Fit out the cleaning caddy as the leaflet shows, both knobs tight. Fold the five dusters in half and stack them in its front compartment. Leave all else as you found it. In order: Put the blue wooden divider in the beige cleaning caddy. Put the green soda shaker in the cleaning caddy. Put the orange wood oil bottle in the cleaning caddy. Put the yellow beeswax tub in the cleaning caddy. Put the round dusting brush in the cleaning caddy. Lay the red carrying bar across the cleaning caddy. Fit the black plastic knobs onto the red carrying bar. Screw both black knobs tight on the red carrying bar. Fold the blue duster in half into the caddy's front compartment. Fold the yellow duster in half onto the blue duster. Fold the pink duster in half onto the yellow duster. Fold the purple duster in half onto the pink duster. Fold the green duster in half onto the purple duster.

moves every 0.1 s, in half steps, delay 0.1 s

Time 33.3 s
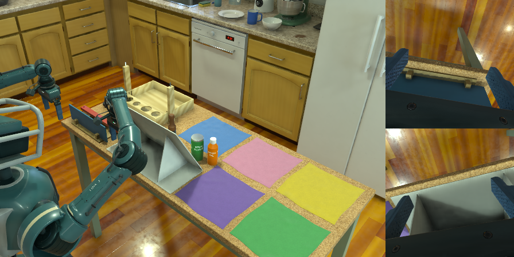C534 R428718539500600500430500572110e449678468 L344719597499600500430500571110e278678564

hold
L502500502500502500500
L505500505500508500495
L508502509500514500500
L510502512500520500495
L515504515500526500500
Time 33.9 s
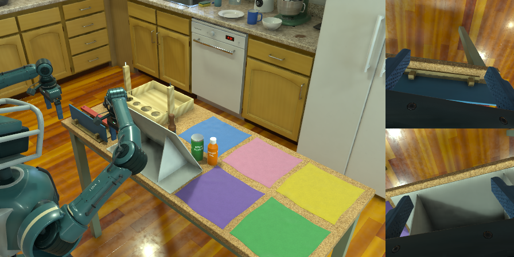C534 R428718539500600500430500572110e449678468 L346719599499600500437500578100e280677565

L518504519500530500495
L518504521500534500500
L520504521500534500495
L520504521502534500500
L521504523502534498495
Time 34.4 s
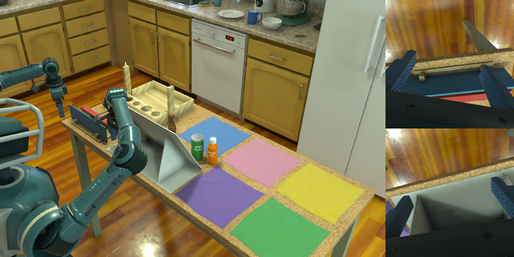C534 R428718539500600500430500572110e449678468 L351720604499600500463500593090e286676568

L521504523500534498500
L520504521500534500495
L520504521500536500500
L518504521500534500495
L520504521502534500500
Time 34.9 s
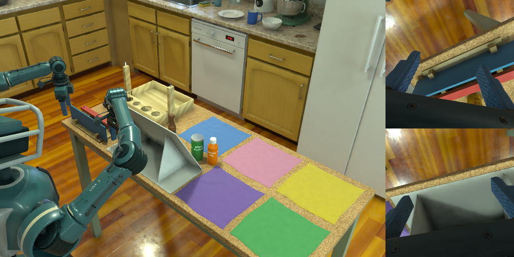C534 R428718539500600500430500572110e449678468 L356721610499600500494500600075e293676571

L520504521502534500495
L521504523500534500500
L519504523500534500495
L520504521500534500500
L520504521502534498495
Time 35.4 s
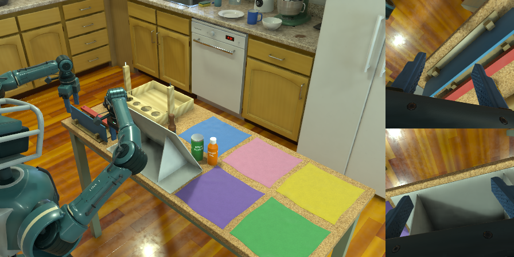C534 R428718539500600500430500572110e449678468 L362722615499600500526500596065e300677573

L520504521502534498500
L521504523500536500495
L521504523500536500500
L520504521500534500497
L516504519502530500500
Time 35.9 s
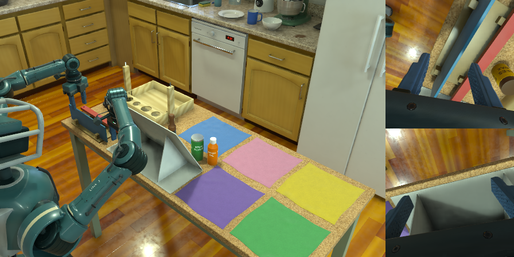C534 R428718539500600500430500572110e449678468 L367723621500600500556500583052e308678576

L515502515502526500500
L513502514500520500500
L508502511500516500500
L505502505500510500500
L502500502500504500497
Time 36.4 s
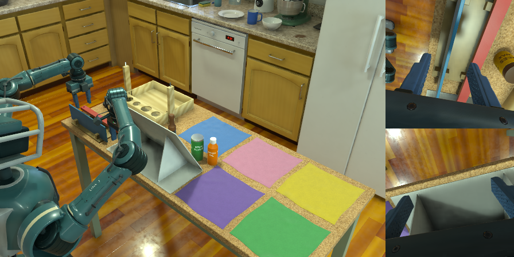C534 R428718539500600500430500572110e449678468 L370724624500600500570500572052e312679577

L500500500500500500497
L500500500500500500497
hold
hold
L500510500
L500520500500498500494
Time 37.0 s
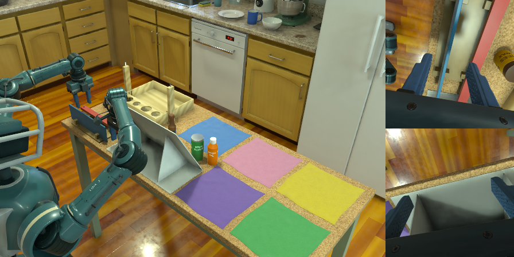C534 R428718539500600500430500572110e449678468 L370725624500600500570500571049e312679577

L502532500
L502542498502500498492
L502554498
L502562498500498500496
L504558497
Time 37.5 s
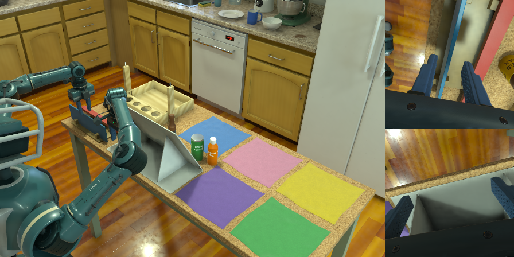C534 R428718539500600500430500571110e449678468 L371737624500600500569500572031e310683579

L504548497500500500497
L502536500
L502526500
L500512500500498500500
hold
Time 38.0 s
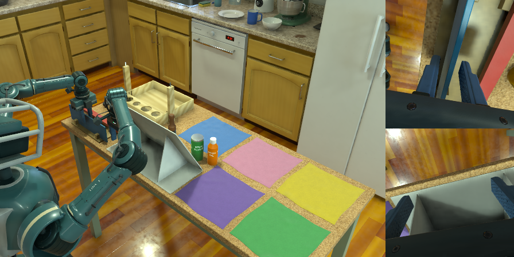C534 R428718539500600500430500572110e449678468 L371746623500600500569500573028e309686580

L500500500
hold
L500500500500500500472
hold
hold
hold
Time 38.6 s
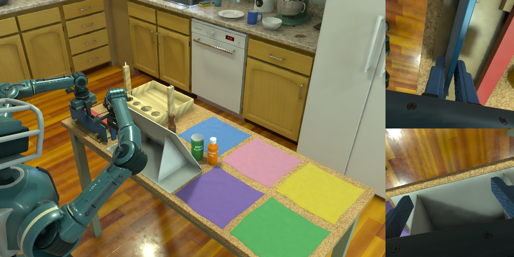C534 R428718539500600500430500572110e449678468 L371746623500600500569500573006e309686580

hold
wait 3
R500498500 L500498500
R500490500e500490500 L500490500e498492500
R500480500e500480500 L500480500e498482500
R500470500e500470500 L502470500e500470500
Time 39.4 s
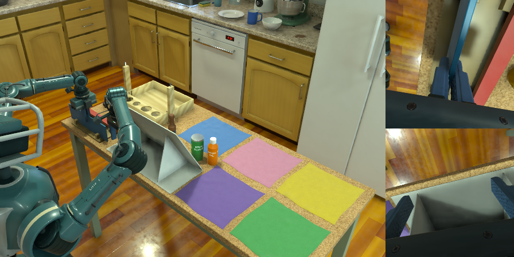C534 R428716539500600500430500571110e449676468 L371744623500600500569500573006e309684580

R500464500e500462500 L502462500e500462500
R500454500e500456500 L500452500e500456500
R500446500e498452500 L500444500e500452498
R500448500e498454500 L500446500e500452498
R500454500e500456500 L500454500e500454500
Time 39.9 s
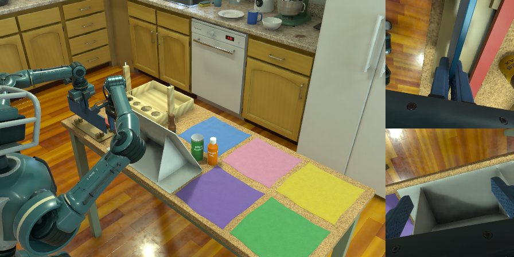C534 R428705539500600500430500571110e448667468 L371732623500600500568500573006e309675580

R500456500e500456500 L500456500e500456500
R500456500e500456500 L500454500e500456500
R500454500e500456500 L500454500e500456500
R500456500e500456500 L500454500e500454500
R500458500e500456500 L500458500e500456500
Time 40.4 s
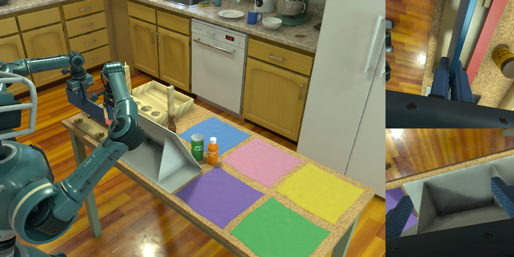C534 R428691539500600500430500571110e448652468 L371719623500600500569500573006e309661580

R500458500e500456500 L500458500e500456500
R500456500e500456500 L500456500e500456500
R500456500e500456500 L500454500e500456500
R500456500e500456500 L500456500e500456500
R500458500e500456500 L500458500e500456500
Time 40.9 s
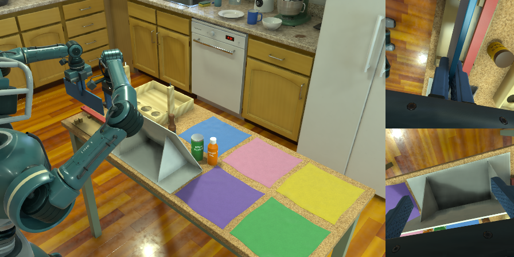C534 R428680539500600500430500572110e448640468 L371707623500600500569500573006e309649580

R500456500e500456500 L500456500e500456500
R500456498e500456500 L500454500e500456500
R500458500e500456500 L500456500e500456500
R500456500e500456500 L500456498e500456500
R500458500e500458500 L500458498e500456500
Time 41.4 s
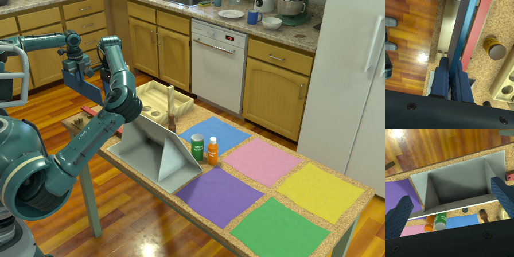C534 R428668539500600500430500572110e448629468 L371696623500600500569500573006e309637580

R500460500e502460500 L500460500e500458500
R500468500e504460499 L500466500e500460502
R500478500e504468499 L500476500e498470502
R500488500 L500488500e498484500
hold
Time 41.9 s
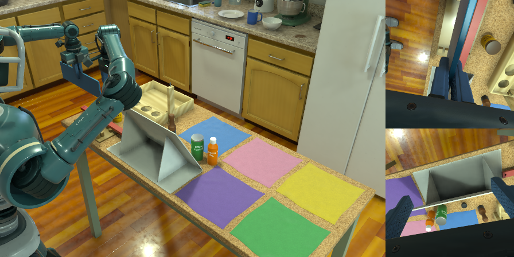C534 R428661539500600500430500572110e449620468 L371688623500600500569500573006e309629580

R500498500
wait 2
B501501500
B504504500
B509509500
B514514500
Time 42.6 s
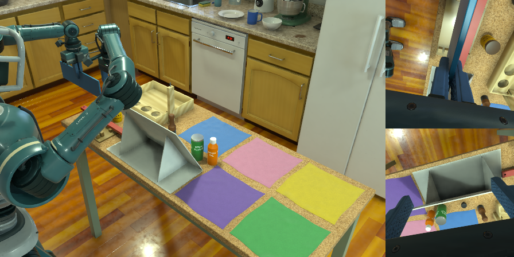C534 R428661540500600500430500572110e449620470 L371688624500600500569500573006e309628583

B518518500
B522522500
B526525500
B530529500
B532532500
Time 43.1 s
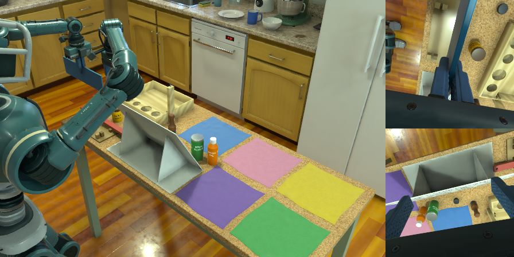C534 R429661556500600500430500572110e449620488 L371688640500600500569500573006e309628600

B535534501
B536536501
B538537500
B539538500
B539538500
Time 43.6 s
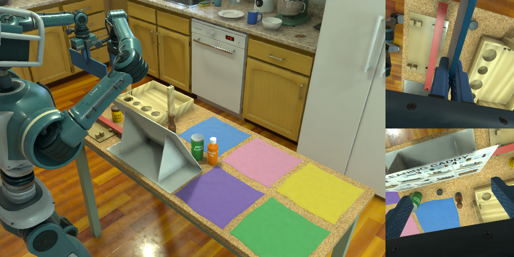C534 R429661584500600500430500571110e450620515 L372688668500600500568500573006e310629627

B538538500
B537537500
B536536500
B534534500
B531531501
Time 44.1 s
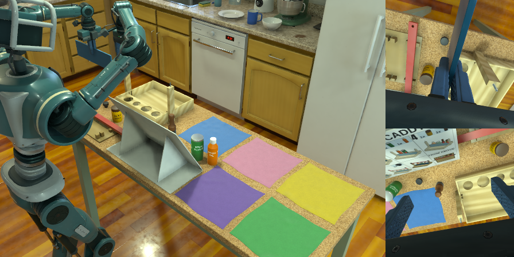C534 R429661612500600500430500571110e450620543 L372688696500600500568500573006e310629655

B528527501
B525524500
B521520500
B516516500
B512512500
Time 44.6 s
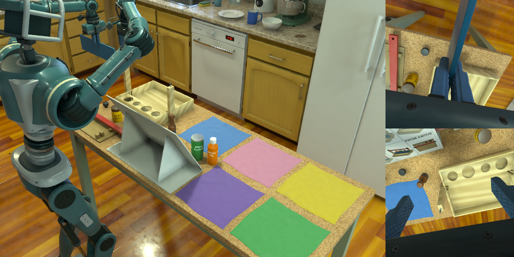C534 R430661631500600500430500571110e450620561 L372689715500600500568500573006e310629672

B507507500
hold
hold
hold
hold
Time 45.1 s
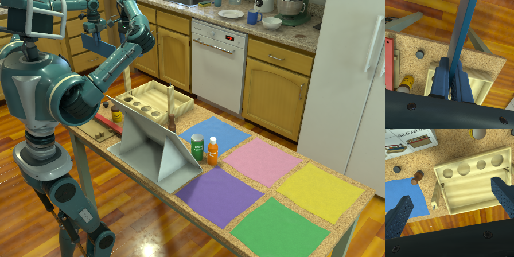C534 R430661634500600500430500571110e450620563 L372688718500600500568500573006e310628675

hold
hold
L498498500
L492494501500498500500
L484490503500496500500
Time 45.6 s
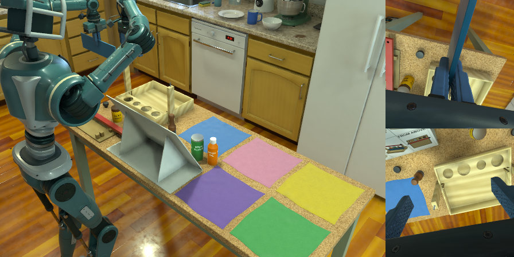C534 R430661634500600500430500571110e450620563 L372688718500600500568500573006e310628675

L476486504500494500500
L469484506500492500500e480488492
L463480507500490500500
L456476506500488500500
L450476507500488502500e465492488
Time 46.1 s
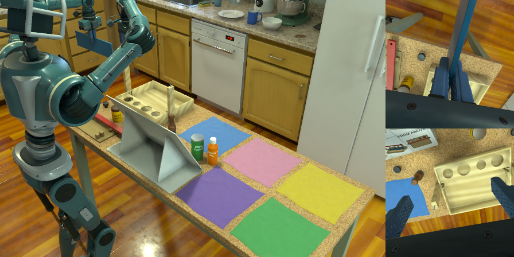C534 R430661634500600500430500571110e450620563 L364684720501600500563499578006e303627673

L444478506500486500500e464488484
L442478503500484500500e458490483
L437480500500484500500e454494482
L435482498500482502500e454496480
L434486494498482502500e451500479
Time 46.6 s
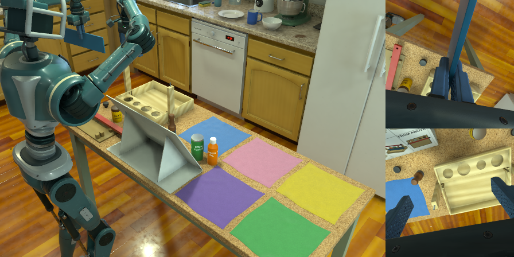C534 R430661634500600500430500571110e450620563 L349678721501600501551499586006e292625668

L435490490498482500500e451502479
L436496485500484500500e449506477
L440502483500484502500e449510475
L443506480500484502500e451514477
L451512477500484500500e453518478
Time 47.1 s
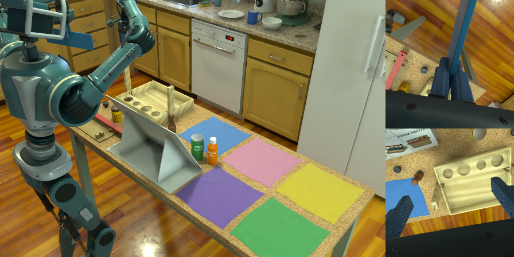C534 R430661634500600500430500571110e450620563 L332677717500600501537499593006e278627662

L458518473498486500500e453524478
L466524470498488500500e458528481
L475530466500490500500e460534483
L488536459500494502500e463544489
L503538453e472564501
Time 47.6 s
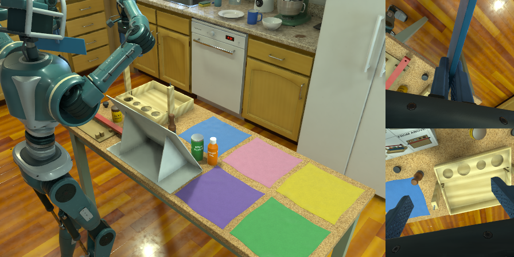C534 R430661634500600500430500571110e450620563 L322683709500600501526499597006e267636657

L518536454498502500500e483590515
L524526463498504500500e496600523
L523518473500504500500e509582525
L524512475500506500500e512558520
L528508474500508500500e515542515
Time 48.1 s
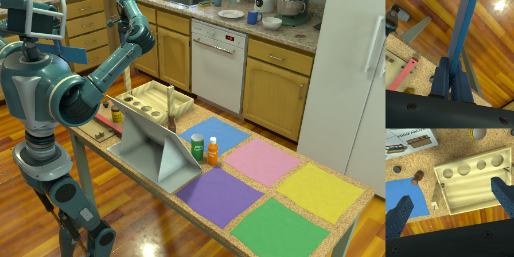C534 R430661634500600500430500571110e450620563 L327691699500600501528499596006e266657662

Re500500500 L533510471498508500500e517532517
L537508471500510500500
L546504465500514500500e525522524
L548502463500516500500e531520525
L546496465500516500500e529514523
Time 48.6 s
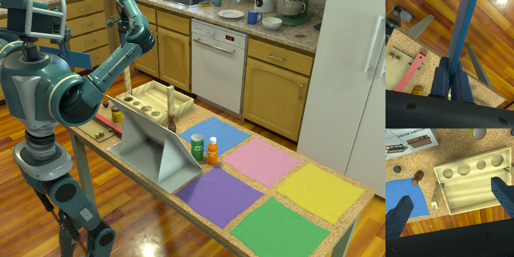C534 R430661634500600500430500571110e450620563 L336693692500600501536500593006e270663666

L546492463500516500500e533504524
L546490463498516498500e533498522
L544488463498518498500e537498522
L540484464500518500500e537494522
L536482465500516500500e532488518
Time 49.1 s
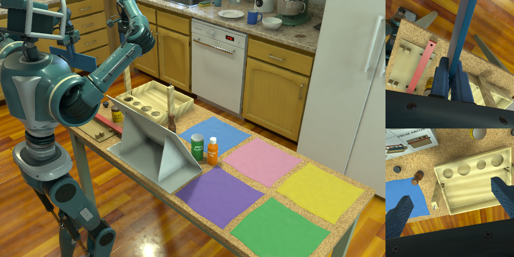C534 R430661634500600500430500571110e450620563 L349690682500600500551500586006e281664673

L533482467500514500500e530484517
Re500500500 L529482470500514500500e527482513
L525482471500514500500e525484514
Re500496500 L522482474500512498500e520482508
L518484476500512498500e517480505
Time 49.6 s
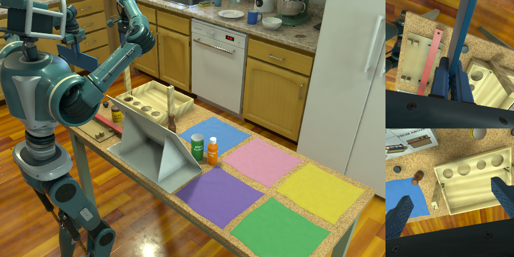C534 R430661634500600500430500571110e451620563 L357686673500600500562500578006e288659676

L515486481500510500500e517482505
L513488483500508500500e513482504
L510488486500506500500e509484502
L506490489500504500500e504486501
L504492491500504500500
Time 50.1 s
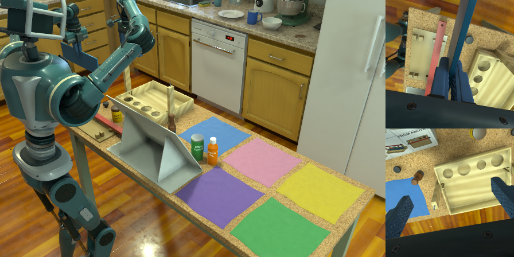C534 R430661634500600500430500571110e450620563 L360682669500600500568500573006e291655677

L503494493
hold
hold
R502500498 L502500500
R510504490500502500500 L510500500
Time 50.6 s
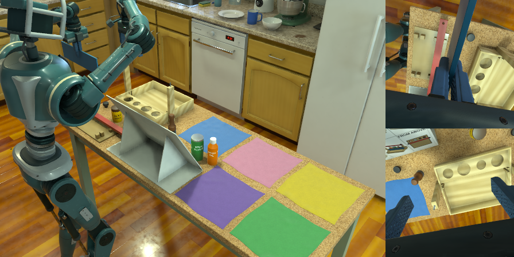C534 R430661634500600500430500571110e450620563 L361682668500600500569500572006e292655677

R521506482500504500496 L522500500
R535510469500506500500 L534502498
R547514459500510500497 L544502498e543488510
R561518448500512500500 L557502498e547478510
R572522438500514500497 L567502498e556470508
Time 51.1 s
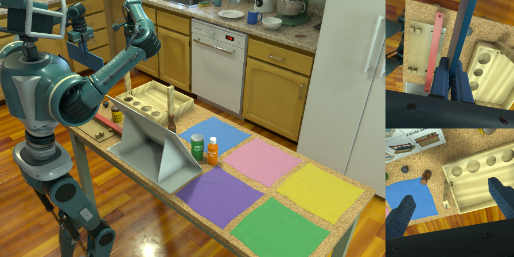C534 R440664625500600501435500576103e458622553 L370682667500600500569500572006e301652680

R575524433500514500500 L573502497500500500500e565480508
R575522433500514500496 L573502497e566484506
R575522433498514500500 L570504495e566492504
R575522433498514500497 L571504497e563492500
R575522435500516500500 L571504497e567496498
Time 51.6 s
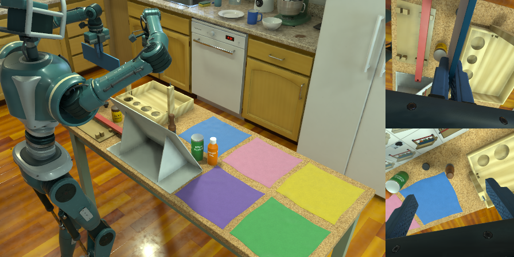C534 R460670608500600500446500584093e467627533 L389683666499600500569500573006e319648681

R575522435500516500496 L571502497e566494494
R575522433500514498500 L570504495
R573524433498514498497 L571504497500500498500
R572528438498514500500e506522444 L571502497
R569536442500514500497 L571504497
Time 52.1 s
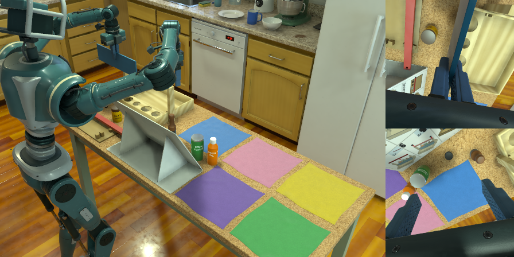C534 R478676592500600500456500590086e470633519 L406684666500600500569500572006e333647679

R559548448500514500500 L569506499500500500500
R550564454500512500497 L567510502
R544576461500510498500 L566516506
R536586467500510498500 L563520513500500500500
R533590469500510500500 L560524517
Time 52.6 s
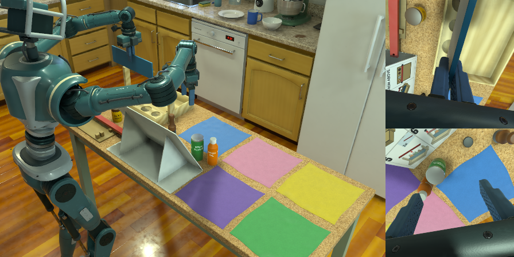C534 R493694579500600501468500595080e472644506 L426688667499600499569501572006e354648672

R533588469500510500496e503530483 L555530522
R530578474500508500500e502522489 L547530522
R525564479500506500500e500516490 L539524521
R517548485500504500500 L529518515
R512534488500504500500 L520514510
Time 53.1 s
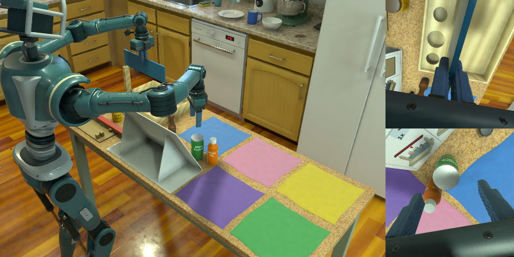C534 R500712573500600500474500597076e472649503 L437694672499600500569501572006e363650666

R507516493
L502502502
R500500500
hold
hold
L500506500
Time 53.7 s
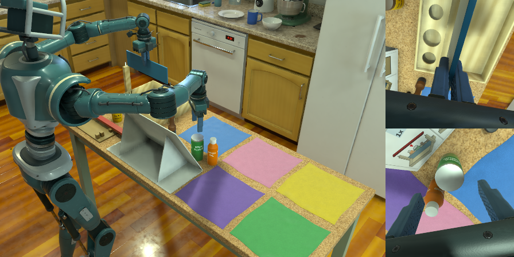C534 R502716572500600500475500597076e472651503 L439695673500600500569500572006e366651665

L500516500
L500530500
L500540502
L500552502
L500558500
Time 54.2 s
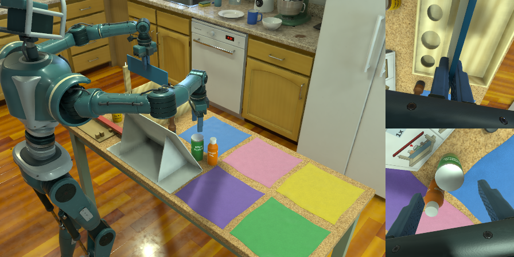C534 R501716572500600500475500597076e472651503 L439704673499600500569500572006e365656665

L500564500e499528504
Re500500500 L500564500e496524503
L500562500
L500562500
L500552502
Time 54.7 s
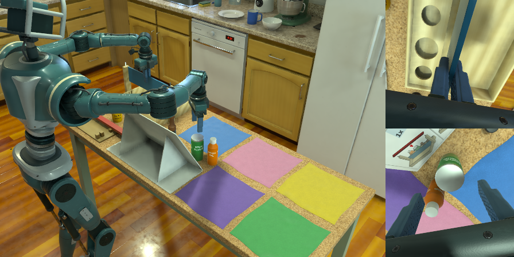C534 R502716572500600500475500597076e472651503 L439721673499600500569500572006e365663666

L498546500500498500500
L500532500
L500524500
hold
L500504500
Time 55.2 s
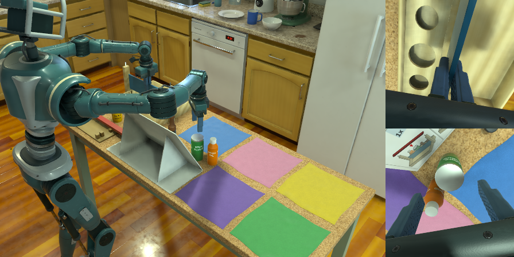C534 R501716572500600500475500597076e472651503 L439729673499600500568500573006e365668665

hold
hold
L500504500
L498508500
L498516500
L498520500
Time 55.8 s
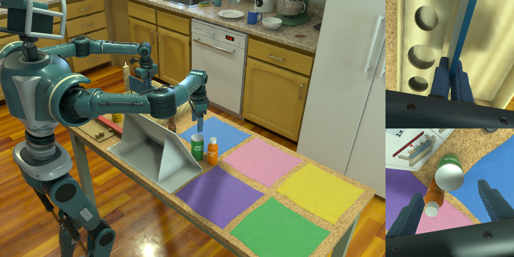C534 R501716572500600500475500597076e472651503 L439731673499600500568500573006e365669665

L500522500
L500520500
L500524500500502498500
L500526500
L500520500
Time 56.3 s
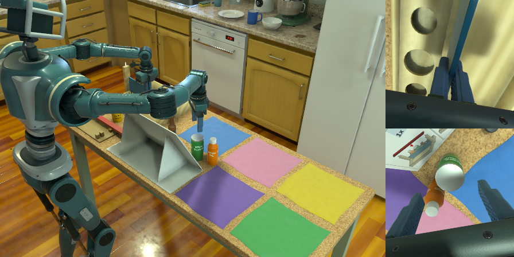C534 R501716572500600500475500597076e472651503 L439737673499600501569500572006e365672665

L500514500
hold
hold
L500502502
hold
hold
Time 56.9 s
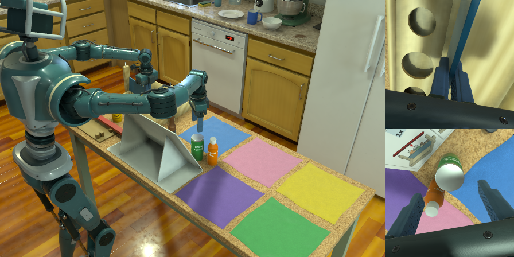C534 R501716572500600500475500597076e472651503 L439739673499600501569500572006e366673664

L500500500
L500496500497500496500
L500492502495498495500
L500488500495498495500
L500488500495500495500
L502488500495500495500
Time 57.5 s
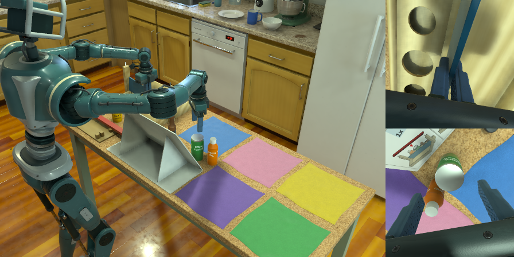C534 R501716572500600500475500597076e472651503 L439737673502600498568500573006e363672666

L504488497495500495500
L503488495495500495500
L505488495495500495500e495490505
L507490493495500495500
L509492492495500495500
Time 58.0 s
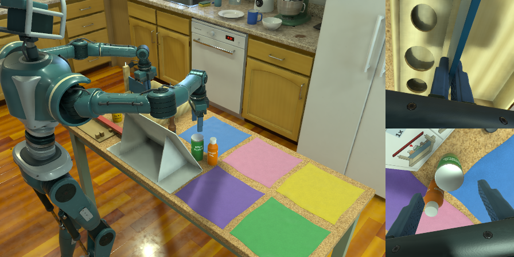C534 R501715572500600500475500597076e472650503 L439735673505600495568500573006e362671667

L507492493495500493500
hold
hold
hold
L505494495497502496500
L506490497495502495500
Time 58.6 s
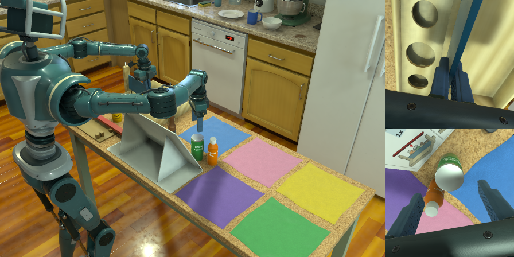C534 R501716572500600500475500597076e472650503 L439734673508599493568500573006e361671668

L504486497493502493500
L498486500495500493500
L500488500495500493500
L504490499493500493500
L505496495
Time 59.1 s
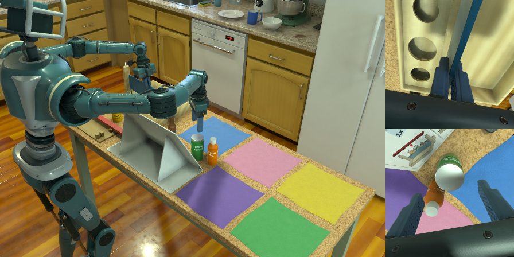C534 R501716572500600500475500597076e472650503 L440730672514598487569500573006e358671670

L503500495497500496500
hold
L500500500
hold
hold
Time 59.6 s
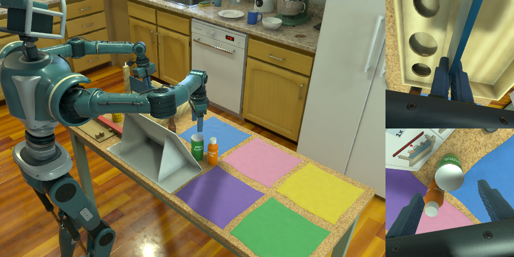C534 R501716572500600500475500597076e472650503 L441730672516598485569500573006e358671670

L498504502500500502500
L495506505503500504500
L494508503
L496508503503500504500
L498510502503500504500
L500510500
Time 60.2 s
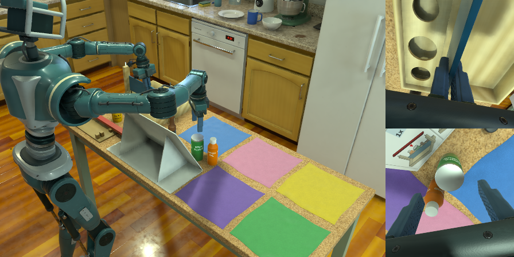C534 R501716572500600500475500597076e472650503 L440732673513598487569501573006e359672669

L502508498
L502506498502500500500
hold
L502500498
L504498497
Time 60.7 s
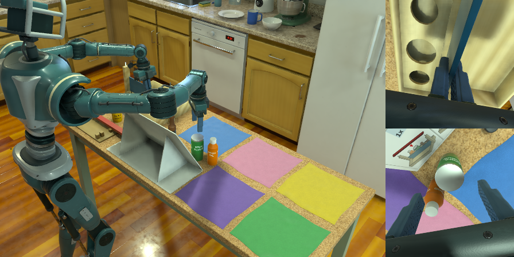C534 R501716572500600500475500597076e472650503 L440734672513599488569500573006e359673669

L504498497
L504498497
hold
hold
L502502498498500498500
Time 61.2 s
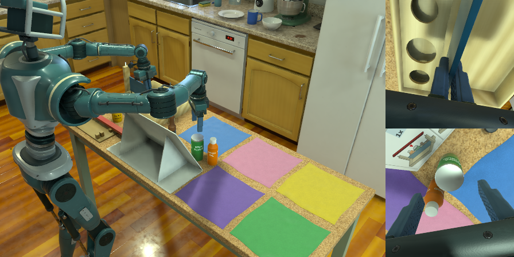C534 R501716572500600500475500597076e472650503 L440734672512599489569500572006e360672669

L502504498
hold
L502502498498500498500
L502504498
L502504498498500498500
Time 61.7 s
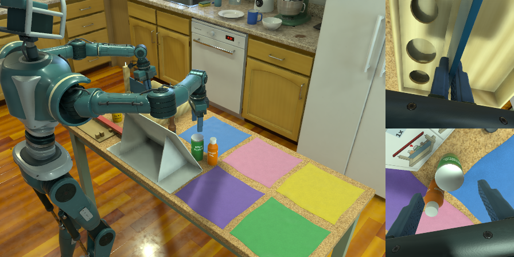C534 R501716572500600500475500597076e472650503 L440734672513598487569500572006e359673669

L502504498
hold
L502502498500500498500
hold
hold
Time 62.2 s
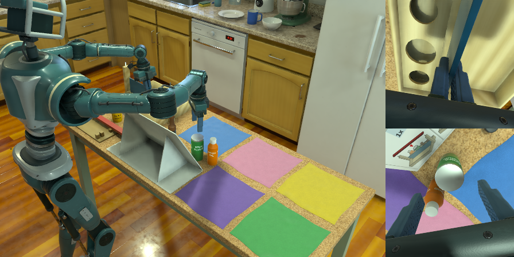C534 R501716572500600500475500597076e472650503 L440735672514598487569500572006e359673669

L502504498
L500506498498500498500
L500508498
L500510500498500498500
L500512500
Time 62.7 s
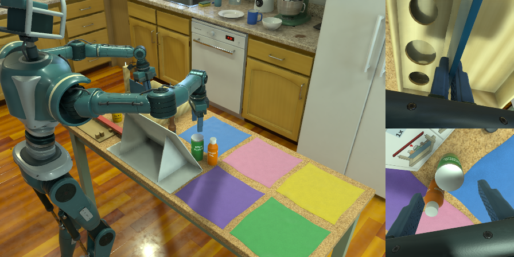C534 R501716572500600500475500597076e472650503 L440736672515598486569500573006e358674669

L500514500
L500516500
L500518498
L500520498
L502518500
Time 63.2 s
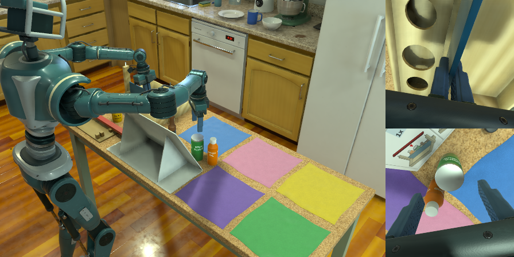C534 R501716572500600500475500597076e472650503 L440741672515598486569500573006e358677669

L502518500
L502516500
L500514498
L500512498
L500510498
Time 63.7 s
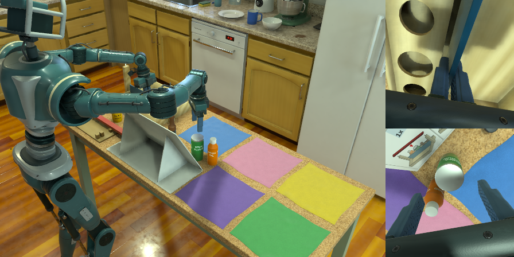C534 R501716572500600500475500597076e472650503 L440745672515598486569500573006e359679668

L502506500
hold
hold
L500506498500500500518
hold
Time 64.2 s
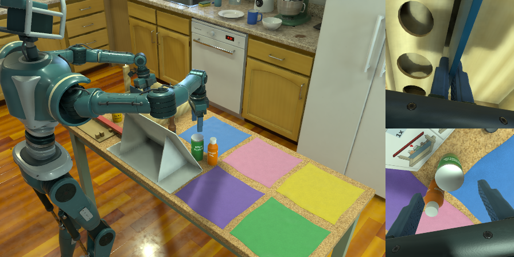C534 R501716572500600500475500597076e472650503 L440745672515598485569500572010e359679668

hold
L500498502
hold
hold
hold
R500502500 L500486500
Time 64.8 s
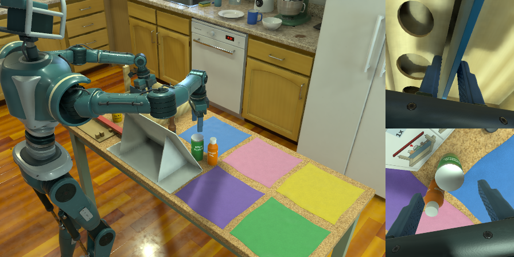C534 R501716572500600500475500597076e472650503 L440746672515598485569500573024e359679668

R500506500 L498472502500500500505e498480509
R500512500 L496454503
R502514500500500498497 L494444503500498502506
R502518502 L486432499503494504500
R500522500 L471430495503486506507
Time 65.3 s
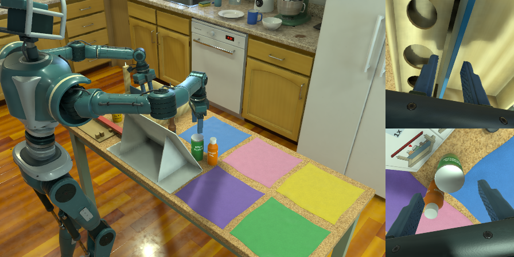C534 R502718572501600500475500597073e472652503 L439735672515598486568500573034e356673671

R500524500 L457436490505478507500
R500522500 L449446487506472511507
R502522502 L444450484507470513500e461464520
R502522500 L442450484507470513507e463464517
R500522500 L440450485507470513500e468462516
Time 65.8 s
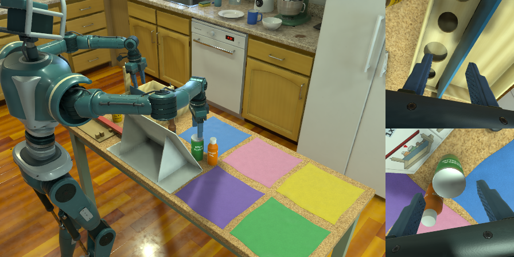C534 R502724572501600500475500597073e473653504 L427719669509599494550501587052e346663677

R500524500 L440452483505470513506
R500522500 L438456485504470511500
R502522500 L435466490504468509500
R500522502 L430480495501468508500
R500522500 L426494498499468504504
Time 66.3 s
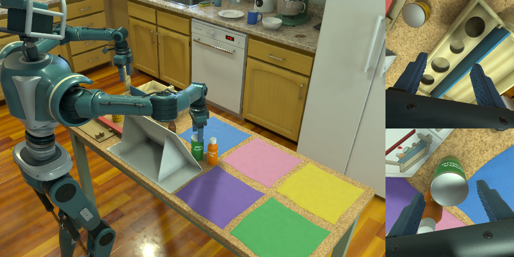C534 R502730572501600500475500597073e473655505 L410708666501600500523499597061e335657680

R500522500 L425502500500466502500
R500522500500500500497 L423506500500466500500
R500522500 L421506501500468500500
R500522500 L423506500498468500504
R500520500 L433506500498472502500
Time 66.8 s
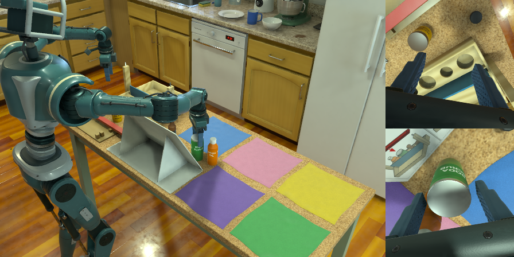C534 R502736572501600500475500597070e474657506 L389709665500600501493499600069e315659682

R500518500 L445504500498476502500e446496496
R500512500 L459502499500482500500
R500508500 L470502502500488500500
L484502501500494500500
hold
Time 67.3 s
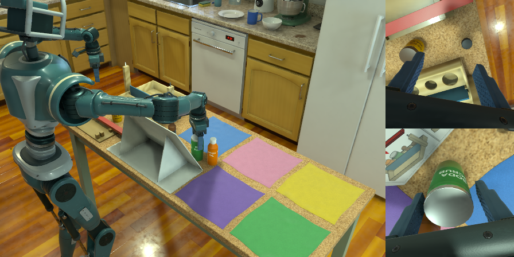C534 R502740572501600500475500597070e474658507 L377710665500600500475500597069e305659681

hold
R500500500500500500460 L500500500
R500500500500500500460
R500500500500500500460
R500500500500500500460
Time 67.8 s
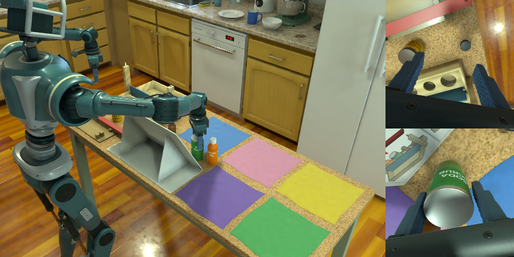C534 R502740572501600500475500597053e474658507 L377710665500600500475500597069e305659681

R500500500500500500490
R500500500500500500490
R500500500500500500490
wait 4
R500486500
R500470500
R500450502
R498436502
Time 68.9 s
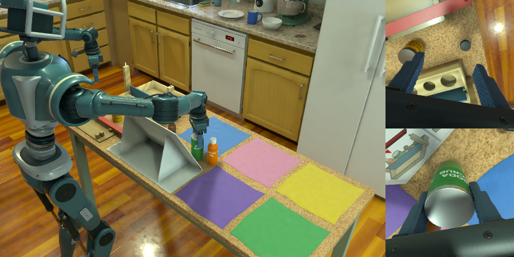C534 R502737572501600500475500597053e474658506 L377710665500600500475500597069e305659681

R492422512
R484416521500498500500e496466501
R472418538500494500500
R464426549500490500500
R458438557500488500500
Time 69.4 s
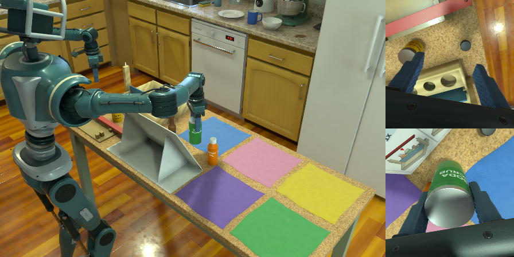C534 R498716578501600500472500596053e473649508 L377710665500600500475500597069e305659681

R453450562500488500500
R448468571500486500500
R443482576500484500500
R441494578500482500500e500486567
R442496580502482500500e497486572
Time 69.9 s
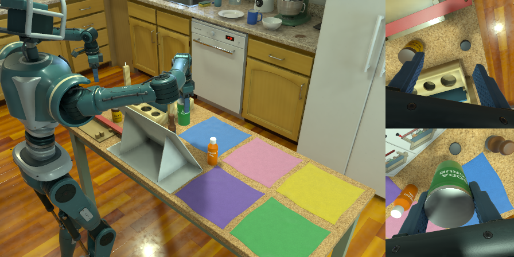C534 R484706595501600500460501592053e474645523 L377710665500600500475500597069e305659681

R442498580500482502500e492488579
R440500580500482502500
R442500580500482500500
R442498580502482500500
R440498580502484500500
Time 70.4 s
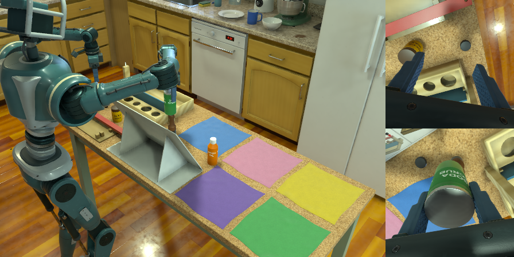C534 R469706617501600500445501584053e471643544 L377710665500600500475500597069e305659681

R440500580500484500500
R442500580500482500500
R441502578500482500500e458502581
R439502578502484500500
R439506578502486500500
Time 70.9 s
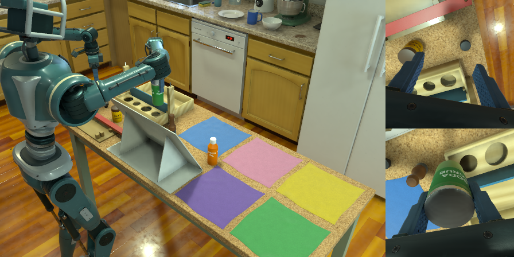C534 R453707638501600500433501574053e460645566 L377710665500600500475500597069e305659681

R441510576500486500500
R446516571500486500500
R458534557502490500500
R472554538502494500500
R487564519
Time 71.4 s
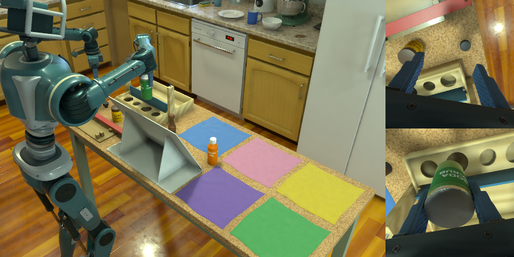C534 R439713656501600500425500566053e447652582 L377710665500600500475500597069e305659681

R497562507
R502550500
R500536500
R500518500
hold
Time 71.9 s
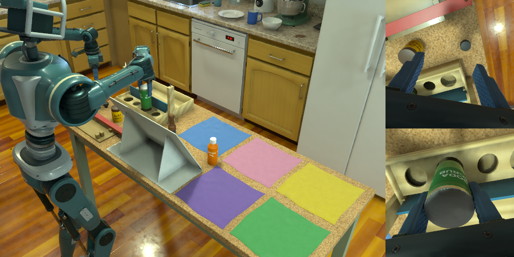C534 R438726658501600501425500566053e446659584 L377710665500600500475500597069e305659681

hold
R500498498
hold
hold
R500500500
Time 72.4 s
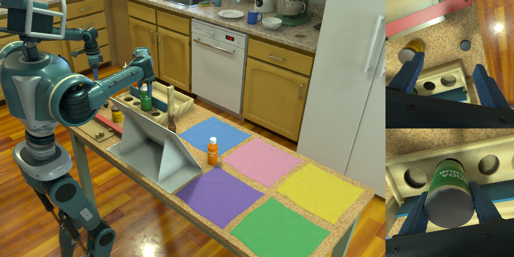C534 R438726658501600501425500566053e446659584 L377710665500600500475500597069e305659681

R498502500
R498504500
R500506500
R500508500
R500508500
R500510500
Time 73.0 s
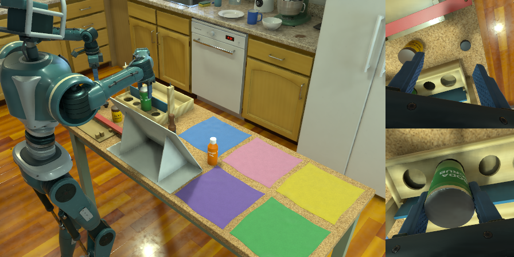C534 R438728658501600501425500566053e446660584 L377710665500600500475500597069e305659681

R500512498
R498516498
R500518500
R500518500
R500518500
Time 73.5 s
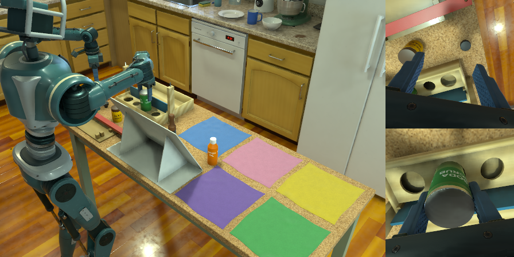C534 R438733658501600501425500566053e446662584 L377710665500600500475500597069e305659681

R498518500
R500516500
R500512500
R500508500
hold
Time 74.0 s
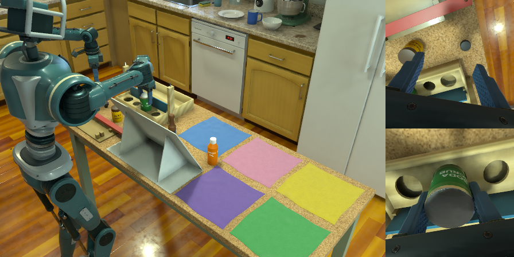C534 R438737658501600501425500566053e445665585 L377710665500600500475500597069e305659681

hold
R502502500500500500515
hold
hold
hold
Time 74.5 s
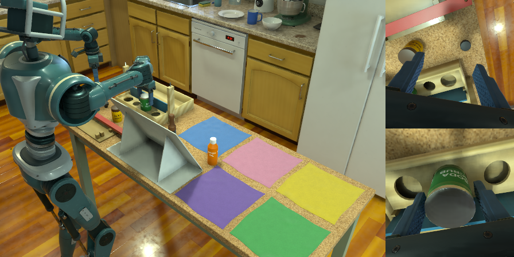C534 R438737658501600501425500566068e445665585 L377710665500600500475500597069e305659681

hold
hold
R500484498 L504500497500498500500
R500468498 L507502493500496500500
R500450500 L512504488500494500500
R501438496500500500497 L517504483500492500500
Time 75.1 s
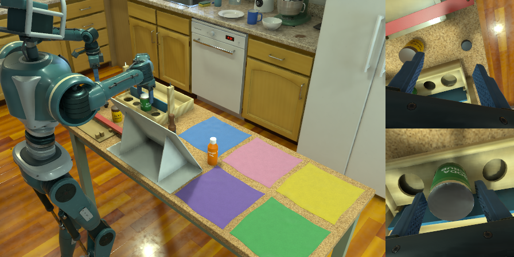C534 R438731658501600501425500566068e446661584 L379710664500600500473500596069e306659681

R508432480500502500500e524450477 L521506480500490500500
R517436458498506500500 L524510477498488500500
R528450434498508500500 L526514477498490500500
R535464416500510502495 L525518481500490500500
R540472407500512502500 L525520483500490500500
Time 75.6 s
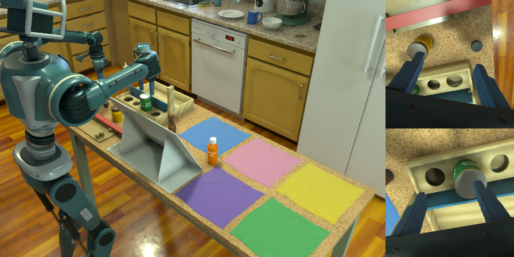C534 R443717645501600501428500570060e458649571 L385713659499600499464500593069e314660682

R542476407498512500500 L525520483500490500500
R551482411498510500500 L525522483500490500500
R562490417498510500497e539488415 L523522483500490500500
R570496420498512500500e532490419 L525522483500490500500
R571500424498512500500e526496422 L525522483500490500500
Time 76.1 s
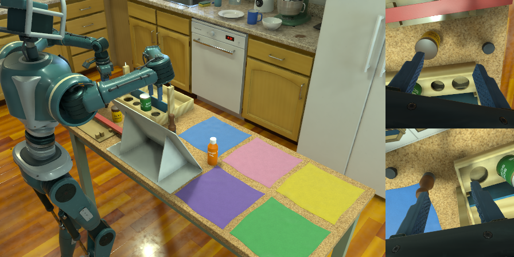C534 R456713624501600501435500576057e468645552 L391718654499600499456500590069e321662682

R573502425498510500500e522502423 L525522483500490500500
R573500425500510500496e518504421 L524522485500490500500
R573500425500510500500e514506422 L524522485500490500500e528504497
R573500425500510500500e509504427 L522522486500490500500
R575500425498510500500e505508430 L520524488500490498500
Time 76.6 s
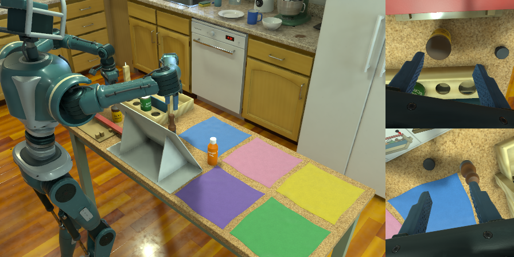C534 R477713602500600501443499582053e474646527 L398725650499600499447500585069e331665681

R573500425498512500497e502510433 L514528489500492500500
R573500425500512500500e498508437 L513530492502494500500
R573500425500510498500 L511530492
R573500425500510498500 L505532495
R573504425498510500496 L502534500500500500497
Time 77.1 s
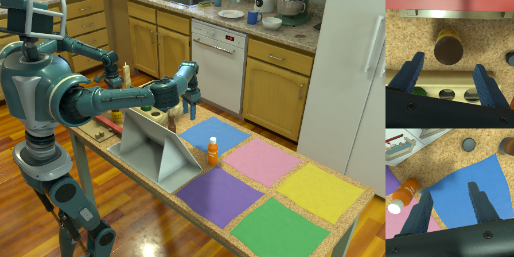C534 R497713582500600501452499588050e474648510 L401733648499600500443499582069e335669680

R576510429498510500500 L502536500
R575518433500508500500 L500536500
R570530440500506498500 L500536500
R560542450500506498497 L500536500
R537554471 L500532500
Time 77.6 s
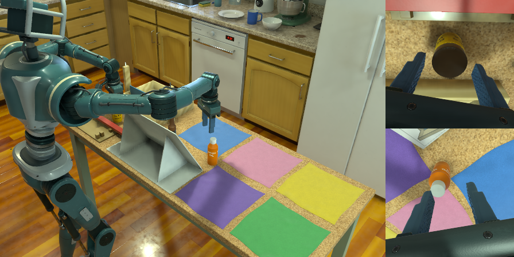C534 R516719565500600501458500591043e473653504 L401743648499600500443499582066e335674679

R518560486e503514507 L500528500
R506552497 L500520500
R500538500500500500500 L500514500
R498520500
R500506502 L500502500
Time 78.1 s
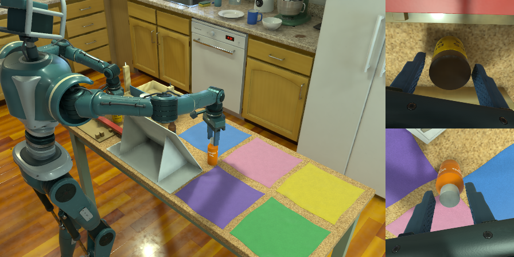C534 R518730563500600500459500591043e473656505 L401747648499600500443499582066e336676678

hold
hold
R500500500500500500460 L500500500500500500460
R500500500500500500460 L500500500500500500460
R500500500500500500460 L500500500500500500460
L500500500500500500460
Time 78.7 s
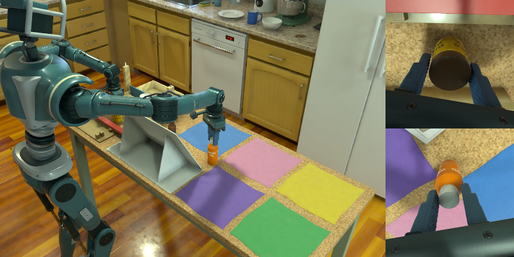C534 R518731563500600500459500591026e473656505 L401747648499600500443499582049e335676678

L500500500500500500490
L500500500500500500490
L500500500500500500490
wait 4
R498486500 L500492500
R498468500 L500484500
R500448500 L500476500
R498434502 L498470500
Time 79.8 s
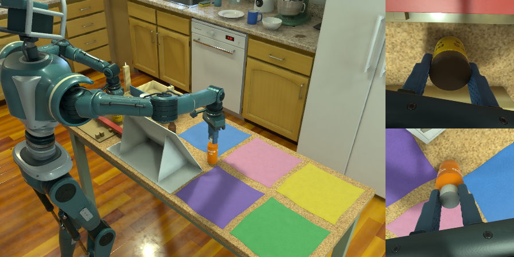C534 R518726563500600500459500591025e473655504 L401745648499600500443499582048e335675679

R488424514 L498460502500498500500
R475420527 L500452502e499474504
R459424542500498500500 L500452500500498500500e499472504
R447434555500496500500 L500452500500498500500e495474505
R441444564500496500500 L501458506e498480502
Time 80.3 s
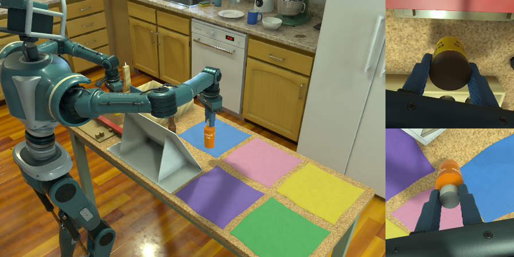C534 R511707570500600501458500591025e473648506 L401734648499600500442499582048e334669680

R439454566500496500500 L502462512498496500500e494482503
R436470571500494500500e502474542 L506470519498492500500
R433484576500492500500e501476551 L507476525500490500500
R431494578500492500500 L510484531500488500500
R431498578500492502500 L511490539502486500500
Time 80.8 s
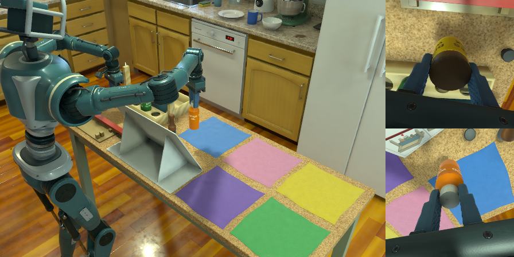C534 R494698589501600500453500588025e473642518 L402726652499600499437500578048e334665680

R431500578500492502500 L512496543502484500500
R431500578500492500500 L513498546500484500500
R432500580502492500500e491488571 L513500546500484500500
R432500580502490500500e486486576 L513500546500484500500
R431500578500492500500 L512500544500486500500
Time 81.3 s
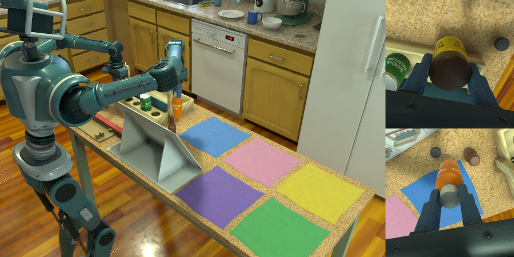C534 R476698610501600500446500584025e471640536 L406725664499600500427499568048e334665680

R431500578500492502500 L514500544500486500500
R434502580500492502500 L515500546502484500500
R438502583502492500500 L513500546502484500500
R443506586502492500500 L512500544500484498500
R449514585500492500500 L511504539500486498500
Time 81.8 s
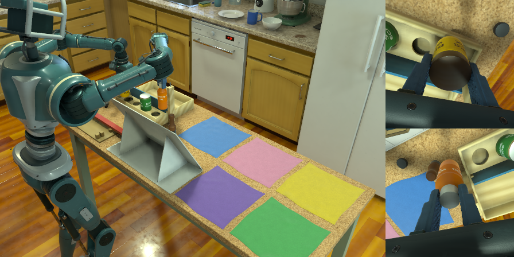C534 R459699631500600500440500580025e464641559 L409726677499600500418499557048e336666680

R458532571500494500500 L510516531500490500500
R471550552502496500500e471526552 L506526521502494500500
R487560527e485524529 L504530509
R496562509500498500500 L502530502
R500554500 L500524498e504504499
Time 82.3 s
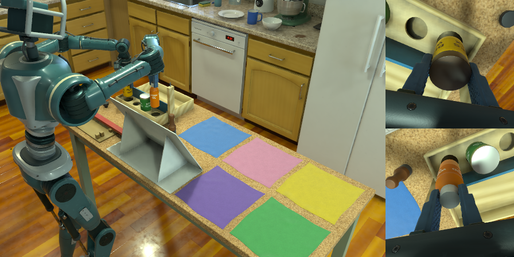C534 R450710645500600500437500578025e457647571 L411731683499600500414499551048e337669679

R500538500 L500518498
R500518500
R500506498
hold
L500500500
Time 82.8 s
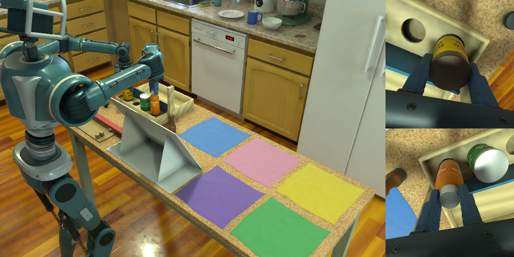C534 R450718645500600500437500577025e457650572 L411735682499600500414499551048e337669679

hold
hold
R502498500
R504500499
R502504500
R500506500
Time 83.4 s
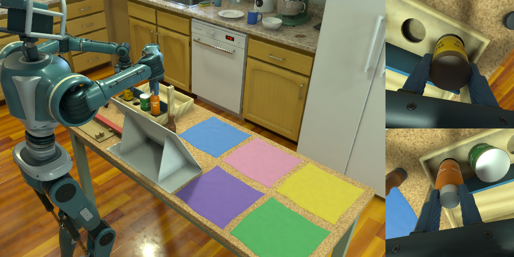C534 R451718645500600500437500577025e458650571 L411735682499600500414499551048e337669679

R500506500
R500508500
R500510500
R500512500
R500516500
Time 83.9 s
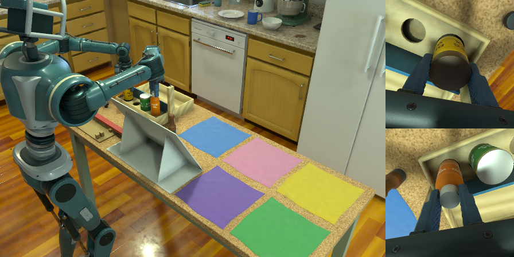C534 R451720645500600500437500577025e458652572 L411735682499600500414499551048e337669679

R498518498
R498520498
R500520500
R500518500
R500514500
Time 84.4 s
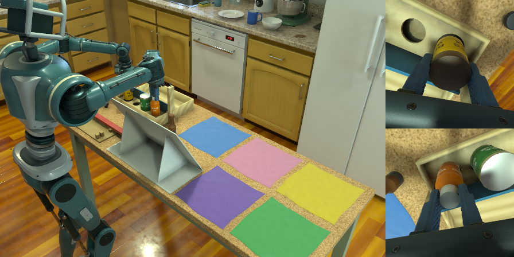C534 R451726645500600500437500577025e458654572 L411735682499600500414499551048e337669679

R500512500
R500508500
hold
hold
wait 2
R500500500500500500513
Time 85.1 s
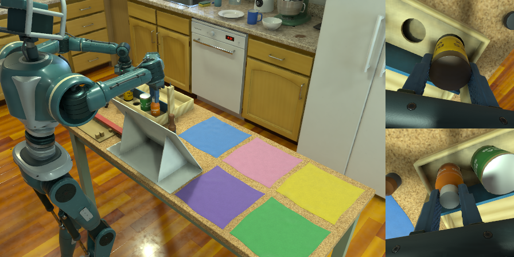C534 R451728645500600500437500577025e457656572 L411735682499600500414499551048e337669679

hold
hold
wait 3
L500500500
L498502500
L498506500
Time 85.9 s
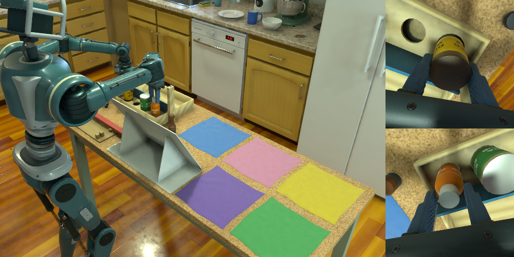C534 R451728645500600500437500577038e457656573 L411735682499600500414499551048e337669679

L500506500
L500508500
L500508498
L500510500
L500512500
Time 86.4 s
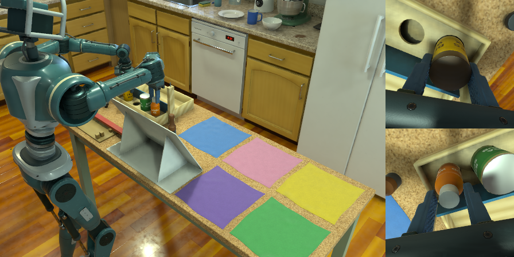C534 R451728645500600500437500577038e457656573 L411737682499600500414499551048e337670679

L500516500
L500518500
L500520500
L500520500
L500518500
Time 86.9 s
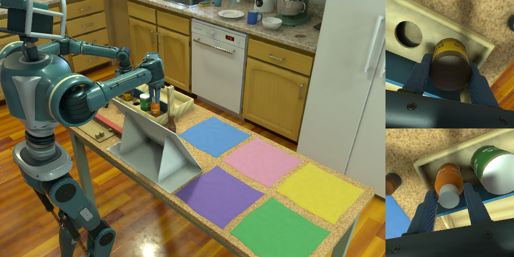C534 R451728645500600500437500577038e457656573 L411742682499600500414499551048e338673679

L500516500
L500512500
L500508500
hold
hold
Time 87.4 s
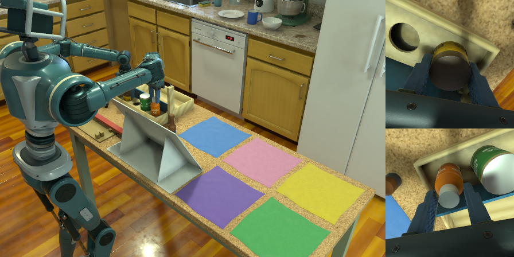C534 R451728645500600500437500577038e457656573 L411745682499600500414499551048e338674678

L500502500498500500512
hold
hold
hold
hold
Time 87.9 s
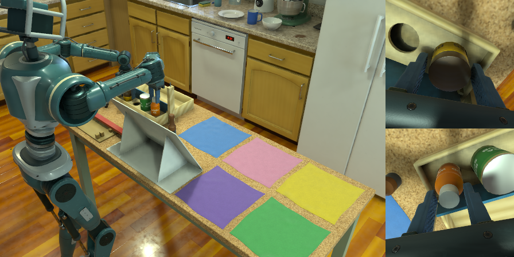C534 R451728645500600500437500577038e457656573 L411745682499600499414500551060e338674678

hold
R500496498 L500484500
R500488498 L498468498
R500480498 L495452497
R498474498 L491442494500502502497
R497470496 L477436484500510500500e476462511
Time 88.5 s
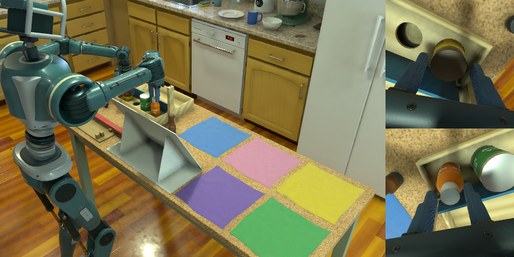C534 R451724645500600500437500577038e458654572 L410736682499600500414499552060e336670679

R499466492502500500504 L458440471500520500500e454466513
R499470486504500497500 L440448462500528500500e443472513
R502476479505498493505e515474473 L435458457500534500500
R503484471507498493500 L440472464500536502500
R504486467508498490500 L453484476500536500500
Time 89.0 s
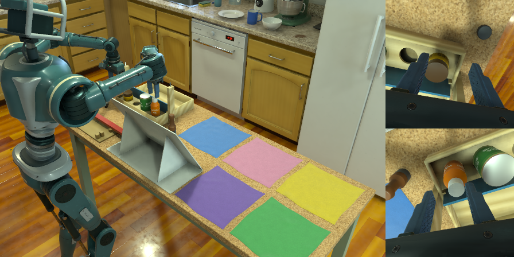C534 R451717641504600504436500577043e461647566 L396723673500600500430499572057e322662682

R508494464508496490500 L463496485498536500497
R512494465508496490503 L470500491498536502500
R514500467507498493500 L474502493500534502500
R516502468505498495500 L474502493500534500500
R523506469503498495500 L472502493500536500500
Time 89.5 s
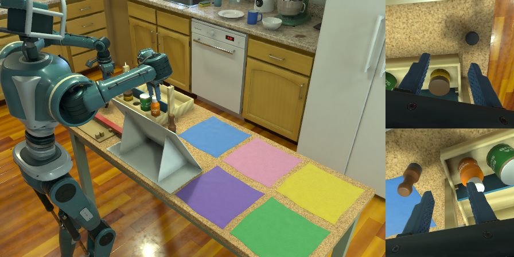C534 R454716631512599511434499575046e467644555 L388723670500600500457500590054e314663682

R525508471503498495500 L472502493500536500500
R527510472503498495500 L474502493500534500500
R527510472503496495503 L475502495500534500500
R529510472503496495500 L475502495498534502500
R529510472503498495500 L474502493498536502497
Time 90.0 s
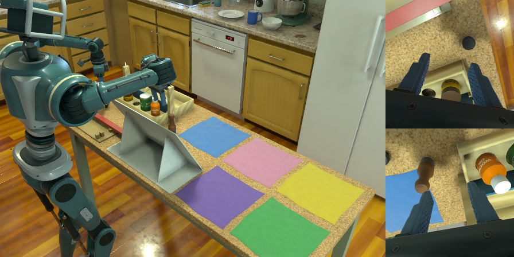C534 R461719624516598515432500573049e470645546 L380723668500600500488500599054e307663681

R528510474504498497500 L474502493500536500497
R528512476504498497500e508498468 L472502493500534500500
R525516479503498495500 L472502493500534500500
R523518483503498495500 L472502493500534500500
R518524488 L472502493500534500500
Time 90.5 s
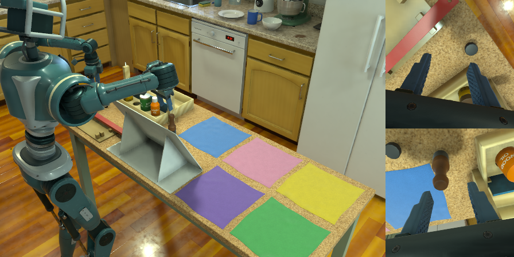C534 R468723618519597518430500572049e472645538 L373724666500600500521500598051e300663680

R517528495502500500500 L474502493500536500500
R512532500 L475502495500536500500
R511536502500500500497 L473502495500534502500
R509538506 L472502493500534502500
R507540507 L474502493500534500500
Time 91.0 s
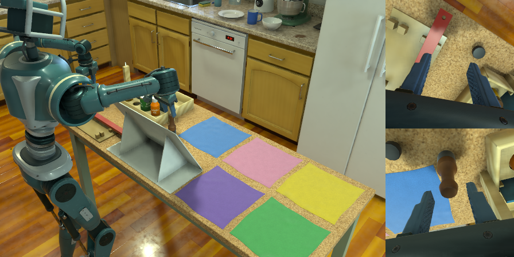C534 R472731618519596518430500572046e473650539 L366724664499600500551501586051e293663678

R505534507 L479502494500530500500
R505528505 L481502495500524500500
R505520503 L485502497498518500500
R502516502 L489500498498514500500
R500508502
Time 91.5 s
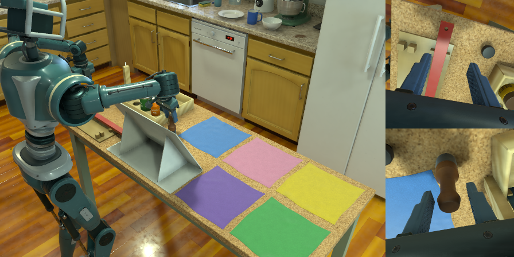C534 R473738619519596519430500572046e473654541 L362725663500600499568501573051e288663676

L498500498
hold
hold
R504500499500500500492
R506500499500500500460
R504500499500500500460
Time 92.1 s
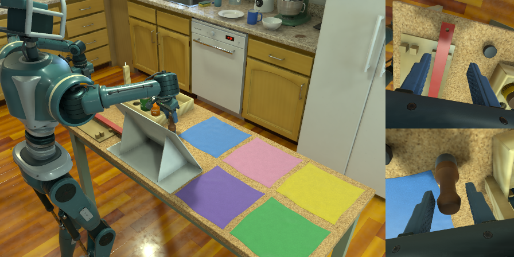C534 R474739619519596519430500572035e473655541 L361725662500600499568501573051e288663676

R500500500500500500465
hold
hold
hold
R500486500
R500470500
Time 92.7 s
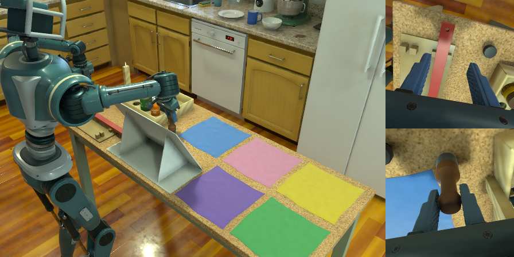C534 R474738619519596519430500572028e473654541 L361725663500600499568501573051e288663676

R500452500
R498438498
R494422499500498500500
R486410503e494452489
R477406508500496500500e491450494
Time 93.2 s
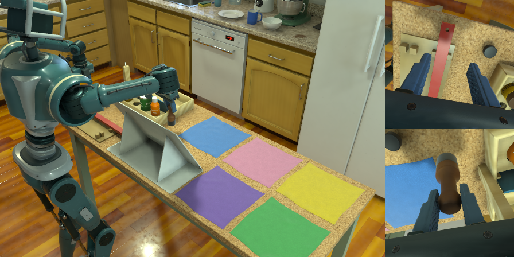C534 R472720619519596519430500571028e473645537 L361724662500600499568501573051e288663676

R470406512500494500500e488454500
R464416517500494500500
R460428526500494500500
R451454544498492500500
R444478559500492500500
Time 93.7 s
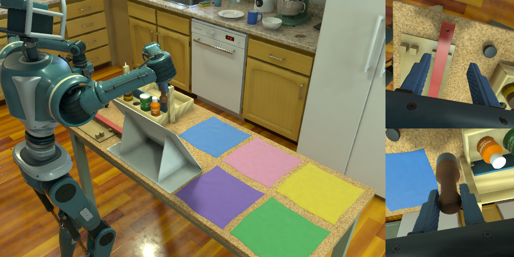C534 R462700625518596520426500567028e469636542 L361724662500600499568501573051e288663676

R438496569500492500500
R434502573500490500500
R433502576500490500500e462498578
R432502574502490500500e457500577
R434502573502492500500e455506574
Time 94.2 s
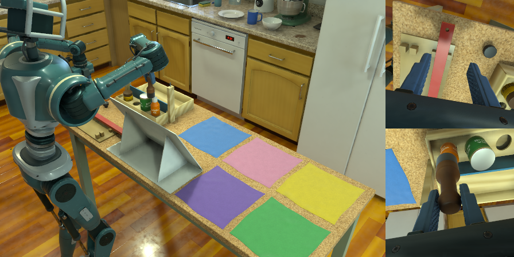C534 R444700644516596521420500560028e460636562 L361724663500600499568501573051e288663676

R434504573500492500500e450512572
R437508577500490500500e444516571
R441514578502490500500
R451524574502490500500
R460536569502492500500
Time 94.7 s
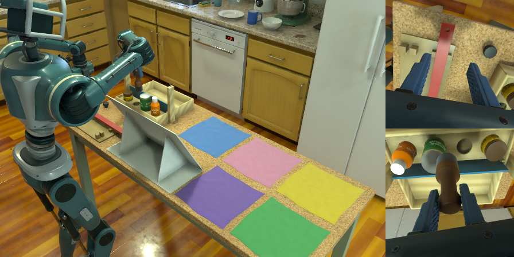C534 R428703664514597522415501553028e445641582 L361725663499600499568501573051e288663676

R473558550502494500500
R485576527
R496578511
R500568502
R502552500
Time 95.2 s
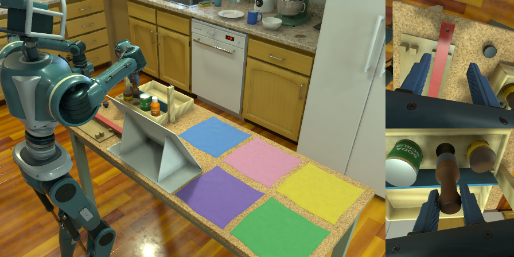C534 R424721672514596523414500551028e438653589 L361725662500600499568501573051e288663676

R500536500
R500518500
hold
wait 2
R502502498
R502504498
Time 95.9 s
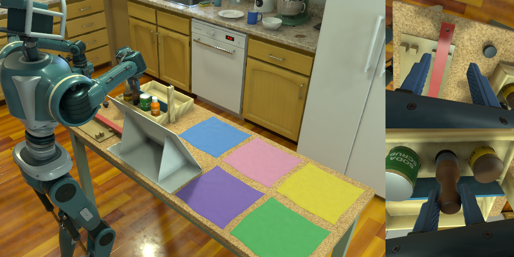C534 R425725672514596523414500551028e438655589 L361725662500600499568501573051e288663676

R502506498
R500508500
R500508500
R500508500
R500510500
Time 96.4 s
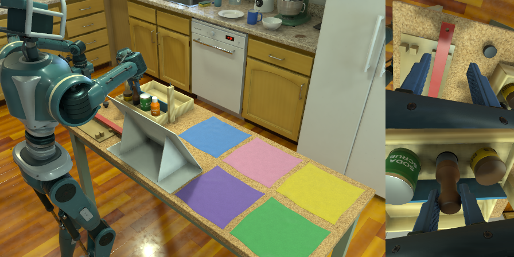C534 R425727671514596523414500551028e439657589 L361725663500600499568501573051e288663676

R500514500
R498516500
R498520498
R500522498
R500520500
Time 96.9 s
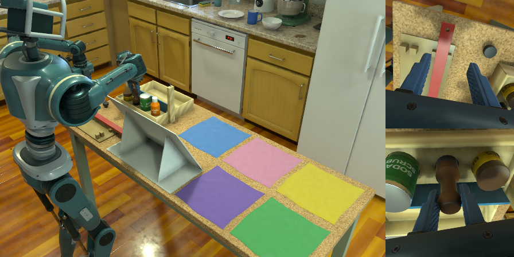C534 R425732671514596523414500551028e438659589 L361725663500600499568501573051e288663676

R500518500
R500516500
R500514500
R500510500
R500506500
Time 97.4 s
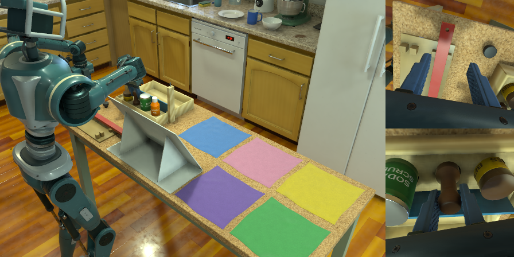C534 R425736671514596523414500551028e438662590 L361725662500600499568501573051e288663676

hold
hold
R500504500498500502514
hold
hold
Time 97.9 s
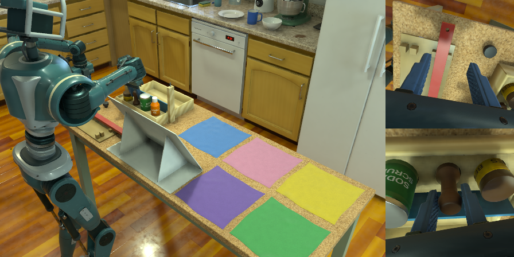C534 R425737671513597523414500551040e437662590 L361725663500600499568501573051e288663676

hold
hold
hold
R499486496 L504502497
R497470493 L507504493
R494454489 L510506486
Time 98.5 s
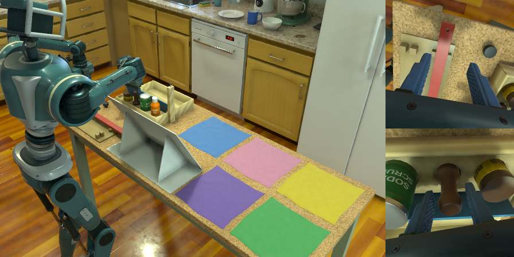C534 R424735671513596523414500551042e439660589 L362725662500600499568501573051e289663677

R495444483 L513506483502502500500
R505436471498506500500 L516508479
R514436455496512503500 L520510476e530496511
R531446437493518505500e543446457 L522510474e534498510
R543458425489524508503e549456448 L522510476
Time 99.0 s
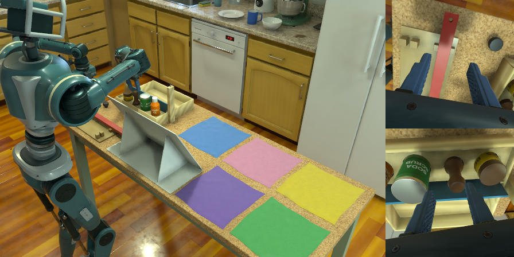C534 R426720663514597521417500556042e447647582 L366727657500600500569500572051e296664679

R548466420489528508500e551466444 L522512476
R548474422489528508500 L524512475
R548482430491530508500 L524514475
R544494441495534507500 L522514476
R543500447497534505500 L522514478
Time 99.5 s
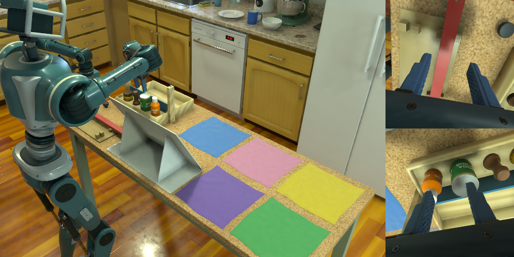C534 R438712643510599510434499575045e459641567 L372730650499600500569501572051e305666681

R542504451497534505500 L522514478500500500497
R542506451497534505500 L522514476
R540506452497534507500 L522514476
R540506452497534507500 L522512478
R540506454499534504500e519494458 L522512478
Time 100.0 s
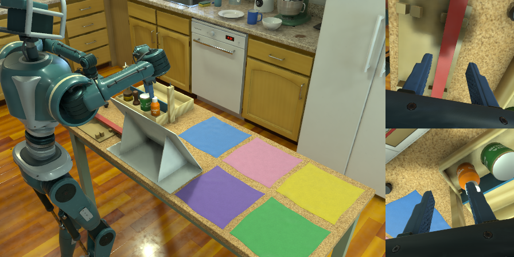C534 R449713630508600506461498592045e466641555 L378734644499600500569501572048e315669682

R542504453499534504500 L522514478
R540504454499534504500 L522516478
R540506452497534505500 L520516478
R540506452497534505500 L517518481
R540504454499534506500 L514522485
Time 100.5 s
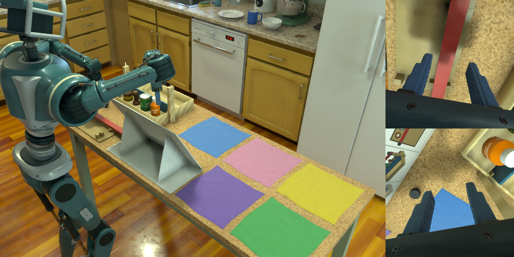C534 R460715617505600502492498600045e470641543 L383738638499600500569501572048e324672681

R540506454499534506500 L512524488
R538512454499534504500 L508526490
R537522457498534502500e508504464 L505528495500500500497
R533536459498534502500 L504532497
R529544462498534500500 L502534500
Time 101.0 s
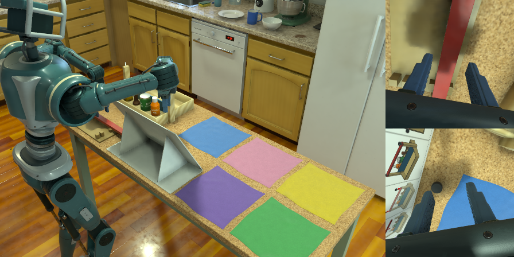C534 R470718605501600501524499597045e473643532 L386745636499600500569501572045e328677680

R529550462500534500500 L500534500
R530550464500534500500 L500532500e504510497
R524546467500530500500 L500530500e506508497
R520538474500524500500 L500526500
R515526481500518500500 L500518500
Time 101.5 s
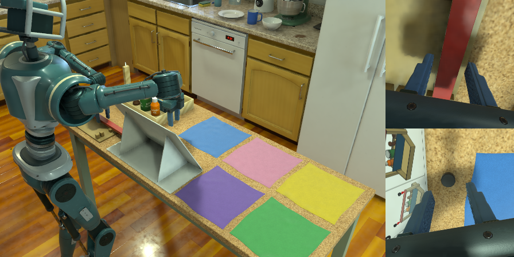C534 R477730597500600501549499587045e474648527 L386753636499600500569501572045e328679679

R512518486500514498500 L500512500
R507510493 L500508500
R502504498500502500500
hold
hold
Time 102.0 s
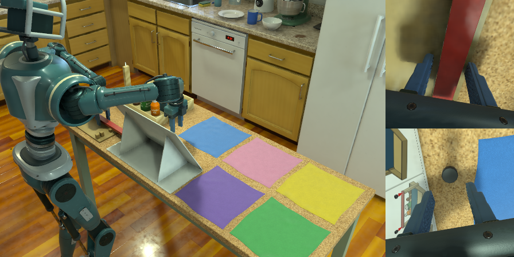C534 R479734594501600501558499581045e475650525 L386756636499600500569501572045e328681679

R502508500
R502520500
R500532500
R500540500
R500552502
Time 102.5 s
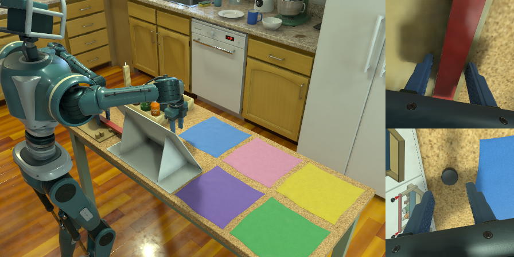C534 R480739594501600500558499581045e475653526 L386756636499600500569501572045e328681679

R502560502e503542514
R502556502
R502546500500498500500
R500532500
R500524500
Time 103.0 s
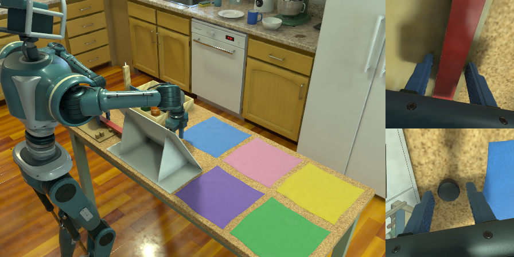C534 R480753594501600500558500582045e475661529 L386756636499600500569501572045e328681679

R500512500
R500504500
hold
hold
R500500500500500500460 L500500500500500500460
R500500500500500500460 L500500500500500500460
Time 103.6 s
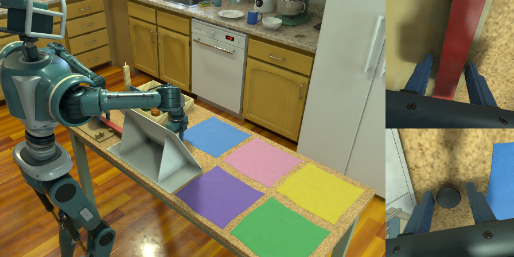C534 R480755594501600500557499582045e475661530 L386756636499600500569501572043e328681679

R500500500500500500460 L500500500500500500460
R500500500500500500464 L500500500500500500466
hold
hold
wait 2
R500486500 L498490500
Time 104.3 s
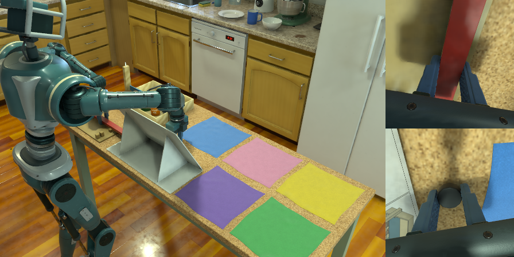C534 R480755594501600500557499582030e475661530 L386756636499600500569501572027e328681679

R500470500 L496478503
R500450500 L494468509
R500436500 L487464517
R500420502 L475466531
R501414504500498500500 L467468543
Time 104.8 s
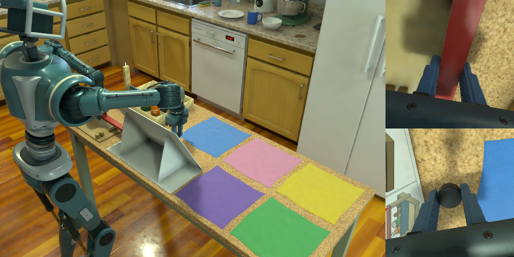C534 R480741594501600501557499582030e475655525 L382748639499600500569500572027e323676680

R503426507500484500500 L472464544
R507444513498472500500 L482456536
R509458517498466500500 L501446526
R508462519500464500500 L512440522
R507464517500464500500e496480513 L518434519
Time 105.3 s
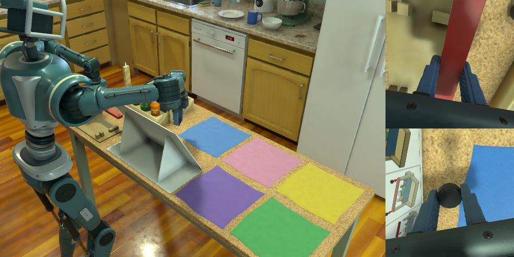C534 R481726597501600500536499593030e475650525 L380736648499600500569501572027e314669682

R509464517500464500500 L519432515e513464502
R510464519500464500500 L521432514
R508464519500464500500 L523434514
R509466517500464500500 L521436514
R510462519500464500500 L523436516
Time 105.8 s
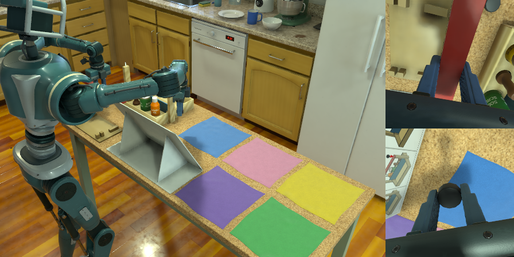C534 R484716602500600500504500600030e474645529 L385718652499600500569501572027e317661682

R508464519500464500500 L532442516
R508464519500464500500 L542452517
R506470519500464500500 L552464517
R504474520500466500500 L560470517
R500478520500466500500 L564474516e553484492
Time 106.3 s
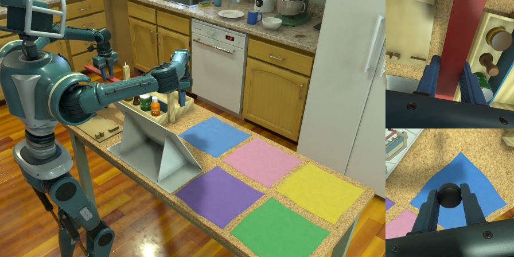C534 R485708607500600501474500596030e473644532 L396707657499600500569501572027e324657682

R498480521500464500500 L564474516e557478487
R496480521500464500500 L564474516
R496480521500464500500 L564474516
R498480523500464500500 L564474518
R498484521500464500500 L564476518
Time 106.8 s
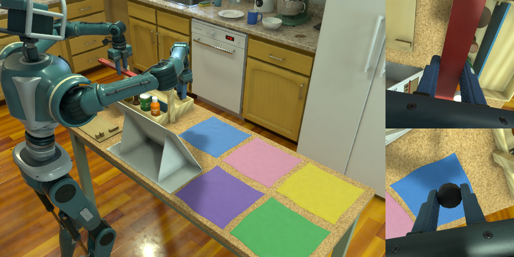C534 R484702613500600500441500581030e472643538 L415700662499600500569501572027e342652677

R496484521500464500500e494490521 L565482520
R496482521500466500500 L564488525
R496480523500466500500 L562494529
R498482523500464500500 L563502531
R496482523500464500500 L560510529
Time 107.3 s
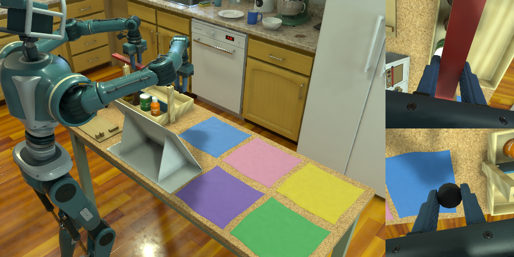C534 R483697619500600500418500557030e470642544 L432697669499600500569500572027e358651670

R496482521500466500500 L552516527
R497484519500470500500 L534526520
R499486514502474500500 L516534511
R498490511500480498500 L505534503
R500494508500486498500 L500526500500500500500
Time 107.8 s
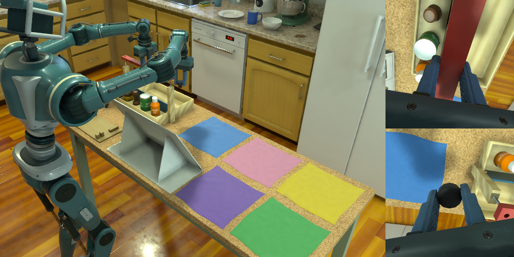C534 R483693623500600500406500534030e469641549 L440704673499600501569500572027e366654665

R499496504 L500514500
hold
hold
hold
L498500498
hold
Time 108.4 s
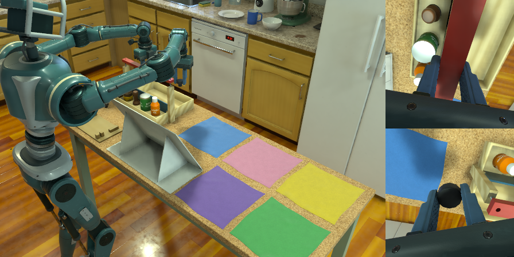C534 R483693624501600500405500531030e468641549 L439705673499600501569500572027e365655665

L498502500
hold
L500504500
L500504500
L500506500
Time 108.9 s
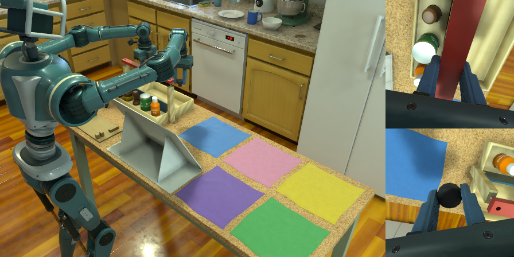C534 R483693624501600500405500531030e468641549 L439706673499600501569500572027e365656666

L500506500
L500508500
L500510500
L500512500
L500512500
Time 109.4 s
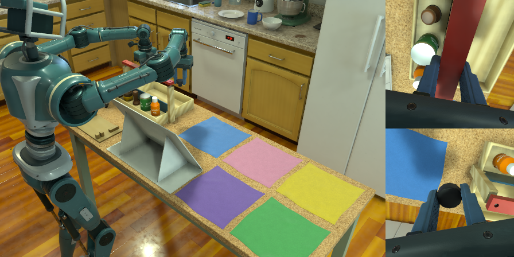C534 R483693624501600500405500531030e468641549 L439709673499600501569500572027e365657666

L500514500e496498501
L500514500
L500510500
L500508500
hold
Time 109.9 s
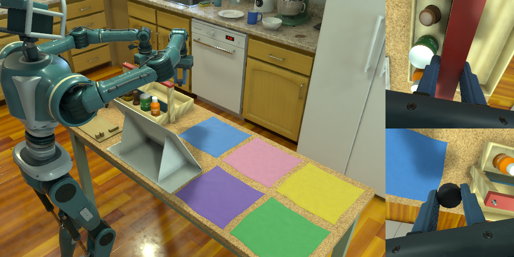C534 R483693624501600500405500531030e468641549 L439712673499600501569500572027e365658666

hold
hold
hold
L500502500500500500517
hold
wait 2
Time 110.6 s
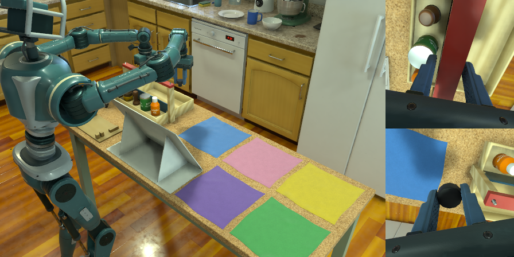C534 R483693624501600500405500531030e468641549 L439712673499600501569500572044e365658666

hold
hold
R498500502 L500486500
R497500505500498502500 L500470500
R495500507 L500452500
R496500509 L496444501500498500500
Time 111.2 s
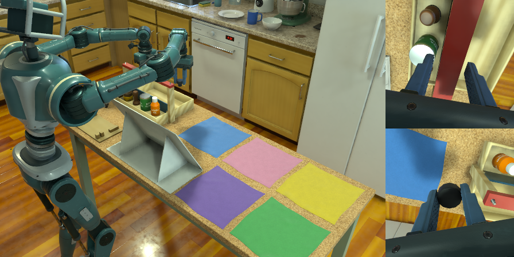C534 R482693624500600501405500530030e468641550 L439708673500600501569500572044e365655666

R494500511 L484450499500488500500
R490500514 L470464502500478500500
R489500516500498500500 L458484502500472500500
R491500516 L452496503500468500500
R492500514 L449502501498464500500
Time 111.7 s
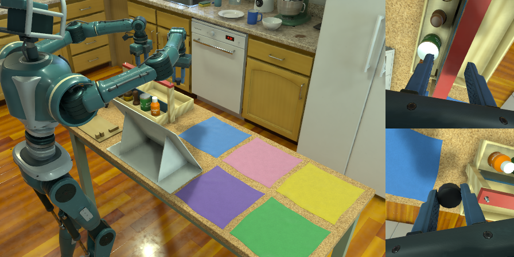C534 R480693628500600501404500529030e467642554 L432699673500600501556499583044e357652671

R490500514 L449502501498464500500e448494526
R490500514500498500500 L447502502498466500500e448492524
R492500514 L447500502500466502500e453500521
R493500516 L449502501500464502500e455506519
R491500516 L449504501500464500500e450504517
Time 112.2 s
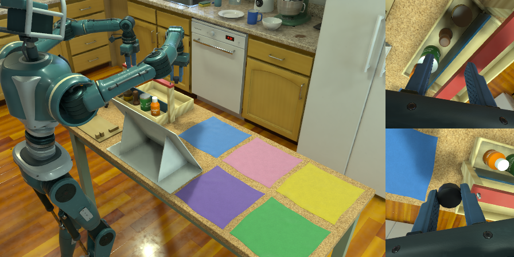C534 R478693631500600500404499529030e465642558 L419699673499600500526500596044e343652677

R490500514500498500500 L447504502498466500500e450502515
R490498514 L447502502498466500500e452502513
R492500514 L448506504498464500500e449502512
R493500516 L448514506500464500500
R491500516 L447526510500466500500
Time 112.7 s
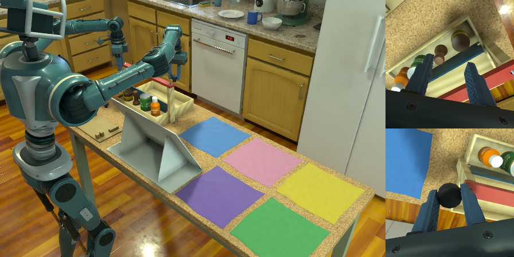C534 R476693635500600500404499528030e463642561 L405701674500600500493500600044e329653681

R490502514500498500500 L445536512500466500500
R492504514 L446538514498464500500
R492504514 L446540514498464502500
R492506512 L444542515500466502500
R492508512 L446542514500466500500
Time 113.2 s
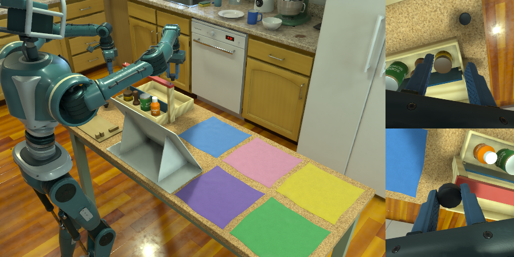C534 R473693639499600500404499527030e461643565 L390710677499600499462500592044e314658682

R492508512 L454548513500468500500
R494510511 L463560511500470500500
R494512511 L477578508500476500500e481520497
R494512511 L490590502500482500500
R496510509 L498584500500488500500
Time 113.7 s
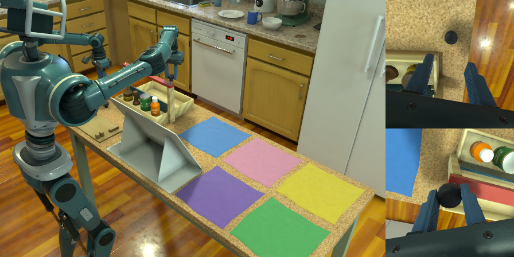C534 R471696642499600500404499527030e459645568 L380727680499600499439500579044e306663681

R497508507 L500572500500490500500
R497506505 L500554500500492500500
R496504503 L500538500500494500500
R498502502 L500520500
hold
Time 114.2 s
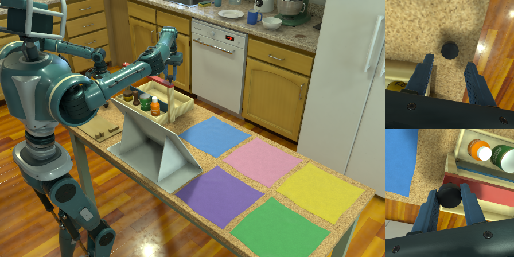C534 R470698644500600500404499527030e458645569 L380742680499600499433500574044e308668681

R500500500
hold
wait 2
L500508500
L500520500
L500534500
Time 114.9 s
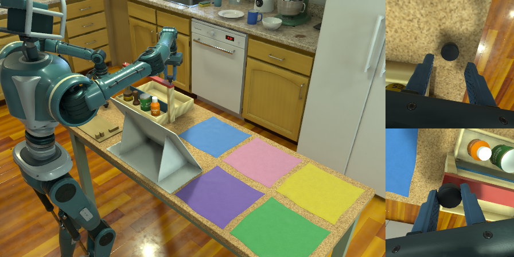C534 R470698644500600500404499527030e458645569 L380744680499600499433500574044e308670681

L500542500
L500546500
L500544502502500500500
L500536500
L500526500
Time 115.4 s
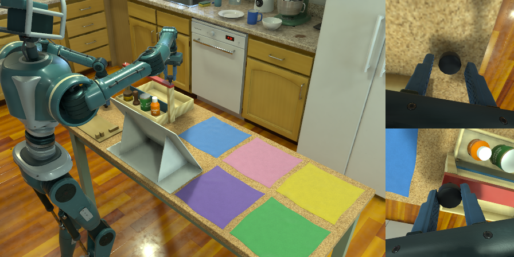C534 R470698644500600500404499527030e458645569 L380755680499600500433500574044e310674681

L500514500e506498501
hold
hold
hold
L500500500500500500460
L500500500500500500460
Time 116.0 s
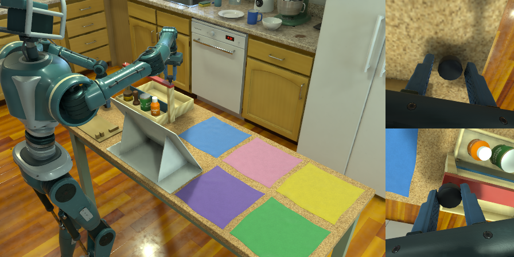C534 R470698644500600500404499527030e458645569 L380757680499600500433500574044e311674681

L500500500500500500460
L500500500500500500467
hold
hold
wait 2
L500486500500498500500
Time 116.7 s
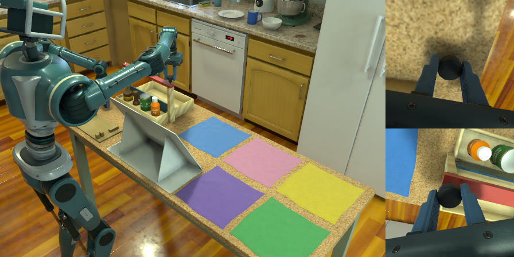C534 R470698644500600500404499527030e458645569 L380757680499600500433500574030e311674681

L500470500500494500500
L500452500500490498500
L500440500500486500500
L500428502500480500500
L500424502500476500500
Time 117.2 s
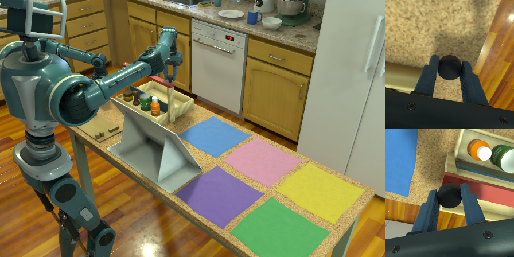C534 R470698644499600500404499527030e458645569 L380744680500600500425500566030e308669681

L502430502498472500500
L504440501498468500500
L505446503500466500500
L505448503500466502500e502478502
L505448503500466502500e507474503
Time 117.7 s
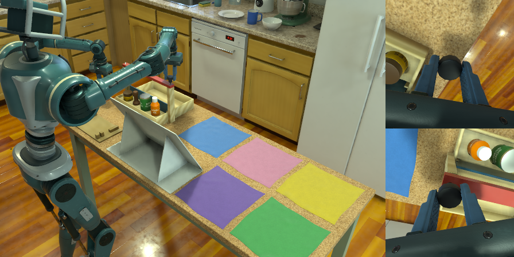C534 R470698644499600500404499527030e458645569 L381728681499600500409500542030e307664681

Re498496500 L507448505500466500500
L505448503500466500500
L507446503500466500500
L505448503498466500500
L505446503500466500500
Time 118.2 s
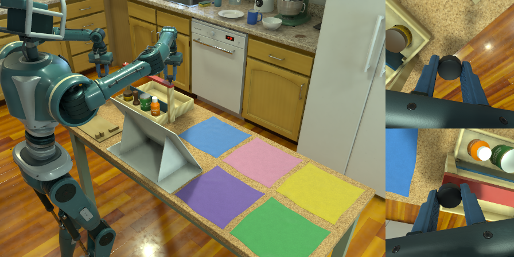C534 R470698644500600500404499527030e458645569 L383713682499600499401499511030e308658682

L505448503500466500500
L507448503500466500500
L507450505500466500500
L507454507500466500500
L514464510500466500500
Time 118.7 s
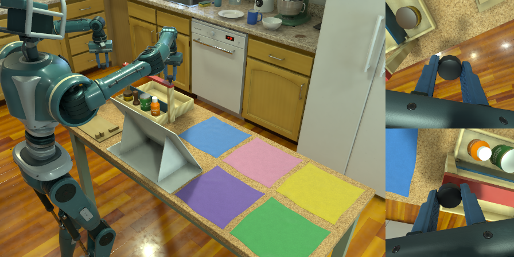C534 R470698644500600500404499527030e458645569 L384700683500600499402499480030e310654681

L519476513500466500500
L524486518500466500500
L528492521500466500500
L528494521500466500500
L528494521500466500500
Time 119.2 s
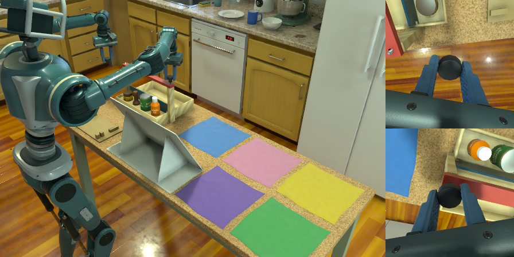C534 R470698644500600500404499527030e458645569 L391696688499600499413499450030e318652682

L528494521500466500500
L528494521500466500500
L528494519502466500500e528488497
L528494519502466500500
L526494522500466500500
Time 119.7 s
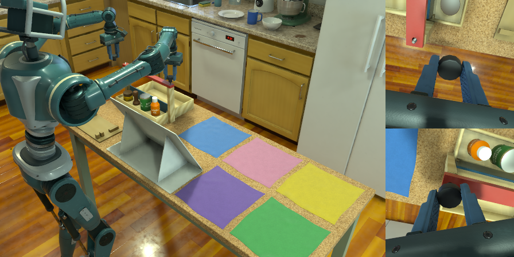C534 R470698644500600500404499527030e458645569 L398694693499600499434499425030e326650681

L526494522500466500500
L528496521500466500500
L528498521502466500500
L524506520502466500500
L522514518500466500500
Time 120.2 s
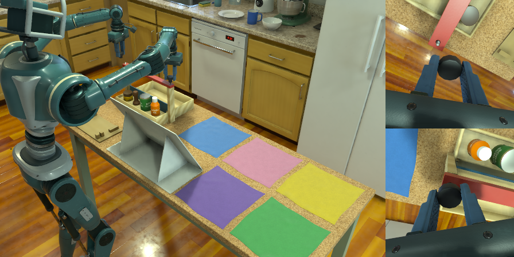C534 R470698644500600500404499527030e458645569 L405694699499600499460499408030e334650679

L517518517500472500500
L513520514500478500500
L507524507500486498500
L502526502
L500518500
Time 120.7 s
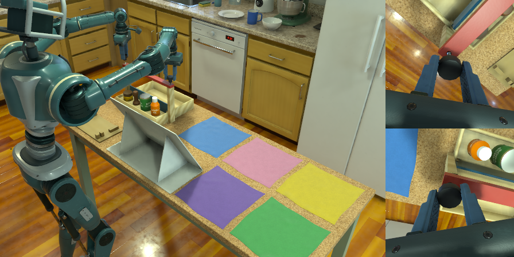C534 R470698644500600500404499527030e458645569 L408699702500600499477499403030e338652679

hold
hold
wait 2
R500502500 L500500502502500502500
R500502502500500498500 L500502502
R500504502 L500504500
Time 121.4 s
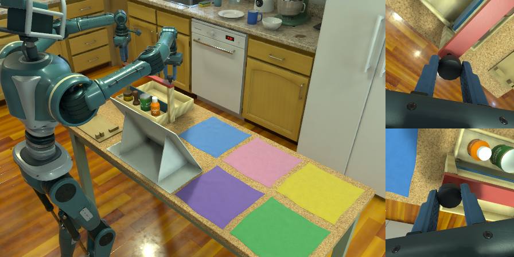C534 R470698644500600500404499527030e458645569 L408701702500600499477499403030e338653679

R500504500 L500506500
R500506500
L500504500
R500504500 L500504500
R500504500 L500506500
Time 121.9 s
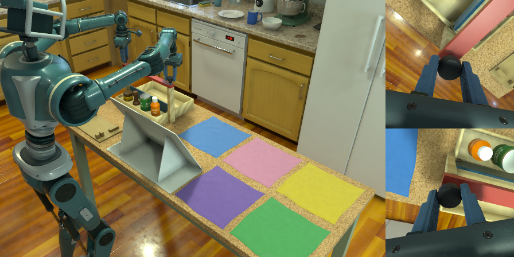C534 R470699644500600500404500527030e458645570 L408702702499600500477500403030e338653679

hold
hold
hold
R500502500
L500502500
R500504500 L500504500
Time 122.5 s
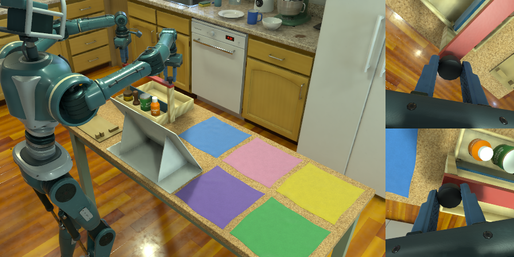C534 R470700644500600500404500527030e458646570 L408702702499600500477500403030e338654679

R500504500
L498502500
hold
hold
R500500498500514500500 L500500500502516500500e500492500
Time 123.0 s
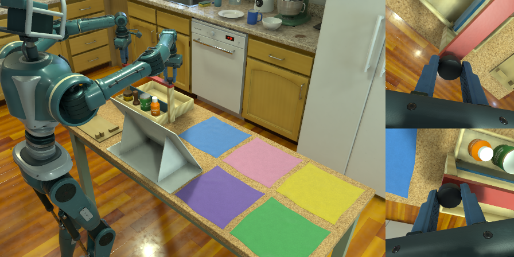C534 R470701644500600500404500527030e458646570 L408703702499600500477499403030e338654679

R500502498500530500500 L500502502500532500500
R500502498500538500500 L500502502500538500500
R500502500500538500500 L498502502502538500500
R500504500500538500500 L498502502502538500500
R500504498500538500500 L498504500500538500500
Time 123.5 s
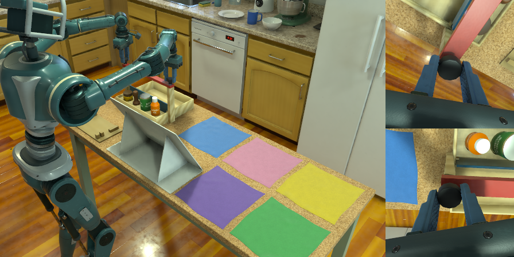C534 R470701644500600501415500552030e458646569 L408703702499600500450499413030e338653679

R500504498500538500500 L500504500500538500500
R500504498498538500500 L500504500502538500500
R500506500498538500500 L500506502502538500500
R500506500500536500500 L498506502500534500500
R500506500500524500500 L500506502500522500500
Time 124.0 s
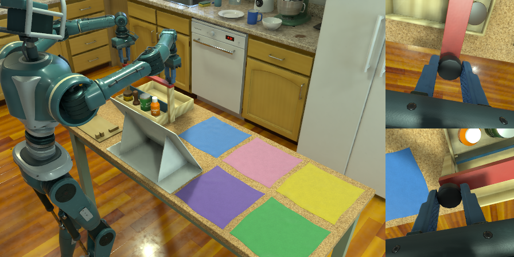C534 R470701644500600501437500578030e458645569 L408703702499600500424499436030e338654679

hold
hold
R500506500498520500500 L498506500500518500500e496496501
R500506500498544500500 L498506500500542500500
R500506500500570500500 L500506500500566500500
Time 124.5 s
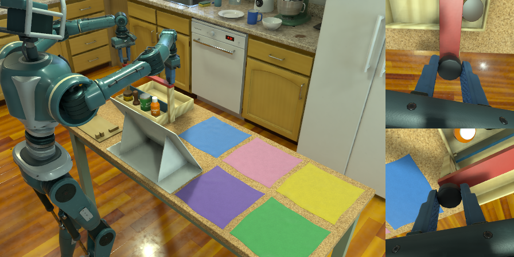C534 R471701644500600501448500585030e458645570 L408703702499600500417499445030e338654679

R500506500500588500500 L500506500500582500500
R498506500500598500500 L500506500500592500500
R498506500500600500500e496490501 L500506500500594500500e498498500
R498506500500600500500 L498506500500594500500
R498506500500600500500 L498506500500594500500
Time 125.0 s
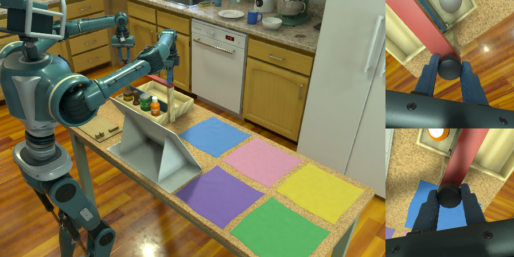C534 R471701644501600501531499595030e457643570 L408703702499600500403499523030e338654679

R498506502500602500500 L500506500500594500500
R498506502500602500500 L500506500500594500500
R498506502500600500500 L500506500498594500500e500500500
R498506502500600500500 L498506500498594500500
R500506502500600500500 L498506500498596500500
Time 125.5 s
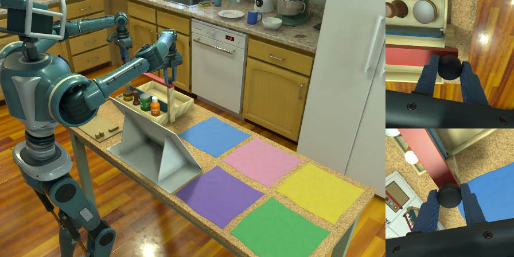C534 R470701644501600500594499533030e457641570 L408703702499600500454499589030e338654679

R500506502500600500500e494490503 L498506500498596502500
R500506502500600500500 L498506500498594502500
R500506502500602500500 L498506500498594502500e502498500
R500506502500602500500 L498506500500594502500
R500506502500600500500 L498506500498594502500
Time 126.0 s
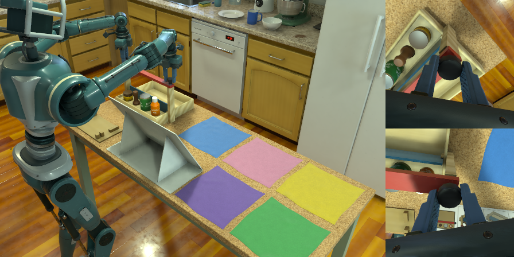C534 R470701644500600500584500445030e455639570 L408703702500600500538500593030e337654679

R502506502500600500500 L498504502498594502500
R502506502500600500500e491488506 L498504502500594500500
R502506502500602500500 L498504502500594502500
R502506502500602500500e500500500 L498504502500594502500e500496500
R502506502500600500500 L498504502500594502500
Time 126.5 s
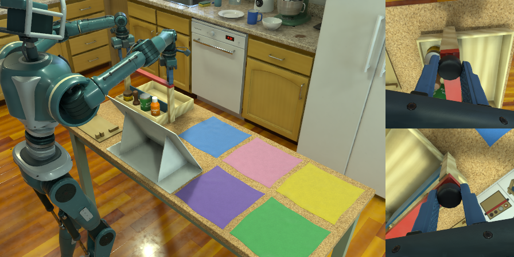C534 R470701644500600501507500400030e454637571 L408703702500600500595500532030e338655679

R502506500500600500500 L498504502500594502500
R502506500500602500500e504504499 L498504502500594502500
R502506500500602500500 L498504502500594502500
R502506500500600500500 L498504502500594502500e502496500
R502506500498598500500 L498504502500590502500
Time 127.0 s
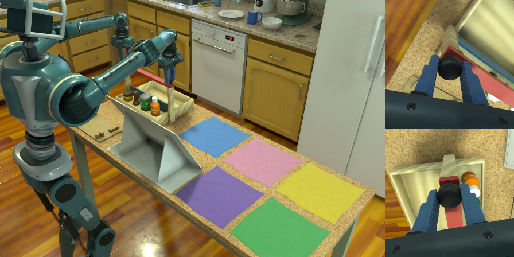C534 R470701644500600501425501433030e453636571 L408703702500600500586500449030e337655679

R502506498498580500500 L498504502500574502500
R502506498498558500500 L498504502500554502500
R502506498498532500500 L498504502500530502500
hold
hold
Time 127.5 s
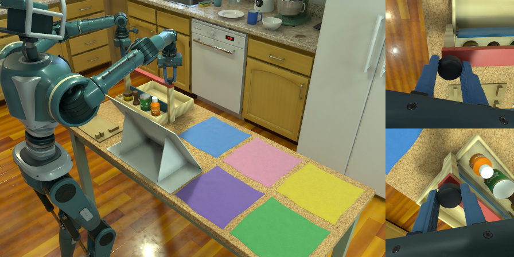C534 R470701644500600501402500481030e453635572 L408703702500600500551500414030e338655679

R502506498498502500512 L498504502500500502512
hold
hold
R498500500
R498498500500496500500 L502500498500496500500
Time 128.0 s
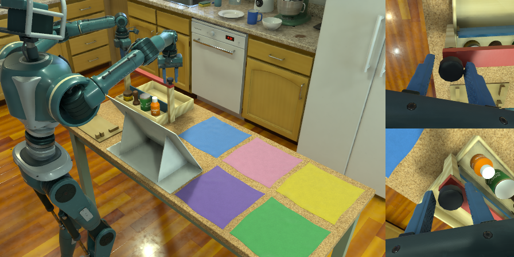C534 R471701644500600500402500482042e453635572 L408704702499600500551500414042e338656679

R498500500500478500500 L500500498500478500500
R500500500500456500500 L500500500500456500500
R500502500500430500500 L500500500502428500500
R500500500500408500500 L500500500502408500500e498494500
R500500500500398500500 L500500500500398500500
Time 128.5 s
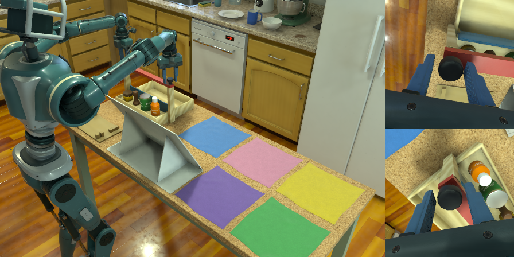C534 R470701644500600500416500445042e454637571 L408704702499600500580501440042e337655679

R500500500500398500500 L500500500500396500500
R500502500500398500500 L502502500500396500500
R500500500500396500500 L500500500500396500500e500496500
R500500500500396500500 L500500500500396500500
R500500500500396500500 L500500500500394500500
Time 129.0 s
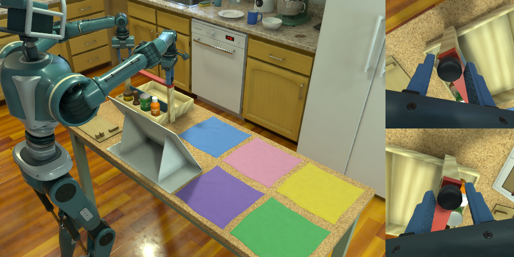C534 R470701644501600500486500401042e455639571 L408704702499600500598501521042e338655679

R500500500500398500500 L500500500500394500500e502496500
R500500500500398502500 L500500500500396500500
R500500500500396502500 L500500500500396500500
R500500502500396500500 L500500500500396500500
R500500500500398500500 L500500500500396500500e500494500
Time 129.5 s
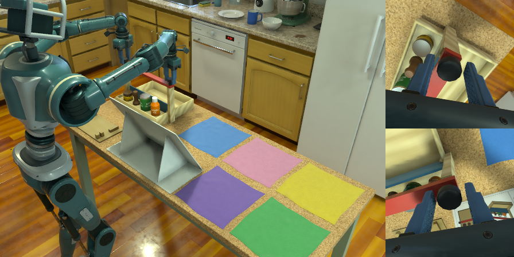C534 R470701644500600500579500438042e457643570 L408704702499600500529500596042e338655679

R500500500500398500500 L500500500500396500500
R500500500500396500500 L500500500500396500500
R500500500500396500500 L500502500500394500500
R500500500500398500500e502500498 L500500500500394500500
R500500500500398500500 L500500500500396500500
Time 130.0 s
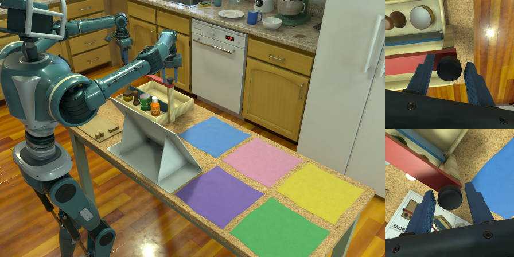C534 R470701644501600500596499528042e458644570 L408704702499600500438500579042e338655679

R500500500500396500500 L500500500500396500500e502492500
R502500500500396502500 L500500500500396500500
R502500500500396502500 L500498500500396500500
R500500500500396500500 L500500498500396500500
R498502500500398500500 L500500500500394500500
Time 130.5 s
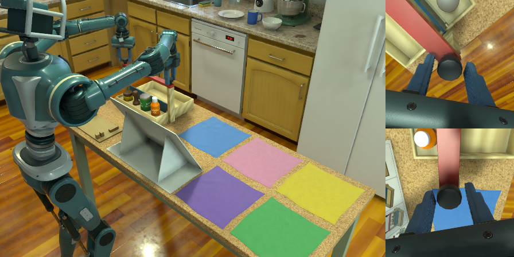C534 R471701644500600500534499594042e458646569 L408704702499600500400499495042e338654679

R500500500500398500500 L500500500500394500500e500494500
R500500500500396500500 L500500500500396500500
R500500500500396500500 L500500500500396500500
R500502500500396500500 L500502500500396500500
R500500502500400500500 L500500500500400500500e500496500
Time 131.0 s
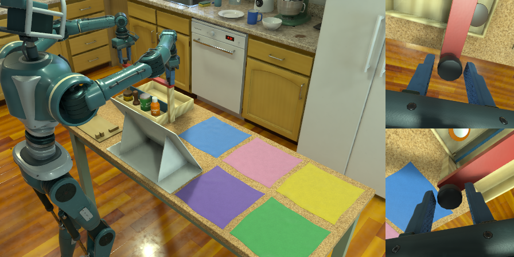C534 R470701644500600500443500582042e459648569 L408704702499600500447500415042e338654679

R500500500500418500500 L500500500500416500500
R500500500500442500500 L500500500500440500500
R500500500500468500500 L500500500500468500500
L500500500
L500500500500498500500
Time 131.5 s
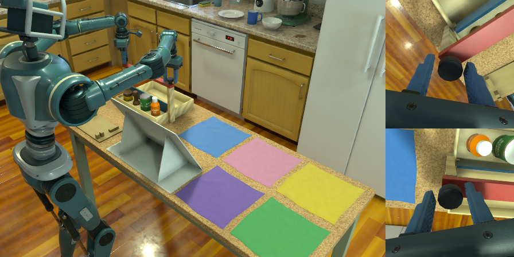C534 R471701644500600501408500540042e459649569 L408704702499600500501500400042e337654679

R500500500500500500460 L500500500500500500460
R500500500500500500460 L500500500500500500460
R500500500500500500462 L500500500500500500461
hold
R500500500500504500500 L500500502502504500500
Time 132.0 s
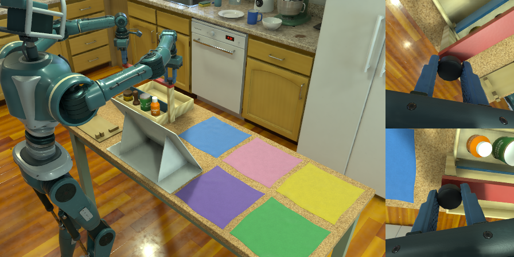C534 R470701644500600501408500539030e459649569 L408704702499600500501500400030e337654679

R500500500500522500500 L500500502500522500500
R500500500500544500500 L500500502500544500500
R500500500500572500500 L500500502502572500500e500496500
R500500500500594500500e496486503 L500500500500594500500
R500500500500602500500 L500500500500602500500
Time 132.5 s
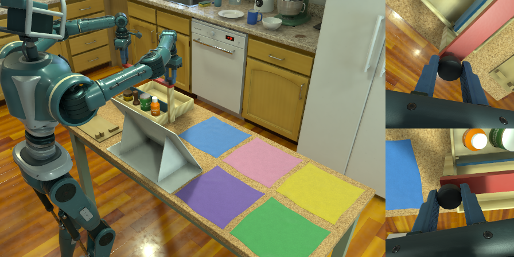C534 R470701644500600501431500572030e459647569 L408704702499600500462499408030e338653679

R500500500500604500500 L500500500500604500500
R500500500500604500500 L500500500500604500500
R500500500500604500500 L500500500500606500500e500498500
R500500500500604500500 L500500500500606500500
R500500500500606500500 L500500500500604500500
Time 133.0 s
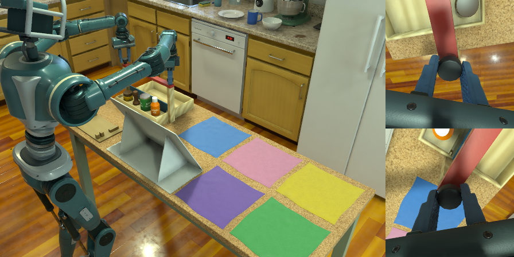C534 R470701644500600501519499598030e458645569 L408704702499600500402499478030e338654679

R500500500500606500500 L500500500500604500500
R500500502500604500500 L500500500500604500500e500496500
R500500502500604500500 L498500500500606500500
R500500502500604500500 L498500500498606500500
R500500502500606500500 L498500500498604500500
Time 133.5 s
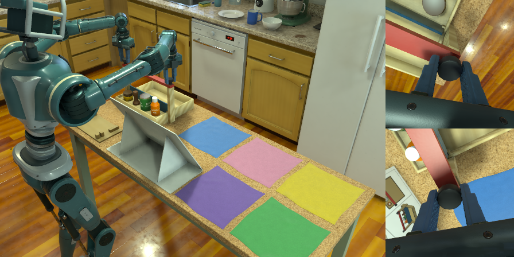C534 R470701644501600501587499549030e458644569 L408704702499600501420499560030e338654679

R500500502500606500500 L498500500498604500500
R500500502500604500500e494488503 L498500500498604500500e502496498
R500500502500604500500 L498500500498604500500
R500500502500606500500 L498500500498604500500
R500500502500606500500 L498500500498606500500
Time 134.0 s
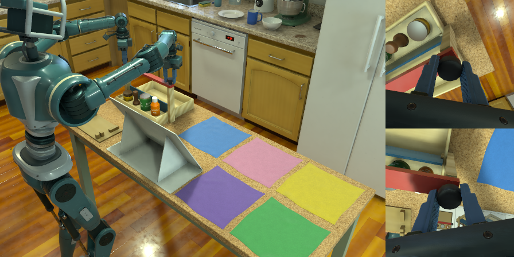C534 R470701644501600500586500449030e457642570 L408704702500600500512500599030e338655679

R502500502500604500500 L498500500498606500500e500498500
R502500502500604500500 L498498502498604502500
R502500502500606500500 L498498502500604502500
R502500502500606500500 L498498502500604502500
R502500502500604500500 L498498502500604502500e504494499
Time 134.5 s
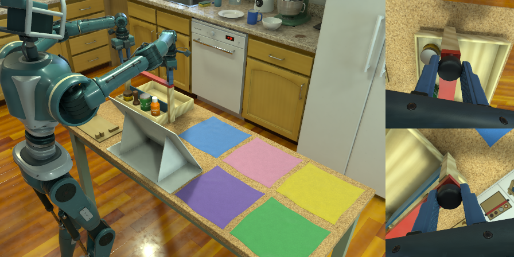C534 R470701644500600500507500400030e456640570 L408704702500600500588500547030e337656679

R502500500500604498500e491484504 L498498502500604502500
R502500500500606498500 L498498502500604502500
R502500500500606500500 L498498502500606502500
R502500500500604500500 L498498502500606502500
R502500500500600498500 L498498502500600502500
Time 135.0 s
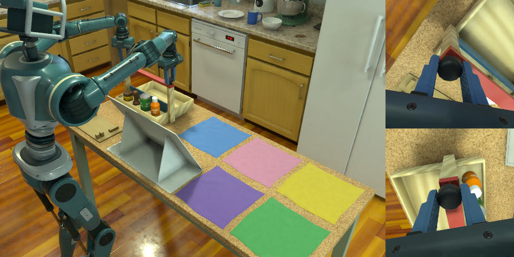C534 R470701644500600501422500437030e454637571 L408704702500600500589500454030e337656679

R502500500500584498500 L498498502500582502500
R502500498500562500500 L500498502500560502500
R502498498500534500500 L500498502500534500500
Le500494500
hold
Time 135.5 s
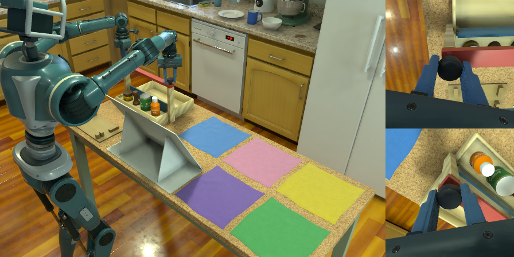C534 R470701644500600501401500489030e453635571 L408704702499600500550500414030e338656679

hold
R500498498498498500512 L500498502502498500512
hold
hold
R500500500500500500500 L500500500500500500500
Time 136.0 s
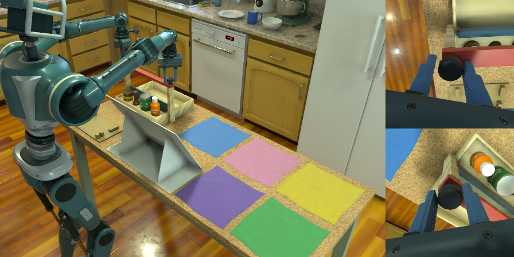C534 R470701644500600500401500489042e453635572 L408704702499600500551501414042e338655679

R500500502500496500500 L500500500500496500500
R500500500500478500500 L500500500500478500500
R500500500500456500500 L500500500500456500500
R500500500500428500500 L500502500500430500500
R500500500500408500500 L500502498500408500500e500496500
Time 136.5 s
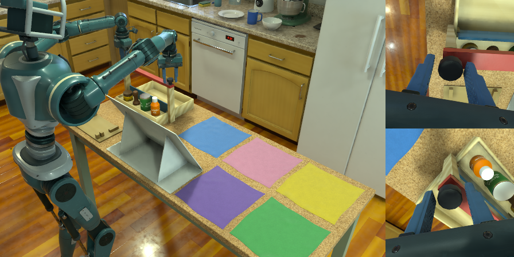C534 R470701644500600500406500467042e454637571 L408704702499600500569501427042e338656679

R500502500500398500500 L500500498500398500500
R500502500500396500500 L500498500500396500500
R500500500500396500500 L500500500500394500500
R500498500500396500500 L500500500500394500500e500496500
R500500500500394500500 L500500500500396500500
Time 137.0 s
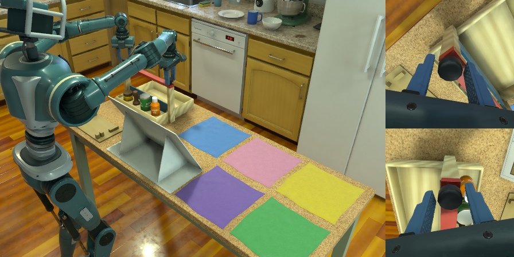C534 R470701644501600500471500404042e455639571 L408704702499600500599501513042e338655679

R500500500500394500500 L500500500500396500500
R500500500500396502500 L500500500500396500500
R500500500500396502500e502504498 L500500500500396500500e500494500
R500500500500396500500 L500500500500396500500
R500500502502396500500 L500500500500394500500
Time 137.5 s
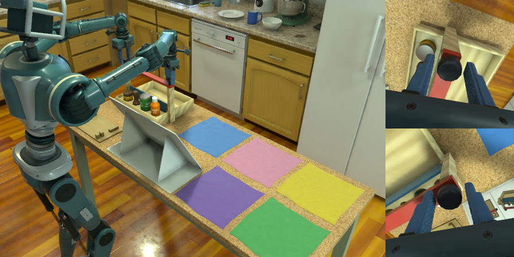C534 R471701644500600500562500421042e456641570 L408704702499600500547500588042e337655679

R500500500500396500500 L500500500500394500500
R500500500500396500500 L500500500500396500500e500494500
R500500500500394500500 L500500500500396500500
R500500500500394500500 L500498500500396500500
R500500500500396500500 L500500500500396502500
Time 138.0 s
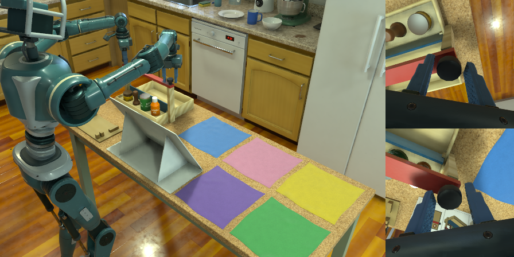C534 R470701644500600500600500496042e457643570 L408704702500600500463500593042e337654679

R500500500500396500500 L500500500500396500500e500496500
R500500500500396500500 L500500500500396500500
R500500500500396500500 L500500500500394500500
R500500500500396500500 L500502500500394500500
R500500500500396500500 L500500500502396500500e498496500
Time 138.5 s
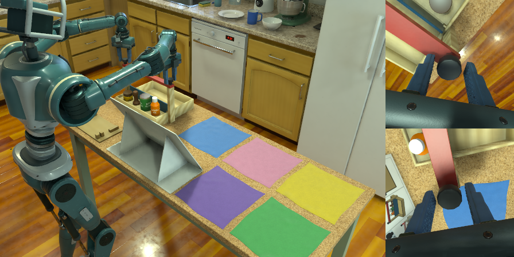C534 R470701644501600501553499585042e458646569 L408704702499600500401499513042e338655679

R500500500500396500500 L500500500502396500500
R500500500500396500500 L500498500500396500500
R500500500500394500500 L500500500500396500500e502498500
R500502500498394500500 L500500500500396500500
R500500500498396500500 L500500500500396500500
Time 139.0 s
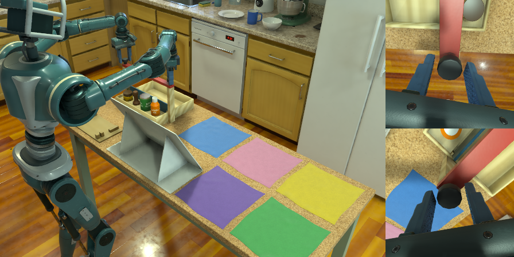C534 R470701644501600501470499595042e459647569 L408704702499600500425499434042e338654679

R500500500500400500500 L500500500500398500500e496496499
R500500500500416500500 L500502500502416500500
R500500500500440500500 L500500500502440500500
R500500500500468500500 L500500500500468500500
R500500500
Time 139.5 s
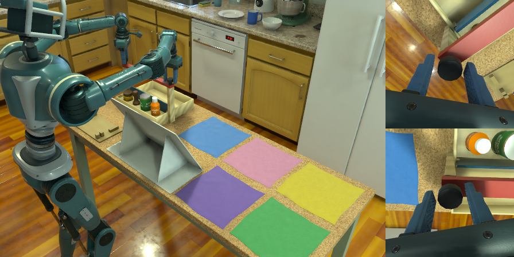C534 R470701644500600500410500544042e459649569 L408704702499600501496501400042e338653679

R500500500500498500500 L500500500500498500500
R500500500500500500460 L500500500500500500460
R500500500500500500460 L500500500500500500460
R500500500500500500463 L500500500500500500462
hold
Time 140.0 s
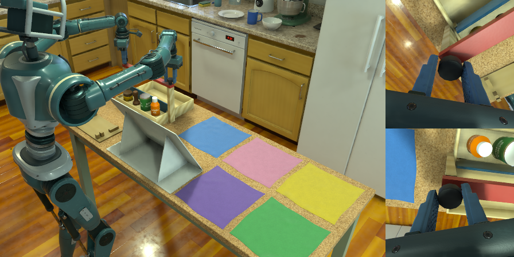C534 R470701644500600500408500539031e459649569 L408704702499600500501500400031e338654679

R500500500500504500500 L500500502500504500500
R500500500500522500500 L500500502500522500500
R500500500500544500500e498490500 L500500502500544500500
R500500500500572500500 L500500500500572500500
R500500500500594500500 L500500500500594500500e500496500
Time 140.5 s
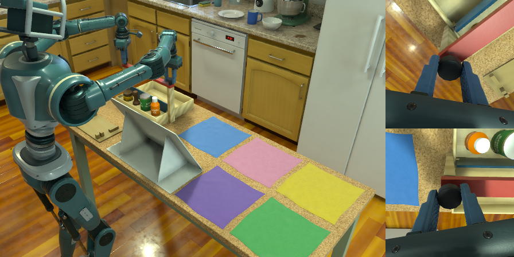C534 R470701644500600501419500559030e459647569 L408704702499600500479500402030e338654679

R500500500500602500500 L500500500500604500500
R500500500500604500500 L500500500498604500500
R500500500500604500500 L500500500498604500500
R500500500500604500500 L500500500498604500500e502498500
R500500500500604500500 L500500500498604500500
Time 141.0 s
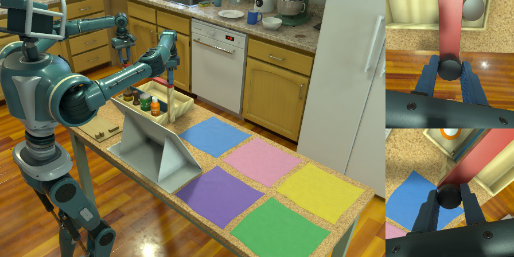C534 R470701644500600501500499600030e459646569 L408704702499600501409500459030e337654679

R500500500500606500500 L500500500498606500500
R500500500500606500500 L500500500498606500500
R500500500500604500500e496488503 L500500500500604500500
R500500502500604500500 L498500500500604500500
R500500502500604500500 L498498500500604500500e500492500
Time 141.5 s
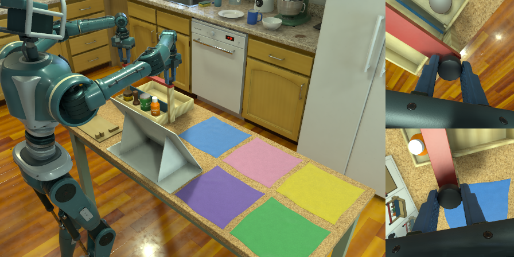C534 R470701644500600501582499558030e458644569 L408704702500600500414500552030e338655679

R500500502500606500500 L498498500500606500500
R500500502500606500500 L498498500500606502500
R500500502500604500500 L498498500500604502500
R500500502500604500500 L498498500500604500500
R500500502500606500500e494486503 L498498500500604500500e502496498
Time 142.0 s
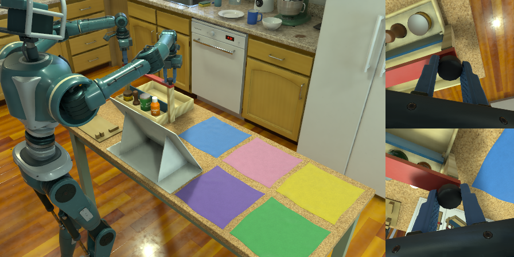C534 R470701644500600500594500466030e457643570 L408704702500600500493500600030e338655679

R500500502500606500500 L498498500500604500500
R500500502500604500500 L498498500500606500500
R502500502500604500500 L498498502500606502500
R502500502500604500500 L498498502500604500500e500496500
R502500502500606498500 L498498502500604500500
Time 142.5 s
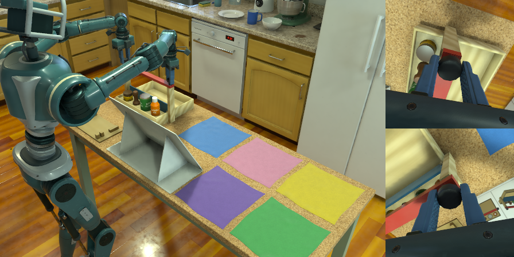C534 R470701644500600501526501403030e456640570 L408704702499600500578500563030e338655679

R502500500500606498500 L498498502500604500500
R502500500500604500500 L498498502500604500500
R502500500500604500500 L498498502500606500500e500496500
R502500500500606500500 L498498502500606500500
R502500500498606500500 L498498502500604500500
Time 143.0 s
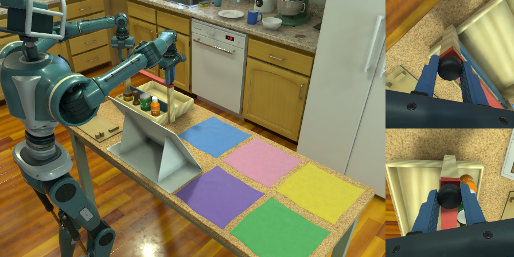C534 R470701644500600501436501423030e455638571 L408704702499600500596500472030e338655679

R500500500498600500500 L498498502500600500500
R500500500498582500500 L498498502500584500500
R500500500498560500500e489490504 L500498502500560500500
R500500500500534500500 L500498502500532500500
Le502494500
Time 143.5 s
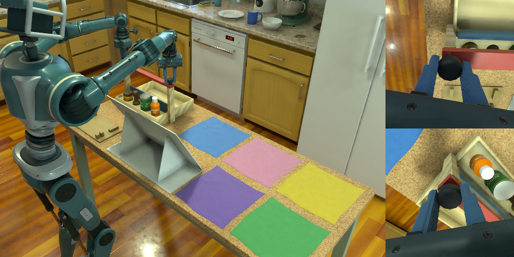C534 R470701644500600501401501486030e453635572 L408704702499600500552500415030e338656679

L500498502500502500500
hold
hold
R500500500500500500512 L500498502500498500512
hold
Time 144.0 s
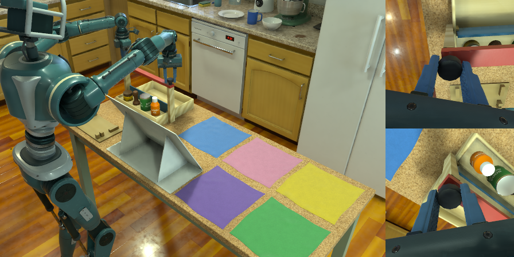C534 R470701644500600501401501489030e453635572 L408704702499600500550500413030e338656679

hold
hold
R500500500500496500500 L500500500500496500500
R500500500500478500500 L500500500500478500500
R500500500500456500500 L500500500500456500500
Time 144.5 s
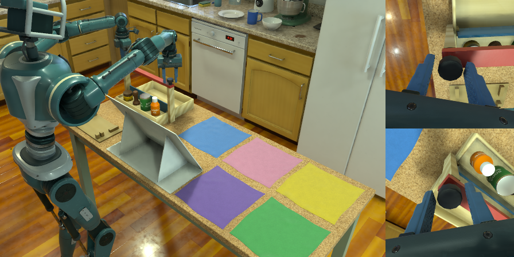C534 R470701644501600501401501486042e453635571 L408704702499600500553500415042e338656679

R500500500500428500500 L500500500500428500500
R500500500500408500500 L500500500500408500500e500494500
R502500498500398500500 L498500500500398502500
R500500500500396500500 L500500500502396500500
R500500500500396500500 L502500498502396500500
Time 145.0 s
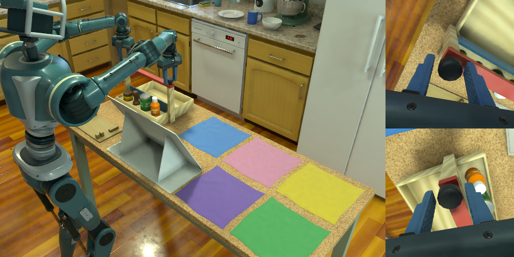C534 R471701644500600501437501422042e455638571 L408704702499600500597501474042e338655679

R500500500500396500500 L500500500500396500500e502494500
R500500500500396500500 L500500500500396500500
R500500500500396500500 L500500500500394500500
R500498500500394500500 L500500500500394500500
R500500500500394500500 L500500500500396500500
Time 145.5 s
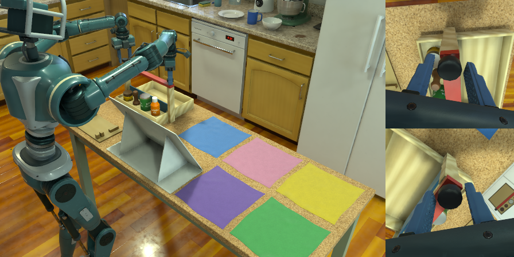C534 R470701644500600500528500404042e456641570 L408704702499600500576501565042e338655679

R500500500500396500500 L500500500500396500500e500496500
R500500500500396500500 L500500500500396500500
R500500500500396500500 L500500500500396500500
R500502500500396500500 L500500500500396500500e502496500
R500500502500396500500 L500500500500396500500
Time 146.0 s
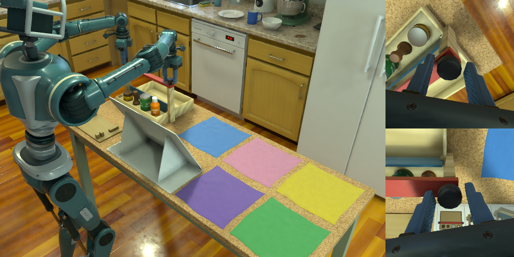C534 R470701644500600500595500468042e457643570 L408704702499600500491500600042e338655679

R500500500500396500500 L500498500500394500500
R500500500500396500500e502502498 L498500500500394500500
R500500500500396500500 L500500500500396500500
R500498500500394500500 L500500500500396500500e500496500
R500500500500394500500 L500500500500396500500
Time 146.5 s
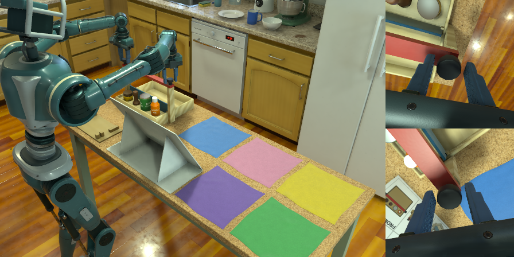C534 R470701644501600500581499559042e458645569 L408704702499600500413499550042e338655679

R500500500500396500500 L500500500502396500500
R500502500500396500500 L500502500500396500500e500496500
R500500500500396500500 L500500500500396500500
R500500500498396500500 L500498500500394500500
R500500500498396500500 L500500498500394500500
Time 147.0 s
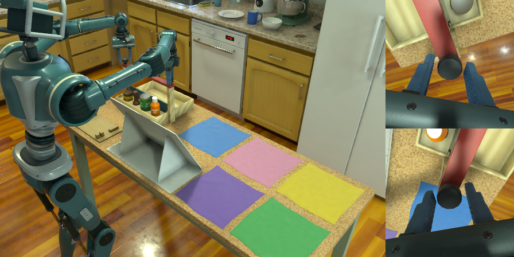C534 R470701644501600501498499600042e459647569 L408704702499600500409499458042e338654679

R500500500500394500500 L500502500500396500500e500496500
R500500500500394500500 L500502500500396500500
R500500500500400500500 L500498500502400500500
R500500500500418500500 L500500500500416500500
R500500500500440500500 L500500500500440500500
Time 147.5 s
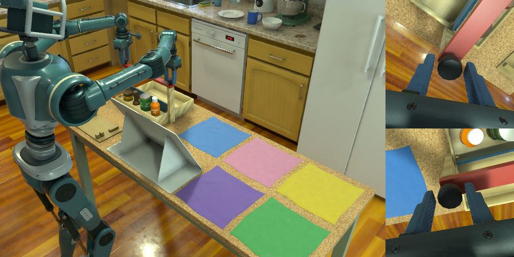C534 R470701644501600501419500558042e459648569 L408704702499600500480500402042e337654679

R500500500500466500500 L500500500500468500500
hold
L500500500500498500500
R500500500500502500460 L500500500500500500460
R500500500500500500460 L500500500500500500460
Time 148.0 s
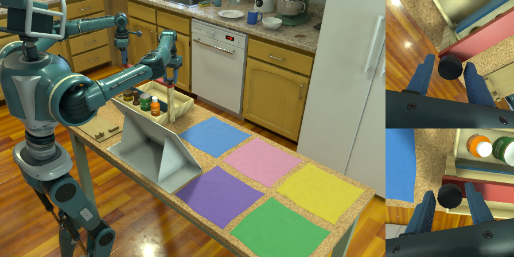C534 R470701644500600501408500539042e459649569 L408704702499600500501500400042e337654679

R500500500500500500460 L500500500500500500461
hold
R500500500500504500500 L500500502500504500500
R500500500500522500500 L500500502500522500500e498492498
R500500500500544500500 L500500500500544500500
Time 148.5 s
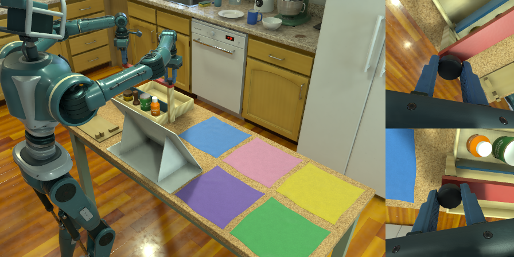C534 R470701644500600501409500542030e459649569 L408704702499600500498500400030e337653679

R500500500500572500500e497488505 L500500500500572500500
R500500500500592500500 L500500500500594500500
R500500500500602500500 L500500500500602500500
R500500500500604500500 L500500500500604500500
R500500500500604500500 L500500500500604500500e500498500
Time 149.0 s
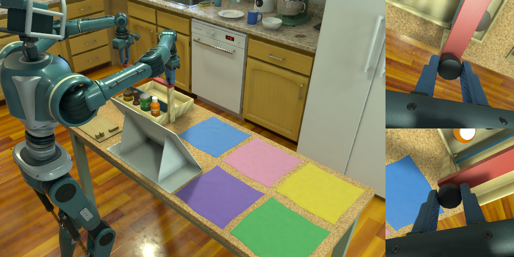C534 R470701644501600501462500593030e459647569 L408704702499600500431500428030e338654679

R500500500500606500500 L500500500500606500500
R500500500500606500500 L500500500500606500500
R500500500500602500500 L500500500500602500500
R500500500500584500500 L500500500500582500500e500498500
R500500502500562500500 L500500500500560500500
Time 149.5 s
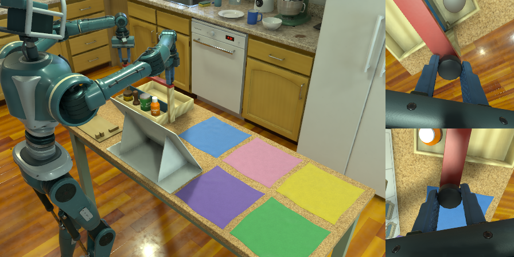C534 R470701644501600500552499586030e458645569 L408704702499600500401499513030e338654679

R500500502500534500500 L498500500500534500500
R500500502500514500500
hold
hold
R500500502500520500500 L500500500500518500500
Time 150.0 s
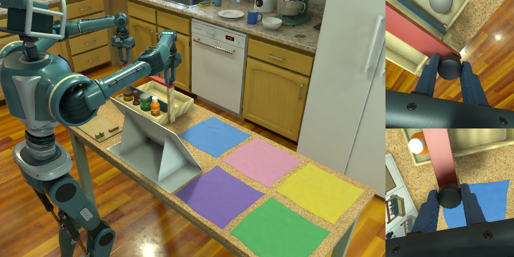C534 R470701644501600500568499573030e458645569 L408704702499600500406499533030e337654679

R500500502500540500500 L500500500500538500500
R500500502500564500500 L498500500500562500500
R500500502502582500500 L498500500500578500500
R500500500502590500500 L498500500498586500500e502496500
R502500500500592500500e496490499 L498500500498590502500
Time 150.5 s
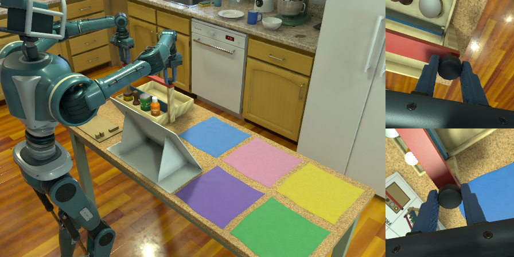C534 R470701644501600501594499534031e458644569 L408704702500600500431499573030e338655679

R500500500500592500500 L498500500500592500500
R500500502500592500500 L498500502500592500500
R500500500500592500500 L498500502500592500500
R500500500500592500500 L498500500500592502500
R500500502500592500500 L498500500500592500500e500496500
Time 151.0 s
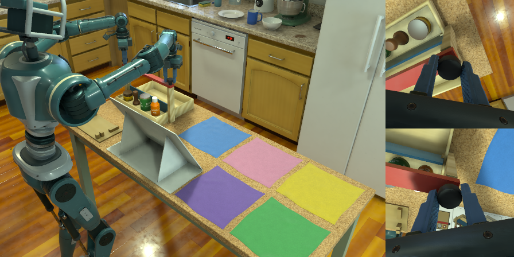C534 R470701644500600501590500456031e457642570 L408704702499600500504500600031e338655679

R500500500500590500500 L500500502500588500500
R500500500500574500500 L500500500500574500500
R500502500500556500500 L500500500502556500500
R500502500500532500500 L500502500500532500500
R500500500 L502500500500514500500
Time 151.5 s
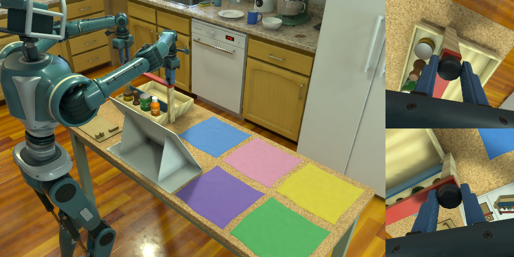C534 R470701644500600501548501412031e457642570 L408704702499600500561500579031e338655679

R500500500498506500500
hold
hold
R500502500500518500500 L502500500500520500500
R500502500500534500500e496490501 L502500500500536500500
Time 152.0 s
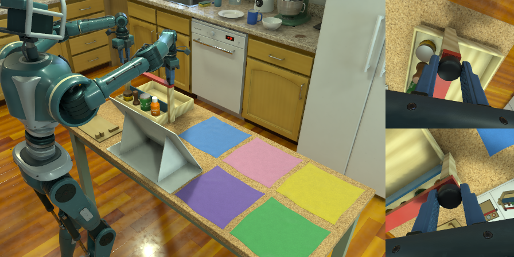C534 R470701644500600501545500411030e457642570 L408704702499600500563501578030e338655679

R500502500500554500500 L500500500500554500500
R500502500500568500500 L500500500500566498500
R500500500500574500500 L498502500500574500500
R502500500498574500500 L500502500500574500500e500494500
R502500502498562498500 L500502500498562500500
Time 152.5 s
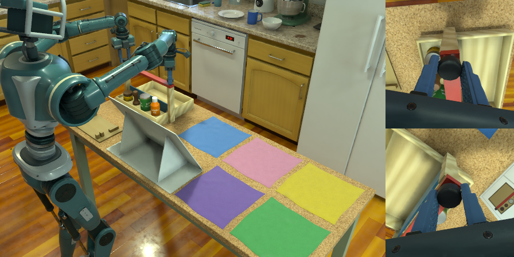C534 R470701644500600501496501400031e456639570 L408704702499600501593500536031e338655679

R500500500500546500500 L500502498498546500500
R500500500500528500500 L500502498500526500500
hold
L500502498500506500500
hold
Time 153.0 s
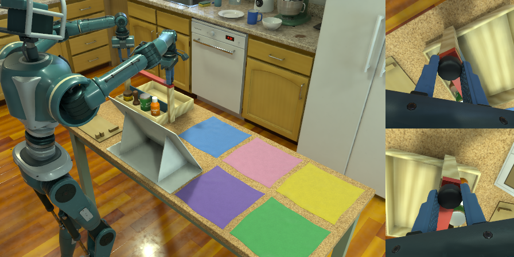C534 R470701644500600500470500405030e455639571 L408704702499600500599501511030e338655679

R500500500500504500515 L500502498500504500515
hold
L500500500
hold
hold
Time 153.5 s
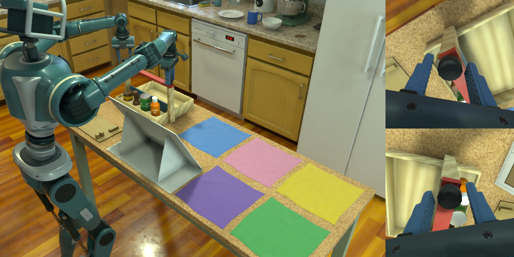C534 R470701644500600500468500405045e455639570 L408704702499600500600501510045e338655679

L500500500
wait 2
R500486502 L500496500
R500470502 L500490500
R500454500 L500484500
R500444498500498500500 L500480500
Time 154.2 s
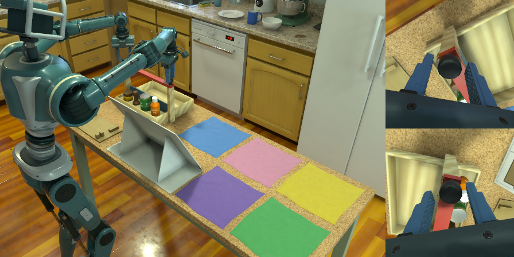C534 R470696644500600500468500405045e454637570 L408702702500600500600500510045e338654679

R499444494500490500500 L500476500
R497454493500482500500 L500472500
R493474487500474500500 L500470500
R493488485500468500500 L498470498
R495496483500466500500 L497472496
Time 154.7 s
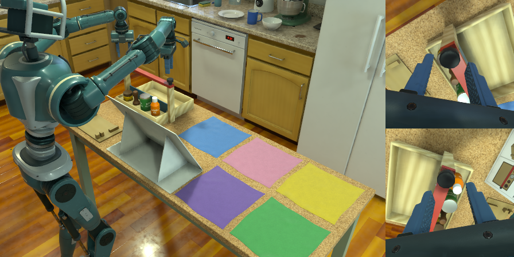C534 R469686641501600500486501401045e455632567 L408695702499600500600501510045e338651679

R493498483500464500500 L497474496
R492498481500464500500 L495476493500498500500
R492498481500466502500 L494480491500496500500
R493498483500466502500 L492484489500492500500
R493498483500466500503 L492486487498490502503
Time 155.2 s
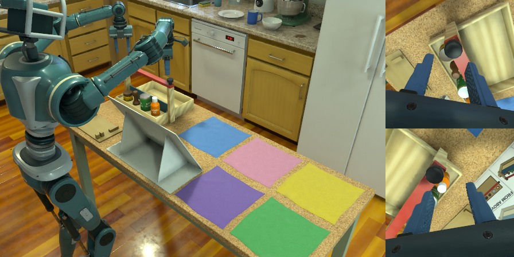C534 R467685637500600501518501402045e458631562 L407689700500600501599500513045e337649679

R493496483500466500500 L491488485498490500500
R493496483500466500500e507490482 L491488483500490500500
R493498483500464500500 L490490481500490500500
R493498483500464500504 L490492479500488500500
R495498483500466500500 L492496477500488500500
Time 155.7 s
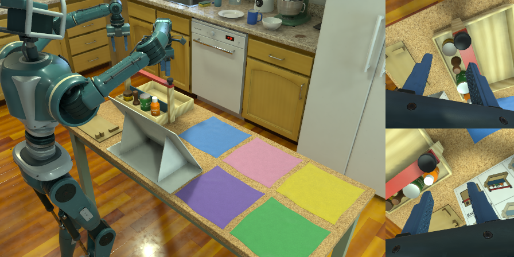C534 R465685632500600501549501413049e460629557 L404686695499600500597501523048e334648679

R493496483500466500500 L496496476500490500503
R492496481500466500500 L498496476500490500500
R493498483500466500500 L499496474500490500500e492492500
R493498483500466502500 L501498471500490500500
R491498483500464502500 L503498471500490500500
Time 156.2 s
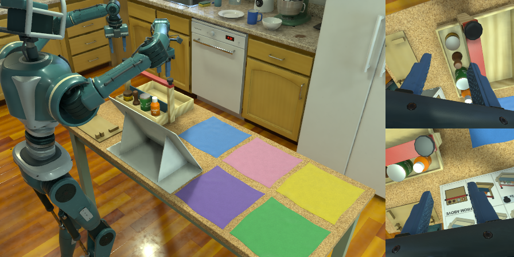C534 R464684627500600501574501433049e463629552 L404685688499600500595500532051e332647680

R489500486500464500500 L505498471498490500500
R488500488500466500503 L504498469498490500503
R488500488500466500500 L504500469500490500500
R490500488500466500500 L504500469500490500500
R487500486500466500500 L505500471500488500500
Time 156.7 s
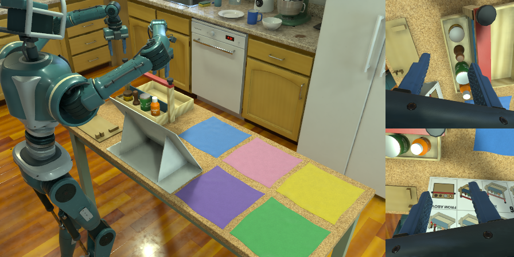C534 R461684624500600501592501460052e465630548 L405685680499600500591500541054e332647679

R488500488500466500500 L505500471500488500500
R488500488500464500500 L504498469500490500500
R488500488500464500500 L504498469500490500500
R488500488500466500500 L506500468500490500500
R488500488500466500500e502498491 L506500468500490500503
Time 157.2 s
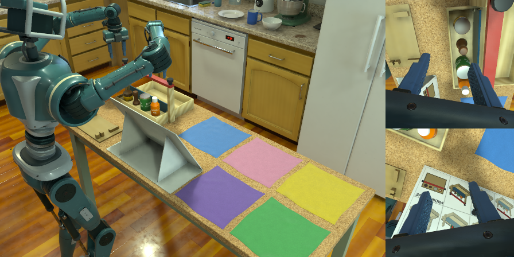C534 R457684621500600501600500491052e466631545 L406684672499600500587500550054e334646679

R488498488500466500500e502496489 L504500469498490500500
R488498488500466500503e502498489 L505498471498490500500
R488500488500466500500 L505500471500490500500
R488500488500466500500 L504500469500490500500
R486500488500464500500 L506498468500490500500
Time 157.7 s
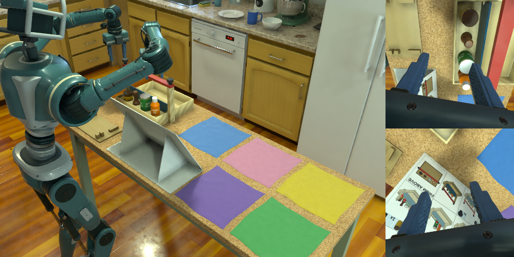C534 R454684618500600501598500520055e466630543 L407684665499600500582501557057e336646678

R486500488500464500500 L506498468500490500500e509492496
R482500491500466500500 L505500471500490500500e506492497
R480500493500466500503 L505500471500490500503e506494497
R479502494498466500500 L504500469500490500500e507496497
R479502496498466500500 L504498469500490500500e509496496
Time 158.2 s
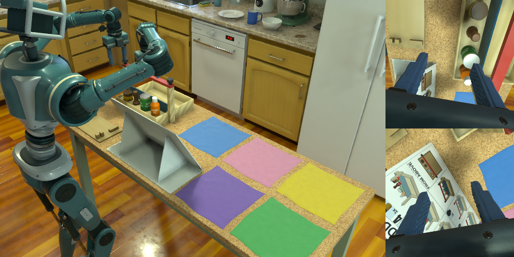C534 R449684615500600500585500553058e467632542 L409684656500600500576500565060e339644677

R479500496500470500500 L505500473500490500500e509496496
R483500497500476500500 L504500479500492500500e507496497
R489500498500482500500 L503500485500494500500
R492502500500486500500 L502500489
R496500499 L501500494
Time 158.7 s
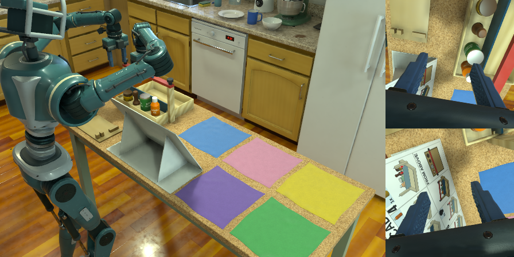C534 R445684614500600500572500570058e467632542 L410684650500600500571500570060e341643676

hold
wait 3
B500501500
B499503500
B499505500
B499506500
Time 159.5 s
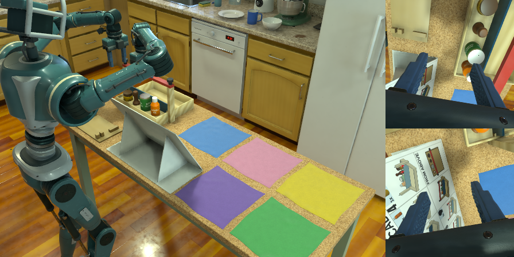C534 R444684615500600500571500570058e466632543 L409684650499600500571500570060e340643677

B500507500
B499509500
B499510500
R498500500 B499510500
B499510500
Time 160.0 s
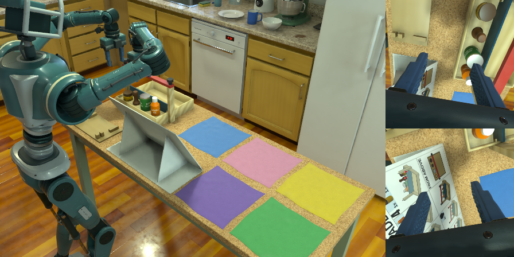C534 R441684618500600500571500570058e463632546 L405684653500600500571500570060e337643680

B499510500
B499510500
B499510500
B499509500
B499508500
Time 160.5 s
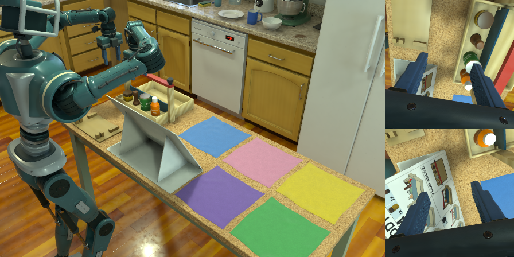C534 R437684621500600500571500570058e459632549 L401684657500600500571500570060e333643683

B500506500
B500505500
B500504500
hold
hold
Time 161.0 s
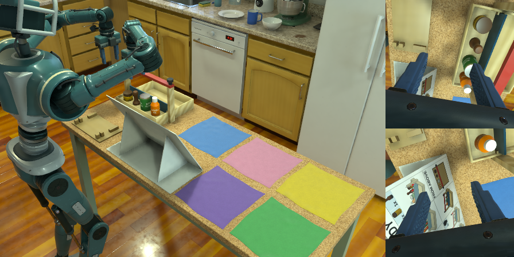C534 R435684623500600500571500570058e457632551 L399684659500600500571500570060e331643685

hold
hold
hold
hold
hold
hold
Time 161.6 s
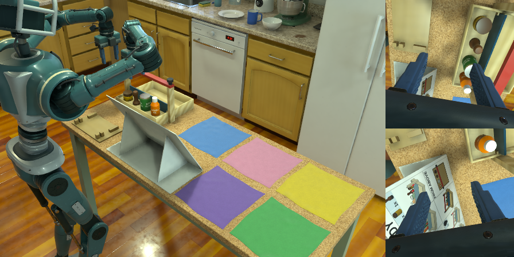C534 R435684623500600500571500570058e457632551 L399684659500600500571500570060e331643685

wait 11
B494503500
B484509500
B471515500
B459521500
B451526500
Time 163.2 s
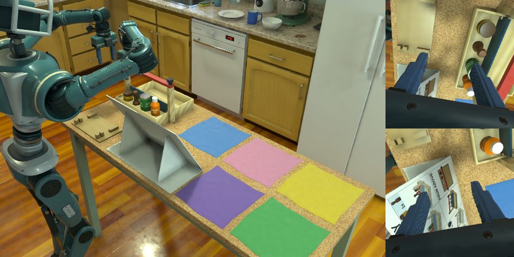C534 R426684620500600500571500570058e445632547 L391684656499600500571500570060e319643681

B446528499
B445529499
B446528499
B451526500
B459521500
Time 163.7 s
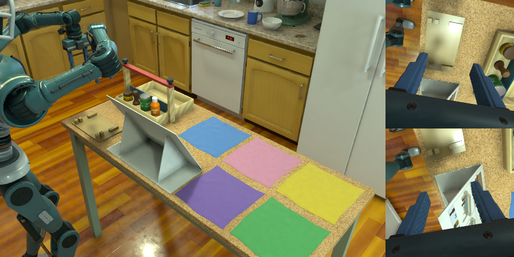C534 R395684610500600500571500570058e415632538 L360684646500600500572500570060e289643672

B469516500
B481510500
hold
B501501499
B502501498
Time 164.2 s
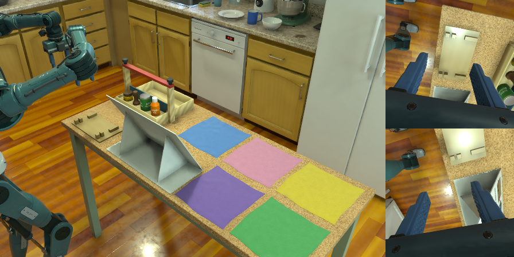C534 R382684607500600500571500570058e405632535 L347684642500600500572500570060e279643669

B500503497
B499505496
B499507494
B500509493
B500510492
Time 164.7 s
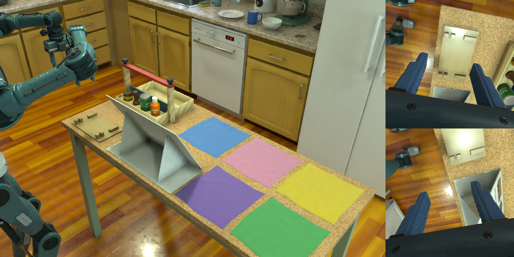C534 R382684607500600500573500569058e403632535 L347684643500600500573500569060e280643671

B500511491
B500512490
B500514489
B500515488
B500516486
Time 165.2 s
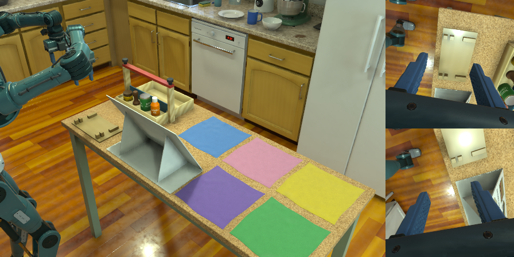C534 R380684608500600500575500566058e399632535 L347684646499600500575500566060e280643675

B500518485
B500519484
B500520483
B501521482
B501523481
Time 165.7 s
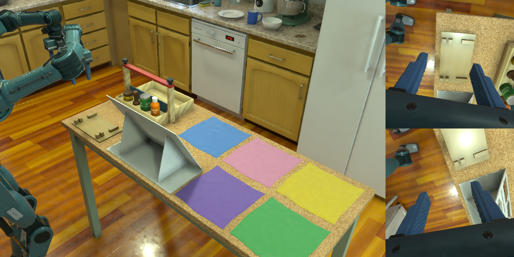C534 R376684610500600500579500562058e389632536 L345684650500600500579500561060e280643684

B501524480
B500525479
B500526478
B500528477
B501529476
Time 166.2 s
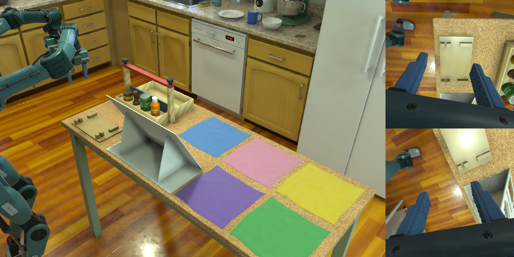C534 R372684613500600500583500555058e379632538 L344684654500600500583500555060e282643694

B501529476
B501530475
B501531474
B501533472
B501534472
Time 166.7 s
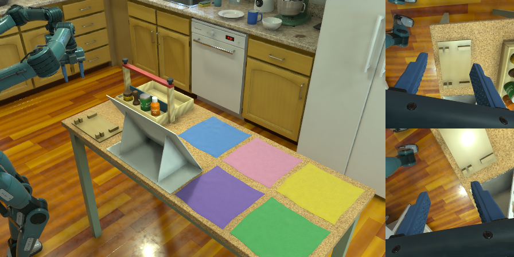C534 R367684616500600500588500547058e367632541 L343684661500600500588500547060e285643706

B500534471
B501535471
B501536470
B501537470
B501537469
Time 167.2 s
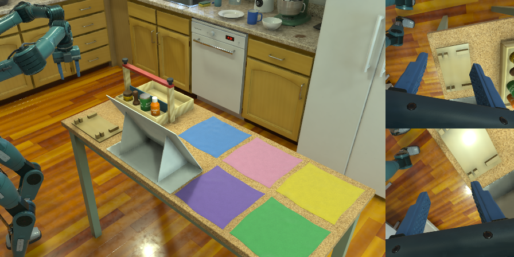C534 R362684621500600500593500537058e353632547 L343684668500600500593500537060e290643720

B501538468
B501538467
B501539467
B501540467
B501540467
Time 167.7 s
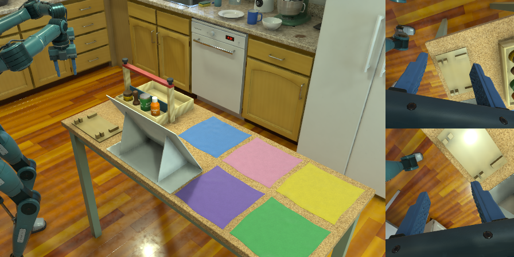C534 R356684627500600500597500526058e339632554 L343684676500600501597500526060e297643734

B501540466
B502541466
B502542465
B501542465
B501542465
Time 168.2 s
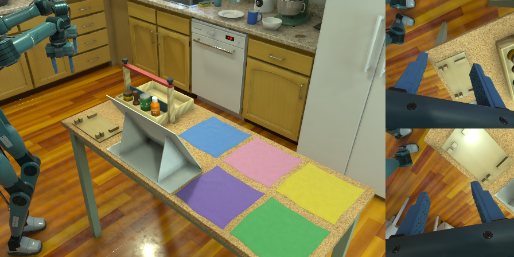C534 R352684635500600500599500514058e325632564 L345684684500600500599500513060e307643747

B501542465
B502542465
B501542465
B501542465
B501542464
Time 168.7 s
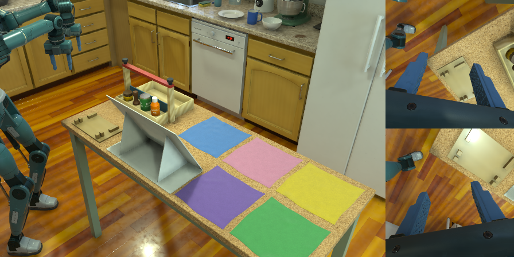C534 R348684642500600500600500501058e312632576 L347684693500600501600500500060e318643760

B502542464
B502542465
B501542465
B501542465
B501542465
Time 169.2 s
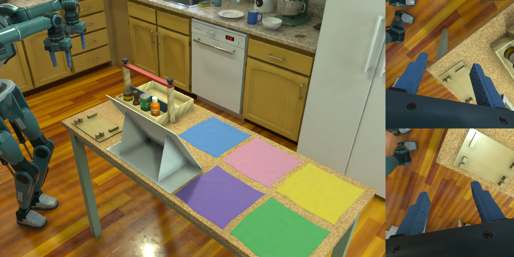C534 R345684650500600500599500487058e301632590 L351684700500600501599500487060e331643771

B501542466
B501541466
B502540466
B502540466
B501540467
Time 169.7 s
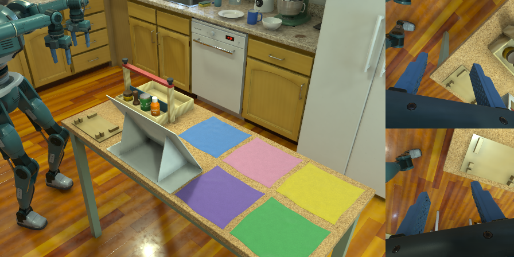C534 R343684659500600500597500475058e292632604 L356684707500600501597500475060e345643780

B501539468
B501538468
B501538468
B501537469
B501537470
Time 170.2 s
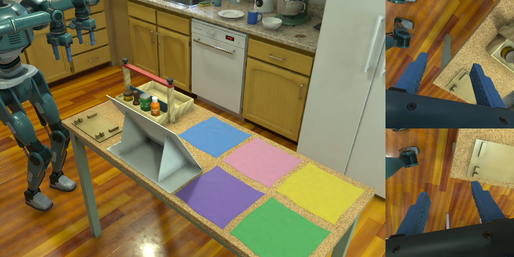C534 R343684667500600500593500463058e285632618 L361684713500600501593500463060e358643787

B501536470
B501535470
B501534471
B501533472
B501532473
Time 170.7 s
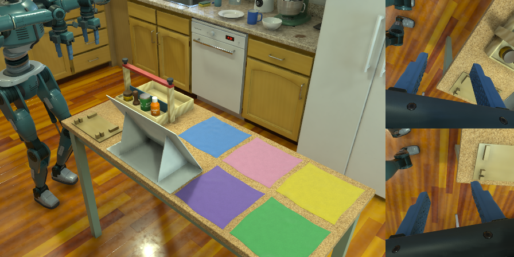C534 R343684674500600500588500453058e281632632 L366684718500600501588500453060e372643792

B501531474
B500530475
B500530476
B500529476
B501527477
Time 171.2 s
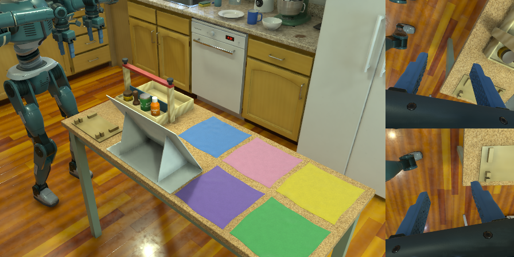C534 R344684680500600500584500445058e278632644 L371684722500600501584500445060e383643795

B501526478
B501525479
B500524480
B500522482
B500521483
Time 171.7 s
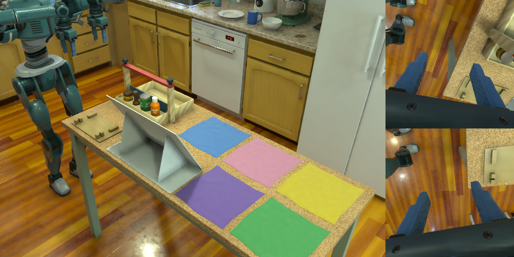C534 R345684685500600500579500439058e277632654 L376684725500600501579500439060e393643796

B501520483
B500519484
B500518485
B500516487
B500515488
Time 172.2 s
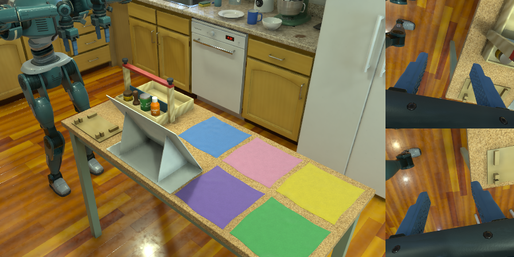C534 R346684689500600500575500434058e276632662 L379684727500600500575500434060e401643797

B500513489
B500512490
B501510491
B500509492
B500508493
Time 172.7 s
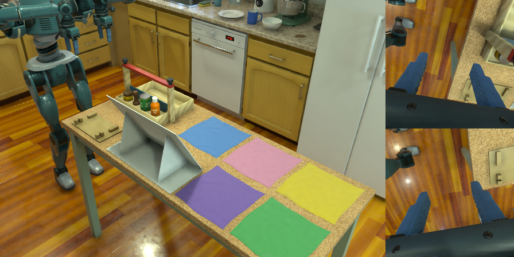C534 R347684692500600500573500431058e276632667 L381684728500600500573500431060e405643797

B500507495
B500505496
B500503497
B500502498
hold
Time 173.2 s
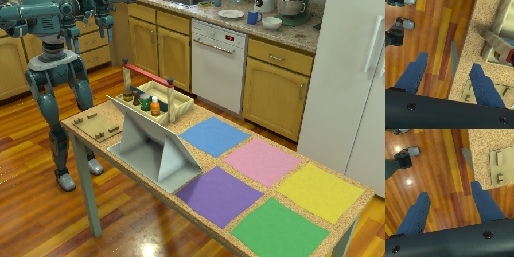C534 R347684692500600500572500430058e276632668 L382684729500600500572500430060e407643797

hold
hold
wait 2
B500501499
B500502498
B500504497
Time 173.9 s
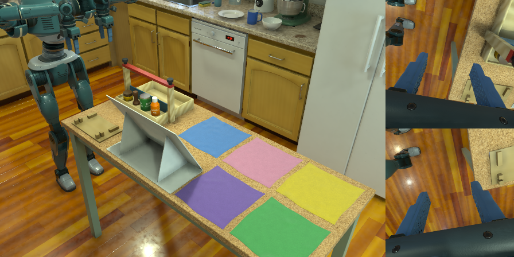C534 R347684693500600500572500430058e276632669 L382684729500600500571500430060e407643797

B500505496
B500507495
B500508493
B500509492
B500510491
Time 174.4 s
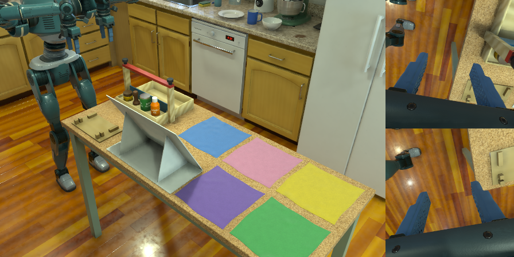C534 R348684694500600500570500429058e276632672 L384684729500600500570500429060e410643797

B500512490
B500514489
B500515488
B500516487
B501517486
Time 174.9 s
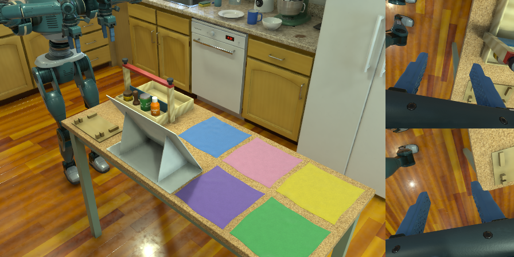C534 R349684696500600500567500426058e276632677 L386684730500600500567500426060e416643797

B501519485
B500520483
B500521482
B500522481
B501523481
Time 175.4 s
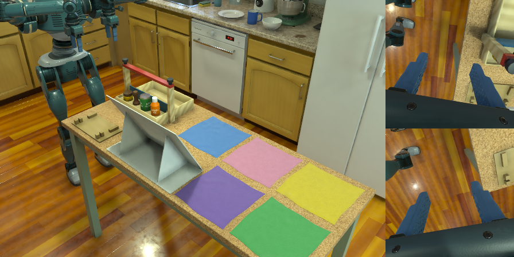C534 R351684700500600500563500422058e277632686 L390684732500600500562500422060e424643797

B501525480
B500526479
B500527477
B501528476
B501529476
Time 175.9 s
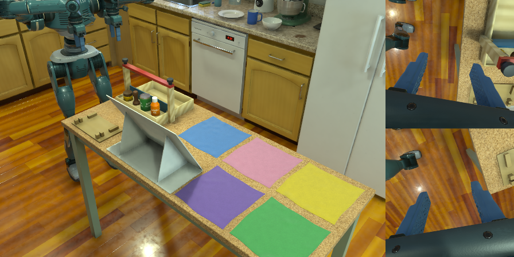C534 R354684705500600500556500417058e279632696 L395684733500600500556500417060e434643795

B501530475
B500531474
B501532473
B501533473
B501534472
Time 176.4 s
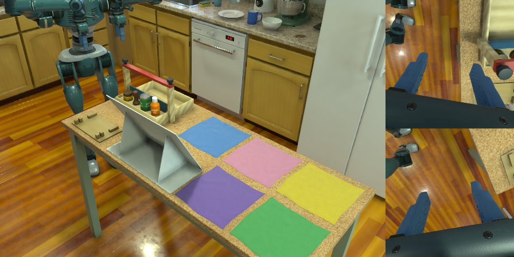C534 R357684710500600500548500412058e283632709 L401684734500600500548500412060e447643792

B501535471
B501535471
B501536470
B501537469
B501538469
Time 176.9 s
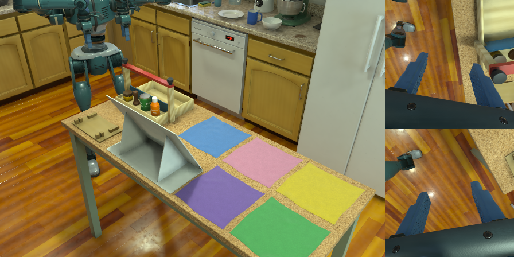C534 R363684715500600500538500408058e288632723 L409684734500600500538500408060e460643787

B501538468
B501539468
B501539467
B501540467
B501540466
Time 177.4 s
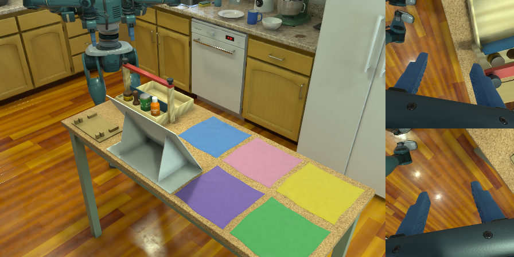C534 R369684720500600500527500404058e295632737 L417684734500600500527500404060e474643780

B501541466
B501541466
B502541466
B502541466
B501542465
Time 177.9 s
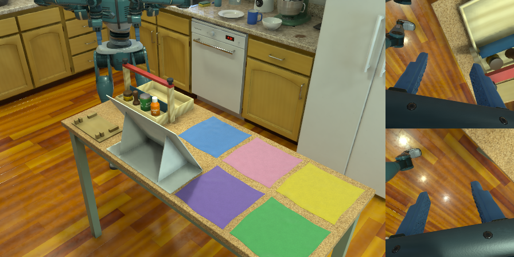C534 R376684725500600500515500401058e305632751 L425684733501600500514500401060e488643771

B501542465
B501542465
B501542465
B501543464
B502543465
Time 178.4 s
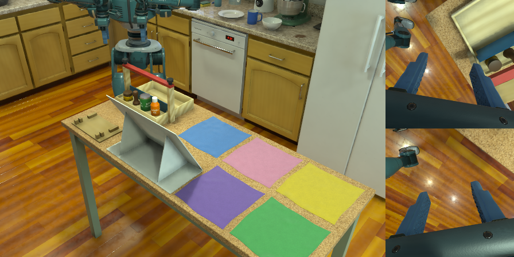C534 R383684729500600500502500400058e317632764 L434684730501600500501500400060e501643760

B502542465
B501542465
B501542465
B501542465
B502542465
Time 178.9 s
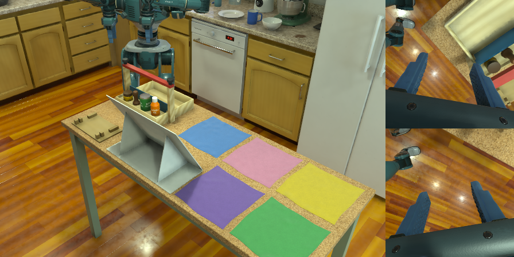C534 R392684732500600500488500401058e330632775 L442684726501600500488500401060e512643747

B502541466
B501541466
B501540466
B501540467
B501540467
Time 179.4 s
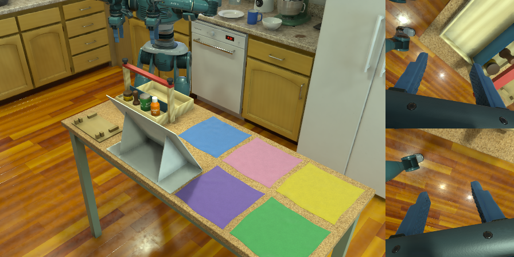C534 R400684734500600500476500403058e345632784 L449684722501600500476500403060e522643734

B501539467
B501538468
B501538469
B501538469
B501537469
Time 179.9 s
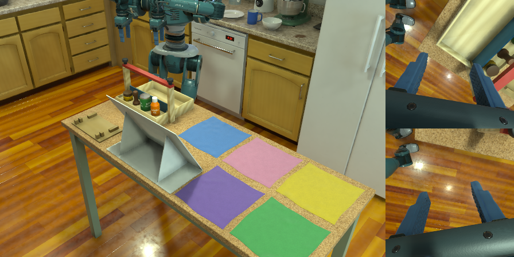C534 R408684734500600500465500406058e359632791 L455684717501600500464500407060e529643720

B501536470
B501535471
B501534472
B501533472
B501532473
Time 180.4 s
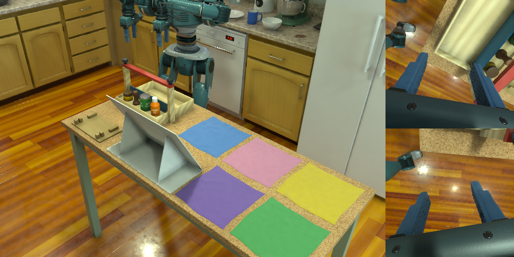C534 R416684734500600500455500411058e373632796 L460684711501600500454500411060e534643707

B501532474
B501531475
B500530475
B500528476
B501527477
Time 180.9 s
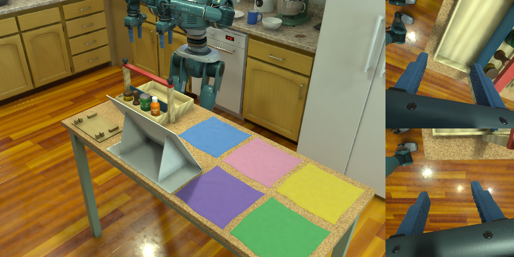C534 R422684733500600500446500416058e385632799 L464684706501600500446500416060e537643695

B501526478
B500526479
B500525480
B501523481
B501521482
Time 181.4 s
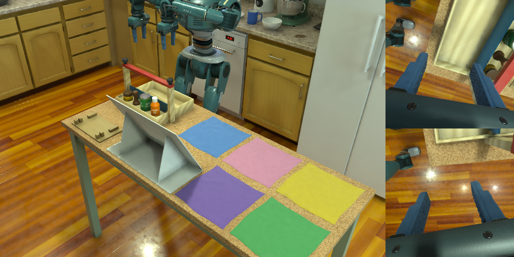C534 R427684732500600500440500420058e395632800 L467684702500600500440500420060e539643685

B500520483
B500519484
B500518485
B500517486
B500516487
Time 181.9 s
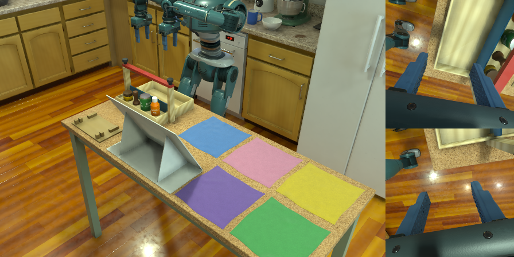C534 R431684731500600500435500424058e403632801 L469684698500600500435500424060e540643678

B500514488
B500513489
B500511491
B500510492
B500509493
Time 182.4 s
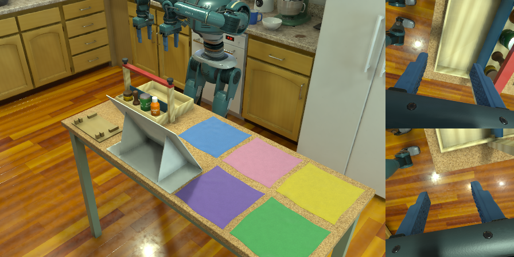C534 R433684730500600500432500426058e407632801 L470684696500600500432500427060e540643673

B500508494
B500506495
B500504496
B500503497
hold
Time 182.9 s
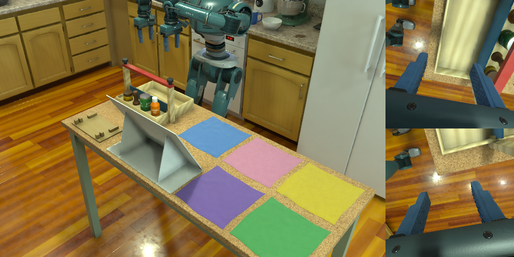C534 R435684730500600500431500428058e410632801 L471684695500600500430500428060e540643670

hold
B501502500
B502506500
B502509500
B503512500
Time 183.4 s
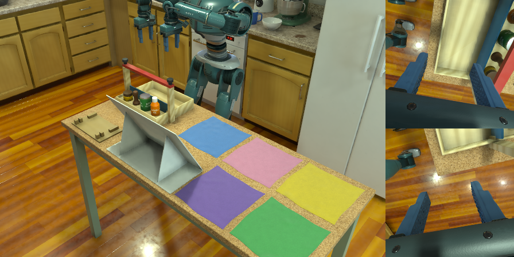C534 R435684728500600500431500428058e412632799 L472684694501600500430500428060e541643668

B503514500
B504517500
B504519501
B505522501
B506525500
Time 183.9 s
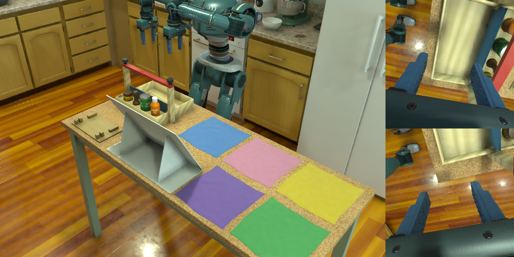C534 R440684721500600500431500428058e417632791 L477684686501600500430500428060e546643660

B507527500
B507529500
B507531501
B507533501
B508534500
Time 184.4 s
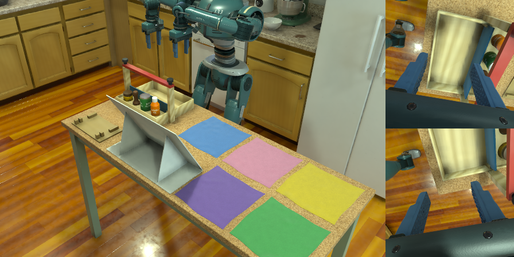C534 R448684709500600500431500428058e424632780 L484684674501600500431500428060e553643650

B509535500
B509537500
B509538501
B509539501
B509540501
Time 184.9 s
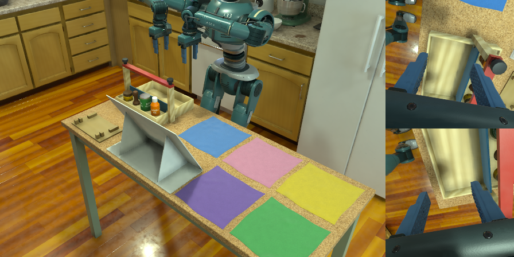C534 R460684690500600500431500428058e437632760 L496684656500600500431500428060e567643630

B509541500
B510541500
B510541500
B509540501
B509540501
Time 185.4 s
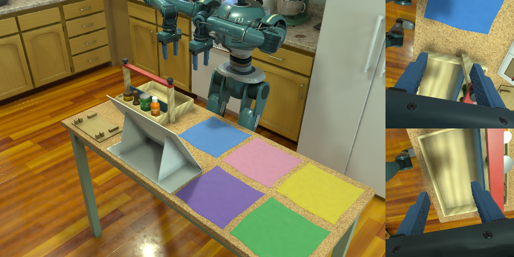C534 R472684671500600500431500428058e449632741 L509684637500600500431500428060e579643611

B509539501
B509539500
B509538500
B509536500
B508535501
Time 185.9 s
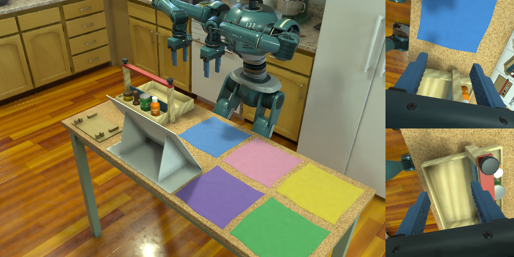C534 R484684654500600500431500428058e460632723 L521684619500600500431500428060e591643594

B508533501
B508532500
B507530500
B506528500
B506525501
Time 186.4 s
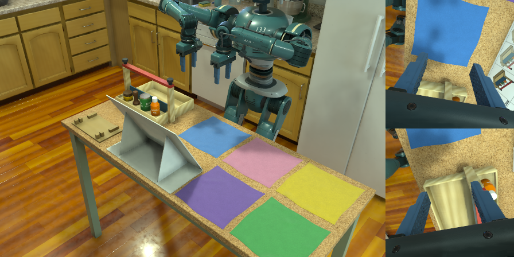C534 R494684639500600500431500427058e470632709 L530684604500600500431500428060e600643579

B506523500
B505521500
B504518500
B503515501
B503513500
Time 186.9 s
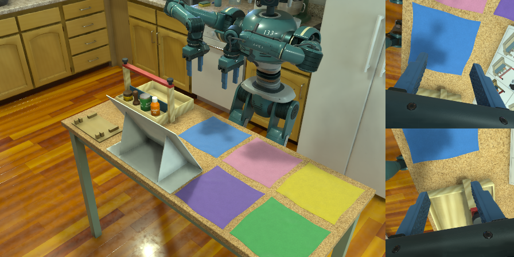C534 R500684629500600500431500427058e476632700 L537684594500600500431500428060e606643570

B502510500
B502507500
hold
hold
hold
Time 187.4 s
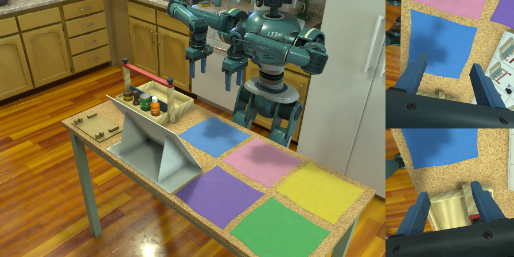C534 R503684625500600500431500427058e477632697 L539684591500600500431500427060e608643568

R500514502 L500514502
R502528502 L500530502500500500497
R505546503 L501548504
R505560505500502500496 L501560506
R505578507 L503578507500502500497
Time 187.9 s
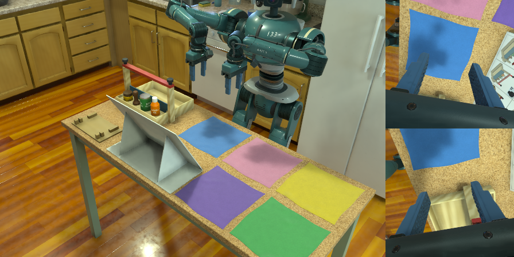C534 R503691626500600500431500427058e476636697 L539691592501600500431500428057e608647567

R507588507500502500493 L503592507500502500494
R507594507 L501598508e499540496
R507596507498502500500e493536493 L502598510502502500497
R508596509e496534489 L502598510
R508594509500502500495 L504598509
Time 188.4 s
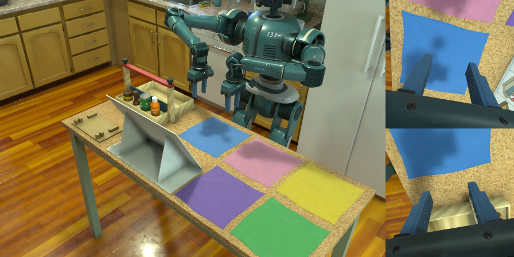C534 R505715628500600500430500429051e474646695 L540716594501600501430501429048e608659565

R507596507 L504598509
R505596505 L501598508
R505594503 L501598504
R502592502 L500596502500502500497
R500582500 L500584500
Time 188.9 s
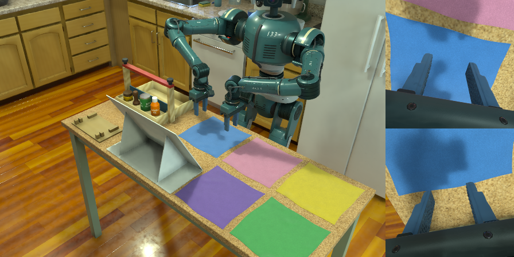C534 R506739629500600500429500429046e474656691 L541740596501600501430501429048e607670566

R500568500 L500570500
R500550500 L500552500
R500536502e504514491 L500538500e495514505
R500520500 L500520500
R500506500
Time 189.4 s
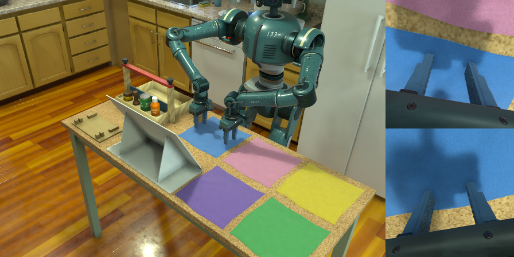C534 R506756629500600500429500429046e475666688 L541758596501600501429501430045e605678568

hold
hold
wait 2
R500502500 L502502498
R500504500
R500506498 L500504498
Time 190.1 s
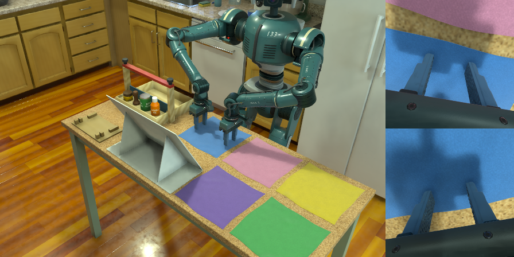C534 R506756629500600500429500429046e475666688 L541758596501600501429501430045e605679568

R500506498 L500506500
R500504500500502500500 L500506500500500502500
R500504500 L500506500
R500504500 L500504498
hold
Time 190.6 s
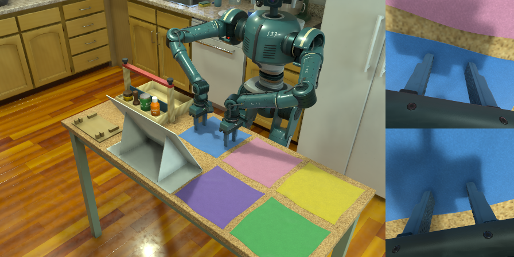C534 R506758629500600500428500430046e475667687 L541759596500600501429501430045e606679568

R500502500
hold
hold
R500502500 L500502500
R500504500
L500502500
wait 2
R500504500500500500494 L500502500500498500495
hold
L500502500500500500500
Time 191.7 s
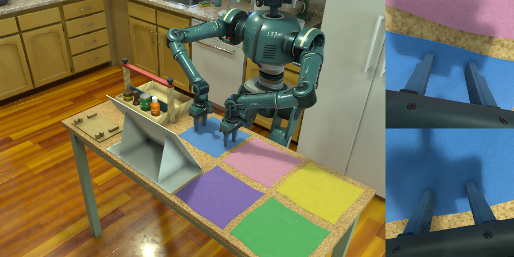C534 R506758629499600500428499430040e475667687 L541760596500600501430500429041e606679568

hold
R500504500500500500493 L500502500500500500493
hold
hold
hold
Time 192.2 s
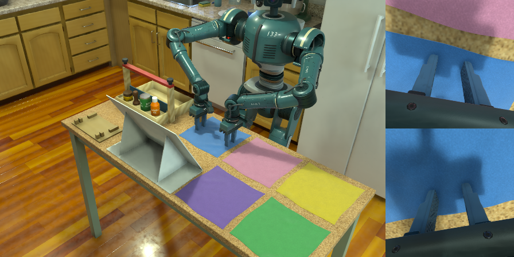C534 R506758629499600500428499430034e475667687 L541760596500600500429500429034e606679568

R500504500500500500494 L500502500500500500494
hold
hold
hold
R500504500500500500493 L500502500500500500493
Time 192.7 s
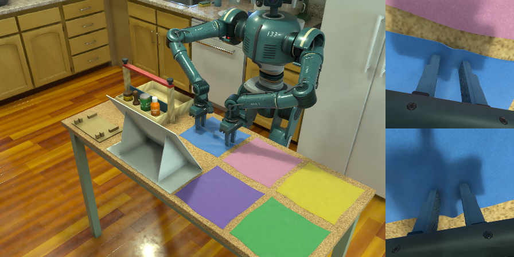C534 R506758629499600500428499430029e475667687 L541760596500600500429500429028e606679568

hold
hold
hold
R500504500500500500493 L500502500500500500494
hold
hold
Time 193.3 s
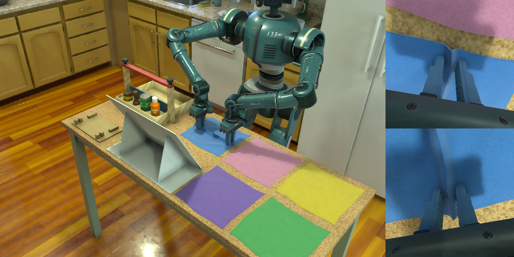C534 R506758629499600500428499430016e475667687 L541760596500600500429500429016e606679568

hold
R500504500500500500492 L500502498500500500492
R500504500500500500492 L500502498500500500492
hold
R498504500500500500495 L500502500500500500495
hold
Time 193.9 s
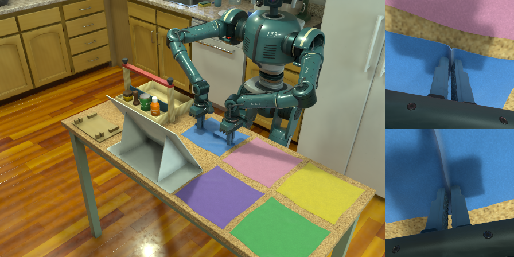C534 R506758629499600500428499430003e475667687 L541760596500600500429500429003e606679568

hold
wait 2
R498496500 L500496500
R498488500 L500488500
R500476498 L500474498
R500466500 L500466500
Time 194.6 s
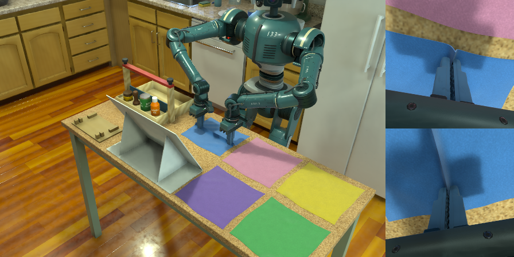C534 R506756629499600500429499430002e475665688 L541758596500600500429500429003e606678568

R500458500 L500458500
R500452500 L500450500
R500448500 L500446500
R500446500 L500448500
R500446500 L500448500e499470496
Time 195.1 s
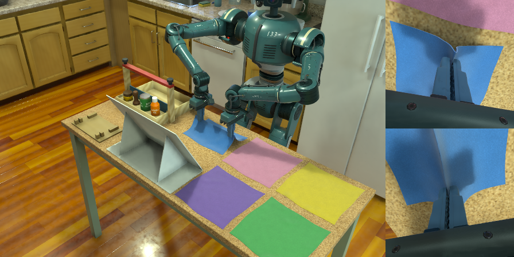C534 R506745629499600500428499430002e474660690 L541747596500600500429500429003e607673567

R500446500 L500448500e499466496
R500448500 L500448500
R500448500 L500448500
R500448500 L500446500
R498448500e501470508 L500446500
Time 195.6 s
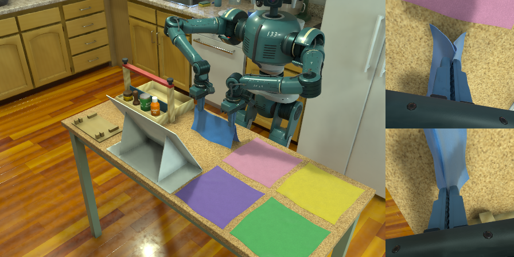C534 R506730629499600500428499430002e473651693 L541731596500600500430500429003e608665565

R498448500e500468512 L500448500
R500448500e502470510 L502450500
R500456502 L500456500
R500462500 L500462500
R500472500 L500472500
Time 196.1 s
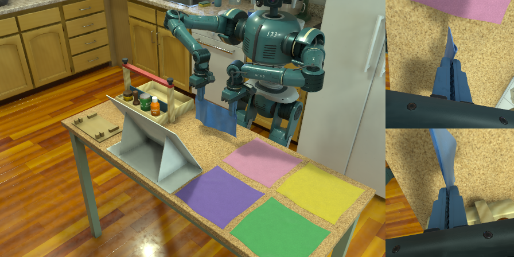C534 R506716629499600500429499430002e474645695 L541718596500600500430500429003e609659565

R500480500 L500480500
L500490500
hold
hold
R500500500
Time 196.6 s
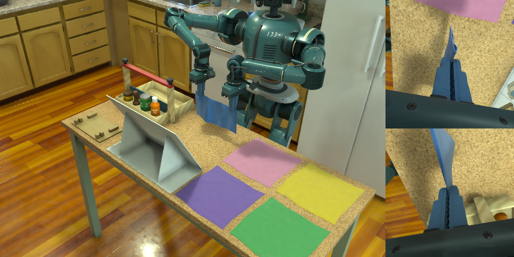C534 R506713629499600500428499430002e474643696 L541715596500600500430500429003e609658565

hold
hold
hold
hold
hold
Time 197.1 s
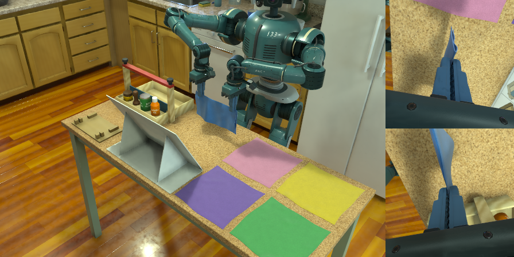C534 R506713629499600500428499430002e474643696 L541715596500600500430500429003e609658565

hold
hold
hold
hold
hold
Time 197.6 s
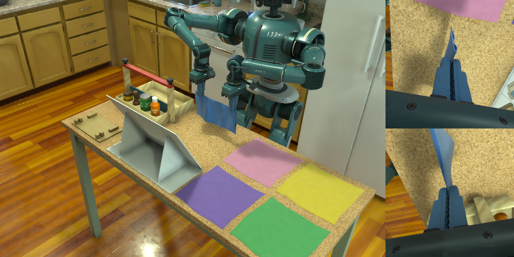C534 R506713629499600500429499430002e474643696 L541715596500600500430500429003e609658565

R499498504498500502500 L501498504498500500500
R500498508496498503500 L501498508496500503500
R499496514493498505500 L501496514495500505500
R499494518491500508500 L499492518492500510500
R498490523490500512500 L499490525488498510500
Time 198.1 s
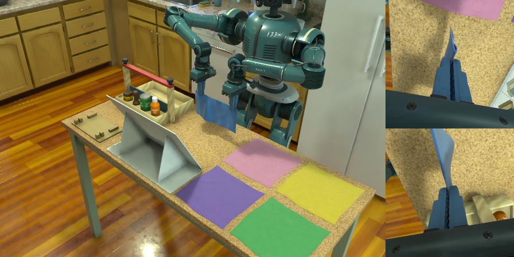C534 R506712631496600496429495430002e473643698 L541714598497600497430496429003e609657565

R499488527488498512500 L501490528488498512500
R498488531486498513500 L502490532488498512500
R498490531486498513500 L500488533486498513500
R497490529488498514500 L500488531486498513500
R497488527488498512500 L499490529486498513500e481480508
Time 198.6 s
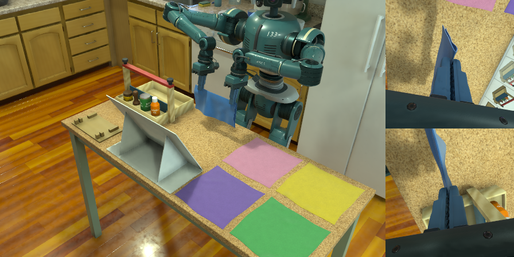C534 R506709640484597483432476430002e472640709 L541711607485597484433478429003e606654566

R499490525488500512500 L501490526488500510500
R500492522490500510500 L500490522492500510500
R499494516493500507500 L499494516493498507500
R500496510497500505500 L500496512495498505500
R499498506
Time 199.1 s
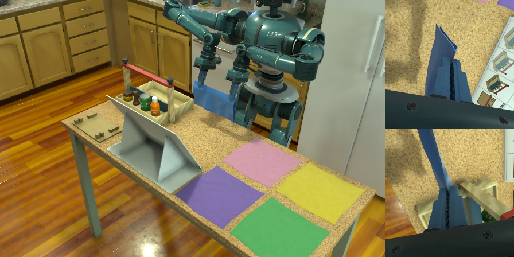C534 R505707645476594475435466432002e472639715 L541709612477594476436467431003e601651568

hold
hold
hold
hold
hold
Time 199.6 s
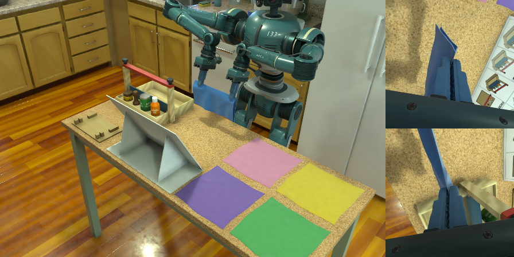C534 R505707645476594475435465432002e472639715 L541709613477594476436467431003e601651568

B500499500
B500495500
B500491500
R498500502498500500500 B499487500
B499483500
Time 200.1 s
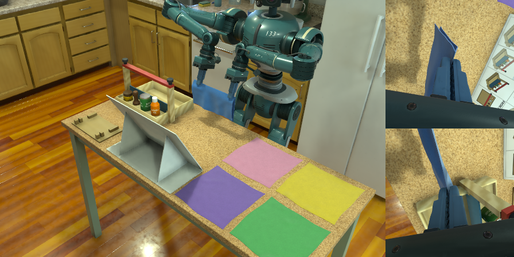C534 R503707647476594475435465432002e469639717 L539709615477594476436467431003e599651571

R500500500 B499480500
B499477500
B498474500
B498471500
B498468500
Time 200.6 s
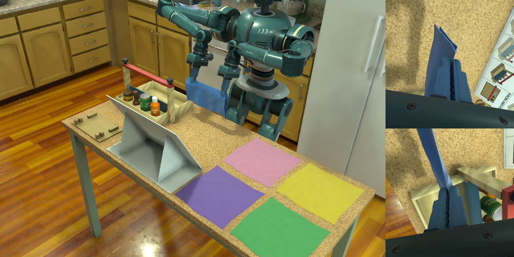C534 R495707655476594475435465433002e463639724 L531709623477594476436467431003e592651578

B498466499
B498465499
B498463500
B498462500
B498461500
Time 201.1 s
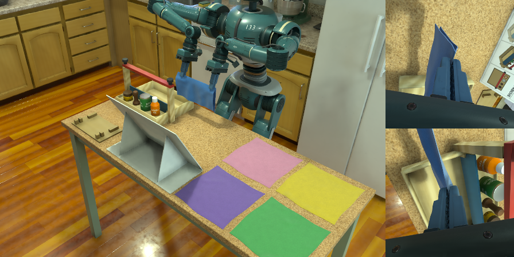C534 R481707670475594475435465433002e447639741 L517709638477594476436467431003e577651594

B498461500
B498460500
B498461500
B498462500
B498463500
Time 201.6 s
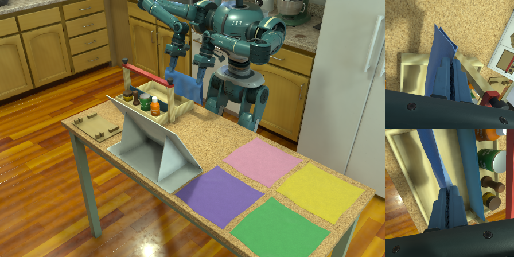C534 R466707686476594475435465433002e433639756 L502709653477594476436467431003e562651609

B498464499
B498465499
B498467500
B498470500
B498473500
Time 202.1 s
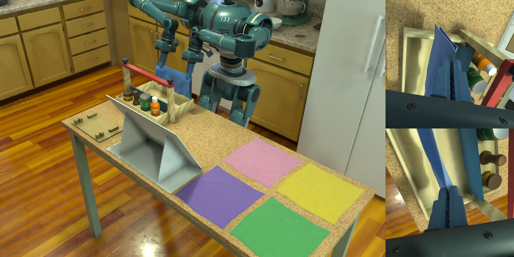C534 R454707699476594475435465433002e421639769 L490709667477594476436467431003e550651622

B499476500
B499479500
B499483500
B499486500
B500490500
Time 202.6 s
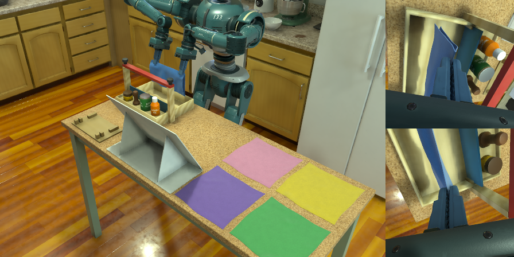C534 R447707706476594475435465433002e414639776 L483709674477594476436467431003e543651629

B500493500
hold
hold
hold
hold
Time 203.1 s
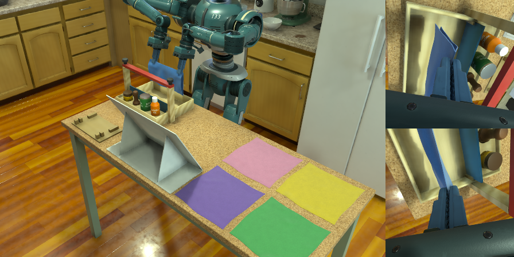C534 R446707708475594475435465433002e412639778 L481709675477594476436467431003e541651631

hold
hold
hold
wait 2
R495504497498500502500 L495504497498500502500
R491508494496500503500 L491508496496500503500
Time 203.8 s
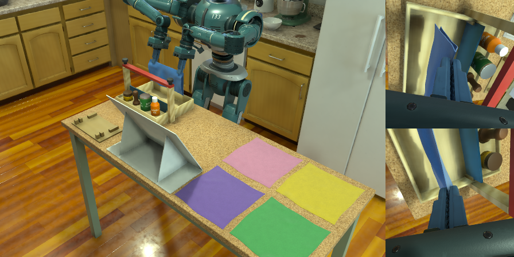C534 R445707708475594475435465433002e412639778 L481709675477594476436466431003e541651631

R486512490495500505500 L486512492493500505500
R482516489491500508500 L482516489491500508500
R477520486490498510500 L477522484490500510500
R474524482488498512500 L474524480488500510500
R472524479488500512500 L472524481488500512500
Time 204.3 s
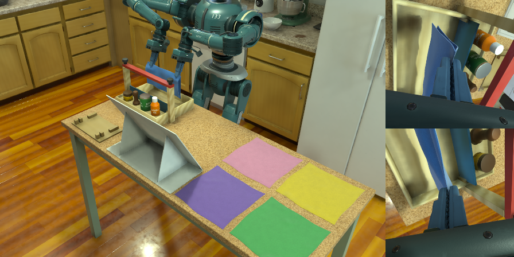C534 R441711705469590468438456435002e411643778 L476713672471591469438458434003e539653632

R472526479488500510500 L470526481488500512500
R471526477488498510500 L472528479488500510500
R471526477490498510500 L471526475489500508500
R471526475493500507500 L471526475493500507500
R473526475495500505500e501512484 L473526475495500507500
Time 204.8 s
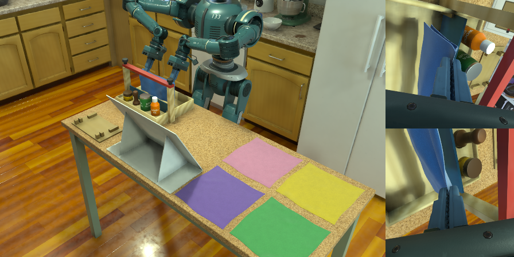C534 R434718699462583460443445439002e410648777 L470719667464584461442446439003e536657633

R475526474495500505500 L475524474495500505500
R479520477 L479522475494500503500
R482518481496500503500 L482518481496500503500
R485514485 L485514485498500502500
R490510488 L490510488498500502500
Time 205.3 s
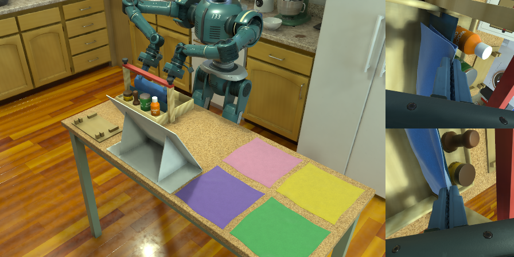C534 R427724693459580457445440441002e410651774 L463726661461581457444442441003e535661633

R492508491498500500500 L492508491
hold
hold
hold
hold
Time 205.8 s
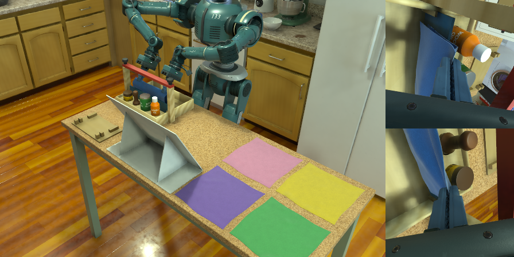C534 R426726691458580456445439442002e410653773 L461728659460581457445441441003e535662633

hold
L500500500
hold
R502502502 L502502502
R505506505 L505506505
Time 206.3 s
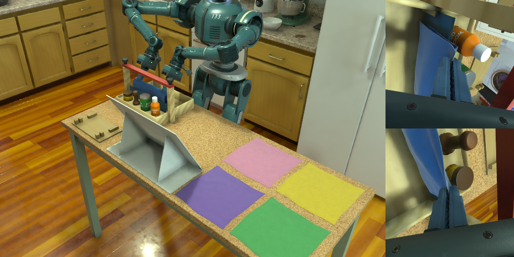C534 R426725691458580456445439442002e410653773 L462728659460581457445441441003e535662633

R508510509 L508510509
R510514512 L510514512
R513518514502500500500 L513518514502500500500
R515520515504500497500 L515520515502500498500
R515520515504500497500 L515520515504500497500e496506503
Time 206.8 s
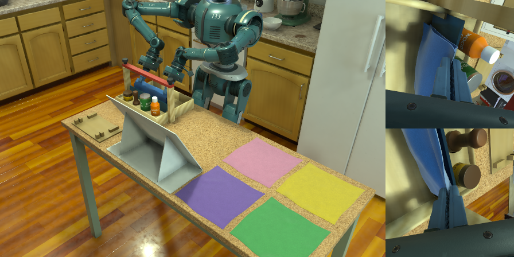C534 R428729694459580457445440442002e410655773 L464731662460581457445441441003e535665633

R513522516504500497500 L513520516504500497500
R513522514504500497500 L513520514503500495500
R515520514503500495500 L513522514503500495500
R513518514503500495500 L512518512504500497500
R510514510 L510514510
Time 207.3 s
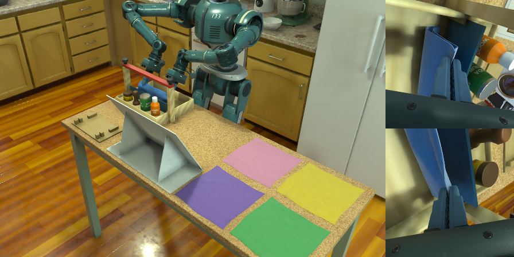C534 R432734698461583459443444440002e410658773 L468736666463584460443445439003e534667634

R505508505502500500500 L507510507502500498500
R502504502
L500500500
hold
hold
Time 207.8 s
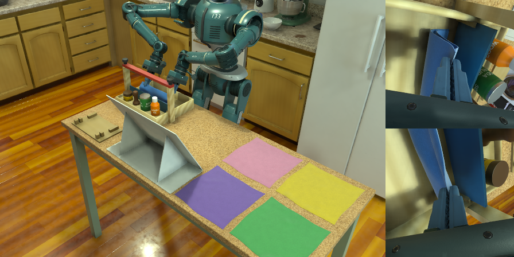C534 R433736699462583460443445439002e410659772 L469738667464584461442446439003e534668634

R502502502500500498500 L500502502
R503506504502500498500 L503506504502500500500
R505508507504500497500 L505510505504500497500
R508512509506500497500e499496496 L507512507505500495500
R510514510505500495500e501496494 L510514510505500495500
R510516510507500493500e500504500 L512516512507500495500
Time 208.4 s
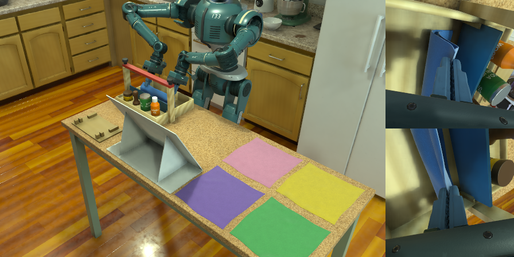C534 R434738700464585462442448438002e410658772 L470740668466586463441450437003e534669634

R510518512507500493500e500506500 L512518512507500495500
R510518512507500495500 L510518512507500493500
R512518512507500495500 L510518512507500493500
R512518512507500493500 L512518512507500493500
R512518512507500493500 L512518512507500495500
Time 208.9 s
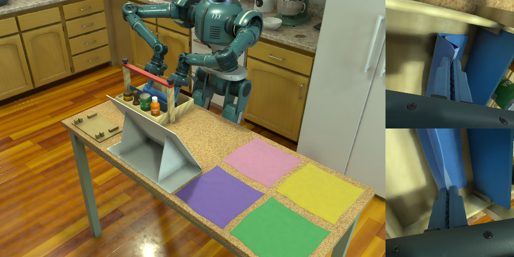C534 R437743703469590468439455435002e410660771 L473745672471590468438457434003e535672634

R511518514507500493500 L510518512507500495500
R510518512507500495500 L510518512507500493500
R510518512507500495500 L512518512507500493500
R512518512507500493500 L513516514509500492500
R512516512507500493500 L512516512509500492500
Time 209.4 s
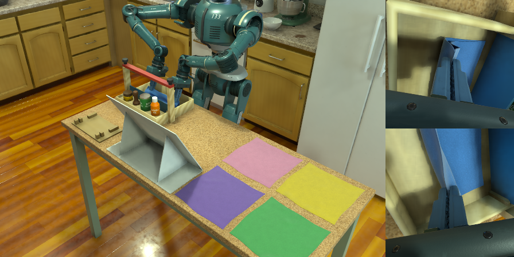C534 R440748707475593474436463432002e410662771 L477750675476594474436465432003e535675635

R513516514507500493500 L510516512507500495500e498506502
R513518514507500495500 L510518512507500495500e498506502
R510516510507500495500 L510516512505500495500e496504503
R508512509505500495500 L510512508505500495500e500506502
R505510507503500495500 L507510507
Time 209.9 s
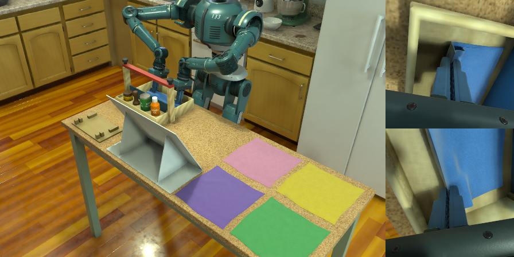C534 R443752710480596479434471430002e410664770 L480754678481596480434473430003e535676635

R503506506 L505506503504500497500
R502504502502500500500 L502504502
hold
R500500500
hold
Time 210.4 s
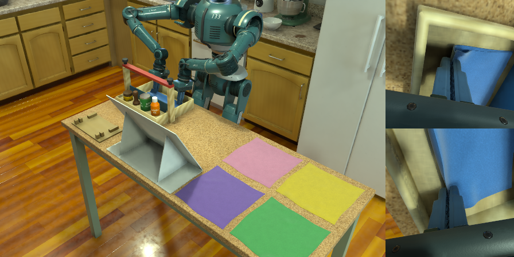C534 R444753711481596481434473430002e410664770 L480755679483597482434475429003e536677635

hold
hold
R500500500500500500512 L500500500500500500512
hold
hold
hold
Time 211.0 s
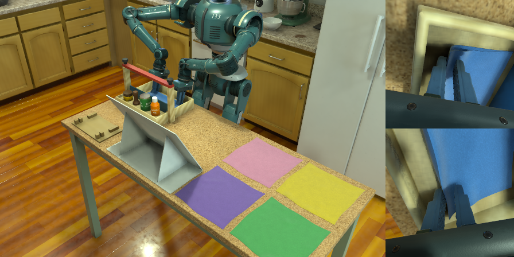C534 R444753711481596481434473430014e410664770 L480755679483597482434475429015e535677635

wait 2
R500494500 L500494502
R502488502 L501488504
R503480504 L503480504
R505474505 L505474505
R507466507e500476508 L507466505e500492500
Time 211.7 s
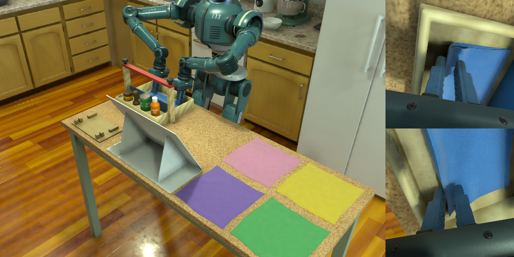C534 R444750711481596481434473430014e410662771 L481752679483597482434475429015e536675635

R508460509e500472508 L507460507e499476496
R508458509 L509458506
R508458509 L508458509
R508458509 L508460509
R507460507 L507460507
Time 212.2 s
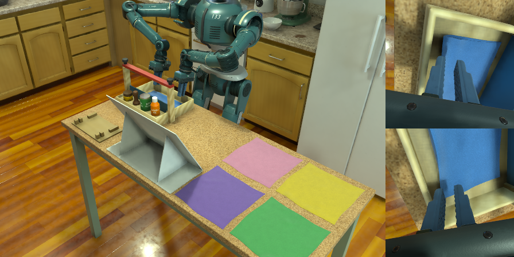C534 R447740714481596481434473430014e410656774 L483741682483597482434475429015e536669633

R505464507 L507464507
R505470505 L505470507
R505478505 L503478504
R502484502 L502484502
L502492502
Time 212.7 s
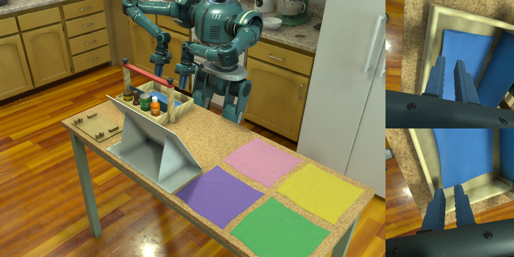C534 R448731715481596481434473430014e410652777 L484733683483597482434475429015e536665633

R500498500
hold
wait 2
B500502500
B500504500
B500506500
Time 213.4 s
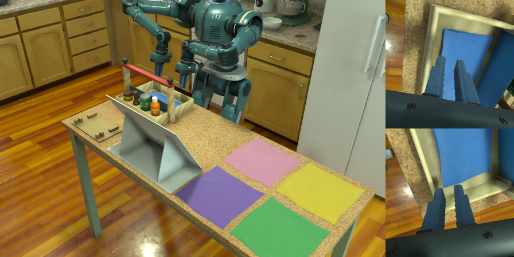C534 R448731715481596481434473430014e410652776 L484732683483597482434475429015e536665633

B500508500
B500511500
B500513500
B501515500
B501517499
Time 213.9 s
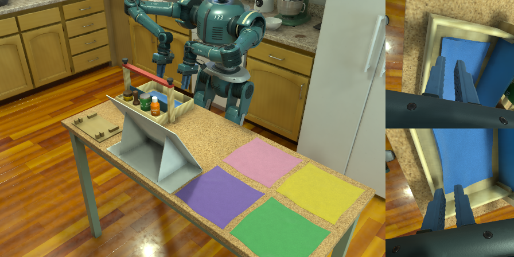C534 R452731711481596481434473430014e414652772 L488732679483597482434475429015e541665628

B500519499
B500521500
B500523500
B501525500
B501527499
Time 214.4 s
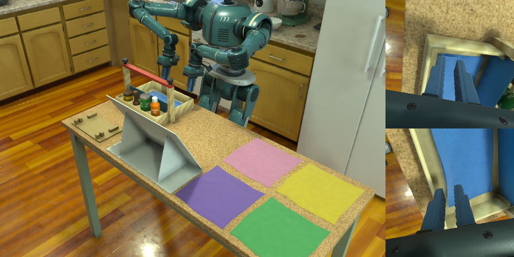C534 R460731704481596481434473430014e423652764 L496732672483597482434475429015e549665620

B501528499
B500530500
B500531500
B501533500
B501534499
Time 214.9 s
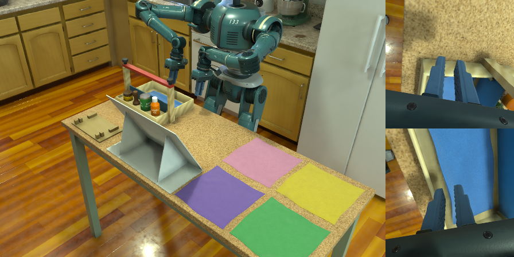C534 R470731694481596481434473430014e432652755 L506732662483597482434475429015e558665611

B501535499
B500536499
B501537500
B501538500
B501539499
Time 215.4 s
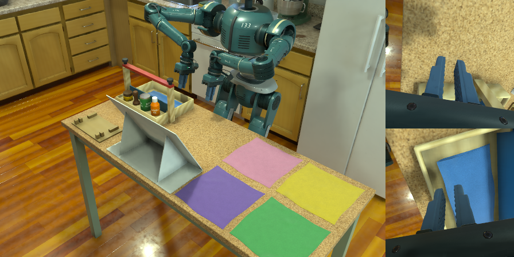C534 R485731679481596481434473430014e448652739 L521732647483597482434475430015e573665595

B500540499
B501541499
B501541500
B501541500
B501541500
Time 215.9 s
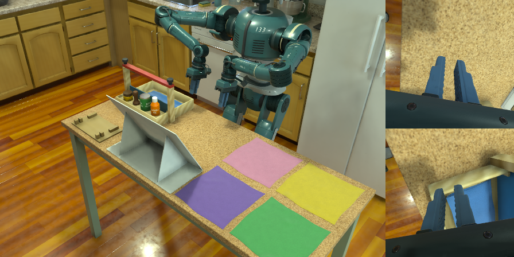C534 R500731664481596481433473430014e463652724 L536732632483597482433475430015e589665580

B501541499
B500541499
B500542499
B501542499
B501541499
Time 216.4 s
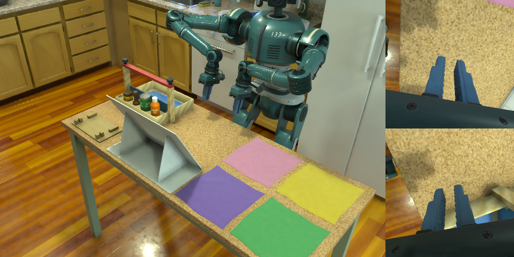C534 R514731650481596481433473430014e476652712 L550732618483597482433475430015e601665567

B501540500
B501539500
B501539499
B501538499
B501537500
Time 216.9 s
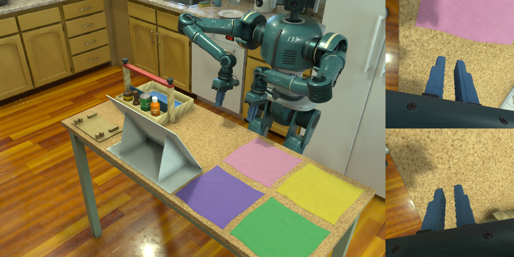C534 R530731634481596481433473431014e494652694 L566732601483597482433475430015e618665549

B500536500
B500535499
B501534499
B501532500
B501531500
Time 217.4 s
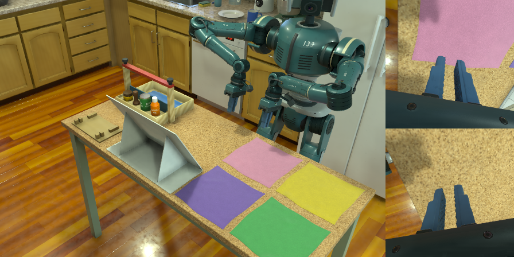C534 R543731621481596481433473431014e507652681 L579732588483597482433475430015e631665536

B500529499
B500528499
B500526500
B501524500
B501522500
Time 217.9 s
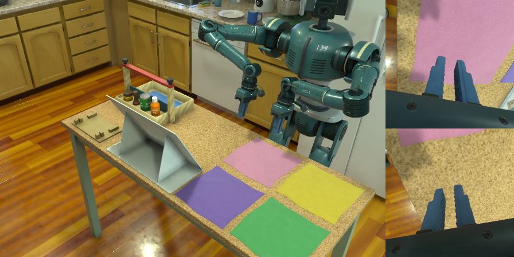C534 R554731610481596481433473431014e517652671 L590732578483597482433475430015e641665526

B501521500
B500519500
B500516499
B500514499
B500512500
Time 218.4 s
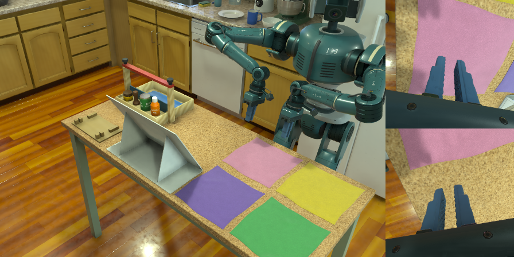C534 R561731603481596481433473431014e524652665 L596732570483597482433475430015e648665519

B500511500
B500508500
B500506500
B500503500
hold
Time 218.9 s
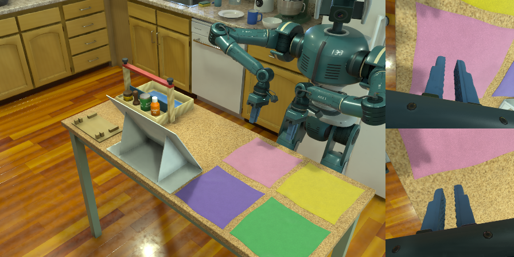C534 R564731600481596481433473431014e527652662 L600732567483597482433475430015e650665516

hold
R505500493 L505500493
R513502483 L513502483
R522502474502500500500 L521504472502500500500
R528504466502500498503 L526504465502500498503
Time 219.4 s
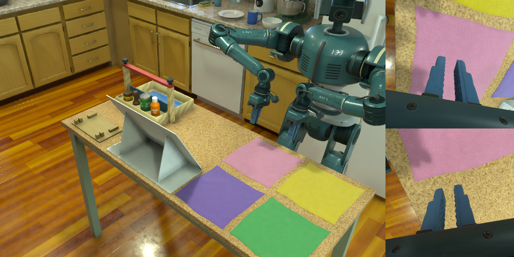C534 R565731598481596481433473431014e527652659 L601732566483597482433475430015e652665515

R535504457502500498500 L534504455
R539506450502500498504 L539504448502500498500
R543504445502500498500 L543506445
R543504445502500498500e525502426 L542506443502502498500
R543506445502502498500 L543506445502502498500
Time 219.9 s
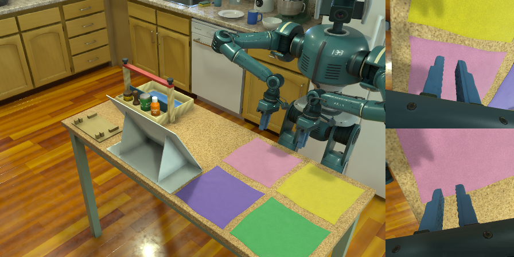C534 R575732586483597483432476431018e530654642 L610734554484597484432477430018e669664510

R543506445502502498503 L542504443502500498503
R543504445502500498500 L542504443502500498500
R541504446502500498500 L543506445501500496505e573486499
R543506445502500498500 L543506445501500496500
R541506448502500498500 L540504444502500498500
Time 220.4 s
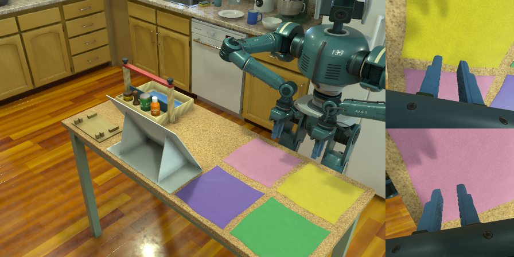C534 R587734570485598486431479431021e540657621 L622735538486598486431481430023e694662508

R543504445502500498500e537504450 L542504443502500498500
R543504445502500498504 L543506445502500498500
R543506445502500498500 L543506445502500498500
R543506447502500498503 L543506445504500497504
R541504446502500498500 L542504443
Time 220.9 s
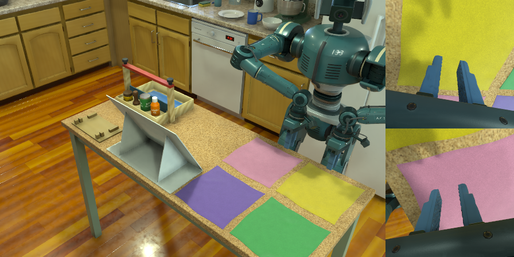C534 R598735556487598488430482430026e552660608 L633737523488599488431483430023e711662512

R541504446502500498500 L542504443502500498500
R541504446 L543506445502502498500
R543506445502500498503 L543506445502502498503
R543506445 L543504445502500498500
R543504445500500498500 L543504445502500498500
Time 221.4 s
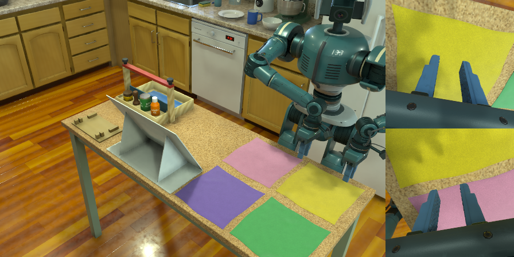C534 R610736541489599490430485430029e566664598 L645738508490599490430486430030e723662517

R543504445502500498500 L543504445502500498500
R541506448502502498500 L541504446502500498500
R538504452500500498500e558542483 L536504453502500498500
R525502469500500498503e537584501 L531504460502500498503
R506502489e518574507 L526504467
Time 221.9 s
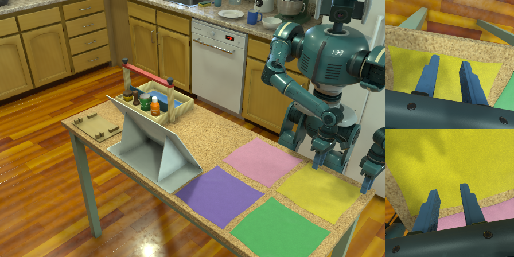C534 R621737528491599492430487430029e582675593 L655739495492599492429489430030e728662521

L514502479500500498500
hold
L502500500
hold
hold
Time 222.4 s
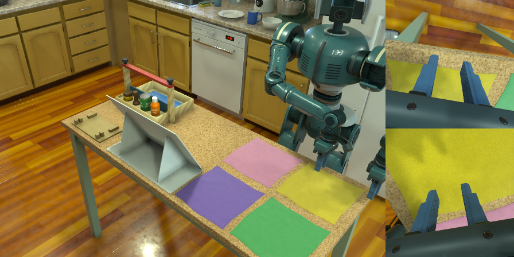C534 R621738527491599492429488430032e582679593 L658740491493599492429489430033e729662521

hold
R494502501 L494504503502500500500
R489506504502500500503 L487506508502500500503
R481510508504500497500 L478508512504500497500
R476514511503500495504 L472510515503500495504
R470516514505500495500 L467514520503498495500
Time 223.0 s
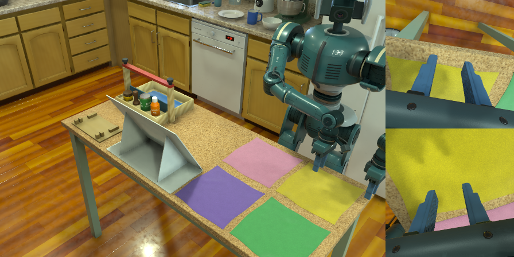C534 R618739528492599493429489430039e579680595 L655741493494600494429492430039e724662518

R464518517505498495503 L460518524505498495503e457498476
R463518517505498493500 L458518526505500495500e450494475
R462520515507500493503 L458516524506500497503e454502480
R468524514507500495500 L462520523507498497500e456504482
R474528511505498495500 L467524520505498495500e454510484
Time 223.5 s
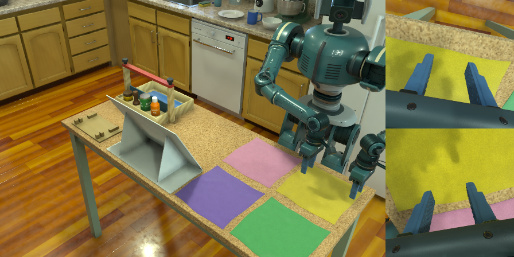C534 R608744533498600498429497429045e571683599 L645745499498600499430498429045e712663513

R483534507 L474530515504500497500e465508488
R489538504 L484538511
R496536503 L493538503
R498530500 L498534500
R500524500 L500528500
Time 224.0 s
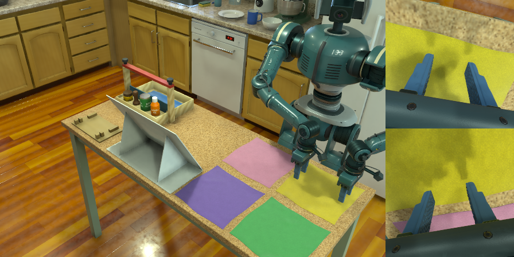C534 R605753534500600500430499429045e571687601 L640754502500600501430501429045e706666511

R500518500 L500520500
L500510500
hold
hold
R500502500 L500502500
R500506500 L500506500
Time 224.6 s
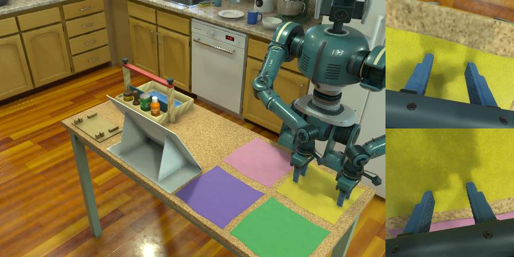C534 R605756534499600499430499429045e572688601 L640758502500600501430501429045e705667511

R500508500 L500508500
R500510500 L502510500
R500508500 L500508500
R500506500 L500506500
hold
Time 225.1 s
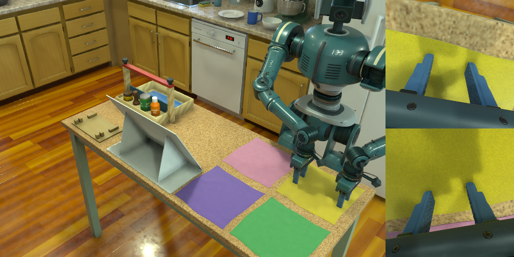C534 R605758534499600499430499429045e572689601 L640759502500600501430501429045e704668510

hold
R500504500500500500494 L500504500500500500494
hold
hold
R498504498
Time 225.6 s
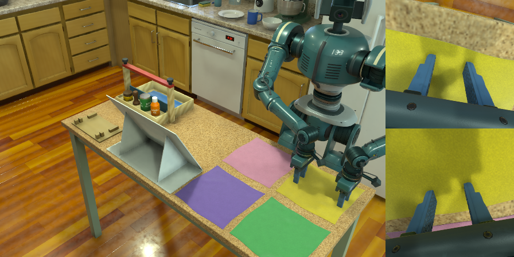C534 R605758534500600499430499429040e572689601 L640759502500600501430501429040e704668510

R498504498500500500494 L500504500500500500494
hold
hold
hold
R498504498500500500493 L500504500502500500493
hold
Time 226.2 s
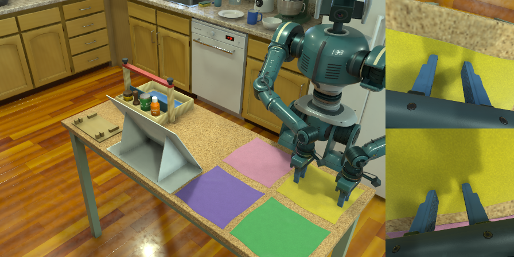C534 R605758534500600500430499429030e572689601 L640759502500600501430501428031e704668510

L500504500500500500500
hold
R498504500500500502494 L500504500500500500494
hold
hold
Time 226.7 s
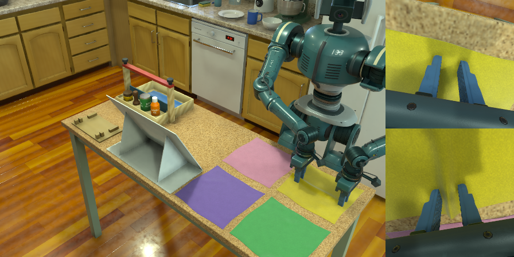C534 R605758534499600500430499429022e573689601 L640759502500600501430501428022e704668510

hold
R500504498500500500493 L500504500500500500493
hold
hold
hold
R498504500500500500492 L500504500502500500492
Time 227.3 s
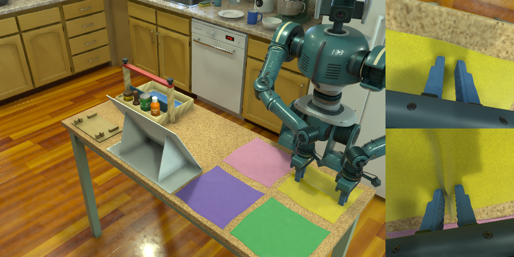C534 R605758534499600500430499429016e573689600 L640759502500600500430501428016e704668510

R498504500500500500492 L500504500502500500492
hold
R498504498500500500495 L502504500500500500495
hold
hold
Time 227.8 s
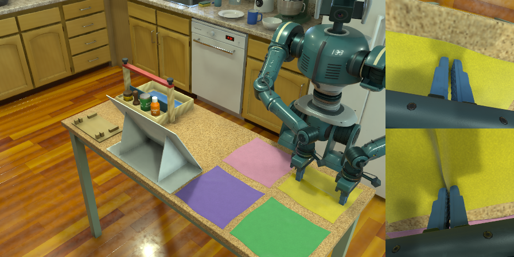C534 R605758534499600500430500429002e573689600 L640759502500600501430501428001e704668510

hold
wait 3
L498498502
L496492503500500500515
L496488503
L498488500500500500528
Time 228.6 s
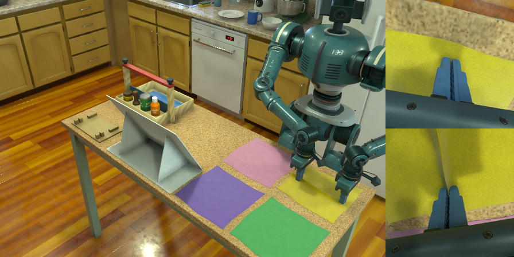C534 R605758534500600500430500429002e573689600 L640758502500600501430501428011e704667510

hold
hold
hold
L500500500500500500516
hold
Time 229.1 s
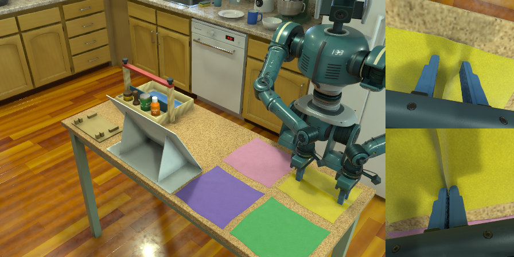C534 R605758534500600500430500429002e573689600 L639757503500600501430501428039e705667510

hold
hold
L500502498
L500504498
hold
L498504500
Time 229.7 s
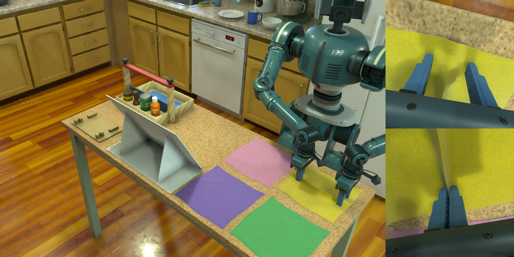C534 R605758534500600500430500429002e573689600 L640757502500600501430501428046e705667510

hold
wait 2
L500504500
L500510500
L500514500
L500512498
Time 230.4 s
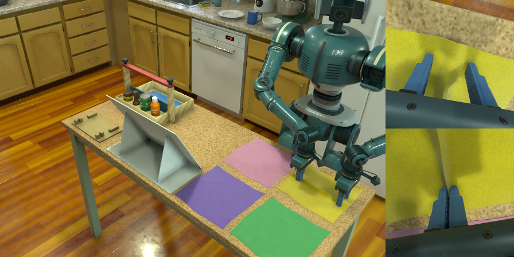C534 R605758534500600500430500429002e573689600 L639759503500600501430501428046e704668510

L500506498
hold
hold
L500506498500500500496
hold
hold
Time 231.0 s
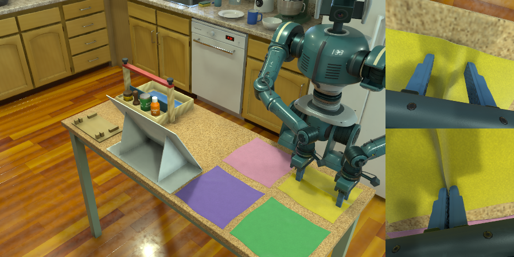C534 R605758534500600500430500429002e573689600 L639760503500600501430501428043e704668510

hold
L500506500500500500495
hold
hold
hold
L500506500502500500495
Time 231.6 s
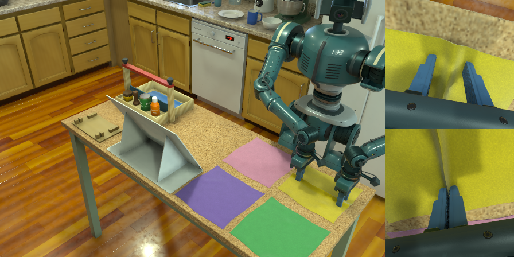C534 R605758534500600500430500429002e573689600 L639760503500600500430501428039e704668510

hold
hold
hold
L502506500500500500496
hold
L502506500
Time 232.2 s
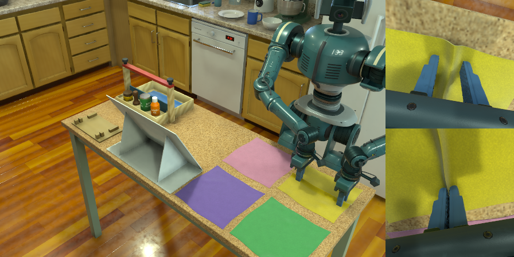C534 R605758534500600500430500429002e573689600 L639760503500600501430501428031e704668510

hold
L502506500500500500495
hold
hold
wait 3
L502506498502500500495
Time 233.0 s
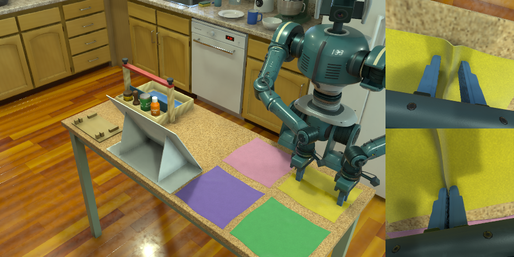C534 R605758534500600500430500429002e573689600 L639760503500600500430500428027e704668510

hold
hold
hold
L502506500500500500496
hold
hold
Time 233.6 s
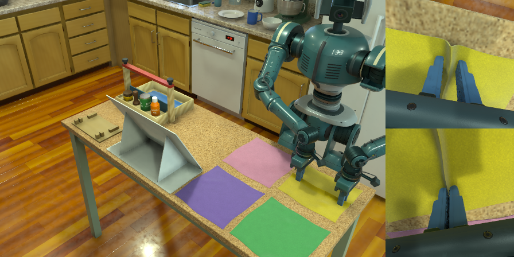C534 R605758534500600500430500429002e573689600 L639759502500600501430501428019e704668510

hold
L502506500500500498495
hold
hold
hold
L500506500502500500493
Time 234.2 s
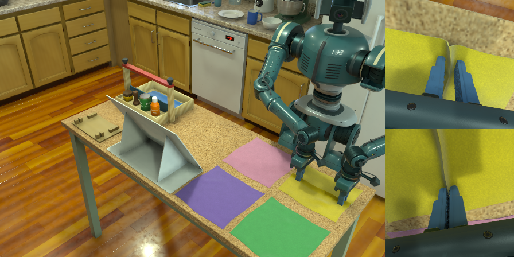C534 R605758534500600500430500429002e573689600 L639760502500600500430501428015e704668510

L500506500502500500493
hold
L502506500500500500495
hold
hold
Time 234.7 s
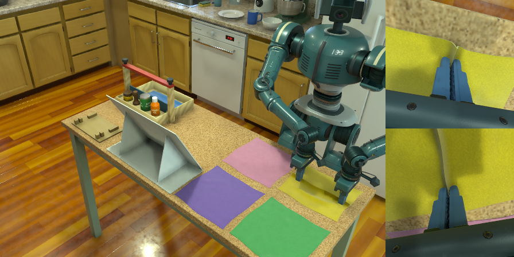C534 R605758534500600500430500429002e573689600 L639760502500600501430501428002e704668510

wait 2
R498496498 L502498500
R498484498 L502488500
R500470500 L500472498
R500460502 L500458500
R500448500 L500448500
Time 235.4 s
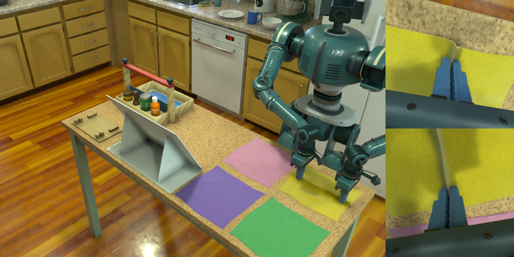C534 R605753534499600500430499429002e571686600 L639756502500600501430501428002e706666511

R500440498 L500440500e517476503
R500436500 L500436500e517472503
R500436502 L500436500
R500436500 L500436500
R500438500 L500438500
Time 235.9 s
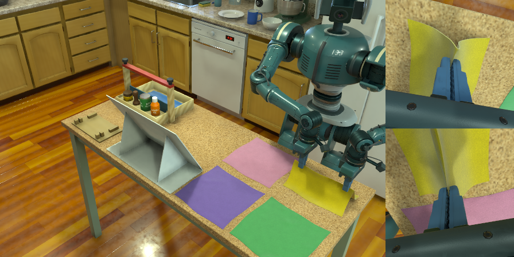C534 R605737534499600500430499429002e567678599 L639739502500600501430501428002e710660512

R498438502 L500438500
R496440503 L498440502
R493444507 L495444507
R490452514500500500500 L490452512
R486460521498500502500 L486460521498500502500
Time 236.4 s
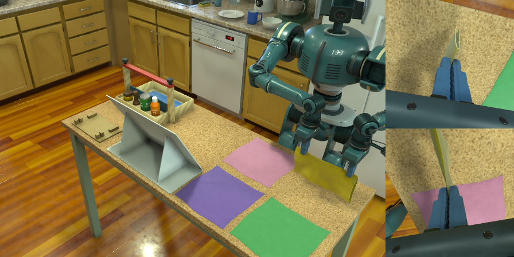C534 R604723535499600500430499429002e565672599 L639725503500600501430501428002e712657512

R480466526496502503500 L480466526496500503500
R474474535495500505500e462496525 L476474533495500505500e489484498
R469482542495500507500 L469482540495500505500
R466490547495500507500 L466488545493500505500
R463492550495500505500 L462492548493500505500
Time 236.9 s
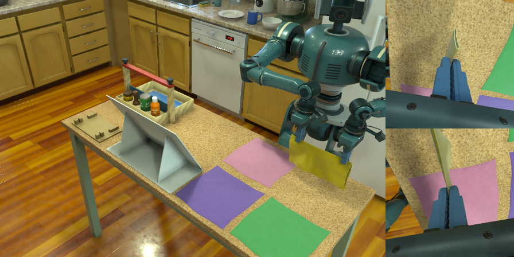C534 R598714544495600495430493429002e553669607 L632716512497600497431495428002e707654511

R461494550495500505500 L463492550495500507500
R461492550495500507500 L463492552495500507500
R463492552495500507500 L463492552493500505500
R463494552495500507500 L463494550493500505500
R463494550493502505500 L461494550493502507500e452484495
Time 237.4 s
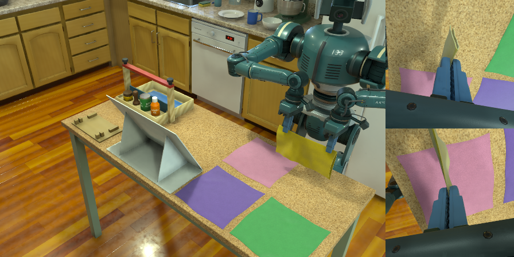C534 R588712558490599490431485429002e542668620 L622714525491599491431487429002e697652509

R463494550493500505500 L463492552495502507500
R463492552495500507500 L463492552495500507500
R463492552495500507500 L463494552495500505500
R463492550495500507500 L463492550493500505500
R461494550495500507500 L463492550493500507500
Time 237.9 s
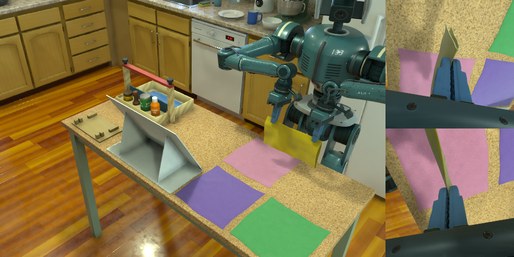C534 R578710571484597483432477431002e533667635 L612712539486598485431480430002e682649509

R463492552495500507500 L463492552495500507500
R463492552495500505500 L463492552495500507500e434482514
R463492550495502505500 L463492552493500505500e430482517
R463494550495502507500 L463492550493500505500e432488519
R467494543495500507500 L468494545495500505500e441492519
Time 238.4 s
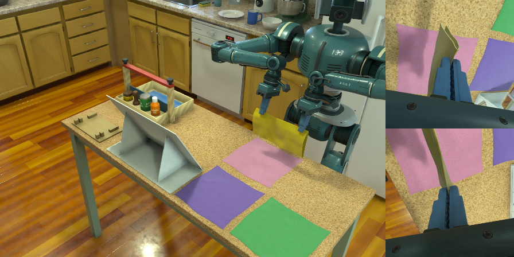C534 R569708583479596479433471432002e528667649 L603710551481596480433472431002e667645511

R474494535495500505500 L472494536497500505500e454492517
R481496528496500503500 L480496526497500505500
R485498519498500502500 L485496519
R492498510 L494498511
hold
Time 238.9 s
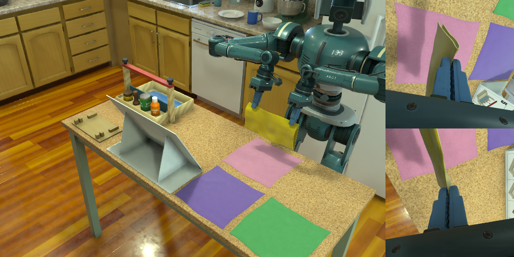C534 R562707593475594475434465434002e526666663 L596709560477594477434467432002e655644516

hold
hold
hold
hold
hold
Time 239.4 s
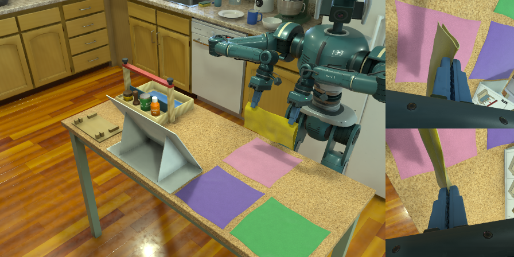C534 R562707593475594475434465434002e526666663 L596709560477595477434467432002e655644516

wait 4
B500499500
B500497500
B500494500
L498500500 B500492500
B500489500
B500487500
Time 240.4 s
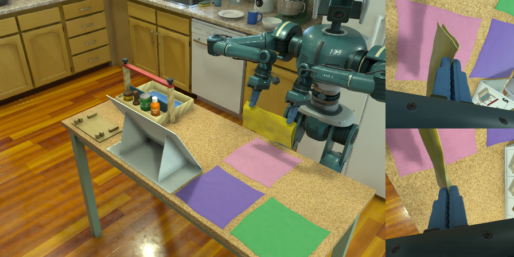C534 R560707595475594475434465434002e524666665 L594709562477595477434467432002e653644518

B500485500
B500484500
B500482500
B499479500
B499477500
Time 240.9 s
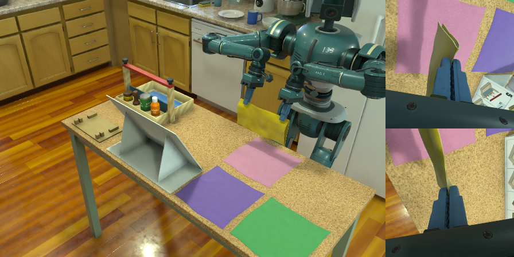C534 R553707601475594476434465434002e517666671 L587709569477595477434467432002e646644525

B500476500
B500474500
B500472500
B500470500
R500500502 B500469500
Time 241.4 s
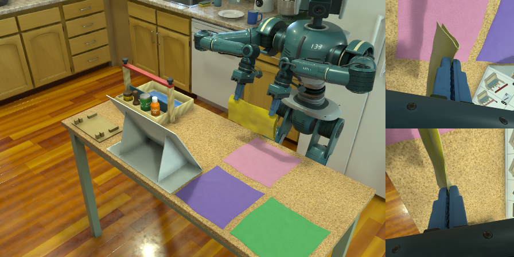C534 R543707612475594475434465434002e507666682 L577709579477595477434467432002e636644535

B499468501
B499466501
B500465500
B500464500
B500463500
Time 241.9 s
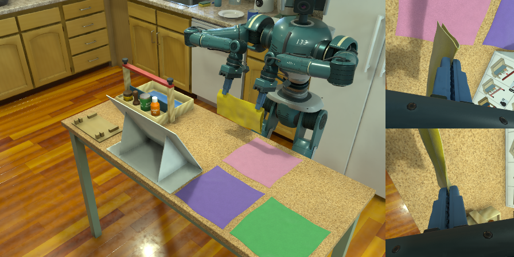C534 R530707624475594475434465433002e494666694 L564709592477595477434467432002e623644548

B499461500
B499461500
B499460500
B500460500
B500459500
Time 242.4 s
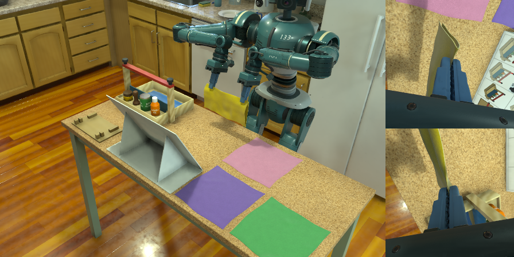C534 R516707639475594475434465433002e480666709 L550709607477595477434467432002e609644563

B500459500
B499459500
B499459500
B500458501
B500458501
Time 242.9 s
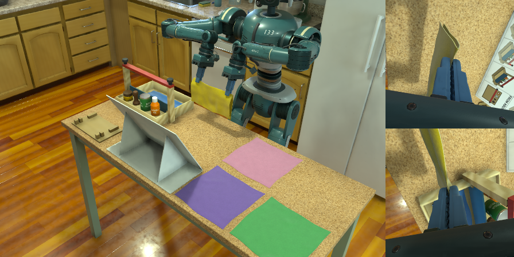C534 R500707655475594475434465433002e464666725 L534709622477595477434467432002e593644578

B500459500
B499460500
B499460500
B499461500
B500461500
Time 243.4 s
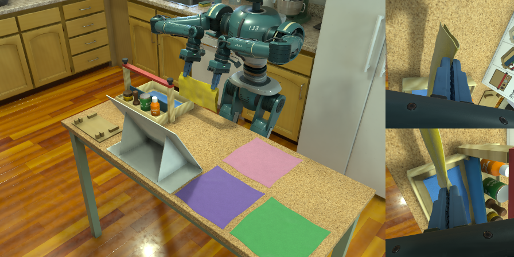C534 R485707670475594475434465433002e449666740 L519709638477595477434467432002e578644594

B500462500
B500463500
B500465500
B499466500
B499467500
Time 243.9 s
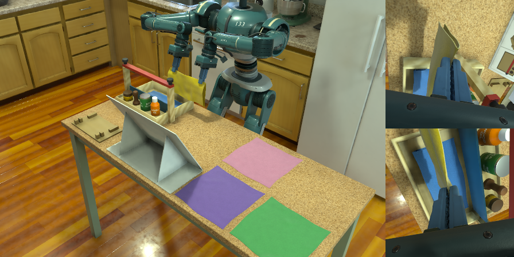C534 R471707684475594475434465433002e435666754 L505709651477595477434467432002e564644607

B500468500
B500469500
B500471500
B500473500
B500475501
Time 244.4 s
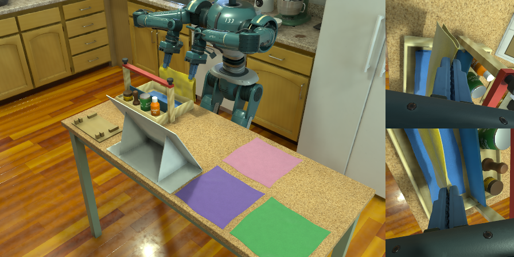C534 R460707695475594475434465433002e424666765 L494709663477595477434467432002e553644619

B499477501
B499478500
B500480500
B500482500
B500485500
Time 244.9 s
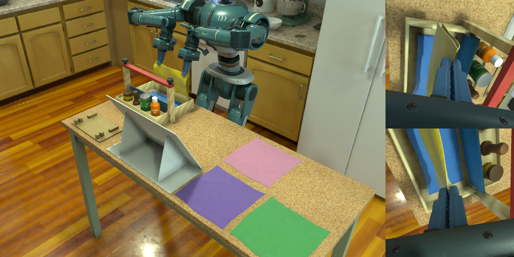C534 R452707703476594475434465433002e416666773 L486709671477595477434467432002e545644627

B500487500
B500489500
B500491500
B500493500
B500495500
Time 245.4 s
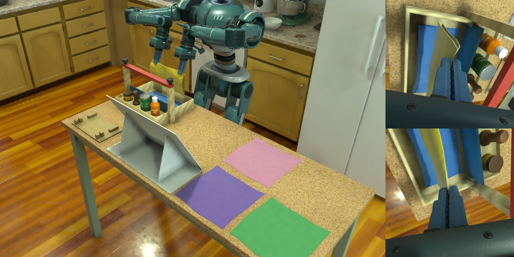C534 R448707707475594475434465433002e412666777 L482709674477595477434467432002e541644630

hold
hold
hold
hold
hold
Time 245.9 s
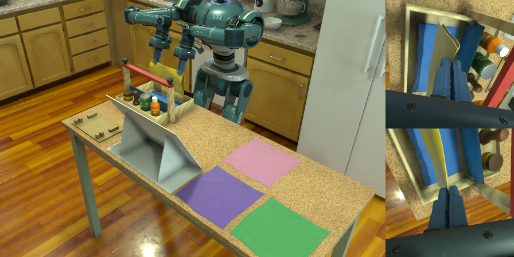C534 R447707707475594475434465433002e411666777 L481709675477595477434467432002e541644631

hold
R496502499498500502500 L496502499498500502500
R491506496496500503500 L491506496496500503500
R484512493495500505500 L486512492495500505500
R480514492493498507500 L482514491493500507500
R475518488492498510500 L478518490490500510500
R471520487490498510500 L473520489488498510500
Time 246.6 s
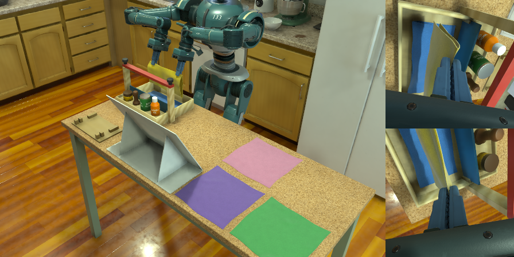C534 R444709706472592472436461434002e411667779 L479711673474593473435463433002e539645631

R468522484488500510500 L471522487488498510500
R468522484488500510500 L471522485488500512500
R470522483488498512500 L472522483488500512500
R472522481490498510500 L472522481490500510500
R472524479491500508500 L472524479491500508500
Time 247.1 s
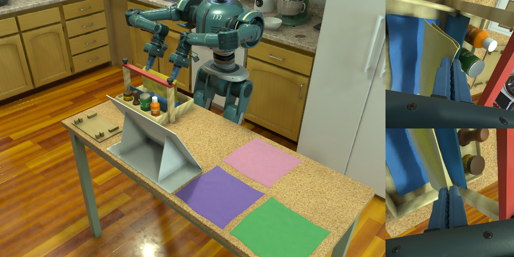C534 R436716701463585462442447438002e412672783 L471717669465586462441448438002e534649633

R471524477493500505500 L473524477495500505500
R473526475495500505500 L475526474495500505500
R475526474497500505500 L475526474495500505500
R478522478496500503500 L477522476497500505500
R482518481496500503500 L482518481496500503500
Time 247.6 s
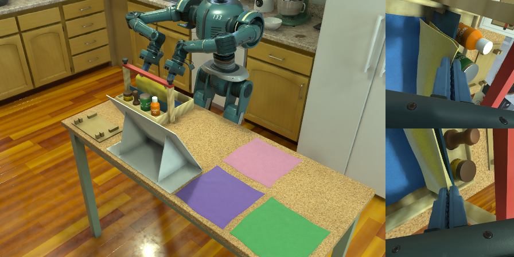C534 R428722695459581458444441441002e412675783 L464724663460582458443442441002e532654633

R487514486496500503500 L487512484
R490510490 L490510490498500502500
hold
L500502498
Le498490502
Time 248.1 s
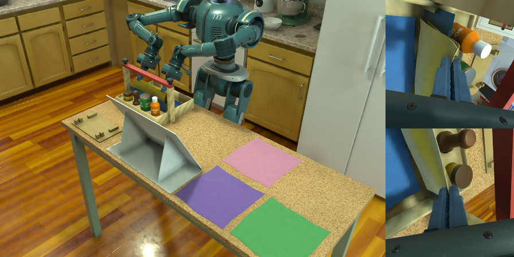C534 R426725692458580456445440442002e413676782 L461727660459580457444441442002e532655633

hold
hold
hold
hold
R502504502 L502502502
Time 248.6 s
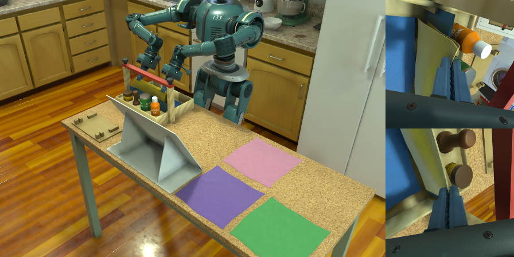C534 R426725692458580456445440442002e413677782 L461727660459581457444441442002e532654634

R505506505 L505504505
R508508509 L507508507
R508510511 L508512509
R510514512 L510516512500500498500
R512518512502500500500e500500502 L513518514502500498500
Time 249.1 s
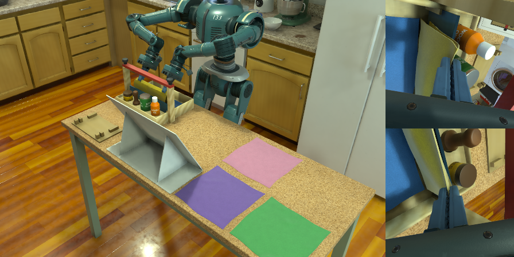C534 R427727693458580456445439442002e413678783 L462729661459580457444441442002e531656634

R515520514504500497500 L515520515504500497500
R515520514504500497500 L515520514504500497500
R513522516505500495500 L513522514503500495500
R513520514 L513520516503500495500
R512518512504500497500 L513518514504500497500
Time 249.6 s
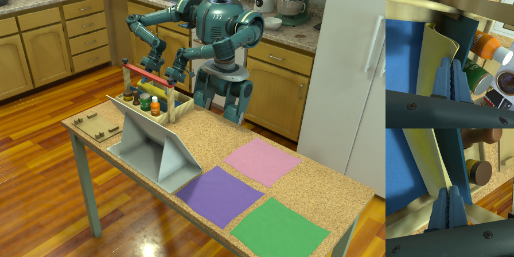C534 R431732697460582459443443441002e413679784 L466734665462583459442444440002e530659634

R510516510504500497500 L510514510504500497500
R507510507 L507512507
R505508505 L505508505
R503504504
hold
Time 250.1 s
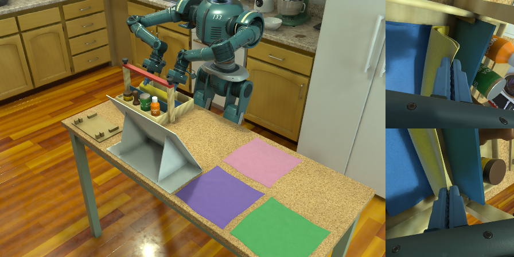C534 R433736699462583460443445440002e414680784 L468737668463584461442446439002e530661634

hold
hold
R500502502502500498500 L502502502502500500500
R503506504 L503506504502500498500
R505508505504500497500 L505508505504500497500
R508512509506500497500 L507510507503500495500
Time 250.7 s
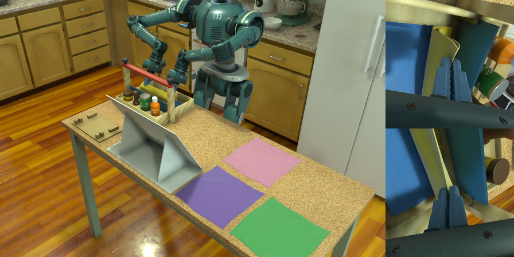C534 R434736700463585461442447439002e414680784 L469738668464585462441448438002e530661634

R510514510505500495500 L510514508505500495500
R510516512507500493500 L510518512507500495500
R510518512507500493500 L510518512507500493500
R510518512507500495500 L512516512507500493500
R512518512507500495500 L512516512507500493500
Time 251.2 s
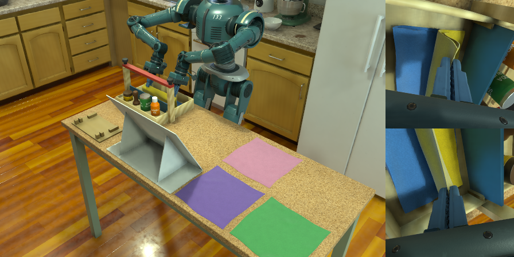C534 R436741703468588466439453436002e414682784 L472742671469589467438455436002e530664634

R512516512507500493500 L512518512507500495500
R510516512507500493500 L510518512507500495500
R510518512507500493500 L513518514507500493500
R513518514507500495500 L513516514507500493500
R513516514507500495500 L512516512507500493500
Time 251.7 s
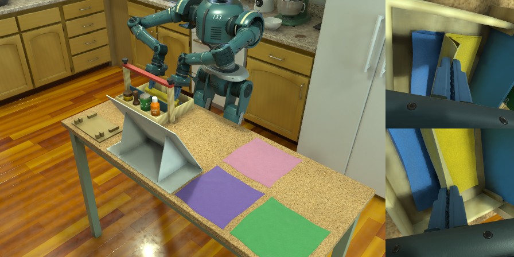C534 R440745706473592472437461433002e414683785 L475747675475593473436463433002e530667634

R512516512507500493500 L510516512507500493500
R510518512507500493500 L510518512507500493500
R510518512507500495500 L512518512507500495500
R512516512507500495500 L512516512507500495500
R510514510507500495500 L510514510507500495500
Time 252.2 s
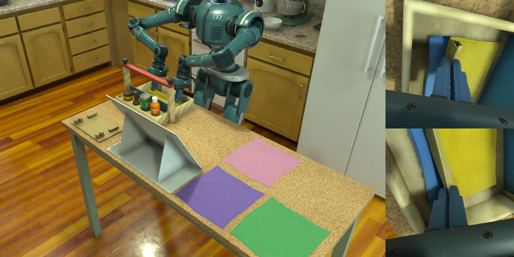C534 R443750709478595478435469431002e415684784 L478751678480596479434471431002e531670635

R508512509505500495500 L508512509505500495500
R505510507503500495500 L505510507503500495500
R503506506504500497500 L505506505504500497500
hold
hold
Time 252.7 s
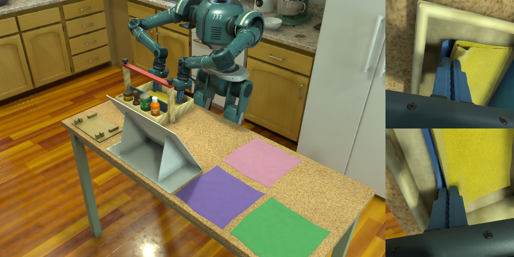C534 R444752711481596481434474430002e415685784 L480753680483597482433475430002e531671635

R500500500
hold
hold
R500500500500500500512 L500500500500500500512
hold
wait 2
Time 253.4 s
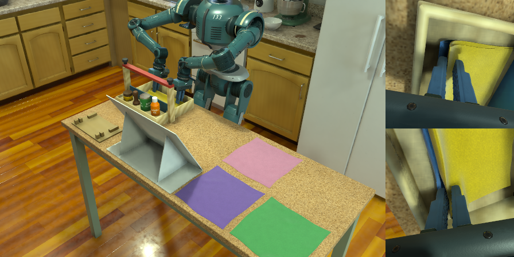C534 R444752711481596481434474430014e415685784 L480753680483597482433475430014e531671635

hold
hold
R502494500 L502496500
R502488502 L502490502
R505480503 L503480504e496484501
R505476505 L505474505e496480501
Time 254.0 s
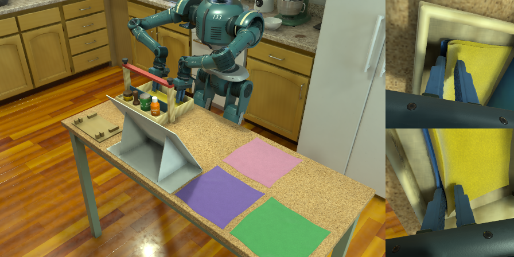C534 R445750711481596481434474430014e415684785 L480751680483597482433475430014e531669634

R505470507 L507468507
R508464509 L507464507
R508460509 L507462507
R507460507 L508460509
R508460509e494478501 L508460509
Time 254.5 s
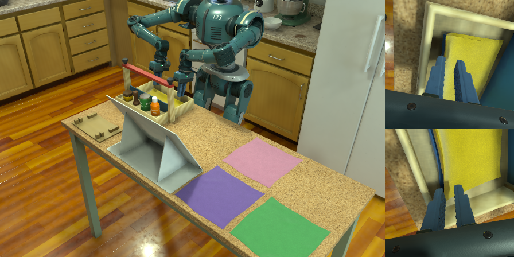C534 R447740714481596481434474430014e414681786 L482742682483597482433475430014e532664633

R508462509e494476501 L507462507
R505466507 L507466507
R505472505 L505472507
R505480503 L503480504
R505486503 L502486502
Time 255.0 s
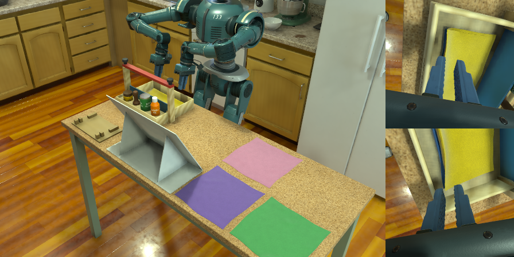C534 R448732715481596481434474430014e413676786 L484733684483597482433475430014e532659633

R502492502 L502492502
hold
hold
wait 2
B500502500
B500504500
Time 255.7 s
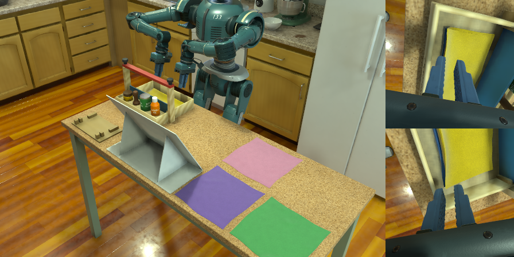C534 R448731716481596481434474430014e413676786 L484732684483597482433475430014e532659633

B500507500
B500509500
B500511500
B500513500
B500516500
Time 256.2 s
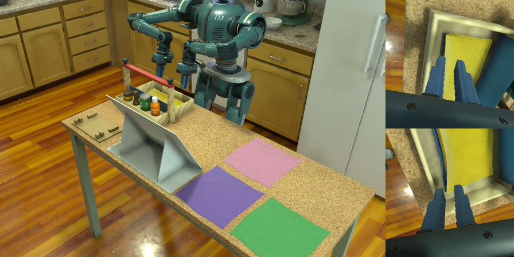C534 R451731713481596481434474430014e415676783 L486732681483597482433475430014e535659630

B500518500
B500520500
B500522500
B501523500
B501525501
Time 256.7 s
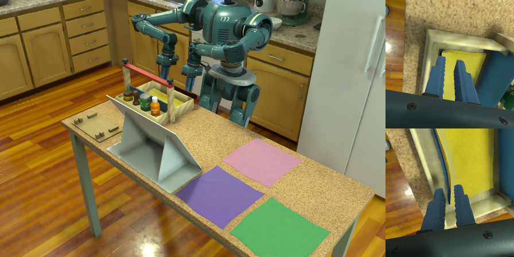C534 R459731705481596481434474430014e424676774 L494732673483597482433475430014e544659622

B500527501
B500529500
B500531500
B500532500
B500534500
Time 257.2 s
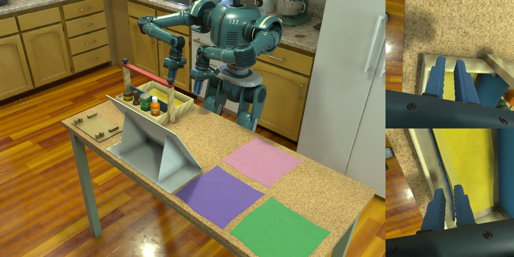C534 R470731694481596481434474430014e435676763 L505732663483597482433475430014e555659611

B500535500
B500536500
B501537500
B501538500
B500539501
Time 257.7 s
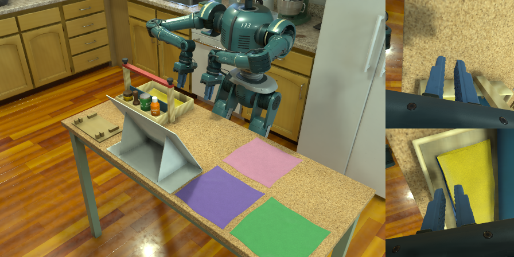C534 R483731681481596481434474430014e449676749 L519732649483597482433475430014e569659597

B500539501
B500540500
B500541500
B500541500
B501541500
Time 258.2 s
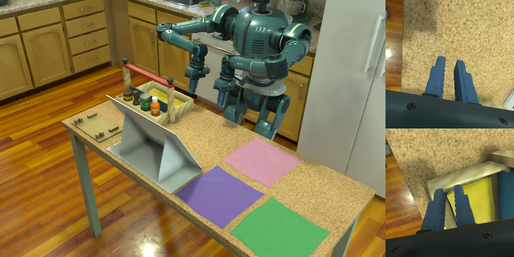C534 R499731666482596481434474430014e465676734 L534732634483597482433475430014e584659582

B501542500
B500542501
B500541501
B500541500
L498500500 B501540500
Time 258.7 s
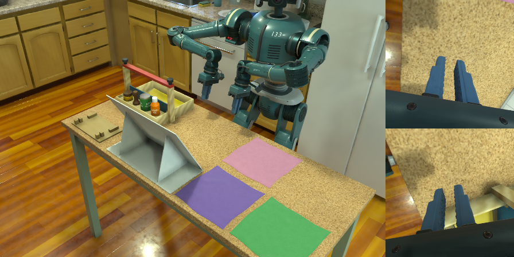C534 R515731650481596481434474430014e480676719 L550732618483597482434475429014e600659566

B501540500
B500539500
B500539500
B500538500
B500537501
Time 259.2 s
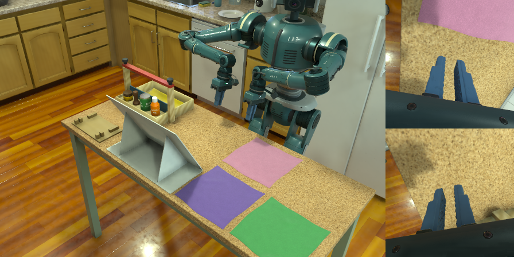C534 R530731635481596481434474430014e495676704 L565732604483597482434475429014e615659552

B500535501
B501534500
B501533500
B500532500
B500530500
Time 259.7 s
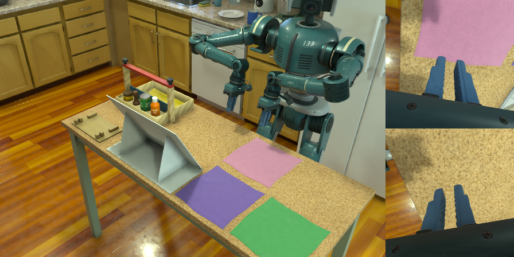C534 R543731622482596481434474429014e508676691 L578732591483597482434475429014e628659539

B500528500
B500526500
B500524500
B500523500
B500521500
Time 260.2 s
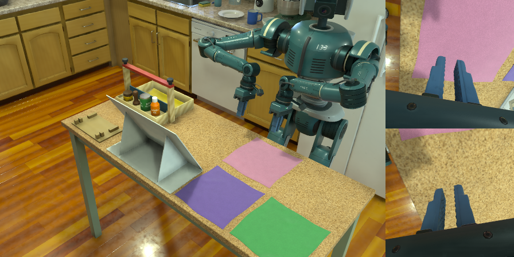C534 R553731612481596481434474429014e518676682 L588732581483597482434475429014e638659530

B500519500
B500517501
B500515501
B500512500
B501510500
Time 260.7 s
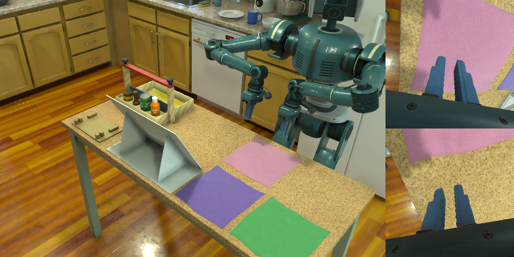C534 R560731606481596481434474429014e524676675 L595732574483597482434475429014e645659524

B501508500
B500505500
B499503500
hold
hold
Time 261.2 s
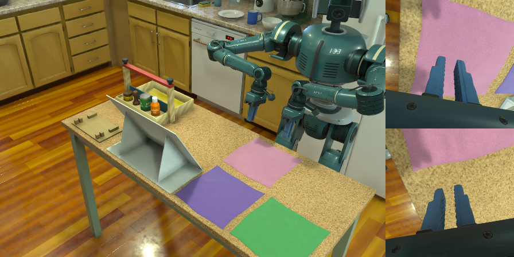C534 R562731604482596481434474429014e526676674 L597732572483597482434475429014e646659522

hold
R497504494502500498503 L497504494502500498503
R495508487504500497507 L495508487504500497507
R494514479505502495500 L494514477505500495500
R493520473507502493507 L492520469507502493506
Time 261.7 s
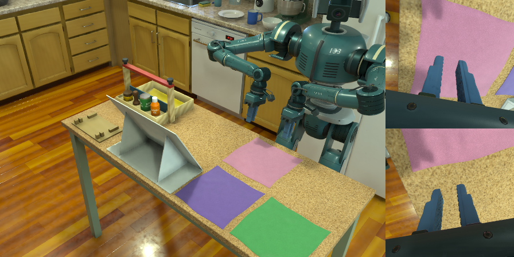C534 R561732602483597483434476429021e526676671 L597734570484597484433477429021e648659521

R489526465508502490500 L489524461509502492500
R488528459510502490506 L486528458511502492507
R488530456510502490500 L485530452510502490500
R486530456510502490507 L485530452510502490507
R486530456510502490500 L485530454510502490500
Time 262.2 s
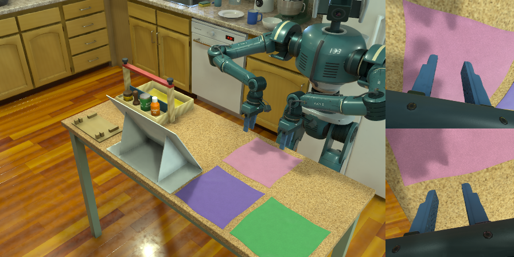C534 R559738593490599491431487429034e527679663 L594740561492599491431488429034e652663519

R488530457508502490504 L486530456510502490504
R489536465508502490500 L489534461508502490500
R491540473507502493500 L490538469507502493500
R495542485 L495542483
R499540492 L496540491e493516505
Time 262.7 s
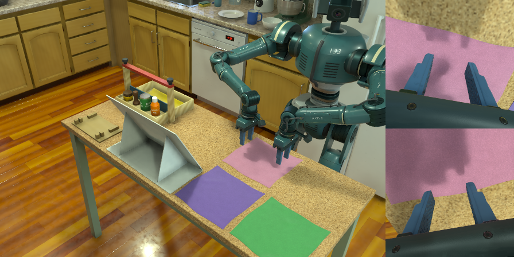C534 R555748582500600500429500430045e530684652 L590750549501600500429501429046e653670519

R500534498 L499536496500500500500
R500530500500500500500 L500530500
R500524500 L500524500
R500516500 L500516500
R500508500 L500510500
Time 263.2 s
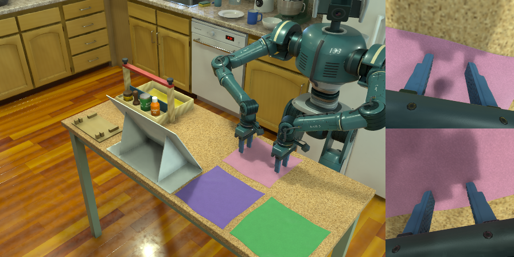C534 R555756582500600500429500430045e531687652 L590758549501600501429501430046e652673520

hold
hold
hold
R500502500 L500502500
R500504500 L500504500
R500506500 L500508500
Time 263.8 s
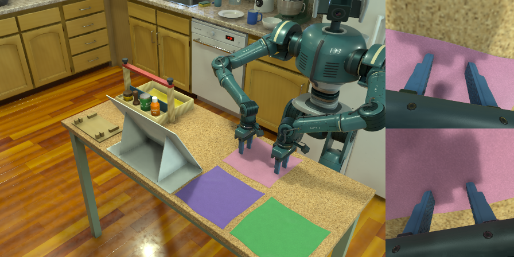C534 R555757582500600500429500430045e531688652 L590759549501600501429501430046e652674520

R500506500 L500506500
R500506500 L500506500
hold
hold
R500506500500500500496 L500506500500500500496
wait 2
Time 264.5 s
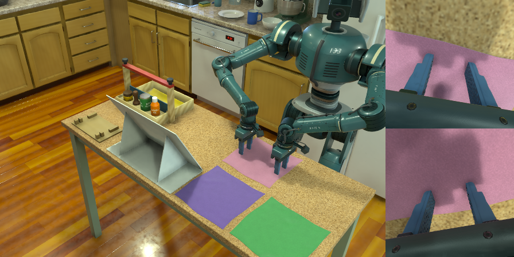C534 R555758582500600500429500430042e531688652 L590760549501600500429501430043e652674520

hold
R498506500500500500495 L500506500502500500495
hold
L500506500500500500500
hold
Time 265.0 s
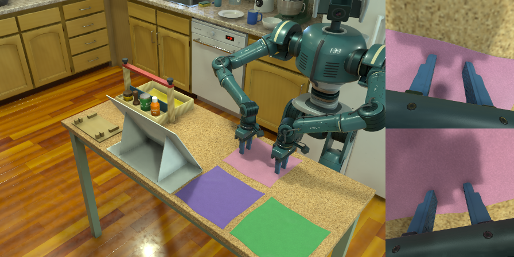C534 R555758582500600500429500430038e531688652 L590760549501600500429501430038e652674520

R498506498500502500496 L500506500500500500496
hold
R498506500500500500500
hold
R498506500500500500495 L500506500500500500495
hold
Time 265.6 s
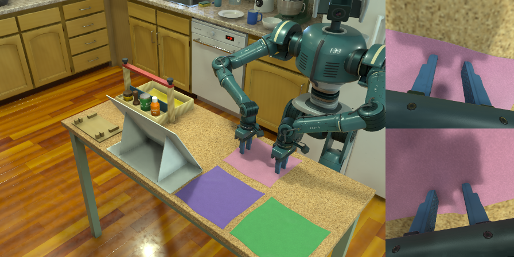C534 R555758582500600500429500430031e531688652 L590760549501600500429501430031e652674520

hold
hold
R498506500500500500495 L500506500502500500495
hold
hold
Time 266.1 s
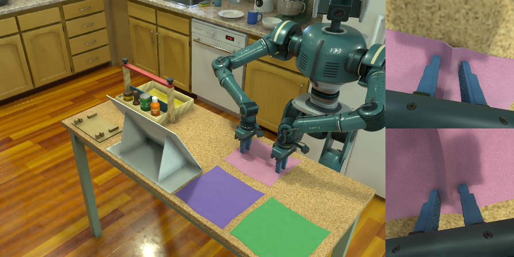C534 R555758582500600500429500430026e531688652 L590760549501600501429501430026e652674520

hold
R498506500500500500495 L502506500500500500496
hold
hold
hold
R498506500500500500495 L502506500500500500495
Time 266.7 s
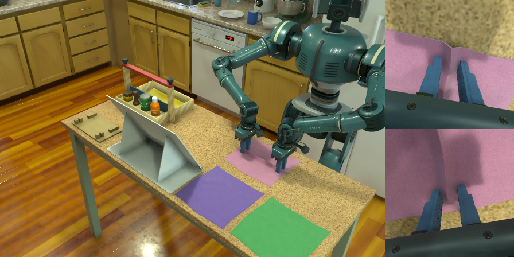C534 R555758582500600500429500430022e531688652 L590760549500600500429500430023e652674520

hold
hold
hold
R498506500500500500495 L500506500502500498495
hold
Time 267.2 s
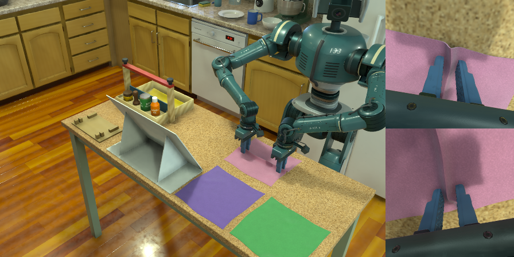C534 R555758582500600500429500429014e531688652 L590760549501600500429501430014e652674520

L500506500500500500500
hold
R498506500500502500493 L500506500500500500493
R498506500500502500493 L500506500500500500493
hold
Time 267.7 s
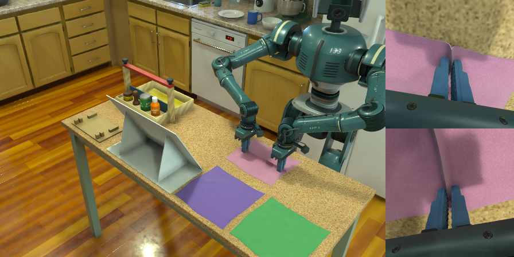C534 R555758582500600500429499430006e531688652 L590760549501600500429500430005e652674520

L502506500502500500495
hold
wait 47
R498504500
R498502500 L500502498
R498500500 L500500498
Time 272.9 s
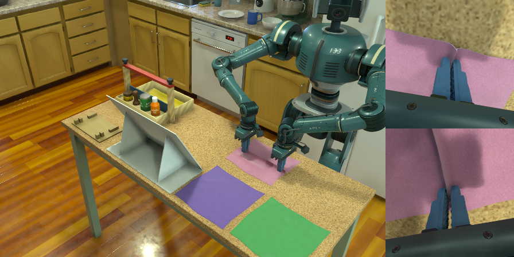C534 R555758582500600500429500430006e531688652 L590760549501600501429501430002e652674520

R500496500 L500496498
R500492500500500500495 L502492500
R500488500 L502490500
R500488500 L500490500
R500490500 L500490500
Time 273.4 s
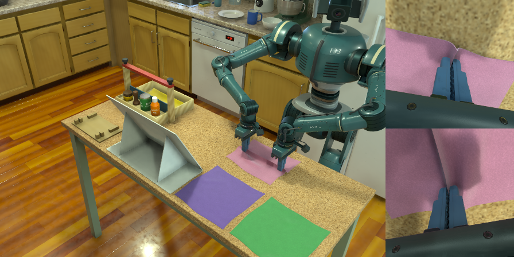C534 R555756582500600499429499430002e531687652 L590758549501600501429501430002e652673520

R498490502 L500488500
R498490502 L500488500
R500490500 L500492500
R500494500 L500494498
hold
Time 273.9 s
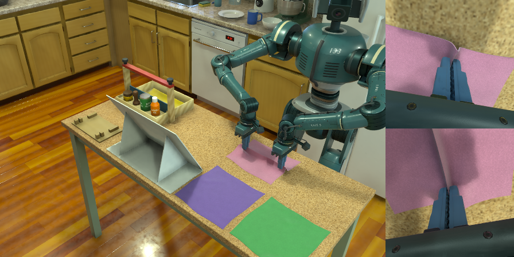C534 R555753582500600499429500430002e530686652 L590755549501600501429501430002e653672520

hold
R498500500
hold
R500498500 L502500500
R500490500 L502492500
R500482500 L500482500
R498470500 L500470500
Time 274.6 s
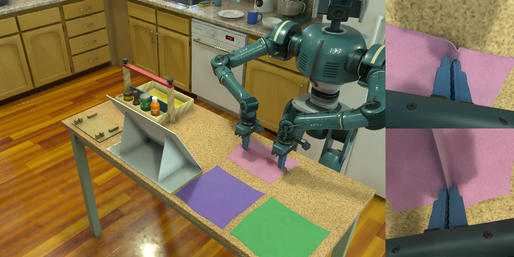C534 R555752582500600499429500430002e530685652 L590754549500600501429501430002e653671519

R500460500 L500460500e501472496
R500450500 L500448500
R500442500 L502440500
R500436500 L502436500
R500436502 L500438500
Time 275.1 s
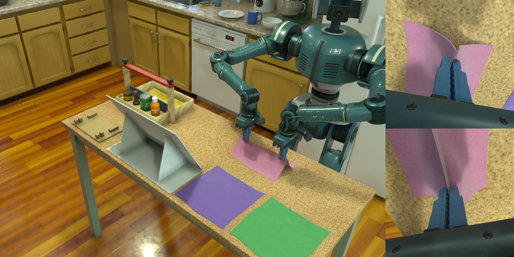C534 R555739582500600499429499430002e528679653 L590741549500600501429501430002e655663518

R500438502 L500440502
R501442506 L503442504
R502446510498500502500 L503446507498500500500e506464499
R505452513497500505500 L507450513494500503500
R505456515492498510500 L507454517489498508500
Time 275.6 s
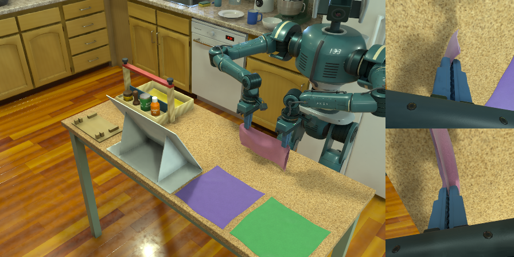C534 R556723583499600498429498430002e527673654 L590725550500600500429500430002e656654517

R506460519488498512500 L508460519486498513500
R508464523486500515500 L510464522485498515500
R509468527485500515500 L511468528485498515500
R509468527485498517500e495478525 L512470530485498515500
R509470529485498515500 L512472530485500515500
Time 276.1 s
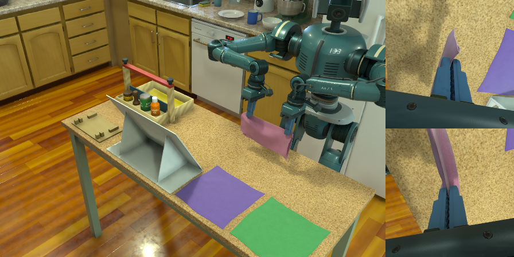C534 R558714588488599488431483430002e525669659 L593716555489599488431484429002e658649518

R509474525486498513500 L513474526486500513500
R508480521490500510500 L510478521490498510500
R505484515494500509500 L507484515493498507500
R504488509495500507500 L504490511495500505500
R501494506 L503494507496500503500
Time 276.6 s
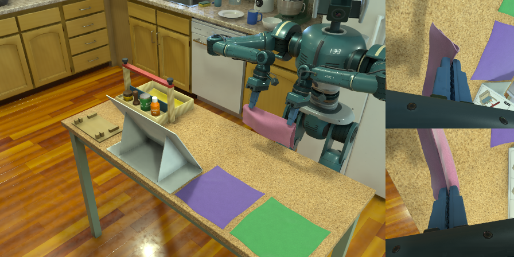C534 R560708595477594476435466432002e524665665 L595709562478595477435468431002e656643519

hold
hold
hold
hold
hold
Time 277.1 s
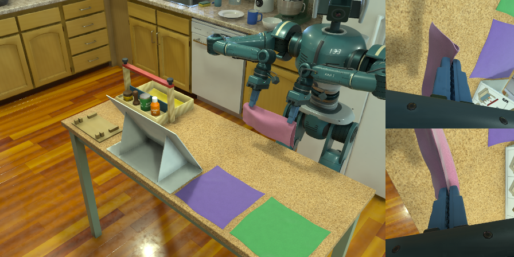C534 R560707595476594475435466433002e524665665 L596709563477594476435467432002e656643520

hold
hold
hold
hold
hold
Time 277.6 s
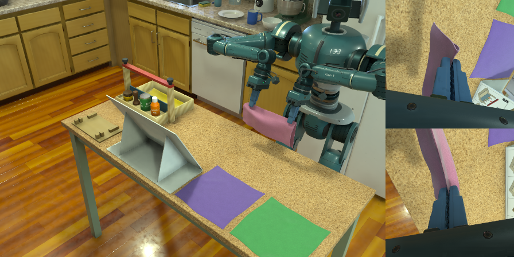C534 R560707595476594475435466433002e524665665 L596709563477594476435467432002e656643520

R500500500
hold
hold
hold
hold
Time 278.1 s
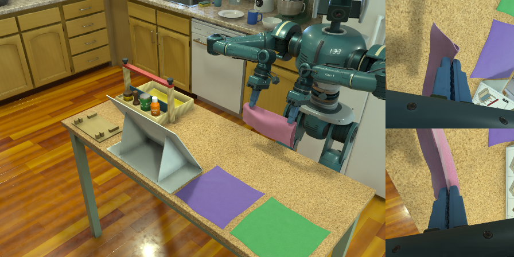C534 R560707595476594475435466432002e524665665 L596709563477594476435467432002e656643520

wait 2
B500499500
B500497500
B500494500
B500492500
B500490500
B500487500
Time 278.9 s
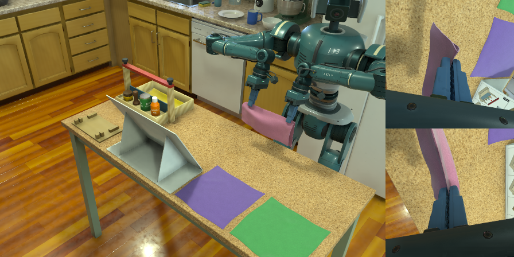C534 R558707597476594475435466432002e522665667 L594709565477594476435467432002e654643522

B500485500
B499483500
B499481499
B500479499
B500478500
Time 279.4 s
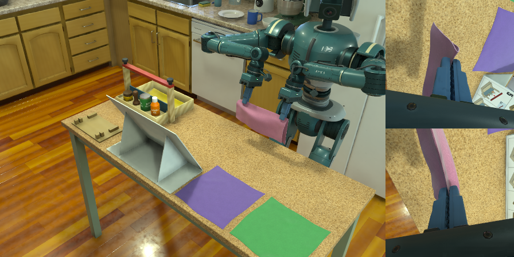C534 R552707603476594476435466433002e515665674 L588709571477594477435467432002e647643528

B500476500
B499474500
L500500500 B499472500
B500470500
B500468499
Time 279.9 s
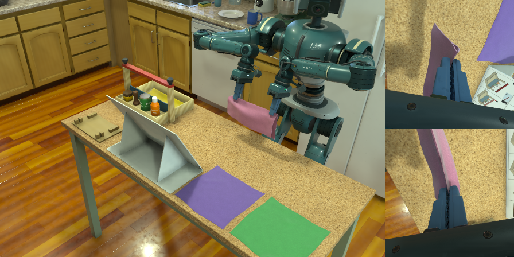C534 R543707613476594475435466433002e505665684 L578709581477594476435467432002e637643538

B500467499
B499466500
B499465500
B499463500
B500462499
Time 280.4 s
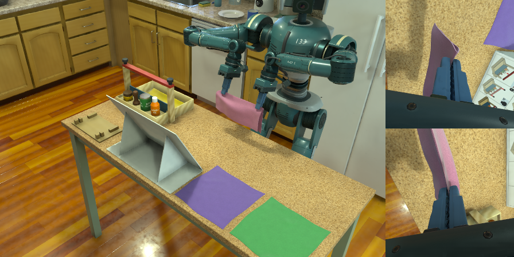C534 R530707626476594476434466433002e492665698 L565709593477594477435467432002e623643552

B500462499
B500461499
B499460500
B499459500
B499459500
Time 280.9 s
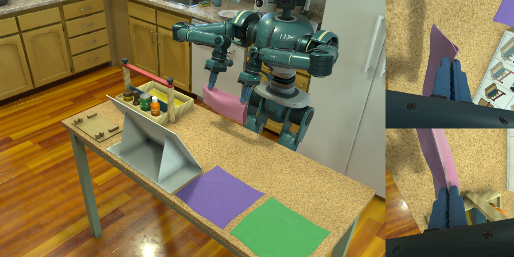C534 R516707639476594476434466433002e480665710 L551709606477594477434467432002e611643563

B500459499
B500459499
B499459499
B499459500
B499459500
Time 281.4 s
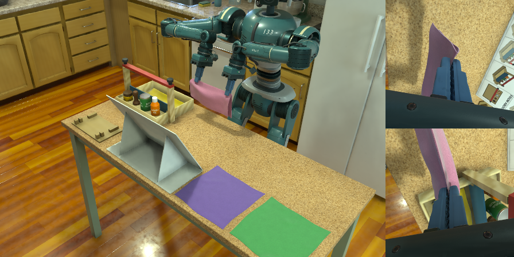C534 R499707657476594476434466433002e462665728 L534709624477594477434467432002e592643582

B500459500
B500459499
B499460499
B499461500
B499462500
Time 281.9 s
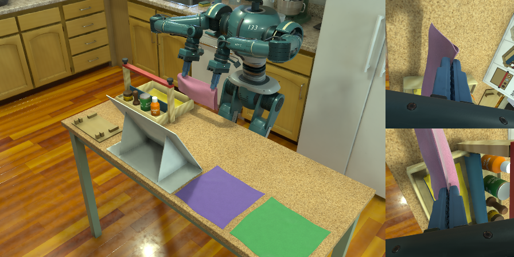C534 R483707672476594476434466433002e447665744 L518709639477594477434467432002e577643597

B500463500
B500464499
B500465499
B499466500
B499468500
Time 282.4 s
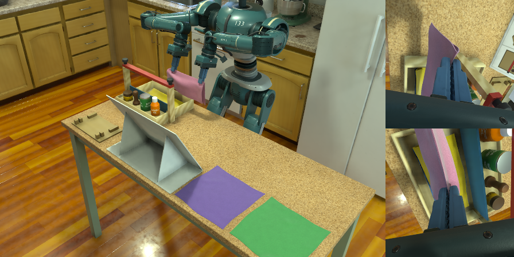C534 R470707686476594476434466433002e433665758 L505709653477594477434467432002e563643611

B499469500
B500471499
B500472500
B500474500
B500476500
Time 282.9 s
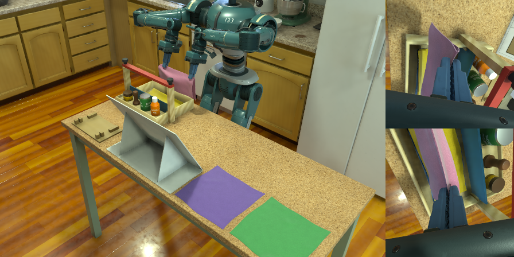C534 R459707697476594476434466433002e422665769 L493709664477594477434467432002e552643622

B500478499
B499480499
B499482500
B500484500
B500486500
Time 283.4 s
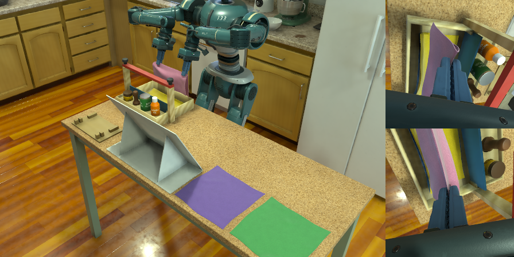C534 R451707705476594476434466433002e415665776 L486709672477594477434467433002e545643629

B500489500
B500491500
B500493500
B500495500
hold
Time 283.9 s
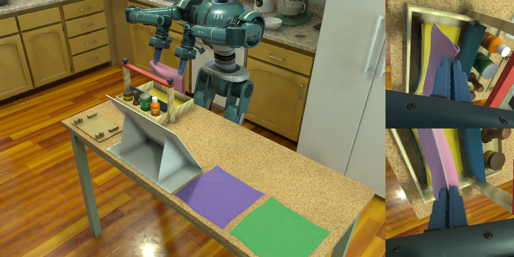C534 R447707709476594476434466433002e412665779 L482709676477594477434467433002e542643632

hold
hold
hold
hold
hold
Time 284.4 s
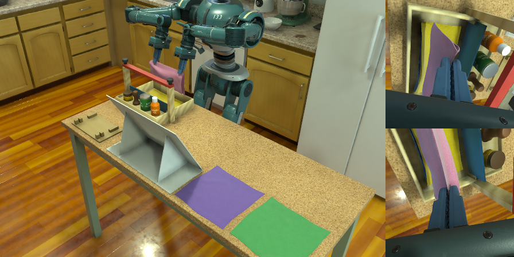C534 R447707709476594476434466433002e412665779 L482709676477594477434467433002e542643632

hold
hold
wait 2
R495502497498500502500 L495502497498500502500
R491506494496500503500 L491506496496500503500
R486510492495500505500 L486510492495500505500
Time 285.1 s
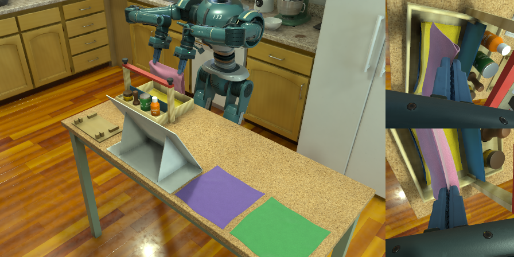C534 R447707708475594475434465433002e412666780 L481709676476594476434466433002e541643632

R480512490493498507500 L482512489493498507500
R475514486490498510500 L477514486489498508500
R470516483490500510500 L472516483488498510500
R470518481488500510500 L470518483488500510500
R470518479488498512500 L472518481488500510500
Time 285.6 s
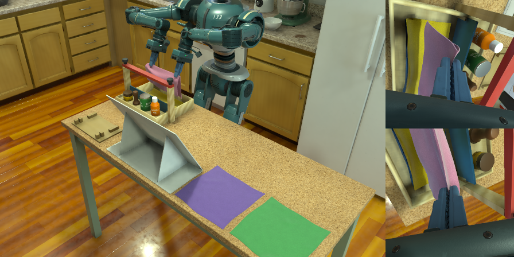C534 R441711705470590469437457436002e412668782 L476713673470590469437457435002e538645633

R470518481488498512500 L472518481488498510500
R470520479490498510500 L472520479490498512500
R471522477491500508500 L473522477492500510500
R473522475493500507500 L473522475493500505500
R473522475495500505500 L475524474494500503500
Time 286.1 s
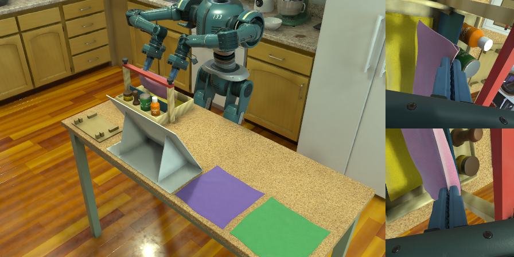C534 R432717699461583460443444440002e413672784 L468719667462584460442445440002e534650634

R475524474497500505500 L475524474497500505500
R477522476497500505500 L477520476497500505500
R480518479496500503500 L482516479496500503500
R485512486496500503500 L485512485496500503500e494500503
R490510492 L490510490e498500500
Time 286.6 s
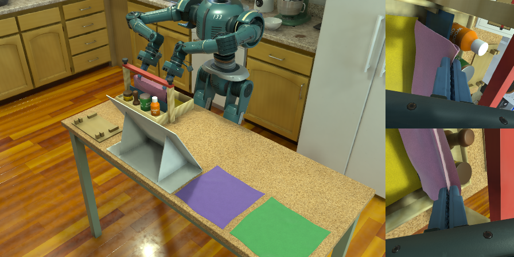C534 R426722693459580457445440442002e413675783 L462724660460581457444442441002e533653635

hold
L500502498
R500500500
hold
hold
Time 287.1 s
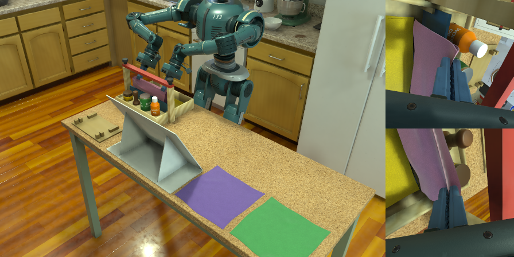C534 R426723692458580457445440442002e413675782 L461725659459581457444441442002e533653635

hold
hold
hold
R500502502 L502502502
R503504504 L503504504
R505508507 L505508507
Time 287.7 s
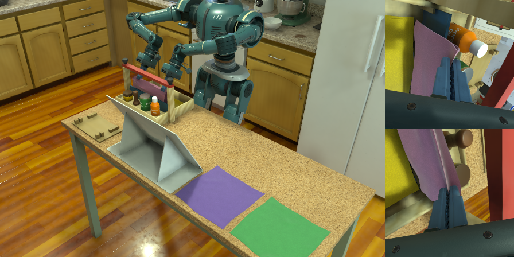C534 R426723692458580457445440442002e413675782 L461725660459581457444441442002e533653635

R508510509 L508510509
R510512510 L510512510
R510516512 L512514510
R512518512502500498500 L512518512502500498500
R512518512 L512520512
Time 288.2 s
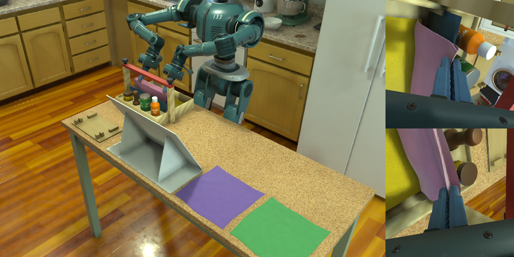C534 R428727695458580457445440442002e414677784 L464729662459581457444441442002e532655635

R510518512504500497500 L512518512504500497500
R510518512504500497500 L512518512504500497500
R510518512504500497500 L510518512504500497500
R510518512504502497500 L510518512504500497500
R510516512 L510516510504500497500
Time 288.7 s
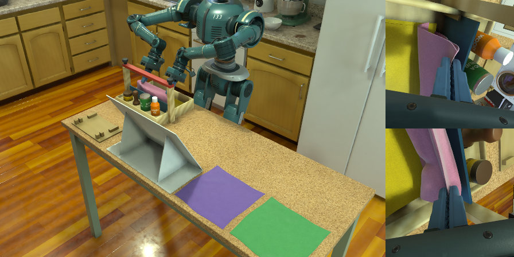C534 R431732698460582459443443440002e414679785 L467734666462583460443444440002e532659635

R510512508502500498500 L510512508502500498500
R505510507 L507508507
R503506506502500498500 L505506505502500498500
R503504504
L500502500
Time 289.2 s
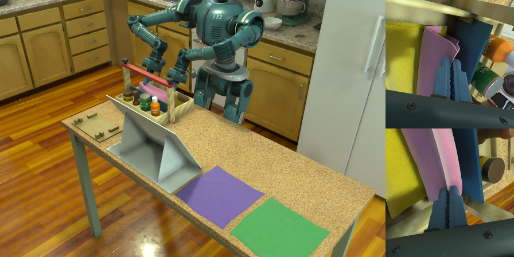C534 R433734700462584460442445440002e414680785 L469736668463585461441447439002e532660635

hold
hold
hold
R502500502e498492498 L502500502
R505502503502500500500 L505502505
R507502507504500497500 L508504509502500498500
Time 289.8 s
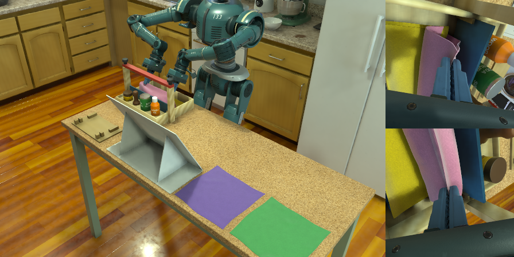C534 R433735700462584461442445439002e414679785 L469736668463585461442447439002e531660635

R510504510503500495500 L510504510503500495500
R513506514503500495500 L513504514505500495500
R514508518505500495500 L515506515505500495500
R513506516506500497500 L515506514505500495500e498500500
R512504512506500497500 L512506512e498498498
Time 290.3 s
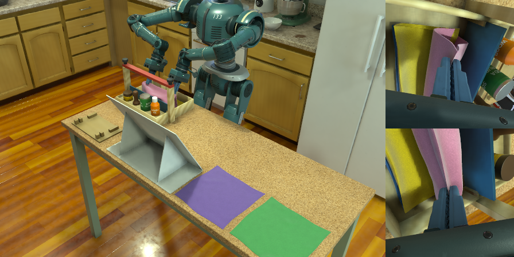C534 R437736704465587464440450437002e414679786 L472738672467588465439452437002e531661635

R510504508504500497500 L510504508504500497500e498500500
R505502507502500498500 L507502507
L503500504
hold
hold
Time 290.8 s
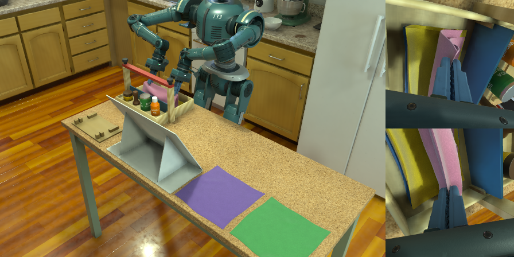C534 R438737705467588466439452437002e414680786 L474738673468589466439454436002e531661635

hold
hold
hold
R502504500502500500500 L502502500502500498500
R502506502504500497500 L502506502
R503508506504500497500 L503508504504500497500
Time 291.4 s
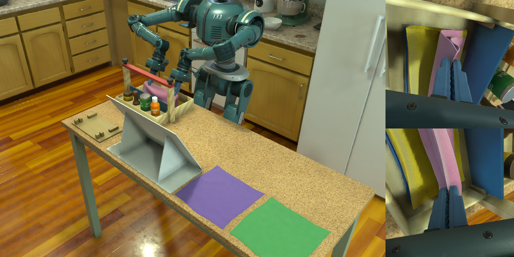C534 R438737705468589467439454436002e414680786 L474739673469589467438455436002e531661635

R505510505503500495500 L505510505505500495500
R507514507505500495500 L507512507505500495500
R507516507507500495500 L508516509507500495500
R508516509507500493500 L508518509507500493500
R508516509507500493500 L507516507507498493500
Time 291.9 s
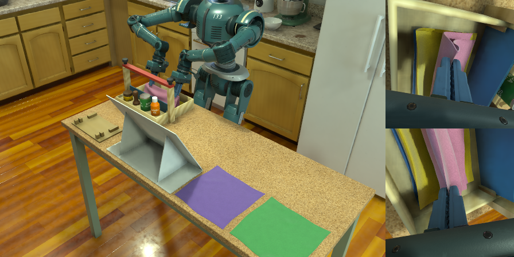C534 R440741707472591471437460434002e415681786 L476743675473592472436461433002e532663635

R508516509507500493500 L508516509507500493500
R508516509507500493500 L508516509507500495500
R508516509507500495500 L510516508507500495500
R508516509509500494500 L509516506507500493500
R508516509507500493500 L507516507507500493500
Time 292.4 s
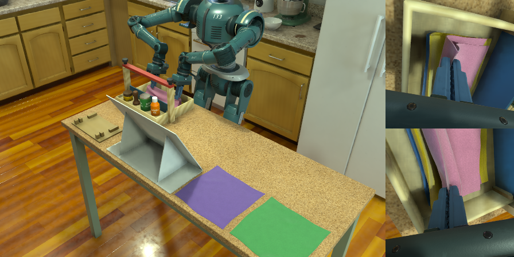C534 R442745709478595477435468431002e415682785 L478747677479595478434469431002e532666635

R508516509507500493500 L508516509507500493500
R508516509507500495500 L508516511507500493500
R508516509507500495500 L508516509507500493500
R508514509507500495500 L507514507507500495500
R505512507505500495500 L505510505506500497500
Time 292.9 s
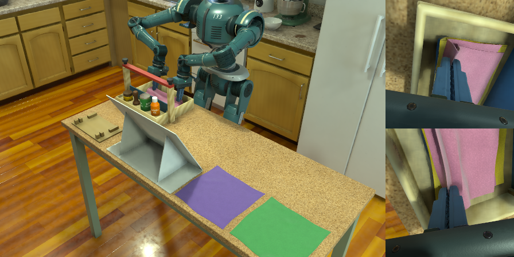C534 R444749711483597483433476430002e415683785 L480751679485597484433477429002e532669635

R503508504503500495500 L505508503504500497500
R502506502504500497500 L505506503
L502504502502500498500
R500502502
hold
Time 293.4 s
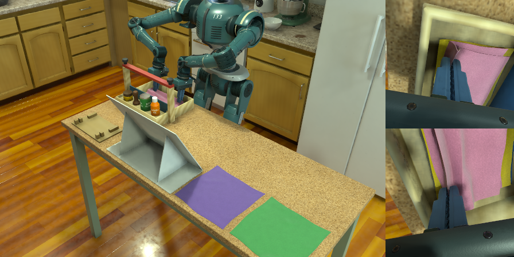C534 R445751712485598485433479429002e415684784 L481752680486598486432480429002e532669635

hold
hold
hold
R500500500500500500512 L500500500500500500512
hold
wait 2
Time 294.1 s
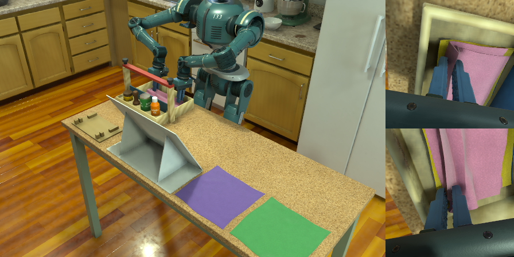C534 R445751712485598485433479429014e415684784 L481752680486598486432480429014e532669635

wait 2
R502494500 L502496500
R502488502498500500500 L502490502498500500500
R503482504 L503482504e498482498
R503478506 L503476506
R505470505498500502500 L505470505498500502500
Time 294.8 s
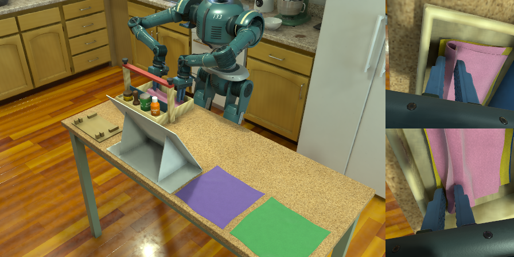C534 R445748713485598484433478429014e415682785 L481749681486598485432479429014e532667635

R507466507 L507466507
R507464507498500502500 L507462507498500502500
R505462507498500502500 L506462509498500502500
R505464507498500502500 L507464507
R507464507 L507464507498500500500
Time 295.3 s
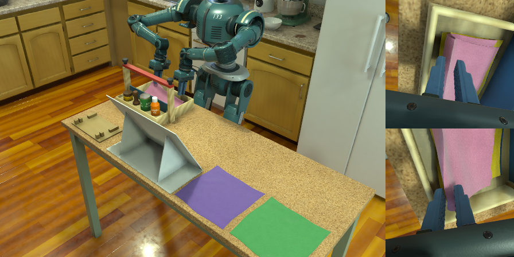C534 R447738715483597482433476430014e414679787 L483740683484597484433477429014e533662634

R507468507498500500500 L505468505496500501500
R505474505 L505474505
R501480504498500502500 L503482506
R502486502 L502488502500500502500
L500492500
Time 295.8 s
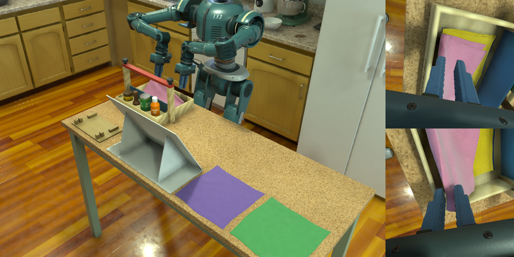C534 R448731716482596481434473430014e414676787 L484733684483597482433475430014e533658634

L500496500
R500500500
hold
L500502500
L500504500500500498500
L498504500502500498500
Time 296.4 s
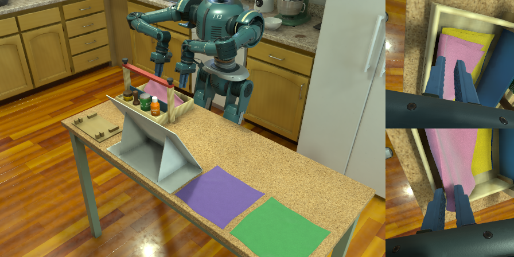C534 R449731716482596481434473430014e414676787 L484732684483597482433475430014e533658634

L498506498505500495500
L496510499507500495503
L496512499507500493500
L496514499509500492500
L493514497509500492500
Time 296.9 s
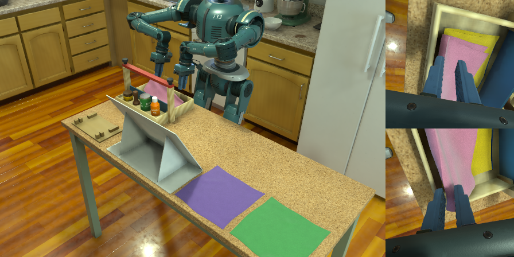C534 R449731716482596481434473430014e414676787 L483735684488598487432482429017e534660634

L495516497509500492500
L496516499509500492500e498504500
Re498496500 L496514499509500492503
L493514497508500490500
L493514497508500490500
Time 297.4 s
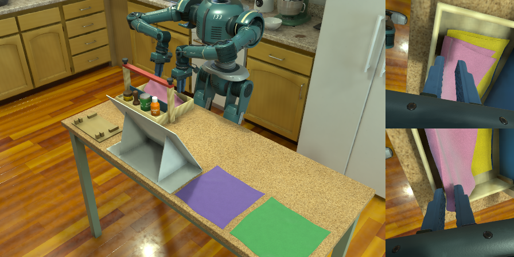C534 R448731716482596481434473430014e413676787 L482739683495600495431493428020e533662634

L496516499509500492500
L496514499509500492500
L496514499509500492500
L494516499509500492500
L496520499509500492500
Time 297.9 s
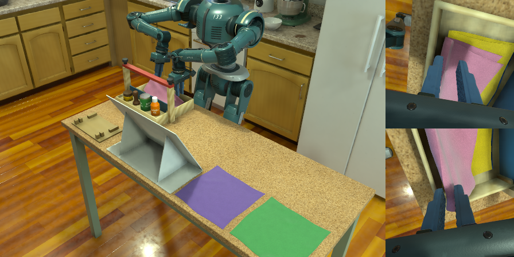C534 R449731716481596481434473430014e413676787 L481743683503600503431504427020e533666634

L498522500507500493500
L500526502505500495500
L500530502504500497500
L502530502502500498500
L502526500502500498500
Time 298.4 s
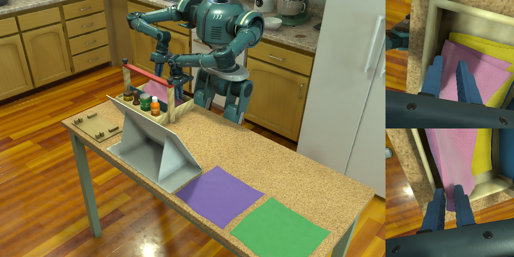C534 R449731716482596481434473430014e413676787 L480750683508599508432512428020e532671636

L502518500
L500514500
hold
L500502500
hold
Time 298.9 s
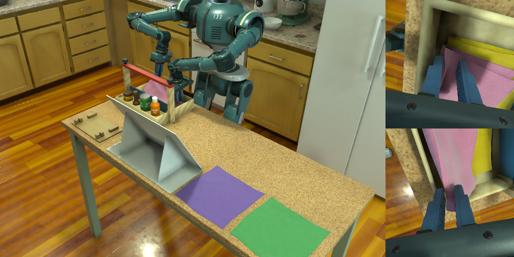C534 R449731716482596481434473430014e413676787 L481753683509599509432513428020e532673636

hold
L500500500500500500494
hold
hold
hold
L500500500500500500486
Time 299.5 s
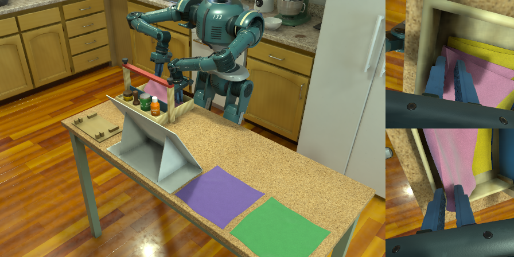C534 R449731716482596481434473430014e413676787 L481753683509599509432513428014e532673636

hold
hold
hold
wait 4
L500496500
L500490500
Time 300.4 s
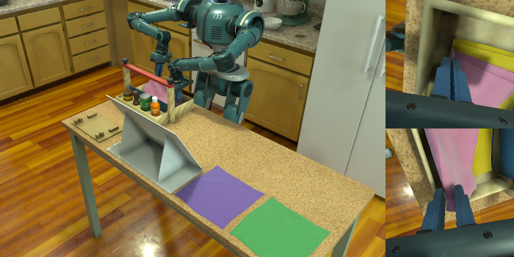C534 R449731716482596481434473430014e413676787 L481753683509599509432513428002e532673636

L500482498496500503500
L498478498495500505500
L498472498495500505500
L500470498495500505500
L500472500493500505500e501472496
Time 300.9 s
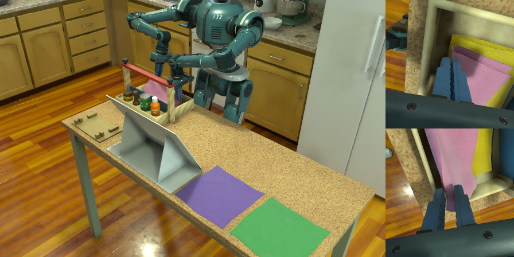C534 R448731716482596481434473430014e413676787 L480747682505600505431507428002e533669635

L500476500493500507500
L500478500491500508500
L502480500491500508500
L502482500491500508500
L500484500492500510500
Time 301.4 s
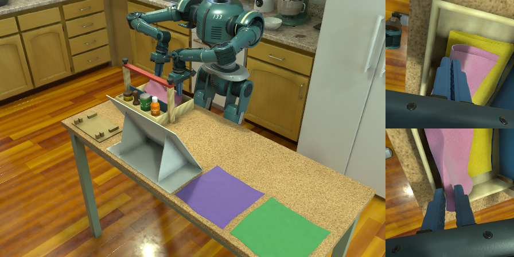C534 R449731716482596481434473430014e413676787 L480742682499600498431498427002e533664634

L500484500490500510500
L502482500489500508500
L502482500491500508500
L502484500491500508500
L502484500492500510500
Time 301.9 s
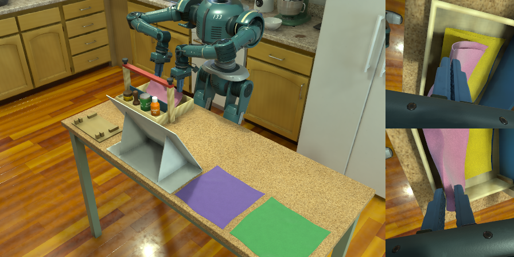C534 R449731716482596481434473430014e413676787 L481737682490599489432485428002e533660634

L502484500492500510500
L502484500491500508500
L502486500493500505500
L500490500494500503500
L500494500496500503500
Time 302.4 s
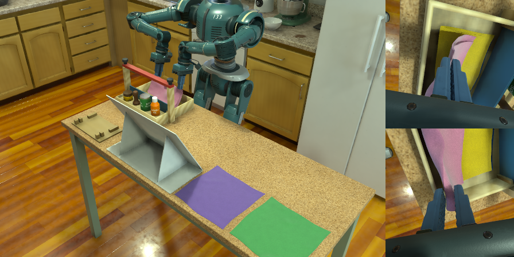C534 R449731716482596481434473430014e413676787 L481733682484597482433476429002e533657634

hold
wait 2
L500500500
R500496500 L500496500
R500490500 L500490500
R500482498 L500482498
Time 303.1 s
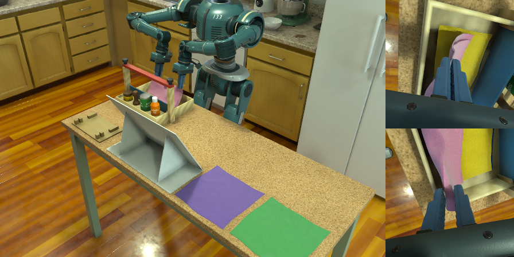C534 R449731716482596481434473430014e413676787 L481732682484597482433475430002e532657634

R497476496500502500500 L499476496
R497468494 L499468496
R499462492 L499460496500502500500
R499458492 L499456494e512466498
R499456492 L501456494
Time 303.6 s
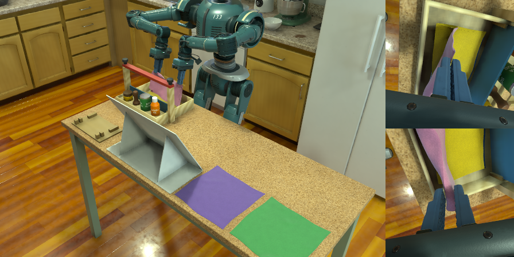C534 R448723715481596481433473431014e413673785 L481725682483597482433475430002e534653634

R497454493 L499456496
R497454493 L499454496
R497456493500502500500 L499454494
R499456492 L499456494
R498456490e498472488 L499456494
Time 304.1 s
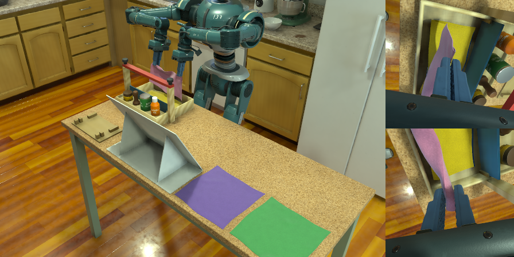C534 R447710713481596481433473431014e412666782 L481712680483597482433475430002e538644634

R497456493 L499456494500502500500
R497458493 L499458494
R499464494 L501466496
R499474494 L500472498
R497480496 L500480498
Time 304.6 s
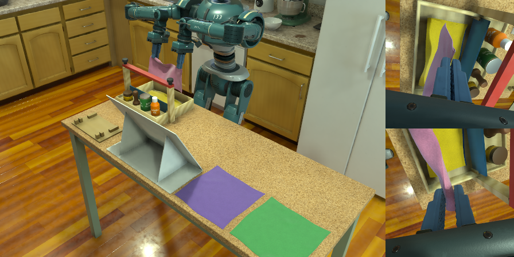C534 R447699711481596481433473431014e412660780 L481701679483597482432476431002e540640634

R498488498500502500500 L500488498
L500494498
hold
R500500500
hold
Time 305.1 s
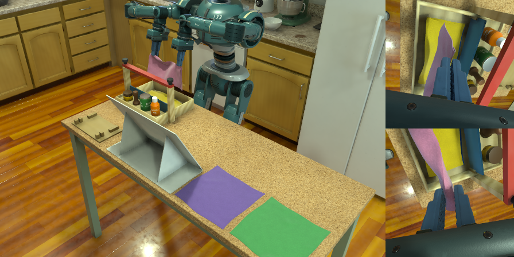C534 R447697711481596481432473432014e412660779 L481699678483597482432476431002e541639634

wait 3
R498504498 L498504498498500502500
R495508495496500503500 L495510495496500503500
R490514492495498505500 L490516492493500505500
R486520490493498507500 L488518490491500508500
R481524487492500510500 L485524486492500510500
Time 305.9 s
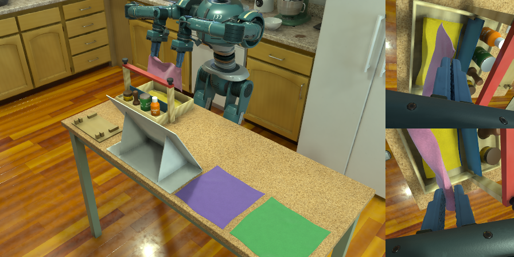C534 R445699709479595479433470432014e412661780 L479701677480596479433471432002e540640634

R479528484490500510500 L485528483490498510500
R478530482488498510500 L482530481490498510500
R479530484488498510500 L481530483488500510500e490506502
R479530484488500510500 L481530483488500512500
R478528482488500512500 L480528481488500512500
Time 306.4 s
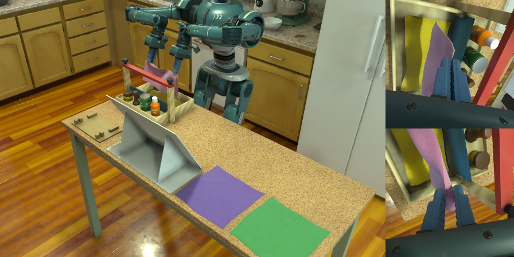C534 R440707705471591469437457435014e412666783 L475709673472591470437459435002e538643634

R478528480490500512500 L480528479490498510500
R476526480490498510500 L479528477490498510500
R476526478491498508500 L477526476492500510500
R475526476491500508500 L477524476493500507500
R474526472493500505500 L475524474493500505500
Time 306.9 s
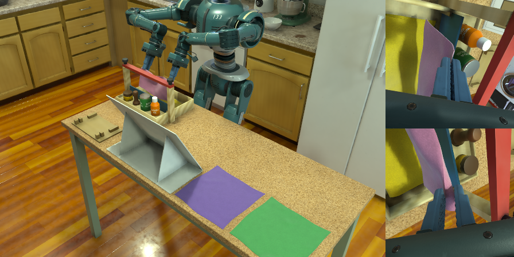C534 R433714699463584461442446439014e412671784 L469716667464585462441448438002e536648634

R474524472493500505500 L474524472493500505500
R475520476495500505500 L477520476493500505500
R482516481495500505500 L480516479495500505500
R487510486 L487512486497500505500
R490508490496500503500 L492508489
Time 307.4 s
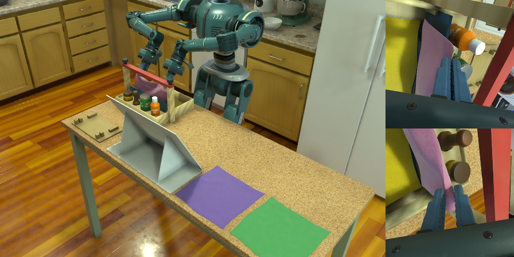C534 R427720693459580457444440442014e413674782 L463722660461581457444442441002e534651634

L495504495498500502500
R500502498 L498502498
R500500500
hold
hold
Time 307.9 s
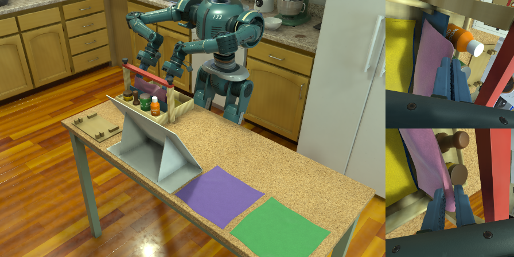C534 R426721692458579456445439443014e413674782 L462723660460581457444441442002e534652634

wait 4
R500502500
R502504502 L503502504502500498500
R505508503 L505504505504500497500
R505510505 L507506507504500497500
R505514505 L510508508503500495500e496496503
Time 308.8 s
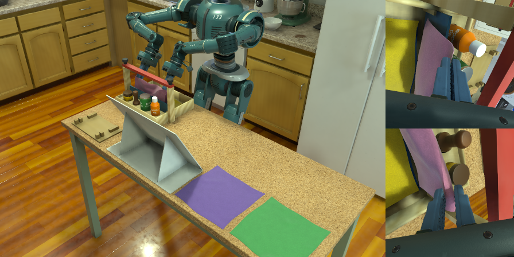C534 R427722693458579456445439443014e413675783 L463723660461582458443443441002e534652634

R507516507502500500500 L510510510505500495500
R508516509 L510512512505500495500
R508516509 L510514510
R508516509502500498500 L510516510502500498500
R508516509 L510518510
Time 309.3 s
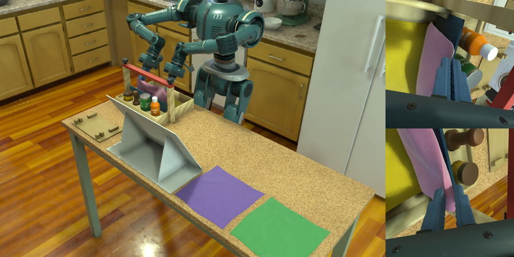C534 R429726695459580457445440442014e414677783 L466727663464585461441447439002e534653634

R508516509502500498500 L510520510502500500500
R510516508502500498500e500498500 L510518510502500500500
R510514510504500497500e500500500 L508518511502500498500
R510512510504500497500e500504502 L510518510502500498500
R510514512503500495500e502504502 L510518510504500497500
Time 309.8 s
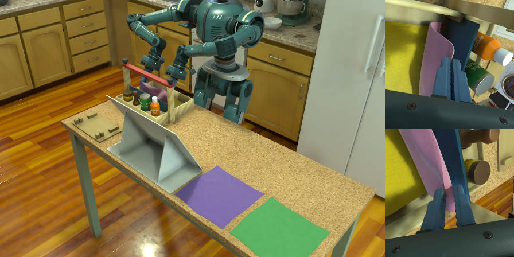C534 R431730697460582459443443441014e414678784 L469732666465586462441449438002e533656634

R510514512503500495500 L510516510
R510512510504500497500 L510514510502500498500
R507510507504500497500 L508512511
R505508505 L505510507
R503506504 L505506503502500500500
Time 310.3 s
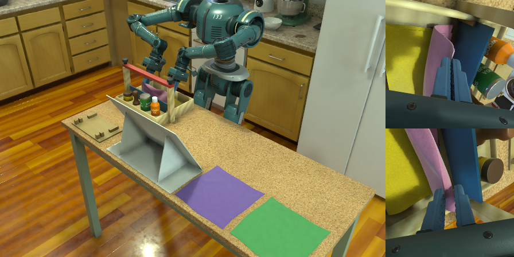C534 R433733700463584461442446439014e414679784 L471735669467587463440450437002e532658635

L502502502
hold
R500500500
L500500500
hold
R502502502502500498500 L502502502
R505504503 L502506502502500498500
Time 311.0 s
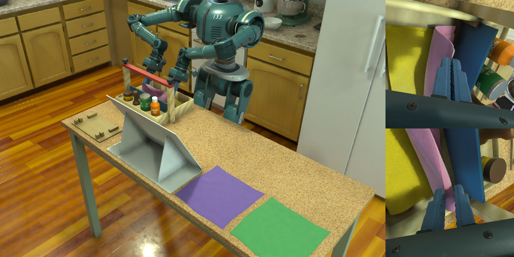C534 R434734700463585462441447439014e414679785 L471736669467587464440451437002e532659634

R505508505504500497500 L503508504
R505510507506500497500 L505510505504500497500
R508512509507500495500 L508512509505500495500
R510516510507500493500 L510514508505500495500
R512516512507500493500 L508516511505500495500
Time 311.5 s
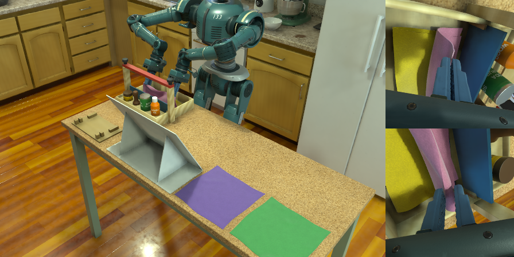C534 R436737702467588466439452437014e414679784 L473738671470589467438455435002e532660635

R510516512507500493500 L510518510505500495500
R510516510507500495500 L508516509505500495500
R510516510507500495500 L510516508507500495500
R512516512507500493500 L510516508507500495500
R512516512507500493500 L508516509505500495500
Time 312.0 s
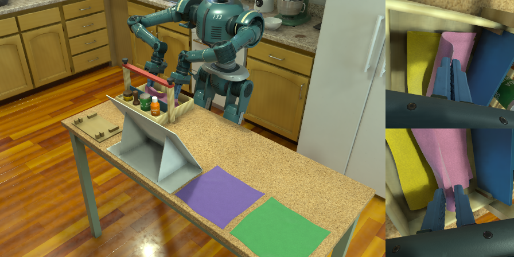C534 R439741705472592471437460434014e414681784 L475743673474592472436462433002e533663634

R510516510507500495500 L508516509505500495500
R510516510507500495500 L508516511505500495500
R510516512507500493500 L510516510505500495500
R510516512507500493500 L510516510507500493500e496504503
R510516512507500493500 L510516508507500493500e496502503
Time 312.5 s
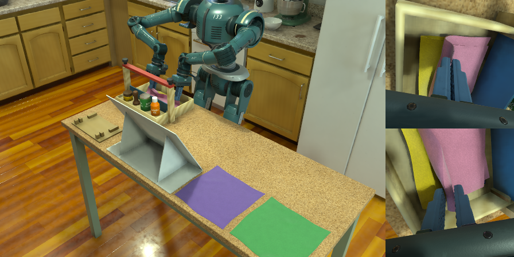C534 R441745708478595477434468432014e415682784 L478747676479595476435468431002e532665635

R512516510507500493500 L508514509505500495500
R510516510507500495500 L510516510505500495500
R510516510507500495500 L510516508505500495500
R510514510505500495500 L507514507505500495500
R508510509505500495500 L507512507
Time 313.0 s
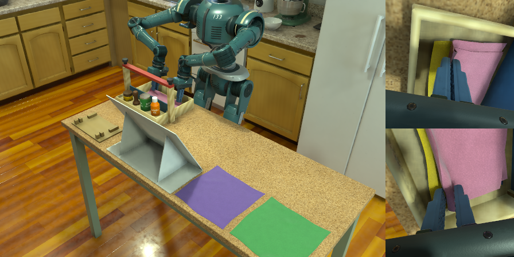C534 R444750711483597483433476430014e415683784 L480751678483597481433475430002e532667635

R505508507503500495500 L505508505504500497500
R503506504502500498500 L503506504
hold
hold
hold
R498500498502500498508
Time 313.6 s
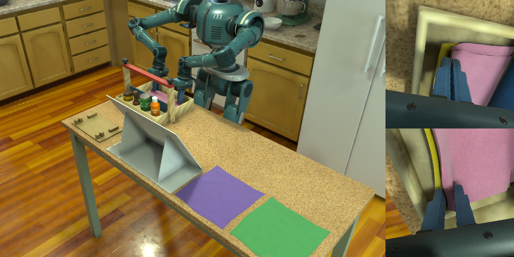C534 R445751712485598484432478429014e415684784 L481752679484597482433476430002e532668635

R495500495504500497516
R495500493504500497500
R495500493504500497500
hold
R498500498
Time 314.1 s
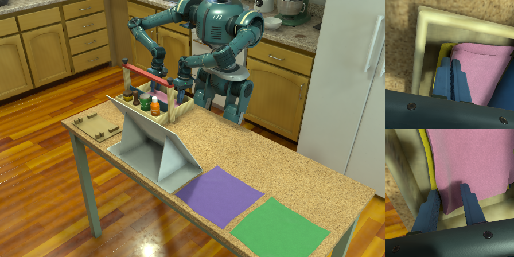C534 R444751710487598487432482429030e415684783 L481752679484597482433476430002e532668635

hold
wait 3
R500500500502500498500
R500500498
R499500496504500497500
R501500496504500497500
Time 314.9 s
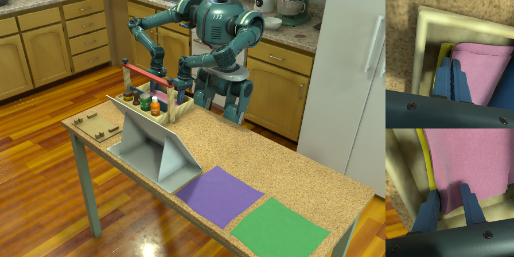C534 R444751710489599488432484429030e415683782 L481752679484597482433476430002e532668635

R501498496504500497500
R499498496504500497500
R497500496503500495500
R500500498
R500500498504500497500
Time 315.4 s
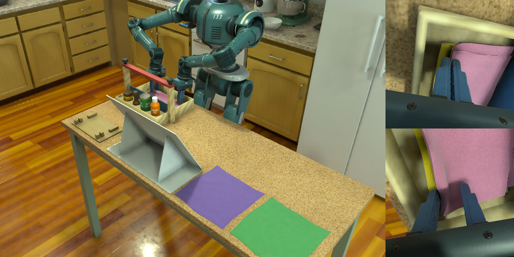C534 R444751709492599491431488428030e415683781 L481752679484597482433476430002e532668635

R499500496504500497500
R499500496504500497500
R501500496504500497500
R501500496504500497500
R500500498504500497500
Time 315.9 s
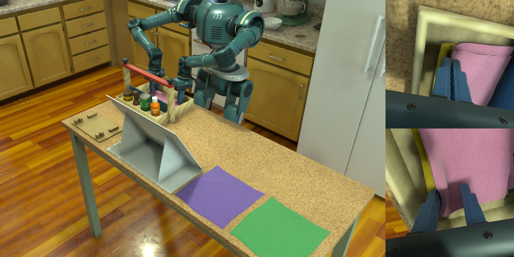C534 R444751708494600495431492428030e415683778 L481752679484597482433476430002e532668635

R500500498504500497500
R500500498503500495500
R500502498
R500506498502500498500
R502512500504500497500
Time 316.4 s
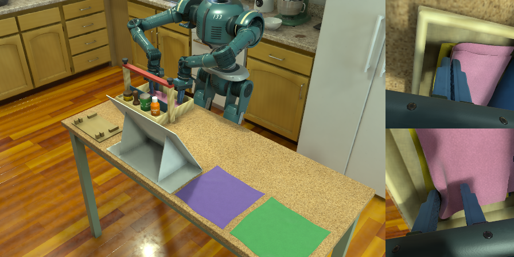C534 R444751708497600497431496428030e415684777 L481752679484597482433476430002e532668635

R500514500504500497500
R500512500
R500510500502500498500
R500508500
hold
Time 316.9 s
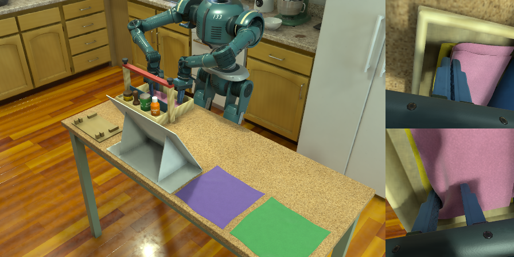C534 R444754708500600500431499428030e416685776 L481752679484597482433476430002e532668635

hold
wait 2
R500502500500500500504
R498502498
R497502496500500500503
R497500496
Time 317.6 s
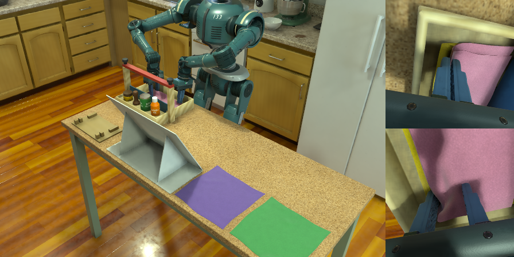C534 R443754707500600500431499428037e416685776 L481752679484597482433476430002e532668635

R497500496500500500505
R495500497
R495502497
hold
hold
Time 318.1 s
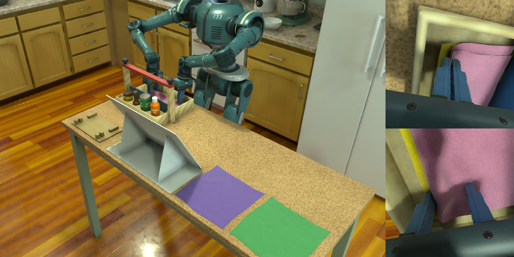C534 R443754707500600500431499428042e416685776 L481752679484597482433476430002e532668635

R500500500
hold
R500500498500500500503
hold
R498502498500500500507
R497502496
R497500496
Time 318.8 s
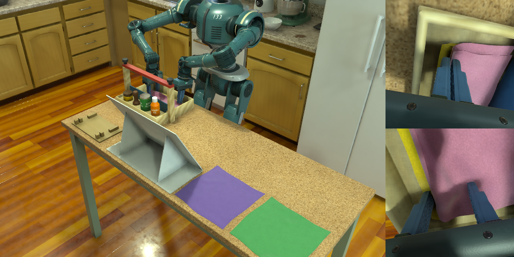C534 R442754706500600500431499428049e416685775 L481752679484597482433476430002e532668635

R498500498
hold
hold
R500496500
R500490500
R500484500
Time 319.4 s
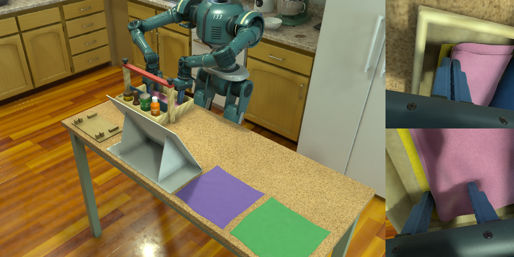C534 R442753706500600500431499428049e416684775 L481752679484597482433476430002e532668635

R502480502498500502500
R503478504496500503500
R503480504495500505500
R503482504495500505500
R502482502495500505500
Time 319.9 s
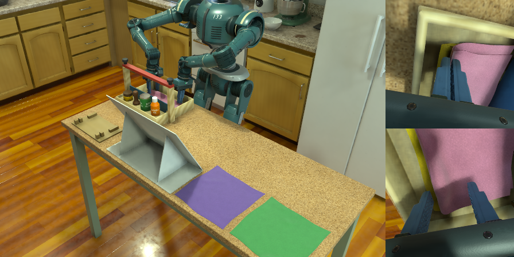C534 R443748707496600496431495428049e415682777 L481752679484597482433476430002e532668635

R502486502495500505500e497488505
R502490502
R500494500498500502500
R500498500
hold
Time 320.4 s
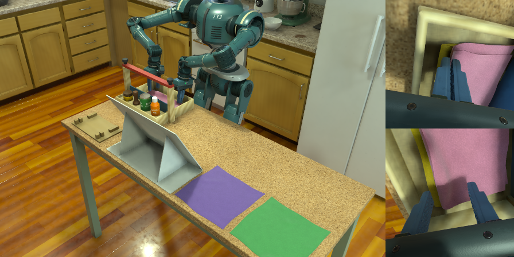C534 R443746707493600494431491428049e415681778 L481752679484597482433476430002e532668635

hold
L500500500502500498512
L500500500504500497522
L498498498504500497500
L497498496504500497500
L497496496
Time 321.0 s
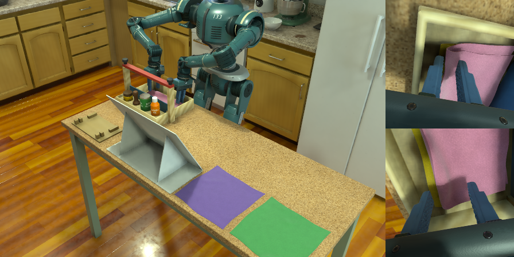C534 R443746707493600494431491428049e415681778 L481752679486598484433479429024e532668635

L500494498
L503488504
L503484506
L505480505
L505478505
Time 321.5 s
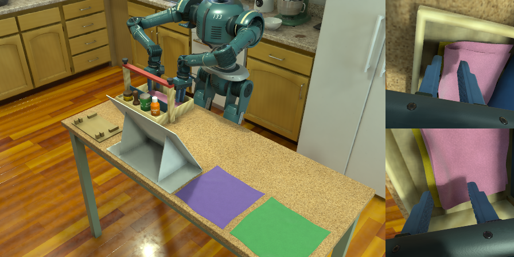C534 R443746707493600494431491428049e415681778 L481749679486598485432480429024e533666634

hold
hold
L500500500
hold
R500500500500500500497 L500498500
R500494502498500500500 L500494500
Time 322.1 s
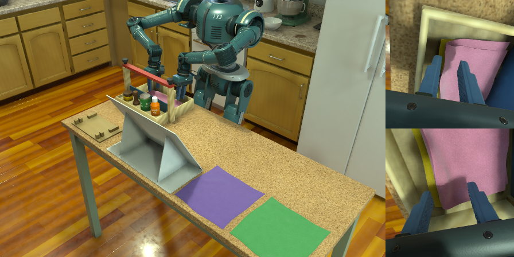C534 R443746707493600494431491428049e415681778 L481747679486598485432480429024e533665634

R503488504496500503496 L500488500
R503480506496500503500 L500482502
R505474505497500505496 L500476502498500500503
R507468507495500505500 L500468502
R508462509493500507495 L500462502498500502504
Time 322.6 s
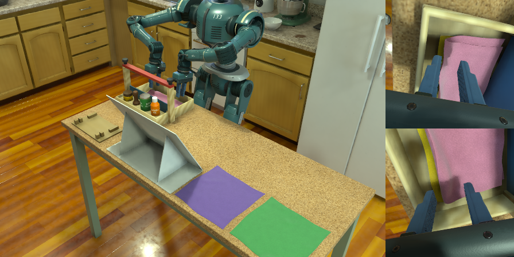C534 R444740708490599490432486428040e414679780 L481741680486598484433479429027e533662634

R508460511491500508500 L500460502
R508460511491500508497 L500462502
R508464509493500505500 L501466504498500500500e498474502
R507472507495500505500 L500472502e498476502
R505480505 L500480502
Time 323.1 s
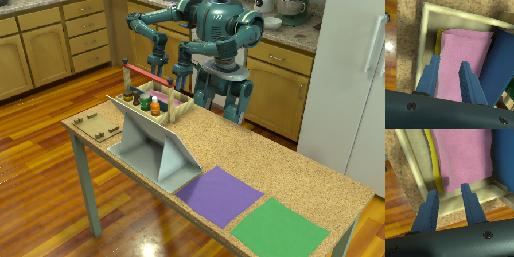C534 R446730711484597483433477430032e413675783 L481732680485597483433477430028e534656634

R503484504498500502500 L500486500
L500492500
R500498500500500500497
R500500500500500500497
hold
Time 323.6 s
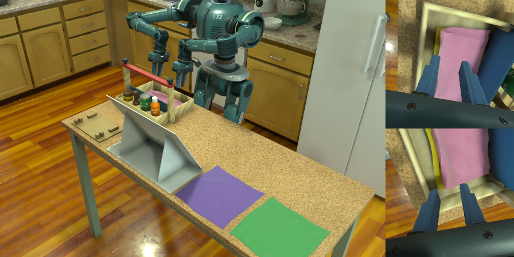C534 R447728711483597482433476430029e413674783 L481730680485597483433477429028e534655634

hold
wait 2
B500502500
B500504500
B501506500
B501508500
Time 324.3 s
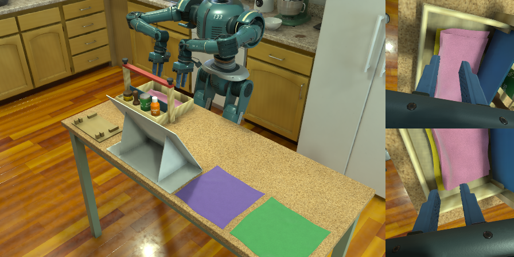C534 R448728711483597482433475430029e414674783 L482730680485597483433477429028e535655633

B501511500
B501513500
B501515500
B501517500
B501519500
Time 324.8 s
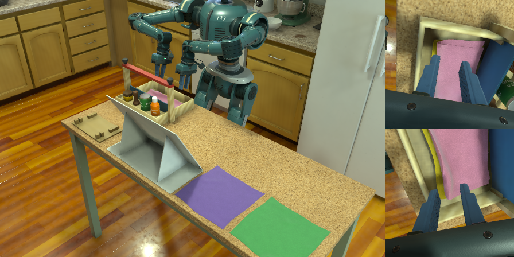C534 R452728705483597482433475430029e419674777 L487730674485597483433477429028e540655627

B502521500
B502523500
B502525500
B502527500
B502528499
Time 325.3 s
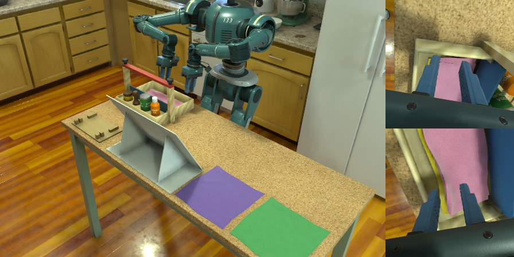C534 R461728695483597482433475430029e427674767 L495730664485597483433477429028e548655618

B502529499
B502531500
B502533500
B503534500
B503535500
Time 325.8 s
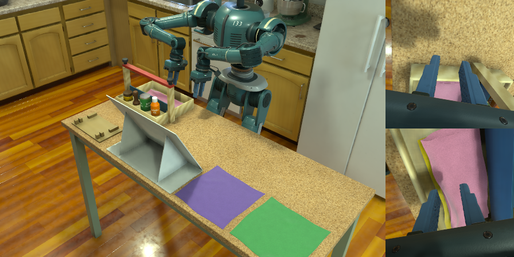C534 R472728683483597482433475430029e438674755 L506730652485597483433477430028e559655605

B503536500
B502537500
B503538500
B503539500
B503540500
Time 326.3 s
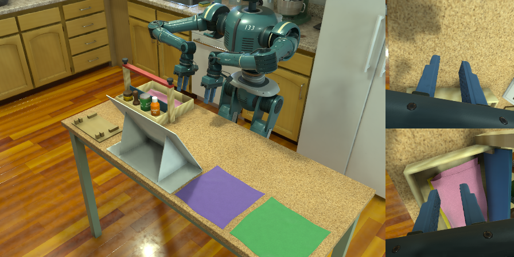C534 R485728668483597482433475430029e451674739 L519730637485597483433477430028e572655590

B503541500
B503541499
B503541499
B503541500
B503542500
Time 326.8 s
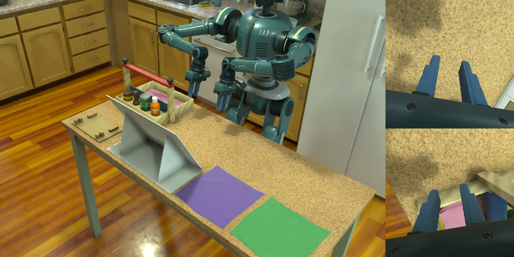C534 R499728651483597482433475430029e466674723 L534730620485597483433477430028e587655573

B503542500
B503541500
B503541500
B503541500
B503540500
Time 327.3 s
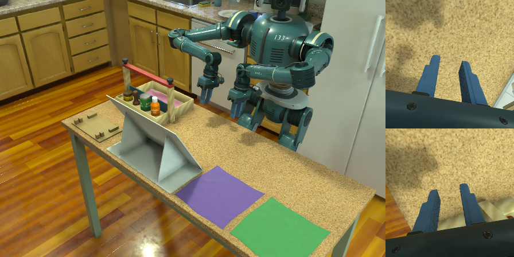C534 R514728635483597482433475430029e480674706 L548730604485597483433477430028e601655557

B503539500
B503539499
B503539499
B503538500
B503536500
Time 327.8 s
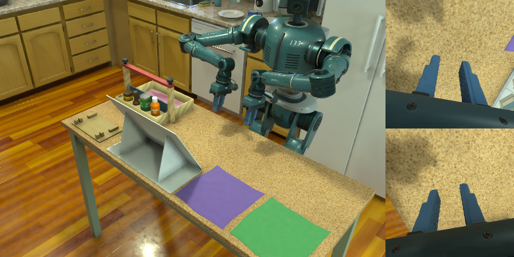C534 R528728619483597482433475430029e494674691 L562730588485597483433477430028e615655541

B503535500
B502534500
B502532500
B502531500
B502530500
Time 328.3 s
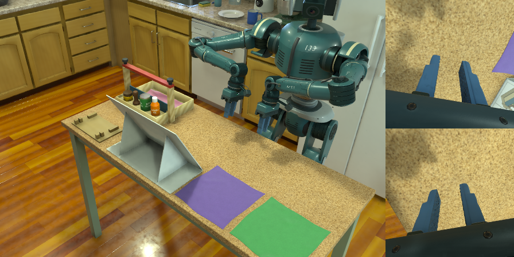C534 R539728606483597482433475430029e506674677 L574730575485597483433477430028e626655528

B502528500
B502526500
B502524500
B502523499
B502521499
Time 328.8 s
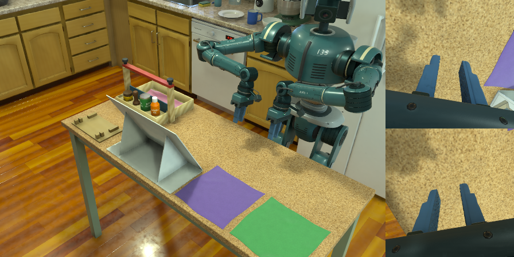C534 R548728595483597482433475430029e515674667 L582730564485597483432477430028e635655517

B501519500
B501517500
B501515500
B501513500
B501510500
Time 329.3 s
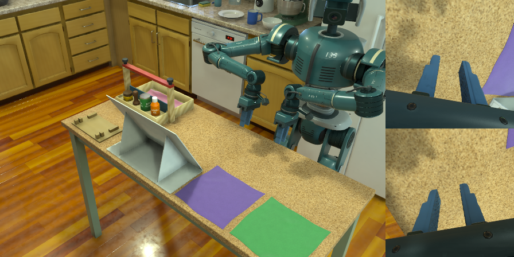C534 R554728589483597482433475430029e520674661 L588730557485597483432477430028e641655510

B501508500
B501506500
B500504500
hold
hold
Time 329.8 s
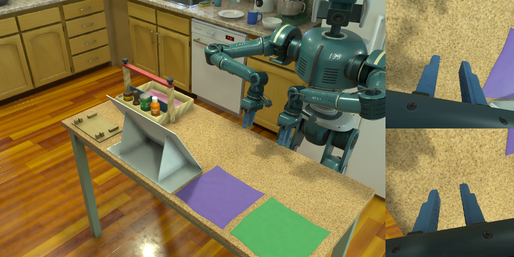C534 R556728586483597482433475430029e522674658 L590730555485597483432477430028e643655508

hold
hold
hold
R497502493 L495502493
R489506486502500498500 L489506486502500500500
R483510477 L483510475504500497500
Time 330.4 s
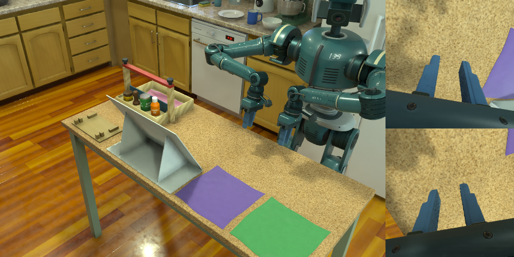C534 R555729586483597482433476430029e522675658 L589730555485597483432477430028e643655508

R480512467504500497500 L480512467
R474516458504500497500 L472516458504500497500
R470518451503502495500 L467518453503502495500
R468520449505502495500 L466520449505502495500
R466518449505500495500 L466520449505500495500
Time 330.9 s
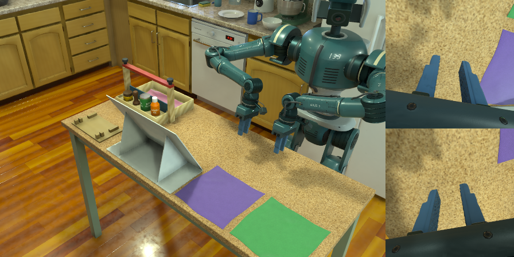C534 R550732577486598486431480430029e523676652 L583734546488598486431481430028e645658507

R466518449503500495500 L464520448504500497500
R468520449504500497500 L464518450504502497500
R468520451504500497500 L465518452506500497500e487510507
R468520449503502495500 L466520449506500497500
R466518449503502495500 L466520449503500495500
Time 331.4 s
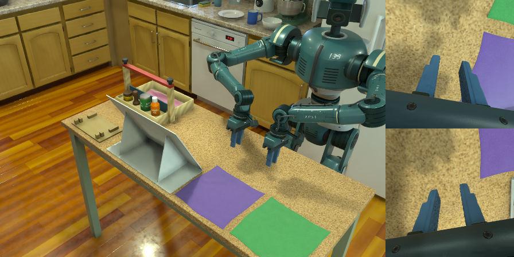C534 R541737563490599490431486429029e525678641 L574739532491599491430487429028e643662508

R466520449506500497500 L465520452503502495500
R466520451506500497500 L465520452504502497500
R469524453505500495500 L467524453506500497500
R468530459505500495500 L468530457505500495500
R471538465505500495500 L469538465507500495500
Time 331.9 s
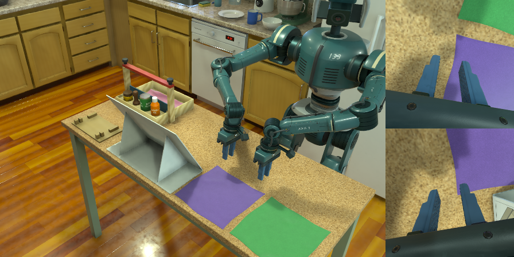C534 R531743549495600496430494429029e531681625 L564745518496600496429494429028e636669513

R474540472505500495500 L472540473507500495500
R480540479505500495500 L478538478505500495500
R488534488 L487534486
R493530493 L495532493
R498524498500500500500 L498526498
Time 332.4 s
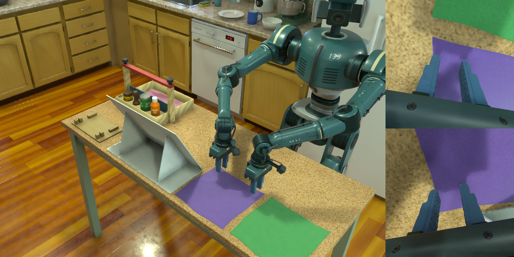C534 R526752543500600500429500429029e536684617 L558755512500600500429500430028e629676520

R500518500 L498518500
R500510500 L500510500
hold
hold
hold
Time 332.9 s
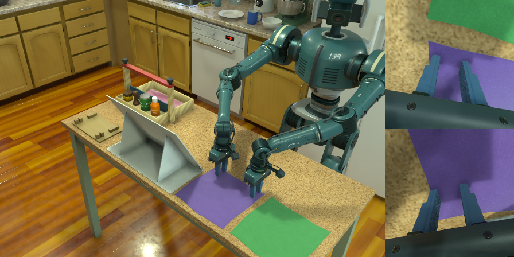C534 R526756543500600500429500429029e538686616 L558759512500600500429500430028e628679521

R500502500 L500502498
R500504500 L500504498
R500506500 L500506500
R500506500 L500506502
R500504500
hold
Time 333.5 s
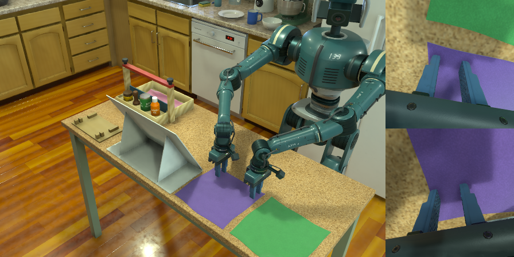C534 R526757543500600500429500429029e538686616 L558759512500600500429500430028e628679521

L500504500502500498503
L500504500502500498503
L500504502500500500500
L500504502500500500497
hold
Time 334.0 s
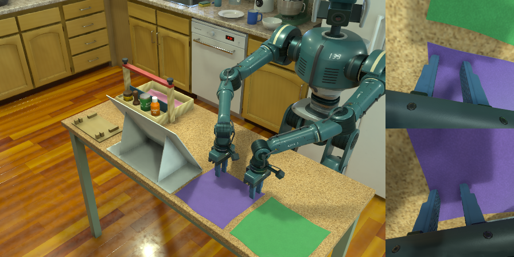C534 R526757543500600500429500429029e538686615 L558759512500600500429500430031e628680522

L500504500500500500490
L500504500
L500504500500500500509
hold
hold
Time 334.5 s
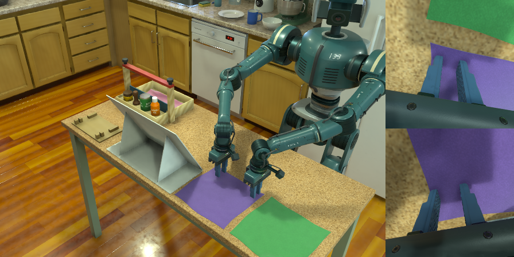C534 R526757543500600500429500429029e538686615 L558759512500600500429500430024e628680522

L502504500
hold
R505504503 L505504503
R507504507 L509504506e506492491
R512502512 L514504512
R517502517 L519504515
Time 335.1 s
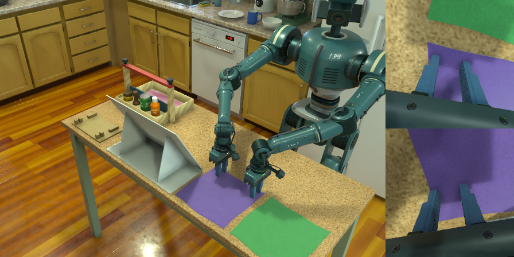C534 R526757543499600499429499429028e537686617 L559759512500600499429500430030e629678520

R522504520 L524504520
R526502522 L527504523
R529502527 L531504527
R532502529 L534504530
R534502530 L536504532
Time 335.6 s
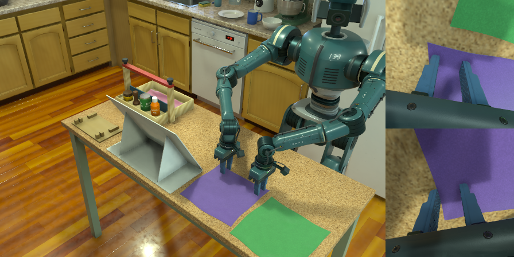C534 R533757549499600500429499429029e533687624 L565760518500600500429500430030e635676515

R534502530 L536504532
R534502530 L536504532
R534502530 L536504532e520492486
R534502530 L536504532e522486486
R534502530 L536504530
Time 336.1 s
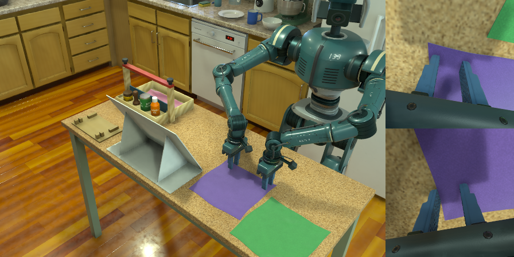C534 R542758557499600500429499429029e531687631 L574760526500600500429500430030e641674510

R534502528 L538504529
R534502528 L538504531
R534502530 L536504532
R534502530 L536504532
R532502531 L536502532
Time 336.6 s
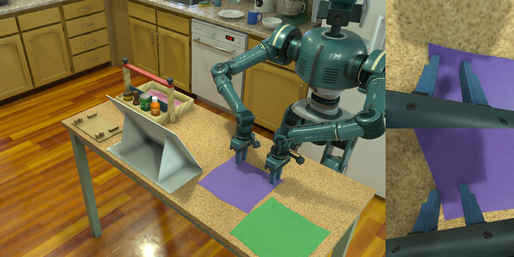C534 R550758564499600500429499429029e529688636 L583760533500600500429500430030e646673507

R532502531 L538502531
R534502530 L536504532
R534502528 L536502530
R534502530 L536502532e511494494
R534502530 L534502530
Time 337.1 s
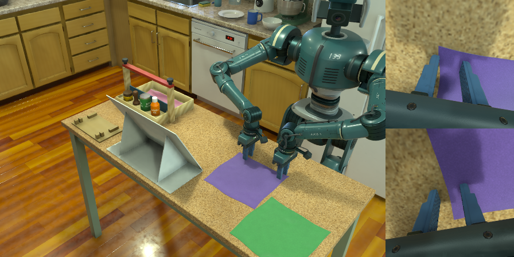C534 R559758572499600500429499429029e528689640 L592759541500600500429500429030e650673506

R529502525 L529502527
R524502520 L524502522
R517502515 L519502515
R512502512 L514502512
R507502507
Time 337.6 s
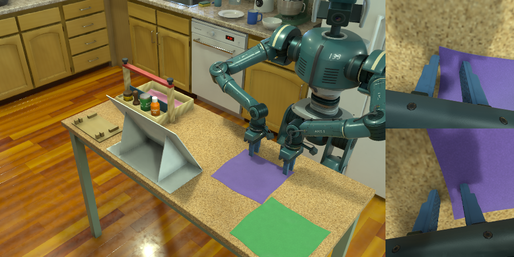C534 R565758578499600500429499429029e528690642 L598759547500600500429501429030e651673505

hold
hold
R500494498 L500496500
R498486498 L498488498
R493476493 L493478493
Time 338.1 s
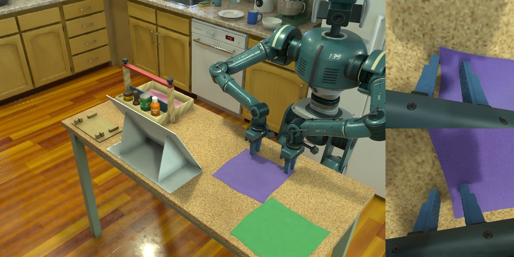C534 R566757578499600500429500429029e528690642 L599758548501600501429501430030e651672505

R488474488500500500505 L490474490500500500504
R476480480 L482480481500498500500
R464490472500498500506 L472488473500496500503
R459496467500496500500 L465494466500496500500
R457498465498496500503 L463498464500496500504
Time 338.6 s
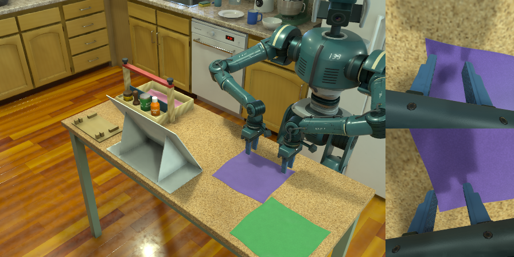C534 R559753573500600500430500428037e527687640 L593754542501600501431501428037e651670505

R457498463498496500500 L463500464500496500500e483496507
R455498466500496500504 L463500466500496500503
R457500465500496500500 L463498464500496502500
R459502465500496500500 L465500466500496500500
R462502469 L470504471
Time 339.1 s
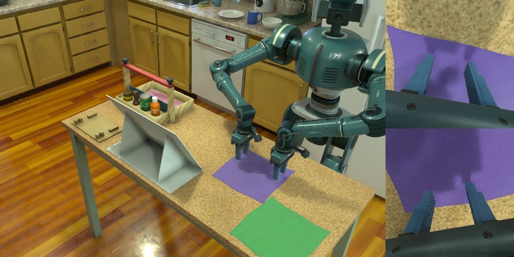C534 R547752563500600500433500426044e528685635 L583754532501600501433501425044e647670507

R469506475500498500500 L475508476500498500500
R479514486 L483514483
R488520490 L490520490498498502503
R493520493 L495518495
R495514495 L495512497500500500500
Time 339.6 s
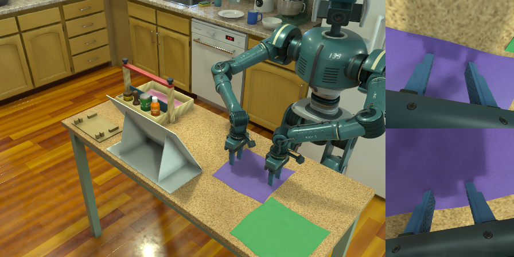C534 R542756559500600500434500425044e530686632 L579758528500600500434500425047e645673508

R498508498 L498506498
hold
hold
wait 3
R500502500 L500502498
L500504498
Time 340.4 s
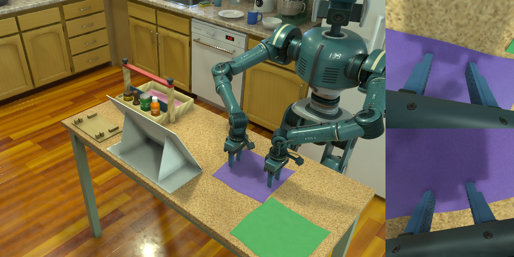C534 R542757559500600500434500425044e530687632 L579759528501600500434501425047e644673508

R502506500 L500506500
R502506500 L500506502
R500506500 L500506500
R500504500 L500504500
L500504500500500500497
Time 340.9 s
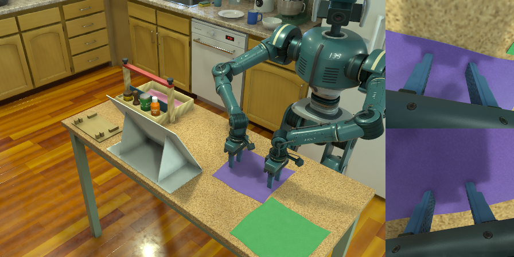C534 R542758559500600500434500425044e530687632 L579760528501600500434501425047e644674509

hold
hold
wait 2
R500504500500500500497 L500504500500500500497
L500504500500500500497
L500504500500500500497
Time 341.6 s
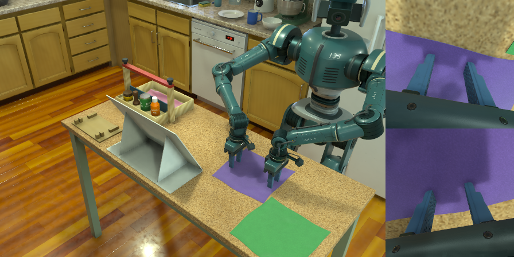C534 R542758559500600500434500425042e530687632 L579760528500600500434500425042e644674509

hold
R500504500500500500494 L500504500502500500496
hold
hold
hold
R498504500500500500495 L500504502500500500495
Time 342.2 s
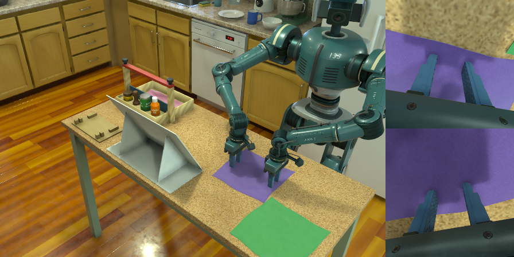C534 R542758559500600500434500425036e530687632 L579760528500600500434501425036e644674509

hold
hold
hold
R498504500500500500494 L500504500500500500494
hold
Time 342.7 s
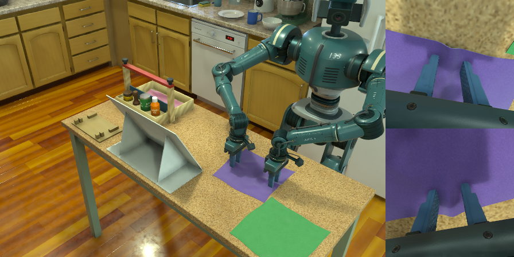C534 R542758559500600500434500425028e530687632 L579760528500600500434500425028e644674509

hold
hold
R498504500500500500494 L500504500502500500495
hold
hold
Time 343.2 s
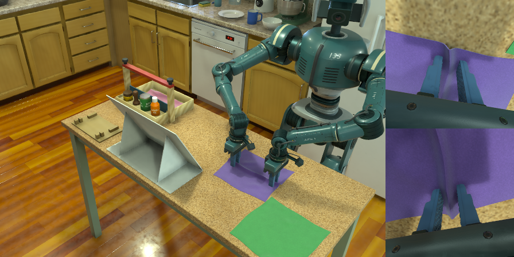C534 R542758559500600500434500425021e530687632 L579760528500600500434500425021e644674509

hold
R500504500500500500495 L502504500500500500494
hold
hold
hold
R500504500500500500492 L500504502500500498492
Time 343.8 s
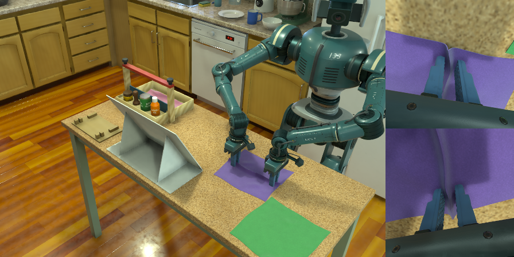C534 R542758559500600500434500425016e530687632 L579760528500600500434500425016e644674509

R500504500500500500492 L500504502500500498492
R498504500500500500495
L500504500502500500495
hold
hold
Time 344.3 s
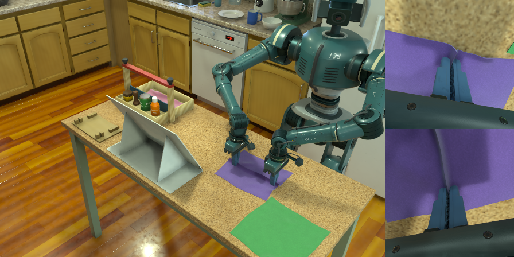C534 R542758559500600500434500425002e530687632 L579760528501600500434501425002e644674509

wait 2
R498498498 L500498498
R498492500 L500492500
R500482500 L500482500
R500472500 L502474500e501480496
R500464500 L502466500e505472493
R500458502 L500460500
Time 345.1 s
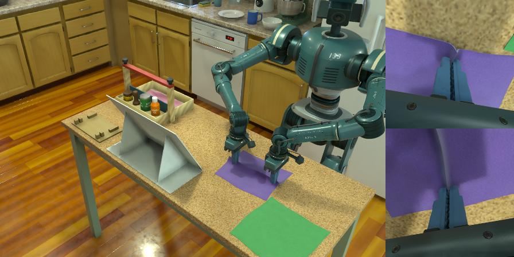C534 R542753559500600500434499425002e529685632 L579755528501600500434501425002e645670508

R500452502 L500452502
R500446502 L502446502
R502442502 L502446502
R502442502 L502446502
R500444502 L500444502
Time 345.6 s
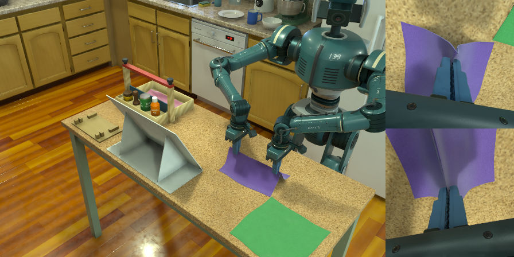C534 R542739559500600499434499425002e527679633 L579742528500600501434501425002e647663506

R500444502 L502446502
R503446506 L503448504
R508450509e493470505 L505450507e507468497
R509454515498500502500 L508452513498500500500
R512458520497500505500 L509456517496500503500
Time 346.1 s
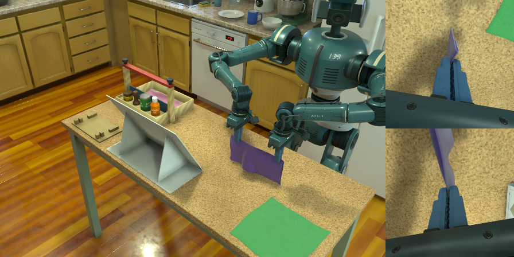C534 R543725561499600499434499425002e525672635 L580728530500600500434501425002e649656505

R513462526493502507500 L510462522495502505500
R516466530490504510500 L513466524490504510500
R518470533488504510500 L516468530486504513500
R521474537488502510500 L518470533486502513500
R522476541488502512500 L519474537488502510500
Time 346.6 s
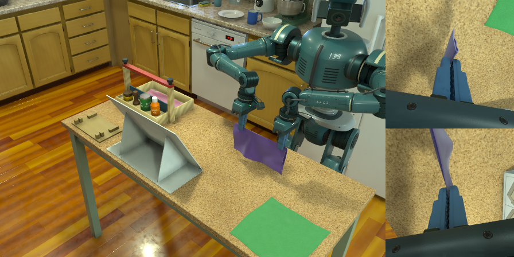C534 R547716568492599492433489427002e523669642 L583719535493600493433491426002e652651505

R522476543488504512500 L520476539488504510500e503472504
R524476542488504510500 L520476541486504513500e499470506
R524476542488504510500 L522476541486504513500e494474509
R519480537490502510500 L519480535490502510500e493478507
R516484530492502510500 L516482530491502508500
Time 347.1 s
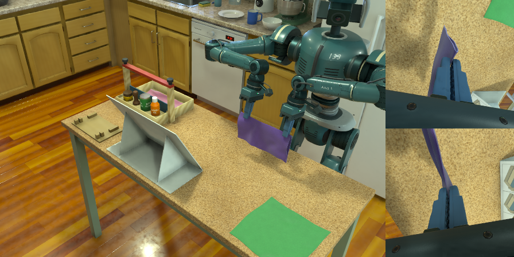C534 R554709580480596480433471432002e521665653 L589711547481596481433473431002e651643506

R512488522493502507500 L510488521493502505500
R509492517 L507490515495502505500
R504496509498500502500 L503494507
hold
R500500500
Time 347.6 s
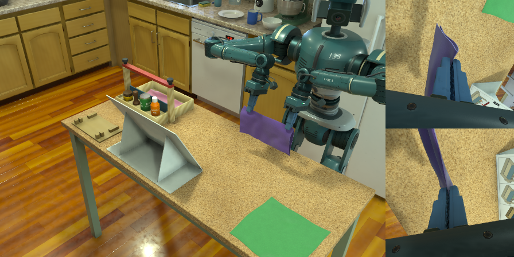C534 R556707584475594476434465434002e521665655 L591709551476594477434467433002e650641507

hold
hold
hold
hold
hold
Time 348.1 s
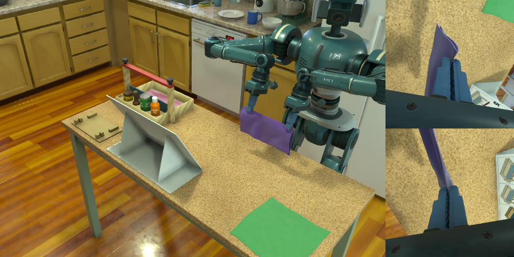C534 R556707584475594476434465433002e521665655 L591709551476594477434467433002e650641507

hold
hold
hold
B500499500
B500497500
B500495500
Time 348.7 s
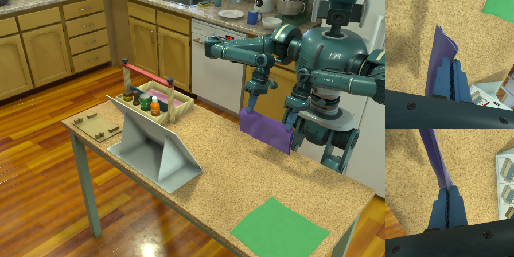C534 R556707584475594476434465433002e521665655 L591709551476594477434467433002e650641508

L500500502 B499493500
B499491500
B499488500
B499486500
B499484500
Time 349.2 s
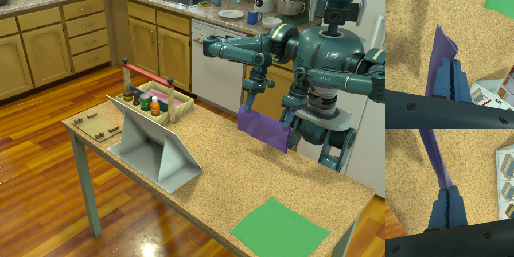C534 R553707588475594476434465433002e517665659 L588709555476594477434467433002e646641512

B499483500
B499481500
B499479501
B499476501
B498475500
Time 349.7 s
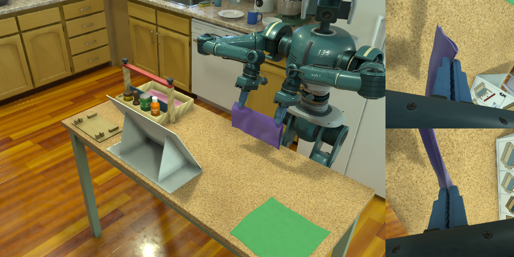C534 R546707595475594476434465433002e510665667 L581709562476594477434467433002e639641520

B498473500
L500500500 B498472500
B498470500
B498469500
B498467501
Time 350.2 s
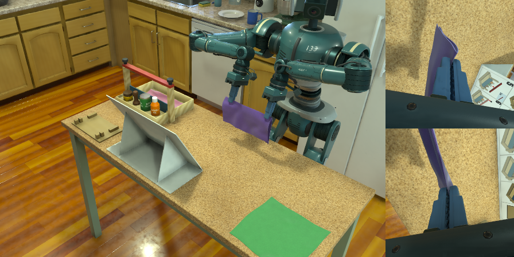C534 R538707606475594476434465433002e502665676 L572709572476594477434467433002e632641529

B498466501
B497464500
B497463500
B498463500
B498462500
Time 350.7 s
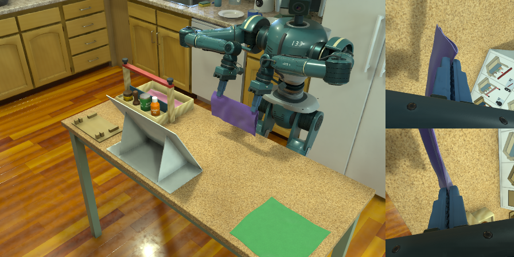C534 R524707621475594476434465433002e487665693 L559709588477594477434467433002e617641546

B497461500
B497460501
B497460501
B498459500
B498459500
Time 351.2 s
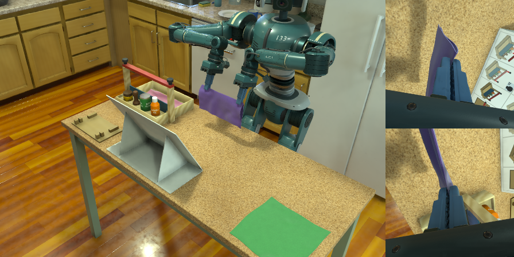C534 R510707637475594476434465433002e473665708 L545709603477594477434467433002e603641562

B497459500
B497459501
B497458501
B497458500
B497459500
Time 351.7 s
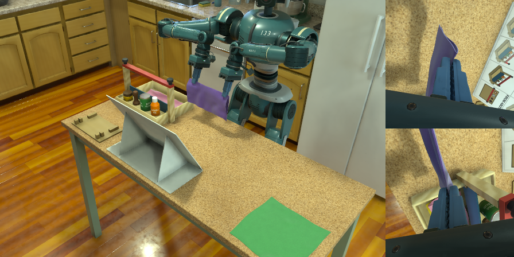C534 R496707653475594476434465433002e458665725 L530709620477594477434467433002e588641578

B498459500
B498460501
B497460501
B497461500
B497461500
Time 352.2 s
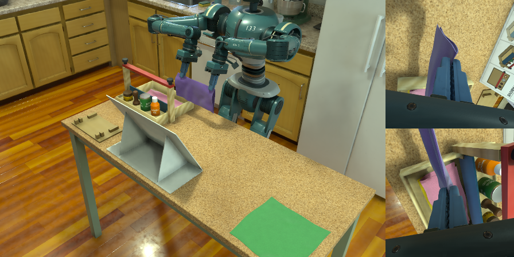C534 R481707669475594476434465433002e444665741 L516709636477594477434467433002e574641594

B498463500
B498464501
B498465500
B497465500
B498467500
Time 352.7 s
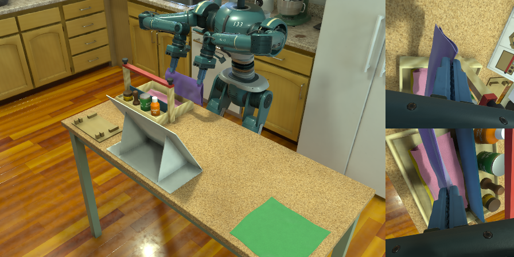C534 R469707682475594476435465433002e434665752 L504709649477594476434467432002e564641606

B498468501
B498470500
B498472500
B498474500
B498475501
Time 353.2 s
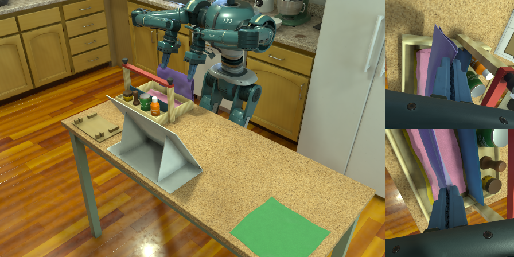C534 R457707696475594475435465433002e421665767 L492709663477594476434467433002e551641620

B499476500
B499478500
B499480500
B499483500
B499485500
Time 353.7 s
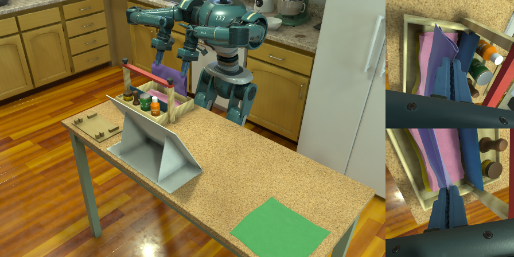C534 R449707704475594475435465433002e413665775 L484709671477594476434467432002e543641629

B499486500
B499488501
B499491500
B499493500
B500495500
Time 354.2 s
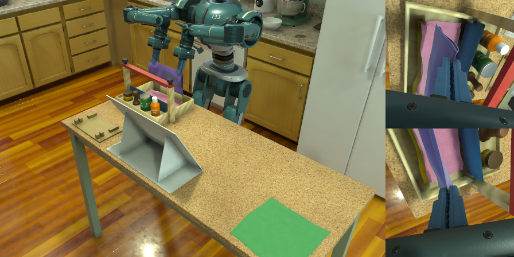C534 R445707709475594475435465433002e409665779 L480709676477594476434467432002e540641633

B500497500
hold
hold
hold
hold
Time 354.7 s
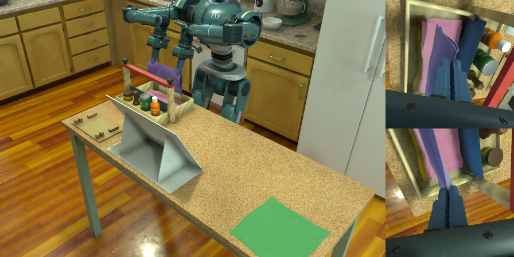C534 R445707710475594475435465433002e409665780 L480709677477594476434467432002e539641634

R495502497498500502500 L495502497498500502500
R493506493496500503500 L493506493496500503500
R490510490495500505500 L490510492495500505500
R486512488493500507500 L486512488493500507500
R481514483490498510500 L481516485489498508500
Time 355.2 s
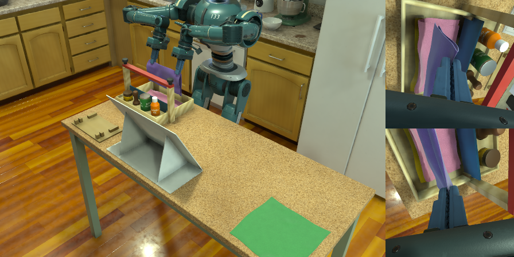C534 R443709708473592473436462434002e409666780 L478710675474593474435463433002e538642634

R476518480488498510500 L478518482488498510500
R474520480488500510500 L476518482488498512500
R476518480488500510500 L476518480488498512500
R476518478490498510500 L478520478490500510500
R475520476490498510500 L475520476490500510500
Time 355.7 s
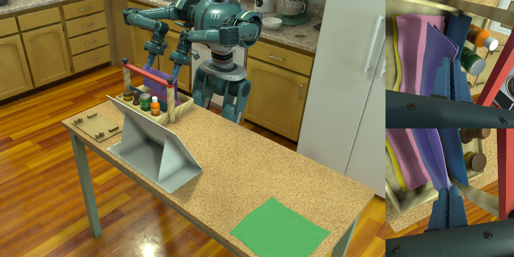C534 R437713703465586463441449438002e409670782 L472715670466587464440451437002e535645635

R475522474491500508500 L475522476491500508500
R475524474493500505500 L475524476493500505500
R475524474495500505500 L475524474495500505500
R475524474495500505500 L475524474497500505500
R479522477 L479522475497500505500
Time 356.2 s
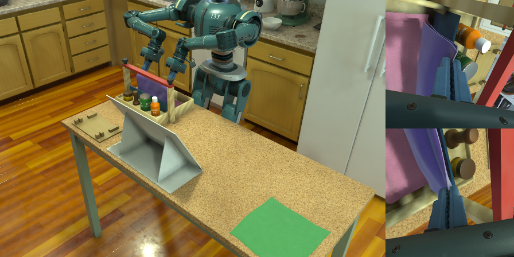C534 R430719696460581458444442441002e410673781 L465721664461582459443443440003e533649635

R482518481496500503500 L482518479496500503500
R485514485 L487514484496500503500e494500503
R490510490498500502500 L490510490e494500503
hold
hold
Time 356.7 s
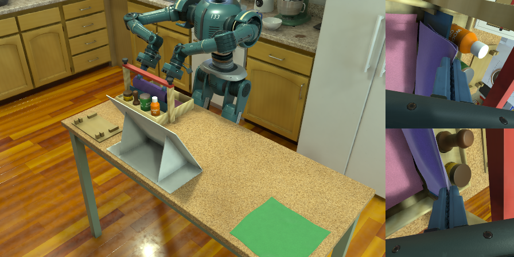C534 R426723692458580456445439442002e410675780 L461725659459581457445441442003e532651635

R500500500
L500500500
hold
hold
R500502502 L502502502
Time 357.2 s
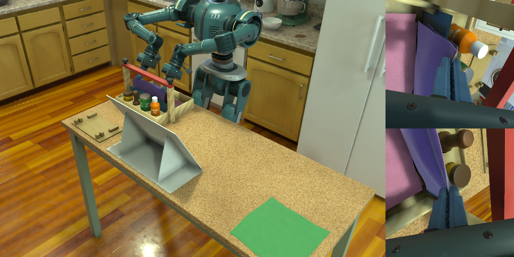C534 R426724692458580456445439442002e410675780 L461726659459581457445441442003e532651635

R503506504 L505506505
R507510507 L508508509
R510510510 L508510511
R513514514 L510514512
R513518514502500498500 L513518514502500498500
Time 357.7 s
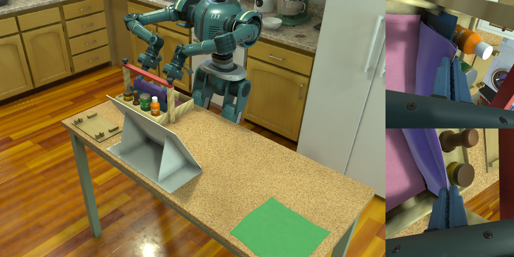C534 R427725693458579456445439442002e410677781 L463727661459580457445441442003e532653635

R513520514503500495500 L515520514504500497500
R513520514503500495500 L515522514504500497500
R515520515504500497500 L513522514504500497500
R515520515504500497500 L513520514503500495500
R512518512504500497500 L512518512503500495500
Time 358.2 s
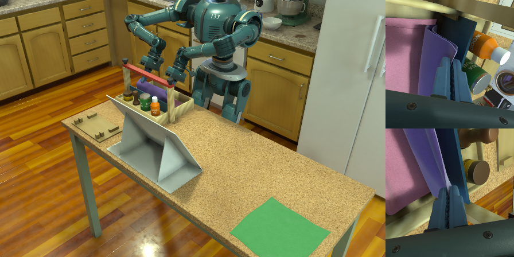C534 R431731697460582459444443441002e411679782 L467733665461583459443444440003e531656635

R508514509504500497500 L510514510504500497500
R507512507 L506510509
R505508505 L505508505
R503504504 L503504504
hold
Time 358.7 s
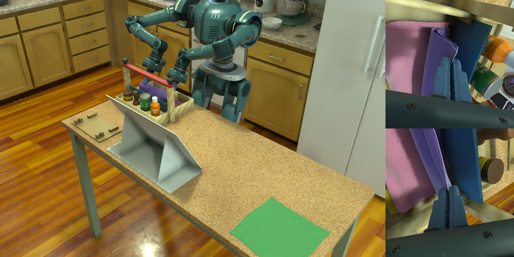C534 R433734699461583460443444440002e411680783 L469736667463584461442446439003e530658635

hold
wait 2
R500502502502500498500 L502502502502500498500
R503504504 L503506504
R505508505504500497500 L505508505504500497500
R507510507505500495500e499496496 L507510507506500497500
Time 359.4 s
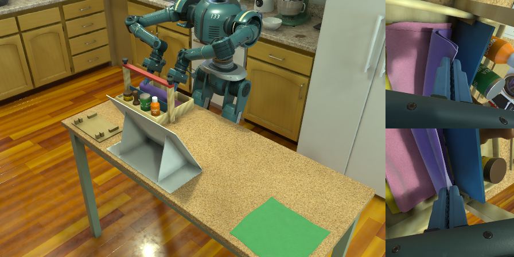C534 R433735700462584461442446439002e411680783 L469736668464585461441447439003e530658635

R508514509505500495500e500496498 L510512508505500495500
R510516510507500495500 L510514510505500493500
R510516512507500493500 L510516512507500493500
R510516512507500493500 L510518512507500495500
R510516512507500495500 L510516512507500495500
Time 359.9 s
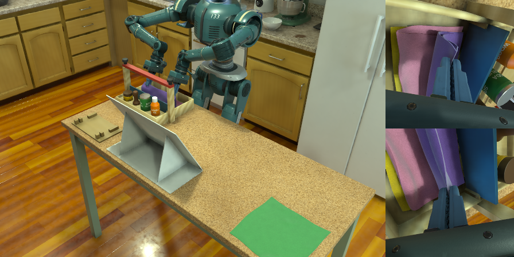C534 R436739703467588466439453436002e411680783 L472740671469589466439454436003e530660635

R512516512507500495500 L512516512507500493500
R512516512507500493500 L510516510507500493500
R512516510507500493500 L510516510507500493500
R510516512507500493500 L510516512507500495500
R510516512507500493500 L510516512507500495500e496504503
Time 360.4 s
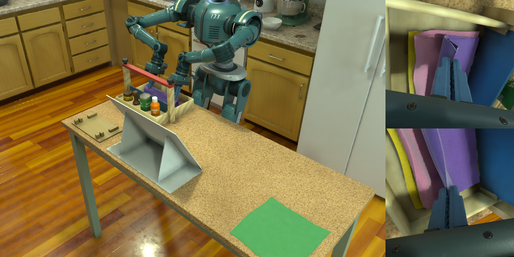C534 R439743706473592471437460434002e412682783 L475745674474592472436462433002e531663635

R510516512507500495500 L512516512509500492500
R512516512507500495500 L512516512509500492500
R512516510507500493500 L512516512507500493500
R510516510507500493500 L510516510507500495500
R508514511507500495500 L510514510505500495500
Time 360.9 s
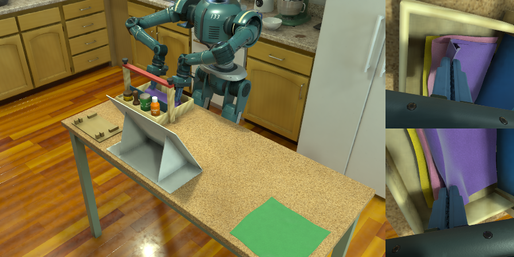C534 R442747709478595477434469431002e412683783 L478749677480595478434470431002e531665635

R510512508505500495500 L510512508505500495500
R507508507503500495500 L507508507503500495500
R505506505 L503506504504500497500
R501504504502500500500
hold
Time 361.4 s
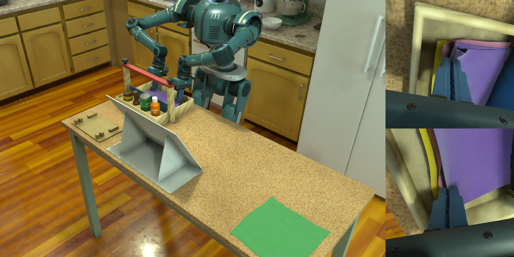C534 R444750711482596481433473430002e412684783 L480751679483597482433475430002e531666635

hold
R500500498500500500522 L500500500500500500522
hold
hold
hold
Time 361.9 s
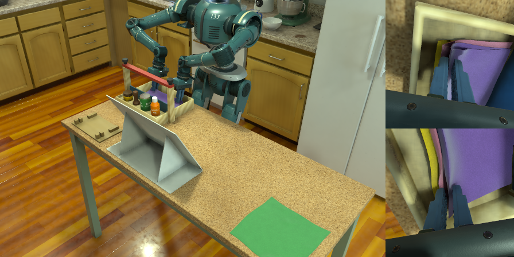C534 R443750711481596481434474430019e412684783 L480751679483597482433475430016e531666635

hold
hold
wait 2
R502494502 L502496502
R503490504 L502490502
R503484504 L503484504
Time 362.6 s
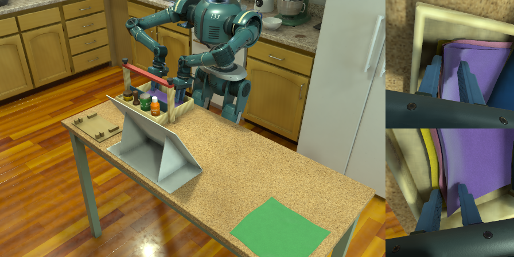C534 R444749711481596481434473430024e412684783 L480750679483597482433475430024e531666635

R505480503 L503480504
R505478505 L505478505
R503480506 L505478505
R503482504 L505482503
R502488502 L502488502
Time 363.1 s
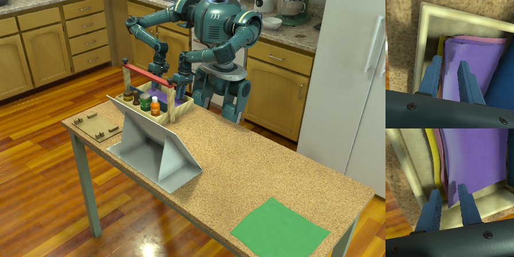C534 R445744712481596481434473430024e411682783 L481745680483597482433475430024e532663634

hold
R500498500
hold
hold
R500492502 L500492502
R502484502500500500503 L502482502500500500503
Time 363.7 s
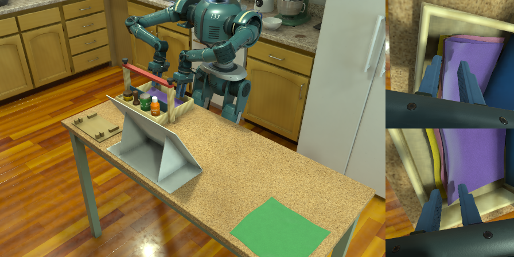C534 R445742712481596481434474430024e411681783 L481744680483597482433475430024e532662634

R502472502 L502472502
R502464502 L502466502
R502462502502500498500 L503462504502500498500
R504464501 L505462503e504468499
R502466502 L502466502e504472499
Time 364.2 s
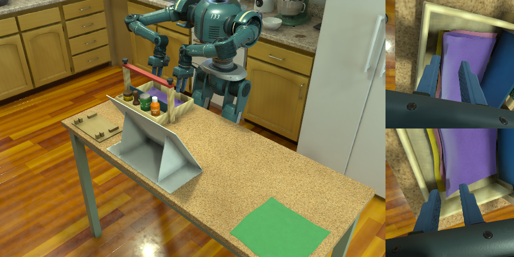C534 R446733713483597482433475430027e410677783 L482735681484597483433476429027e533656634

R503472504502500500503 L502472502500500500503
R502480502 L502480502
R502486500 L502486500
L500492500
hold
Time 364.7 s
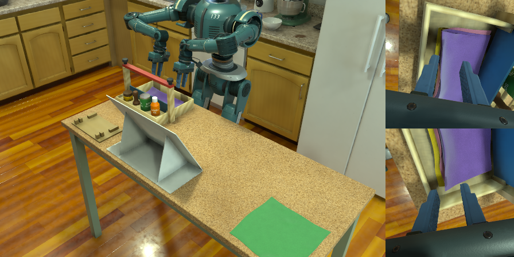C534 R446728713483597482433475430030e410675783 L482730681484597483433476429030e534653634

hold
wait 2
B500502500
B500504500
R500498500 B500506500
B501508500
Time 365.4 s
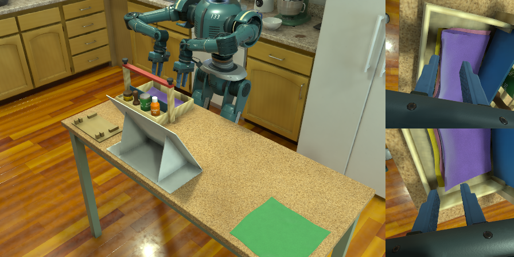C534 R447728712483597482433475430030e411675782 L483730680484597483433476429030e535653633

B501510500
B501512500
B500513500
B501515500
B501517500
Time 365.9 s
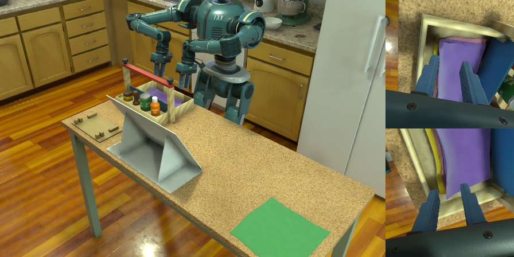C534 R451728708483597482433475430030e415675777 L487730676484597483433476429030e539653628

B501520500
B501522500
B501523500
B501524500
B501526500
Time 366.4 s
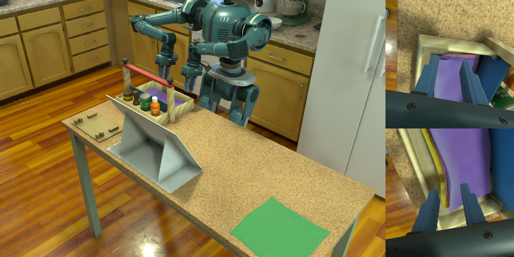C534 R458728701483597482433475430030e421675770 L494730669484597483433476429030e545653621

B502528500
B502529500
B502530501
B501532501
B501533500
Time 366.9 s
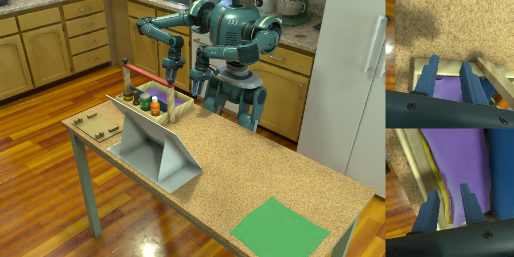C534 R469728688483597482433475430030e434675757 L505730656484597483433476429030e558653608

B502534500
B502535500
B502537500
B502538500
B502539500
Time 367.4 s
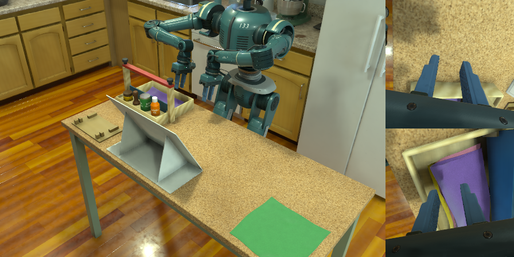C534 R482728675483597482433475430030e447675743 L518730643484597483433476429030e571653594

B502539500
B502539500
B502540500
B502541500
B502541500
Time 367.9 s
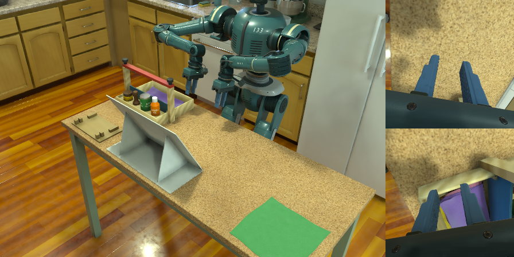C534 R496728659483597482433475430030e461675727 L532730627484597483433476429030e585653578

B502541501
B502542501
B502542500
B502542500
B503542500
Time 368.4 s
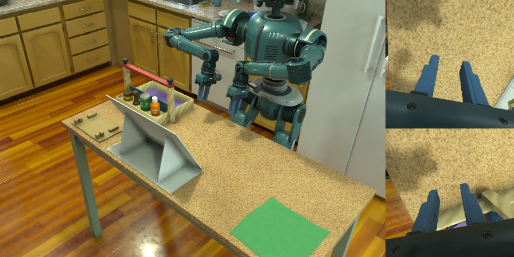C534 R512728643483597482433475430030e476675711 L547730611484597483433476429030e601653562

B503541500
B502541500
B502541500
B502540500
B502539500
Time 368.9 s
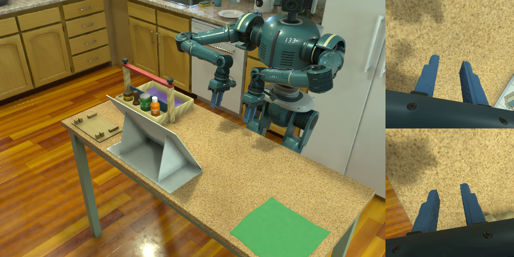C534 R526728626483597482433475430030e491675694 L562730594484597483433476429030e616653546

B502539501
B502538500
B502537500
B502536500
B502535500
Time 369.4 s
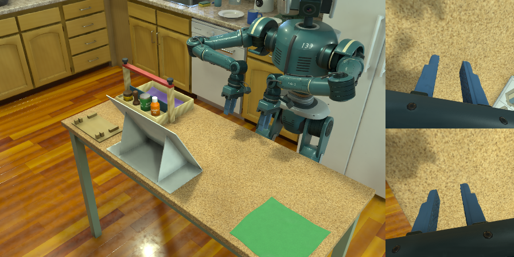C534 R540728611483597482434475430030e505675680 L576730579484597483433476429030e629653531

B502534500
B501533500
B501532501
B501531500
B502529500
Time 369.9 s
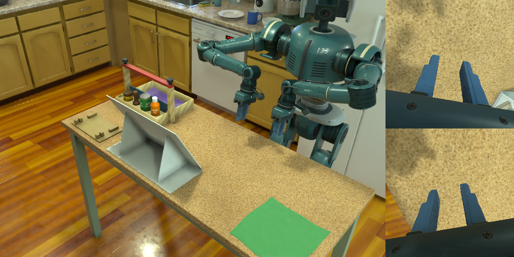C534 R553728598483597482434475429030e517675667 L589730567484597483434476429030e641653518

B502527500
B502525500
B501524500
B501523500
B501521500
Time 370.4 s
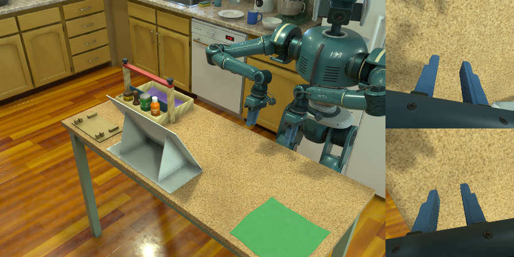C534 R562728588483597482434475429030e526675657 L598730556484597483434476429030e651653508

B501519500
B501517500
B501515500
B501513500
B500511501
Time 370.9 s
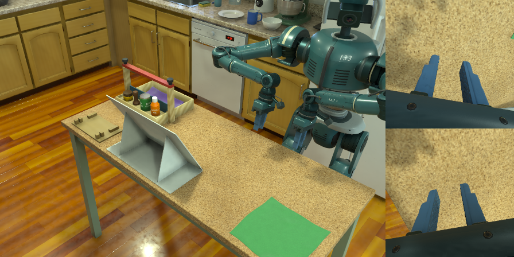C534 R568728581483597482434475429030e532675650 L604730549484597483434476429030e656653502

B500509500
B500507500
B500506500
hold
hold
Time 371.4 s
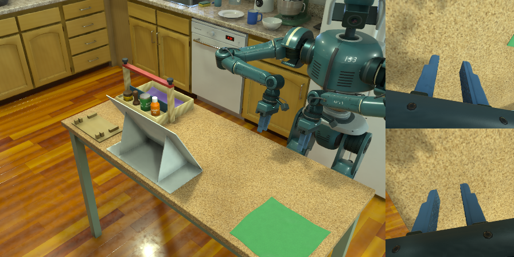C534 R571728578483597482434475429030e534675648 L607730547484597483434476429030e659653499

hold
hold
hold
hold
L498502490
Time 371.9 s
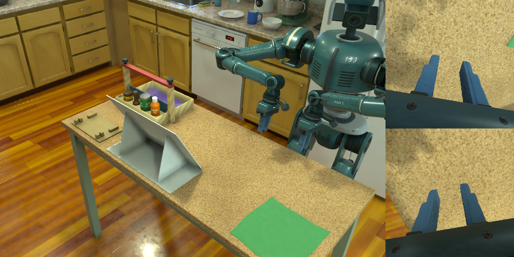C534 R571728578483597482434475429030e534675648 L607730546484597483434476429030e659653499

L494506481
L492508467502500498500
L490510457504500497500
L488514445504500497500
L484516438503500495500
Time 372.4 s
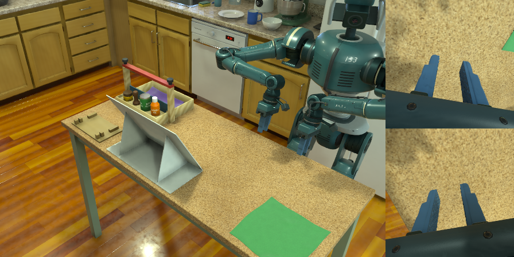C534 R571728578483597482434475429030e534675648 L605732539485598484433479429030e664655497

L484516434505500495500
L484516434
L484518434504502497500
L483518432503502495500e511504496
L481516432503500495500
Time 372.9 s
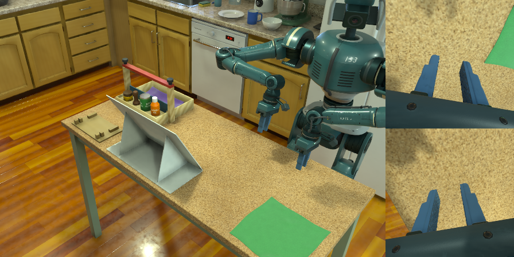C534 R571728578483597482434475429030e534675648 L601736523488599488432483428030e669657495

L481514432504500497500
L484516434504500497500
L484516434504500497500
L484516434503500495500
L484518434503500495500
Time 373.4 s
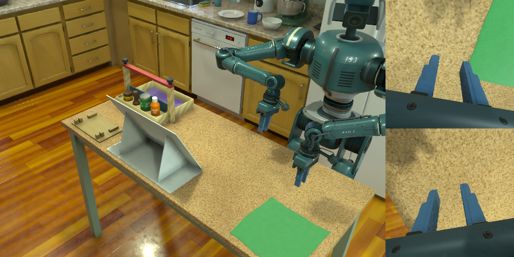C534 R571728578483597482434475429030e534675648 L596741503492599492431489428030e669661495

L484518434504500497500
L482520436506500497500
L481526442505500495500
L481536451505500493500
L482540459505500495500
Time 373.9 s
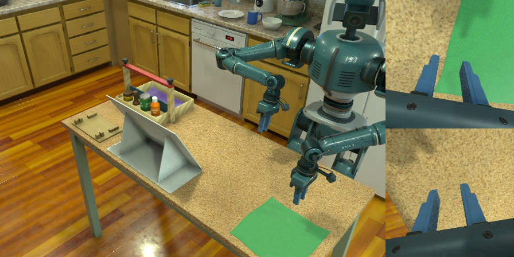C534 R571728578483597482434475429030e534675648 L592746488496600496431495428030e664666497

L486540466505500495500
L490536479504500497500e465522521
L494532491
L499526494500500500500
L500522498
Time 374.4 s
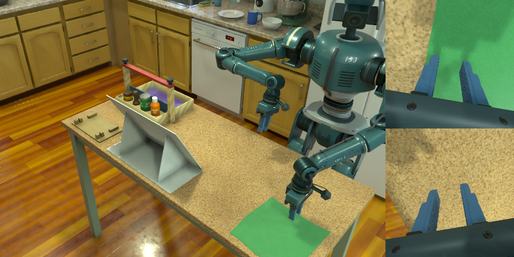C534 R571728578483597482434475429030e534675648 L589757480500600500431500428030e655675503

hold
hold
L500500500
hold
hold
L500502500
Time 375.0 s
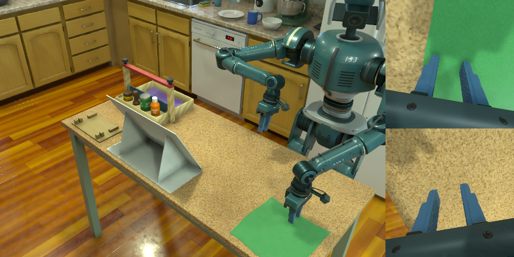C534 R571728578483597482434475429030e535675648 L589759480500600500431500428030e654676503

L500506500
L500506500
L500506500
hold
hold
hold
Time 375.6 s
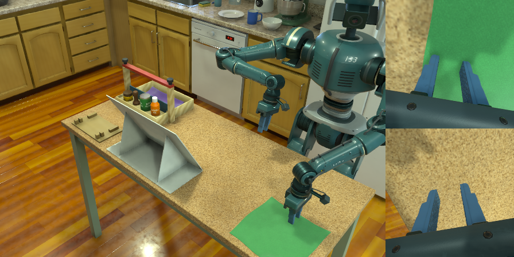C534 R571728578483597482434475429030e534675648 L589760480500600500431500428031e654677504

L503502504
L505502507
L510502510
L515502515
L518502519
L520502521
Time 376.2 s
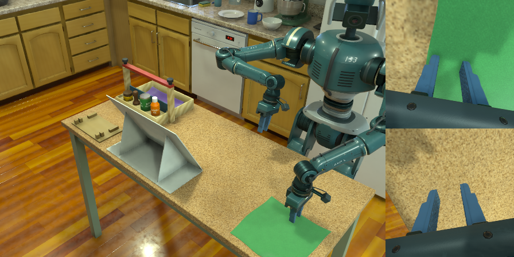C534 R571728578483597482434475429030e534675648 L591760483500600500431500428030e658675501

L525502524
L528502529
L528502531
L528502529e524486487
L528502529
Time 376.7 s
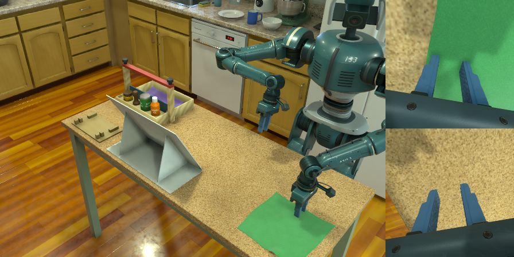C534 R571728578483597482434475429030e535675648 L597760489500600500431500428030e664674498

L528502531
L528502531
L528502529
L528502529
L528504529
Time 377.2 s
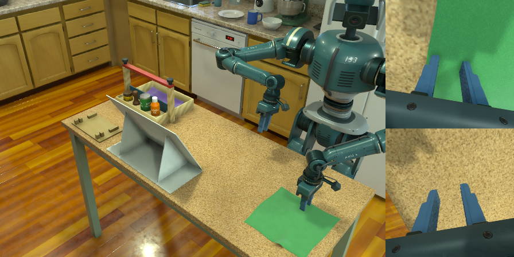C534 R571728578483597482434475429030e534675648 L604760498500600500431500428030e672671495

L528504529
L528502531
L528502531e515490495
L528504531
L528504529
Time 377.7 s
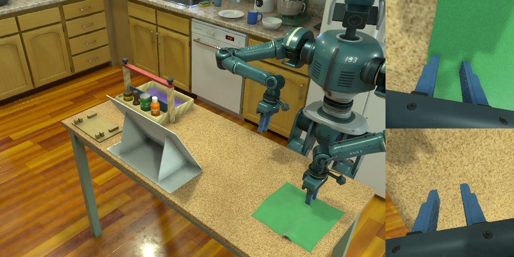C534 R571728578483597482434475429030e534675648 L611760505500600501431501428030e676669494

L530502531
L530502531
L528504531
L528502529
L528502531
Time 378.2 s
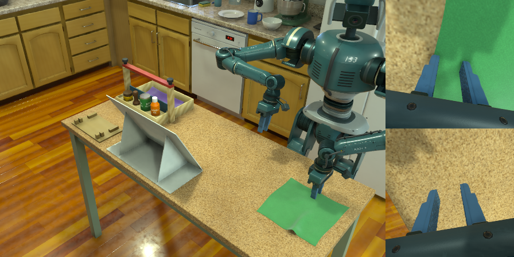C534 R571728578483597482434475429030e535675648 L619759514500600501431501428030e681668492

L528502529
L528502529
L528502531
L526502530e506496499
L523502526
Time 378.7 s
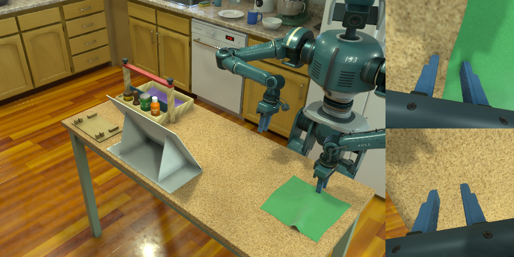C534 R571728578483597482434475429030e534675648 L626759522500600501431501428031e685668492

L521502523
L517502517
L512502512
hold
hold
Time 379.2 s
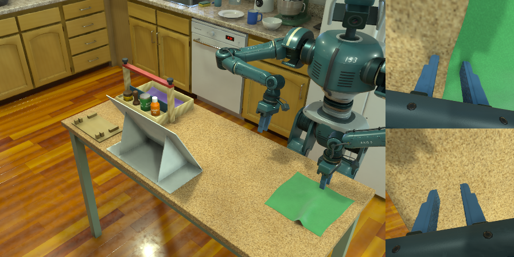C534 R571728578483597482434475429030e534675648 L630759526500600501431501428031e686668492

hold
R504502491 L500494500
R507504480502500498500 L500486498
R510506468504500497500 L499476494
R514508457504500497504 L498470490
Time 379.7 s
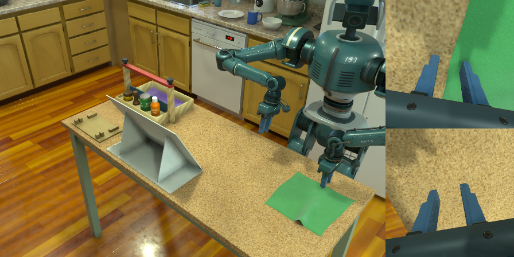C534 R572729576484597483433477429030e535676645 L630758526501600501431501428030e687668492

R518510444505500495500 L496468478
R520514435505500495506 L494472467500500498504
R522514431505500495500 L494476454
R522514433505500493500 L495482450500500500503
R522512433505502493500 L494484448
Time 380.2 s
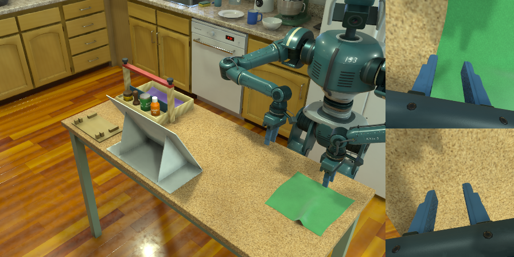C534 R578732558489599489432484428036e539679625 L629750517501600501431501428037e691663491

R522514433505502495504 L492486449
R522514431505500495500 L492484449
R522514431505500495500 L492484449500500500505e508488499
R522512431505500495500 L494484446e504488499
R524512432505500495504 L494486446e502492500
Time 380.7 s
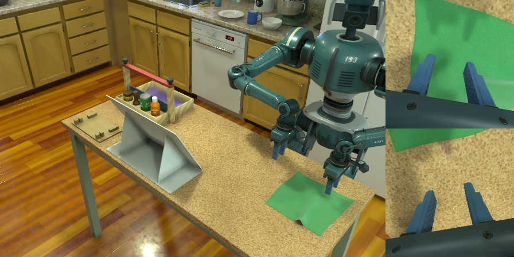C534 R584735539494600494431492428040e548681607 L627746503501600501431501428042e694660491

R524514432505500493500 L494486448e500494500
R522514433505500493500 L495486450500500500504
R518512442503500495500 L494486456
R515508452504500497500 L495488464
R511506463502500498500 L495492472
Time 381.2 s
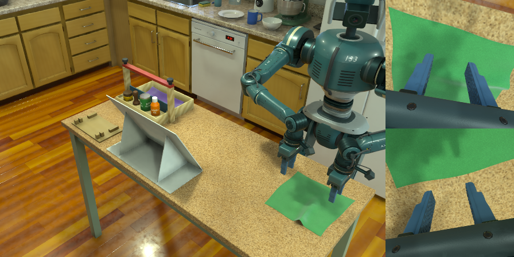C534 R589739523499600500431499428044e560681593 L626742490501600501431502428046e695659491

R507504474 L496494480
R504502487 L498496490
R501500496500500500500
L500500500
hold
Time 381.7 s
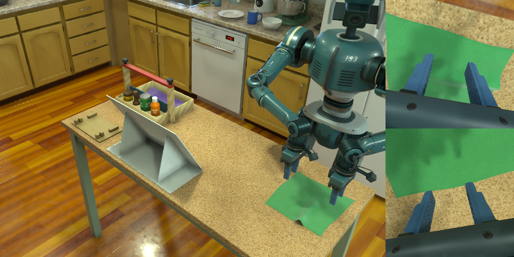C534 R590739520499600500431500428044e564681590 L625741488501600501431501428046e694659491

R500502500 L500502500
R500508500 L500506500
R500514500 L500514500
R500522500 L500522500500502500500
R500530498 L498530500
R500538498500498500500 L498538500500502500500
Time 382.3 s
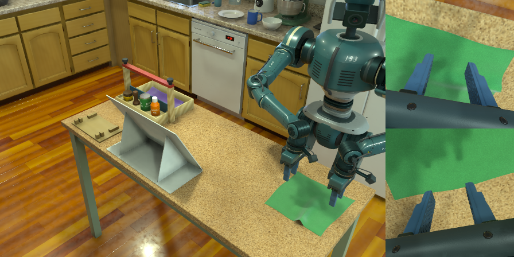C534 R590743520499600500431500428044e564683590 L625745488501600501430501428046e693661491

R500542498 L498544502500504500500
R502542500500498500500 L498542502
R502536500 L498536500498502500500
R502530500 L498530500498502500500e488508500
R500524498 L500526502500502500500
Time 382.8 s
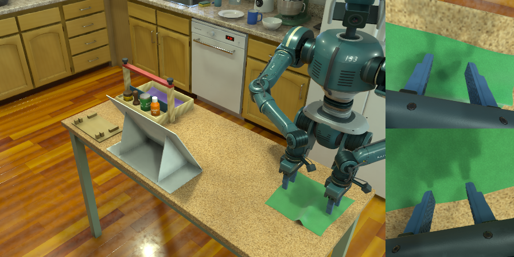C534 R590753519499600500432500427044e567687590 L625755488501600500429501430046e690666491

R500518498500498500500 L498516500
R500512500 L500512500
R500508500
hold
hold
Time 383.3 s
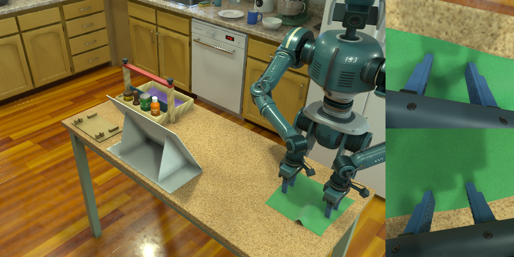C534 R590757519499600500432500427044e568689590 L625759488501600501428501431046e689667491

hold
L500502500
R500504500 L500504500
R500506500 L500506500
R500506502 L500506500
R500506500 L500506500
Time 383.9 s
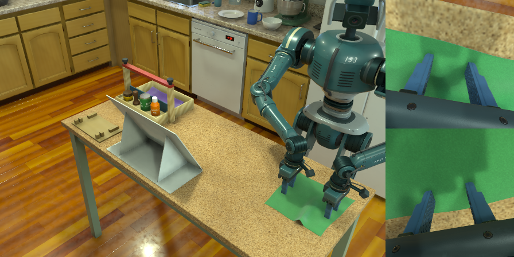C534 R590758519499600500432500427044e568689590 L625760488501600501428501431046e689667491

R500506500
L500508500
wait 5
R500506502500502500500 L500508498
R498506502
L502508498500498500500
R498506502500500498503
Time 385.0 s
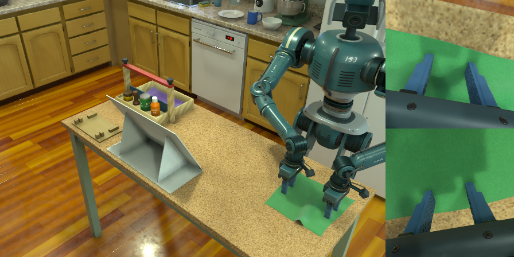C534 R590758519499600500432499427044e568689590 L625760488501600500428501430046e689667491

R498506502500502500503
R498506502502502500503 L502508498502498500500
R498506502
R498506502502500500497 L503508495500496500500
R498506502500502500500
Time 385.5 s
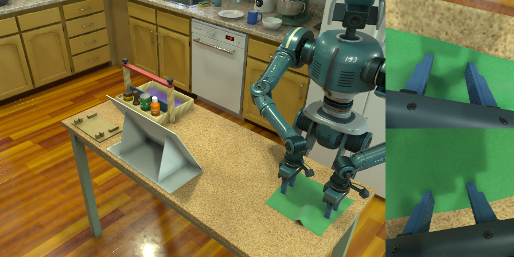C534 R590758519500600500431500428044e568689590 L625760488500600501429501430045e689668491

R496506503
L503508495500498498500
hold
hold
R496506503502500500503 L505508495500498500500
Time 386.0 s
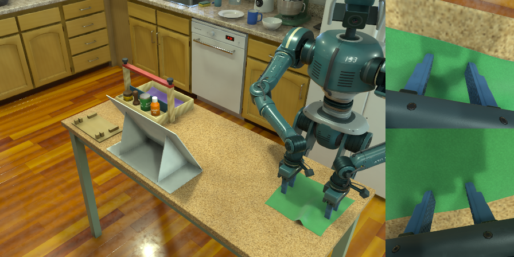C534 R590758519500600499431499428043e568690591 L625760488501600501430501429046e689668491

hold
hold
hold
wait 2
R496506501500502502494 L504508497500500498495
hold
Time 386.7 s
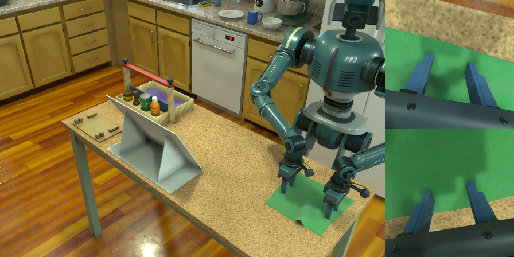C534 R590758520500600499430499428042e568690591 L625760488500600501430501428042e689668491

L504508497
hold
R496506501500500500495 L504508497500498500494
hold
hold
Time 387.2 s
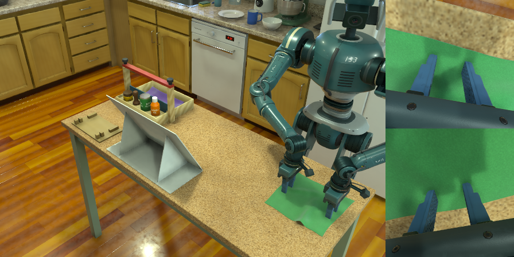C534 R590758520500600499430499428036e567690591 L625760488500600500431500428036e690668491

hold
R496506499502500500494 L504508497500500498495
hold
hold
R498506500
R498506500500500500495 L502508500502500500494
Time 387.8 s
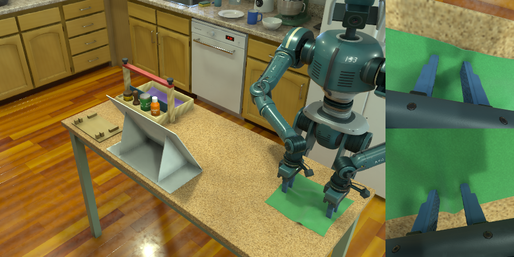C534 R590758520500600500430500428031e568690590 L625760488501600500431501428032e689668491

hold
hold
hold
R498506500500500500494 L504508499500500498494
hold
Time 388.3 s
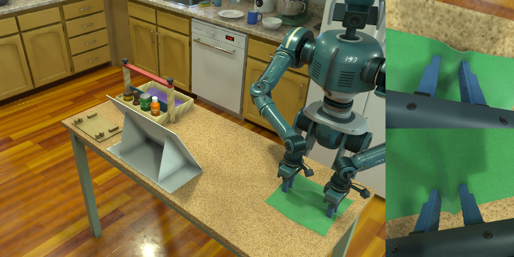C534 R590758520500600500431500428021e567690591 L625760487501600500431501428021e689668491

hold
hold
R498506500500500500494 L502508502502500500494
hold
hold
hold
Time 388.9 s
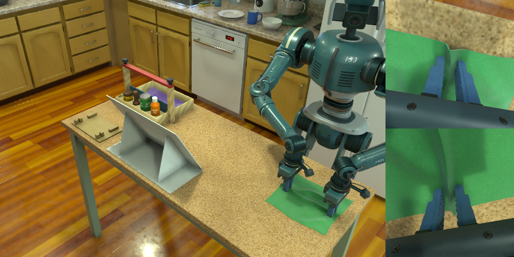C534 R590758520500600499431499428016e567690591 L625760487501600501431501428016e689668491

R498506500502502500492 L502508500500500500492
R498506500502502500492 L502508500500500500492
R498506500500500500500 L504508501
R498506500500500500495 L504508501502500498495
hold
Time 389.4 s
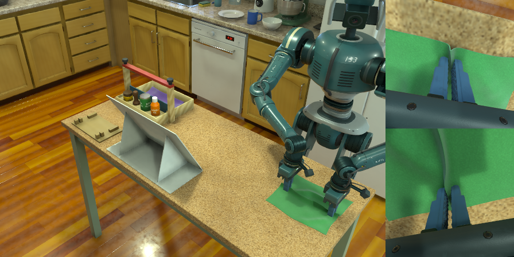C534 R590758520500600500430500428005e567690591 L625760488501600500430501428003e689668491

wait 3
L502508500500500500500
hold
hold
R498500500 L502502500
R498492500 L502494500
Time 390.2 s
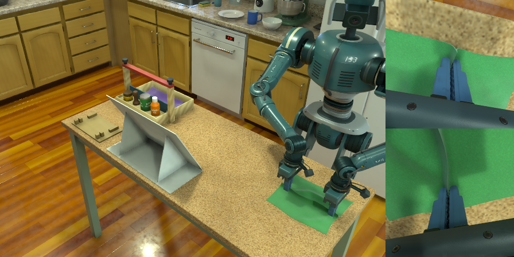C534 R590758520500600500430500428002e567689591 L625760488501600500430501428002e690668491

R498482500 L502482500
R500472502 L500470502
R500462502 L500462502
R500456500 L500458502e508474499
R500448500 L500450502
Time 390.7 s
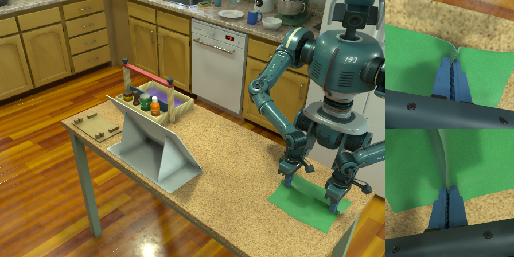C534 R590751520500600500430500428002e565686591 L625753488501600500431501428002e692664491

R500444502 L498444502
R500440502 L500440502
R502440502 L500440502
R502440502 L500440502
R500440502 L498442502
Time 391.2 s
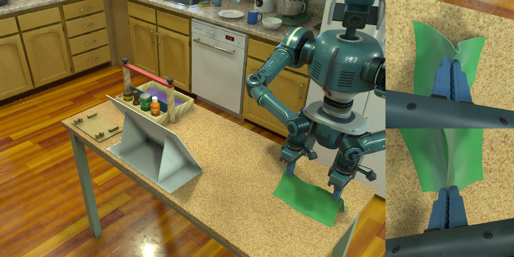C534 R590735521500600500430500428002e562678591 L625738488501600501431501428002e696657491

R499444506 L497444507e509470502
R496448511 L498448511
R493454518498500500500 L495454517
R492460522498500502500 L492460524498500502500
R489468529497500505500 L487468531497500505500
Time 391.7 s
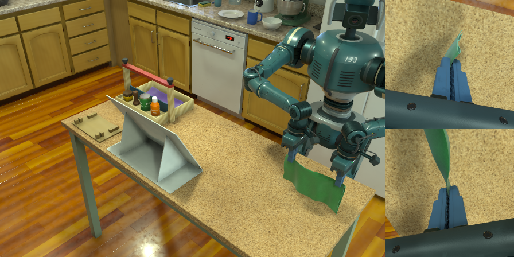C534 R589723523500600499430499428002e559673592 L624725490501600501431501428002e697652492

R486472535495500505500 L486472535495500505500
R484480544493500507500 L484480544493500505500
R481484550493500507500 L481484548491500508500
R479488553493500507500 L477488553493500507500
R479488553493500507500 L478488555493500507500
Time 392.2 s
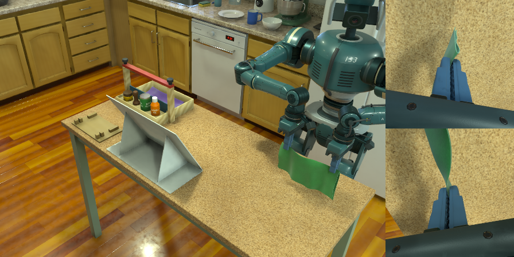C534 R585715535493600493431491429002e548670603 L620718502495600494431492428002e694648492

R480490555493500507500 L478490555493500507500e474482503
R478490555493500505500e471502550 L480490555493500507500
R478490555493500505500e473504552 L480490555493500507500
R480490555495500507500 L478488555493500507500
R479488553493500507500 L480488555493500507500
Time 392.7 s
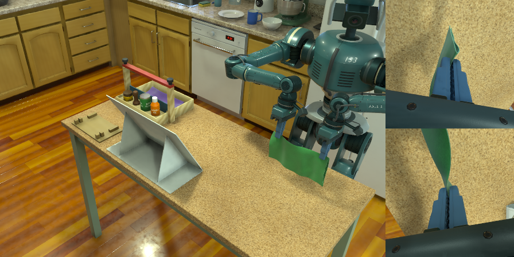C534 R579713549487598486432481429002e540670617 L614715517488599488432483429002e686644493

R479488553493500507500 L480490555493500507500
R478488555493500507500 L480490555493500507500
R478490555493500507500 L477488553493500507500
R480490555493500507500 L480488555493500507500
R479490553495500507500 L479488553493500505500
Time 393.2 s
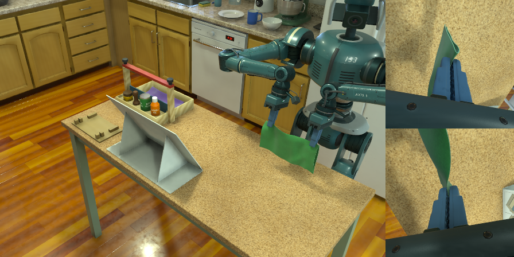C534 R574710564481596480433472431002e535668633 L609712531482597481433474430002e674641496

R482490546495500507500 L483490548495500505500e451480521
R485492539495500505500 L485492539495500505500
R489494529496500503500 L489496529497500505500
R492496520498500502500 L492496520
R496498511 L496498511498500502500
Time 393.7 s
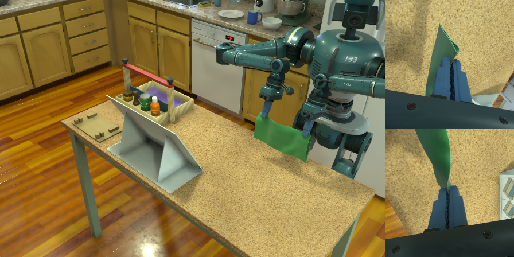C534 R570707574476594476435466432002e534667644 L605709542478595477435468432002e664638500

hold
hold
hold
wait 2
B500499500
B500497500
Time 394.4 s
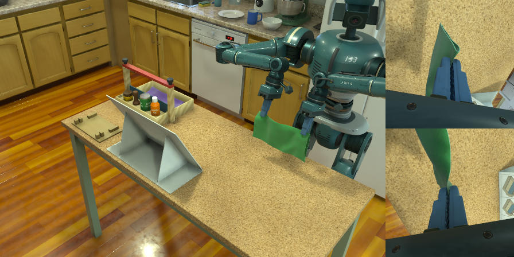C534 R569707575476594476435466432002e533667645 L604709543477594476435467432002e664638501

B500495500
R500500500 B500494500
L500500500 B499492500
B499489500
B499487500
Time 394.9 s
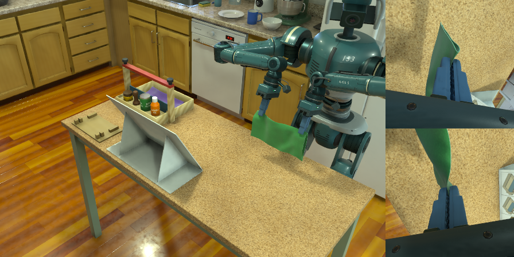C534 R567707578476594476435466432002e531667648 L602709545477594476435467432002e661638504

B499486500
B499484500
B499482500
B499480500
B499479500
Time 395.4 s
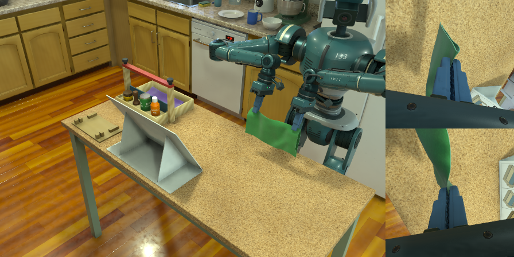C534 R561707585476594476435466432002e525667654 L596709552477594476435467432002e655638510

B499477500
B499475500
B498473500
B498472500
B498471500
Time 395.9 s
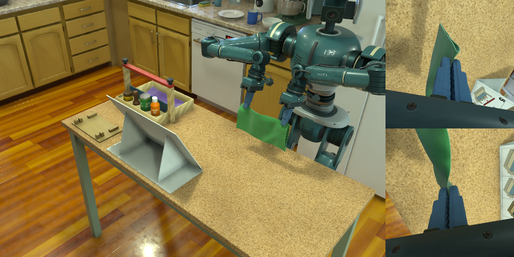C534 R552707595476594476435466432002e516667664 L586709562477594476435467432002e646638520

B499470500
B499468500
B498466500
B498465500
B498465500
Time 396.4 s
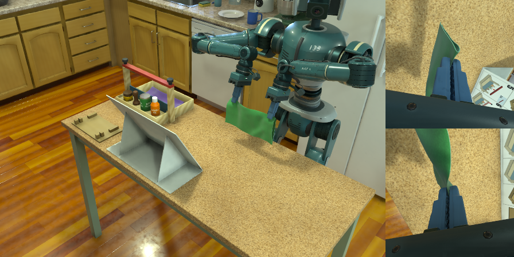C534 R540707607476594476435466432002e504667677 L575709575477594476435467432002e634638533

B498464500
B498463500
B498461500
B498461500
B497460500
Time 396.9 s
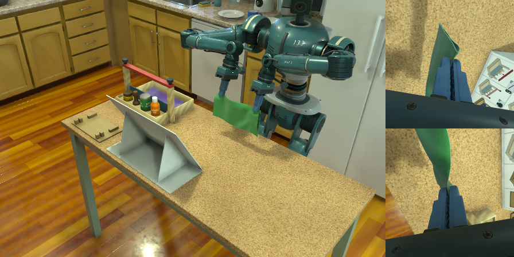C534 R526707622476594476435466432002e490667691 L561709589477594476435467432002e620638547

B497460500
B498459500
B498459500
B498458500
B498458500
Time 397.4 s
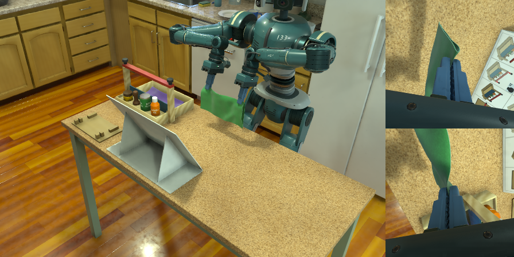C534 R511707638476594476435466432002e475667708 L546709605477594476435467432002e606638564

B498458500
B497459500
B497459501
B498459501
B498459500
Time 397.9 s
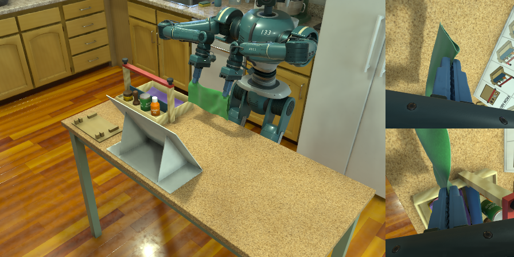C534 R496707654476594476435466432002e460667724 L531709622477594476435467432002e591638580

B498459499
B498459500
B498460500
B497461500
B497462500
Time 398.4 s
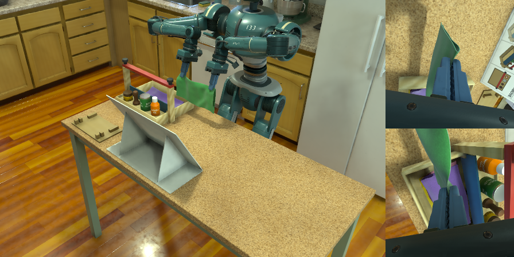C534 R482707670476594476435466432002e446667740 L516709637477594476435467432002e576638596

B498463500
B498464500
B498464500
B498465500
B498467500
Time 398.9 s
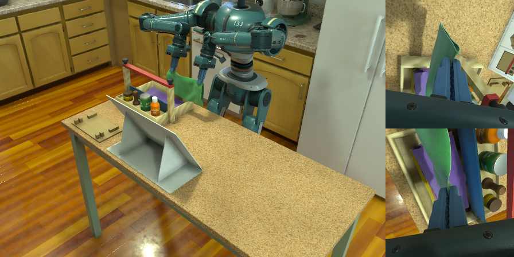C534 R468707684476594476435466432002e432667754 L503709652477594476435467432002e563638610

B498468500
B499469500
B499471500
B499472500
B498474500
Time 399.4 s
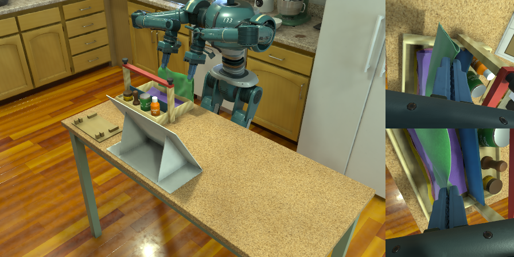C534 R457707696476594476435466432002e421667766 L492709663477594476435467432002e552638622

B498475500
B499477500
B499479500
B499480500
B499482500
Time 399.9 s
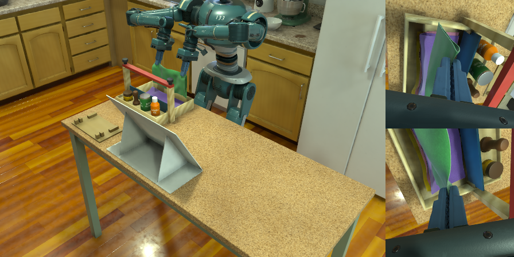C534 R449707705476594476435466432002e413667774 L484709672477594476435467432002e544638630

B499484500
B499486500
B499488500
B500490500
B500491500
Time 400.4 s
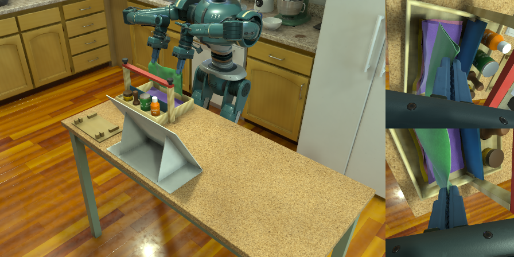C534 R444707710476594476435466432002e408667780 L479709678477594476435467432002e539638636

B500493501
B499496500
B499498500
hold
hold
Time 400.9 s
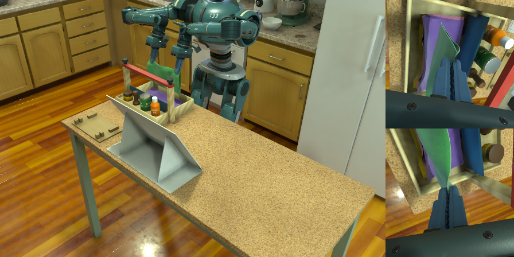C534 R443707712476594476435466432002e407667781 L478709679477594476435467432002e537638637

hold
hold
R497502496498500502500 L497502496498500502500
R495504493496500503500 L495504493496500503500
R490508490495500505500 L492508487495500505500
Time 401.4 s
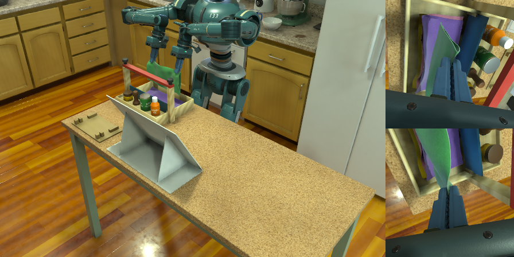C534 R443708711475593475435464433002e407667781 L477710678476594475435465432002e537638637

R485510486493500507500 L489510484493500507500
R482514481489500508500 L486514478490500510500
R481516477488500510500 L485516476488500510500
R479516477488500510500 L483516475488500510500
R479516475488498510500 L481516475490500510500
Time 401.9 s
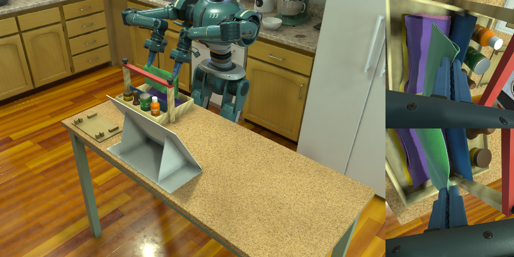C534 R438711706468589467438455436002e407670782 L474713674470590468438456435002e537639637

R477518476488498510500 L481516473490500510500
R477520476490500510500 L481518473490500510500
R477520476492500510500 L479520473491500508500
R477522474493500507500 L476522472493500505500
R475524474495500505500 L476524472495500505500
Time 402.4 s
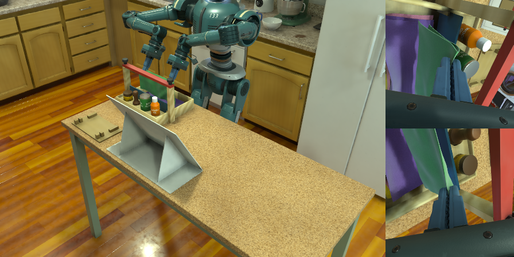C534 R432717699461582459443443440002e408674782 L468719666462584460442445440002e535644637

R475524474496500503500 L477524474495500505500
R477522476496500503500 L479522477497500505500e491510504
R482518481497500505500 L482518481496500503500
R487514486496500503500 L485512485496500503500
R490508490 L490510490
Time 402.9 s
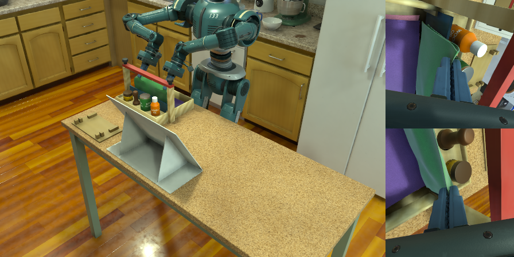C534 R426722693458580457445440442002e408677781 L463724660460581457444441442002e534647637

R495504495
hold
L500500500
hold
hold
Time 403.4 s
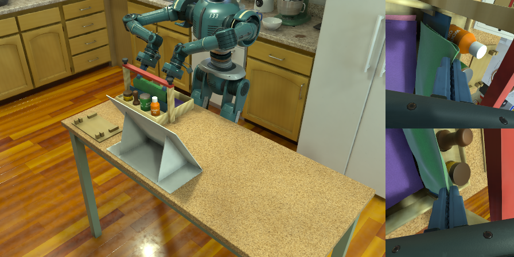C534 R426723693459580456445440442002e408677781 L462725659459581457444441442002e533648637

hold
hold
hold
hold
hold
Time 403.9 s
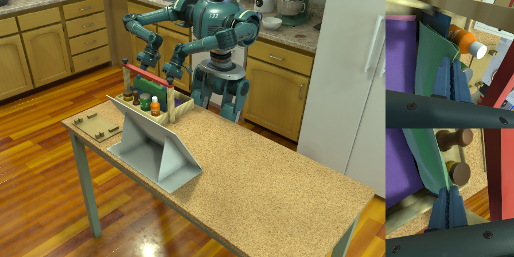C534 R426723693459580456445440442002e408677781 L462725659459581457444441442002e533648637

hold
hold
hold
hold
hold
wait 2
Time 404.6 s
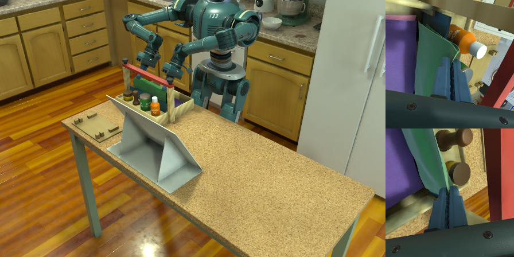C534 R426723693458580456445440442002e408677781 L462725659459581457444441442002e533648637

hold
R500502502 L502502502
R503506504 L505506503
R507510507 L507510507
R508512509 L508512509
R510516512 L510516512
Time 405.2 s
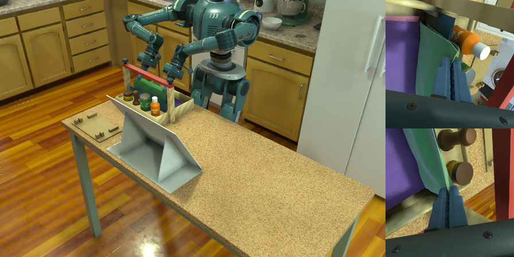C534 R427724694458580456445440442002e409678781 L463726661459581457444441442002e533649637

R513520514502500500500 L513518514502500498500
R515520515504500497500 L515520515504500497500
R515520515504500497500 L515520515504500497500
R513520516504500497500 L515520514504500497500
R513520514503500495500 L513520514503500495500
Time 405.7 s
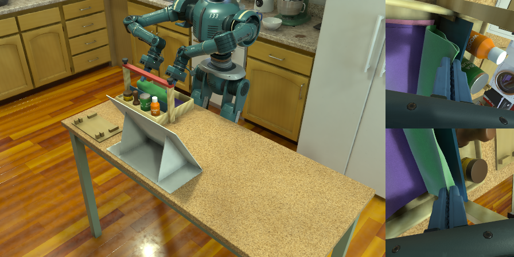C534 R430730698460582458444442441002e409680782 L467732664461583459443444440002e532652637

R512518512503500495500 L512518512504500497500
R510516510504500497500 L510516510504500497500
R508510509 L508512509
R505508505502500500500 L505508505502500498500
hold
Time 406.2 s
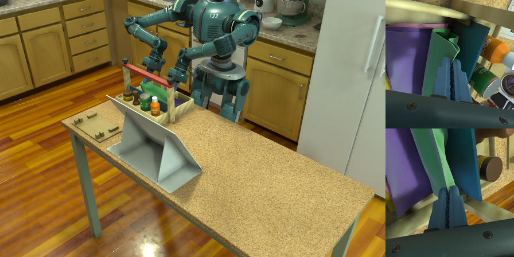C534 R433733700462583460442445440002e410682783 L470735667463584461442446439002e532654637

hold
R500500500 L500500500
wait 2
R502500502 L503500504
R505502505502500498500 L505502505502500498500
R508502509 L507502507
R508504509504500497500 L508504509504500497500
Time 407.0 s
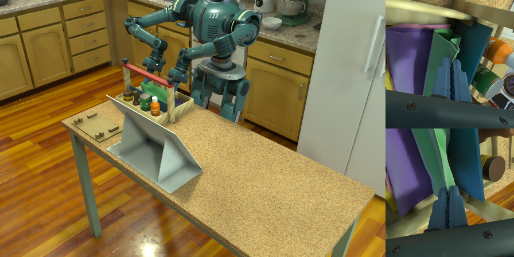C534 R434734701463584461442446439002e410682783 L470736668464585462441448439002e532655637

R510506512505500495500e500494498 L510506512505500495500
R513506514505500495500 L512506512505500495500
R512504512505500495500 L512504512505500495500
R510504510505500495500 L510504510
R507504507 L508504509504500497500
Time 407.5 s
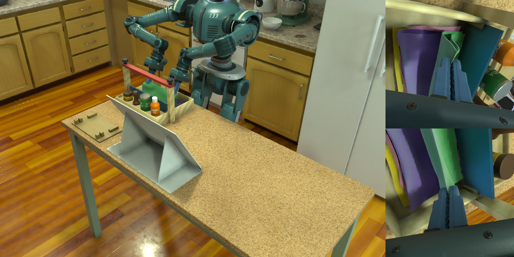C534 R436735704466587465440451437002e409681783 L473737671467588465439452437002e532655636

R505502505502500498500 L505504507
R503502504 L503502504502500498500
hold
hold
hold
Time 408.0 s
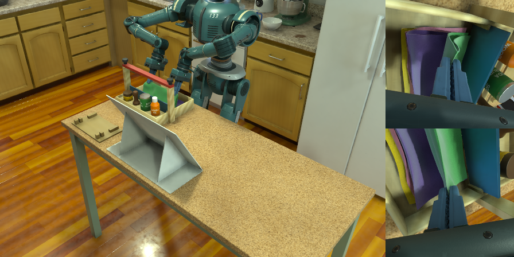C534 R437736705467588466439453436002e409682784 L474737672469589467438454436002e532656636

hold
R500502502502500500500 L502502500
R503504504 L502504502502500500500
R505508503504500497500 L505508503504500497500
R505512505503500495500 L505510505505500495500
R505514507505500495500 L507514507505498495500
R506516509507500495500 L508516509505498495500e496500501
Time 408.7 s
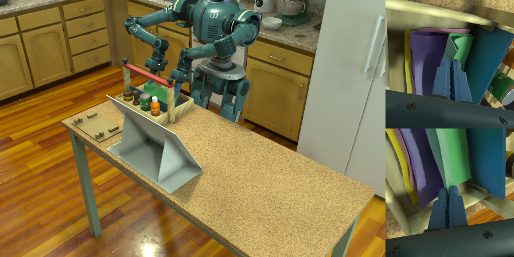C534 R438738706470590468438456435002e410682784 L475739673471591469437457435002e532657636

R508516509507500495500 L508518509505500495500e494504503
R508518509507500495500 L507516507507500493500
R508518509507500495500 L508518509507500493500
R508516509507500493500 L508516509507500495500
R508516509505500493500 L510518508507500495500
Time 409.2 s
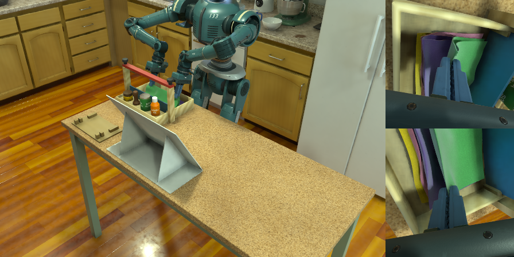C534 R440742708474593474436463433002e410684783 L477744675476593474436464432002e531659636

R507518507505500495500 L507518507507500493500
R508518509507500495500 L507518507507500493500
R508516509507500493500 L508516509505500495500
R507514507505500495500 L508514509505500495500
R505512507505500495500 L505512507505500495500
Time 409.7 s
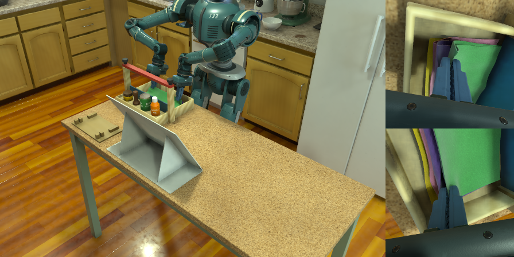C534 R442746710479595478434470431002e410685783 L479748677480596479434471430002e532661636

R505510505 L505508503
R502506502502500498500 L502506502502500498500
R502504502 L502504502
hold
hold
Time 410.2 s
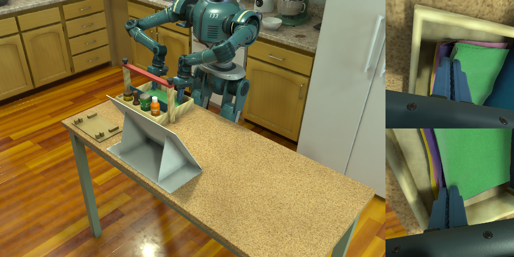C534 R443748711482596481434473430002e411686783 L480750678483597481434475430002e531662636

hold
R500498500500500500522 L500500500500500500522
hold
hold
hold
hold
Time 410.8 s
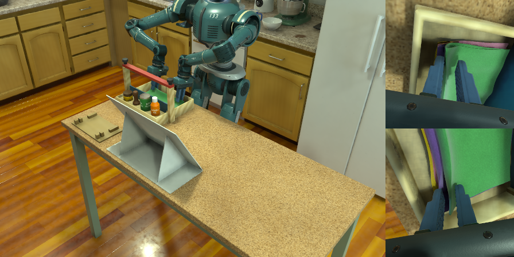C534 R443748711482596481434473430024e411686783 L480750678483597481434475430025e531662636

hold
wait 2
R500496500 L500496502
R500492502 L502490502
R503484504 L503484504
R505480505 L505480503
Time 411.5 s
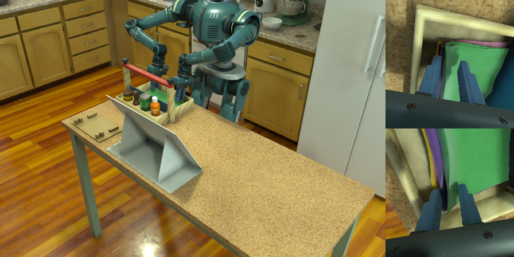C534 R444746712482596481434473430024e410685784 L481748678483597482434475430024e532661636

R505478505 L505478503
R503480504 L505478503
R503482504 L503482504
R502488502 L503488504
R502494500
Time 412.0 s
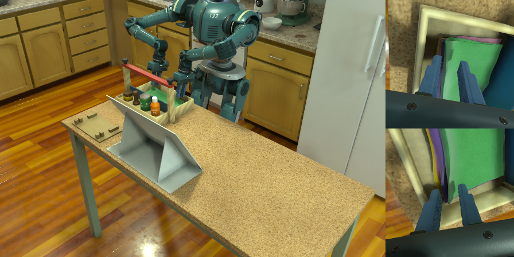C534 R444742713482596481434473430024e410683784 L482743679483597481434475430024e532659636

L500498500
hold
hold
R502490502502500500503 L502490502502502500503
R503480504502500500507 L503480504502502500507
R505466505502500498500 L505466505502500500500e506474499
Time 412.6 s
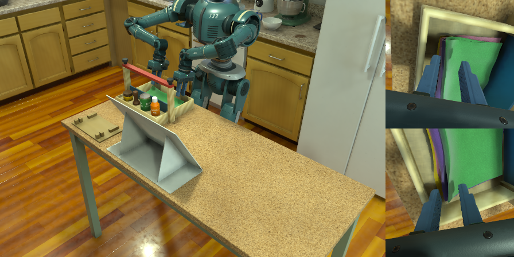C534 R445739713482597481434474430031e410682783 L482741680483597482433476430031e533657636

R503458506502500498510 L505458507502500498510e506466499
R503452506 L503452504
R503452504500500500511 L502452502500500498511
R502452502 L502452502
R502454502500500500507 L502454502500500500507
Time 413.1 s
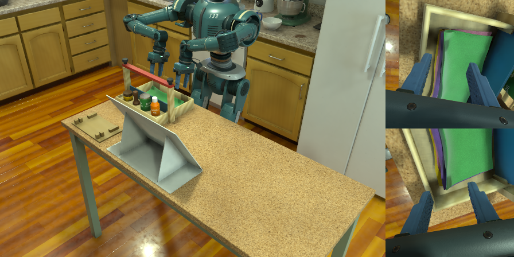C534 R446727714483597482433475430051e408677783 L483729681484597483433477430051e535649636

R500460502 L500460502
R500466500500500500503 L500466502500500500503
R500474500 L500474500
R502482500 L500482500
R502490500 L500492500
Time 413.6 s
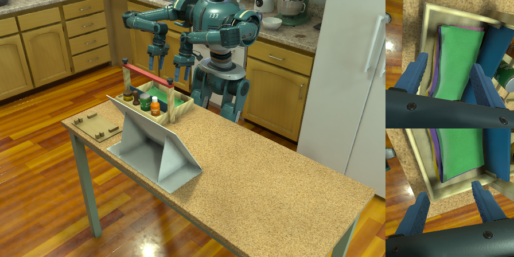C534 R446719714483597482433475430060e408673782 L483720681484597483433477430060e537644636

Re499488496
L500500500
hold
B499500500
B493500500
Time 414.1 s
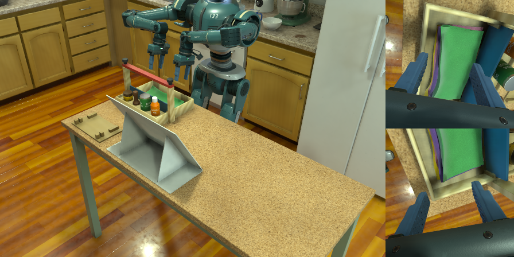C534 R446718714483597482433475430060e407672782 L483720681484597483433477430060e538644636

B482500500
B468500500
B456500501
B447500501
B440500501
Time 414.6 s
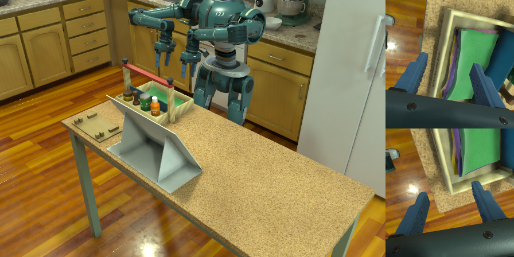C534 R459718727483597482433475430060e420672795 L495720694484597483433477429060e550644649

B436500500
B436500500
B438500501
B443500501
B451500501
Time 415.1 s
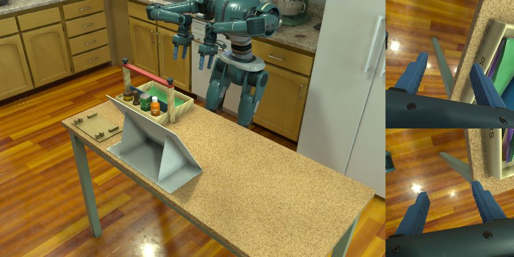C534 R482718751483597482434475429060e443672818 L519720718484597483433477429060e573644673

B461500500
B473500500
B486500500
hold
R497502496502500500500
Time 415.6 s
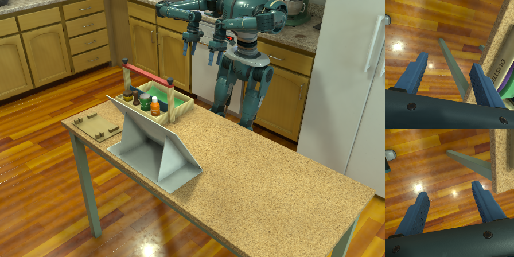C534 R491718760483597482434475429060e451672828 L528720727484597483433477429060e582644682

R498502498
hold
hold
hold
R500500500 L500500500
hold
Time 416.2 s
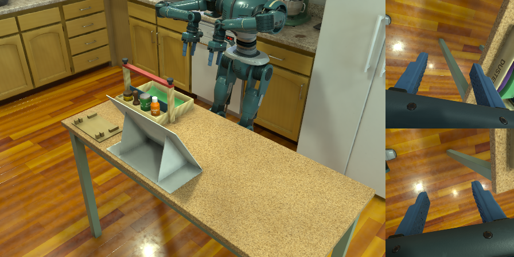C534 R490718760483597482434476429060e451672827 L527720727484597483433477429060e582644681

hold
hold
hold
hold
hold
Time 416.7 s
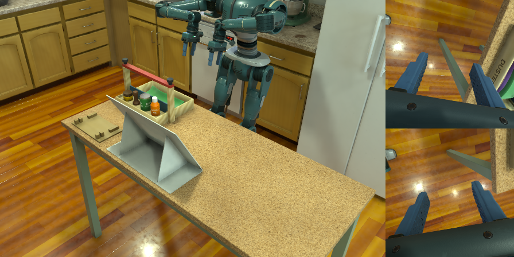C534 R491718760483597482434476429060e451672827 L527720727484597483433477429060e582644682

hold
hold
hold
hold
hold
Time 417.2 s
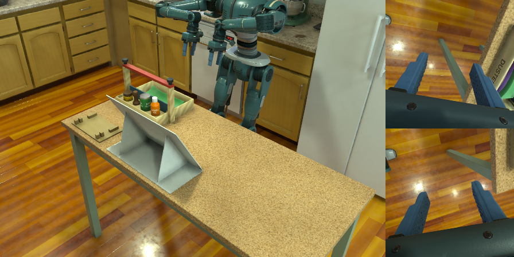C534 R490718760483597482434476429060e451672827 L527720727484597483433477429060e582644682

done
